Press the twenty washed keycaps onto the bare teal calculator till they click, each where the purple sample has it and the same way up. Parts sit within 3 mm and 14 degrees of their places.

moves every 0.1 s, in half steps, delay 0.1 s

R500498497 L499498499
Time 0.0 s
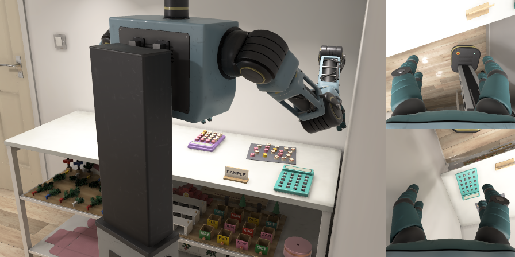C521 R612611555500600500424500565112t519434631i519566631m481566631r481434631e585583489 L502620598500600500576500435112t519566631i519434631m481434631r481566631e426572594

B501500502
B502500508
R499500499 L500500497 B505501517
B507502526
B510503535
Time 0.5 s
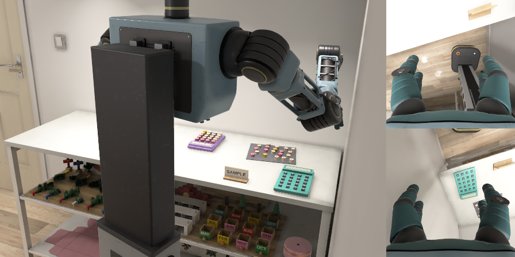C521 R610611562500600500422500562112t519434631i519566631m481566631r481434631e585582495 L499620600500600500578500438112t519566631i519434631m481434631r481566631e423572593

B512503543
B515503550
B516504557
B518505564
B519505570
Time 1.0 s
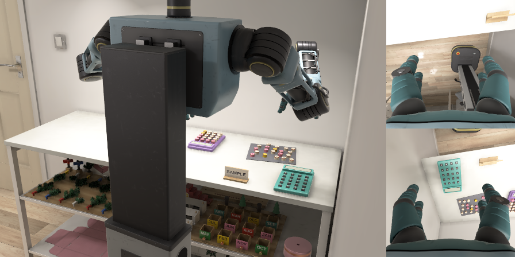C521 R596611592500600500411500546112t519434631i519566631m481566631r481434631e585582521 L480620608500600500589500454112t519566631i519434631m481434631r481566631e407572587

B521505574
B522506578
B523507582
B524507585
B525507586
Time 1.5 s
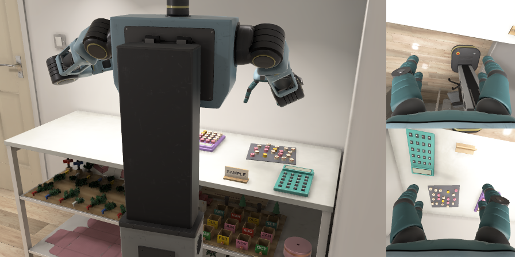C521 R565611631500600500402500520112t519434631i519566631m481566631r481434631e575582560 L450620614500600500598500481112t519566631i519434631m481434631r481566631e385572573

B525507587
B524507587
B523507585
B523506583
B523506580
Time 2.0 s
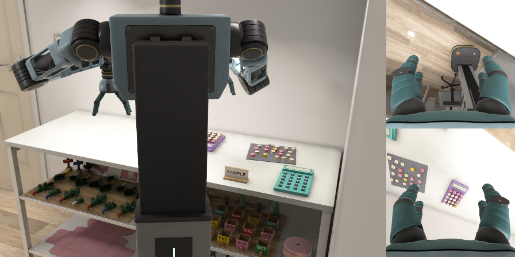C521 R521611661500600500401500489112t519434631i519566631m481566631r481434631e552583596 L416620610500600500599500511112t519566631i519434631m481434631r481566631e367572551

B522506576
B520506571
B518505566
L501498496 B516504560
B515503553
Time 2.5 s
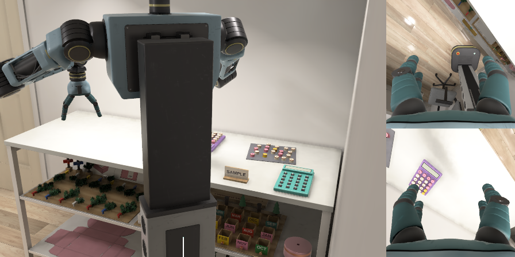C521 R480611675500600500407500464112t519434631i519566631m481566631r481434631e526583620 L391620599500600500593500536112t519566631i519434631m481434631r481566631e359572530

B513503545
B511503537
B508502529
B506501520
B503501511
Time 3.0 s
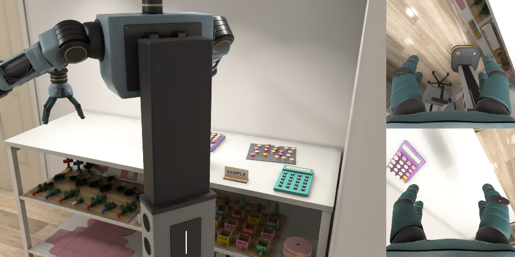C521 R458611678501600500412500453112t519434631i519566631m481566631r481434631e511583629 L380620592500600500588500547112t519566631i519434631m481434631r481566631e356572519

hold
hold
hold
hold
hold
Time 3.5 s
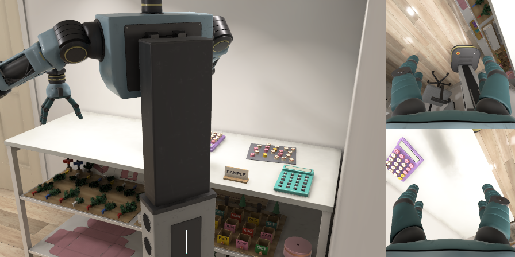C521 R457611678500600500412500452112t519434631i519566631m481566631r481434631e510582630 L379620591500600500588500548112t519566631i519434631m481434631r481566631e356572518

hold
hold
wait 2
R503504499 L503504499
R503516499e497514501 L503516499e501518503
R501530498e497530501 L501530498e501532503
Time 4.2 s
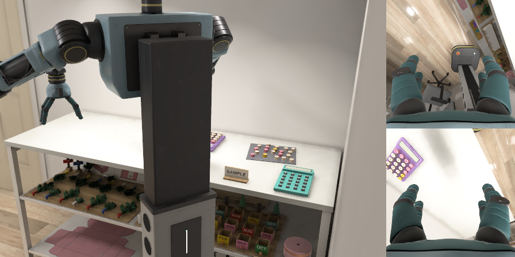C521 R457611678500600500412500452112t519434631i519566631m481566631r481434631e510583630 L379620591500600500588500548112t519566631i519434631m481434631r481566631e356572518

R501544498e497546501 L501544498e501548503
R501556498e497552501 L501556498e501556503
R503566499e501558498 L503566499e502560501
R504564497e500558500 L503564499e502560501
R504558497e500556500 L503558499e501558503
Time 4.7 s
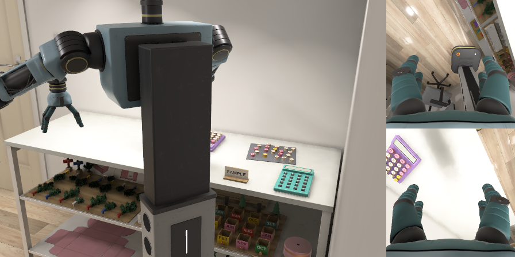C521 R457622678500600500412500452112t519434631i519566631m481566631r481434631e510594629 L379631591500600500588500548112t519566631i519434631m481434631r481566631e356583518

R502554496e497554501 L501554498e501556503
R501554498e497552501 L501554498e501556503
R501556498e497552501 L501554498e501556503
R503552499e497552501 L501552498e501556503
R503552499e497552501 L503552499e501554503
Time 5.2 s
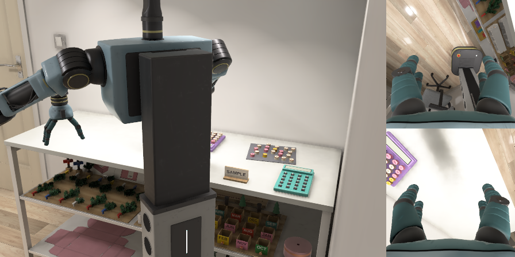C521 R457634678500600500412500452112t519434631i519566631m481566631r481434631e510605629 L379642591500600500588500548112t519566631i519434631m481434631r481566631e356594518

R503550499e497552501 L503550499e501554503
R501550498e497552501 L503550499e501554503
R501550498e497552501 L501550498e501554503
R501552498e499552502 L501552498e501554503
R503554499e499552502 L501554498e501554503
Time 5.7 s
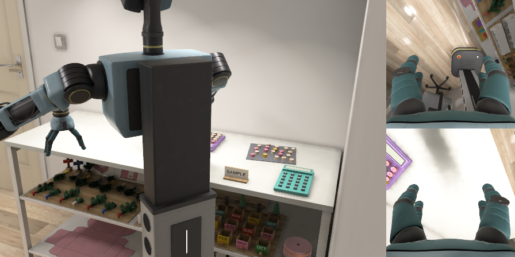C521 R457645678500600500412500452112t519434631i519566631m481566631r481434631e510616629 L379653591500600500588500548112t519566631i519434631m481434631r481566631e356605518

R503552499e499552502 L501550498e501554503
R503542499e496550503 L503542499e498552504
R501528498e496538504 L503530499e498542504
R501514498
hold
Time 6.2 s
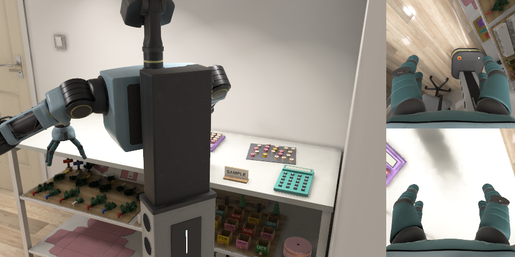C521 R457654678500600500412500452112t519434631i519566631m481566631r481434631e510625630 L379662591500600500588500548112t519566631i519434631m481434631r481566631e356615518

hold
hold
L501500498 E497500
E481499
E454498
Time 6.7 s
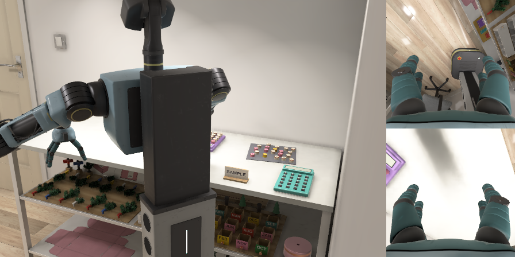C521 R457654678500600500412500452112t519434631i519566631m481566631r481434631e510625630 L379663591500600500588500548112t519566631i519434631m481434631r481566631e356615518

E421497
E389496
E363495
E347494
E341494
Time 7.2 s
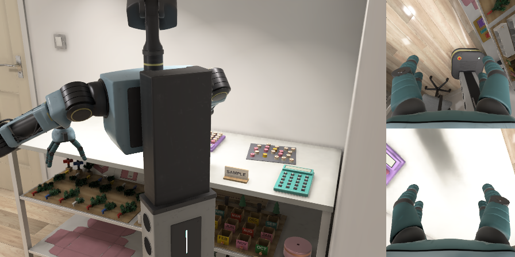C521 R457654678500600500412500452112t519434631i519566631m481566631r481434631e510625630 L379663591500600500588500548112t519566631i519434631m481434631r481566631e356615518

E347494
E363495
E388496
E421497
hold
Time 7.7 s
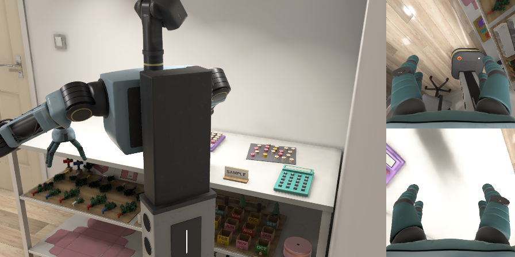C521 R457654678500600500412500452112t519434631i519566631m481566631r481434631e510625630 L379663591500600500588500548112t519566631i519434631m481434631r481566631e356615518

hold
hold
hold
hold
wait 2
R519502506502506501500
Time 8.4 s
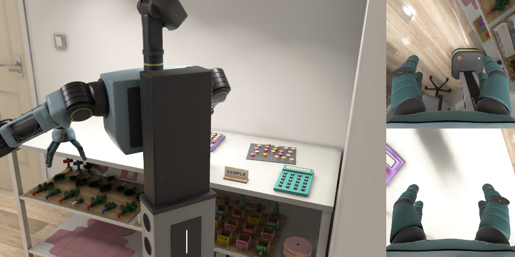C521 R457654678500600500412500452112t519434631i519566631m481566631r481434631e510625630 L379663591500600500588500548112t519566631i519434631m481434631r481566631e356615518

R537504516504512501500
R566510530507520501500
R591512541510528501500
R615516553513536500500
R630518561513542500500
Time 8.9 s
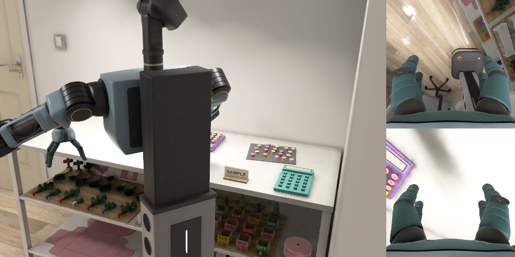C521 R470656685500600505406501465112t519434631i519566631m481566631r481434631e519627629 L379663591500600500588500548112t519566631i519434631m481434631r481566631e356615518

R639520566514546502500
R641520565516546500500
R641520565516546500500
R641520565516546500500
R640520567516546500500
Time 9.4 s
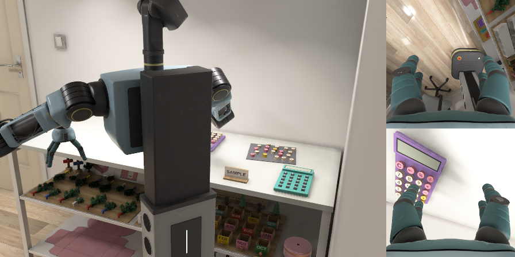C521 R498660699502599514400502497112t519434631i519566631m481566631r481434631e534628627 L379663591500600500588500548112t519566631i519434631m481434631r481566631e356615518

R639520566516546500500
R630518561516544500500
R615516553514540499500
R590512542511530499500
R566508530508522499500
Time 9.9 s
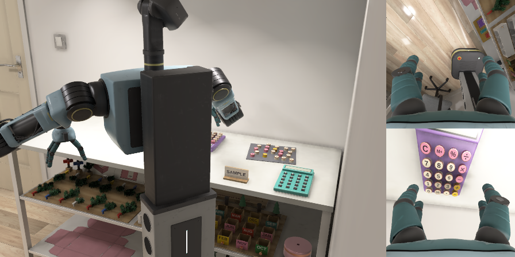C521 R524664711507597522404500527112t519434631i519566631m481566631r481434631e541625627 L379663591500600500588500548112t519566631i519434631m481434631r481566631e356615518

R543504518507514498500
R523502509
R509500502503504500500
hold
hold
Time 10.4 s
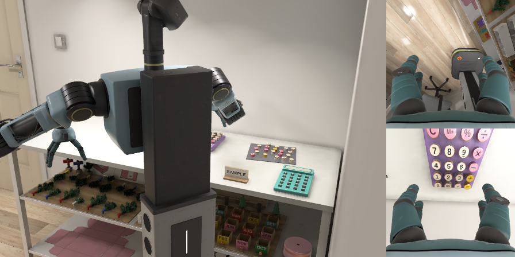C521 R529665714508597524406500533112t519434631i519566631m481566631r481434631e543624627 L379663591500600500588500548112t519566631i519434631m481434631r481566631e356615519

hold
hold
hold
R500496497
R500496494
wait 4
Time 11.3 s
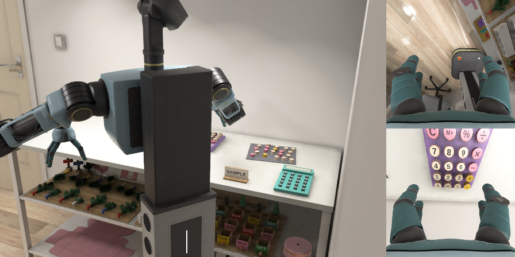C521 R529665714508597524406500533112t519434631i519566631m481566631r481434631e543625627 L379663591500600500588500548112t519566631i519434631m481434631r481566631e356615519

R515498489499506502500
R535498477497514503500e512510486
R563496459496526505500e531514473
R588496443494536508500
R611494429492546509500
R627494419489554509500
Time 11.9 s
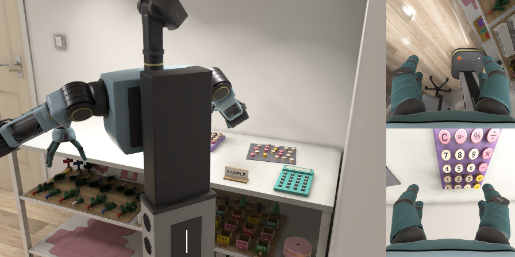C521 R539664707508597521412498547112t519434631i519566631m481566631r481434631e550627621 L379663591500600500588500548112t519566631i519434631m481434631r481566631e356615518

R635494413489558509500
R639494411488558511500
R638494410488558511500
R639492411488560511500
R638494410487560510500
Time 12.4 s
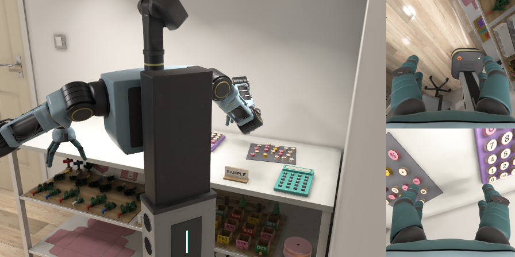C521 R567664690506599511437495577112t519434631i519566631m481566631r481434631e561629609 L379663591500600500588500548112t519566631i519434631m481434631r481566631e356615519

R636494411487560510500
R627496416488554508500
R613496426491548508500
R590496440492538506500
R567496455495530503500
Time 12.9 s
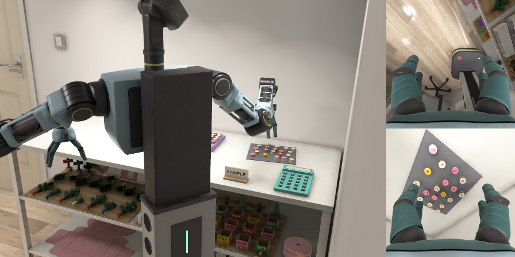C521 R593663673501600503471498596112t519434631i519566631m481566631r481434631e567628602 L380663591500600500588500548112t519566631i519434631m481434631r481566631e356615519

R542496470494518500500
R523498483497510500500
R511498491
hold
hold
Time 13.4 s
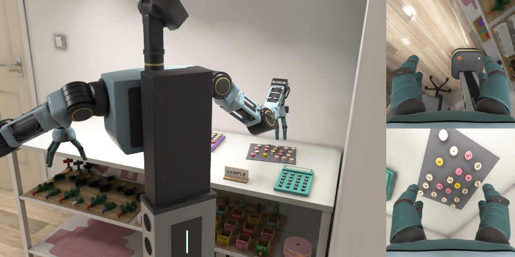C521 R600663669500600500481500598112t519434631i519566631m481566631r481434631e568627602 L379663591500600500588500548112t519566631i519434631m481434631r481566631e356615519

hold
hold
R497502503501498496500t500512500i500488500m500488500r500512500
R496506507502496491500
R496514517502492486500t500511500i500489500m500489500r500511500
R495520525504490480500t500510499i500490499m500490499r500510499
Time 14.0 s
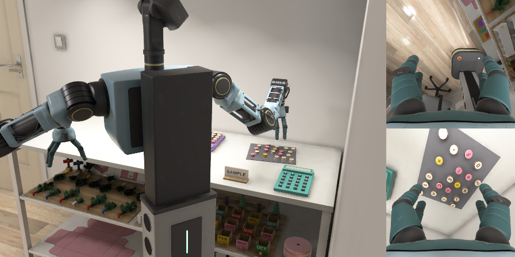C521 R600663670502600501480500598095t519445631i519556632m481556632r481444632e568627602 L380663591500600500588500548112t519566631i519434631m481434631r481566631e356615519

R493526533505486475500t500511500i500490500m500490500r500511500
R492530538508484472500t500511500i500489500m500489500r500511500
R490532539509482471500t500512500i500489500m500489500r500511500
R490532539512482471500t500511500i500489500m500489500r500511500
R491530535512482474500t500512500i500489500m500489500r500511500
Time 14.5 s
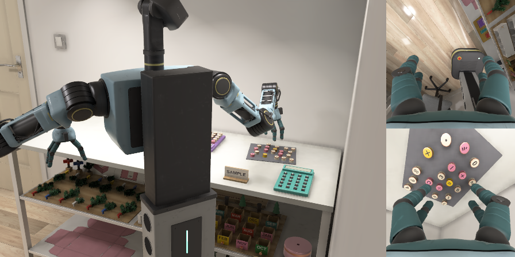C521 R599669677520598505470501595064t519461631i519541631m481541631r481459631e567629602 L379663591500600500588500548112t519566631i519434631m481434631r481566631e356615519

R492526530511484475500t500512500i500489500m500489500r500511500
R495520525508488481500t500511500i500488500m500488500r500512500
R496514517507490485500t500506500i500489500m500489500r500511500
R497508510t500504500i500494500m500494500r500506500
R498504506504496495500t500503499i500495499m500495499r500504499
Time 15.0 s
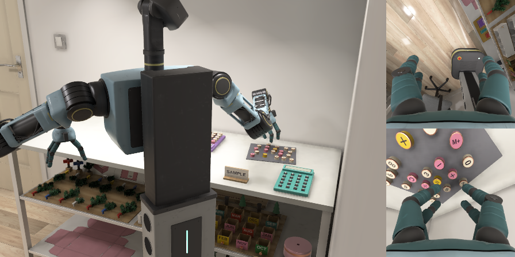C521 R598674683533593513461501592033t519476631i519526632m481526632r481475632e566630601 L379663591500600500588500548112t519566631i519434631m481434631r481566631e356615519

Rt500509497i500487496m500487496r500513496
Rt500500499i500498500m500498500r500502500
Rt500498501
R500498497
Rt500498501
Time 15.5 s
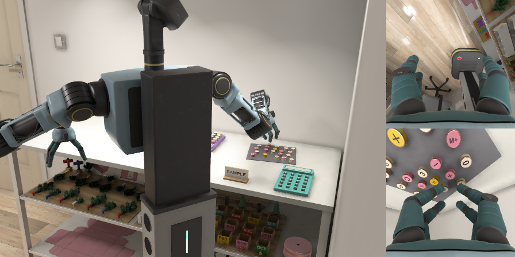C521 R598675684534593515460500592027t519478631i519521631m481521631r481479631e565630601 L379663591500600500588500548112t519566631i519434631m481434631r481566631e356615519

hold
R500506497i500501500m500501500r500499500
R500518494
R500530494
R500534494
R500534497
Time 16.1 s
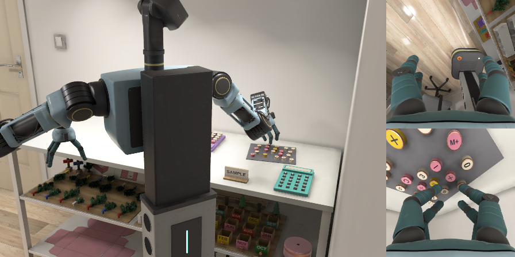C521 R598678683534593514460500592029t519477631i519522631m481523631r481478631e565631600 L379663591500600500588500548112t519566631i519434631m481434631r481566631e356615519

R498530499
R498524499
R500518497
R500512497
R500510497
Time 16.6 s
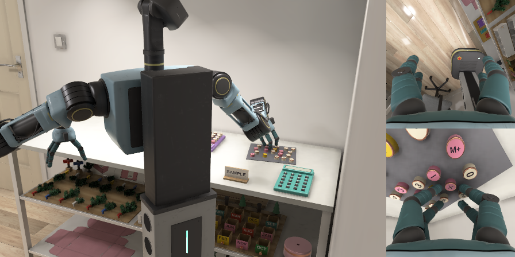C521 R598684684534593515460500592029t519477631i519523631m481523631r481478631e564632600 L379663591500600500588500548112t519566631i519434631m481434631r481566631e356615519

R500506497
R500504497
hold
hold
R501500498t500503500i500495499m500495499r500505499
R500498497t500508498i500488497m500487496r500513496
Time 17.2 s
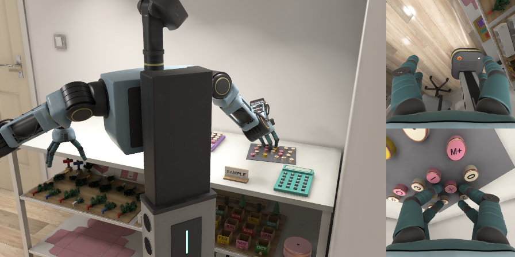C521 R598684684534593515460500592029t518478631i519522631m481522631r481478631e564632601 L379663591500600500588500548112t519566631i519434631m481434631r481566631e356615519

Rt500513496i500481493m500481493r500519493
Rt500513495i500481493m500482493r500518493
Rt500507498i500490497m500493498r500507498
R500496497t500503499i500495499m500503502r500497502
R500490497t500503500
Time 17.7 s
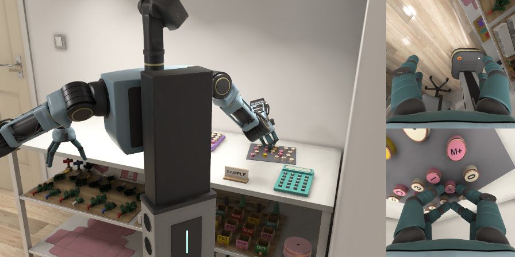C521 R598684683534593515460500592016t518483630i519516630m481507627r481493627e564632600 L379663591500600500588500548112t519566631i519434631m481434631r481566631e356615519

R501482498
R500472500t500504499i500493498m500501501r500499501
R501464496
R503448481500504500500e505502488
R508438460500508500500
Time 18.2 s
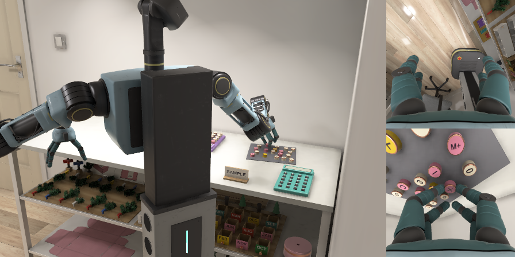C521 R598679683534593515461500592017t518483630i519516630m481510628r481491628e565632600 L379663591500600500588500548112t519566631i519434631m481434631r481566631e356615519

R516438429500512500500t500506498i500491497m500498499r500502499
R526448401500518500500t500507498i500489496m500496498r500504498
R533466375500522500500t500508498i500488496m500494498r500506498
R537480358498526499500t500509497i500486494m500493497r500506497
R538490348498526499500t500510497i500484494m500493497r500507497
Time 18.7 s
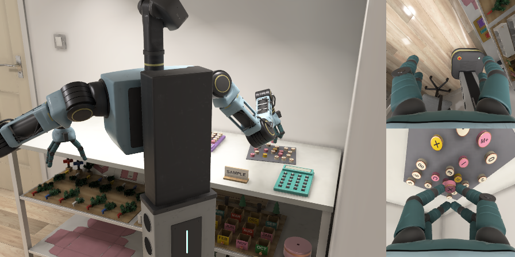C521 R603670664536593512472499596016t518484630i519515630m481507627r481494627e566636585 L379663591500600500588500548112t519566631i519434631m481434631r481566631e356615519

R539496344498528499500t500511496i500482493m500492496r500508496
R539498344497528500500
R541502343497528500500
R541504343497528500500
R539506344498528499500
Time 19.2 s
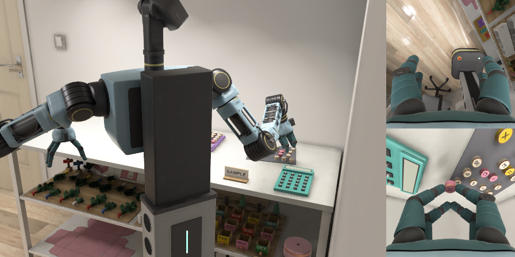C521 R611669633537593505490499599015t518484630i519515630m481506627r481494627e561639563 L379663591500600500588500548112t519566631i519434631m481434631r481566631e356615519

R539506344498528499500
R537508345498528499500
R537508355497526500500
R531508371497522500500
R524506397497518500500
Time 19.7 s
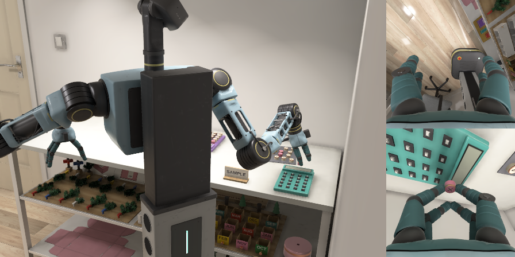C521 R619671603537593498508499600015t518484630i519515630m481506627r481494627e553637545 L379663591500600500588500548112t519566631i519434631m481434631r481566631e356615519

R517506425498514499500
R512504452t500507497i500488495m500498499r500502499
R506502474t500504499i500493497m500503501r500498501
hold
R501500496500502500500
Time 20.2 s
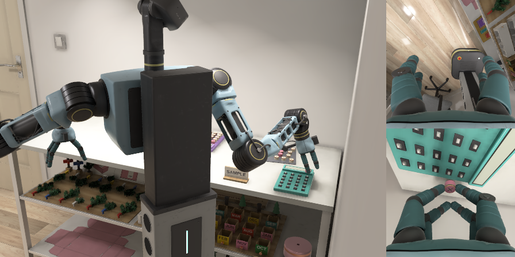C521 R621672592537593495514500599016t518483630i519515630m481508628r481493628e549636541 L379663591500600500588500548112t519566631i519434631m481434631r481566631e356615519

hold
R501500498
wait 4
R500500500
hold
hold
R500500500
hold
hold
R498514499500504500500
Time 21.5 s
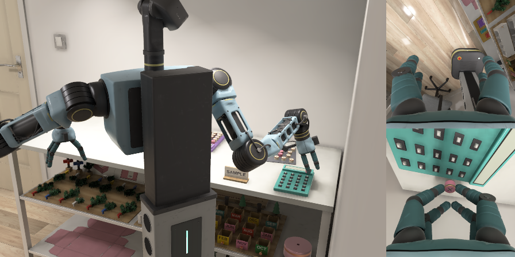C521 R621672592537593495515500599016t518483631i519515630m481509628r481492628e549636541 L379663591500600500588500548112t519566631i519434631m481434631r481566631e356615519

R496524499500508500500
R496532499500508500500
R496528499
R498526499
R498524499
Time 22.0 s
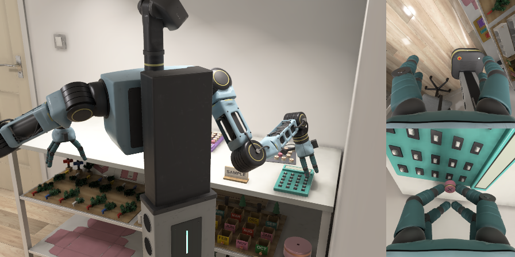C521 R621676592537593493519500598016t518483631i519515630m481509628r481492628e548638542 L379663591500600500588500548112t519566631i519434631m481434631r481566631e356615519

R498520499
R500518497t500504499i500495498
R501512498t500501500i500498500
R501508498t500499500i500501500m500501500r500499500
Rt500497500i500503500m500503500r500497500
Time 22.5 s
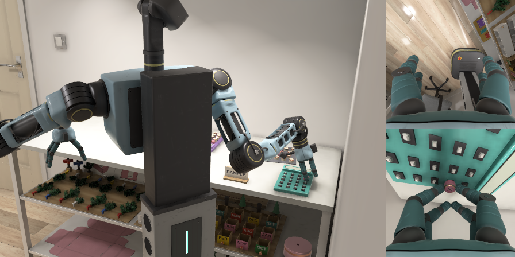C521 R620680592537593493519500598017t518482631i519516630m481509628r481492628e547638542 L379663591500600500588500548112t519566631i519434631m481434631r481566631e356615519

Rt500498500
hold
R500496500t500501500m500505501r500494501
R500488500t500501500m500506502r500493502
R500480500t500500501i500501500m500507502r500493502
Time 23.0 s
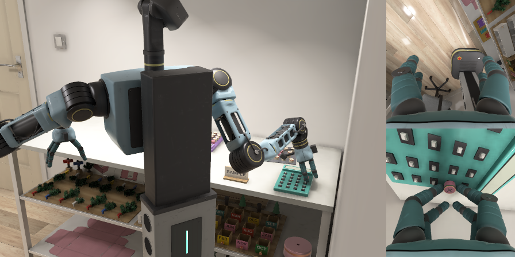C521 R620680592537593493519500598022t518480631i519518630m481513628r481488628e547638542 L379663591500600500588500548112t519566631i519434631m481434631r481566631e356615519

R500476500t500499500i500501501m500505502r500495502
R501474498t500505500i500497501m500499502r500501502
R500480497
R500486497t500505500i500496500r500504500
Rt500505500i500495500m500495500r500505500
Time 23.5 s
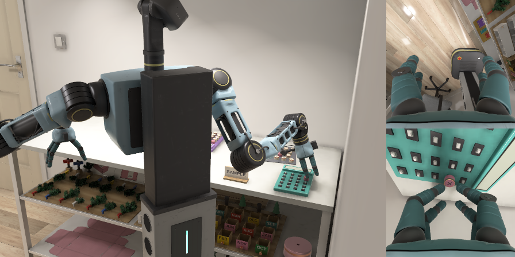C521 R620676592537593493519500598016t518485631i519517631m481516631r481484631e548637541 L379663591500600500588500548112t519566631i519434631m481434631r481566631e356615519

Rt500505500i500495500m500494500r500505500
R498502499t500505500i500495500r500505500
R498504499t500505500i500495500m500495500r500505500
R498506499t500505500i500495500m500494500r500505500
R501506498t500505500i500495500m500494500r500505500
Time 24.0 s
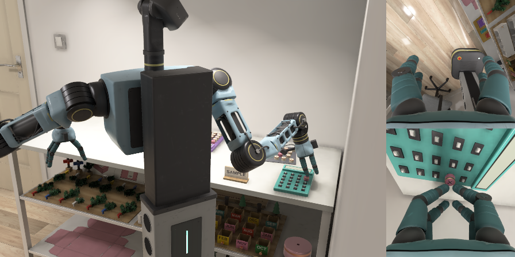C521 R620676592537593493519500598002t518492631i519510631m481509631r481491631e548638541 L379663591500600500588500548112t519566631i519434631m481434631r481566631e356615519

R501508498i500495500r500504500
R501510498t500503499i500496498m500495498r500505498
R500514500t500505498i500494497m500493497r500507497
R501518498t500509496i500487494m500487494r500513494
R503520500t500513493i500481490m500480489r500519489
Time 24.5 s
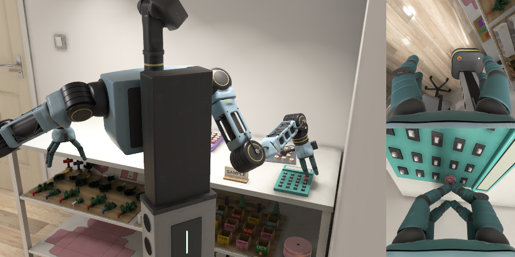C521 R620677592537593493519500598000t518495631i519507631m481506632r481494631e548638541 L379663591500600500588500548112t519566631i519434631m481434631r481566631e356615519

R503524500i500480490m500480489r500520489
Rt501513494 L504498501
Rm500480489
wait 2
R502512501
R502502501
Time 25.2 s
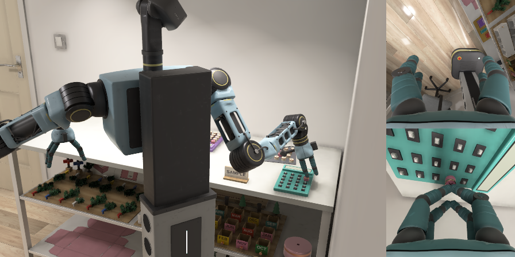C521 R620677592537593494519499598000t518496630i519506630m481505631r481495631e548638541 L379663591500600500588500548112t519566631i519434631m481434631r481566631e356615519

R502492501
R500482503
R500476516500504500500
R497476534500508500500t500512494m500481489
R498482564500512500500t500505496i500489493m500489493r500511493
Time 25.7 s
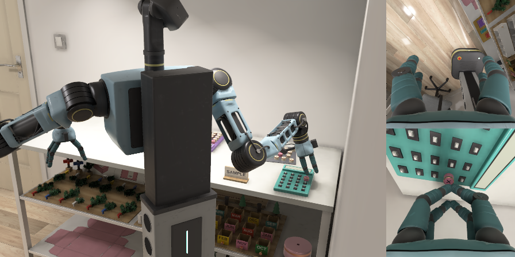C521 R620674594537593493520500598000t519496631i519507631m481505631r481495631e550638543 L379662591500600500588500548112t519566631i519434631m481434631r481566631e356615519

R497486592500516500500t500492499i500504498m500505498r500495498
R498490619500520500500t500483500i500515500m500516500r500484500
R495496635500524500500t500483501i500516501m500516501r500484501
R496502644500526500500m500513501
R495510645500526500500
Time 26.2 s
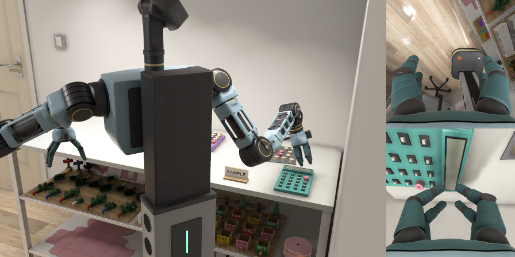C521 R620673617535593487534500594026t518479631i519520631m481520631r481480631e559640562 L380662591500600500588500548112t519566631i519434631m481434631r481566631e356615519

R495516635500524500500t500499500
R495518620501520498500
R496518594501516498500
R497514568503510500500
R496510541503506500500
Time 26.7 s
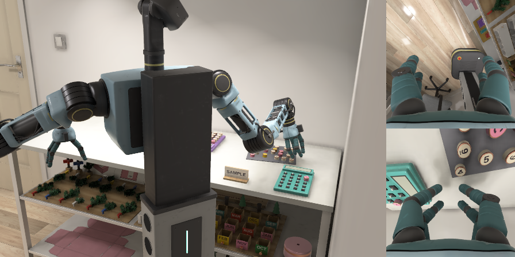C521 R619677640533593481547501588029t518477631i519523631m481522631r481478631e564638585 L380663591500600500588500548112t519566631i519434631m481434631r481566631e356615519

R497504521
R498502509
hold
hold
hold
hold
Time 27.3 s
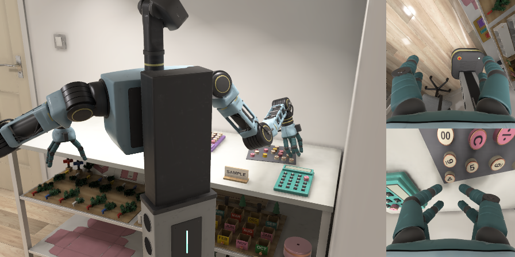C521 R619677644533593482548500588029t518477631i519523631m481522631r481478631e564637588 L380663591500600500588500548112t519566631i519434631m481434631r481566631e356615519

hold
R500498497
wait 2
R500504497500482500500
R500512497501466498500
R500518497501466498500
R500522497
R498524499
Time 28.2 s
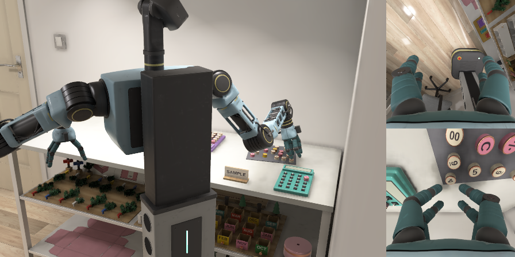C521 R619680644536593488534500594029t518477631i519523631m481522631r481478631e563638583 L380663591500600500588500548112t519566631i519434631m481434631r481566631e356615519

R498524499i500499500m500499500r500501500
R498522499t500504499i500494498m500493498r500507498
R500516497t500505500i500496500m500495500r500505500
R500510497i500496500m500496500r500504500
Rt500504501i500497501m500497501r500503501
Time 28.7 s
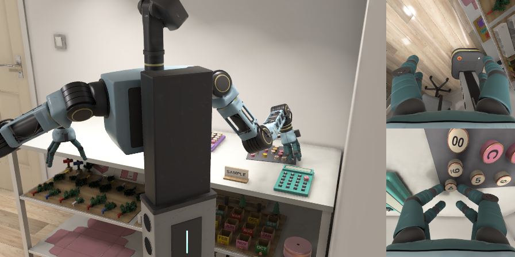C521 R619684644536593488533500594021t518482631i519519630m481518631r481483631e563639583 L380663591500600500588500548112t519566631i519434631m481434631r481566631e356615519

Rt500504500i500497500m500496500r500503500
Ri500499500m500497500r500503500
Rt500504498i500494498m500494498r500506498
Rt500508496i500487495m500489495r500511495
Rt500509496i500484494m500487494r500513494
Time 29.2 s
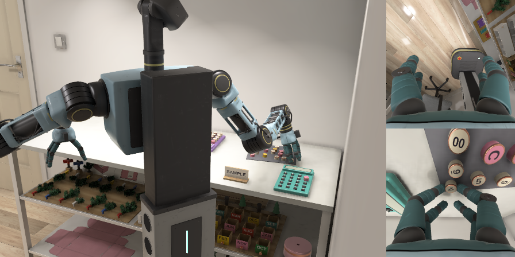C521 R619684644536593488533500594017t518484630i519517631m481511629r481489629e563639583 L379663591500600500588500548112t519566631i519434631m481434631r481566631e356615519

Rt500505498i500491497m500496498r500504498
Rt500503500i500492498m500502501r500498501
R500496497t500503499r500498501
R500490497t500504499
R500484497
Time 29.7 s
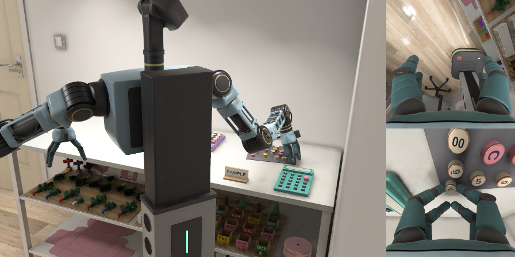C521 R619684644536593488533500594017t518484631i519517631m481508628r481492628e563639583 L380663591500600500588500548112t519566631i519434631m481434631r481566631e356615519

R500474497
R500464497500498500500
R496454489500488500500
R493446481500474500500
R486450464499452502500i500492497m500499500r500501500
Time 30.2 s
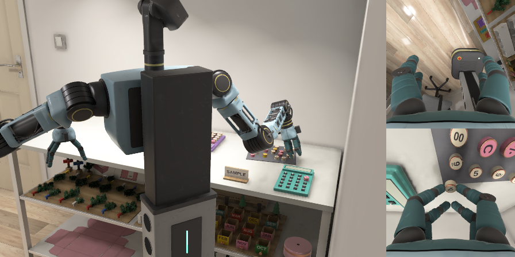C521 R618677643536593490528499596017t518484631i519517631m481509628r481492628e564638581 L380663591500600500588500548112t519566631i519434631m481434631r481566631e356615519

R479458451500430500500t500507498i500489496m500497499r500503499
R471472438500412500500t500508497i500487495m500495498r500505498
R465484430500400500500t500509497i500486494m500494497r500506497
R461492425498394499500t500510496i500484493m500493496r500507496
R461496422498390499500t500511496i500482492m500492496r500508496
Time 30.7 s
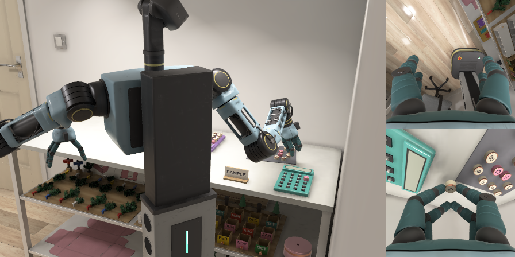C521 R612671632536593512469500595016t518484630i519516630m481506627r481494627e562637557 L379663591500600500588500548112t519566631i519434631m481434631r481566631e356615519

R460498421500388500500
R458500420500388500500e455458386
R457502418500390500500e440474410
R455504420500390500500e436484430
R454506419500390500500e439492448
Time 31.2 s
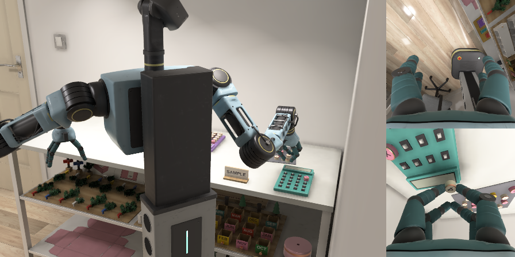C521 R603671616518593533411501546015t518485630i519516630m481506627r481494627e552630535 L379662591500600500588500548112t519566631i519434631m481434631r481566631e356615519

R454508419502390501500e451490458
R458510422502396501500e460498473
R463510429502408501500e473492479
R470508443500426500500e486488483
R477506456499446502500
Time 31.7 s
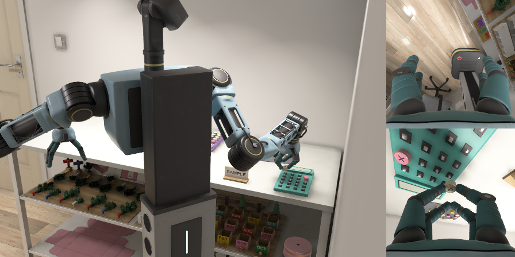C521 R594673601492593537402501478015t518485630i519516630m481506627r481494627e544628528 L379662591500600500588500548112t519566631i519434631m481434631r481566631e356615519

R486504473499466502500
R493504484499480502500
Rt500507497i500488495m500498499r500502499
Rt500504499i500493497m500502501r500497501
hold
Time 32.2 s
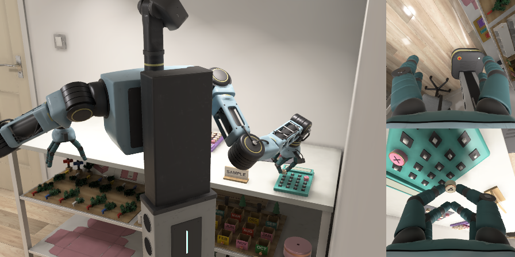C521 R592674597486593535407500463016t518484630i519516630m481507628r481493627e544627527 L379663591500600500588500548112t519566631i519434631m481434631r481566631e356615519

Rt500504499
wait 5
R500500503
hold
hold
hold
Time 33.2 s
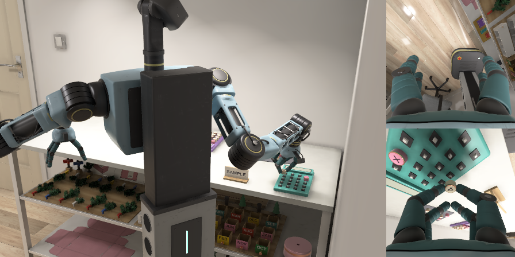C521 R592674598486593535407500463017t518484631i519516630m481508628r481492628e544627527 L379663591500600500588500548112t519566631i519434631m481434631r481566631e356615519

hold
R498504499500488500500
R498510499500478500500
R498516499500478500500
R500522500
R500522500
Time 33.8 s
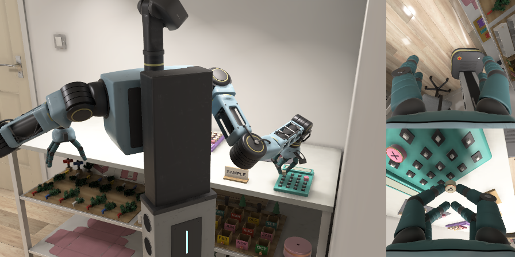C521 R592675598483593533411500454017t518484631i519516630m481508628r481492628e546626527 L379663591500600500588500548112t519566631i519434631m481434631r481566631e356615519

R500522500
R500520500
R498518499t500504499i500495498
R500514497t500501500i500498500
Rt500499500i500501500m500501500r500499500
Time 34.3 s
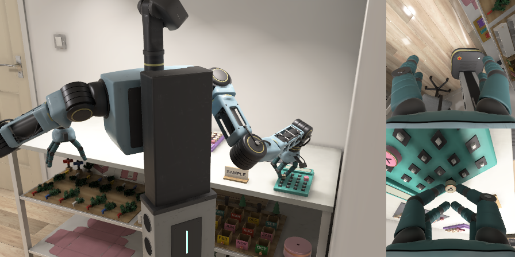C521 R592680598482593533412500453017t518484631i519517630m481508628r481492628e545627528 L379663591500600500588500548112t519566631i519434631m481434631r481566631e356615519

Rt500497500i500503500m500503500r500497500
R500502500m500503500r500497500
hold
R500496500i500499500m500506501r500495501
R500490500i500500501m500507502r500493502
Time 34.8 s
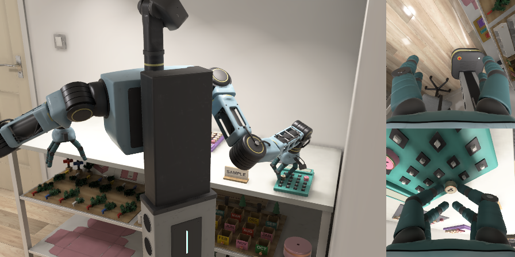C521 R592680598482593533412500453023t518481631i519519630m481512628r481488628e545628528 L379663591500600500588500548112t519566631i519434631m481434631r481566631e356615519

R500482500m500507502r500493502
R500476500m500505502r500495502
R500474500t500504500i500496500m500498501r500501501
R501478498i500495500m500497501r500502501
R501484498t500504500i500495500r500503501
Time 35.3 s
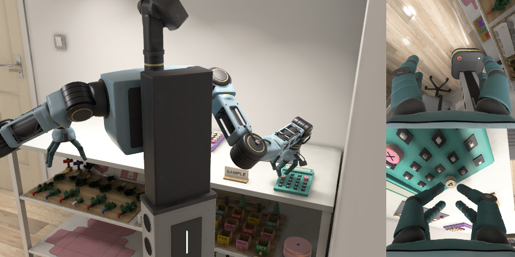C521 R592676598483593533412500453017t518483631i519517631m481516631r481483630e546626527 L379663591500600500588500548112t519566631i519434631m481434631r481566631e356615519

R501492498t500505500i500495500m500496500r500504500
R501498498i500495500m500495500r500504500
R500502500t500505500i500495500m500495500r500505500
R500504500t500505500i500495500m500495500r500504500
R500506500t500505500i500495500m500495500r500504500
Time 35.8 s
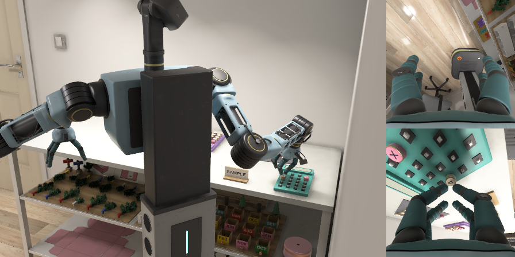C521 R592675598483593533412500453004t518490631i519510631m481510631r481489631e546626527 L379663591500600500588500548112t519566631i519434631m481434631r481566631e356615519

R500506500t500505500i500495500m500495500r500504500
R500510500t500504500i500495500m500496500r500504500
R500512500m500497500r500504500
R500514500t500502499i500497498m500498499r500502499
R500518500t500506497i500491496m500491496r500508497
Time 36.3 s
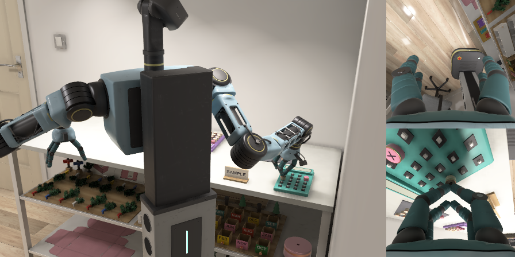C521 R592677598483593533412500453000t518493632i519507632m481506632r481492631e546626527 L379663591500600500588500548112t519566631i519434631m481434631r481566631e356615519

R500520500t500511495i500484492m500484492r500515493
R502522501t500514493i500479489m500480489r500519490
R502522501
hold
hold
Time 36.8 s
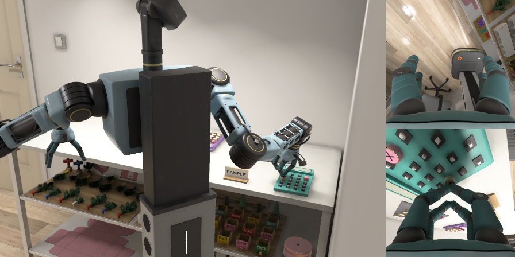C521 R591677598483593533412501453000t518495630i519505630m481504631r481493631e546626527 L379663591500600500588500548112t519566631i519434631m481434631r481566631e356615519

R504510501
R503500500
R503490500
R503482503
R504476517e509502508
R507476535502502501500i500481490m500482490
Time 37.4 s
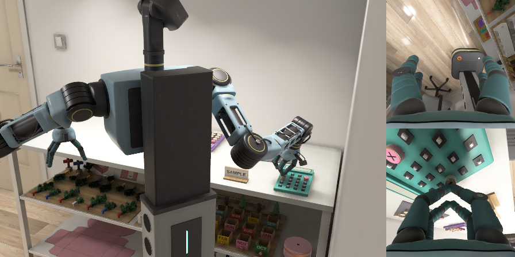C521 R592676598483593533412500453000t518495630i519506631m481504631r481493631e547626527 L380662591500600500588500548112t519566631i519434631m481434631r481566631e356615519

R513480569500506500500t500505497i500489494m500490494r500510494
R519486598500508500500t500492500i500505499m500506499r500496499
R526492624500508500500t500484500i500516500m500517500r500485500
R528496640501510498500t500484501i500517501m500517501r500485501
R528498650501510498500
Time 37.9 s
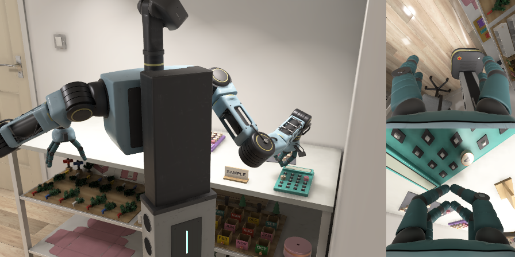C521 R595672615483593533410499457012t518485630i519513630m481513630r481486630e559629539 L379662591500600500588500548112t519566631i519434631m481434631r481566631e356615519

R528502652501512498500
R529506654501512498500
R529512651501512498500e549506628
R527516641501510498500
R524518626501510498500
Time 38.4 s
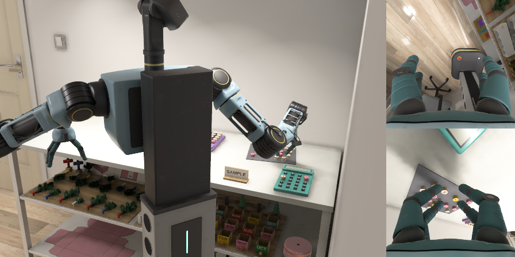C521 R601674646485593534407499464029t518477631i519523631m481522631r481478631e571631564 L380663591500600500588500548112t519566631i519434631m481434631r481566631e356615519

R519514598
R516510571503506497500
R508506543
R505504522
R502502510501502498500
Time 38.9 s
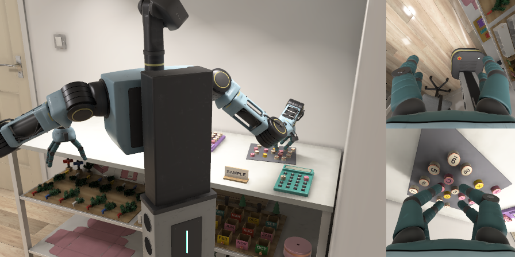C521 R605677664487593535405499467029t518477631i519523631m481522631r481478631e574629578 L380663591500600500588500548112t519566631i519434631m481434631r481566631e356615519

hold
hold
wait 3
R498498496
hold
R500498494
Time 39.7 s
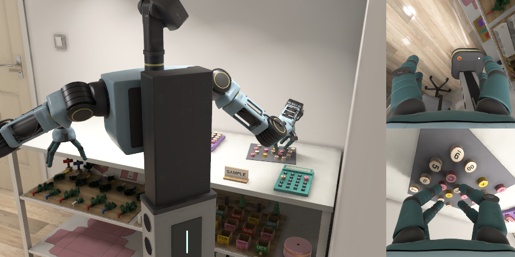C521 R605677664488593536405500468029t518477631i519523631m481522631r481478631e574629578 L380663591500600500588500548112t519566631i519434631m481434631r481566631e356615519

hold
R498498496
hold
hold
R500510497
R498522499
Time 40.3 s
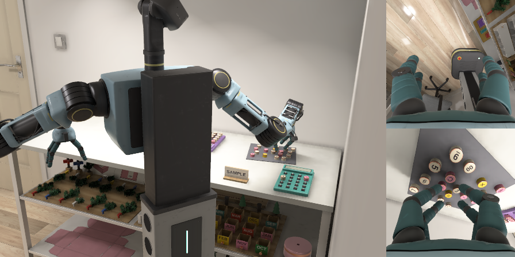C521 R605677664488593536405500468029t518477631i519523631m481522631r481478631e573629578 L380663591500600500588500548112t519566631i519434631m481434631r481566631e356615519

R498532499
R498534499t500501500i500499500m500498500r500501500
R500528497t500504499i500493498m500493498r500507498
R500520497500502500500t500505500i500495500m500495500r500505500
Rt500505500i500495500m500495500r500505500
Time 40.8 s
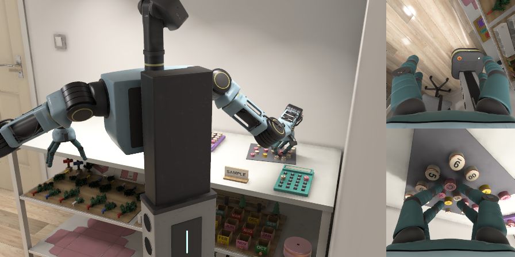C521 R605684664488593536405500468022t518480631i519519630m481518630r481482630e572630579 L380663591500600500588500548112t519566631i519434631m481434631r481566631e356615519

R500504497t500504501i500497501m500497501r500503501
Rt501500500i500499500m500499500r500500501
R500500497t500505498i500493497m500493497r500507497
Rt500509496i500485494m500486494r500514494
Rt500512495i500481492m500483492r500518492
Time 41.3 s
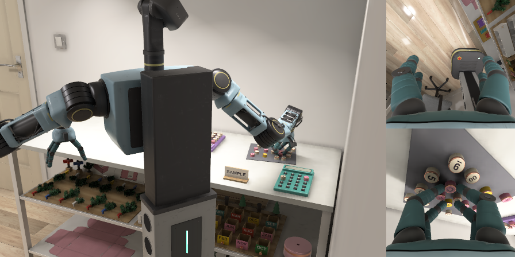C521 R605685664488593536405500469016t518484631i519516630m481510629r481489629e572630579 L379663591500600500588500548112t519566631i519434631m481434631r481566631e356615519

Rt500508497i500488496m500493497r500507497
R498496499t500504499i500493498m500503501r500497501
R498490499r500497501
R500482497m500502501
R500472497
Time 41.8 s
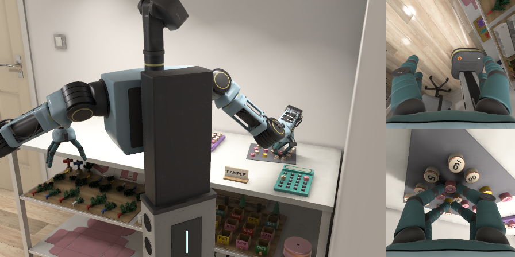C521 R605684664488593536405500469016t518483631i519516631m481508628r481491628e572630579 L380663591500600500588500548112t519566631i519434631m481434631r481566631e356615519

R500464494
R497454482
R496446462500502500500
R493448431500504500500i500492497m500499500r500501500
R489456402500506500500t500506498i500490496m500497499r500503499
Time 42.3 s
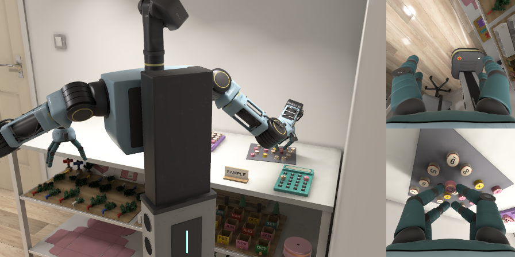C521 R604675659489593536405500470016t518483631i519516631m481509628r481491628e573630573 L380663591500600500588500548112t519566631i519434631m481434631r481566631e356615519

R486472375500508500500t500507497i500488495m500495498r500505498
R483484359499508502500t500509496i500486494m500494497r500506497
R482496351499508502500t500510497i500484494m500493497r500507497
R482502351499508502500t500511496i500483493m500492496r500508496e430506385
R483508359499508502500
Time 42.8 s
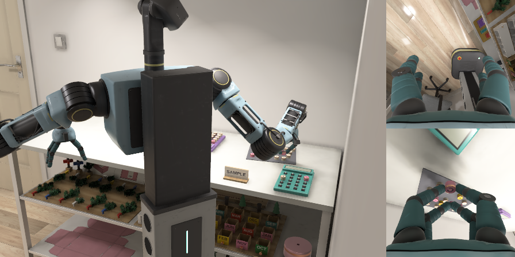C521 R601671632491593537403501476015t518484630i519516630m481506627r481494627e564631549 L380663591500600500588500548112t519566631i519434631m481434631r481566631e356615519

R484512374499508502500
R488512397499506502500i500482492
R491510424
R496506452499502502500
R498504475t500508497i500485494m500495498r500505498
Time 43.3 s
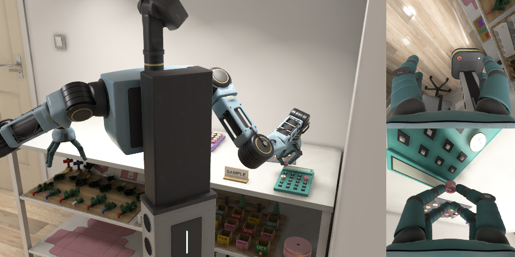C521 R599673613493593537402500480015t518484630i519516630m481506627r481494627e552631536 L379663591500600500588500548112t519566631i519434631m481434631r481566631e356615519

R499502489t500504499i500491497m500501501r500499501
Rt500503499i500493497m500503501r500497501
R500500497
Rm500501500
hold
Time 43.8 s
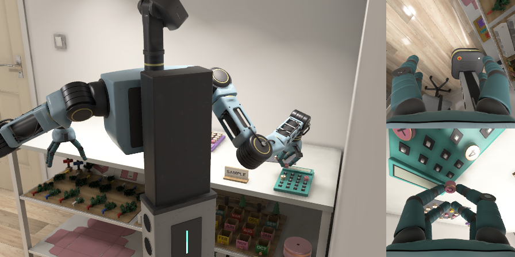C521 R598673611492593537402500480016t518483630i519516630m481508628r481491628e552630535 L379663591500600500588500548112t519566631i519434631m481434631r481566631e356615519

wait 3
R500500500
hold
hold
R500514500500496500500
R499526502501490498500
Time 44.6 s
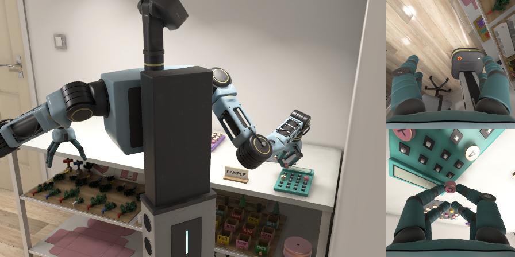C521 R598674611492593536402500479017t518483630i519516630m481508628r481491628e552630535 L379663591500600500588500548112t519566631i519434631m481434631r481566631e356615519

R499532502
R500530500
R498522499500498500500
R500518497t500503499i501495498
R498512499t500501500i500498500
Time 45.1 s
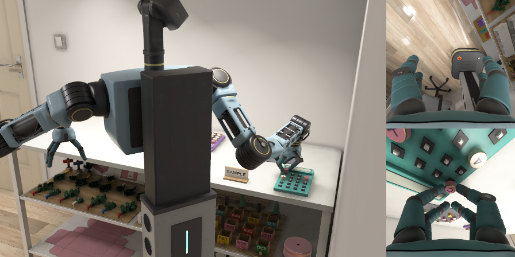C521 R598679611491593536403500475017t518483630i519516630m481508628r481491628e551631536 L379663591500600500588500548112t519566631i519434631m481434631r481566631e356615519

R500508500t500499500i500501500m500501500r500499500
Rt500498500i500502500m500503500r500497500
Ri500502500
Rm500502500
R501496498m500504501r500496501
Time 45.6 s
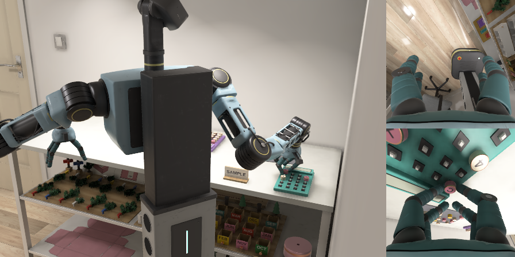C521 R598680611491593536403500475021t518481630i519518630m481511628r481488628e551632536 L379663591500600500588500548112t519566631i519434631m481434631r481566631e356615519

R501490498m500506502r500494502
R498482499i500501500m500507502r500494502
R498476499m500506502r500495502
R500472500t500504501i500497501m500498502r500502502
R501478498m500497501r500503501
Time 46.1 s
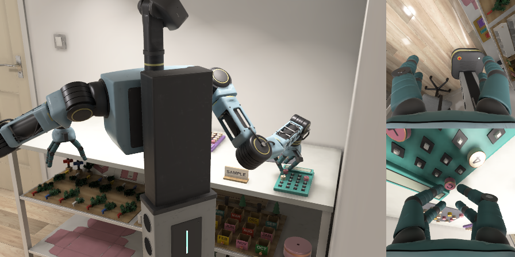C521 R598677611491593536403500475021t518481631i519519631m481518631r481482631e552631535 L379663591500600500588500548112t519566631i519434631m481434631r481566631e356615519

R503484500t500504500i500496500m500496500r500504500
Rt500505500i500495500m500495500r500505500
R500498500t500506500i500495500m500495500r500505500
R500502500i500495500m500495500r500505500
R500504500t500505500i500495500m500495500r500505500
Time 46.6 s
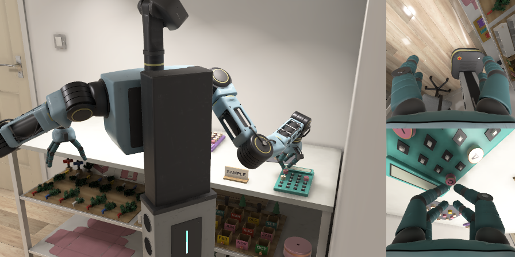C521 R598675611491593536403500475006t518489631i519512631m481511631r481489631e552630535 L379663591500600500588500548112t519566631i519434631m481434631r481566631e356615519

R500506500t500506500i500495500m500495500r500505500
R500506500i500495500m500495500r500505500
R500508500i500495500r500504500
R500510500t500504498i500494498m500494498r500506498
R500514500t500505498i500494497m500493497r500507497
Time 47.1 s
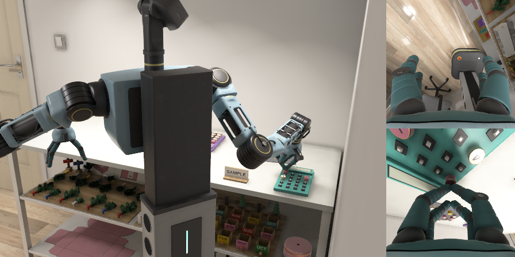C521 R598676612491593536403500475000t518494632i519507632m481507632r481493632e552630535 L379663591500600500588500548112t519566631i519434631m481434631r481566631e356615519

R500518500t500509496i500488494m500487494r500513494
R501520498t500513493i500481490m500480489r500519489
R500522500i500480490m500479489r500520489
R502522501t501513494m500480489
hold
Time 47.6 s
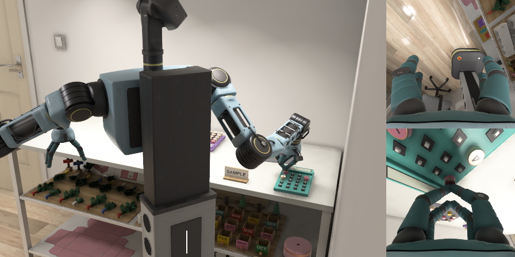C521 R598677612492593536403501475000t518496630i519506630m481505631r481495631e552631535 L379663591500600500588500548112t519566631i519434631m481434631r481566631e356615519

hold
hold
R503510500
R504502498e494504500
R504492498e496502499
R502482501502502501500e497502500
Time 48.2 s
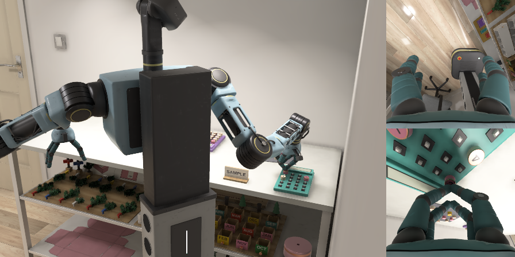C521 R598677612491593536403500475000t518496631i519507631m481505631r481495631e552631536 L379663591500600500588500548112t519566631i519434631m481434631r481566631e356615519

R500476516502510501500
R494476537502520501500i500481490m500481489
R491480569500540500500t500505496i500489493m500489493r500511493
R486488596500556500500t500492499i500504498m500505498r500495498
R486492622500572500500t500483500i500515500m500516500r500484500
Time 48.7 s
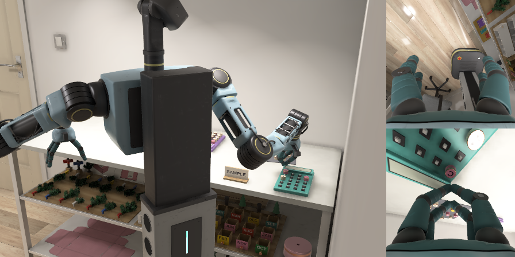C521 R598673618496593537401500489000t519495630i519507630m481506631r481494631e554633540 L379662591500600500588500548112t519566631i519434631m481434631r481566631e356615519

R483496638500580500500t500483501i500516501m500516501r500484501e511550601
R483496646501586498500m500513501r500487501e508550623
R482498648501588498500e504546637
R482500648501590498500t500499500e499536649
R480504646501590498500
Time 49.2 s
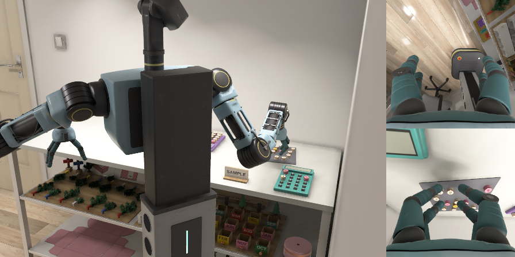C521 R595673647516593533411500545029t519477631i519522631m481522631r481478631e556643565 L379662591500600500588500548112t519566631i519434631m481434631r481566631e356615519

R479508645501590498500
R479512642501590498500
R479514632501582498500
R481514615501574498500
R483510591503558497500
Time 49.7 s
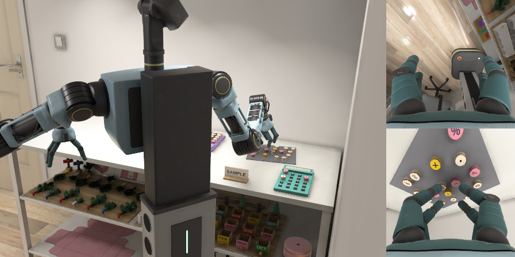C521 R591676676532593517453500588029t519477631i519523631m481523631r481477631e552642598 L379663591500600500588500548112t519566631i519434631m481434631r481566631e356615519

R488508566501542498500
R492504540501526498500
R495504522500514500500
hold
hold
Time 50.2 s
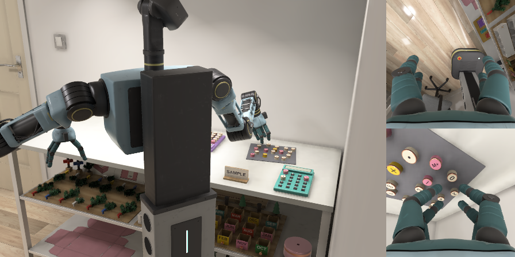C521 R589677687537593508477501597029t519477631i519523631m481523631r481477631e549637610 L380663591500600500588500548112t519566631i519434631m481434631r481566631e356615519

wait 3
R500498497
hold
hold
R498510496503510500500
R498520493503518500500
R497530495503518500500
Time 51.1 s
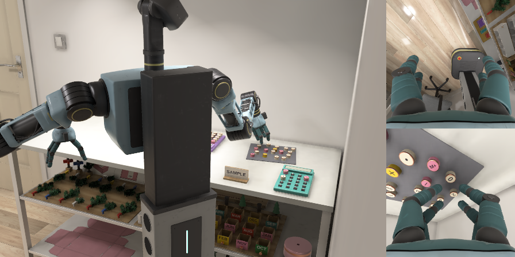C521 R589679687537593507481500598029t519477631i519523631m481523631r481477631e548638610 L380663591500600500588500548112t519566631i519434631m481434631r481566631e356615519

R498532496500512500500i500499500m500499500r500501500
R500528497t500504499i500494498m500493498r500506498
R500520497t500505500i500496500m500495500r500504500
R500512497i500496500m500496500r500504500
Rt500504501i500497501m500497501r500503501
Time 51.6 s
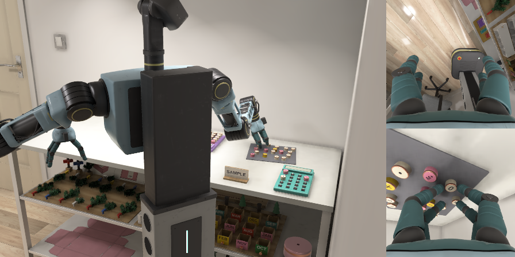C521 R589684687537593505487500599021t519482631i519519630m481518631r481481630e547638610 L380663591500600500588500548112t519566631i519434631m481434631r481566631e356615519

Rt500504500i500496500m500496500r500503500
Ri500499500r500504500
Rt500505498i500494498m500494498r500506498
Rt500509496i500486495m500488495r500512495
Rt500512495i500481492m500484493r500516493
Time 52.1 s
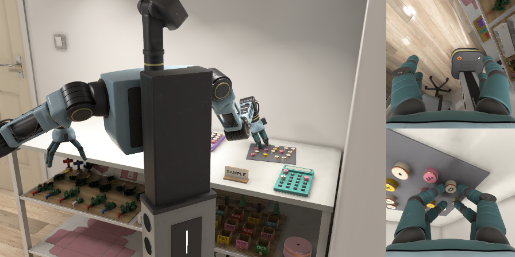C521 R589684686537593505486500599017t518484631i519517631m481511629r481489629e547638610 L379663591500600500588500548112t519566631i519434631m481434631r481566631e356615519

Rt500507497i500487495m500493497r500507497
Rt500503499i500492497m500503501r500497501
R500496497
R500490497
R500482497
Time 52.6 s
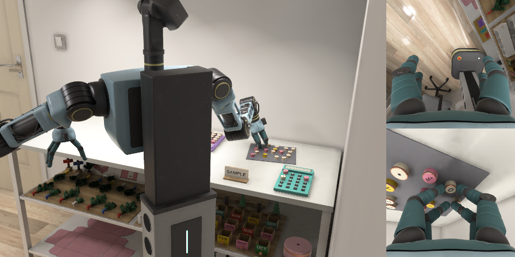C521 R589684686537593505487500599017t519484631i519517630m481509628r481491628e547638610 L380663591500600500588500548112t519566631i519434631m481434631r481566631e356615519

R500472497
R500464494
R501454477500506500500
R502448454500516500500
R502450418500528500500t500505498m500499500r500501500
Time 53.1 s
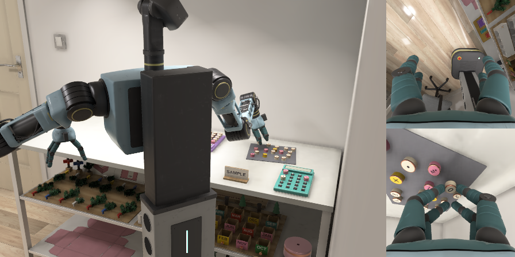C521 R589677684537593505489499599017t519484631i519516630m481509628r481490628e548639609 L379663591500600500588500548112t519566631i519434631m481434631r481566631e356615519

R502458384500540500500t500507498i500490496m500497499r500503499
R504472351500552500500t500508497i500488495m500495498r500505498
R503484329497560500500t500509497i500486495m500494497r500506498
R503494318497566500500t500510496i500484494m500493497r500506497e463542408
R502498315497566500500t500511496i500483493m500492497r500507497e429542423
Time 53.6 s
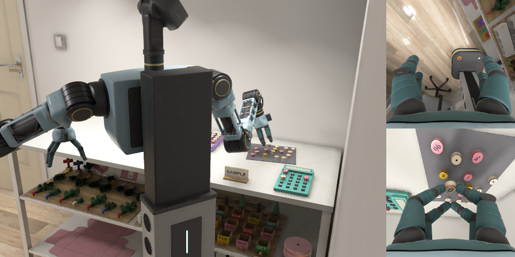C521 R589671655536593493523498597016t519484630i519516630m481506627r481493627e544647592 L380663591500600500588500548112t519566631i519434631m481434631r481566631e356615519

R504500314497568500500e394538449
R502502313496568502500e380528468
R499506313494568500500m500493496e389518473
R496508313494568500500e407508473
R498510314494566500500e414502490
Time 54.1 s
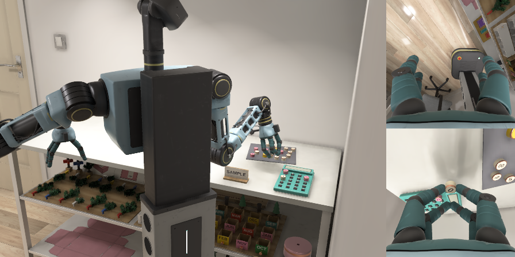C521 R590671618529593479564498577015t519484630i519516630m481505627r481493627e523653583 L379663591500600500588500548112t519566631i519434631m481434631r481566631e356615519

R500510316494566500500e419494515
R496510329494562500500e431490541
R496510347494556500500e449486554
R495510380494544500500e469486555
R496508410496532502500e485488548
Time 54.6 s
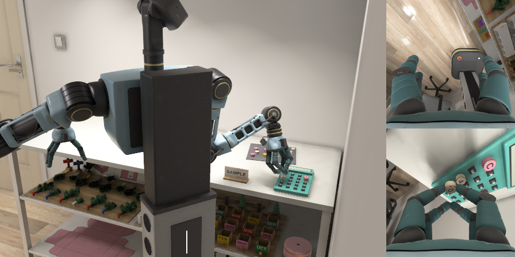C521 R589673585517593468589499545015t519484630i519516630m481505627r481493627e511651589 L379663591500600500588500548112t519566631i519434631m481434631r481566631e356615519

R497506442497520500500e492490538
R500502466497512500500e497492529
R500502484e497494519
Rt500509497i500485494m500496498r500504498
Rt500505499i500491497m500502501r500499501
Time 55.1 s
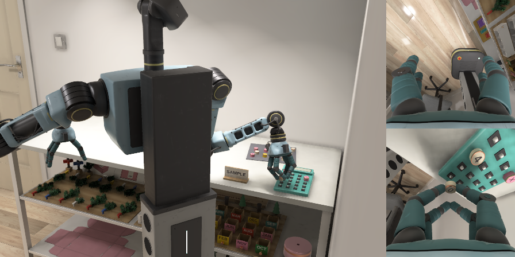C521 R589674577514593466593500537015t519484630i519516630m481505627r481493627e510649595 L379663591500600500588500548112t519566631i519434631m481434631r481566631e356615519

Rt500504499i500493498m500504501r500497501
Rm500503501
hold
hold
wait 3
R503512500
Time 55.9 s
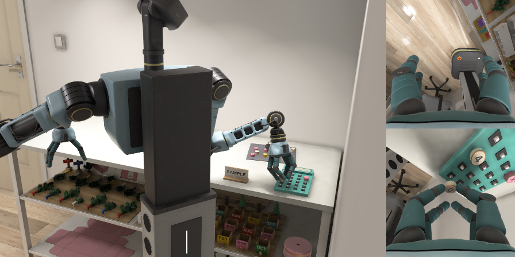C521 R589674577514593466593500537017t518484631i519516631m481509628r481490628e510649595 L379663591500600500588500548112t519566631i519434631m481434631r481566631e356615519

R504522501e492496512
R503528503e487492518
R502528501e487492521
R500522500e488494514
R501518498t500503499i500494498e492498506
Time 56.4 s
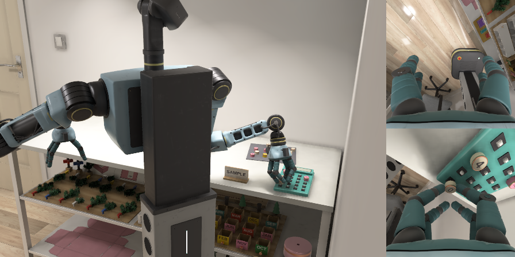C521 R589679578514593466593500537017t518484631i519516631m481509628r481490628e509648598 L379663591500600500588500548112t519566631i519434631m481434631r481566631e356615519

R501512498t500501500i500498500e493498502
R501508498t500499500i500501500m500501500r500499500e494500500
Rt500497500i500503500m500503500r500497500
Rm500503500
hold
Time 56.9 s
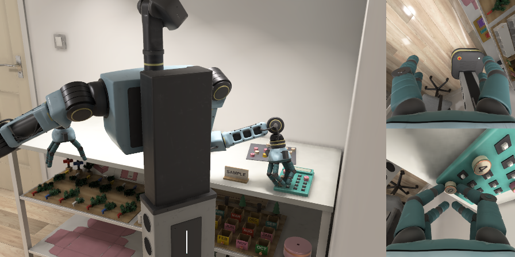C521 R589681578514593466593500537022t518481631i519519631m481511628r481488628e508648598 L379663591500600500588500548112t519566631i519434631m481434631r481566631e356615519

R501496498m500505501r500496501
R501490498m500506502r500494502
R501482498m500507502r500494502
R501476498m500505502r500495502
R501474498500498500500t500505500i500496500m500498501r500502501
R501478498m500497501
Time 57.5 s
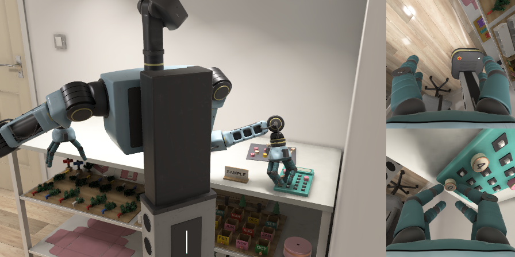C521 R589678578514593466593500537023t519480631i519519631m481518631r481482631e509648598 L379663591500600500588500548112t519566631i519434631m481434631r481566631e356615519

R500486497m500496500r500504500
R500494497t500505500i500496500m500496500r500504500
Ri500496500m500495500r500504500
R501502498t500505500i500496500r500504500
R501504498t500505500i500496500m500495500r500504500
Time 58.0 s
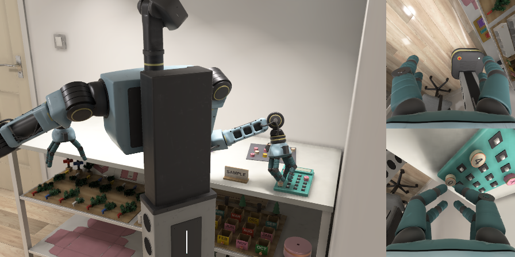C521 R589675578514593466593500538009t518488631i519513631m481512631r481487631e509648598 L379663591500600500588500548112t519566631i519434631m481434631r481566631e356615519

R501506498t500505500i500496500m500495500r500504500
R501506498t500505500i500496500m500495500r500504500
R501508498t500504500i500496500m500495500r500504500
R501512498i500496500r500504500
R501514498i500496500r500504500
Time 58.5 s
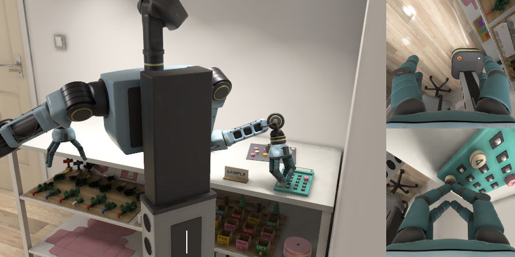C521 R589676578514593466593500538000t518495631i519509631m481506631r481492631e509648598 L379663591500600500588500548112t519566631i519434631m481434631r481566631e356615519

R501518498t500503499i500497499m500496498r500504498
R503520497t500507497i500489495m500488494r500511495
R503522497t500512494i500482491m500481490r500518490
R503522497t500513494i500480490m500480489r500519490
hold
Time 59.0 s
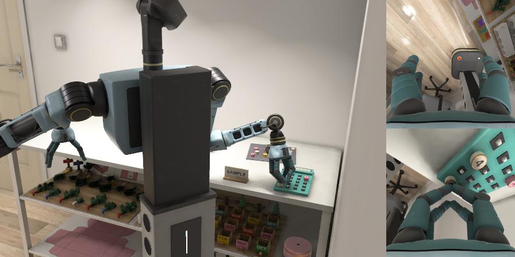C521 R589677578515593467593499538000t518497630i519508630m481505631r481494631e509648598 L379663591500600500588500548112t519566631i519434631m481434631r481566631e356615519

hold
R501510498
R501500498
R501490498e501498508
R502482501497498500500e500494518
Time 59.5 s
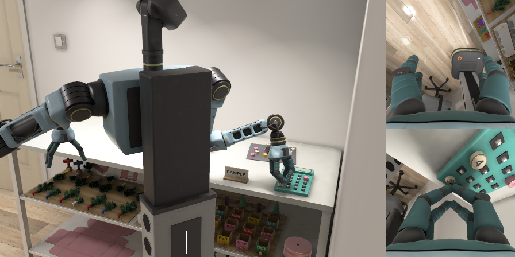C521 R589677577514593467593499537000t518498630i519508630m481504631r481494631e509648598 L379663591500600500588500548112t519566631i519434631m481434631r481566631e356615519

R503476518497488500500e499488528
R507476541498476499500t501510494r500518490e496488523
R517482575500454500500t501503497i500489494m500490494r500510494
R525486606500434500500t500490500i500503499m500506499r500495499
R532492635500416500500t500482501i500513500m500517500r500485500
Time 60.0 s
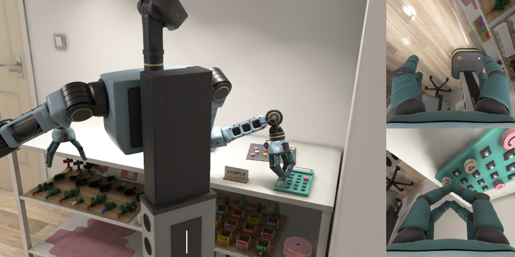C521 R591673585520593468585500552000t519496630i519507630m481505631r481493631e508646602 L379663591500600500588500548112t519566631i519434631m481434631r481566631e356615519

R534496655500404500500t500483501i500515501m500517501r500485501
R533500668500396500500m500513501r500488501
R532504672501394498500
R531508673503392500500
R529514672503394500500
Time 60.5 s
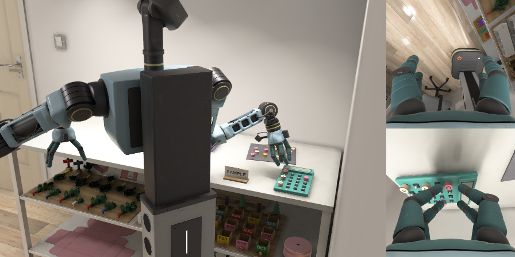C521 R598673618535593486534501594028t519478631i519522631m481522631r481478631e512647602 L379663591500600500588500548112t519566631i519434631m481434631r481566631e356615519

R526518661503400500500
R521520644503412500500
R516518614503430500500
R512514584504448501500
R508508552504466501500
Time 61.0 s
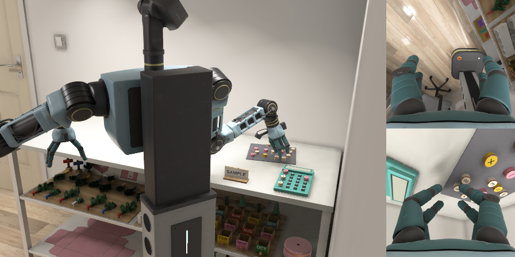C521 R603676648536593509473502596029t519477631i519522631m481522631r481478631e522647604 L379663591500600500588500548112t519566631i519434631m481434631r481566631e356615519

R505504528503480500500
R501502511503490500500
R500500503
hold
hold
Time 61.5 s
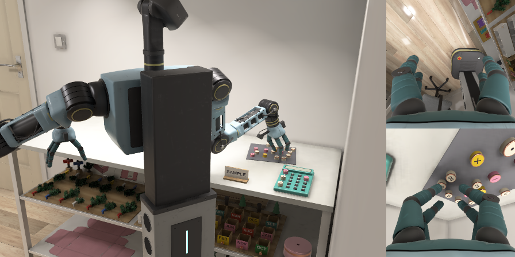C521 R603677654535593514461500592029t519477631i519522631m481522631r481478631e524647604 L379663591500600500588500548112t519566631i519434631m481434631r481566631e356615519

R500512497
R498524499
R497534497500498500500e490502497
R498534499m500498500r500501500
R500528497t500504499i500494499m500493498r500507498
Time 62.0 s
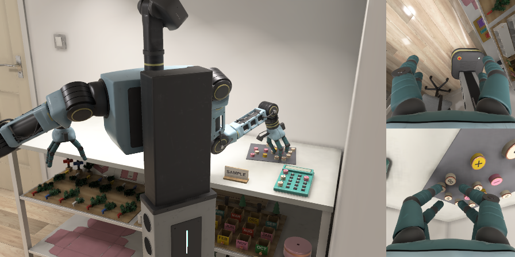C521 R603681654534593515461500592029t519477631i519522631m481522631r481478631e523647604 L379663591500600500588500548112t519566631i519434631m481434631r481566631e356615519

R501520498t500504500i500496500m500495500r500505500
R500512497t500504500i500496500m500495500r500505500
Rt500503501i500496501m500497501r500503501
R500502497t500504500m500497500r500503500
Rt500501500i500499500m500499500r500501500
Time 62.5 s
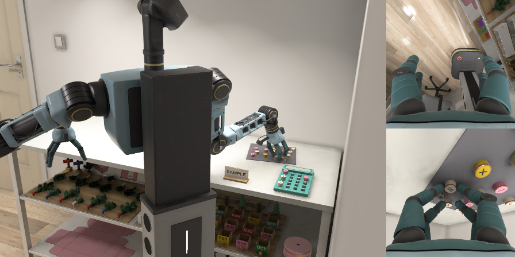C521 R603684654535593515460500592020t519482631i519518631m481516631r481484631e522647603 L379663591500600500588500548112t519566631i519434631m481434631r481566631e356615519

Rt500505498i500492497m500492497r500508497
Rt500509496i500485494m500485494r500515494
Rt500512495i500480492m500482492r500518492
Ri500481492r500513494
R501500498t500511496i500480491
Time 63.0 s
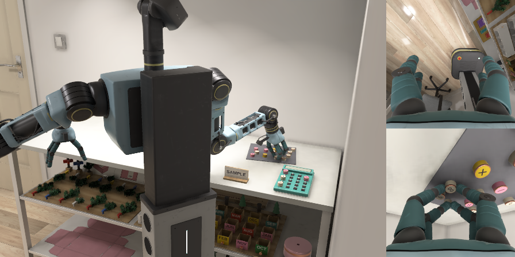C521 R603684654534593515460500592015t519485630i519516631m481506628r481494628e522647603 L379663591500600500588500548112t519566631i519434631m481434631r481566631e356615519

R501498498
R501492498i500481492
R500484497t500509497i500483493m500493497r500507497
R500472497t500505499i500489497m500498500r500502500
R500464494500502500500t500504499i500491497m500500501r500500501
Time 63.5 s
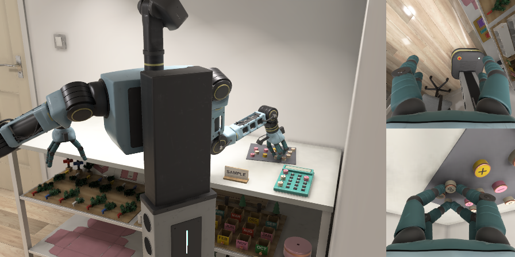C521 R603683654534593515460500592015t519484630i519516630m481506628r481494628e522647603 L379663591500600500588500548112t519566631i519434631m481434631r481566631e356615519

R500454479500512500500
R498448456500524500500m500499499
R496450418500542500500t500506499m500498499r500502499
R494460384500560500500t500507498i500488496m500496498r500504498
R491474353502576501500t500509497i500486495m500494497r500506497
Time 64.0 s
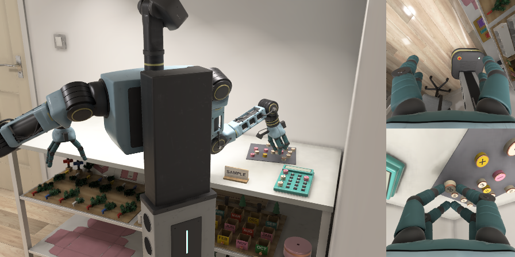C521 R603674646537593510474500597016t519484631i519516631m481507629r481493629e520647603 L379663591500600500588500548112t519566631i519434631m481434631r481566631e356615519

R490486333500586500500t500510496i500485494m500492496r500507496e455502485
R489494322499592502500t500511496i500483493m500491496r500508496
R485500317497596503500t500512496i500481492m500490495r500510495
R484504315497598503500
R483510317496596502500
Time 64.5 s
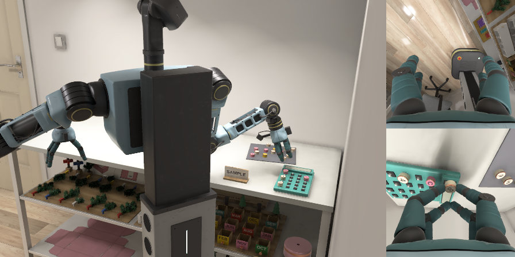C521 R601671612535593489534498594015t519484631i519516631m481506628r481494628e512648600 L379663591500600500588500548112t519566631i519434631m481434631r481566631e356615519

R484512331497590500500
R484512349497580500500
R486510381497564500500t500510496i500483493m500492496r500508496
R489508412497548500500
R494504442497530500500
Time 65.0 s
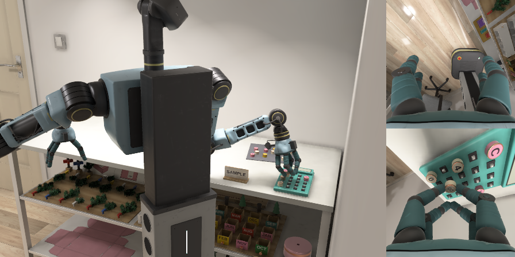C521 R597673581523593472579499561015t519484631i519516631m481506628r481494628e513648599 L379663591500600500588500548112t519566631i519434631m481434631r481566631e356615519

R497502466499518502500
Rt500509497i500485494m500494497r500506497
Rt500505498i500490496m500499499r500501499
Rt500504499i500492497m500501500r500499500
hold
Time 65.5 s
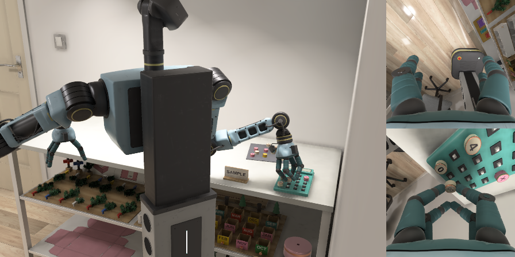C521 R596674575520593469585500552016t519484631i519516631m481506628r481493628e514648600 L379663591500600500588500548112t519566631i519434631m481434631r481566631e356615519

Rm500499500r500501500
hold
R501506498
R501518498
R501526498
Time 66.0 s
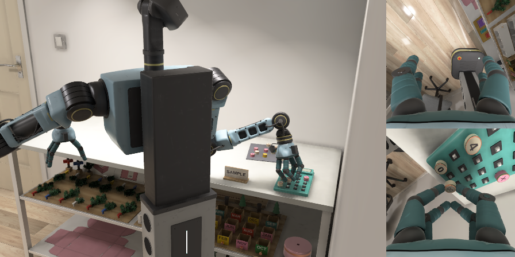C521 R597675575520593469585500552016t519483631i519516631m481507629r481493629e514648599 L379663591500600500588500548112t519566631i519434631m481434631r481566631e356615519

R501530498
R500526497
R500522497
R500516500t500503499i500496499m500499500r500501500
R500510500t500499500i500500501m500501500r500500499
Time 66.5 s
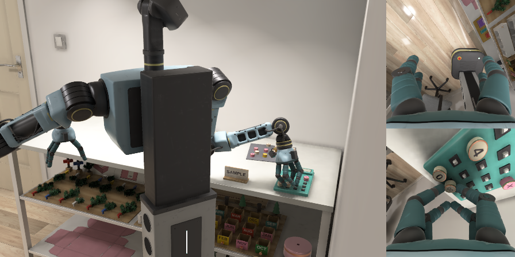C521 R597680575519593469585500552016t519483631i519516631m481507629r481493629e513648599 L379663591500600500588500548112t519566631i519434631m481434631r481566631e356615519

R501506498t500498500i500502500m500502500r500498500
Rt500496500i500504500m500504500r500496500
R501500498
R501498498t500499500m500504500r500496500
R501492498i500501500m500507501r500493501
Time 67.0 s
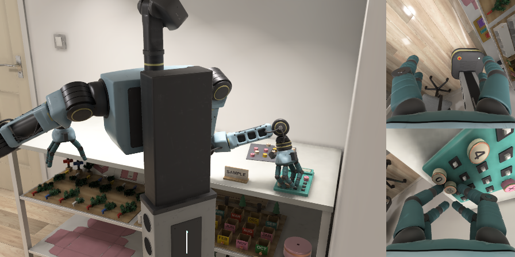C521 R597681575520593469585500552024t519480631i519520631m481511629r481489629e512648599 L379663591500600500588500548112t519566631i519434631m481434631r481566631e356615519

R501486498m500508502r500493502
R501478498r500494502
R501474498m500504501r500496501
R500476497t500505500i500495500m500497501r500503501
R500482497
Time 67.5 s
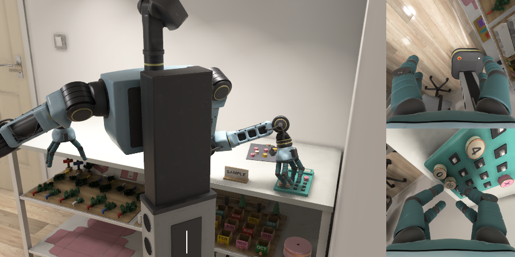C521 R597677575520593469585500553022t519481631i519520631m481518631r481482631e514648599 L379663591500600500588500548112t519566631i519434631m481434631r481566631e356615519

Rt500505500i500495500
R500496500t500505500i500495500m500495500r500505500
R500500500t500505500i500495500m500495500r500505500
R500504500t500505500i500495500m500495500r500505500
Rt500505500i500495500m500495500r500505500
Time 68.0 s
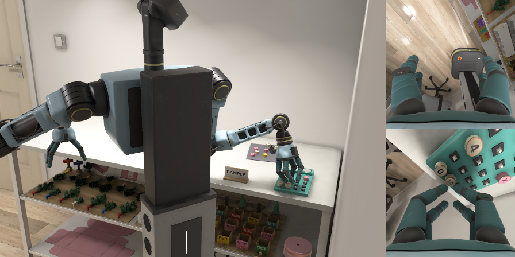C521 R596675575520593469585500552006t519489631i519512631m481511631r481489631e514648599 L379663591500600500588500548112t519566631i519434631m481434631r481566631e356615519

R501506498t500505500i500495500m500495500r500505500
R501508498t500505500i500495500m500495500r500505500
R501510498t500502500m500498500r500502500
R500512497t500504498i500493497m500493497r500506497
R500516497t500509496i500486494m500486494r500514494
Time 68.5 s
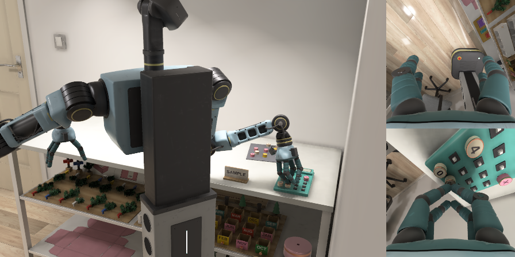C521 R597677575520593469585500552000t519494631i519508631m481507631r481493631e514648599 L379663591500600500588500548112t519566631i519434631m481434631r481566631e356615519

R501520496t500513493i500480489m500480489r500520489
R503522497
R503522497
hold
hold
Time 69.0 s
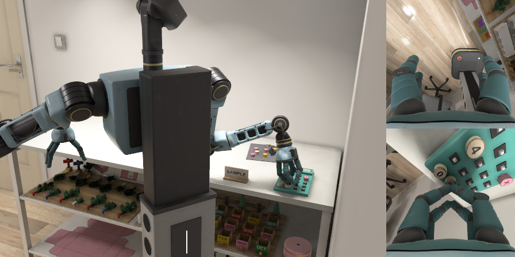C521 R596677575520593470585499552000t518496630i519507630m481505631r481495631e513648599 L379663591500600500588500548112t519566631i519434631m481434631r481566631e356615519

hold
R501510498496500502500
R501502498
R500492500
R500482503
R506476518498494499500t500511495
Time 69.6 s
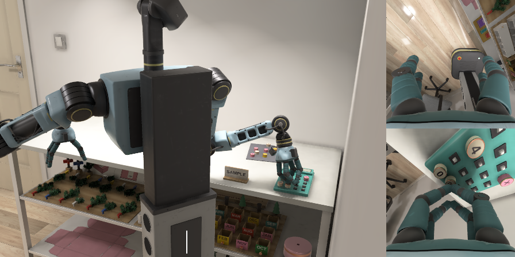C521 R596677575519593469585500552000t518496630i519507630m481505631r481495631e514648599 L379663591500600500588500548112t519566631i519434631m481434631r481566631e356615519

R512476539500488500500
R520482575500478500500t500504498i500489495m500489494r500510494
R528486606500468500500t500492500i500504499m500505499r500495499
R535490635500460500500t500483501i500515501m500516500r500484500
R538494653500454500500t500484501i500516501m500516501r500484501
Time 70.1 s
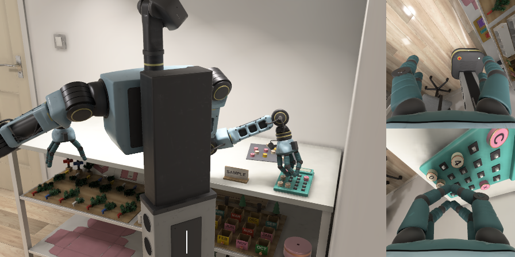C521 R600673588524593471578500563000t518492630i519507630m481507630r481492630e516647602 L379663591500600500588500548112t519566631i519434631m481434631r481566631e356615519

R540498666503450500500m500513501
R539500670503448500500
R541500671503448500500
R541500671503448500500
R541504671503448500500
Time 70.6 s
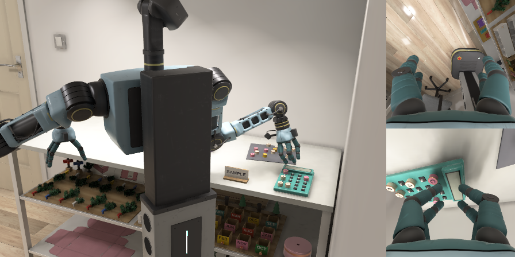C521 R608672622531593480552501585028t518478631i519522631m481522631r481478631e523644610 L379663591500600500588500548112t519566631i519434631m481434631r481566631e356615519

R541508671503448500500
R538512671504448498500
R538514669504448498500
R534516658504452498500
R531514639504456498500
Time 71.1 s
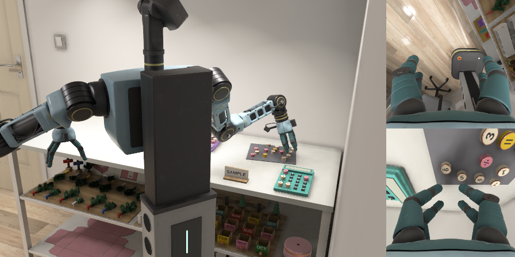C521 R616675657537593491519502598029t518478631i519522631m481523631r481478631e536635619 L379663591500600500588500548112t519566631i519434631m481434631r481566631e356615519

R524512610506466500500
R518508581504474501500
R510504550504482501500
R505502528
hold
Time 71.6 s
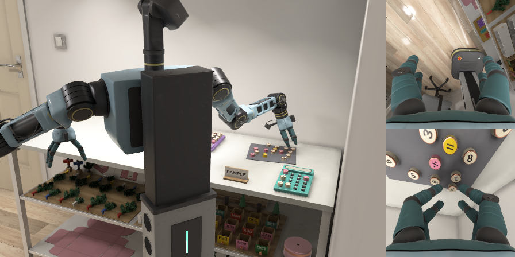C521 R620677677537593499499501600029t518478631i519522631m481523631r481478631e545627624 L380663591500600500588500548112t519566631i519434631m481434631r481566631e356615518

hold
R500498500
hold
hold
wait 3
R497496497
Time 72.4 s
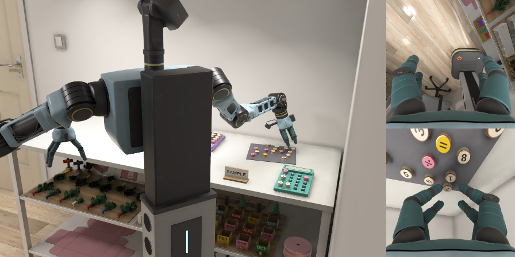C521 R621677678537593501498500600029t518478631i519522631m481523631r481478631e545627624 L380663591500600500588500548112t519566631i519434631m481434631r481566631e356615519

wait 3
R500498497
hold
R500500497
R500510497
R500522497500502500500
R498532499
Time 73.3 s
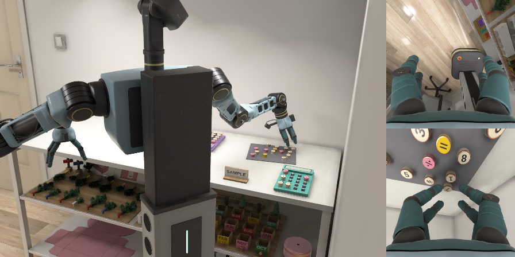C521 R620678678537593501498500600029t518478631i519522631m481523631r481478631e545627624 L380663591500600500588500548112t519566631i519434631m481434631r481566631e356615519

R498534499t500501500i500498500m500498500r500502500
R498528499501502498500r500501500
R500518497t500505500i500495500m500494500r500506500
R500510497t500505500i500495500
Rt500505500i500495500m500494500r500506500
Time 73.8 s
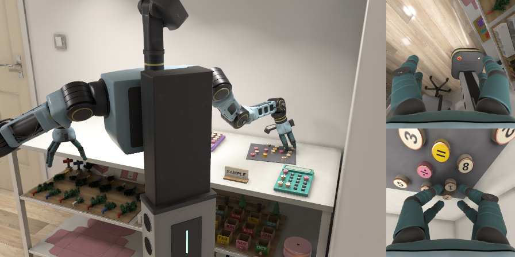C521 R620684678538593500499500600023t518481631i519519631m481519631r481481631e546627623 L380663591500600500588500548112t519566631i519434631m481434631r481566631e356615519

Rt500501499i500498499m500498499r500502499
Rt500506498i500491497m500491497r500509497
Rt500511496i500484494m500485494r500515494
R500500497t500509497i500486495m500488495r500512495
R500498497t500504498i500492497m500498499r500502499
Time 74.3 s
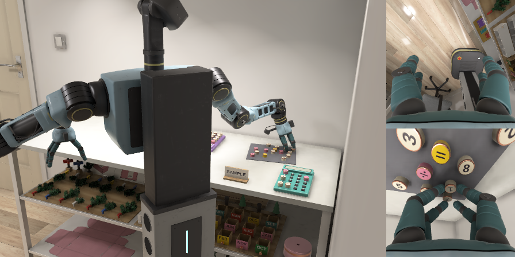C521 R620684678538593501499500600016t518484630i519516631m481507628r481493628e546627623 L380663591500600500588500548112t519566631i519434631m481434631r481566631e356615519

R500496497t500504499
R500490497
R500482497
R498472499
R497464495
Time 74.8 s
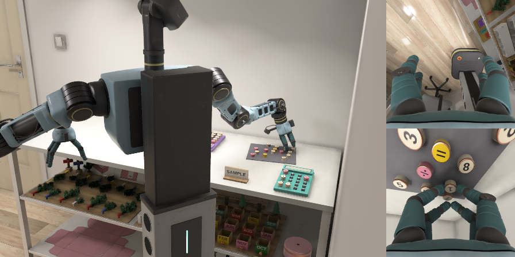C521 R621683678538593501499500600017t518483631i519516630m481508628r481492628e546627623 L380663591500600500588500548112t519566631i519434631m481434631r481566631e356615519

R494454482500494500500e475512502
R488448461500486500500
R481450433500474500500t500507498i500490497m500498500r500502500
R471458404500466500500t500508497i500488496m500496499r500504499
R463472379499456502500t500509497i500486495m500495498r500505498
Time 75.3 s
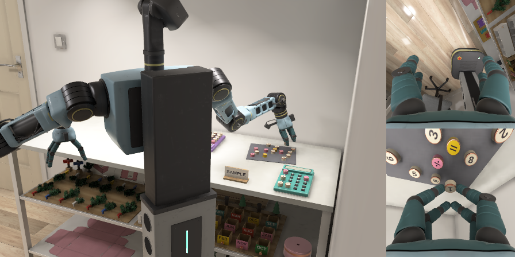C521 R618674672538593505490499599016t518484631i519516631m481508628r481493628e538634620 L380663591500600500588500548112t519566631i519434631m481434631r481566631e356615519

R459484363497450500500t500510496i500484494m500493497r500507497
R457492353497446500500t500511496i500482493m500492496r500508496
R457498350498446499500i500482492m500491495r500509495
R455500349497444500500
R455502349497444500500m500492496r500508496
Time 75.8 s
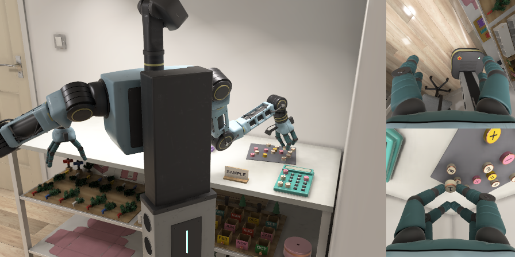C521 R610671645534592518456499590015t518484630i519516630m481506627r481494627e526648601 L379663591500600500588500548112t519566631i519434631m481434631r481566631e356615519

R455502349497444500500e462530397
R455504349497444500500e463522398
R454506350499444502500
R454510350499444502500
R458510361499448502500
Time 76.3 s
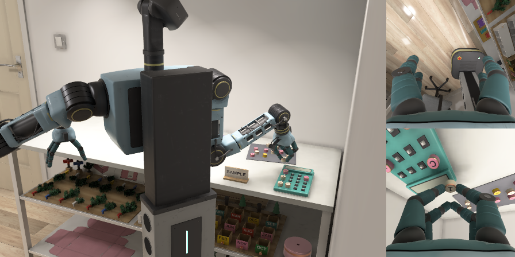C521 R600672615525592529425500566015t518484630i519516630m481506627r481494627e518653580 L379663591500600500588500548112t519566631i519434631m481434631r481566631e356615519

R463508374500454500500
R469506400500464500500e479494438
R477504425500472500500e485496466
R486504454499482502500e492498488
R494504474
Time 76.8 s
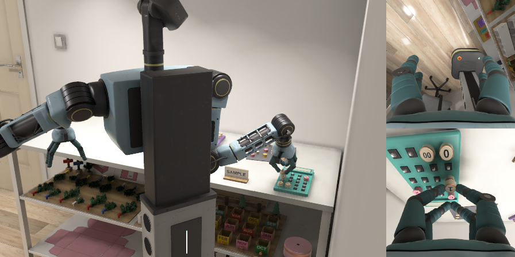C521 R593673593516592535409500542015t518484630i519516630m481506627r481494627e514652567 L379663591500600500588500548112t519566631i519434631m481434631r481566631e356615519

Rt500507498i500488496m500497499r500502499
Rt500504499i500493498m500502501r500498501
hold
hold
hold
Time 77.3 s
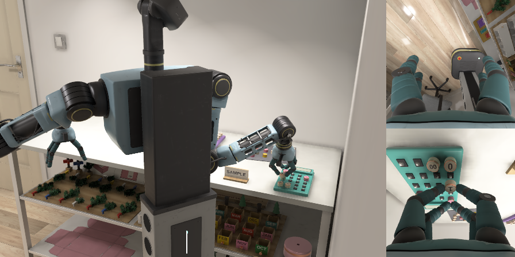C521 R592674591515593535408500540017t518484631i519516631m481508628r481492628e514652567 L379663591500600500588500548112t519566631i519434631m481434631r481566631e356615519

hold
hold
R503502500
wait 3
R502510501500498500500e496500507
R500522503e493500515
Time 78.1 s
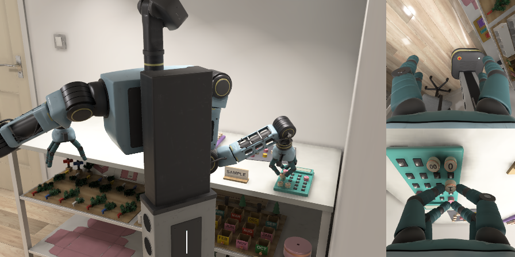C521 R592674591515593535408500540017t518484631i519516631m481508628r481492628e514652567 L379663591500600500588500548112t519566631i519434631m481434631r481566631e356615519

R500528503e489502522
R500528500e489502522
R501524498e491500516
R501518498t500504499i500494498
R501514498t500501500i500498500
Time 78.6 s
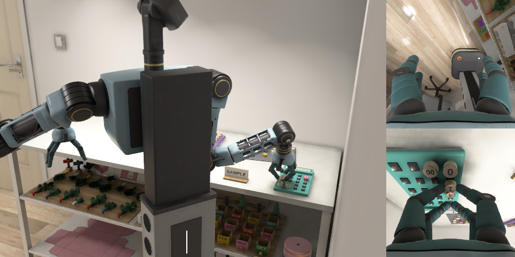C521 R592679592515593535408500539017t518484631i519516631m481508628r481492628e512652571 L379663591500600500588500548112t519566631i519434631m481434631r481566631e356615519

Rt500499500i500501500m500501500r500499500
Rt500497500i500503500m500504500r500496500
Rt500497500i500503500
hold
R501496498i500501500m500505501r500494501
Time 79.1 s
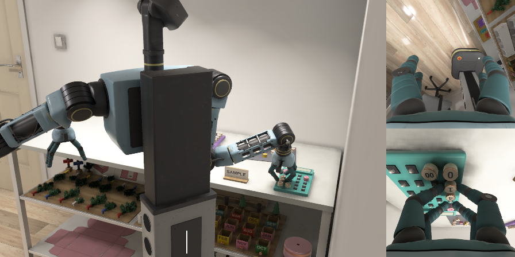C521 R592680592515593535408500539022t518481631i519519631m481511628r481489628e512652571 L379663591500600500588500548112t519566631i519434631m481434631r481566631e356615519

R501490498
R501482498m500504501
R501476498m500504501r500496501
R501474498t500505500i500495500m500499502r500501502
R500478497m500499502r500501502
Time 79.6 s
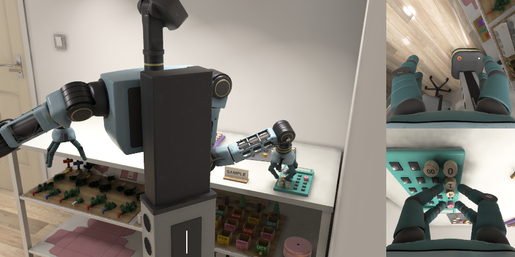C521 R592677592515593535408500539022t518481631i519519631m481516630r481483630e513652571 L379663591500600500588500548112t519566631i519434631m481434631r481566631e356615519

R500486497t500505500i500495500m500498501r500502501
Rt500505500i500495500m500496500r500504500
Rt500505500i500495500m500495500r500505500
R501502498t500505500i500495500m500495500r500505500
R501504498t500505500i500495500m500495500r500505500
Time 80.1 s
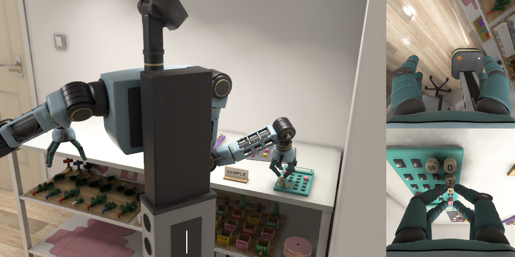C521 R592675591515593535408500539006t518489631i519511631m481511631r481489631e513652570 L379663591500600500588500548112t519566631i519434631m481434631r481566631e356615519

R501506498t500505500i500495500m500495500r500505500
R501506498t500505500i500495500m500495500r500505500
R501508498t500502500i500497500m500498500r500503500
R501512498t500504498i500493497m500494497r500506497
R501514498t500505498m500493497r500506497
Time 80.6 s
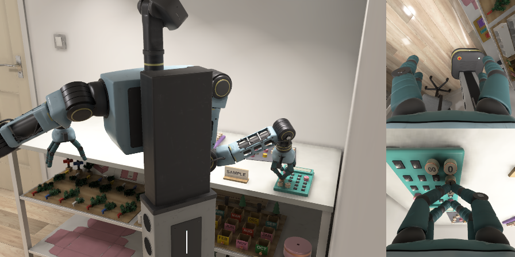C521 R592676591515593535408500539000t518494631i519507632m481507631r481493631e513652570 L379663591500600500588500548112t519566631i519434631m481434631r481566631e356615519

R501518498t500506497i500491496m500491496r500508496
R503520500t500510496i500484493m500485493r500515493
R503522500t500513494i500480490m500481490r500519490
R504522501i500480490
hold
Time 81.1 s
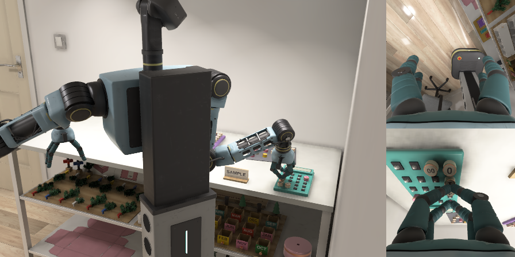C521 R592677591515593535408500539000t518496630i519506630m481505631r481494631e513652570 L379663591500600500588500548112t519566631i519434631m481434631r481566631e356615519

Rt501512494
hold
hold
R504512498e494500508
R504502498
R504492498
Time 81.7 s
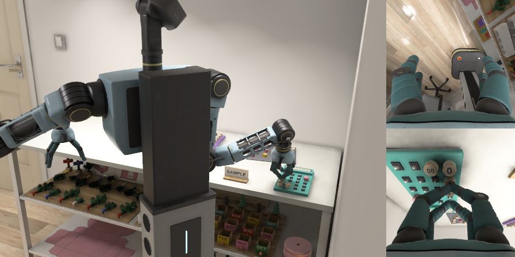C521 R592677591514593534408500539000t518496630i519506630m481505631r481494631e513652571 L379663591500600500588500548112t519566631i519434631m481434631r481566631e356615519

R504482501
R504476517501498498500
R506476536t500511494i500481490
R511482570500496500500t500505497i500489494m500490494r500510494
R517486601500496500500t500492500i500504499m500505499r500495499e531504544
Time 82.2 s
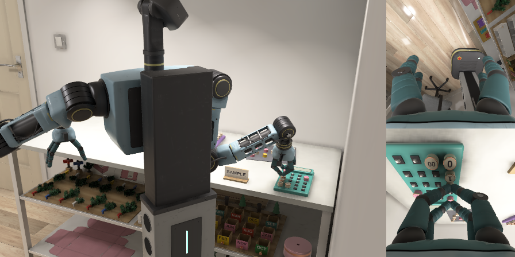C521 R593674595515593535408500539000t519496630i519506631m481505631r481494631e516653572 L379663591500600500588500548112t519566631i519434631m481434631r481566631e356615519

R522492629500494500500t500483501i500515500m500516500r500484500e537502558
R524494644501494498500t500484501i500516501m500517501r500484501e539498568
R526496654501494498500m500513501e544494569
R525498658503494500500e546490573
R525498658501494498500e547484574
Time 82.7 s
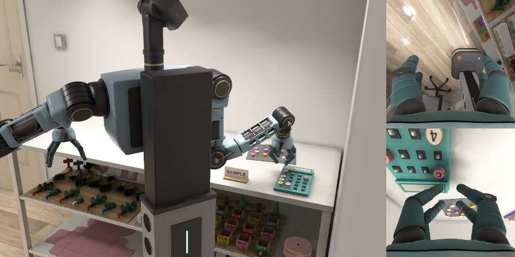C521 R597672622513593535406500535026t519478631i519521631m481521631r481479631e524652585 L379663591500600500588500548112t519566631i519434631m481434631r481566631e356615519

R525500658503494500500e547480577
R525504658501494498500e549474576
R525508658501494498500e550468577
R525510658501494498500e550460577
R525514655503494500500e550452577
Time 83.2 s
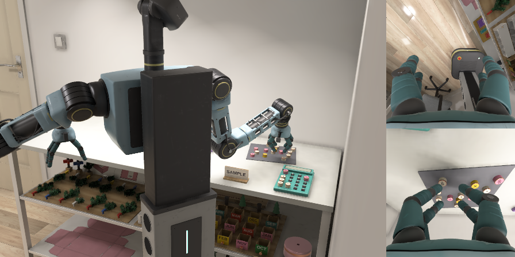C521 R602674655511593535405500531028t519478631i519522631m481522631r481478631e535647601 L379663591500600500588500548112t519566631i519434631m481434631r481566631e356615519

R521514644503494500500e548448573
R520514628e544448566
R515510600504496498500
R511508573
R506504545
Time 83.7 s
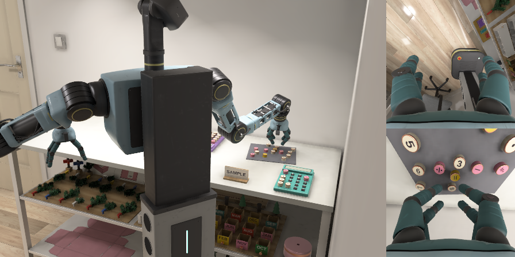C521 R607677682510593535404500527028t519478631i519522631m481522631r481478631e544636614 L380663591500600500588500548112t519566631i519434631m481434631r481566631e356615519

R504502527
hold
hold
hold
hold
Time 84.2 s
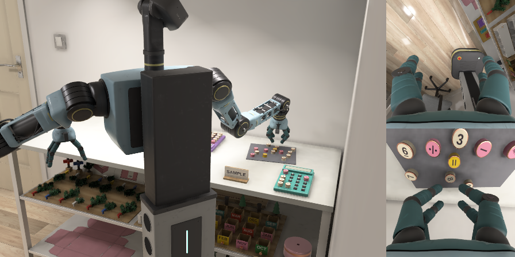C521 R607677687510593536404500527028t519478631i519522631m481522631r481478631e546635616 L380663591500600500588500548112t519566631i519434631m481434631r481566631e356615519

hold
hold
R498498496
R498496496
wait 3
R500510497500498500500
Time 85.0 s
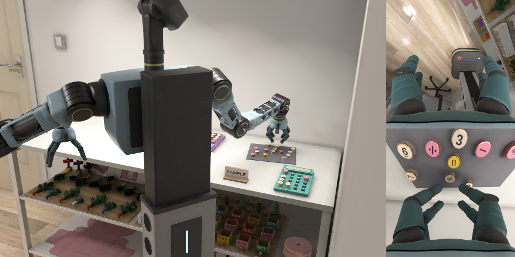C521 R607677687510593537404500527028t519478631i519522631m481522631r481478631e545635616 L380663591500600500588500548112t519566631i519434631m481434631r481566631e356615519

R500522497
R500532497
R500534497t500501500i500498500m500499500r500501500
R500528497t500504499i500493498m500494499r500506499
R500520497498500499500t500505500i500495500m500496500r500505500
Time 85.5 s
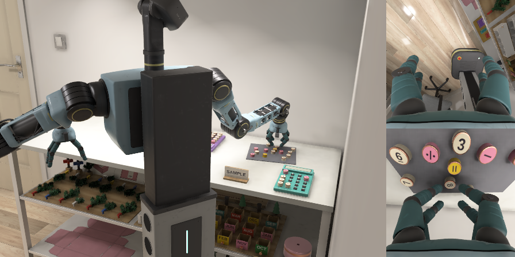C521 R607683687509593537403500526025t519479631i519520631m481521631r481479631e546635615 L380663591500600500588500548112t519566631i519434631m481434631r481566631e356615519

Rt500505500i500495500m500496500r500505500
R501504498t500504500i500496500m500496500r500504500
Rt500499500i500501500m500496500
Rt500503499i500495498m500496499r500504499
Rt500508497i500487495m500490496r500510496
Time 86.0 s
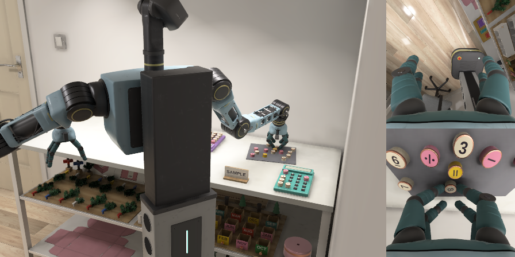C521 R607684687510593536403500526019t519482631i519517631m481515631r481485631e546635615 L379663591500600500588500548112t519566631i519434631m481434631r481566631e356615519

Rt500513495i500481492m500484493r500516493
Ri500481492r500515493
Rt500513496i500480492
Rt500512496
R500496497
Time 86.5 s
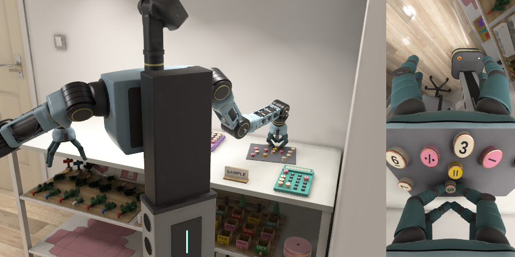C521 R607684687510593536403500526015t519484631i519516631m481506627r481494627e546635615 L380663591500600500588500548112t519566631i519434631m481434631r481566631e356615519

R500490497
R500482497
R498472499
R498464496500502500500
R500454479500512500500
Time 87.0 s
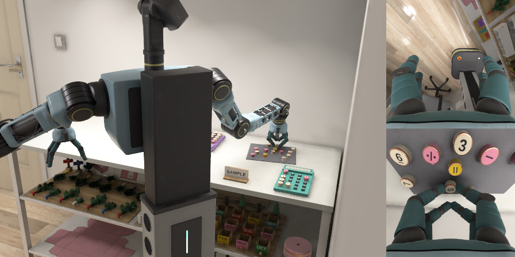C521 R607681686510593536403500526015t519484631i519516631m481506627r481494627e546635615 L380663591500600500588500548112t519566631i519434631m481434631r481566631e356615519

R501448456502526501500e471516494
R501450422502548501500
R501458391500570500500
R502472359500590500500
R503482339499602502500
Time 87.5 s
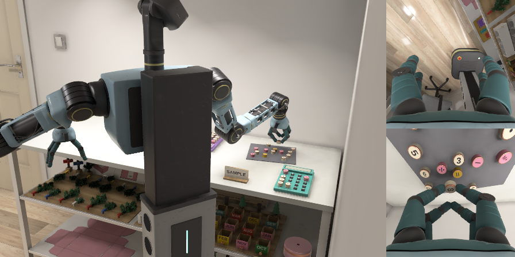C521 R608672671522592531418500557015t519484631i519516631m481506627r481494627e536642611 L380663591500600500588500548112t519566631i519434631m481434631r481566631e356615519

R501492330499608502500e421532469
R500498324497612500500e426522476
R499502323497612500500e432514481
R496504320497614500500e444508486
R494506319497614500500e455504491
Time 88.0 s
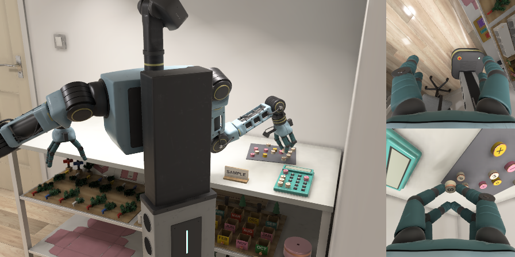C521 R608671636537593509480499598015t519484631i519516631m481506627r481494627e521647605 L379663591500600500588500548112t519566631i519434631m481434631r481566631e356615519

R493508320497612500500e467500496
R492510333497604500500e480498502
R492510352497594500500
R492508383497574500500
R495506414497556500500
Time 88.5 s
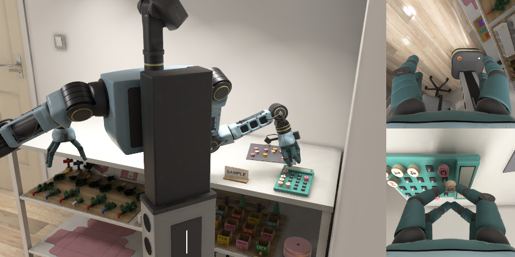C521 R607673603533593483548499588015t519484631i519516631m481506627r481494627e517647605 L379663591500600500588500548112t519566631i519434631m481434631r481566631e356615519

R497504445499536502500
R499504467499522502500
hold
hold
R501500496
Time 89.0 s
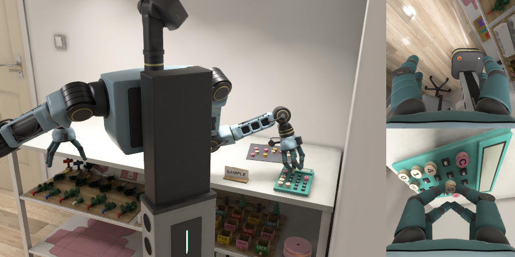C521 R606673596529593477562500579015t519484631i519516631m481506627r481494627e518646605 L379663591500600500588500548112t519566631i519434631m481434631r481566631e356615519

hold
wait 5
R500514500500496500500
R502526501500492500500
R500532500
R501528498
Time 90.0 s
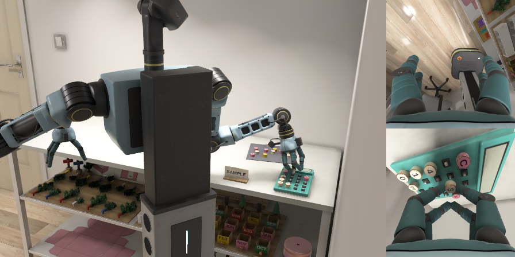C521 R606676596530593477560500580015t519484631i519516631m481506627r481494627e517647604 L379663591500600500588500548112t519566631i519434631m481434631r481566631e356615519

R501522498
R501518498t500509497i500485494m500494498r500506498
R501514498t500503499i500495498m500498499r500502499
Rt500499500i500501500m500501500r500499500
Rt500497500i500503500m500503500r500497500
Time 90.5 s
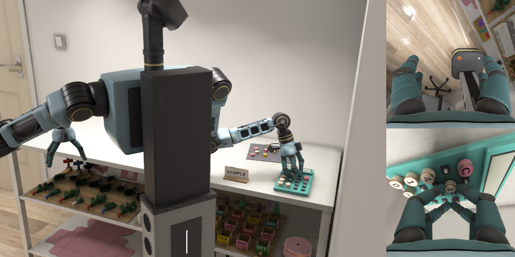C521 R606680596530593478559500581016t519484631i519516631m481507627r481494627e516647603 L379663591500600500588500548112t519566631i519434631m481434631r481566631e356615519

Rt500497500i500503500m500503500r500497500
hold
R498498499m500504501r500495501
R498490499m500506502r500493502
R498480499m500506502r500493502
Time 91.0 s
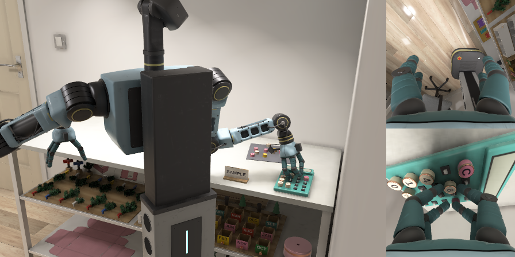C521 R606680596530593478559500581023t519480631i519519631m481511628r481489628e516647603 L379663591500600500588500548112t519566631i519434631m481434631r481566631e356615519

R501474498m500506502r500494502
R501474498t500504500i500496500m500500502r500500502
R501480498r500501502
R500486500t500504500i500496500r500502501
Rt500504500i500496500m500496500r500504500
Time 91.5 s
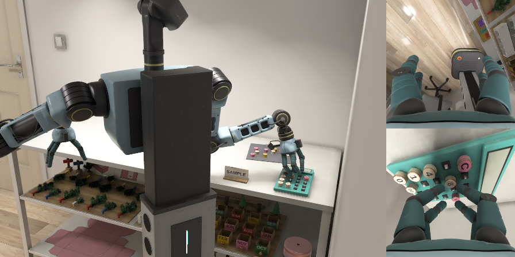C521 R606676596530593478559500581016t519484631i519516631m481515631r481485631e517647604 L379663591500600500588500548112t519566631i519434631m481434631r481566631e356615519

Rt500504500i500496500m500496500r500505500
R501502498t500504500i500496500m500496500
Rt500504500i500496500m500496500r500504500
R500506497t500504500i500496500m500496500r500505500
R500506497t500504500i500496500m500496500
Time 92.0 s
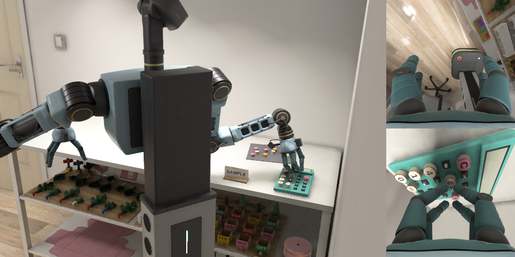C521 R606676596530593478559500581005t519490631i519511631m481510631r481490631e517647604 L379663591500600500588500548112t519566631i519434631m481434631r481566631e356615519

R501508498t500504500i500496500m500496500r500505500
R501510498t500504500i500496500m500496500
R501514498t500502500i500498500m500498500r500501500
R501516498t500504499i500494498m500493497r500507497
R501520498t500508496i500486494m500485493r500515493
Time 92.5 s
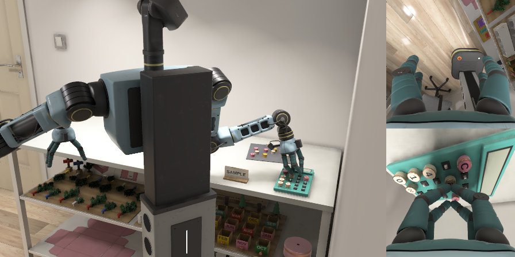C521 R606677596531593478559500581000t518494631i519508631m481507632r481493632e517647604 L379663591500600500588500548112t519566631i519434631m481434631r481566631e356615519

R503524497t500512494i500480490m500480489r500521489
hold
hold
hold
R500510497
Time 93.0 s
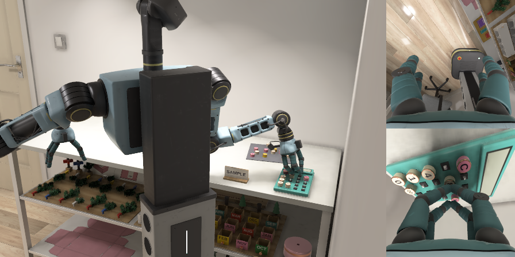C521 R606677596531593479559499581000t518496630i519506630m481506631r481495631e517647604 L379663591500600500588500548112t519566631i519434631m481434631r481566631e356615519

R500502497
R500492497
R499482502
R500476516497496500500
R503474539500494500500i500483491r500518490
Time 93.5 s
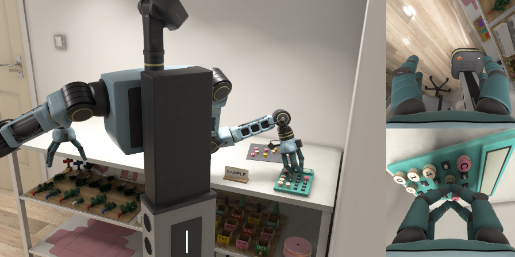C521 R606675597530593478559500581000t518495630i519506630m481506631r481495631e517647604 L379663591500600500588500548112t519566631i519434631m481434631r481566631e356615519

R507482572500488500500t500504497i500490494m500489493r500510493
R510486603500484500500t500492500i500505499m500505498r500495498
R512492631500480500500t500484501i500515501m500516500r500484500
R515494649500476500500t500484501i500516501m500516501r500484501
R514500659500474500500i500513501
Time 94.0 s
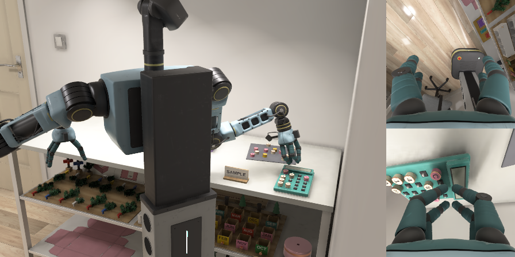C521 R608672618532593481550501587018t518482631i519516631m481517631r481484631e520644610 L379663591500600500588500548112t519566631i519434631m481434631r481566631e356615519

R514502662503474500500
R513508664503474500500r500497500
R514514662503474500500
R511518651503476500500
R511520635503478500500
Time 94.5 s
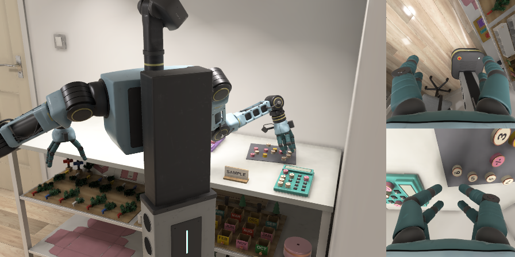C521 R611674651535593486534502594029t518477631i519523631m481522631r481478631e528637620 L379663591500600500588500548112t519566631i519434631m481434631r481566631e356615519

R507516606504482498500
R505512578504486498500
R504508548
R501504527504494501500
R501502511
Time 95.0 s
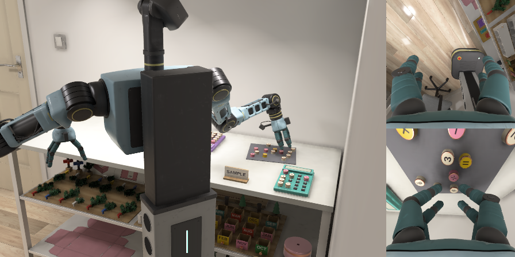C521 R612677667536593489526501597029t518477631i519523631m481522631r481477631e534631624 L380663591500600500588500548112t519566631i519434631m481434631r481566631e356615519

hold
hold
hold
R500510497
R498522496
R498532496
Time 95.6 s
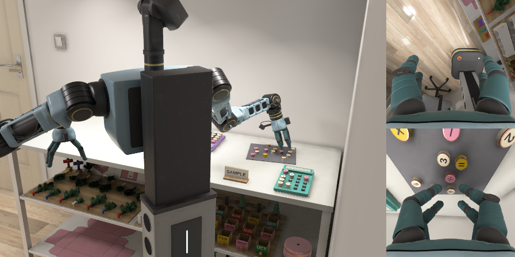C521 R612678668536593491525500597029t518477631i519523631m481522631r481477631e534632624 L379663591500600500588500548112t519566631i519434631m481434631r481566631e356615519

R498534496i500499500m500499500r500501500
R498528499t500504499i500494498m500493498r500507498
R498520499t500504500i500496500m500495500r500505500
R500512500i500496500m500496500r500504500
Rt500503501i500497501m500497501r500503501
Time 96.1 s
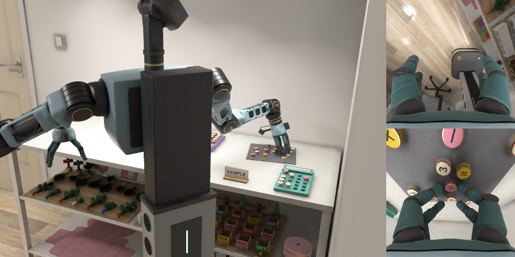C521 R612684668536593491525500597022t518480630i519519630m481518630r481482630e535632623 L380663591500600500588500548112t519566631i519434631m481434631r481566631e356615519

Rt500504501i500497501m500497501r500504501
Ri500496500
Rt500503499m500496499r500504499
Rt500508497i500489496m500490496r500510496
Rt500512494i500483492m500483492r500516492
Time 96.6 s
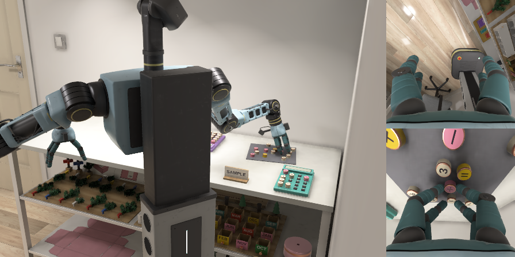C521 R612684668536593491525500597018t518482631i519516631m481514631r481487631e535632623 L379663591500600500588500548112t519566631i519434631m481434631r481566631e356615519

Rt500513494i500481491m500484492r500516492
R500500497t500513495i500481491m500488494
R500498497i500481492m500490495
R500492497
R500484497t500508497i500487495m500495498r500505498
R500472497t500505499i500491497m500500501r500500501
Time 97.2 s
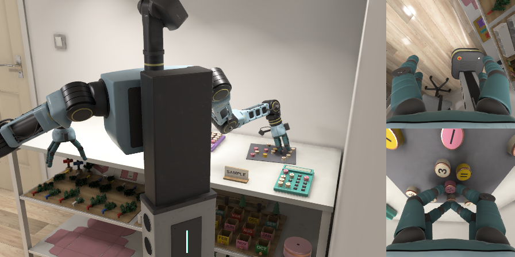C521 R612684668536593491525500597015t518484630i519515630m481506627r481494627e535632623 L380663591500600500588500548112t519566631i519434631m481434631r481566631e356615519

R500462494501498498500e489494509
R503452481501488498500
R506448463500474500500
R512450431500452500500t500507498i500490497m500498499r500502499
R515458402500430500500t500508498i500488496m500496498r500504498
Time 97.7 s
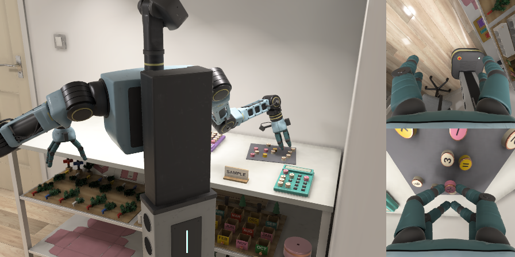C521 R613676665537593495516499599016t518483631i519516631m481507629r481493629e531634622 L379663591500600500588500548112t519566631i519434631m481434631r481566631e356615519

R520472375498412499500t500509497i500486495m500494497r500506497
R523484359498398499500t500510496i500484493m500492496r500508496
R522494351498392499500t500511496i500482493m500491496r500509496
R522498348498388499500t500512496i500481492m500490495r500510495
R520502344498388499500e548536388
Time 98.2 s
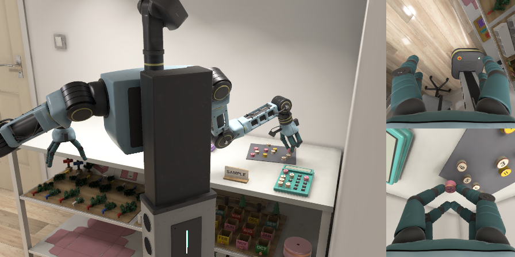C521 R616672640533593518454499589015t518484631i519515631m481506628r481494628e531646603 L379663591500600500588500548112t519566631i519434631m481434631r481566631e356615519

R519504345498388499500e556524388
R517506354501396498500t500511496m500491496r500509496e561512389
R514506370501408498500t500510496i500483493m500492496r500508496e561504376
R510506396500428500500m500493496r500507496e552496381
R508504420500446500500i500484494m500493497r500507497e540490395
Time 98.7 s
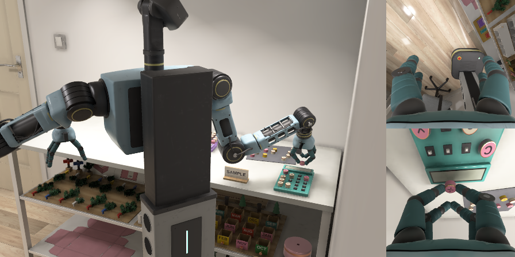C521 R619673612513593535406500535015t518484631i519515631m481506628r481494628e543650579 L379663591500600500588500548112t519566631i519434631m481434631r481566631e356615519

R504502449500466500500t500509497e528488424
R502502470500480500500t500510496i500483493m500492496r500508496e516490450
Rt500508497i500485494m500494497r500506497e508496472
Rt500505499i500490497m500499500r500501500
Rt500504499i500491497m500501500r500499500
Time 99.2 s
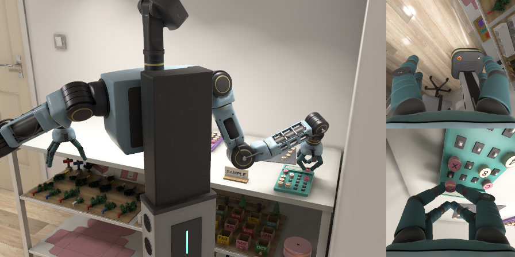C521 R620674603506593537401500514015t518484631i519516631m481506628r481494628e546648569 L379663591500600500588500548112t519566631i519434631m481434631r481566631e356615519

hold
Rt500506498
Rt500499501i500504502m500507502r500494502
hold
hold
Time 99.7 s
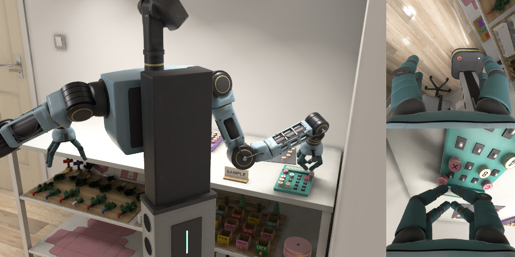C521 R620674603506593537401500514006t518488630i519510629m481510629r481490629e546648568 L379663591500600500588500548112t519566631i519434631m481434631r481566631e356615519

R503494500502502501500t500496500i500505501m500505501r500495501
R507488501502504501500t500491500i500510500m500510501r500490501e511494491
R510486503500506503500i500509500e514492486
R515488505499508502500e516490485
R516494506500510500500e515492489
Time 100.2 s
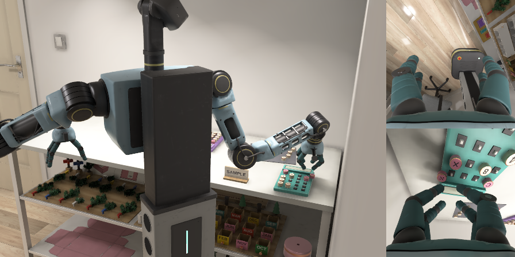C521 R621672603506593537401500516026t518479631i519521631m481521631r481479631e548647567 L379663591500600500588500548112t519566631i519434631m481434631r481566631e356615519

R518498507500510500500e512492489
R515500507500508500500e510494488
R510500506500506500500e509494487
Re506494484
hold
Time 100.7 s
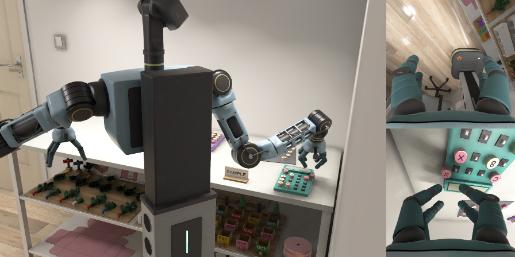C521 R624672605508593536403499522029t518478631i519523631m481523631r481478631e551645565 L380663591500600500588500548112t519566631i519434631m481434631r481566631e356615519

R501500498
hold
hold
hold
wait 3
R500498497500508500500
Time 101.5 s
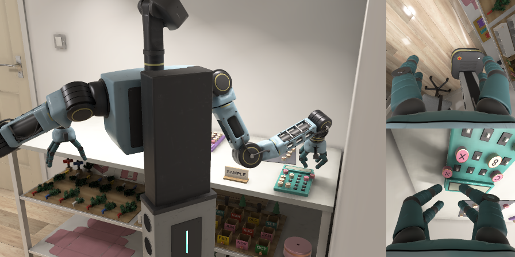C521 R624672605508593537403499523029t518478631i519523631m481523631r481478631e551645564 L380663591500600500588500548112t519566631i519434631m481434631r481566631e356615519

R501498496500518500500
R505498491500530500500
R508500491500540500500
R509502489500546500500
R508506488500548500500
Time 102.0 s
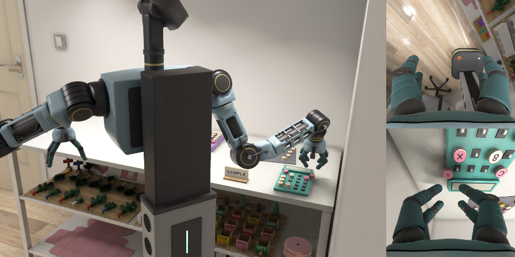C521 R626672604515593534409499542029t518477631i519523631m481523631r481478631e548646565 L379663591500600500588500548112t519566631i519434631m481434631r481566631e356615519

R506508490500540500500
R505510491500530500500
R502508494500520500500
R503504497
hold
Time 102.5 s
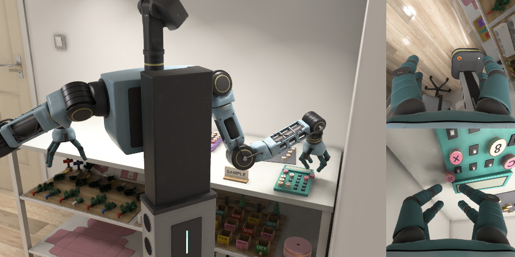C521 R627674602522593530420499560029t518477631i519523631m481523631r481478631e545648567 L379663591500600500588500548112t519566631i519434631m481434631r481566631e356615519

R501500498
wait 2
R500512497
R498524499
R498534499
R498534499i500499500m500498500r500502500
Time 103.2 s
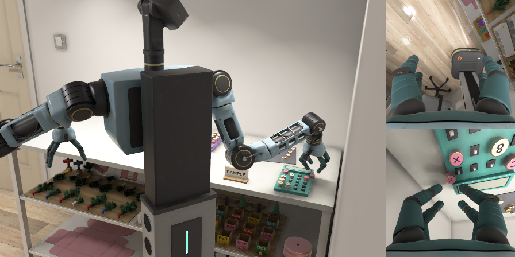C521 R627676602522593530420500561029t518477631i519523631m481523631r481478631e544648567 L379663591500600500588500548112t519566631i519434631m481434631r481566631e356615519

R500528497t500504499i500494498m500493498r500507498
R500520497t500504500i500496500m500495500r500505500
R500512497t500504500i500496500m500495500r500505500
R501508498t500503501i500497501m500496501r500503501
Rt500504500i500496500r500503500
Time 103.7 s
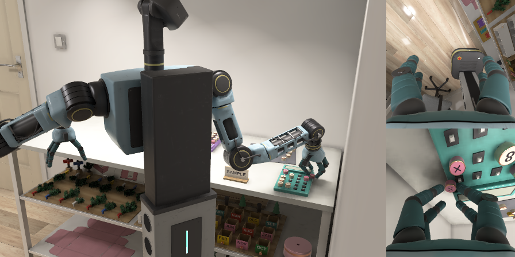C521 R627681602522593530420499561020t518482631i519518631m481517631r481483631e543649566 L379663591500600500588500548112t519566631i519434631m481434631r481566631e356615519

Rt501500500i500499500m500499500r500501500
Rt500504498i500492497m500493497r500508497
Rt500509497i500485495m500486494r500514494
Rt500512495i500481492m500482492r500518492
Rt500510496i500484494m500489495r500511495
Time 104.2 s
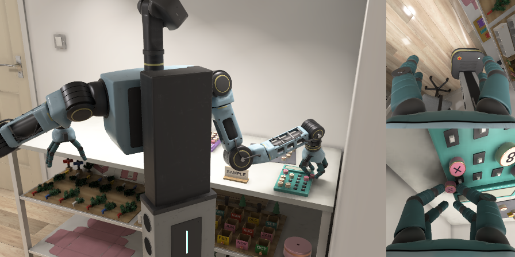C521 R627681602522593530420499561016t519484630i519516630m481507628r481493628e543649566 L379663591500600500588500548112t519566631i519434631m481434631r481566631e356615519

R500498500t500511496i500483493m500491496r500509496
hold
R500492500t500508497i500486494m500494497r500506497
R500484497t500504499i500491497m500499500r500501500
R500472497t500503499i500493498m500501500r500498500
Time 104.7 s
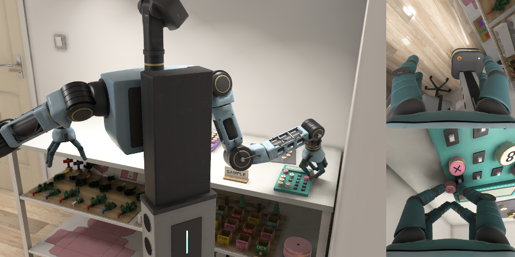C521 R627680602522593530420500561016t519484630i519516630m481506628r481494628e543649566 L380663591500600500588500548112t519566631i519434631m481434631r481566631e356615519

R500466497
R497468500500490500500
R494474500500476500500i500493498
R487482502500456500500e516492485
R483486501500438500500e521488478
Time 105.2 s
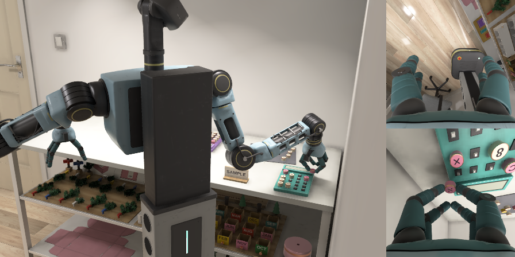C521 R626674602519593532414500552017t519483630i519516630m481507628r481492628e546647564 L379663591500600500588500548112t519566631i519434631m481434631r481566631e356615519

R477490502500422500500e529478459
R476494500501414498500t500506498i500491496m500498499r500503499e539464433
R474498499500414500500t500507498i500489496m500496499r500505499e545454420
R476500498502422501500t500508497i500487495m500494498r500506498e545448423
R480502496502436501500t500510496i500486494m500493497r500507497e539450439
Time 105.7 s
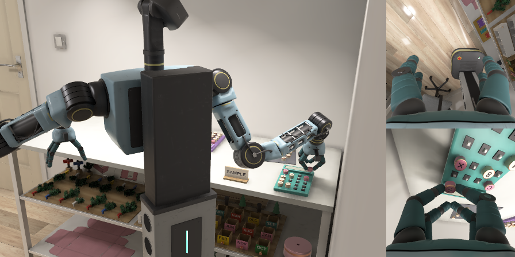C521 R621673603500593537400501498016t519484630i519516630m481507628r481494628e553641553 L380663591500600500588500548112t519566631i519434631m481434631r481566631e356615519

R485502495502452501500t500511496i501484493m500492496r500508496e532458453
R491500498502470501500i501483493m500491495r500509495e519472472
R494500498500484500500
Rt500507498i501489496m500497499r500503499
Rt500503499i501494498m500502501r500498501
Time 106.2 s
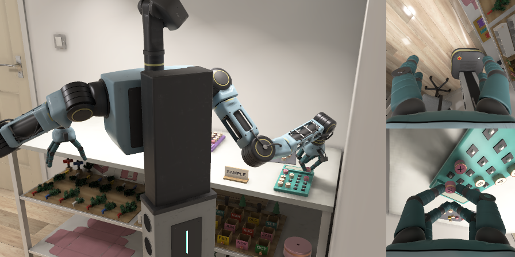C521 R618674603491593536403500475015t519484630i519516630m481506628r481494627e557635547 L380662591500600500588500548112t519566631i519434631m481434631r481566631e356615519

Ri501494498
Rt500504499i501493498
Ri501493498
hold
R501506498502502501500
R501516498502506501500
R501526498502508501500
R498528499500506500500
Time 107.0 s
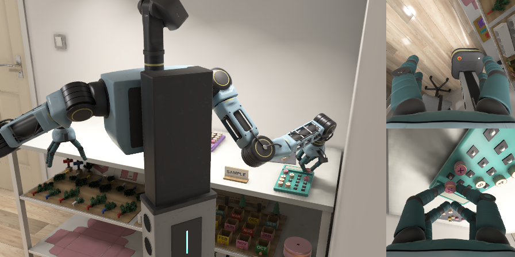C521 R619676603491593537403500477017t519483630i519516630m481508628r481492628e557636547 L380663591500600500588500548112t519566631i519434631m481434631r481566631e356615519

R498526499
R500520500
R500516500t500502500i500496499
R500510500t500499500i500499500
Rt500498500i500502500m500502500r500498500
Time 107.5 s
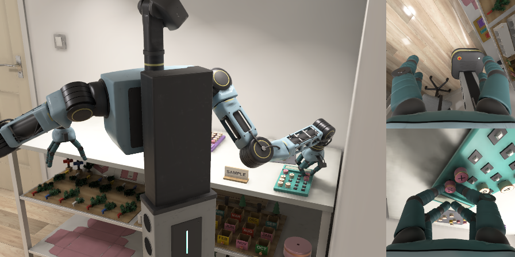C521 R619680603492593537402500479018t519483631i519516631m481508628r481492628e556636547 L380663591500600500588500548112t519566631i519434631m481434631r481566631e356615519

Rt500497500i500503500m500503500r500497500
Rm500503500r500497500
Rt500499500m500505501r500495501
R500494500m500507502r500493502
R498484499m500508502r500493502
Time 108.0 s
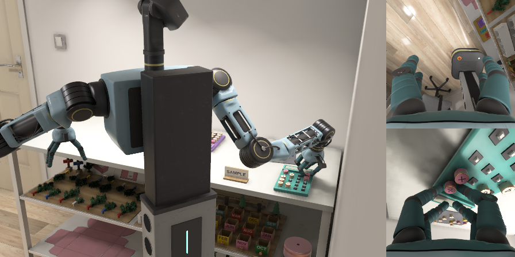C521 R619680603492593537402500479023t519480631i519519631m481513629r481487629e556636547 L380663591500600500588500548112t519566631i519434631m481434631r481566631e356615519

R498476499i500501500r500494501
R500472497m500504501r500496501
R500476500t500504500i500496500m500497501r500503501
R502482501r500503501
Rt500504500r500504500
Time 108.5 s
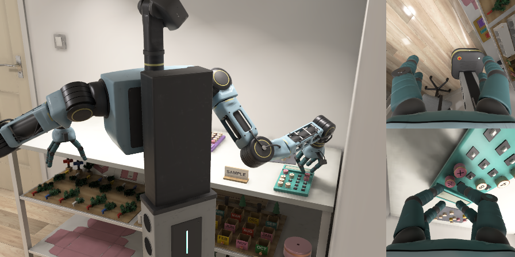C521 R618676603492593537402500479018t519483631i519517631m481516631r481484631e556636546 L380663591500600500588500548112t519566631i519434631m481434631r481566631e356615519

Rt500504500i500496500m500495500r500505500
R500500497t500504500i500496500m500495500r500505500
R500502497t500504500i500496500m500494500
R500504497t500504500i500496500m500495500r500505500
R500506500t500504500i500496500m500494500r500505500
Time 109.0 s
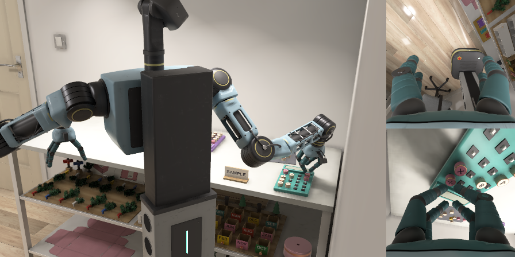C521 R619675603492593537402500479007t519489631i519512631m481509631r481490631e557635546 L380663591500600500588500548112t519566631i519434631m481434631r481566631e356615519

R500508500t500504500i500496500m500495500r500505500
R500510500t500504500i500496500r500505500
R500512500t500504500i500496500
R498514499t500504500i500496500
R499518502t500503499i500496498m500492497r500506497
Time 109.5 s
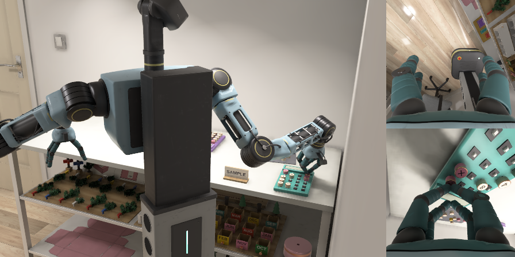C521 R619677603492593537402500479000t518494631i519507631m481507632r481493632e557636547 L379663591500600500588500548112t519566631i519434631m481434631r481566631e356615519

R499522502t500507497i500488495m500485493r500514494
Rt500512494i500482491m500479489r500521489
Ri500481490m500479488r500521488
R502520501i500482491
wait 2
R503510500
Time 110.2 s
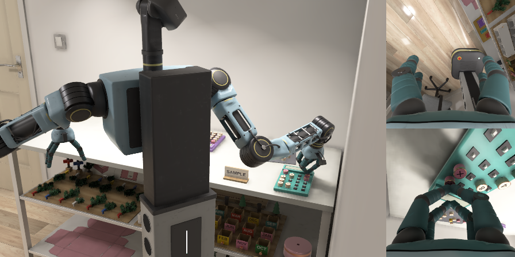C521 R618677603493593536402501479000t518495630i519506630m481505632r481495631e557636547 L379663591500600500588500548112t519566631i519434631m481434631r481566631e356615519

R503500500
R503490500r500520489
R503480503
R501474517
R499474536500498500500i500483491
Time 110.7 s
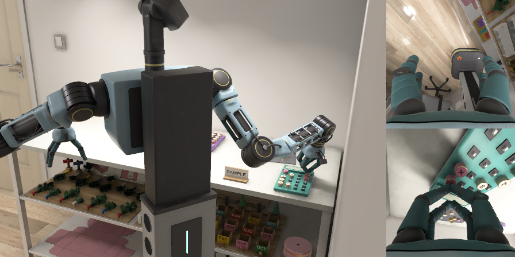C521 R619675603492593537402500479000t518495630i519506630m481505632r481495631e557635546 L380662591500600500588500548112t519566631i519434631m481434631r481566631e356615519

R497480568500496500500t500504497i500490495m500488493r500511493
R498486598500494500500t500492500i500505499m500504498r500495498e531502556
R499492625502494501500t500484501i500515501m500516500r500484500e539502575
R497496642502492501500t500485501i500517501m500516500r500484500e543500589
R496498652501492498500r500487501e543492597
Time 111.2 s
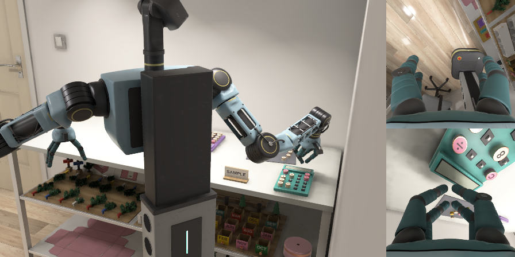C521 R618673623490593536403499475018t518482631i519516631m481516631r481484631e564635558 L380662591500600500588500548112t519566631i519434631m481434631r481566631e356615519

R495500654501492498500e541486603
R497506655501492498500t500498500m500503500
R497512652501494498500
R497516642501494498500
R499516625501494498500
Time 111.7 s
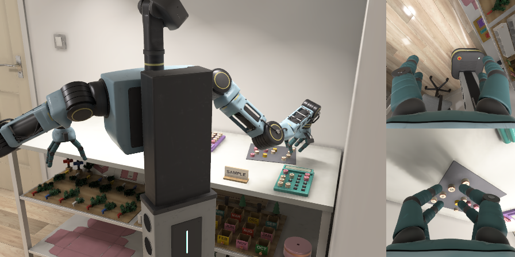C521 R618675655488593535405499469029t518477631i519523631m481522631r481478631e572630580 L380662591500600500588500548112t519566631i519434631m481434631r481566631e356615519

R498514598
R500510571
R499506544
R499502523501498498500
hold
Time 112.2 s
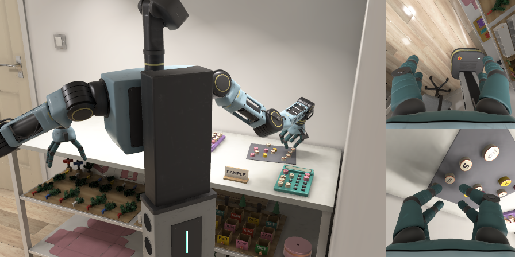C521 R617677670487593535406499467030t518477631i519523631m481522631r481478631e574625593 L380663591500600500588500548112t519566631i519434631m481434631r481566631e356615519

R499500502
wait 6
R497496497
hold
hold
R500498497
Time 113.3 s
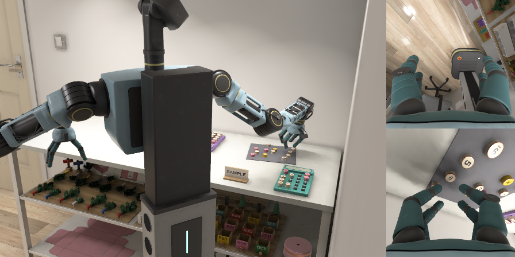C521 R617677670487593535406500467030t518477631i519523631m481522631r481478631e573625594 L380663591500600500588500548112t519566631i519434631m481434631r481566631e356615519

hold
hold
R500510497
R501524496
R501534496
R500534497501500498500m500499500r500501500
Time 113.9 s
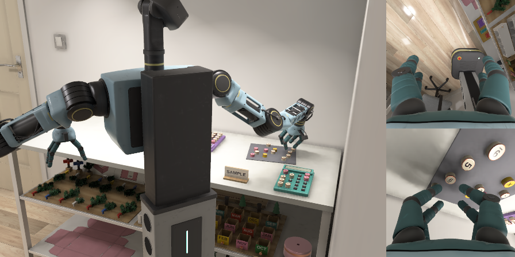C521 R617680670487593535406499467030t518477631i519523631m481522631r481478631e573625594 L380663591500600500588500548112t519566631i519434631m481434631r481566631e356615519

R500528497t500504499i500494499m500493498r500507498
R500520497t500504500i500496500m500495500r500505500
R500510497t500504500i500496500m500495500r500504500
R498504499t500504501i500497501m500497501r500503501
R498502499t500504500i500496500m500496500r500504500
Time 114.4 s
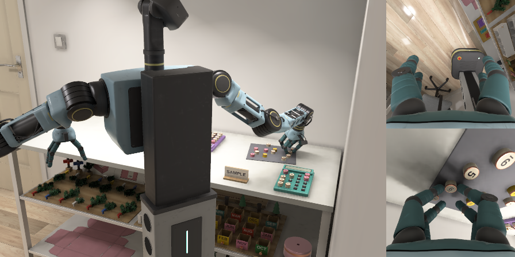C521 R617684670488593536406500466020t518482631i519518631m481517631r481483631e572626595 L380663591500600500588500548112t519566631i519434631m481434631r481566631e356615519

Rt500504500i500496500m500497500r500503500
Rt500503499i500495499m500495499r500504499
Rt500508497i500488496m500489496r500511496
Rt500512495i500481492m500483492r500517492
Ri500480491
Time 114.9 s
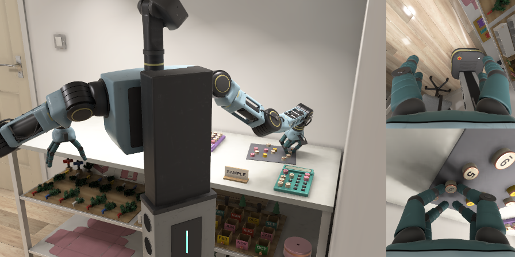C521 R617684670488593535406500467016t518485630i519517631m481506628r481493628e572626595 L379663591500600500588500548112t519566631i519434631m481434631r481566631e356615519

R501500498t500512496i500479491m500489495r500511495
R501496498
R501490498i500480492
R500482497t500510496i500482493m500493496r500507496
R500472497t500506498i500489497m500499500r500501500
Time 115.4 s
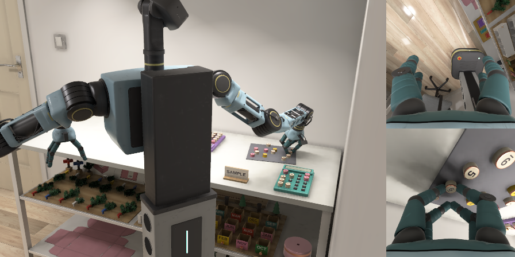C521 R618684670488593535406500467015t518485631i519516631m481506628r481494628e572626595 L380663591500600500588500548112t519566631i519434631m481434631r481566631e356615519

R498464496500502500500t500504499i500492498m500501501r500499501
R498454487500512500500
R498448475500526500500
R498450453500550500500
R497458432500572500500i500491497m500499499e469552426
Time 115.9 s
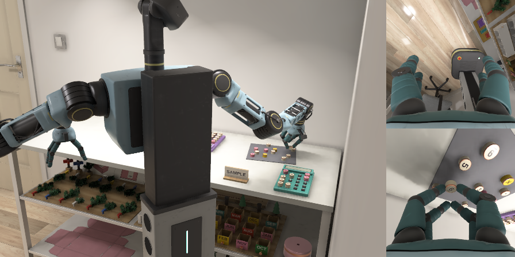C521 R617675667493593537402501479016t518485631i519517631m481507629r481492629e572628588 L380663591500600500588500548112t519566631i519434631m481434631r481566631e356615519

R496472412502592501500r500501499e451562419
R495482401502604501500e438564421
R496492394500612503500t500505498i500490496m500498499e431558430
R496496391500614503500t500506498i500488496m500497499r500503499e427552443
R494500390499616502500t500507497i500487495m500496498r500504498
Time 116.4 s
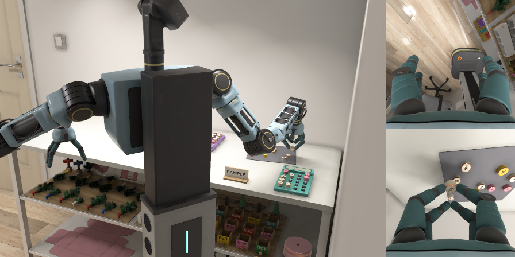C521 R617671648518593533412500547016t518484631i519517631m481507628r481493628e560641573 L379663591500600500588500548112t519566631i519434631m481434631r481566631e356615519

R493500389500616500500t500509497i500486495m500494498r500506498
R489502386500616500500
R489502383500616500500i500485494m500494497r500506497
R488504385499616502500
R486504383499616502500t500508497i500486495m500496498r500505498e444524510
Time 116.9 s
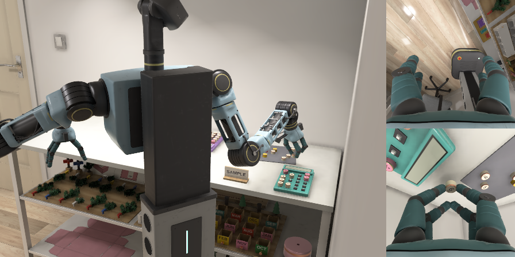C521 R616671625536592511473499596015t518485631i519516631m481506628r481494628e546648567 L379663591500600500588500548112t519566631i519434631m481434631r481566631e356615519

R485506385499616502500e448520518
R482508385499618502500
R480508385497618500500
R478508387497616500500
R479508395497608500500
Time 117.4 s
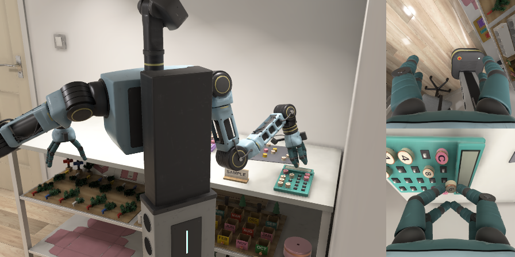C521 R612672601533593482552499585016t518485631i519517631m481506628r481494628e537651571 L379663591500600500588500548112t519566631i519434631m481434631r481566631e356615519

R480508407499596502500t500507497i500487495m500496498r500503498
R481508426497576503500
R486506446499558502500
R492504467499536502500t500509497i500484494m500493497r500507497
R496502480499522502500t500512496i500480492m500490495r500510495
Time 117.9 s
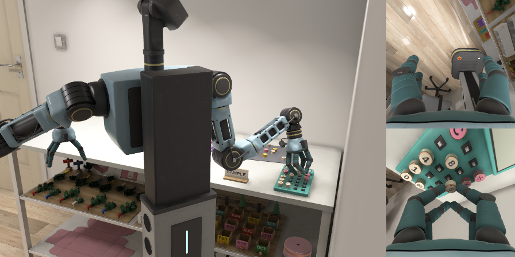C521 R609674586518593468588499548016t518485630i519516631m481506628r481493628e534652575 L379663591500600500588500548112t519566631i519434631m481434631r481566631e356615519

Rt500508498i500485495m500495498r500505498
Rt500505499i500491497m500500499r500501500
Rm500501500r500500501
Ri500492497r500499500
Rt500505498i500493497m500501500r500499500
Ri500493498m500501501
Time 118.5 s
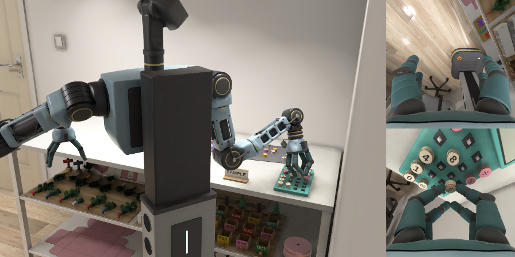C521 R608674585516593467590500544016t518484631i519516631m481507628r481492629e535652575 L379663591500600500588500548112t519566631i519434631m481434631r481566631e356615519

Rt500504499
R501500498t500505499i500491497m500499500r500501500
R501502498m500498499
hold
Ri500492497m500499500
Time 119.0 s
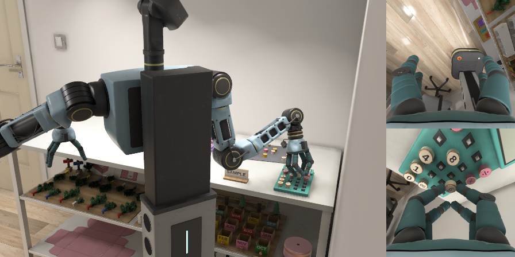C521 R608674585516593467590500544016t518484631i519517631m481507629r481492629e535652575 L379663591500600500588500548112t519566631i519434631m481434631r481566631e356615519

R501500498t500504498i500493497m500501500r500499500
Rt500503499i500494498m500502501r500498501
hold
Rt500504499i500493498m500501500r500499500
R501502498500494500500t500505498i500492497m500499499r500501499
R503506500498482499500
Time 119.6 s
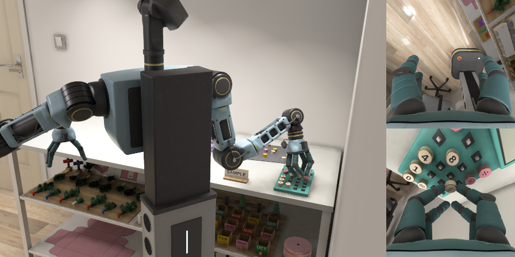C521 R609674585516593467589500545017t518484631i519517631m481508629r481491629e535652575 L379663591500600500588500548112t519566631i519434631m481434631r481566631e356615519

R504512498498478499500
R503516500t500506498i500491497m500498499r500502499
R501520498
R501522498i500490497m500498500
R501522498
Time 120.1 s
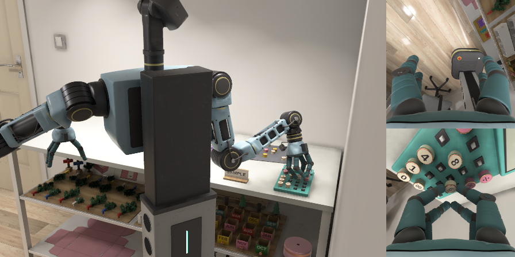C521 R609677585520592468585500553016t518484631i519516631m481507628r481492628e533652573 L379663591500600500588500548112t519566631i519434631m481434631r481566631e356615519

R501520498r500502500
R501516498t500503500i500495499m500499500r500501500
Rt500501500i500501500m500500499r500500499
R501506498t500498500i500503500m500502500r500498500
Rt500496500i500504500m500504500r500496500
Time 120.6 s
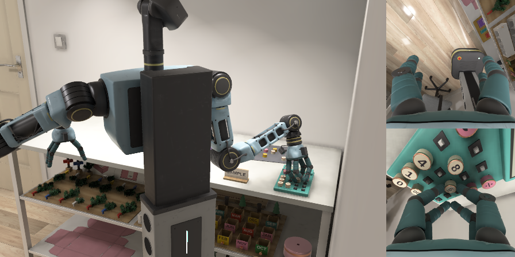C521 R609680585520593468585500553019t518483631i519518631m481507628r481492628e532652573 L379663591500600500588500548112t519566631i519434631m481434631r481566631e356615519

R501502498m500504500
Ri500501499m500505500r500496500
R498492499t500500499i500500499m500506501r500494501
R500484497i500499500m500506501
R501478498i500500501m500506502r500495502
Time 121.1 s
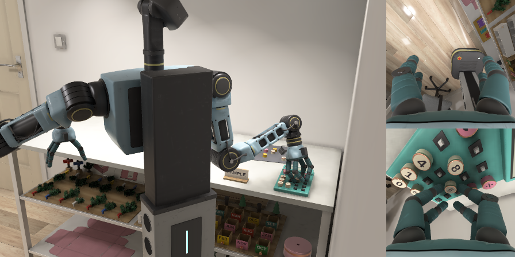C521 R609680585520593468585500553023t518480631i519520630m481514629r481485629e532652572 L379663591500600500588500548112t519566631i519434631m481434631r481566631e356615519

R501474498r500496502
R501476498t500504501i500496501m500499502r500501502
R500482497i500495500r500503501
R498490499t500504500i500494499m500496500r500505500
Rt500505500i500494500m500495500r500506500
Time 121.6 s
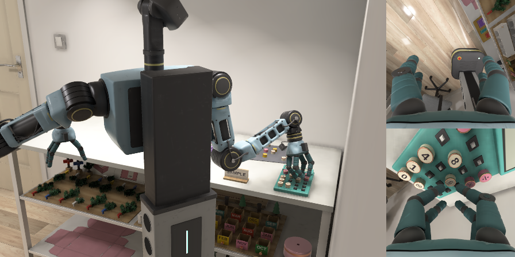C521 R609675585520593468585500553015t518484631i519516631m481515631r481485631e533652573 L379663591500600500588500548112t519566631i519434631m481434631r481566631e356615519

R500500500t500505500i500495500m500495500r500505500
R501502498t500505500i500495500m500495500r500505500
R501504498t500505500i500495500m500495500r500505500
R501506498t500505500i500495500m500495500r500505500
R500508497t500505500i500495500m500495500r500505500
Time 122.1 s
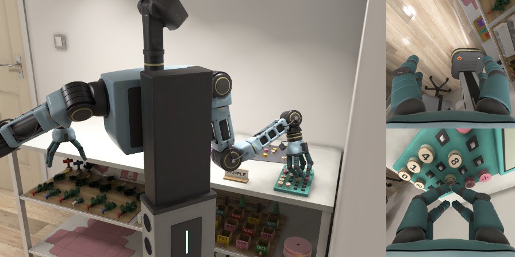C521 R609676585520593468585500553001t518491631i519508631m481508631r481493631e533652573 L379663591500600500588500548112t519566631i519434631m481434631r481566631e356615519

R500510497t500502499i500497499m500497499r500503499
R500512497t500506497i500491496m500491496r500510496
R501514498t500511495i500484492m500484492r500517492
R501518498t500513494i500480490m500480490r500520489
R500522497m500480489
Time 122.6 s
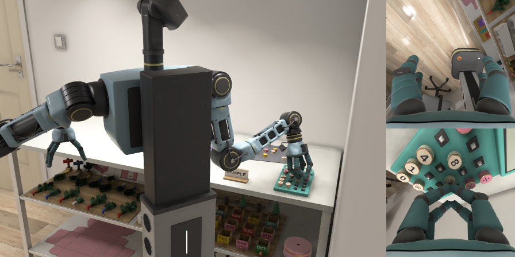C521 R609677585521593468585499553000t518495630i519506630m481506631r481495631e533652573 L379663591500600500588500548112t519566631i519434631m481434631r481566631e356615519

R500522497
hold
hold
hold
R500510497
R498502499
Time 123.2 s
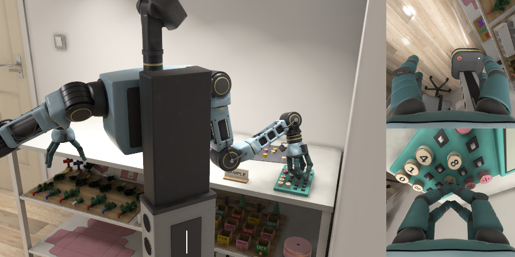C521 R609677585521593469585498553000t518495630i519506630m481506631r481495631e533652573 L379663591500600500588500548112t519566631i519434631m481434631r481566631e356615519

R498492499
R499482502499498502500
R499476517500492500500i500481490m500481490
R498476540500486500500
R495482577500474500500t500505497i500489494m500489494r500510494
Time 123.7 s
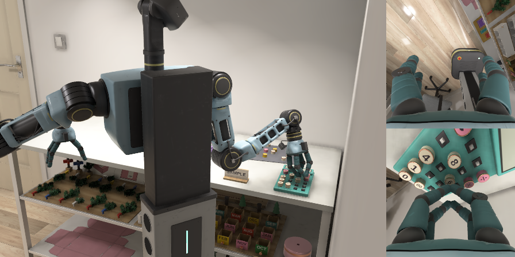C521 R609674588521593469583499556000t518495630i519505631m481506631r481495631e534652573 L379663591500600500588500548112t519566631i519434631m481434631r481566631e356615519

R495486611500464500500t500492500i500505499m500504499r500495499
R493492641500454500500t500484501i500516500m500515500r500484500
R490494660500448500500t500484501i500517501m500516501r500483501
R489498670502444501500m500513501r500487501
R488498674502444501500
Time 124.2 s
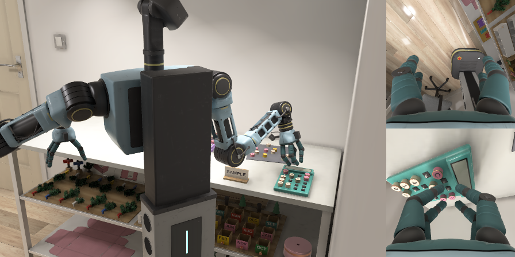C521 R607672616530592476562500578026t518478631i519520631m481520631r481480631e538650582 L379663591500600500588500548112t519566631i519434631m481434631r481566631e356615519

R487500676502442501500
R486500677503442500500
R486504677503442500500
R486508677503442500500
R486512677503442500500
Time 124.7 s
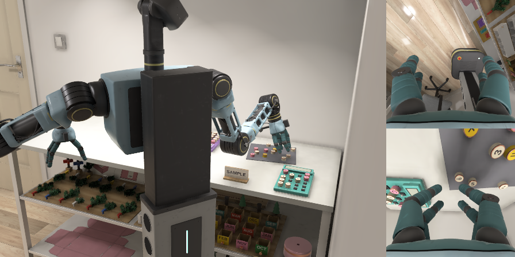C521 R605673652536592488527502596029t518477631i519523631m481523631r481478631e544645598 L379663591500600500588500548112t519566631i519434631m481434631r481566631e356615519

R485514674504442501500
R486514661504446501500
R487514644504452501500
R491510613506462500500
R492506583506470500500
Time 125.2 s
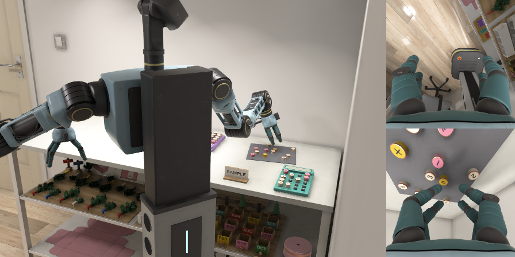C521 R602677685538593501492502600030t518477631i519523631m481523631r481478631e548633615 L380663591500600500588500548112t519566631i519434631m481434631r481566631e356615519

R496504551504480501500
R497502529
R497500513
R499498504503498500500
hold
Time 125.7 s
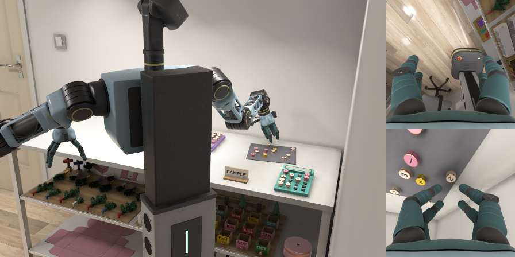C521 R602677692537593506484501599030t518477631i519523631m481523631r481478631e549630619 L380663591500600500588500548112t519566631i519434631m481434631r481566631e356615519

hold
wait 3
R497496497
hold
hold
hold
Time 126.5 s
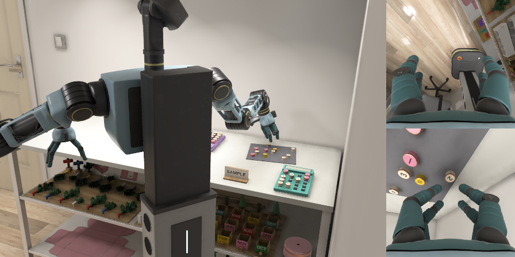C521 R602677692537593506483500599030t518477631i519523631m481523631r481478631e549630619 L380663591500600500588500548112t519566631i519434631m481434631r481566631e356615519

R500512497
R500524497
R500534497
R500532497t500501500i500498500m500498500r500502500
R500528497t500505499i500493498m500493498r500508498
R498518499t500501500i500499500m500499500r500502500
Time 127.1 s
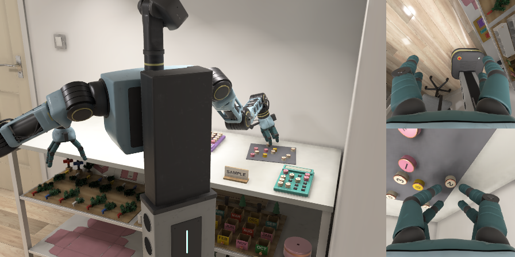C521 R602682692537593506483500599028t518477631i519522631m481522631r481478631e548630619 L380663591500600500588500548112t519566631i519434631m481434631r481566631e356615519

R498510499t500501500r500499500e476500513
R498502499502500501500e455500525
Rm500501500e439496535
Re438488539
R498500496e438480542
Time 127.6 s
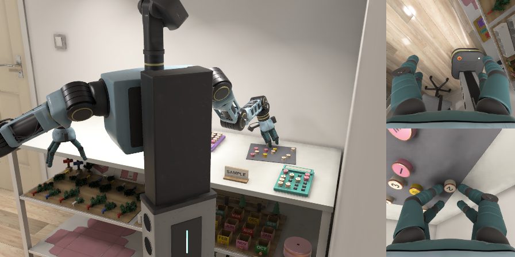C521 R602684692536593507483499599026t518479631i519521631m481521631r481479631e541630623 L380663591500600500588500548112t519566631i519434631m481434631r481566631e356615519

Rt500505500i500495500m500495500r500505500e449476538
hold
R497502497i500495500r500505500
Rt501501499i500498499r500502499
Rt501505498i500491497m500493497r500507497
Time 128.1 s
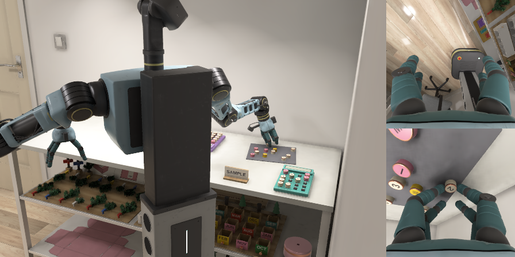C521 R602684692537593507483499599019t518483631i519518631m481516631r481484631e534627628 L379663591500600500588500548112t519566631i519434631m481434631r481566631e356615519

Rt500510496i500484494m500486494r500514494
Rt500512495i500480491m500483492r500517492
R500500497t500511496i500481492r500513495
Rt500511496i500480492m500492497
Ri500481492
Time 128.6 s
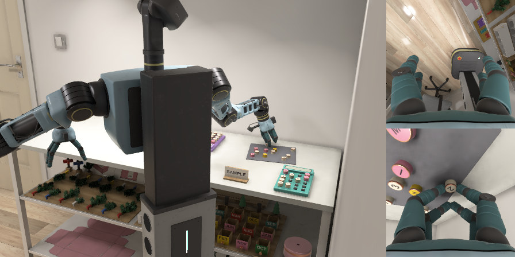C521 R601685692537593507483499599015t519485630i519516630m481506627r481494627e534627628 L379663591500600500588500548112t519566631i519434631m481434631r481566631e356615519

R500494497
R500488497
R500480497
R500470497
R501460490t500508498i500485495m500496499r500503499
R501450474500498500500t500504500i500491498m500502501r500498501
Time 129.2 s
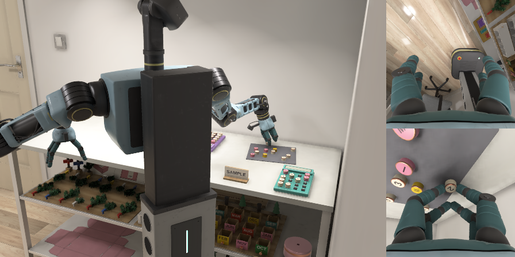C521 R601682692537593507483499599015t518485630i519516630m481506627r481494627e533627628 L380663591500600500588500548112t519566631i519434631m481434631r481566631e356615519

R500446450t500505499i501491497m500501500r500499500e462520489
R498452419500496500500t500507498i501489496m500499499r500501499
R498462391498494499500t500509497i501486495m500496498r500504498
R499476365497492500500t500510496i501485494m500494497r500506497
R501488351497492500500t500511496i501483493m500493497r500507497
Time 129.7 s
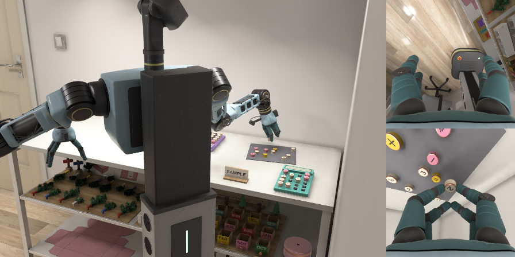C521 R601672679537593509480499598015t518484631i519516631m481507628r481493628e524635622 L379663591500600500588500548112t519566631i519434631m481434631r481566631e356615519

R500496343497492500500t500512495i501481492m500491496r500509496
R500500340497492500500i501481491e459548431
R500500340497492500500i501481491m500492496r500508496
R500500340497492500500i501481491
R500502340497492500500
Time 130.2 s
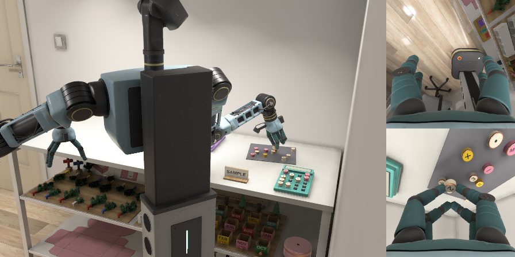C521 R601671648536593511474499597015t518485630i519516631m481506627r481494627e516645608 L379663591500600500588500548112t519566631i519434631m481434631r481566631e356615519

R500504340497492500500
R500506340497494500500
R502506341497492500500e486522433
R502508341499492502500e488518434
R500508345499492502500e492516435
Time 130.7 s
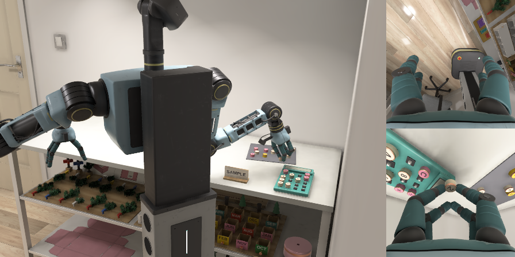C521 R601672616536593512468499595015t518485630i519516631m481506627r481494627e512650594 L379663591500600500588500548112t519566631i519434631m481434631r481566631e356615519

R501508357500494500500e495512438
R500506377498494499500e497510445
R501504403t500508497i501486494m500497498r500503498e499506457
R500504432497496500500t500504499i501492497m500502501r500498501e502504470
R501502459i501492497
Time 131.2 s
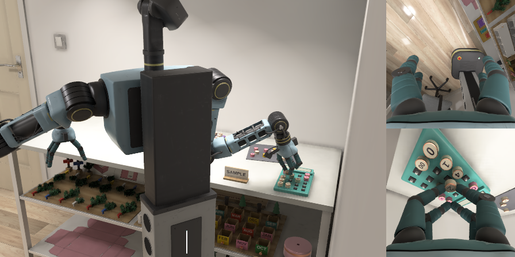C521 R601673590535592514464499593015t518485630i519516631m481507627r481494627e511652583 L379663591500600500588500548112t519566631i519434631m481434631r481566631e356615519

R501502477i501491497
Ri501491497
Ri501492497
Ri502492497
Ri502492497
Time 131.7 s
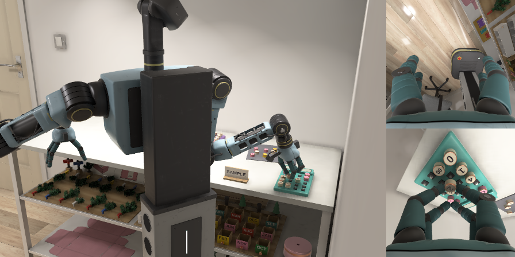C521 R601674586535593514463500593016t518484631i519516631m481508628r481492628e512652582 L379663591500600500588500548112t519566631i519434631m481434631r481566631e356615519

Ri502492497
Ri502492497
Ri502492497
R501502498i502492497
R503502500i502492497
Ri502492497
Rt500506498i502492497
Ri502492497
Ri502492497
Ri502491497
Rt500505498i502491497
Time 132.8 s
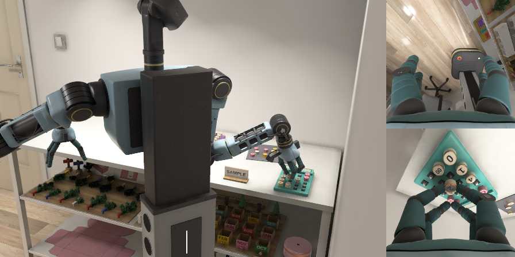C521 R601674586535593514463500593016t518484631i519516631m481508628r481492628e512652582 L379663591500600500588500548112t519566631i519434631m481434631r481566631e356615519

R503510497i502491497
R504520498i502491497
R504528498i502491497
R503528500i502491497
R501524498i502491498
R501520498i502493498
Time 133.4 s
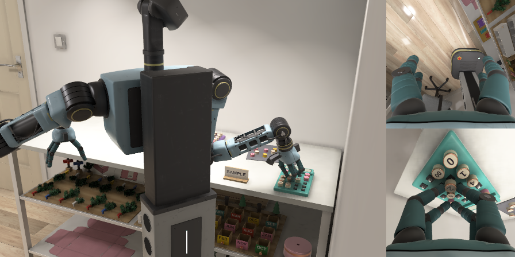C521 R602678586535593514463500593016t518484630i519516631m481508628r481492628e511652581 L379663591500600500588500548112t519566631i519434631m481434631r481566631e356615519

R501514498t500502500i501497499
R501510498t500499500i500501500m500501500r500499500
Rt500497500i500503499m500503500r500497500
Rt500497500i500503500m500504500r500496500
R501500498
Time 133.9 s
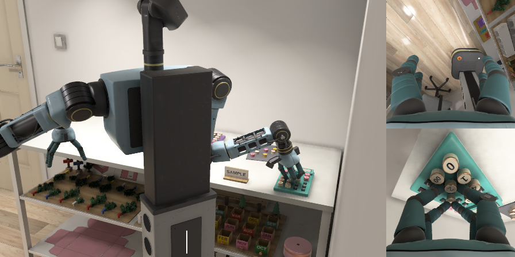C521 R602680586535593514463500593020t518482631i519518631m481510628r481491628e510652581 L379663591500600500588500548112t519566631i519434631m481434631r481566631e356615519

Ri500501500m500506501r500494501
R500490500
R500484500r500496501
R501476498m500503501r500497501
R501474498t500503500i500497500m500501502r500499502
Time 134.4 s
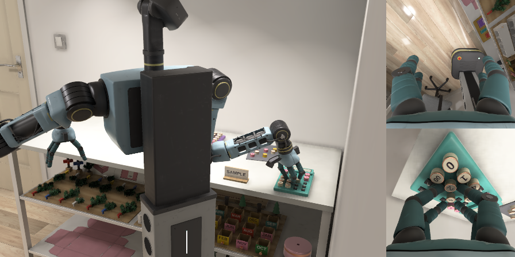C521 R601679586535593514463500593023t518481631i519520631m481516629r481485629e510652581 L379663591500600500588500548112t519566631i519434631m481434631r481566631e356615519

R500478497t500504501i500496501m500499502r500501502
R497484497t500504500i500496500
Rt500505500i500495500m500496500r500504500
Rt500505500i500495500m500495500r500505500
R500502497t500505500i500495500m500495500r500505500
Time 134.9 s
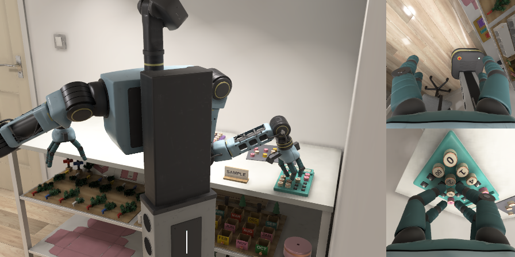C521 R601675586535593514463500593012t518486631i519515631m481514631r481486631e511652581 L379663591500600500588500548112t519566631i519434631m481434631r481566631e356615519

R500504497t500505500i500495500m500495500r500505500
R501506498t500505500i500495500m500495500r500505500
R501506498t500505500i500495500m500495500r500505500
R501508498t500504500i500495500m500495500r500505500
R501512498t500502499i500497499m500497499r500503499
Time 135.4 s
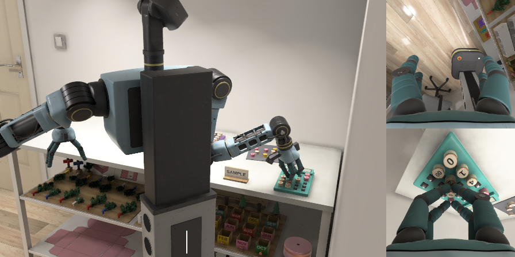C521 R601676586535593514463500593000t518494631i519508631m481507631r481493631e511652581 L379663591500600500588500548112t519566631i519434631m481434631r481566631e356615519

R501514498t500506497i500491496m500491496r500509496e494498508
R501518498t500511495i500484492m500484492r500516492
R503520500500502500500t500514493i500480489m500480489r500520489
R503522500
R504522501i500481490
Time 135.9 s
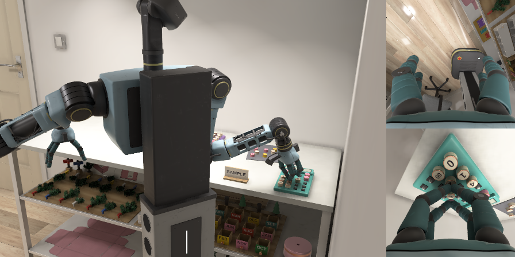C521 R601677586535593514464500593000t518496630i519506630m481506631r481495631e510652582 L379663591500600500588500548112t519566631i519434631m481434631r481566631e356615519

hold
hold
hold
R503512500
R503502500
R501492498
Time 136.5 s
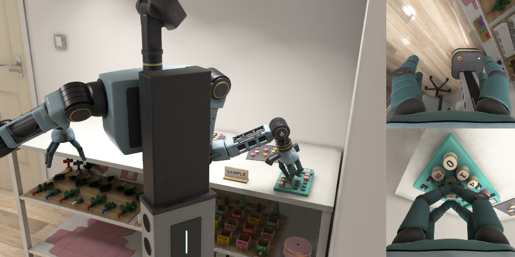C521 R601677586535593513464500593000t518496630i519507630m481506631r481495631e511652582 L379663591500600500588500548112t519566631i519434631m481434631r481566631e356615519

R502482501
R497476516
R492476538t500511495r500518490
R484482571t500504497i500489494m500489494r500510494
R480486601t500491500i500504499m500505499r500495499e481490544
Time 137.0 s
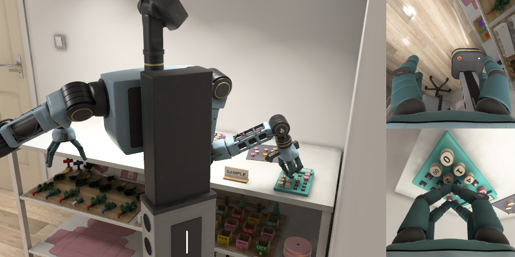C521 R600674589535593513464500593000t518496630i519507630m481506631r481495631e510652583 L379663591500600500588500548112t519566631i519434631m481434631r481566631e356615519

R475492628t500483501i500515501m500516500r500484500e476486556
R470494646t500484501i500516501m500516500r500484500e475484560
R467496656m500513501r500487501e475482560
R464498659503498500500e479478558
R464500659e483476559
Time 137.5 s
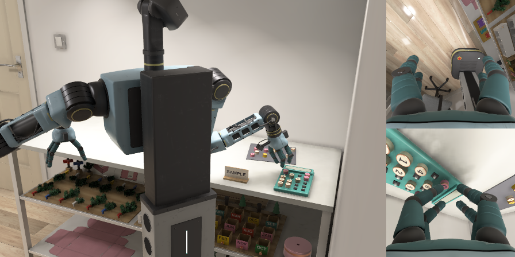C521 R594672617535593513464501593026t518478631i519521631m481521631r481479631e506648595 L379663591500600500588500548112t519566631i519434631m481434631r481566631e356615519

R464506659e488474558
R466510660e492474559
R466514657
R469516647
R471518630
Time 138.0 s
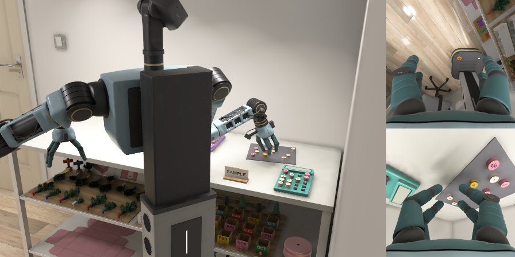C521 R587674650535593513464500593029t518478631i519522631m481523631r481478631e505643607 L379663591500600500588500548112t519566631i519434631m481434631r481566631e356615519

R477514601
R483512575
R489508546
R495506525
hold
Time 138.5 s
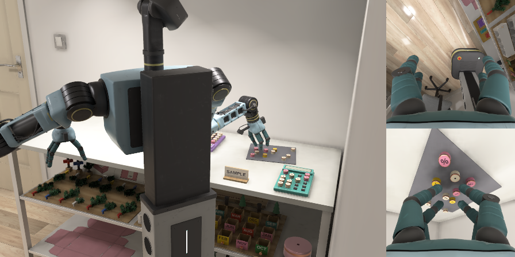C521 R583677668535593514463500593029t518478631i519522631m481523631r481478631e506640613 L379663591500600500588500548112t519566631i519434631m481434631r481566631e356615519

hold
hold
hold
R498512499
R498524499499500502500
R498534499
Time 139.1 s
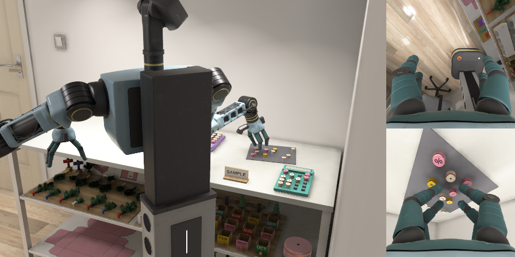C521 R583678669535593514463500593029t518478631i519522631m481523631r481478631e506640612 L379663591500600500588500548112t519566631i519434631m481434631r481566631e356615519

R501534498m500499500r500501500
R501528498t500504499i500494499m500493498r500507498
R501520498t500504500i500496500m500495500r500505500
R500512497t500504500i500496500m500495500r500505500
R500508497t500503501i500496501m500497501r500503501
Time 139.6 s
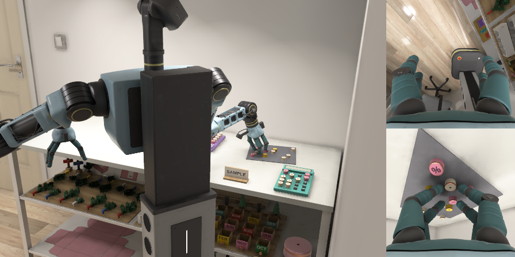C521 R583684669535593514463500593022t518481631i519519631m481518631r481482631e507641611 L379663591500600500588500548112t519566631i519434631m481434631r481566631e356615519

Rt500504500m500496500r500503500
Rt500501500i500499500m500499500r500501500
Rt500505498i500492497m500492497r500508497
Rt500509496i500484493m500486494r500515494
Rt500512495i500480491m500483492r500518492
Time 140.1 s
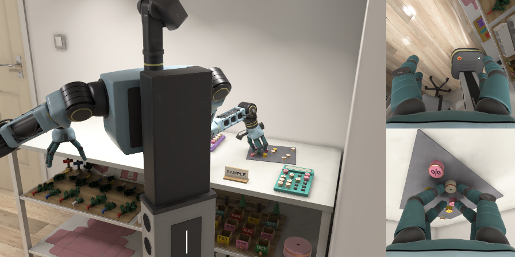C521 R583684669534593514463500593017t518484631i519517631m481512630r481488630e507641611 L379663591500600500588500548112t519566631i519434631m481434631r481566631e356615519

Ri500481492m500488494r500512494
Rt500511496i500481492m500490496r500509496
R501496498
R501490498
R501484498t500509497i500484494m500494497r500507497
R501474498t500505499i500490497m500499500r500501500
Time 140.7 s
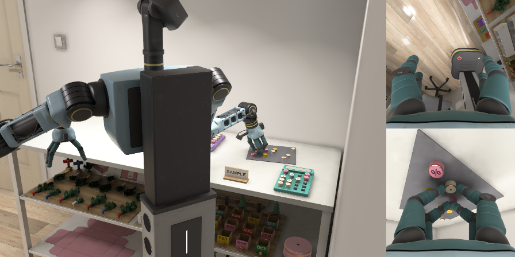C521 R583684669534593514463500593015t518485630i519516630m481506628r481494628e507641611 L379663591500600500588500548112t519566631i519434631m481434631r481566631e356615519

R501466496t500504499i500492497m500501500r500499500e494490510
R504454483500502500500i500492498
R510448461500504500500
R516450429500508500500r500501500
R523458399500510500500t500507498i500489496m500498499r500503499
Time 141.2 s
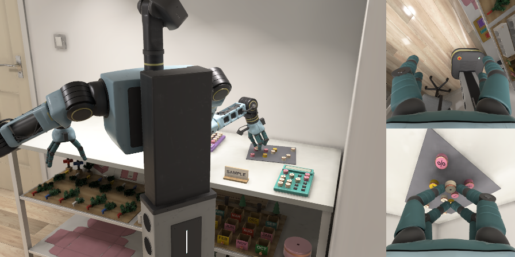C521 R584676665535593513464500593016t518484631i519516631m481507628r481492628e505640612 L379663591500600500588500548112t519566631i519434631m481434631r481566631e356615519

R531472371500514500500t500508497i500487495m500496498r500505498
R537484355500516500500t500509497i500485494m500494497r500507497
R539492347500518500500t500510496i500483493m500492496r500508496e497522458
R537498342497518500500t500511496i500482493m500491496r500509496e499520457
R538500341497518500500t500512495i500481492m500490495r500509495e505520457
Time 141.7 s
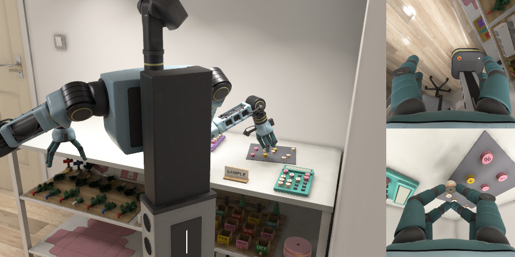C521 R590671639536593511474499596015t518484630i519516631m481506627r481494628e504645603 L379663591500600500588500548112t519566631i519434631m481434631r481566631e356615519

R538502341497516500500e512520458
R540502339498516499500m500491496
R538504341497518500500
R538506341497518500500
R537508342499518502500t500507498i500487495m500496499r500504499
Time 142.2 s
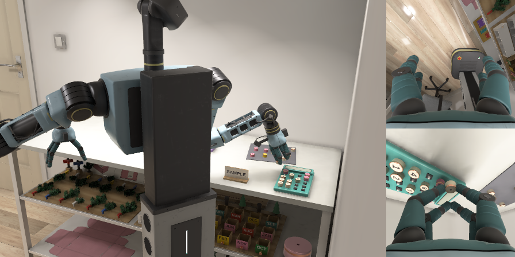C521 R598672607537593506485499599015t518485630i519516631m481506628r481494627e508649594 L379663591500600500588500548112t519566631i519434631m481434631r481566631e356615519

R535508354500516500500t500504499i500492497m500501500r500499500e535516462
R531508368498514499500t500506498i500490496m500499499r500501499e533512468
R524506397498512499500t500508497i500488495m500496498r500504498
R518504423t500509497i500485495m500494498r500506498
R512502452500506500500t500510497i500484494m500492497r500508497
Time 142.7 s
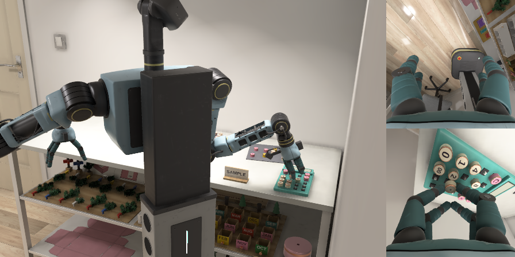C521 R604673580537593503495499600016t518484630i519516631m481507628r481494628e514652587 L379663591500600500588500548112t519566631i519434631m481434631r481566631e356615519

R506502471t500506498i500490496m500498499r500502499
R503502487t500505499i500492497m500501500r500499500
hold
hold
Rm500499500r500501500
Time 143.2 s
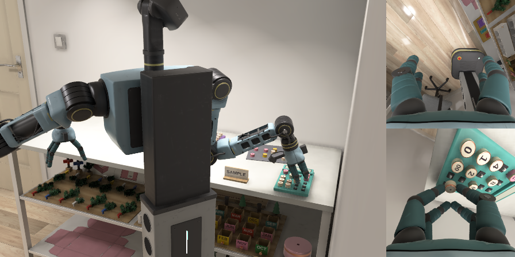C521 R605674575537593502497499600016t518484631i519516631m481508628r481493628e515652586 L379663591500600500588500548112t519566631i519434631m481434631r481566631e356615519

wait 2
R500512500
R500522500
R500528500
R501528498
R501522498
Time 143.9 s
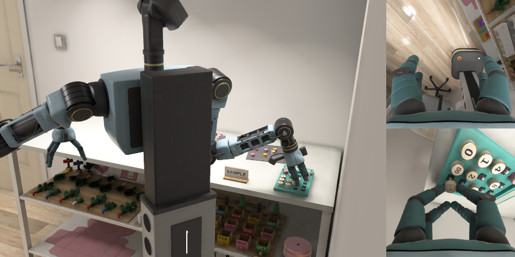C521 R605677575537593502497500600016t518484631i519516631m481508628r481493628e514652586 L379663591500600500588500548112t519566631i519434631m481434631r481566631e356615519

R501514498498500499500
R501512498
R501512498
hold
Rt500506498i500490497m500498499r500502499
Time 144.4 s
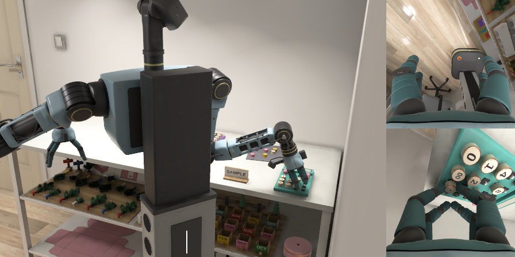C521 R605680575538593501497500600016t518484631i519516631m481508628r481493628e513652586 L379663591500600500588500548112t519566631i519434631m481434631r481566631e356615519

Rt500508497i500488496m500496498r500504498
Rt501507498i500490497m500498499r500502499
Rt501508497i500488496m500496498r500504498
Rt500509497i500486495m500494498r500506498
R501502498500506500500t500511496i500483493m500491496r500509496
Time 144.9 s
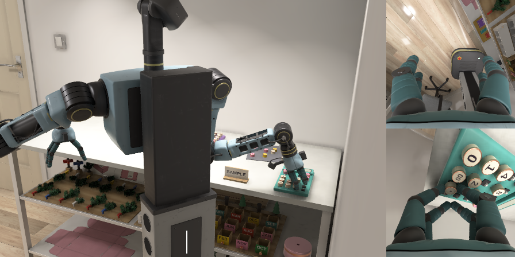C521 R605680575538593501497500600016t519485631i519516631m481507628r481494628e513652586 L379663591500600500588500548112t519566631i519434631m481434631r481566631e356615519

R501502498500516500500t500512495i500481492m500490495r500510495
R501502496500526500500
R501502496500530500500r500509495
R501502496500532500500
R501502496500532500500
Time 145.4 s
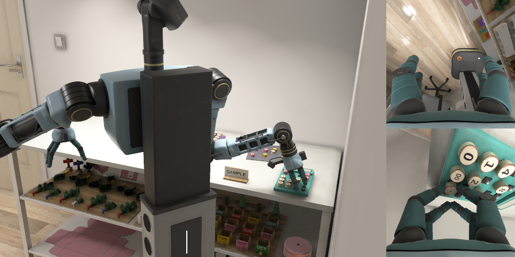C521 R605680575537593496510500599015t518485630i519516630m481506628r481494628e513651589 L379663591500600500588500548112t519566631i519434631m481434631r481566631e356615519

R501502496500534500500e506492534
R501502496500534500500
R501502496500534500500
R500502497500534500500
R500502497500532500500
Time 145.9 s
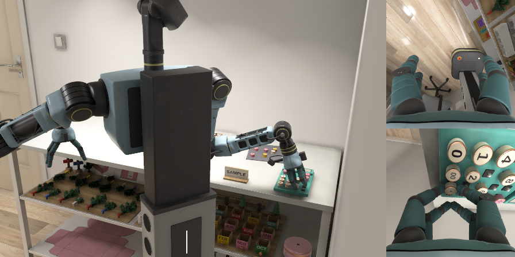C521 R605680574536593488533500594015t518485630i519516630m481506628r481494628e514650595 L379663591500600500588500548112t519566631i519434631m481434631r481566631e356615519

R500502497500532500500
R501502496500528500500
hold
hold
R501502498
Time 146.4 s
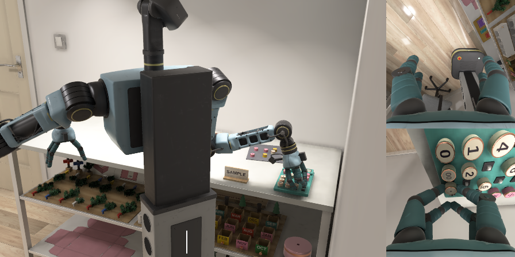C521 R605680573533593481550500587015t518485630i519516630m481506628r481494628e515649598 L379663591500600500588500548112t519566631i519434631m481434631r481566631e356615519

hold
hold
R501502498500506500500
R500502497500516500500
R500502497500524500500
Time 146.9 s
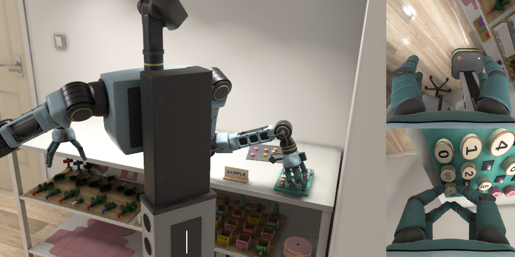C521 R604680573532593480553500585015t518485630i519516630m481506628r481494628e515649599 L379663591500600500588500548112t519566631i519434631m481434631r481566631e356615519

R500502497500530500500
R500502497500532500500
R498502496500534500500
R498502496500534500500
R498502496500534500500
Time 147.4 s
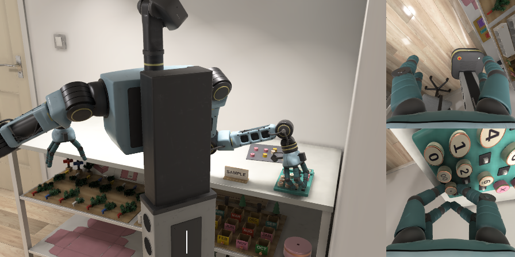C521 R604680573527593474570500572015t518485630i519516630m481506628r481494628e517647603 L379663591500600500588500548112t519566631i519434631m481434631r481566631e356615519

R500502497500528500500
hold
R501500498t500509497i500484494m500493497r500507497
Rt500505499i500490497m500499500r500501500
Rt500504498i500491497m500501500r500499500
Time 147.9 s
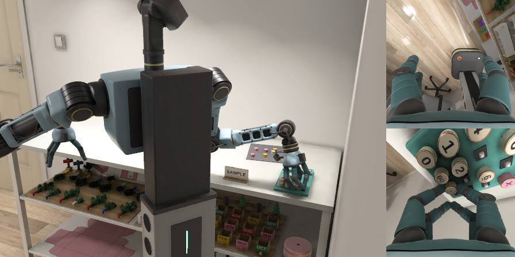C521 R604681572524593470578500563016t519485631i519516631m481506628r481494628e518646606 L379663591500600500588500548112t519566631i519434631m481434631r481566631e356615519

Rt500505498
Rt500504499i500494498
R501500498500494500500t500501500i500498499m500499500r500501500
R501498498500490500500t500499500i500501500m500501500r500499500
R501498498500490500500t500497500i500503500m500503500r500497500
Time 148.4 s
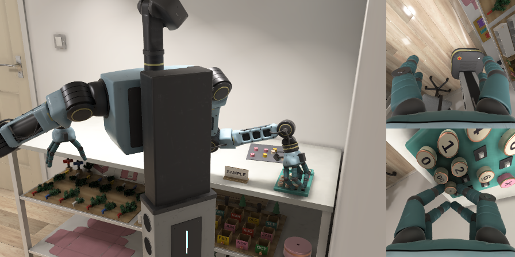C521 R604681572524593471577500564018t519483631i519517631m481508628r481493628e518646605 L379663591500600500588500548112t519566631i519434631m481434631r481566631e356615519

R501496498t500496500i500504500m500504500r500496500
R501490498t500497500
R500482500t500499500i500501500m500507501r500493501
R500476500m500507502r500492502
R501474498t500505500i500496500m500501502r500499502
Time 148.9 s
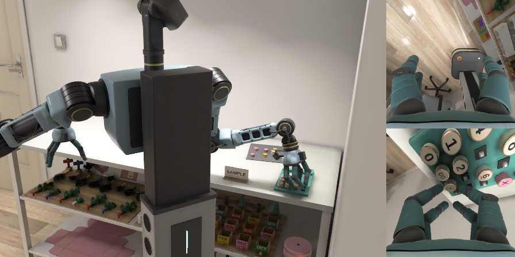C521 R604678572525593472575500566025t519480631i519520631m481515629r481485629e518646605 L379663591500600500588500548112t519566631i519434631m481434631r481566631e356615519

R501478498m500499502r500501502
R501486498t500505500i500496500
Rt500505500i500496500m500497500r500503500
Rt500505500i500496500m500496500r500504500
R501502498t500505500i500496500m500496500r500505500
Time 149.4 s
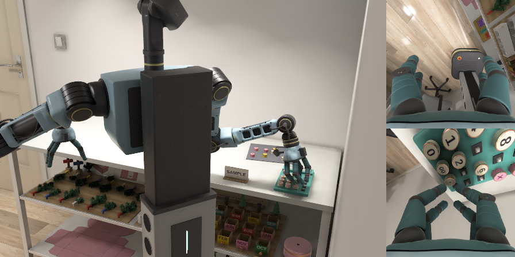C521 R604675573525593472575500566011t519487631i519515631m481512631r481488631e519646605 L379663591500600500588500548112t519566631i519434631m481434631r481566631e356615519

R500504497t500505500i500496500m500496500
R500506497t500505500i500496500m500496500r500504500
R498506499t500505500i500496500m500496500r500504500
R500510500t500504500i500496500m500496500r500504500
R501512498i500496500m500496500r500504500
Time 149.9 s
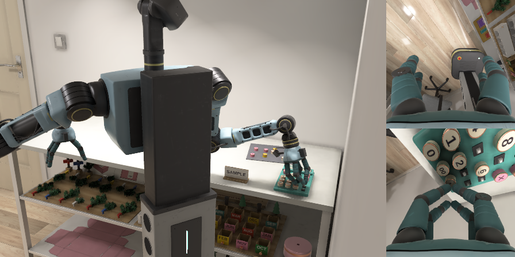C521 R604676573525593472575500566000t519495631i519510631m481507631r481493631e519646605 L379663591500600500588500548112t519566631i519434631m481434631r481566631e356615519

R501514498i500495500r500503500
R503518497t500502499i500497498m500496498r500504498
R503522497t500505497i500491496m500491495r500509495
R503524497
Rm500492496r500508496
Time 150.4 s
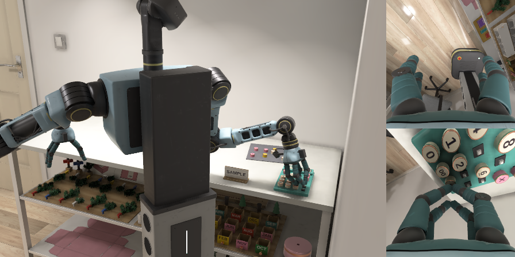C521 R603677572525593472575500566000t518497629i519511631m481506631r481494631e519646605 L379663591500600500588500548112t519566631i519434631m481434631r481566631e356615519

Rt501504499i500489496m500491496r500509496
Rt501505499i500487495m500490495r500511495
Ri500486494m500489494r500512494
Rt501506498i500485493m500487494r500513494
Rt501507497i500483492m500486493r500514493
R504514501i500482492m500485493r500515492
R503504500t501508497i500481491m500484492r500516491
R503494500i500480491m500483491r500518491
R503484500t501509496i500480490m500482490r500518490
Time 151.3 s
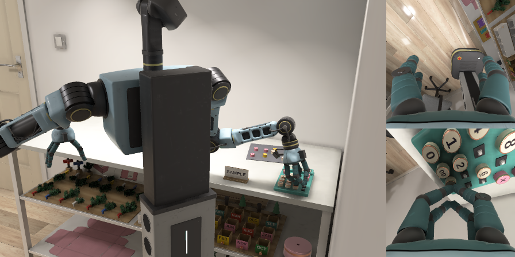C521 R604677572525593472575500566000t518499629i519510631m481505631r481495631e519646605 L379663591500600500588500548112t519566631i519434631m481434631r481566631e356615519

R498476509500498500500
R491474526500494500500t500508496i500483491m500484491r500516491
R482478555500486500500t500505497i500485493m500487493r500513493
R472484589500480500500t500495500i500496497m500498497r500502497
R464490619500472500500t500483502i500509500m500512500r500488500
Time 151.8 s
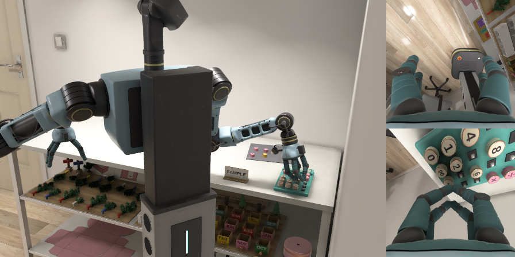C521 R602673578526593473572500570000t518498629i519509631m481506630r481495631e515645607 L379663591500600500588500548112t519566631i519434631m481434631r481566631e356615519

R455494643500468500500t500481502i500514501m500517501r500483501
R451498656502464501500
R448500663502462501500e432470521
R448502666502462501500
R448506666502462501500t500499500i500501500
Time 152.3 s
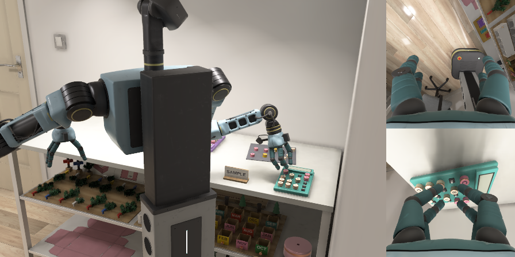C521 R593672608532593479554501584027t518478631i519522632m481522631r481478631e501640611 L379663591500600500588500548112t519566631i519434631m481434631r481566631e356615519

R448510666502462501500
R448514666503462500500
R449518659503464500500
R454520647503466500500
R460518624502472501500
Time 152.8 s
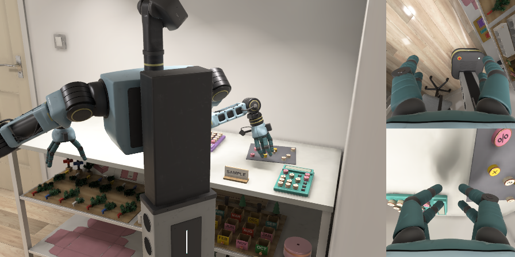C521 R582675642536593488531501595028t518478631i519522632m481523631r481477631e496636614 L379663591500600500588500548112t519566631i519434631m481434631r481566631e356615519

R469514595502478501500
R481510563502484501500
R490506536
R496504517
hold
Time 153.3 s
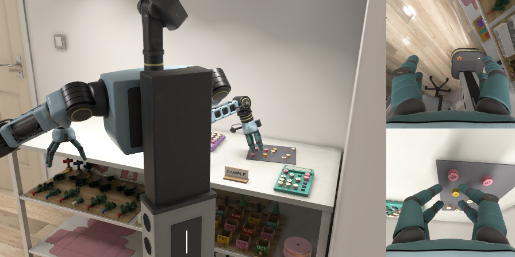C521 R577677659537593492518501598028t518478631i519522632m481523631r481477631e497634616 L379663591500600500588500548112t519566631i519434631m481434631r481566631e356615519

hold
hold
hold
R500510497
R500522497
R500532497503500500500
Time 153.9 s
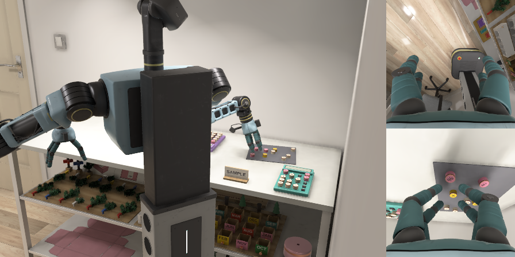C521 R577678659537593493518500598028t518478631i519522632m481523631r481477631e497634616 L379663591500600500588500548112t519566631i519434631m481434631r481566631e356615519

R500534497t500501499i500497499m500498499r500502499
R500530497t500501500i500499500m500498500r500501500
R498522499500500500500t500505500i500494500m500495500r500506500
R500512500i500495500r500505500
Rt500505500i500494500m500495500r500505500
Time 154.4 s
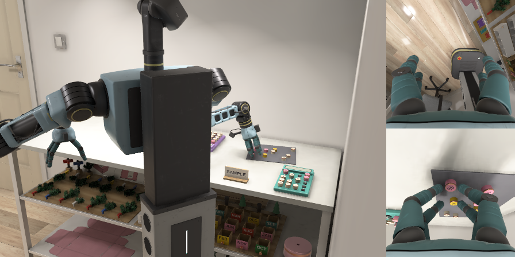C521 R576684659537593494518500598022t518480631i519519631m481520631r481480631e497636614 L379663591500600500588500548112t519566631i519434631m481434631r481566631e356615519

R501502498i500498500m500497500r500502500
Rt500504498i500491497m500493497r500507497
Rt500509496i500484493m500487494r500514494
Rt500512495i500479491m500483492r500518492
Rt500511496m500487494
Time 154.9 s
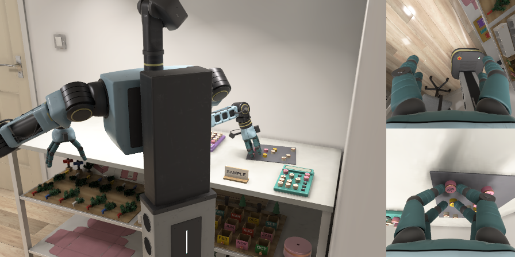C521 R576684659537593494518499598016t518484630i519516631m481509628r481492628e497636614 L379663591500600500588500548112t519566631i519434631m481434631r481566631e356615519

R500498497t500511496i500480492m500492497
R500492497r500508497
R501484498
R501474498t500507498i500486495m500498500r500502500
R503464497t500504499i500491497m500502501r500498501
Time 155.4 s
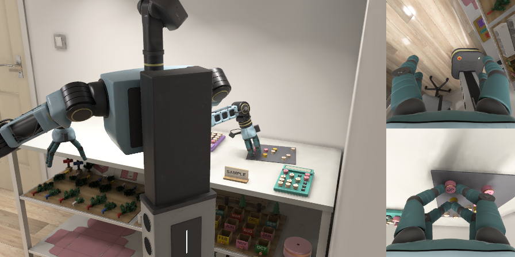C521 R576683659537593494518500598015t518484630i519516631m481507627r481494627e497635615 L379663591500600500588500548112t519566631i519434631m481434631r481566631e356615519

R511454483500496500500r500498501
R523448467500492500500e499494504
R543450440500486500500
R560460414500480500500t500507498i500489496m500498499r500502499
R575474393500476500500t500508497i500487495m500496498r500504498
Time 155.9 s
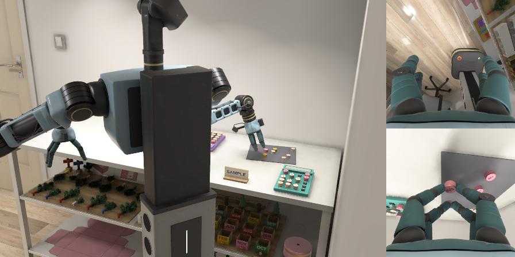C521 R582673651537593497511499599016t518483631i519516631m481508628r481493628e497636615 L379663591500600500588500548112t519566631i519434631m481434631r481566631e356615519

R587484380500472500500t500509497i500485494m500494498r500505497
R592492373498470499500t500510496i500483493m500493497r500506497
R593498369498470499500t500511496i500481492m500492496r500508496
R593504369498470499500t500512496i500480492m500492496
R590506369498470499500r500508496e578534461
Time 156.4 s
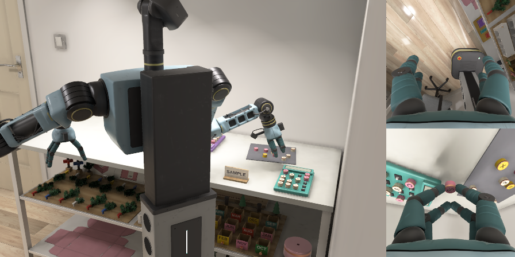C521 R600672626537593504490500600015t518484630i519515631m481506627r481494627e509644608 L379663591500600500588500548112t519566631i519434631m481434631r481566631e356615519

R585508378498472499500
R575508390500476497500
R560506414501480498500
R543504437500486500500
R527502460500490500500t500510497i500484493m500495498r500505498
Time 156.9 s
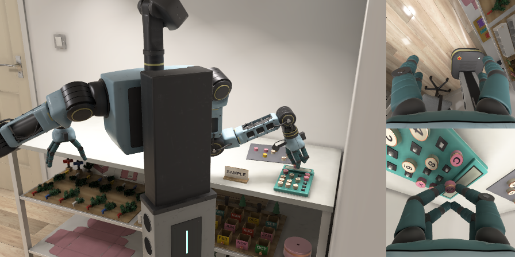C521 R615674606536593510473499596015t518484630i519515631m481506627r481494627e523648600 L379663591500600500588500548112t519566631i519434631m481434631r481566631e356615519

R515502476t500506498i500490496m500501500r500500501
Rt500505498i500492497m500502501r500498501
hold
Ri500491497
hold
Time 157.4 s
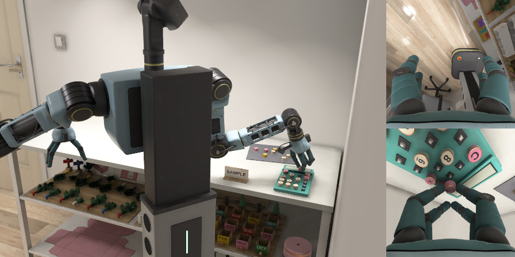C521 R616674603536593511471500596016t518483630i519516631m481508628r481492628e525649598 L379663591500600500588500548112t519566631i519434631m481434631r481566631e356615519

hold
R500512497500504500500
R500522497500508500500
R500528497500508500500
R500526497
R500524497
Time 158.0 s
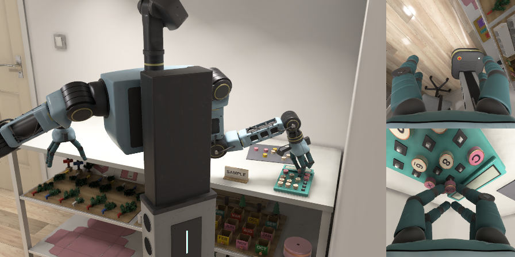C521 R616678603536593510475500597016t518483630i519516631m481508628r481492628e524649598 L379663591500600500588500548112t519566631i519434631m481434631r481566631e356615519

R500520497t500504499i500493498
R501514498t500501500i500498499
R501508498t500499500i500501500m500501500r500499500
Rt500497500i500503500m500503500r500496500
Rt500497500
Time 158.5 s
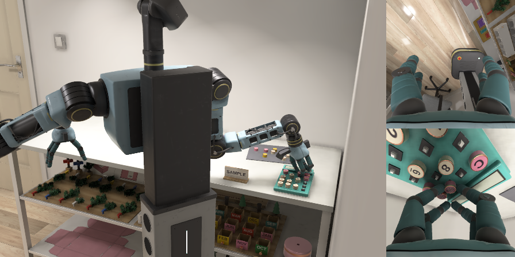C521 R616680603536593509475500597020t518482631i519517631m481509628r481491628e523649598 L379663591500600500588500548112t519566631i519434631m481434631r481566631e356615519

R501500498m500503500
R500496500t500501500i500502500m500505501r500495501
R498488499t500501500m500507502r500493502e501496508
R498480499t500500501m500507502r500493502
R500476497m500505502
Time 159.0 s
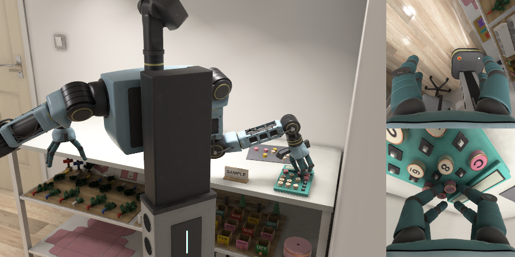C521 R616679603536593509475500597023t518481631i519520631m481516630r481484630e523649599 L379663591500600500588500548112t519566631i519434631m481434631r481566631e356615519

R501474498t500505500i500494499m500498501r500502501
R501478498i500494500m500497501r500503501
R501484498t500506500
Rt500505500i500495500m500496500r500504500
R501498498t500505500i500495500m500495500r500505500
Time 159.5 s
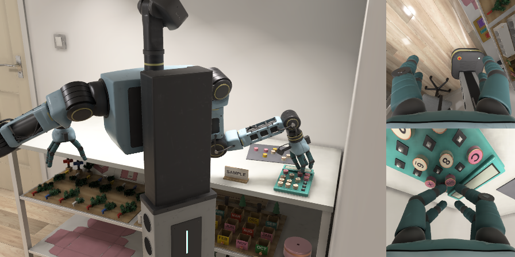C521 R616675603536593509475500597011t518487631i519514631m481515631r481485631e524649599 L379663591500600500588500548112t519566631i519434631m481434631r481566631e356615519

R500502497t500506500i500495500m500495500r500505500
R500504497t500505500i500495500m500495500r500505500
R500506497t500505500i500495500m500495500r500505500
R501506498t500504500i500495500m500495500r500505500
R501508498i500496500m500495500r500505500
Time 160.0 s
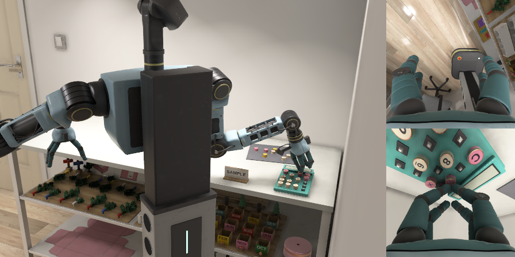C521 R616676603536593509475500597000t518494632i519508632m481507631r481492631e524649599 L379663591500600500588500548112t519566631i519434631m481434631r481566631e356615519

R501512498t500505498i500493497m500495498r500505498
R501514498i500493497m500495498r500506498
R501518498t500509496i500487494m500489495r500511495
R501520498t500513493i500480490m500482490r500518490
R503524500t500514493i500479489m500481489r500519489
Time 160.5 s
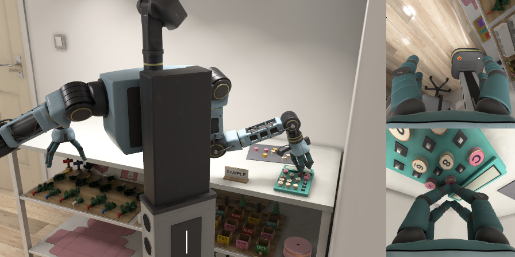C521 R616677603536593510475500597000t518496631i519507631m481506631r481494631e524649599 L379663591500600500588500548112t519566631i519434631m481434631r481566631e356615519

hold
hold
hold
R503512500
R501502498
R501492498
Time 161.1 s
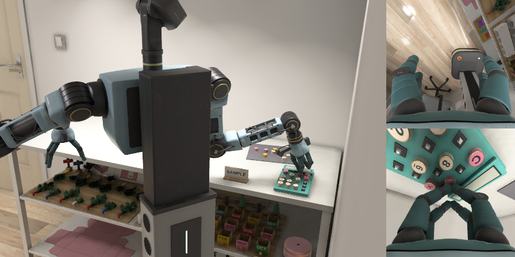C521 R616677603536593510475500597000t518496631i519506631m481505631r481495631e524649599 L379663591500600500588500548112t519566631i519434631m481434631r481566631e356615519

R502482501
R500476513501498498500
R495476530501494498500t501512494m500482490r500518490
R492480559500488500500t501505496i500488493m500490494r500510494e497492521
R490486586500482500500t500492500i500504499m500505499r500495499e496490526
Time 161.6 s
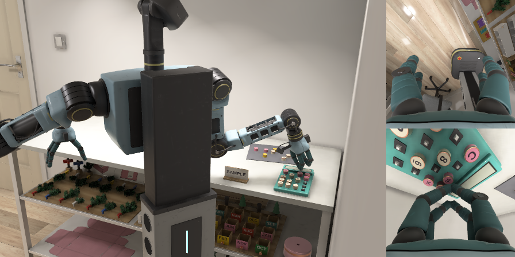C521 R616674606536593510473500596000t518496631i519507631m481505631r481495631e524648600 L379663591500600500588500548112t519566631i519434631m481434631r481566631e356615519

R487490610500476500500t500483500i500515500m500516500r500484500e495488530
R486496625500472500500t500484501i500516501m500516501r500484501e497488529
R485504632501470498500e498488527
R484510633501470498500e501488527
R483518625503472500500e502488525
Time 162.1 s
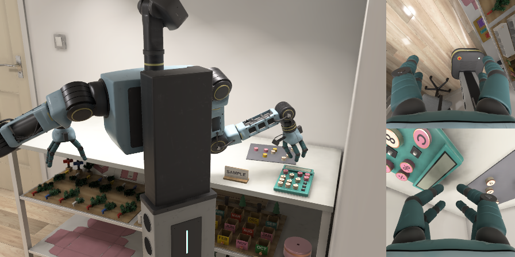C521 R613673629534593515457501590026t519479631i519521631m481521631r481479631e524646606 L379663591500600500588500548112t519566631i519434631m481434631r481566631e356615519

R483520612503476500500t500499500
R489520587502482501500r500499500
R492516564502486501500
R495510540
R496506520503494500500
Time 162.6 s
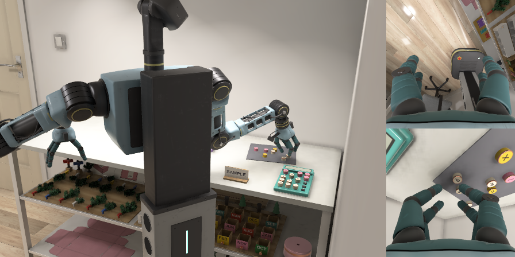C521 R611677650531593520445500583029t519477631i519522631m481522631r481478631e526644610 L379663591500600500588500548112t519566631i519434631m481434631r481566631e356615519

R498502509
hold
hold
hold
R500512497500498500500
R500524497
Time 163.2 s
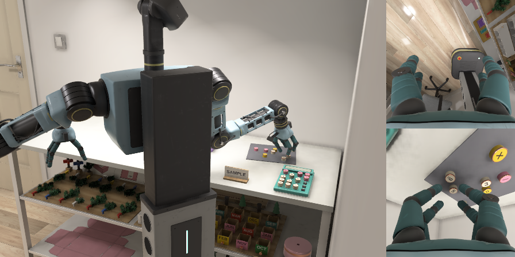C521 R610677652531593522443500582029t519477631i519522631m481522631r481477631e526644610 L379663591500600500588500548112t519566631i519434631m481434631r481566631e356615519

R500534497
R500536497t500501500i500498500m500498500r500502500
R500528497t500505499i500493498m500493498r500507498
R500520497t500505500i500495500m500495500r500505500
R500512497t500505500i500495500m500496500r500505500
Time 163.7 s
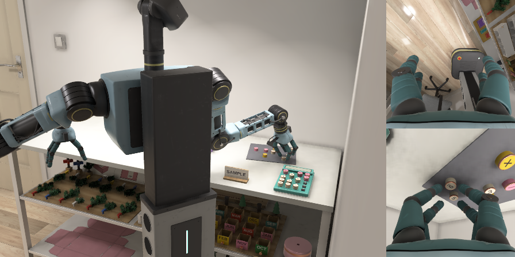C521 R610684652530593522442500582023t519480631i519519631m481519630r481481631e525645608 L379663591500600500588500548112t519566631i519434631m481434631r481566631e356615519

Rt500504501i500496501m500497501r500503501
Rt500502499i500497499m500498499r500502499
Rt500506498i500490496m500491497r500509497
Rt500511495i500483492m500485493r500515493
Rt500512495i500481492m500485493r500516493
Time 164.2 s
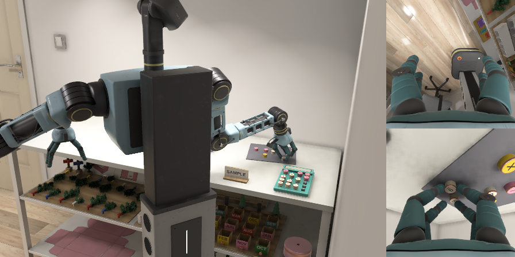C521 R610684651531593522442500582017t518483631i519516631m481512629r481488629e525645608 L379663591500600500588500548112t519566631i519434631m481434631r481566631e356615519

Rt500513495i500481492m500488495r500512495
R500498500
R500492500
R500484500
R501472498t500508498i500487496m500497499r500503499
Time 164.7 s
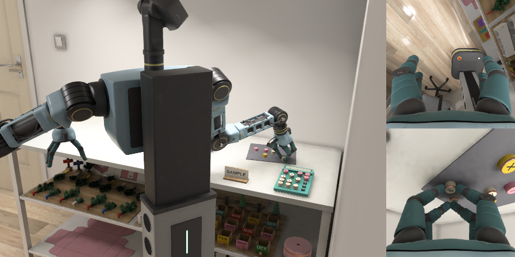C521 R610684652530593522442500582015t518484630i519515630m481506627r481494627e525645608 L379663591500600500588500548112t519566631i519434631m481434631r481566631e356615519

R501464496t500505499i500492498m500502501r500498501
R501454480500502500500e498494509
R503448460500504500500i500491497
R504450427500508500500
R506458400500512500500t500507498i500489496m500498499r500502499
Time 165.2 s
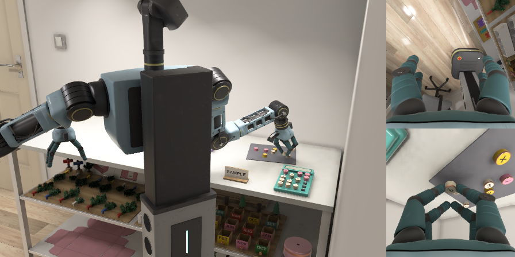C521 R610675647531593521444500583016t518484631i519516631m481508628r481492628e525644608 L379663591500600500588500548112t519566631i519434631m481434631r481566631e356615519

R507472372500516500500t500508497i500487495m500496498r500504498
R508486355499518502500t500509497i500485494m500494498r500506498e491518464
R508496346499520502500t500510496i500483493m500493497r500507497e491518461
R509504345499520502500t500511496i500481492m500492496r500508496e494516461
R508510355497518500500t500512495i500480491m500491495r500509495e497516461
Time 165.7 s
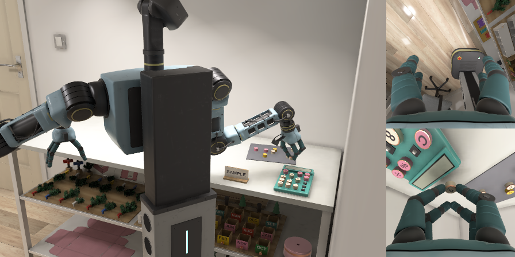C521 R612672619533593518454499589015t518484630i519516631m481506628r481494628e523648601 L379663591500600500588500548112t519566631i519434631m481434631r481566631e356615519

R508512367497516500500e500514463
R506512395497514500500m500492496r500508496
R505508420500510500500
R503506450500508500500
R502502470t500507498i500486495m500497499r500503499
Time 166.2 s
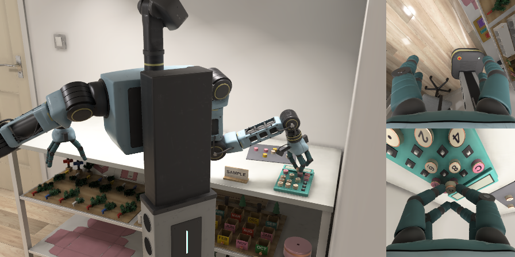C521 R613674598535593515462499593015t518485630i519516631m481506627r481494627e523650595 L379663591500600500588500548112t519566631i519434631m481434631r481566631e356615519

Rt500504499i500491497m500502501r500498501
hold
hold
hold
R500512500499504502500
R500524500499508502500
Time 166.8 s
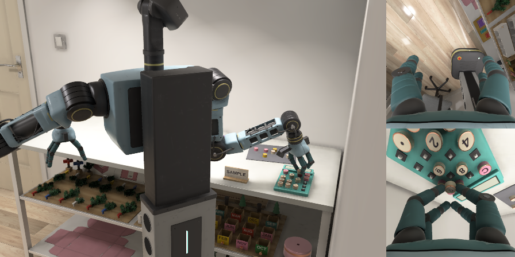C521 R613674596535593514463500593016t518484631i519516631m481508628r481492628e523650595 L379663591500600500588500548112t519566631i519434631m481434631r481566631e356615519

R500530500
R500528497
R500524497
R500518497t500504499i500493498
R501514498t500501500i500498499
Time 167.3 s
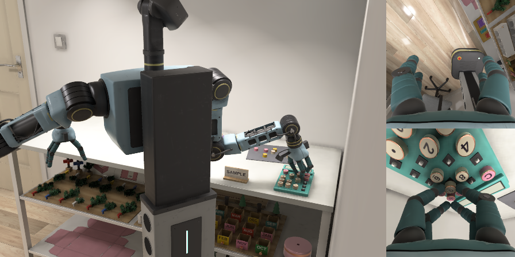C521 R613679597535593512467500594016t518484631i519516631m481508628r481492628e521650594 L379663591500600500588500548112t519566631i519434631m481434631r481566631e356615519

Rt500499500i500501500m500501500r500499500
Rt500497500i500503500m500504500r500496500
Rt500496500i500504500
R501502498t500497500i500503500
R500498497i500501500
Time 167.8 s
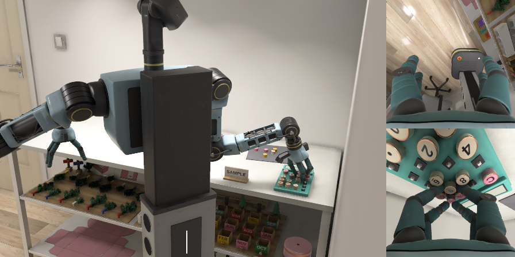C521 R613681597535593512466500594023t518480631i519519631m481511628r481489628e521650594 L379663591500600500588500548112t519566631i519434631m481434631r481566631e356615519

R500490497
R500482497
R501474498
R501472498t500505500i500495500m500501503r500499503e508498509
R501478498
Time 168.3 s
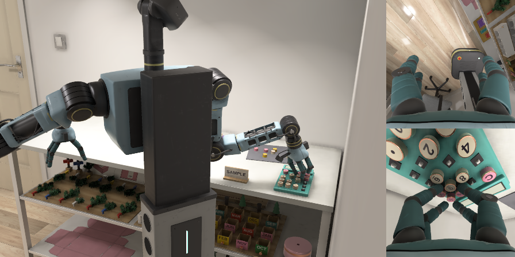C521 R613678597535593512466500594024t518479631i519520631m481512628r481488629e522650595 L379663591500600500588500548112t519566631i519434631m481434631r481566631e356615519

R503486497t500505500i500495500m500500502r500500502
Rt500505500i500495500m500497501r500504501
R501498498t500505500i500495500m500495500r500505500
R501502498t500505500i500495500m500495500r500505500
Rt500505500i500495500m500495500r500506500
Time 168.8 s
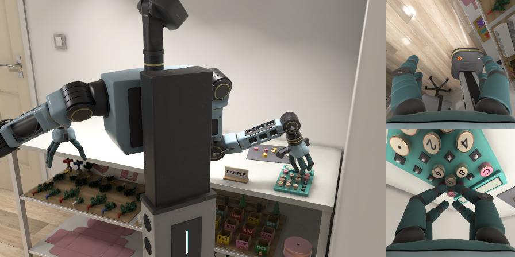C521 R613675596535593512466500594008t518488631i519512631m481509631r481491631e523650595 L379663591500600500588500548112t519566631i519434631m481434631r481566631e356615519

R501504498t500505500i500495500m500495500
R500506497t500505500i500495500
R500510497t500501500i500498500m500497499r500503499
R501512498t500504498i500493497m500491496r500510496
R501514498t500509495i500486493m500484492r500516492
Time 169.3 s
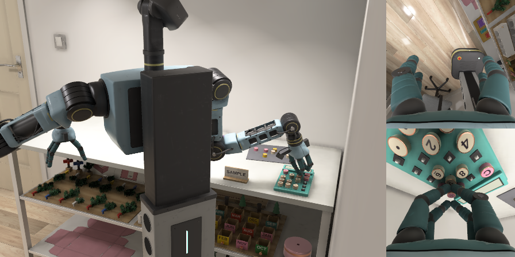C521 R613676596535593512466500594000t518493631i519507631m481507632r481493632e522650595 L379663591500600500588500548112t519566631i519434631m481434631r481566631e356615519

R501518498t500513493i500480489m500478488r500522488
R501520498t500512494
R503522500i500482491
R504520498500500500500
hold
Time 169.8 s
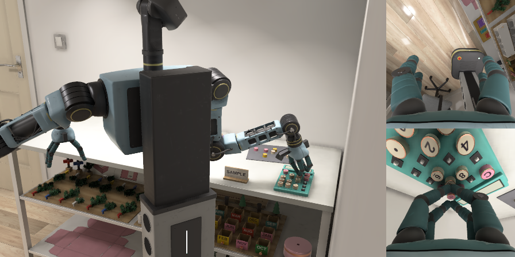C521 R613677596535593513467500594000t518495630i519505630m481505631r481495632e522650595 L379663591500600500588500548112t519566631i519434631m481434631r481566631e356615519

hold
hold
R503510500
R501502498
R501492498
R502482501
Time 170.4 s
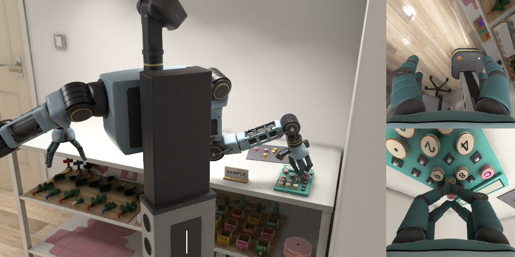C521 R613677596535593512467500594000t518495630i519505630m481505631r481495632e522650595 L379663591500600500588500548112t519566631i519434631m481434631r481566631e356615519

R500476516500496497500
R496476536501492498500m500480489r500520489
R493480570500484500500t500504497i500490494m500488493r500512493e499492523
R491486600500478500500t500492500i500505499m500505498r500496498e498490530
R489492627500474500500t500484501i500516500m500516499r500484499e497488534
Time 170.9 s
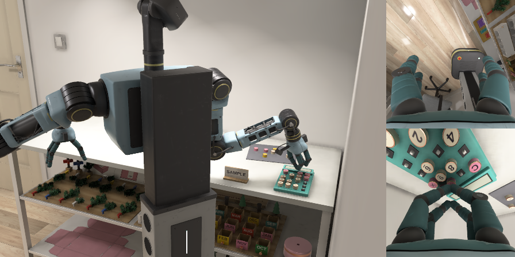C521 R612673606534593515460500592000t518492630i519505630m481506631r481494631e523649598 L379663591500600500588500548112t519566631i519434631m481434631r481566631e356615519

R487496641500470500500t500485501i500517501m500516500r500484500e500486534
R485496653503468500500m500513501
R484498654503466500500
R484502657503466500500r500497500
R484506657503466500500e517480541
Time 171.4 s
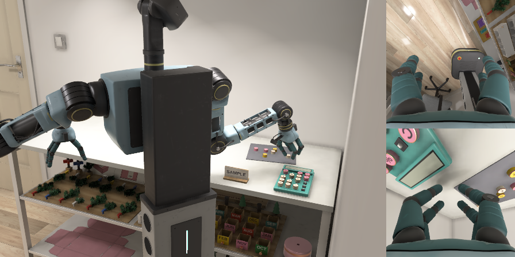C521 R609673637530593521441501581028t518478631i519522631m481522631r481478631e524646605 L379663591500600500588500548112t519566631i519434631m481434631r481566631e356615519

R484512657503466500500e521476547
R482514653503466500500e524472546
R483516643503468500500e527470542
R486516627503472500500e529470537
R488514600503478500500e525476532
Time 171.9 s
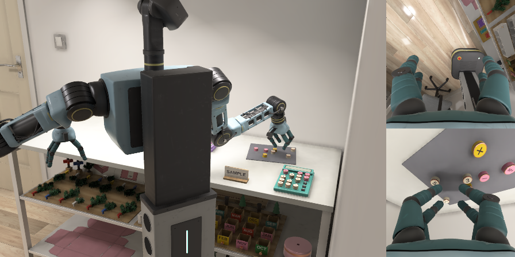C521 R606676668524593527424500566029t518478631i519522631m481522631r481477631e529641614 L379663591500600500588500548112t519566631i519434631m481434631r481566631e356615519

R492510574503484500500
R494506544503490500500
R496502526
hold
R500500503
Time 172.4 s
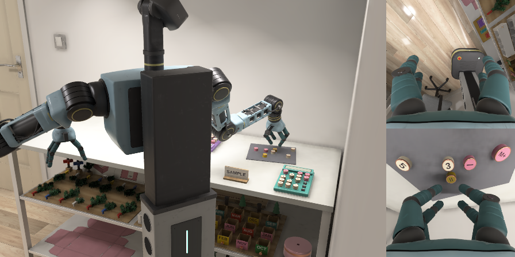C521 R605677678522593530420500560029t518478631i519522631m481522631r481477631e532638617 L379663591500600500588500548112t519566631i519434631m481434631r481566631e356615519

hold
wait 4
R500498497
R498496496
hold
hold
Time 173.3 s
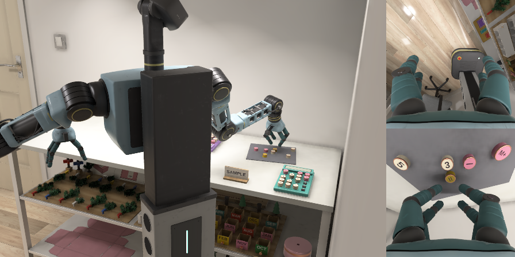C521 R605677678522593530420500560029t518478631i519522631m481522631r481477631e532638617 L380663591500600500588500548112t519566631i519434631m481434631r481566631e356615519

hold
hold
R500510500500498500500
R500522500
R501532498
R500534497m500499500r500501500
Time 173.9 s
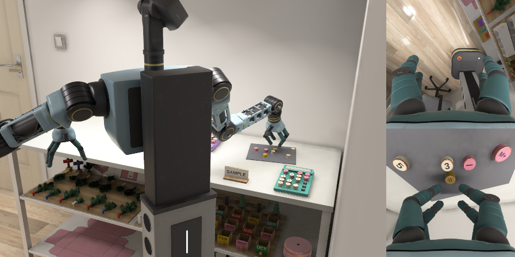C521 R605679679522593530419500559029t518478631i519522631m481522631r481477631e532639616 L379663591500600500588500548112t519566631i519434631m481434631r481566631e356615519

R500528497t500503499i500494498m500493498r500507498
R500520497t500504500i500496500m500495500r500505500
R500512497m500496500r500504500
Rt500503501i500498501m500497501r500503501
Rt500503501i500497501m500496501r500504501
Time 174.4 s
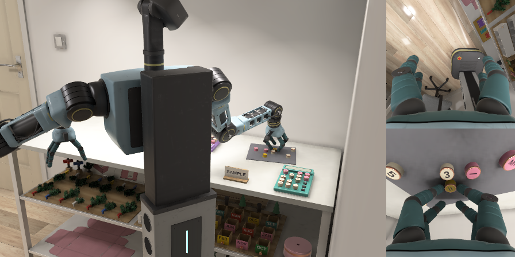C521 R605685678522593530419500559021t518481631i519519630m481517631r481482631e532639615 L379663591500600500588500548112t519566631i519434631m481434631r481566631e356615519

Rt500504500i500496500
Rt500502499i500497499m500497499r500503499
Rt500507497i500490496m500491496r500509496
Rt500511496i500483493m500484493r500516493
Rt500512495i500481492m500484492r500516492
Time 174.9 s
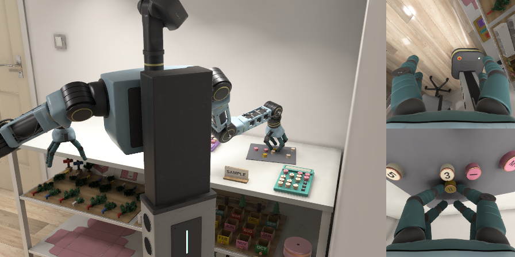C521 R605685678522593530419500559017t518484630i519516631m481510629r481490629e532639615 L379663591500600500588500548112t519566631i519434631m481434631r481566631e356615519

Rt500512496i500481492
R500496497i500480492m500490495r500510495
R500490497
R500482500t500509497i500483494m500493497r500507497
R500472500t500506499i500489497m500498500r500502500
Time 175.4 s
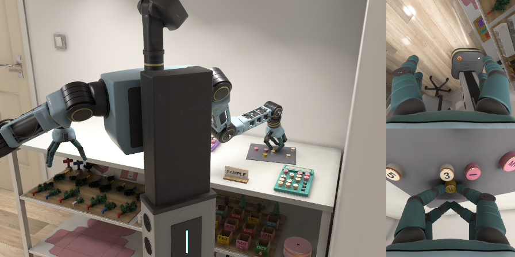C521 R605684678522593530419500559015t518484630i519516631m481506628r481494628e532639615 L380663591500600500588500548112t519566631i519434631m481434631r481566631e356615519

R501464496500502500500t500505499i500491497m500500501r500500501
R503454479500510500500
R504448456500520500500i500492497e480502502
R506450419500536500500m500499499r500501499e467510493
R508458386500550500500i500491497m500498499r500502499e456516484
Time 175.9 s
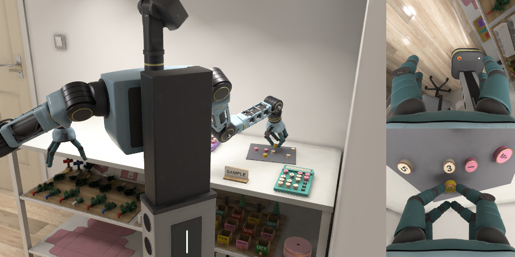C521 R605676674524593529423500564016t518484631i519516631m481507629r481493629e529640616 L380663591500600500588500548112t519566631i519434631m481434631r481566631e356615519

R511472354499566502500i500490496
R514484333497576500500t500507497i500489495m500497498r500503498
R513492322497580500500t500508497i500487495m500496498r500505498
R512498316497582500500t500509497i500486495m500494497r500506497e461516475
R512500316497582500500t500511496i500482493m500491496r500509496e469510481
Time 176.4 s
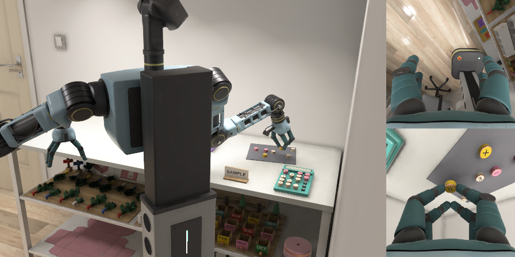C521 R608671644534593516461499592016t518484631i519516631m481506628r481493628e520644609 L379663591500600500588500548112t519566631i519434631m481434631r481566631e356615519

R511502315497584500500t500512496i500481492m500490495r500510495
R511504315497584500500
R508506315497584500500
R508506315497584500500t500511496i500483493m500492496r500508496
R507508316497584500500t500510496
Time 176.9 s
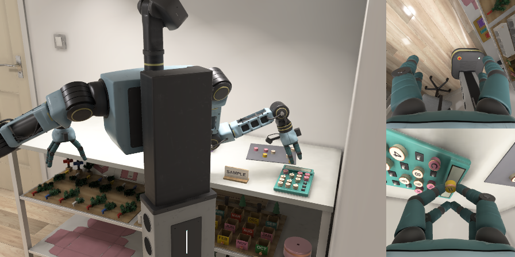C521 R610671607537593494517499599015t518484631i519516631m481506628r481494628e518646607 L379663591500600500588500548112t519566631i519434631m481434631r481566631e356615519

R506508329497578500500i500484494m500493497r500507497
R503508348499570502500t500509497i500485494
R502506381499554502500e537500500
R500506411499540502500
R501504443497526500500m500494497r500506497
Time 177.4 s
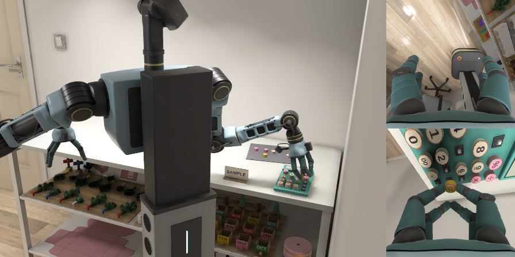C521 R611673575530593478561499579015t518484631i519516631m481506628r481494628e525646606 L379663591500600500588500548112t519566631i519434631m481434631r481566631e356615519

R500502466497516500500
Rt500506498i500490496m500498499r500502499
Rt500503499i500494498m500502501r500498501
R501500496
Ri500492497m500501500r500499500
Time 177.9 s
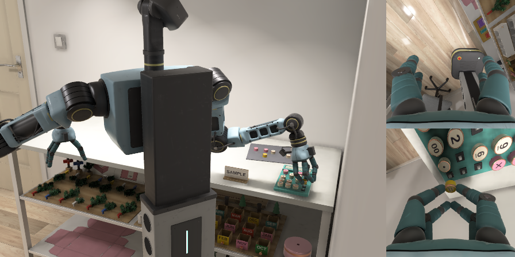C521 R611673570527593474568500573016t518484631i519516631m481507629r481493629e527646605 L379663591500600500588500548112t519566631i519434631m481434631r481566631e356615519

Rt500505498m500499499r500501499
Ri500491497
Rm500498499r500502499
R501502498
R501512498500492500500i500491497
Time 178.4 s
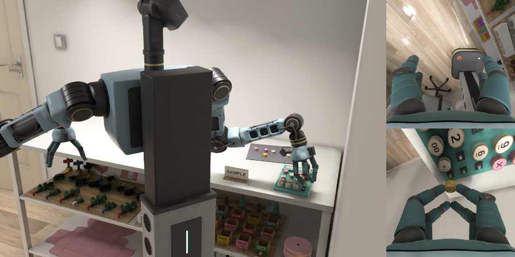C521 R611673570527593474568500573016t518484631i519516631m481507628r481493628e527646605 L379663591500600500588500548112t519566631i519434631m481434631r481566631e356615519

R501524498503484500500
R501532498
R501530498
R501524498500496500500
R500518497t500504499i500493498m500499500r500501500
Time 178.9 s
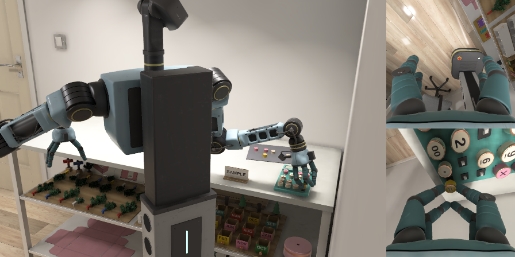C521 R611679570529593477563500578016t518484631i519516631m481507628r481493628e525647604 L379663591500600500588500548112t519566631i519434631m481434631r481566631e356615519

R498514499t500501500i500498499
Rt500499500i500501500m500501500r500499500
R501504498t500497500i500503500m500503500r500497500
Rt500497500i500503500m500504500r500496500
hold
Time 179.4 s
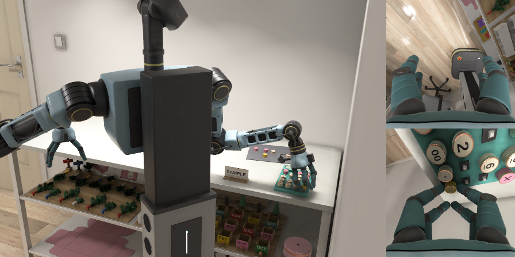C521 R611680570529593477563500578022t518481631i519519631m481509629r481490629e524647603 L379663591500600500588500548112t519566631i519434631m481434631r481566631e356615519

R501496498i500501500m500507501r500494501
R501490498m500507502r500493502
R501482498m500507502r500493502
R501476498m500505501
R500474497t500505500i500495500m500497501r500503501
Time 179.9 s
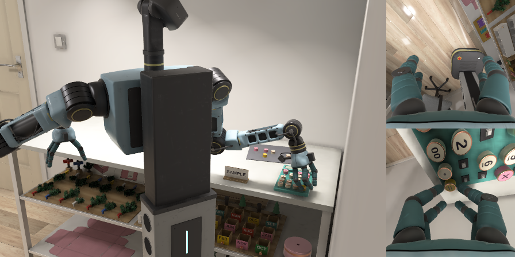C521 R611678570529593477563500578024t518480631i519520631m481518630r481482630e525647604 L379663591500600500588500548112t519566631i519434631m481434631r481566631e356615519

R498478499m500497501r500503501
R498486499r500504500
Rt500505500i500495500m500495500r500505500
R501498498t500505500i500495500m500495500r500505500
R501502498t500505500m500495500r500505500
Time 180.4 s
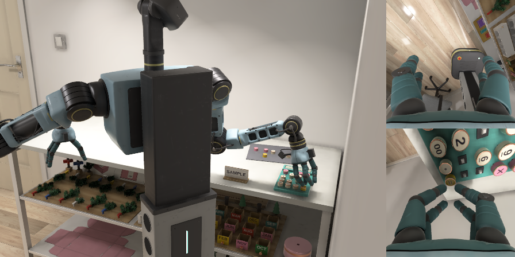C521 R611675570529593477563500578009t518488631i519513631m481512631r481488631e525647604 L379663591500600500588500548112t519566631i519434631m481434631r481566631e356615519

Rt500505500i500495500m500495500r500505500
R501504498t500505500i500495500m500495500r500505500
R500506497t500505500i500495500m500495500r500505500
R500510497i500495500m500496500
R500512497t500502499i500496499m500496498r500504498
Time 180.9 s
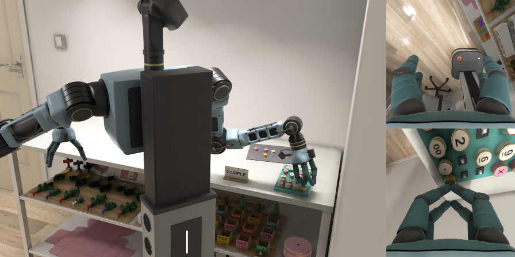C521 R611676570529593477563500578000t518494631i519508631m481507632r481493632e525647604 L379663591500600500588500548112t519566631i519434631m481434631r481566631e356615519

R501514498t501504498i500494497m500493497r500507497
R501516498t501506498i500491496m500490496r500510496
R503520497t500510495i500485492m500484492r500516492
R503522497t500513494i500480490m500479489r500520489
hold
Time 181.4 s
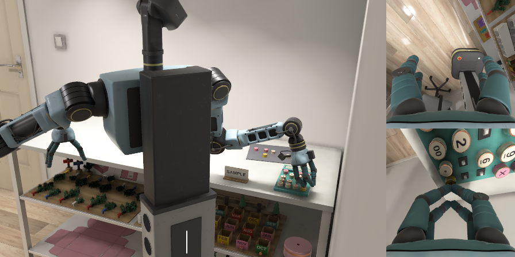C521 R611677570530593477563499578000t518496630i519506630m481505631r481495631e525647604 L379663591500600500588500548112t519566631i519434631m481434631r481566631e356615519

hold
hold
R501510498
R501500498
R500492500
R500482503i500481490
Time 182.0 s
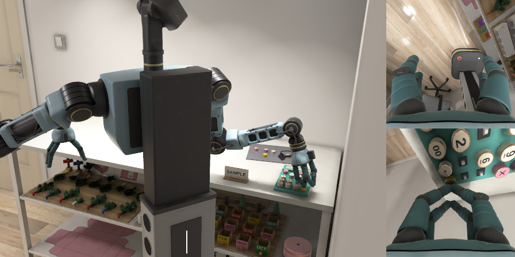C521 R611677570529593477563500578000t518496630i519506631m481505631r481495631e525647604 L379663591500600500588500548112t519566631i519434631m481434631r481566631e356615519

R496476517498496499500
R490476539500492500500t500511494m500481489
R483480575500484500500t500505497i500489494m500489493r500511493
R477486607500476500500t500492500i500504499m500505498r500495498
R471492636500470500500t500483501i500515501m500516500r500484500
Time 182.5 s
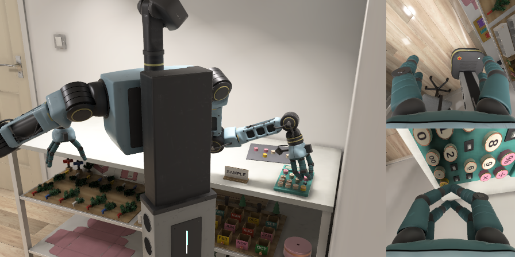C521 R609673580531593479557500582000t518494630i519506630m481506630r481494630e521646606 L379663591500600500588500548112t519566631i519434631m481434631r481566631e356615519

R465496655500466500500t500484501i500516501m500516501r500484501
R464498666502464501500m500513501e441476529
R462500670502462501500e447476528
R462504670503462500500
R462508670503462500500
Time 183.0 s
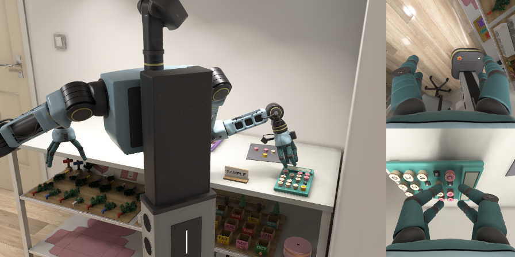C521 R602672614535593486535501594028t518478631i519522631m481522631r481478631e510642611 L379663591500600500588500548112t519566631i519434631m481434631r481566631e356615519

R462512670503462500500r500499500
R462514668503464500500
R463518658503466500500
R467518640503470500500
R473516611502474501500
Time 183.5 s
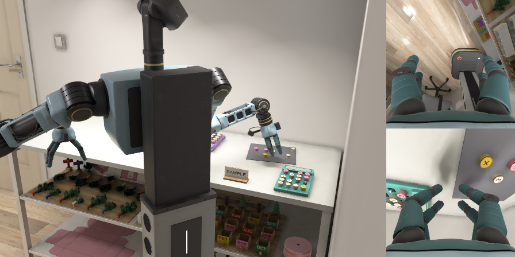C521 R594675647537593495511501599028t518478631i519522631m481523631r481477631e507638616 L379663591500600500588500548112t519566631i519434631m481434631r481566631e356615519

R481512581502480501500
R488508551
R495504527
hold
R500500503503498500500
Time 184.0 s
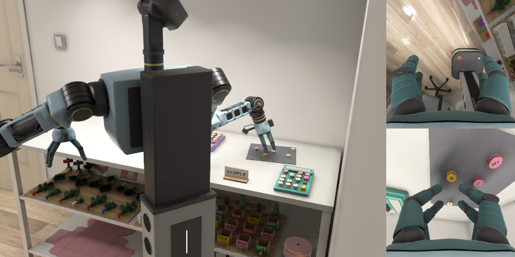C521 R591677659537593499502500600028t518478631i519522631m481523631r481477631e508637618 L379663591500600500588500548112t519566631i519434631m481434631r481566631e356615519

hold
hold
R501500498500500500500
hold
hold
hold
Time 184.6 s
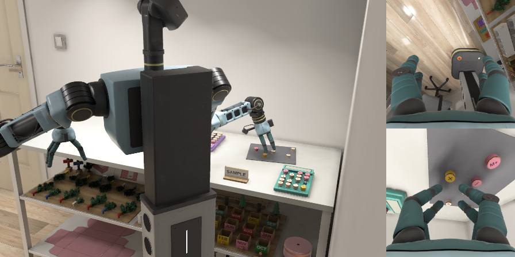C521 R591677659537593500502500600028t518478631i519522631m481523631r481477631e508637618 L379663591500600500588500548112t519566631i519434631m481434631r481566631e356615519

R500510497
R500522497
R500534497
R500536497t500501500i500499500m500499500r500502500
R498530499
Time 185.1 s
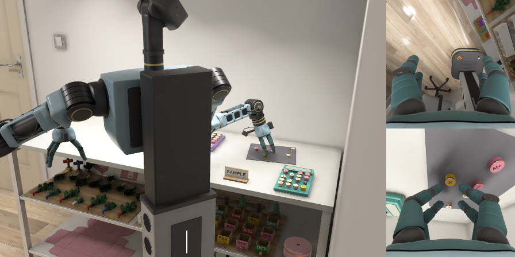C521 R591682659537593499502500600028t518478631i519522631m481523631r481478631e508638617 L379663591500600500588500548112t519566631i519434631m481434631r481566631e356615519

R498520499t500506500i500495500m500495500r500506500
R498512499i500495500
Rt500506500i500495500m500495500r500505500
Ri500495500m500495500r500504500
Rt500504499i500495499m500496499r500504499
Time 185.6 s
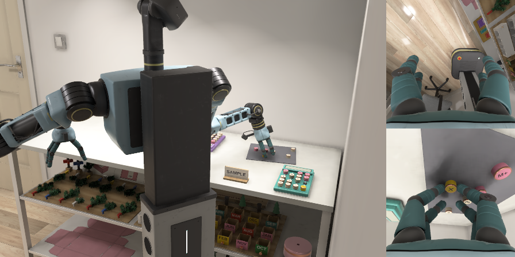C521 R591684659537593499502500600018t518483632i519518632m481517631r481484631e508638616 L379663591500600500588500548112t519566631i519434631m481434631r481566631e356615519

Rt500508496i500488495m500490496r500511495
Rt500513494i500481492m500484493r500517492
Ri500480491r500515493
Rt500512495i500479491m500490495r500510495
Ri500480491
R501498498
R501492498e496494507
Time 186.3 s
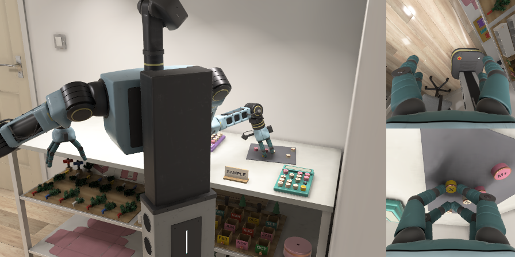C521 R591684659537593500502500600015t518486630i519517631m481507627r481495627e508638616 L379663591500600500588500548112t519566631i519434631m481434631r481566631e356615519

R501484498t501510497i500483493m500495498r500505498
R501472498t501506499i500488496m500500501r500500501
R501464496t500505499i500490497m500502501r500498501
R506454481500496500500
R512448461500492500500i500491497
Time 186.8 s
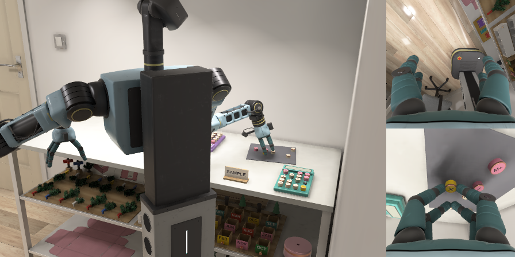C521 R591679658537593500501500600016t518485631i519517631m481509628r481493628e507637617 L379663591500600500588500548112t519566631i519434631m481434631r481566631e356615519

R520450430500486500500m500501500
R529458401500480500500i500489496m500499500r500501500
R537474376500474500500t500508497i500487495m500497499r500503499
R544484359498472499500t500509497i500485494m500495498r500505498
R546492350498470499500t500510496i500484493m500494497r500506497e524536447
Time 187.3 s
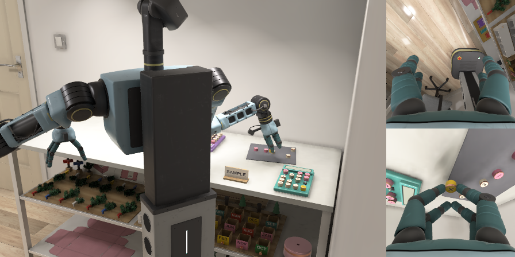C521 R597672639537593506487499599016t518485631i519517631m481508628r481494628e508642611 L379663591500600500588500548112t519566631i519434631m481434631r481566631e356615519

R546496347498470499500t500511496i500483493m500493497r500506497
R544500346498468499500r500506497
R544502346497468500500i500482493
R544504346499468502500e556530435
R545506349500470500500i500483493e559524434
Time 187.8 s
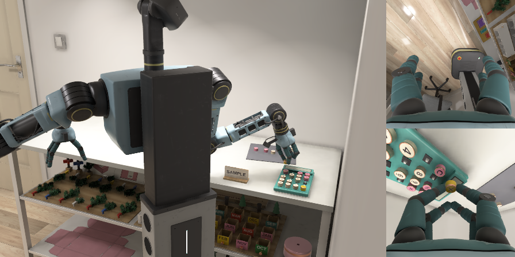C521 R606672608535593513465500594015t518485631i519516631m481507628r481495627e516649598 L379663591500600500588500548112t519566631i519434631m481434631r481566631e356615519

R543508358500472500500e556520435
R537508374498476499500e552516436
R529506398498480499500e543510447
R521506426498486499500
R513502454t500507498i500488496m500499500r500501500
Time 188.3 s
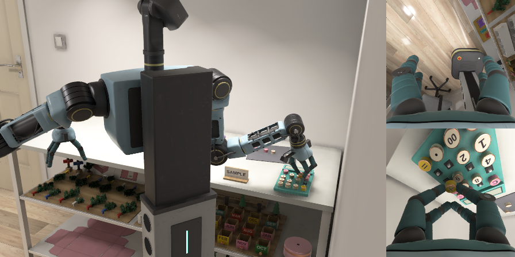C521 R613673584532593519449500586015t518485631i519516631m481507628r481495627e526652587 L379663591500600500588500548112t519566631i519434631m481434631r481566631e356615519

R508502472500496500500t500505498i500492497m500503501r500497501
Ri500492498
hold
Ri500491497
Rm500499500r500501500
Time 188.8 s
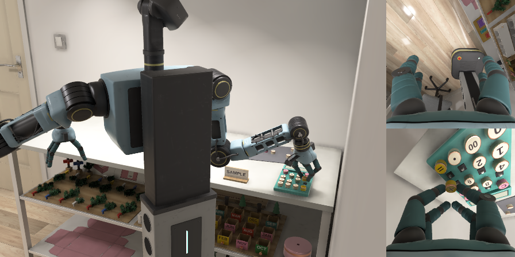C521 R614674581532593520448500585016t518485631i519517631m481510629r481492628e528652585 L379663591500600500588500548112t519566631i519434631m481434631r481566631e356615519

Ri500490496
hold
hold
hold
R501502498
hold
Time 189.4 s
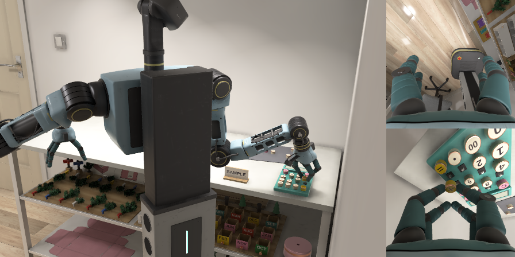C521 R614674581532593520448500585016t518484631i519517631m481509629r481493628e528652585 L379663591500600500588500548112t519566631i519434631m481434631r481566631e356615519

hold
hold
R500512500500498500500
R500522500500496500500
R500530500
R501528498
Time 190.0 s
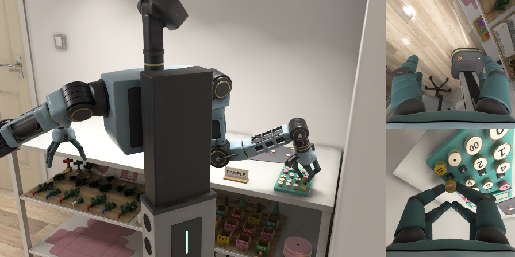C521 R614676581532593520447500585016t518484631i519517631m481509629r481493628e527652584 L379663591500600500588500548112t519566631i519434631m481434631r481566631e356615519

R501522498
R501518498t500505499i500493498
R501512498t500502500i500498500
R501510498t500499500i500501500m500501500r500499500
Rt500497500i500503500m500504500r500496500
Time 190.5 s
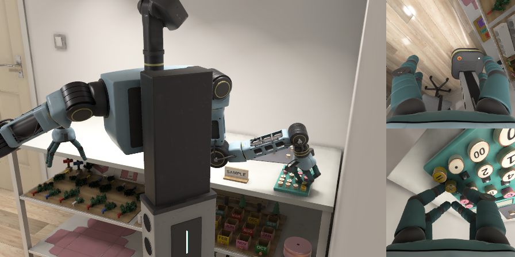C521 R614680581532593520446500584017t518484631i519517631m481509629r481493628e526652584 L379663591500600500588500548112t519566631i519434631m481434631r481566631e356615519

R502504501t500496499i500504499
R500500500
R500496500t500499500i500501500m500505501r500494501
R500488497i500499500m500505501r500494501
R501482498r500494502
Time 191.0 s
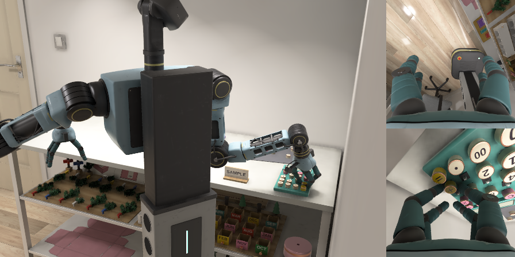C521 R614680581532593520446500584024t518480631i519521630m481514629r481487629e526652584 L379663591500600500588500548112t519566631i519434631m481434631r481566631e356615519

R501476498m500504501
R501474498t500505500i500496501m500499502r500501502
R500478497
R498484499t500505500i500496500m500497501r500503501e508498506
Rt500505500i500495500m500495500r500505500
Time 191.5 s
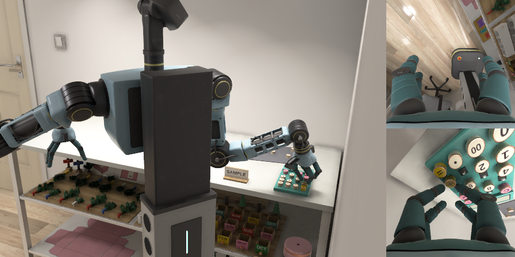C521 R614676581532593520446500584016t518485631i519517631m481516631r481485631e527652583 L379663591500600500588500548112t519566631i519434631m481434631r481566631e356615519

R500498500t500505500i500495500m500495500r500505500
R501502498t500505500i500495500m500495500r500505500
R501504498t500505500i500495500m500495500r500505500
R501506498t500505500i500495500m500495500r500505500
R501506498t500505500i500495500m500495500r500505500
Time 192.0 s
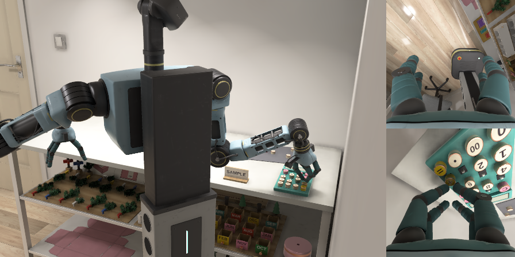C521 R614676581532593520446500584002t518492631i519510631m481509631r481491631e527652584 L379663591500600500588500548112t519566631i519434631m481434631r481566631e356615519

R501510498i500495500m500496500r500504500
R501512498t500503499i500495498m500495498r500505498
R500514500t500504498i500493497m500493497r500507497
R501518498t500509496i500487494m500487494r500513494
R501520498t500512494i500481490m500480490r500519490
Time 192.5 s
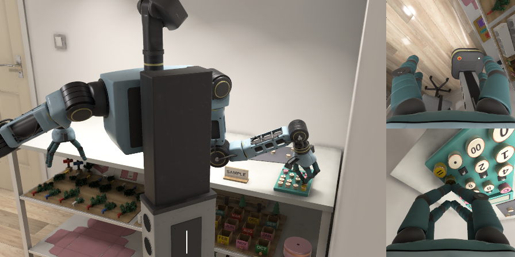C521 R614677581532593520446500584000t518495631i519507631m481506631r481494631e527652584 L379663591500600500588500548112t519566631i519434631m481434631r481566631e356615519

R503522500t501513494i500480490m500480489r500520489
R503522500m500480489
Ri500480490
hold
hold
R503512500
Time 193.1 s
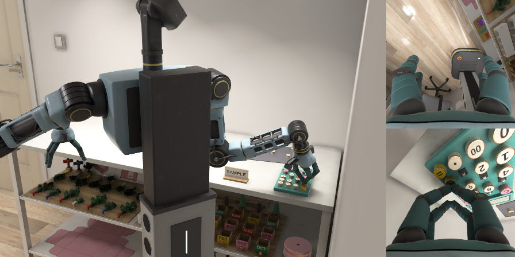C521 R614677581532593520446500584000t518496630i519507631m481505631r481495631e527652584 L379663591500600500588500548112t519566631i519434631m481434631r481566631e356615519

R503502500
R501492498
R502484501500498500500
R501478517500490500500
R500476537500478500500t500511494i500481490m500481489
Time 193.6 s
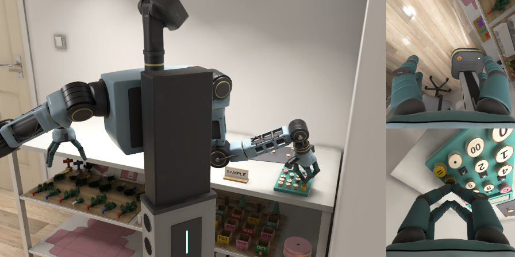C521 R614675582531593520445500584000t519496631i519507631m481505631r481495631e527652584 L380663591500600500588500548112t519566631i519434631m481434631r481566631e356615519

R501480569501460498500t500505496i500489493m500489493r500511493e516496506
R501486598500444500500t500491499i500504498m500505498r500495498e522496508
R501492625500430500500t500483501i500515500m500516500r500484500e529494509
R500496642500420500500t500483501i500516501m500516501r500484501e540492508
R499496649503414500500t500489501r500487501e552490500
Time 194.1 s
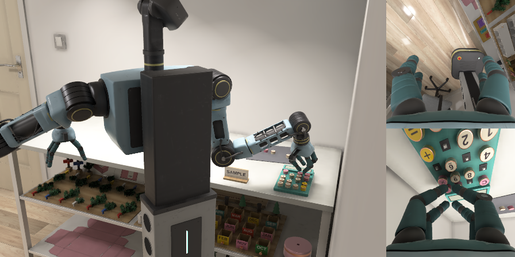C521 R614673602521593530418500557019t519482631i519517630m481516631r481484631e532651585 L379663591500600500588500548112t519566631i519434631m481434631r481566631e356615519

R499498652503410500500e569486477
R498500651503410500500e586480461
R496506649503410500500e602468458
R495512648503410500500e613454473
R495516645502412501500e617438495
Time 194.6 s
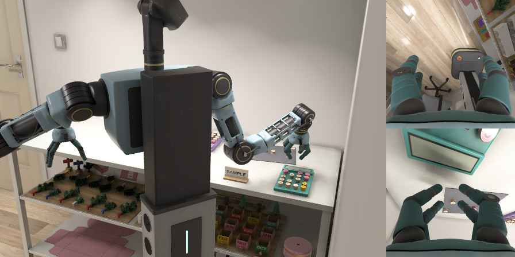C521 R613673634499593537400500497029t519478631i519523631m481522631r481477631e550646579 L379663591500600500588500548112t519566631i519434631m481434631r481566631e356615519

R495520632502418501500e608432521
R495518617502428501500e586434547
R499514591504442501500
R500508565504458498500
R500504540504474498500
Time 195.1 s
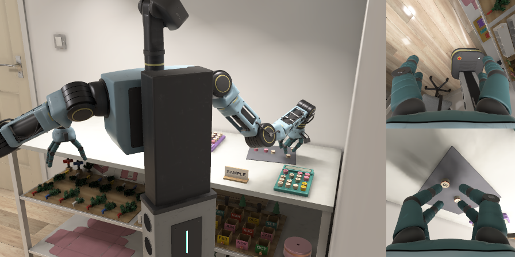C521 R612677657481593531413499450029t519478631i519523631m481522631r481477631e567634587 L380663591500600500588500548112t519566631i519434631m481434631r481566631e356615519

R500500521503486500500
R499500510
hold
R500498500501500498500
hold
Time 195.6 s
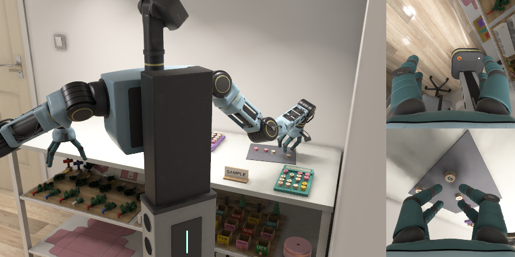C521 R612677660479593531417499445029t519478631i519523631m481522631r481477631e569632590 L380663591500600500588500548112t519566631i519434631m481434631r481566631e356615519

hold
hold
R501510496
R501522496
R501532496
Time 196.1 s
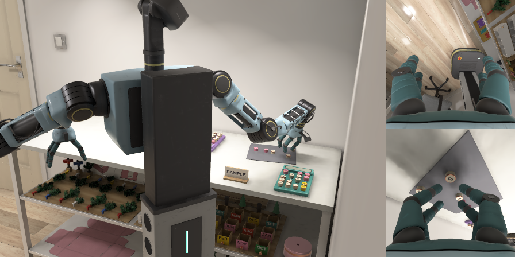C521 R612679660479593531417500445029t519478631i519523631m481522631r481477631e568632590 L380663591500600500588500548112t519566631i519434631m481434631r481566631e356615519

R500532497i500499500m500498500r500501500
R500528497t500504499i500494498m500493498r500507498
R500520497t500505500i500496500m500495500r500505500
Ri500496500m500495500r500504500
R500504497t500504501i500497501m500497501r500503501
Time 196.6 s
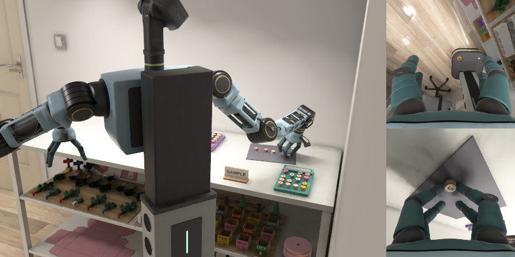C521 R612684660479593531417500445021t519482631i519519630m481517631r481482631e568633590 L380663591500600500588500548112t519566631i519434631m481434631r481566631e356615519

Rt500504500i500496500m500497500r500504500
Ri500496500r500503500
Rt500505498i500494498m500493498r500506498
Rt500509496i500487495m500487494r500512495
Rt500513494i500481491m500482491r500516492
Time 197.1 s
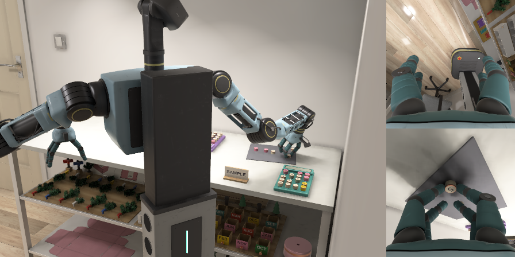C521 R612684660480593531417500445017t518484631i519517631m481510629r481489629e568633590 L379663591500600500588500548112t519566631i519434631m481434631r481566631e356615519

Rt500512495i500482492m500487493r500513494
Rt500512496i500480492m500490496
R500496500t500508498i500487495m500496499r500504499
R500490500t500509497i500485494m500494498r500506498
R498482499t500508497i500486495m500496498r500504498
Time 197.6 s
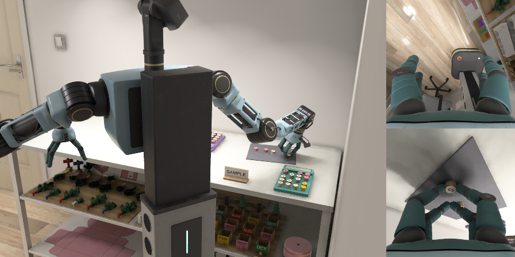C521 R612684660479593531417500445016t518485631i519516630m481505628r481493628e568633590 L380663591500600500588500548112t519566631i519434631m481434631r481566631e356615519

R500472497t500505498i500491497m500501500r500500501
R500464494
R498454480500512500500
R496448462500528500500m500499500r500501499e493516449
R489450433500552500500t500506499i500490497m500498500r500502499e474536420
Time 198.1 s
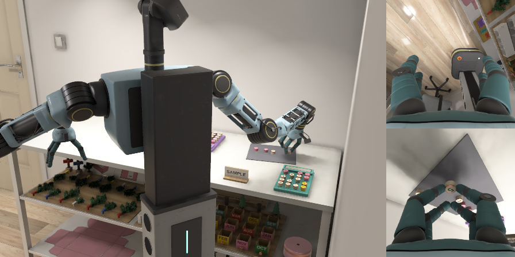C521 R612677658481593532414500450016t518484631i519517631m481507628r481492629e568634587 L380663591500600500588500548112t519566631i519434631m481434631r481566631e356615519

R484458405500574500500t500508498i500488496m500496499r500504498e450550405
R482472377502594501500t500509497i500486495m500494497r500505497e419562397
R480484360500608503500t500510496i500485494m500493496r500507496e396564403
R479494348500614503500t500511496i500484493m500493496r500507496e381556414
R479500346500618503500t500511496i500482493m500492496r500508496e375546428
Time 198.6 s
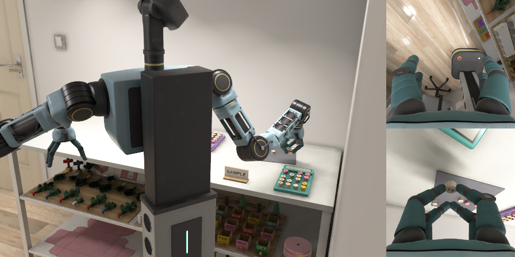C521 R609671635505592538401501511015t518485631i519516631m481505627r481493628e552645567 L380663591500600500588500548112t519566631i519434631m481434631r481566631e356615519

R477506341499618502500t500512496i500481492m500491496r500509496e371534442
R477510341499618502500t500512495r500510495e373524455
R478512350499610502500e384516470
R481512365499600502500e396512493
R483512394499578502500e420508505
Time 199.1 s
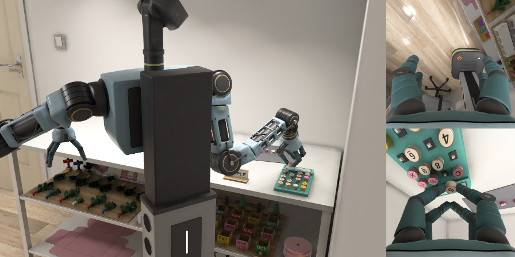C521 R606672604530592524438500578015t518485630i519516631m481505628r481493628e527651558 L379663591500600500588500548112t519566631i519434631m481434631r481566631e356615519

R487510420499558502500e443504509
R492508448497538500500e466500506
R496504471497522500500
R499502486
R501502493499504502500t500507497i500486494m500496498r500504498
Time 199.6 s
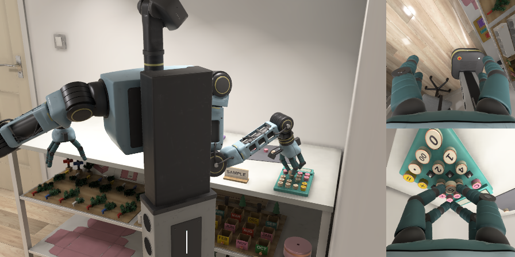C521 R604673593535592514462500593015t518485630i519516631m481505628r481493628e519651559 L379663591500600500588500548112t519566631i519434631m481434631r481566631e356615519

Rt500504499i500491497m500501500r500499500
hold
hold
Rt500506498r500501500e493504520
Re486510556
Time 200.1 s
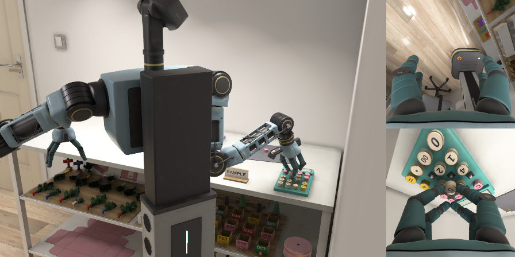C521 R604674592535593514463500593016t518484631i519516631m481506628r481492628e519651560 L379663591500600500588500548112t519566631i519434631m481434631r481566631e356615519

Re479512590
Rt500507498i500490497m500498500r500502500e479510611
Rt500508498i500488496m500496499r500504499e480502619
Rt500509497i500486495m500494498r500506498e486494622
R498508499500504500500t500510496i500484493m500493496r500507496e485490600
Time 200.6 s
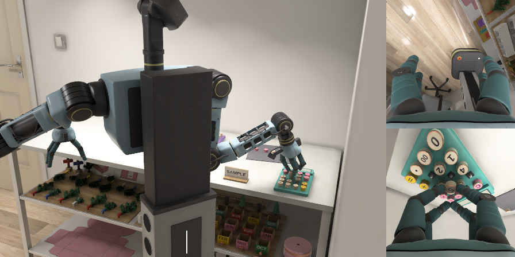C521 R604674593535593515462499593016t518484631i519516631m481506628r481493629e515652580 L379663591500600500588500548112t519566631i519434631m481434631r481566631e356615519

R498520499499508502500r500507496e484490565
R498528499e484494531
R500530497t500508497i500486495m500496498r500505498
R501526498t500506498i500490497m500499500r500501500
R501520498t500505498i500492497m500500501r500499500
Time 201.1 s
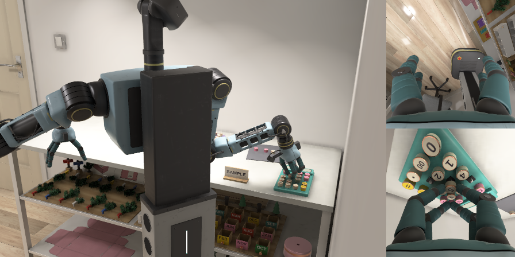C521 R604678592535593513465500594016t518485631i519516631m481506628r481493628e513651588 L379663591500600500588500548112t519566631i519434631m481434631r481566631e356615519

R501516498t500502500i500496499m500499500r500500499
Rt500499500i500500499m500499500r500501500
R501506498t500498500i500502500m500502499r500499500
Rt500496500i500503500m500504500r500497500
R501502498t500497500
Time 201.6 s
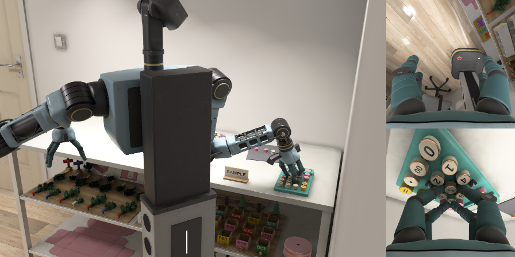C521 R604680593535593513466500594020t518482631i519519631m481508628r481491628e512651588 L379663591500600500588500548112t519566631i519434631m481434631r481566631e356615519

Ri500502500m500502500
R500492497i500499500
R500484497
R501476498
R501474498t500501500m500505502r500496502
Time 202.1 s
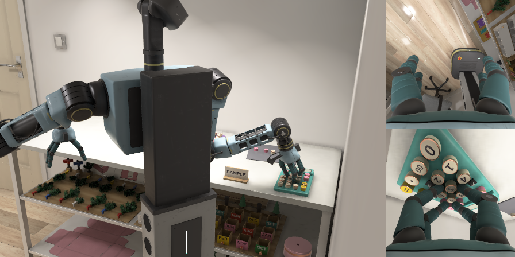C521 R604678592535593513466500594023t518480631i519519631m481509628r481489628e512651588 L379663591500600500588500548112t519566631i519434631m481434631r481566631e356615519

R503476500t500505500i500496500m500502503r500499503
R503482500
Rt500505500i500496500m500499501r500502501
Rt500505500i500496500m500496500r500504500
R500502500t500505500i500496500m500496500r500505500
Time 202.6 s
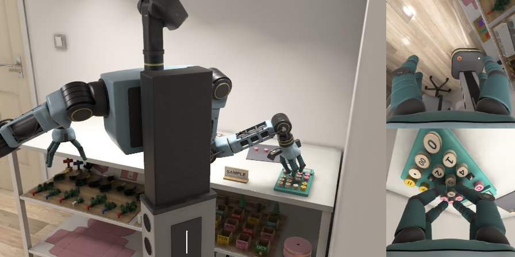C521 R604675593535593513466500594012t518486631i519514631m481511631r481488631e514651588 L379663591500600500588500548112t519566631i519434631m481434631r481566631e356615519

R500504500t500505500i500496500m500496500
R500506500t500505500i500496500m500496500r500504500
R501506498t500505500i500496500m500496500r500505500
R501508498t500505500i500496500r500504500
R501510498i500496500m500497500
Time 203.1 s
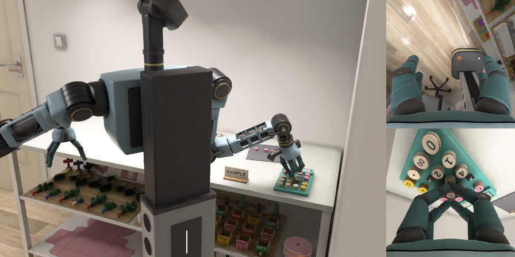C521 R604676593535593513466500594000t518494631i519509631m481507631r481493632e513651588 L379663591500600500588500548112t519566631i519434631m481434631r481566631e356615519

R501512498i500496500
R501516498t500503499i500496499m500495498r500505498
R501520498t500508496i500489495m500488494r500513494
R504522498500500500500t500512494i500482491m500481490r500520490
R506522500t501512494i500480490m500479489r500521489
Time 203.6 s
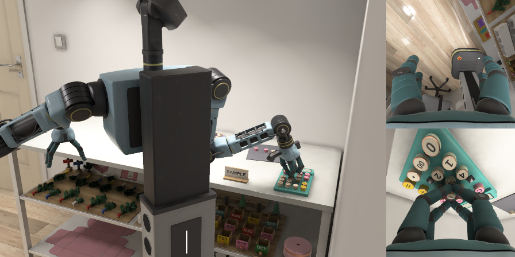C521 R604677593535593513466500594000t518496630i519508631m481506631r481495631e513651588 L379663591500600500588500548112t519566631i519434631m481434631r481566631e356615519

Ri500481490m500480489r500520489
R504520498
hold
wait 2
R504510498
R501500498e496498507
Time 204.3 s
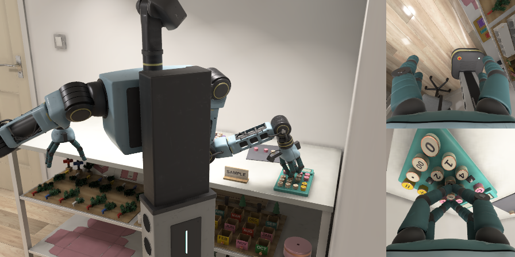C521 R604677593535593513466499594000t518497630i519508630m481505631r481495631e513651588 L379663591500600500588500548112t519566631i519434631m481434631r481566631e356615519

R501490498
R502482501
R496476517501494498500
R489476541501486498500i500482491
R480482575500472500500t500504497i500489494m500489493r500511493
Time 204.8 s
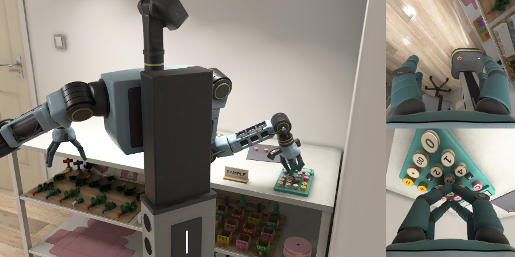C521 R603674595535593514463500593000t519497630i519507630m481505631r481495631e513651589 L379663591500600500588500548112t519566631i519434631m481434631r481566631e356615519

R474488607500462500500t500491500i500504499m500505498r500495498
R468492636500450500500t500482501i500514501m500516500r500484500e493494520
R463494655500444500500t500483501i500515501m500516500r500483500e495494527
R458496666502440501500m500513501r500487501e502492531
R457498671503438500500e511492533
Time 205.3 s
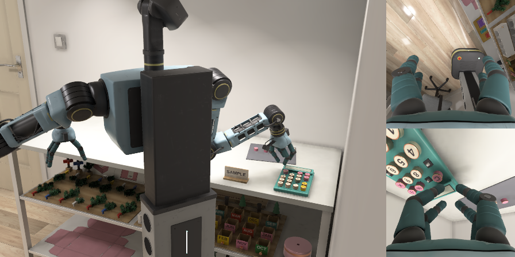C521 R597672622529593523435501576025t519479631i519520631m481520631r481480631e512650593 L379663591500600500588500548112t519566631i519434631m481434631r481566631e356615519

R457502671503438500500e517492536
R457506671503438500500e523490541
R455512670502438501500e530486544
R455516667502438501500e535482548
R457516655503442500500e537480550
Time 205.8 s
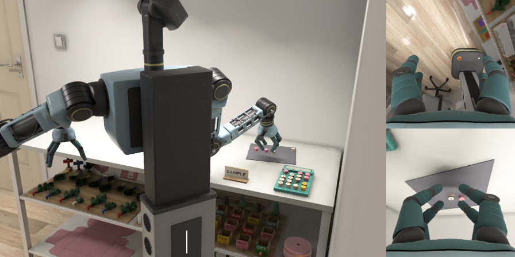C521 R587674658515593533409500542029t519478631i519522631m481523631r481478631e518648602 L379663591500600500588500548112t519566631i519434631m481434631r481566631e356615519

R463516636503448500500e534480547
R470514609503460500500
R478510578503470500500
R487506549503482500500
R494502526503490500500
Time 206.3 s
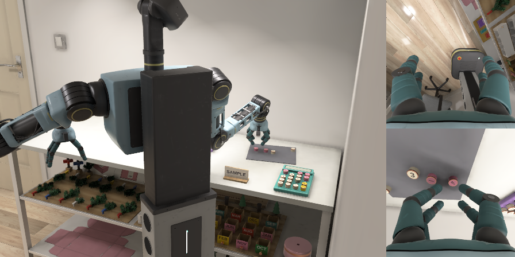C521 R581677680506593536401500515029t519478631i519522631m481523631r481478631e523644609 L379663591500600500588500548112t519566631i519434631m481434631r481566631e356615519

hold
R500500503502498501500
hold
hold
hold
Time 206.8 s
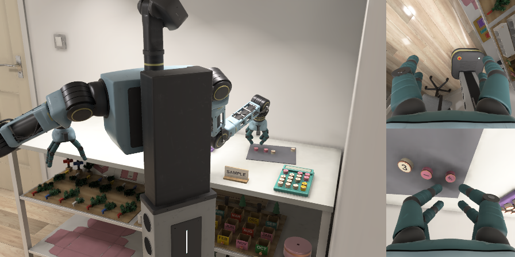C521 R581677681505593537401500513029t519478631i519522631m481523631r481478631e524644610 L379663591500600500588500548112t519566631i519434631m481434631r481566631e356615519

R500510497
R500522497
R498532496
R500534497m500499500r500501500
R500528497501500498500t500504499i500494498m500494498r500507498
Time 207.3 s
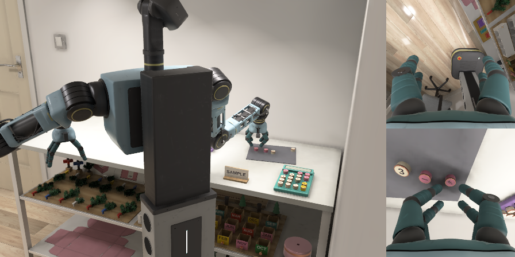C521 R580682681504593537401500513029t519478631i519522631m481523631r481478631e524644609 L379663591500600500588500548112t519566631i519434631m481434631r481566631e356615519

R500520497t500504500i500496500m500496500r500505500
R500512497t500504500m500496500r500504500
Rt500503501i500498501m500497501r500503501
Rt500504501i500497501m500496501r500503501
Rt500504500i500496500r500503500
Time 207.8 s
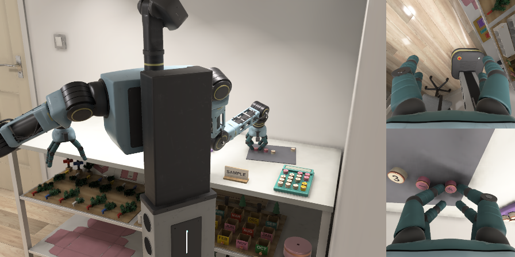C521 R581684681505593537401500513019t519483631i519518631m481517631r481484631e524645608 L379663591500600500588500548112t519566631i519434631m481434631r481566631e356615519

R500502500t500502499i500497499m500497499r500503499
R500502500t500507497i500490496m500491496r500510496
Rt500511495i500483493m500484493r500516493
Rt500512495i500482492m500485493r500516492
Rt500512496i500481492m500489495
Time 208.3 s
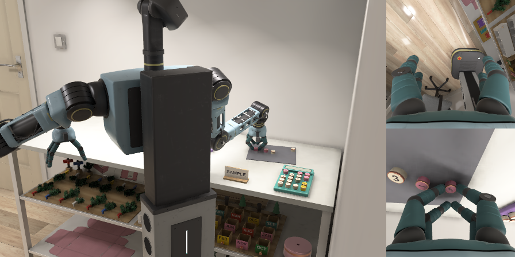C521 R580685681505593537401500513015t519485630i519516630m481506628r481495627e524645608 L379663591500600500588500548112t519566631i519434631m481434631r481566631e356615519

R501496498t500510497i500483494m500493497r500507497
R501490498t500506499i500489497m500499500r500501500
R501482498t500505499i500491498m500501501r500499501
R500474497i500491497
R501464496
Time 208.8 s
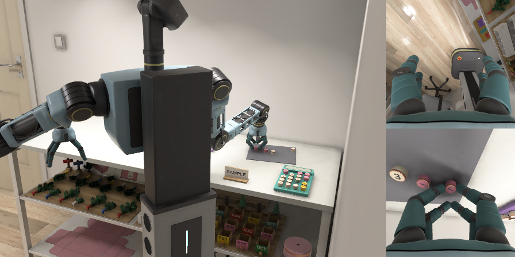C521 R581682681505593537401500513016t519484631i519517631m481508629r481493628e524645608 L379663591500600500588500548112t519566631i519434631m481434631r481566631e356615519

R506454487500512500500t500505498i500491497e491494511
R512448474500526500500i500492497m500501500
R522450450502548501500r500499500
R530458428500568500500i500491496m500499499r500501499
R539472407499586502500t500507497i500487495m500495498r500504498
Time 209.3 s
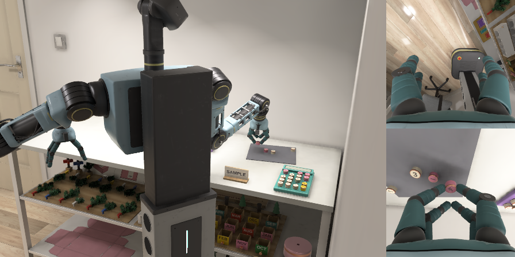C521 R584673675513592536406500534016t519484631i519517631m481509629r481493628e520645608 L379663591500600500588500548112t519566631i519434631m481434631r481566631e356615519

R543484394499598502500t500509497i500485494m500493497r500507497e451500493
R545494386499606502500t500511496i500483493m500492496r500508496e453498497
R545498383499610502500t500512496i500481493m500491496r500509496e456494502
R544500380497610500500i500480491m500490495r500510495e466494506
R544500380498610499500
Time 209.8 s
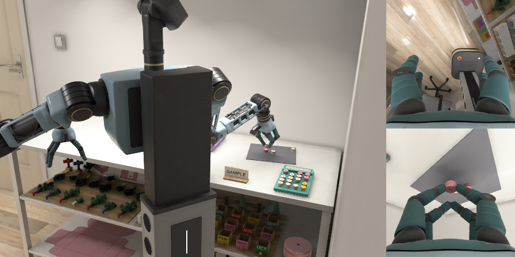C521 R593671652532593519452499588015t519485631i519516631m481507628r481495627e512644607 L379663591500600500588500548112t519566631i519434631m481434631r481566631e356615519

R543502379498610499500
R540502379497610500500i500481492
R539504378497610500500
R537506379499610502500
R534508380497610500500
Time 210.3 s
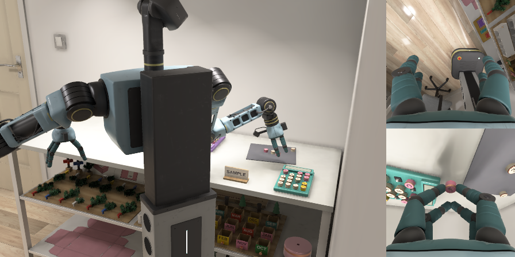C521 R601672627536593491526499597015t519485631i519516631m481507628r481495627e512642611 L379663591500600500588500548112t519566631i519434631m481434631r481566631e356615519

R533508381497610500500
R530508391497602500500m500491496r500508496
R525508403500592500500
R521506423500572500500
R515504442498554499500
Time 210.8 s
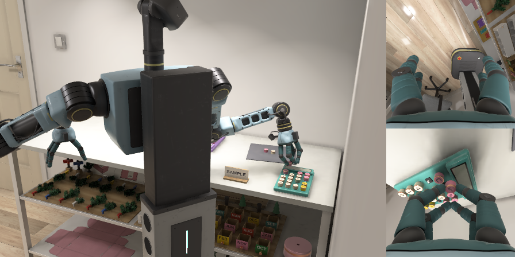C521 R607673606522593471581499559015t519485631i519516631m481507628r481495627e521640616 L379663591500600500588500548112t519566631i519434631m481434631r481566631e356615519

R508502462497534500500
R504502480497520500500t500509497i500484494m500494498r500506498
R502500488t500506498i500490497m500499500r500501500
Rt500504498i500492497m500501500r500499500
Rt500504499m500501500r500499500
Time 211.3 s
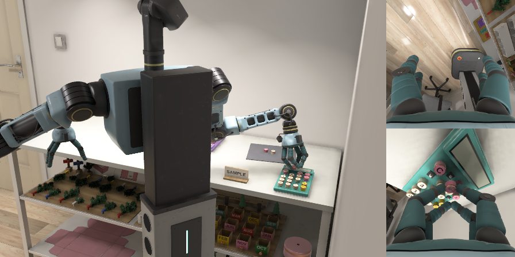C521 R608674601517593466589500545016t519484631i519517631m481508629r481494628e524639617 L379663591500600500588500548112t519566631i519434631m481434631r481566631e356615519

Ri500492497m500501500r500499500
Rt500505499i500491497m500499500r500501500
hold
R500506500503498500500
R500516500503494500500
R500524500
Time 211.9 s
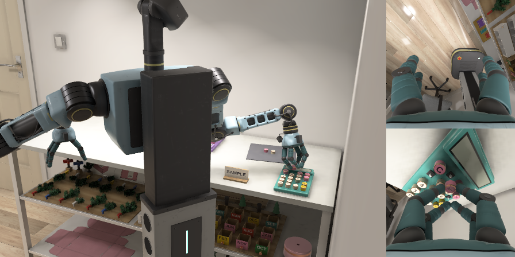C521 R608674601517593467589500545016t519484631i519516631m481508629r481493628e524639617 L379663591500600500588500548112t519566631i519434631m481434631r481566631e356615519

R500528497
R500526497500498500500i500493498m500501500r500499500
R500522497
R500516500t500503499i500496499
R500510500t500499500i500499500m500499500r500501500
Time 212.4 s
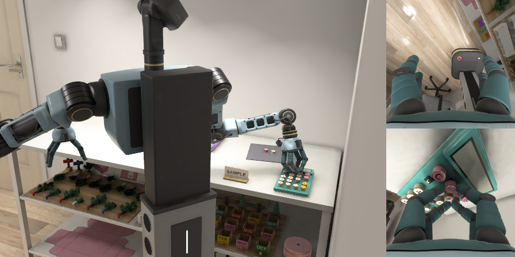C521 R608679601518593468588500548016t519484631i519517631m481509629r481493629e523640616 L379663591500600500588500548112t519566631i519434631m481434631r481566631e356615519

R501506498t500497500i500502500m500502500r500498500
Rt500496500i500504500m500504500r500496500
R500500497t500496500
Rt500498500
R500492497t500498500i500500499
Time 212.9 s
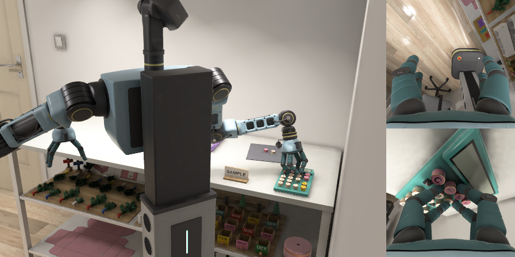C521 R608680601518593468588500548023t519480631i519520631m481512629r481489629e523640616 L380663591500600500588500548112t519566631i519434631m481434631r481566631e356615519

R500484497i500499500
R501478498
R501472498t500499500
R501476498t500505500i500496500m500500502r500499502
R501480498i500495500
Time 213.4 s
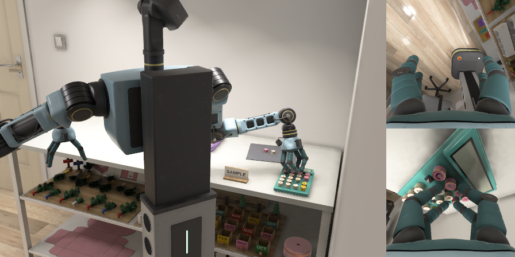C521 R608677601518593468588500548024t519478631i519519631m481513629r481489629e523640616 L379663591500600500588500548112t519566631i519434631m481434631r481566631e356615519

Rt500505500m500499502r500500502
Rt500505500i500495500m500497501r500502501
R498500499t500505500i500495500m500496500r500503501
R500504497t500505500i500495500m500495500r500504500
Rt500505500i500495500m500495500r500505500
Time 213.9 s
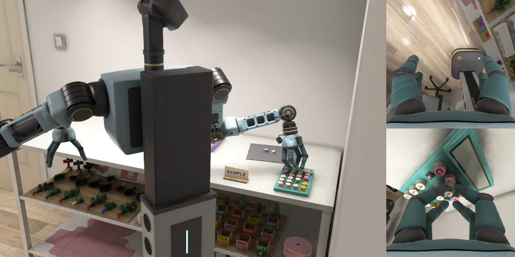C521 R608675601518593468588500548009t519487631i519512631m481510631r481490631e524640617 L379663591500600500588500548112t519566631i519434631m481434631r481566631e356615519

R500506497t500505500i500495500m500495500r500505500
R500508500t500505500i500495500m500496500r500504500
R500510500t500505500i500495500
R501512498t500504498i500495498m500493497r500507497
R500514497t500508496i500488494m500485493r500514493
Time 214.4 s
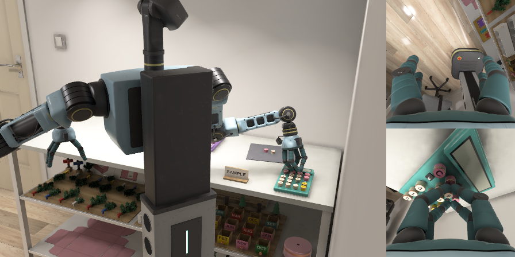C521 R608676601518593468588500548000t519493631i519507631m481507632r481493632e523640616 L379663591500600500588500548112t519566631i519434631m481434631r481566631e356615519

R503518497t500512494i500481490m500479489r500521489
R501522498t500512494i500481490m500479489r500521489
R501522498
hold
hold
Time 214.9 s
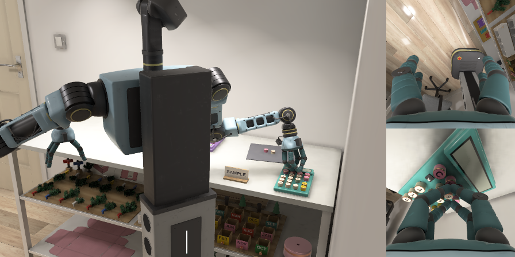C521 R608677601518593468588499547000t518495630i519505630m481505631r481495631e523640616 L379663591500600500588500548112t519566631i519434631m481434631r481566631e356615519

hold
R501510498
R501500498
R501490498
R500482503497498500500
R499476517498490499500
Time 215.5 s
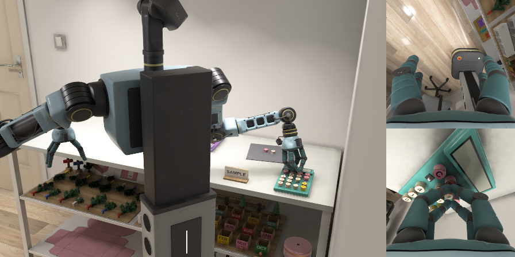C521 R608677601518593468588500548000t519495630i519505630m481505631r481495631e523640616 L380663591500600500588500548112t519566631i519434631m481434631r481566631e356615519

R493476539500478500500m500480489r500520489
R487480571500462500500t500505497i500490494m500488493r500512493
R484484602500446500500t500492500i500505499m500505498r500496498
R478490631500430500500t500484501i500516501m500516500r500484500
R475494650500420500500t500485501i500517501m500517500r500484500
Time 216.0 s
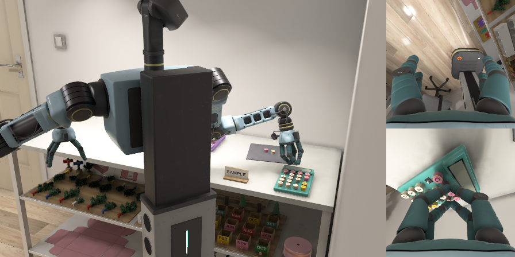C521 R606672614525593472575500566000t519491630i519507630m481507630r481493630e519639617 L379663591500600500588500548112t519566631i519434631m481434631r481566631e356615519

R472498660501416498500m500513501r500487501
R471502664501414498500
R468510667503412500500
R469514666503412500500t500499500e495490512
R468518654503418500500
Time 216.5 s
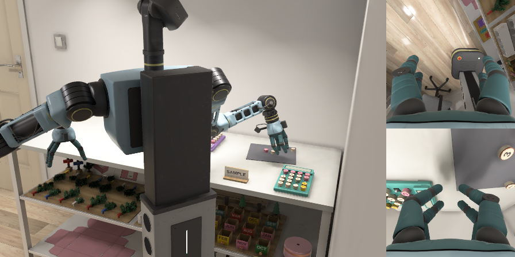C521 R601673647536593490525500597028t519478631i519522631m481522631r481478631e515638618 L379663591500600500588500548112t519566631i519434631m481434631r481566631e356615519

R473518637503428500500
R476516608503442500500
R482514579503458500500
R490508549503472500500
R495504527503484500500
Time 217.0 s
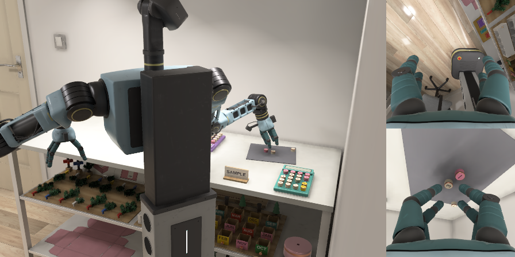C521 R595676672537593506482500598029t519477631i519523631m481522631r481478631e517636620 L379663591500600500588500548112t519566631i519434631m481434631r481566631e356615519

hold
R500500503
hold
hold
R500512497
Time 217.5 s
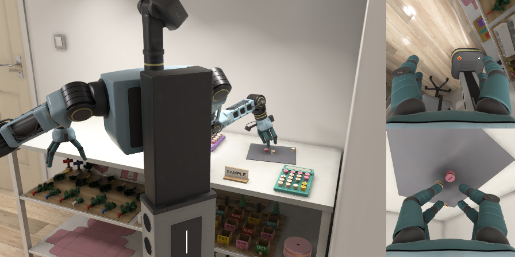C521 R595677675537593509477499597029t519477631i519523631m481522631r481478631e517636620 L379663591500600500588500548112t519566631i519434631m481434631r481566631e356615519

R500524497499500502500
R500534497
R501536498m500498500r500501500
R501530498t500504499i500494498m500493498r500507498
R501522498t500504500i500496500m500495500r500505500
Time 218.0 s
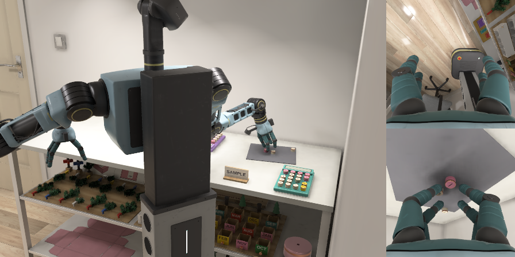C521 R595683675536593508477500597028t519478631i519522631m481520631r481479631e518637619 L379663591500600500588500548112t519566631i519434631m481434631r481566631e356615519

Rt500504500m500495500r500504500
R498506499t500503501i500498501m500497501r500503501
Rt500504500i500497500m500497500r500503500
Rt500504500i500496500r500503500
Rt500503499i500497499m500496499r500503499
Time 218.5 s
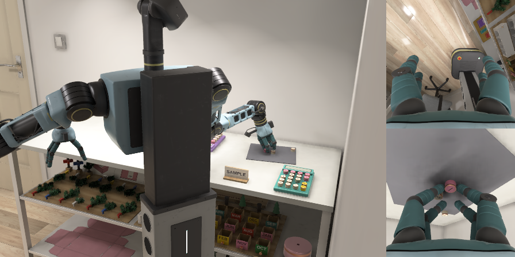C521 R595684675536593508477500597019t518482631i519518631m481515631r481485631e518638619 L379663591500600500588500548112t519566631i519434631m481434631r481566631e356615519

Rt500507497i500490496m500489496r500510496
Rt500512495i500483493m500483493r500516493
Rt500513495i500482492m500484492r500516492
R501498498i500482493r500511495
R501496498m500490495
R501490498t500510497i500485494m500493497r500507497
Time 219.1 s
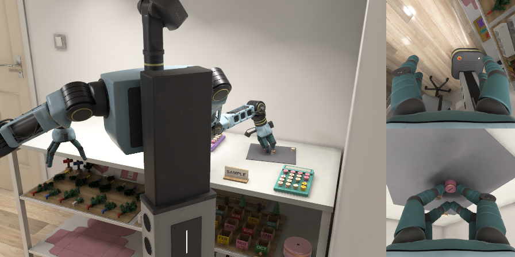C521 R595685675536593509477500597015t518484630i519516630m481505627r481494627e518638619 L379663591500600500588500548112t519566631i519434631m481434631r481566631e356615519

R500482497t500506499i500490497m500498500r500502500
R500474497t500504499i500492497m500500501r500500501
R500466494i500492498
R505454478500498500500t500505498m500499499
R511448457r500501499
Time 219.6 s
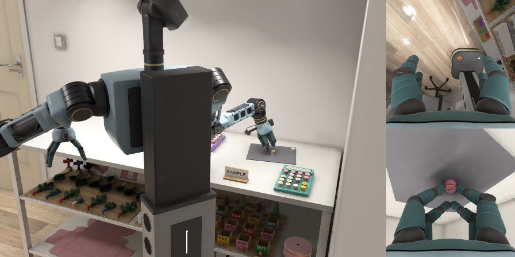C521 R595680674536593509477500597017t518484631i519516631m481507629r481492629e518637619 L379663591500600500588500548112t519566631i519434631m481434631r481566631e356615519

R521450423500496500500t500506498i500490496m500498498r500502498e487512484
R528460390500496500500t500507498i500488496m500496498r500504498e488520471
R536472360500494500500t500508497i500486494m500494497r500506497e491530458
R541484341500492500500t500509497i500485494m500492497r500508497e499536446
R543494332498492499500t500511496i500483493m500491496r500509496e507536443
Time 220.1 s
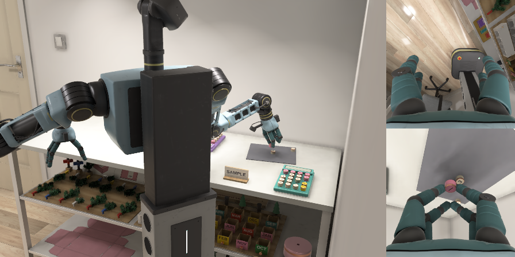C521 R600672656536593511474499596016t518484631i519516630m481506628r481493628e516642613 L379663591500600500588500548112t519566631i519434631m481434631r481566631e356615519

R544498328497492500500t500512495i500481492m500490495r500510495
R544502325497492500500
R544504325497492500500r500510495
R544506325498494499500t500511496m500490495
R544506328498494499500e538522440
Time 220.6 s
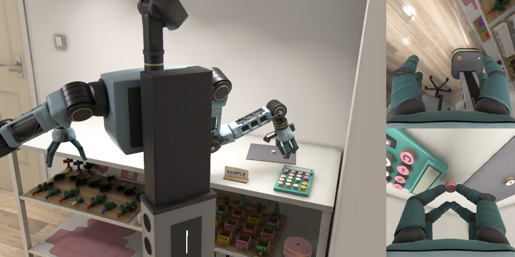C521 R609672621535593513468499595015t518485630i519516630m481505628r481494628e520648600 L379663591500600500588500548112t519566631i519434631m481434631r481566631e356615519

R541508341500494500500t500509497i500484493m500493496r500507496e540516444
R537508358498494499500t500505498i500490496m500498499r500502499e540512450
R528506387t500507498i500488495m500496498r500504498
R520504418497496500500t500504499i500492497m500499500r500501500
R513502448t500505499i500491497
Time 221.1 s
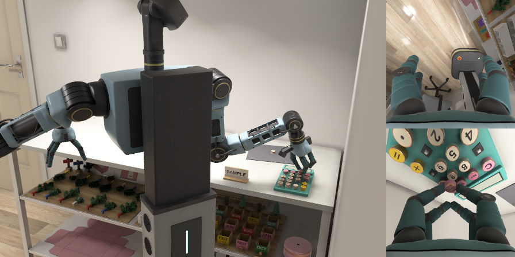C521 R616674592535593514464499593016t518484630i519516630m481506628r481493628e527651590 L379663591500600500588500548112t519566631i519434631m481434631r481566631e356615519

R508502470i500492498m500499500r500501500
R505502485500500500500
hold
R500500497
hold
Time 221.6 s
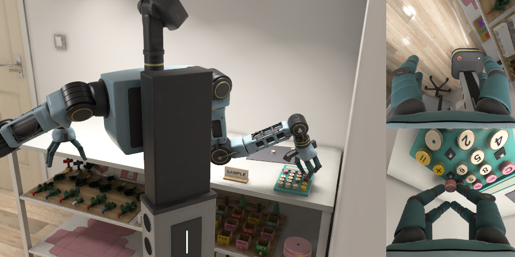C521 R617674587535593514463500593016t518484631i519516631m481507629r481492629e528651588 L379663591500600500588500548112t519566631i519434631m481434631r481566631e356615519

hold
Rm500499499
R501506498
R501518498
R500526500
R500528500500502500500
R500524500
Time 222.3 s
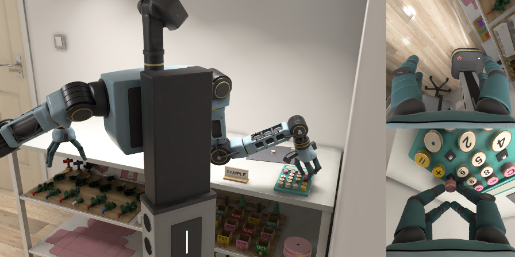C521 R617677587534593514463500593016t518484631i519516631m481507628r481493629e527652588 L379663591500600500588500548112t519566631i519434631m481434631r481566631e356615519

R501520498
R501516498t500502500i500495499m500499500r500501500
R501512498t500499500i500499500m500499500r500499500
Rt500498500i500502500m500502500r500498500
Rt500496500i500504500m500504500r500496500
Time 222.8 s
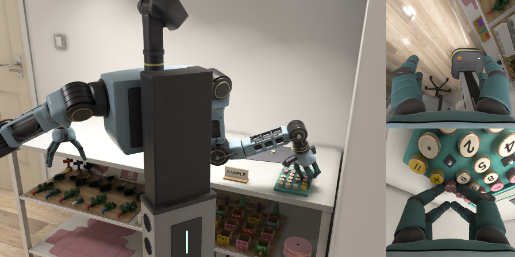C521 R617680587535593514464500593018t518483631i519517631m481507629r481492629e526652588 L379663591500600500588500548112t519566631i519434631m481434631r481566631e356615519

hold
Rt500499500i500502500m500507501r500494501
R500494497i500502500
R498486499
R500476500i500502500r500498500
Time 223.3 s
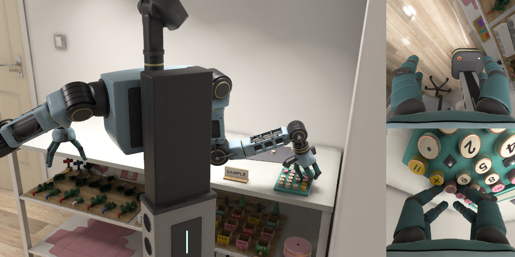C521 R617680587535593514464500593023t518480631i519520631m481514629r481486629e526652588 L379663591500600500588500548112t519566631i519434631m481434631r481566631e356615519

R501472498i500501500m500503501r500497501e509498508
R501476498t500505500i500495500m500499502r500502502
R500482497i500495500r500502502
Rt500505500i500495500m500497501r500503501
R498496499t500505500i500495500m500495500r500505500
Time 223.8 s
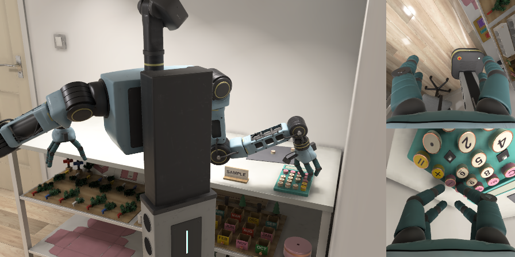C521 R617676587535593514464500593017t518484631i519517631m481515631r481486631e528651589 L379663591500600500588500548112t519566631i519434631m481434631r481566631e356615519

Rt500505500i500495500m500495500r500506500
R500502497t500505500i500495500m500495500r500506500
R500504497t500505500i500495500m500495500r500505500
R500506497t500505500i500495500m500495500r500505500
R501508498t500505500i500495500m500495500
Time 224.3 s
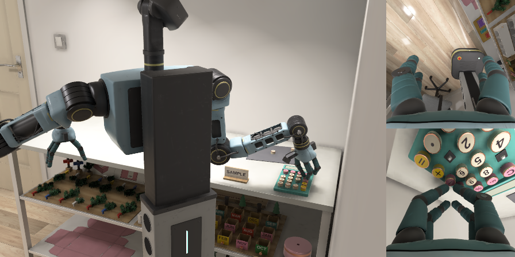C521 R617676587535593514464500593003t518492631i519510631m481508631r481493631e527652589 L379663591500600500588500548112t519566631i519434631m481434631r481566631e356615519

R501510498i500495500
R501512498t500503499i500496499m500495498r500506498
R501516498t500507497i500490496m500489495r500512495
R503520500t500511494i500484492m500483491r500517491
R503522500t501513493i500480489m500479488r500521488
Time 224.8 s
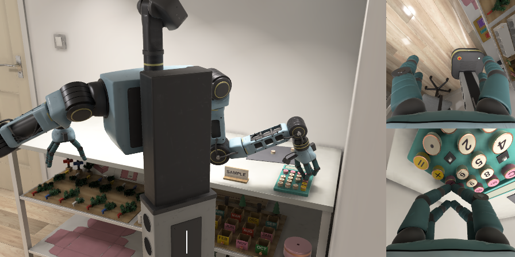C521 R617677587535593514464500593000t518496631i519507631m481506632r481494632e527652588 L379663591500600500588500548112t519566631i519434631m481434631r481566631e356615519

R503522500
hold
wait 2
R501512498
R501502498
R501492498
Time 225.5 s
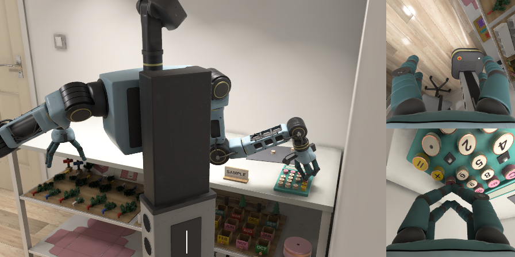C521 R617677587535593514464499593000t518496630i519507630m481506631r481495632e527652588 L379663591500600500588500548112t519566631i519434631m481434631r481566631e356615519

R502482501
R503476515
R504476535m500480489
R510482566t500504497i500489494m500488493r500512493e508492531
R512486594500498500500t500491500i500504499m500504498r500495498e509488542
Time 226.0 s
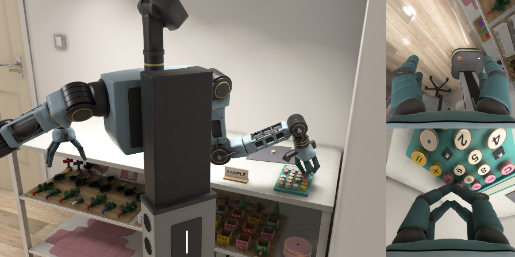C521 R617674590535593514464500593000t519496630i519507630m481506631r481495632e528651590 L379663591500600500588500548112t519566631i519434631m481434631r481566631e356615519

R515492621t500482501i500514501m500516500r500484500e510484550
R518494636t500483501i500516501m500516500r500483500
R520496646t500489501m500513501
R519498650
R519498650
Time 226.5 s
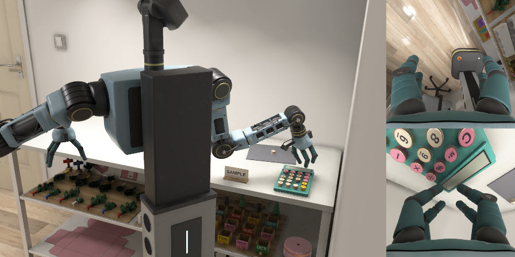C521 R621672616534593513463500593027t519478631i519521631m481521631r481479631e532647600 L379663591500600500588500548112t519566631i519434631m481434631r481566631e356615519

R519500650
R519502650e529464559
R519506650e533458560
R518510649e536452560
R516514648503498500500
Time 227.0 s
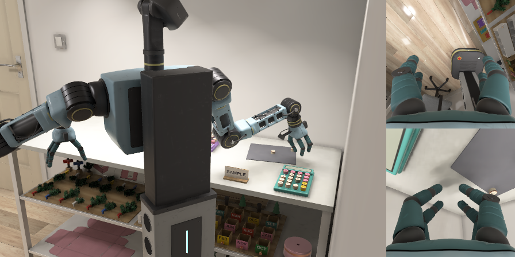C521 R625673647534593513463501593029t519478631i519523631m481522631r481477631e539640612 L379663591500600500588500548112t519566631i519434631m481434631r481566631e356615519

R517516638
R514514622
R510512596
R507508569
R505504544
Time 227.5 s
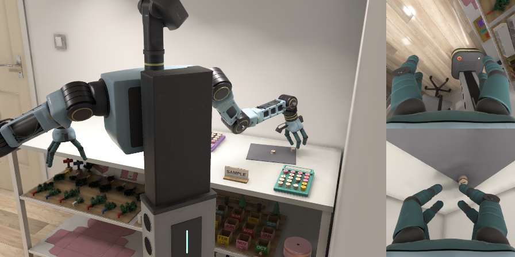C521 R628677673534593513463501593029t519478631i519523631m481522631r481477631e548628621 L380663591500600500588500548112t519566631i519434631m481434631r481566631e356615519

R503502524
hold
R499500502501498498500
hold
hold
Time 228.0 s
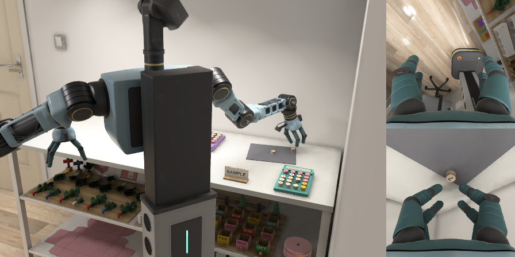C521 R629677678534593514462500593029t519478631i519523631m481522631r481477631e550626622 L380663591500600500588500548112t519566631i519434631m481434631r481566631e356615519

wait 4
R500496497
hold
hold
R497508497
R497520497
R497530497
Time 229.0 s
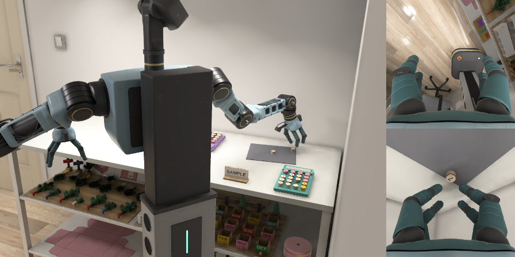C521 R628679678535593514462500592029t519478631i519523631m481522631r481477631e550627622 L380663591500600500588500548112t519566631i519434631m481434631r481566631e356615519

R497532497t500501500i500499500m500499500r500501500
R498526499t500504499i500494499m500493499r500507499
R498520499t500505500i500496500m500495500r500505500
R500510497t500505500i500496500m500495500r500505500
R500506497t500504500i500496500m500496500r500504500
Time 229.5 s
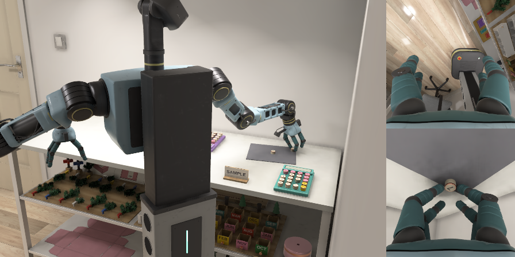C521 R628684678535593514462500593020t519482631i519519631m481517631r481482631e551627621 L380663591500600500588500548112t519566631i519434631m481434631r481566631e356615519

Rt500504500r500504500
Rt500502499m500497499r500503499
Rt500506498i500490497m500491497r500509497
Rt500510495i500483493m500485493r500515493
Rt500511495i500481492m500484493r500515493
Rt500512496i500481492r500511495
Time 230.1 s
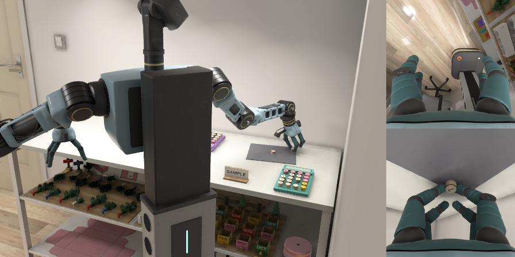C521 R628684678535593514462500592016t519485630i519517631m481506627r481493627e551627621 L380663591500600500588500548112t519566631i519434631m481434631r481566631e356615519

R500496497t500512496
R500494497
R498488499i500481492
R498482499
R498472499
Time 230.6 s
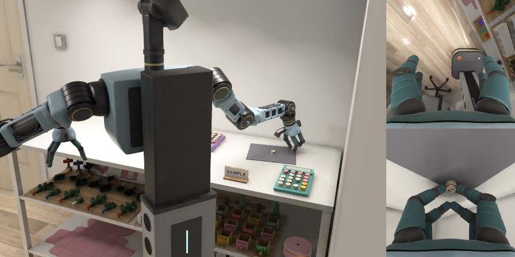C521 R628684678535593514462500592015t519485630i519517631m481506627r481494627e550627621 L380663591500600500588500548112t519566631i519434631m481434631r481566631e356615519

R498464496
R494454482502492501500
R486448464502480501500e467528493
R474450435500462500500
R462458409500444500500
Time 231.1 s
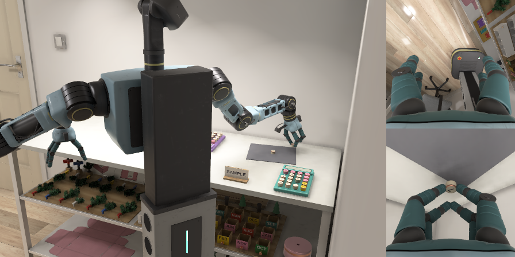C521 R627676675533593517456499590015t519485630i519517631m481506627r481494627e546631620 L380663591500600500588500548112t519566631i519434631m481434631r481566631e356615519

R451472385500430500500
R444484368500420500500
R441492360498416499500
R439496356498412499500
R437500355497412500500e482544404
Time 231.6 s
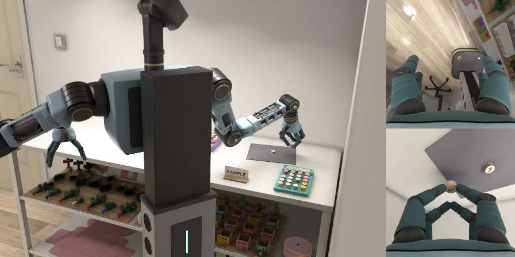C521 R616671652522592532418500558015t519485630i519517631m481506627r481494627e537645604 L380663591500600500588500548112t519566631i519434631m481434631r481566631e356615519

R439504353499410502500e494538387
R437508352499410502500e505532355
R439508353499412502500e517520320
R442508358499418502500e519502308
R449508372500426503500e515482319
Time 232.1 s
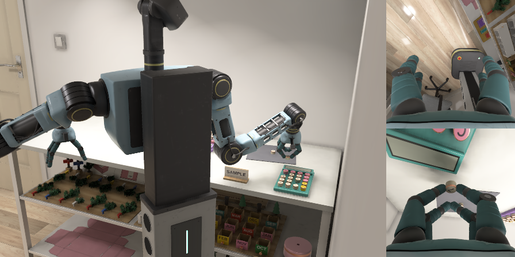C521 R603672623501593538400501500015t519485630i519517631m481506627r481494627e537651574 L379663591500600500588500548112t519566631i519434631m481434631r481566631e356615519

R458506398500442503500e512472353
R470506424500456503500e508468389
R481504452500472503500e508474426
R491502471500484503500e507480451
R496502486
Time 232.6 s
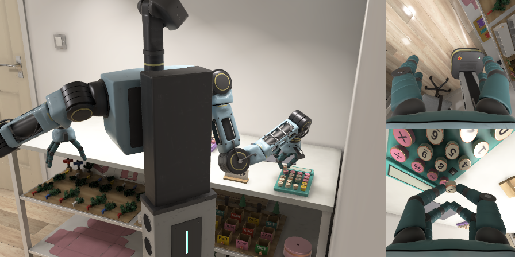C521 R595673605487593535406500465015t519485630i519517631m481506627r481494627e538646551 L379663591500600500588500548112t519566631i519434631m481434631r481566631e356615519

hold
hold
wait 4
R502500501
hold
hold
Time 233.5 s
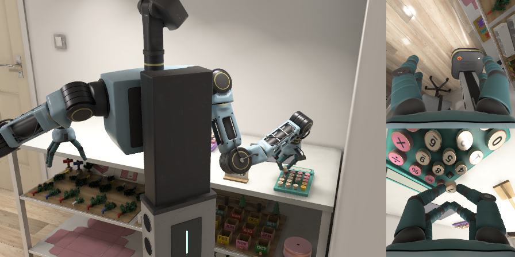C521 R595673604486593535407500463015t519485630i519517631m481506627r481494627e539645550 L379663591500600500588500548112t519566631i519434631m481434631r481566631e356615519

hold
hold
R501512498500498500500e502494486
R501524498500496500500e505488475
R503530497e506486471
R501528498e502488476
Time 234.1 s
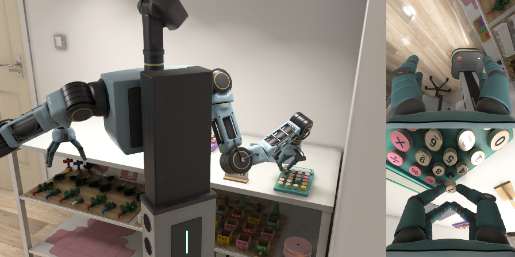C521 R595676605485593535407500462015t519485630i519517631m481506627r481494627e540644548 L379663591500600500588500548112t519566631i519434631m481434631r481566631e356615519

R501524498e501490480
R500518500t500508497i500485494m500493497r500507497e503490481
R501514498t500503499i500495498m500498499r500502499e503488481
Rt500499500i500501500m500501500r500499500e504488483
Rt500497500i500503500m500503500r500497500e504488483
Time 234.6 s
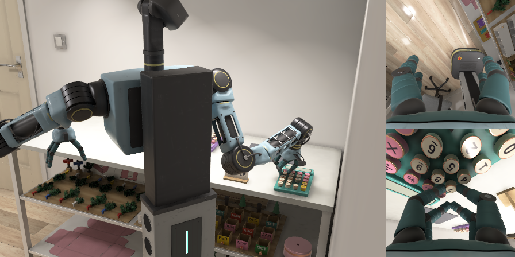C521 R595680604485593535408500462017t519485630i519517631m481506628r481493628e541642544 L379663591500600500588500548112t519566631i519434631m481434631r481566631e356615519

Rt500497500i500503500m500503500r500497500e507488482
R500500500
R498496499t500500499e508486481
R500490500t500501500e511484481
R501482498t500500501i500499500m500505501r500495501e513482479
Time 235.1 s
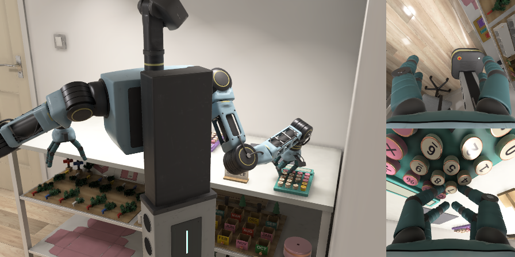C521 R595680605485593535408500462022t519482630i519521631m481509628r481490628e543639540 L379663591500600500588500548112t519566631i519434631m481434631r481566631e356615519

R501476498t500499501m500508502r500493502
R498474499t500503501i500496500m500502503r500498503
R498478499m500501503r500499503
R498484499t500504501i500496501r500501502
Rt500505500i500496501m500497501r500503501
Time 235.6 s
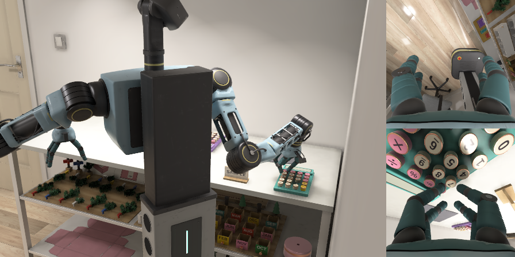C521 R595676604486593535408500462016t519485631i519517631m481514631r481486631e544637538 L379663591500600500588500548112t519566631i519434631m481434631r481566631e356615519

R500498500t500506500i500496500m500495500r500505500
R500502500t500506500i500494500m500494500r500505500
R500504500t500506500i500494500m500494500r500505500
R501506498t500506500i500495500m500495500r500505500
R500506497i500495500m500496500r500505500
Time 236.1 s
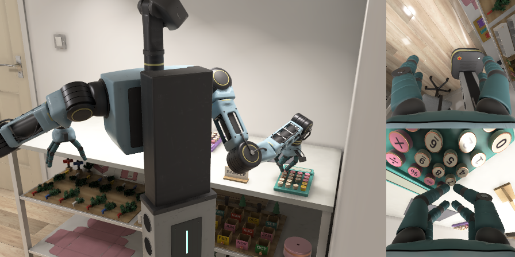C521 R595676605485593535408500462001t519493631i519510631m481508631r481492631e544637539 L379663591500600500588500548112t519566631i519434631m481434631r481566631e356615519

R500510497i500494500
R500512500t500504498i500494497m500493497r500506497
R500514500t500503498i500495498m500494498r500505498
R499518502t500506497i500491496m500490496r500509496
R499520502t500512493i500481490m500480489r500520489
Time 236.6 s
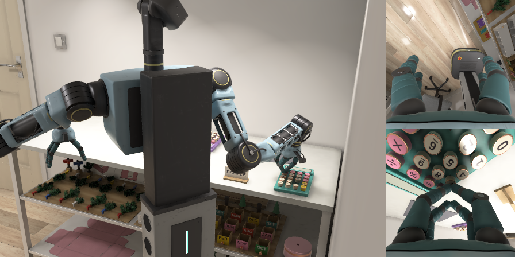C521 R595677604486593535408500462000t518496631i519508631m481506632r481494632e544637539 L379663591500600500588500548112t519566631i519434631m481434631r481566631e356615519

R500522503t500513493i500479489m500479488r500521488
Rt500512494
Rr500520489
R503520503502500501500i500481490
hold
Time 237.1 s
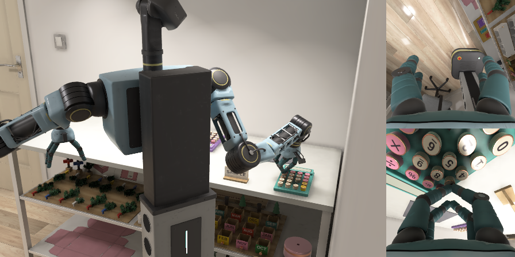C521 R595677604486593534408500462000t518497630i519507630m481505631r481494631e544637539 L379663591500600500588500548112t519566631i519434631m481434631r481566631e356615519

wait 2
R502510501
R502500501
R503490500
R503482503
R501476517
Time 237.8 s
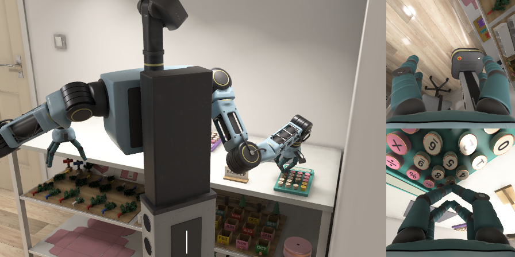C521 R595676604486593534407500462000t518497630i519507630m481505631r481494631e544637538 L380662591500600500588500548112t519566631i519434631m481434631r481566631e356615519

R500476537m500480489
R501480569t500504497i500488494m500489493r500511493e539500531
R504486598500502500500t500491500i500503499m500505498r500496498
R506492626t500482501i500514501m500516500r500485500
R506496641500504500500t500483501i500515501m500517500r500484500
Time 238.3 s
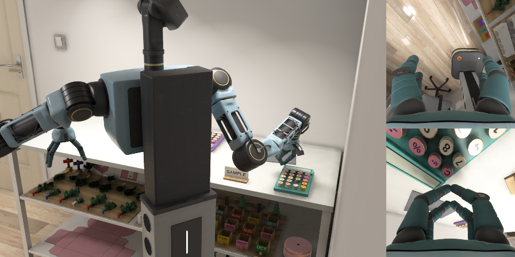C521 R596673619486593534407500462005t518489630i519510630m481509630r481490630e552637546 L379662591500600500588500548112t519566631i519434631m481434631r481566631e356615519

R505498651m500513501r500487501
R505500654501504498500i500506500
R507506656501504498500e545500620
R506512653
R506516641501504498500
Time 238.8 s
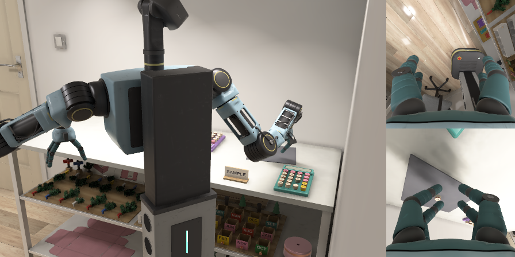C521 R597674650486593534407499464029t518477631i519522631m481522631r481478631e564638569 L380663591500600500588500548112t519566631i519434631m481434631r481566631e356615519

R504516627
R502514599501504498500
R503510574
R502506544
R500504524
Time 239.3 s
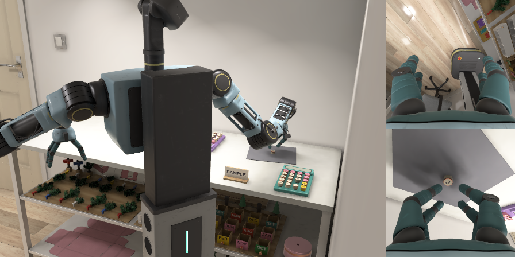C521 R598677671487593534406499466029t518477631i519522631m481522631r481478631e567634586 L380663591500600500588500548112t519566631i519434631m481434631r481566631e356615519

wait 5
R500498497
hold
hold
R498510496503502500500
R500522494
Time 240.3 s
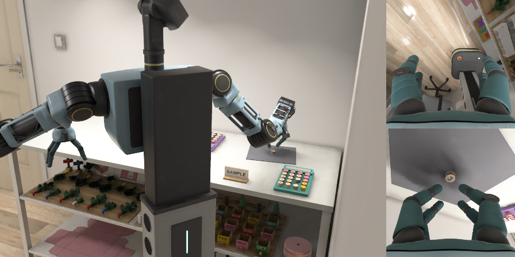C521 R598677672487593535406500466029t518477631i519522631m481522631r481478631e567634586 L380663591500600500588500548112t519566631i519434631m481434631r481566631e356615519

R501530496
R500532497i500499500m500499500r500501500
R498526499t500504499i500494498m500493498r500506498
R498520499t500505500i500496500m500495500r500504500
R500512497i500496500m500496500r500504500
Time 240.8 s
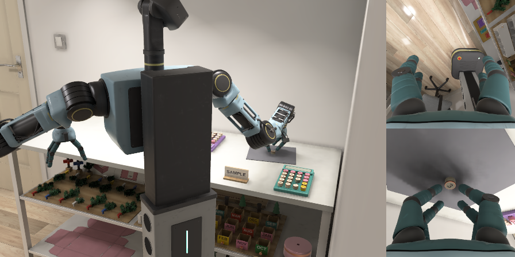C521 R598683672487592536406500467024t518479631i519520630m481519630r481480630e566635586 L380663591500600500588500548112t519566631i519434631m481434631r481566631e356615519

Rt500504501i500497501m500497501r500503501
Rt500504500i500497500m500497500r500503500
Rt500501500i500500501m500499500r500500501
Rt500505498i500493498m500493498r500506498
Rt500509496i500485494m500487494r500513494
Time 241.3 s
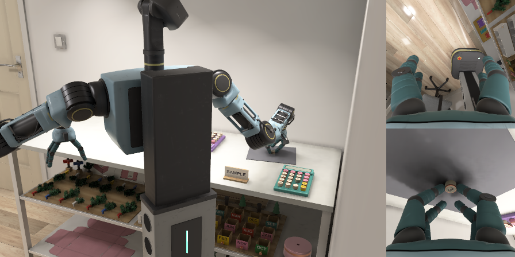C521 R598684672488592536406500467018t518483631i519518631m481515631r481484631e566635586 L380663591500600500588500548112t519566631i519434631m481434631r481566631e356615519

Rt500512495i500480491m500483492r500518492
Rr500513494
Rt500508497i500486495m500496499r500504499
R500496500t500505498i500492497m500501501r500498501
R498490499
R498482499t500505499
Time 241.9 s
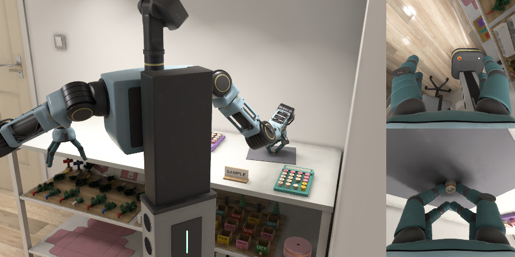C521 R598684672488592536406500467016t518484630i519516631m481507628r481492628e566635586 L380663591500600500588500548112t519566631i519434631m481434631r481566631e356615519

R500472497i500491497
R501464496500502500500
R503454484500514500500
R505446470500528500500
R507450448500552500500t500507498i500490497m500499500r500501500e478524455
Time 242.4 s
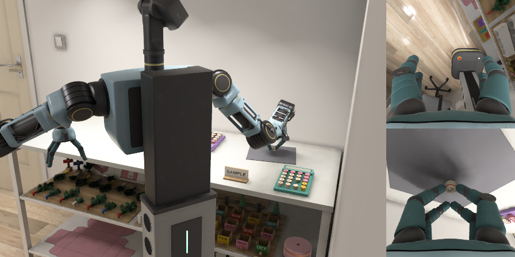C521 R598678671489592536404500471017t518484631i519517631m481507628r481492628e566635584 L380663591500600500588500548112t519566631i519434631m481434631r481566631e356615519

R510458427499574502500t500508497i500488496m500497499r500503499e463534442
R514472407499594502500t500509497i500486495m500495498r500505498e446544433
R517484391499608502500t500510496i500484494m500494497r500507497e435544431
R518494384500614500500t500511496i500482493m500493497r500508497e425542436
R517498378500618500500t500512495i500480491m500491495r500509495e422538447
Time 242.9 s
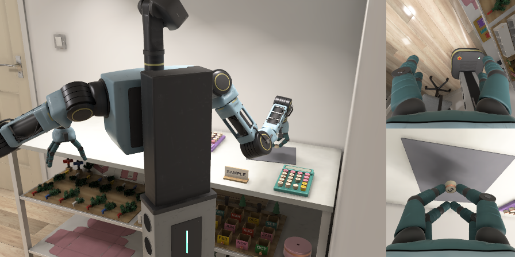C521 R601671655510593536404500527016t518485631i519516631m481506628r481493628e556643571 L380663591500600500588500548112t519566631i519434631m481434631r481566631e356615519

R516500377500618500500r500509496e423532458
R515502374499618502500e427528472
R514502373499620502500
R513502374499620502500
R511504373499620502500
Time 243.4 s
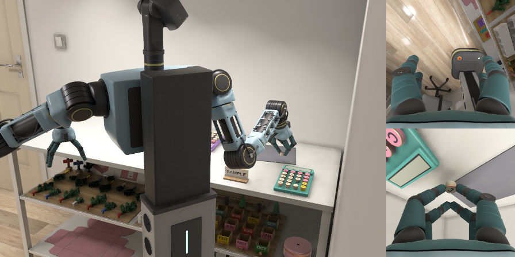C521 R605671629533593518455499589015t518485630i519516631m481505627r481494627e541649564 L379663591500600500588500548112t519566631i519434631m481434631r481566631e356615519

R508506373499620502500
R507506372499620502500
R504508372497620500500
R501508372497620500500
R499510375497618500500
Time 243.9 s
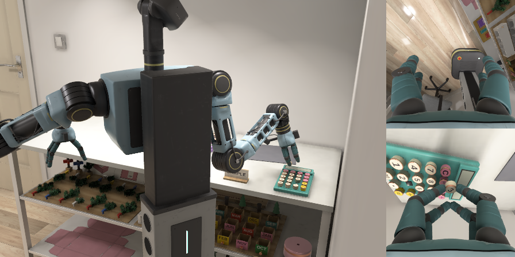C521 R606672603535593488536498593015t518485630i519516631m481505627r481494628e532651566 L379663591500600500588500548112t519566631i519434631m481434631r481566631e356615519

R496510384497610503500
R496510397497598503500
R497508421499578502500
R498506441497558500500e501502530
R498504462497538500500e499502526
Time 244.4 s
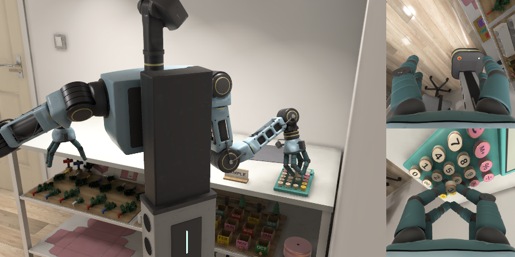C521 R606673582518593469587499549015t518485630i519516631m481505627r481494628e531652571 L379663591500600500588500548112t519566631i519434631m481434631r481566631e356615519

R498502477497522500500e497500521
hold
Rt500507498i500486495m500497499r500503499
Rt500504499i500491497m500502501r500498501
hold
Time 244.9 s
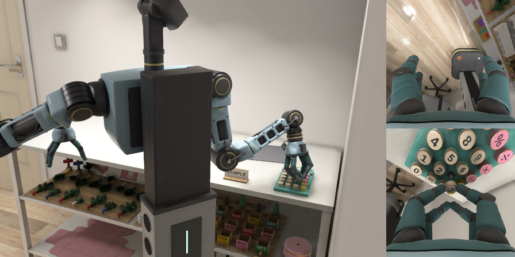C521 R605674578514593465593500537016t518484631i519516631m481506628r481493628e531652574 L379663591500600500588500548112t519566631i519434631m481434631r481566631e356615519

hold
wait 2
R501502498
hold
hold
R500500500
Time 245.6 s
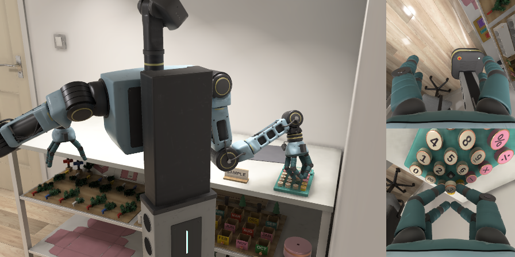C521 R605674578514593465593500537016t518484631i519516631m481507628r481492628e531652574 L379663591500600500588500548112t519566631i519434631m481434631r481566631e356615519

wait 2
R501510498502498501500
R503522500
R502528501
R500528500500498500500
R500524500
R500520497t500504499i500493498
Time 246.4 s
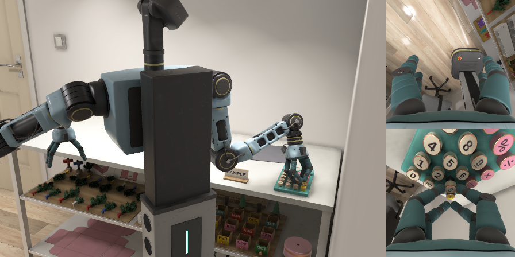C521 R605678578514593466593500538016t518484631i519516631m481507628r481492628e530652574 L379663591500600500588500548112t519566631i519434631m481434631r481566631e356615519

R501514498t500501500i500498500
Rt500499500i500501500m500501500r500499500
Rt500497500i500503500m500504500r500496500
Rt500496499i500503499
R501500498t500497500i500503500
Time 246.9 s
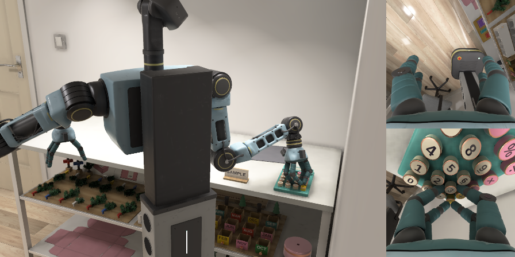C521 R605680578514593466592500538021t518482631i519518631m481509628r481490628e529652574 L379663591500600500588500548112t519566631i519434631m481434631r481566631e356615519

R501496498t500499500i500502500
R501490498
R500482497i500502500
R500476497i500500501m500504501r500497501
R500474497t500505501i500496501m500501503r500499503
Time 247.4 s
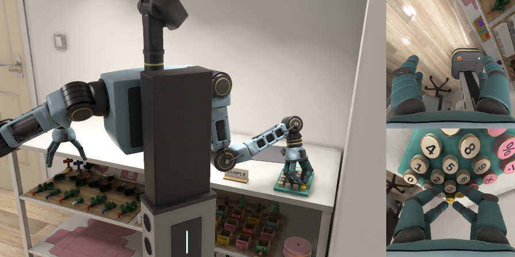C521 R606679578514593466592500538024t518480631i519521631m481511628r481488629e530652574 L379663591500600500588500548112t519566631i519434631m481434631r481566631e356615519

R501478498t500505500i500496500
R501486498t500505500i500495500r500501502
Rt500506500i500494500m500496501r500504501
Rt500505500m500495500r500505500
R500502500t500505500i500495500m500495500r500506500
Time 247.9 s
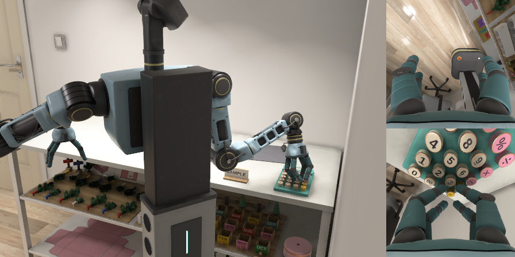C521 R606675578514593466592500538011t518487631i519514631m481511631r481488632e531652574 L379663591500600500588500548112t519566631i519434631m481434631r481566631e356615519

Rt500506500i500494500m500494500r500506500
R500506500t500506500i500494500r500505500
R501506498i500494500
R501510498t500502499i500498499m500497498r500504498
R500512497t500505498i500493497m500491496r500509496
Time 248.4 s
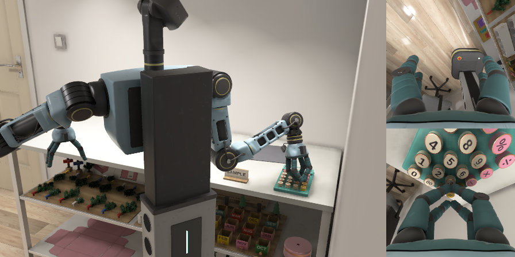C521 R606676578514593466592500538000t518494632i519508632m481507632r481493632e530652574 L379663591500600500588500548112t519566631i519434631m481434631r481566631e356615519

R500514497t500504498i500494497m500493497r500508497
R500516497t500508497i500488495m500486494r500514494
R500520497t501512494i500482491m500480489r500520489
R503522497t501513494i500480490m500479488r500521488
R503522497
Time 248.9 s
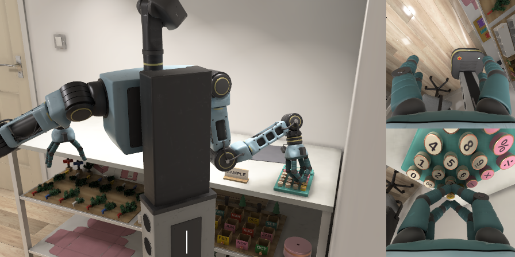C521 R605677578515593466592499538000t518496630i519507631m481505631r481495632e530652574 L379663591500600500588500548112t519566631i519434631m481434631r481566631e356615519

Ri500481490
hold
hold
R501512498
R501502498
R501492498
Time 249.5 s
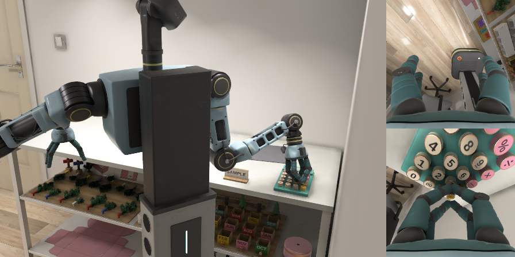C521 R605677578515593467592499538000t518497630i519507630m481505631r481495632e530652574 L379663591500600500588500548112t519566631i519434631m481434631r481566631e356615519

R501480498
R501462498e507500529
R501450498500502500500t500511494m500480489e503496568
R498450496504508501500t500502497i500491495m500491494r500510494e501492598
R492452494508518499500t500484501i500511500m500512499r500489499e501484613
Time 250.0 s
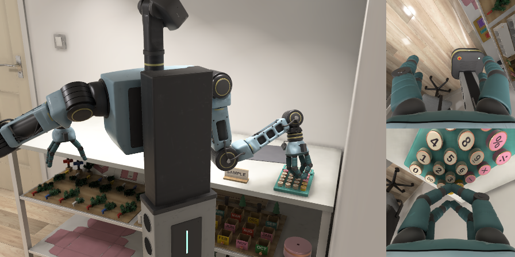C521 R606671578514593467593499538000t519497630i519507631m481505631r481495632e531652582 L379662591500600500588500548112t519566631i519434631m481434631r481566631e356615519

R486448488517534501500t500472501i500524501m500526500r500474500e512468637
R479438482524548502500i500526501m500526500r500473500e529446654
R474438475531560503500t500484499m500519500e548422657
R468446473536566504500t500494500e561408638
R470464474536566504500e563406611
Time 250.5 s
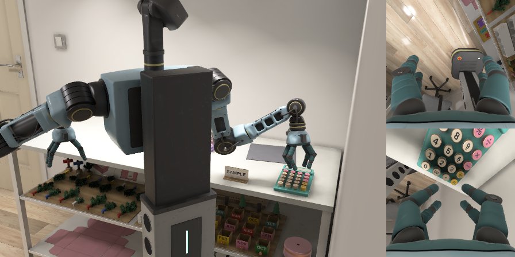C521 R602660576507598479599496511047t519468631i519531631m481531631r481469631e537641611 L379663591500600500588500548112t519566631i519434631m481434631r481566631e356615519

R471480475533562504500t500499500i500501500r500499500e558410586
R477492481526550504500e547422561
R482498484519538503500e538434545
R489500491512524502500e525452529
R494500495e516466521
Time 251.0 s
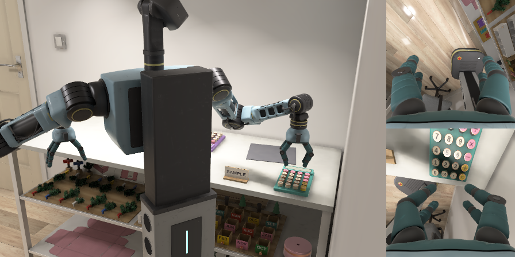C521 R597656573501600499596499474050t519467631i519533631m481533631r481467631e547626624 L379663591500600500588500548112t519566631i519434631m481434631r481566631e356615519

R498500496502506501500
hold
hold
hold
hold
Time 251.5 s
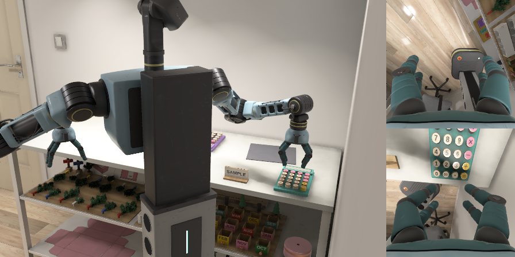C521 R597656572500600500595500470050t519467631i519533631m481533631r481467631e548623626 L379663591500600500588500548112t519566631i519434631m481434631r481566631e356615519

hold
hold
hold
hold
hold
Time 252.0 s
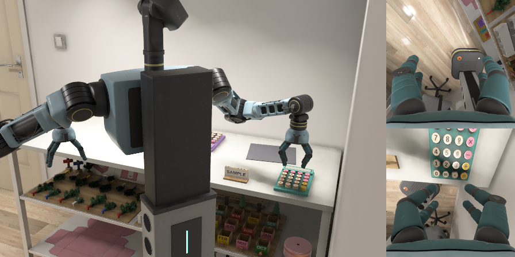C521 R597656572500600500595500470050t519467631i519533631m481533631r481467631e548623626 L379663591500600500588500548112t519566631i519434631m481434631r481566631e356615519

hold
hold
hold
hold
hold
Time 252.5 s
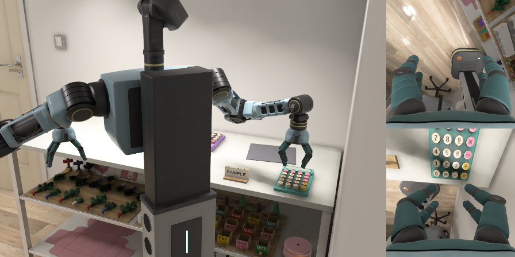C521 R597656572500600500595500470050t519467631i519533631m481533631r481467631e548623626 L379663591500600500588500548112t519566631i519434631m481434631r481566631e356615519

done
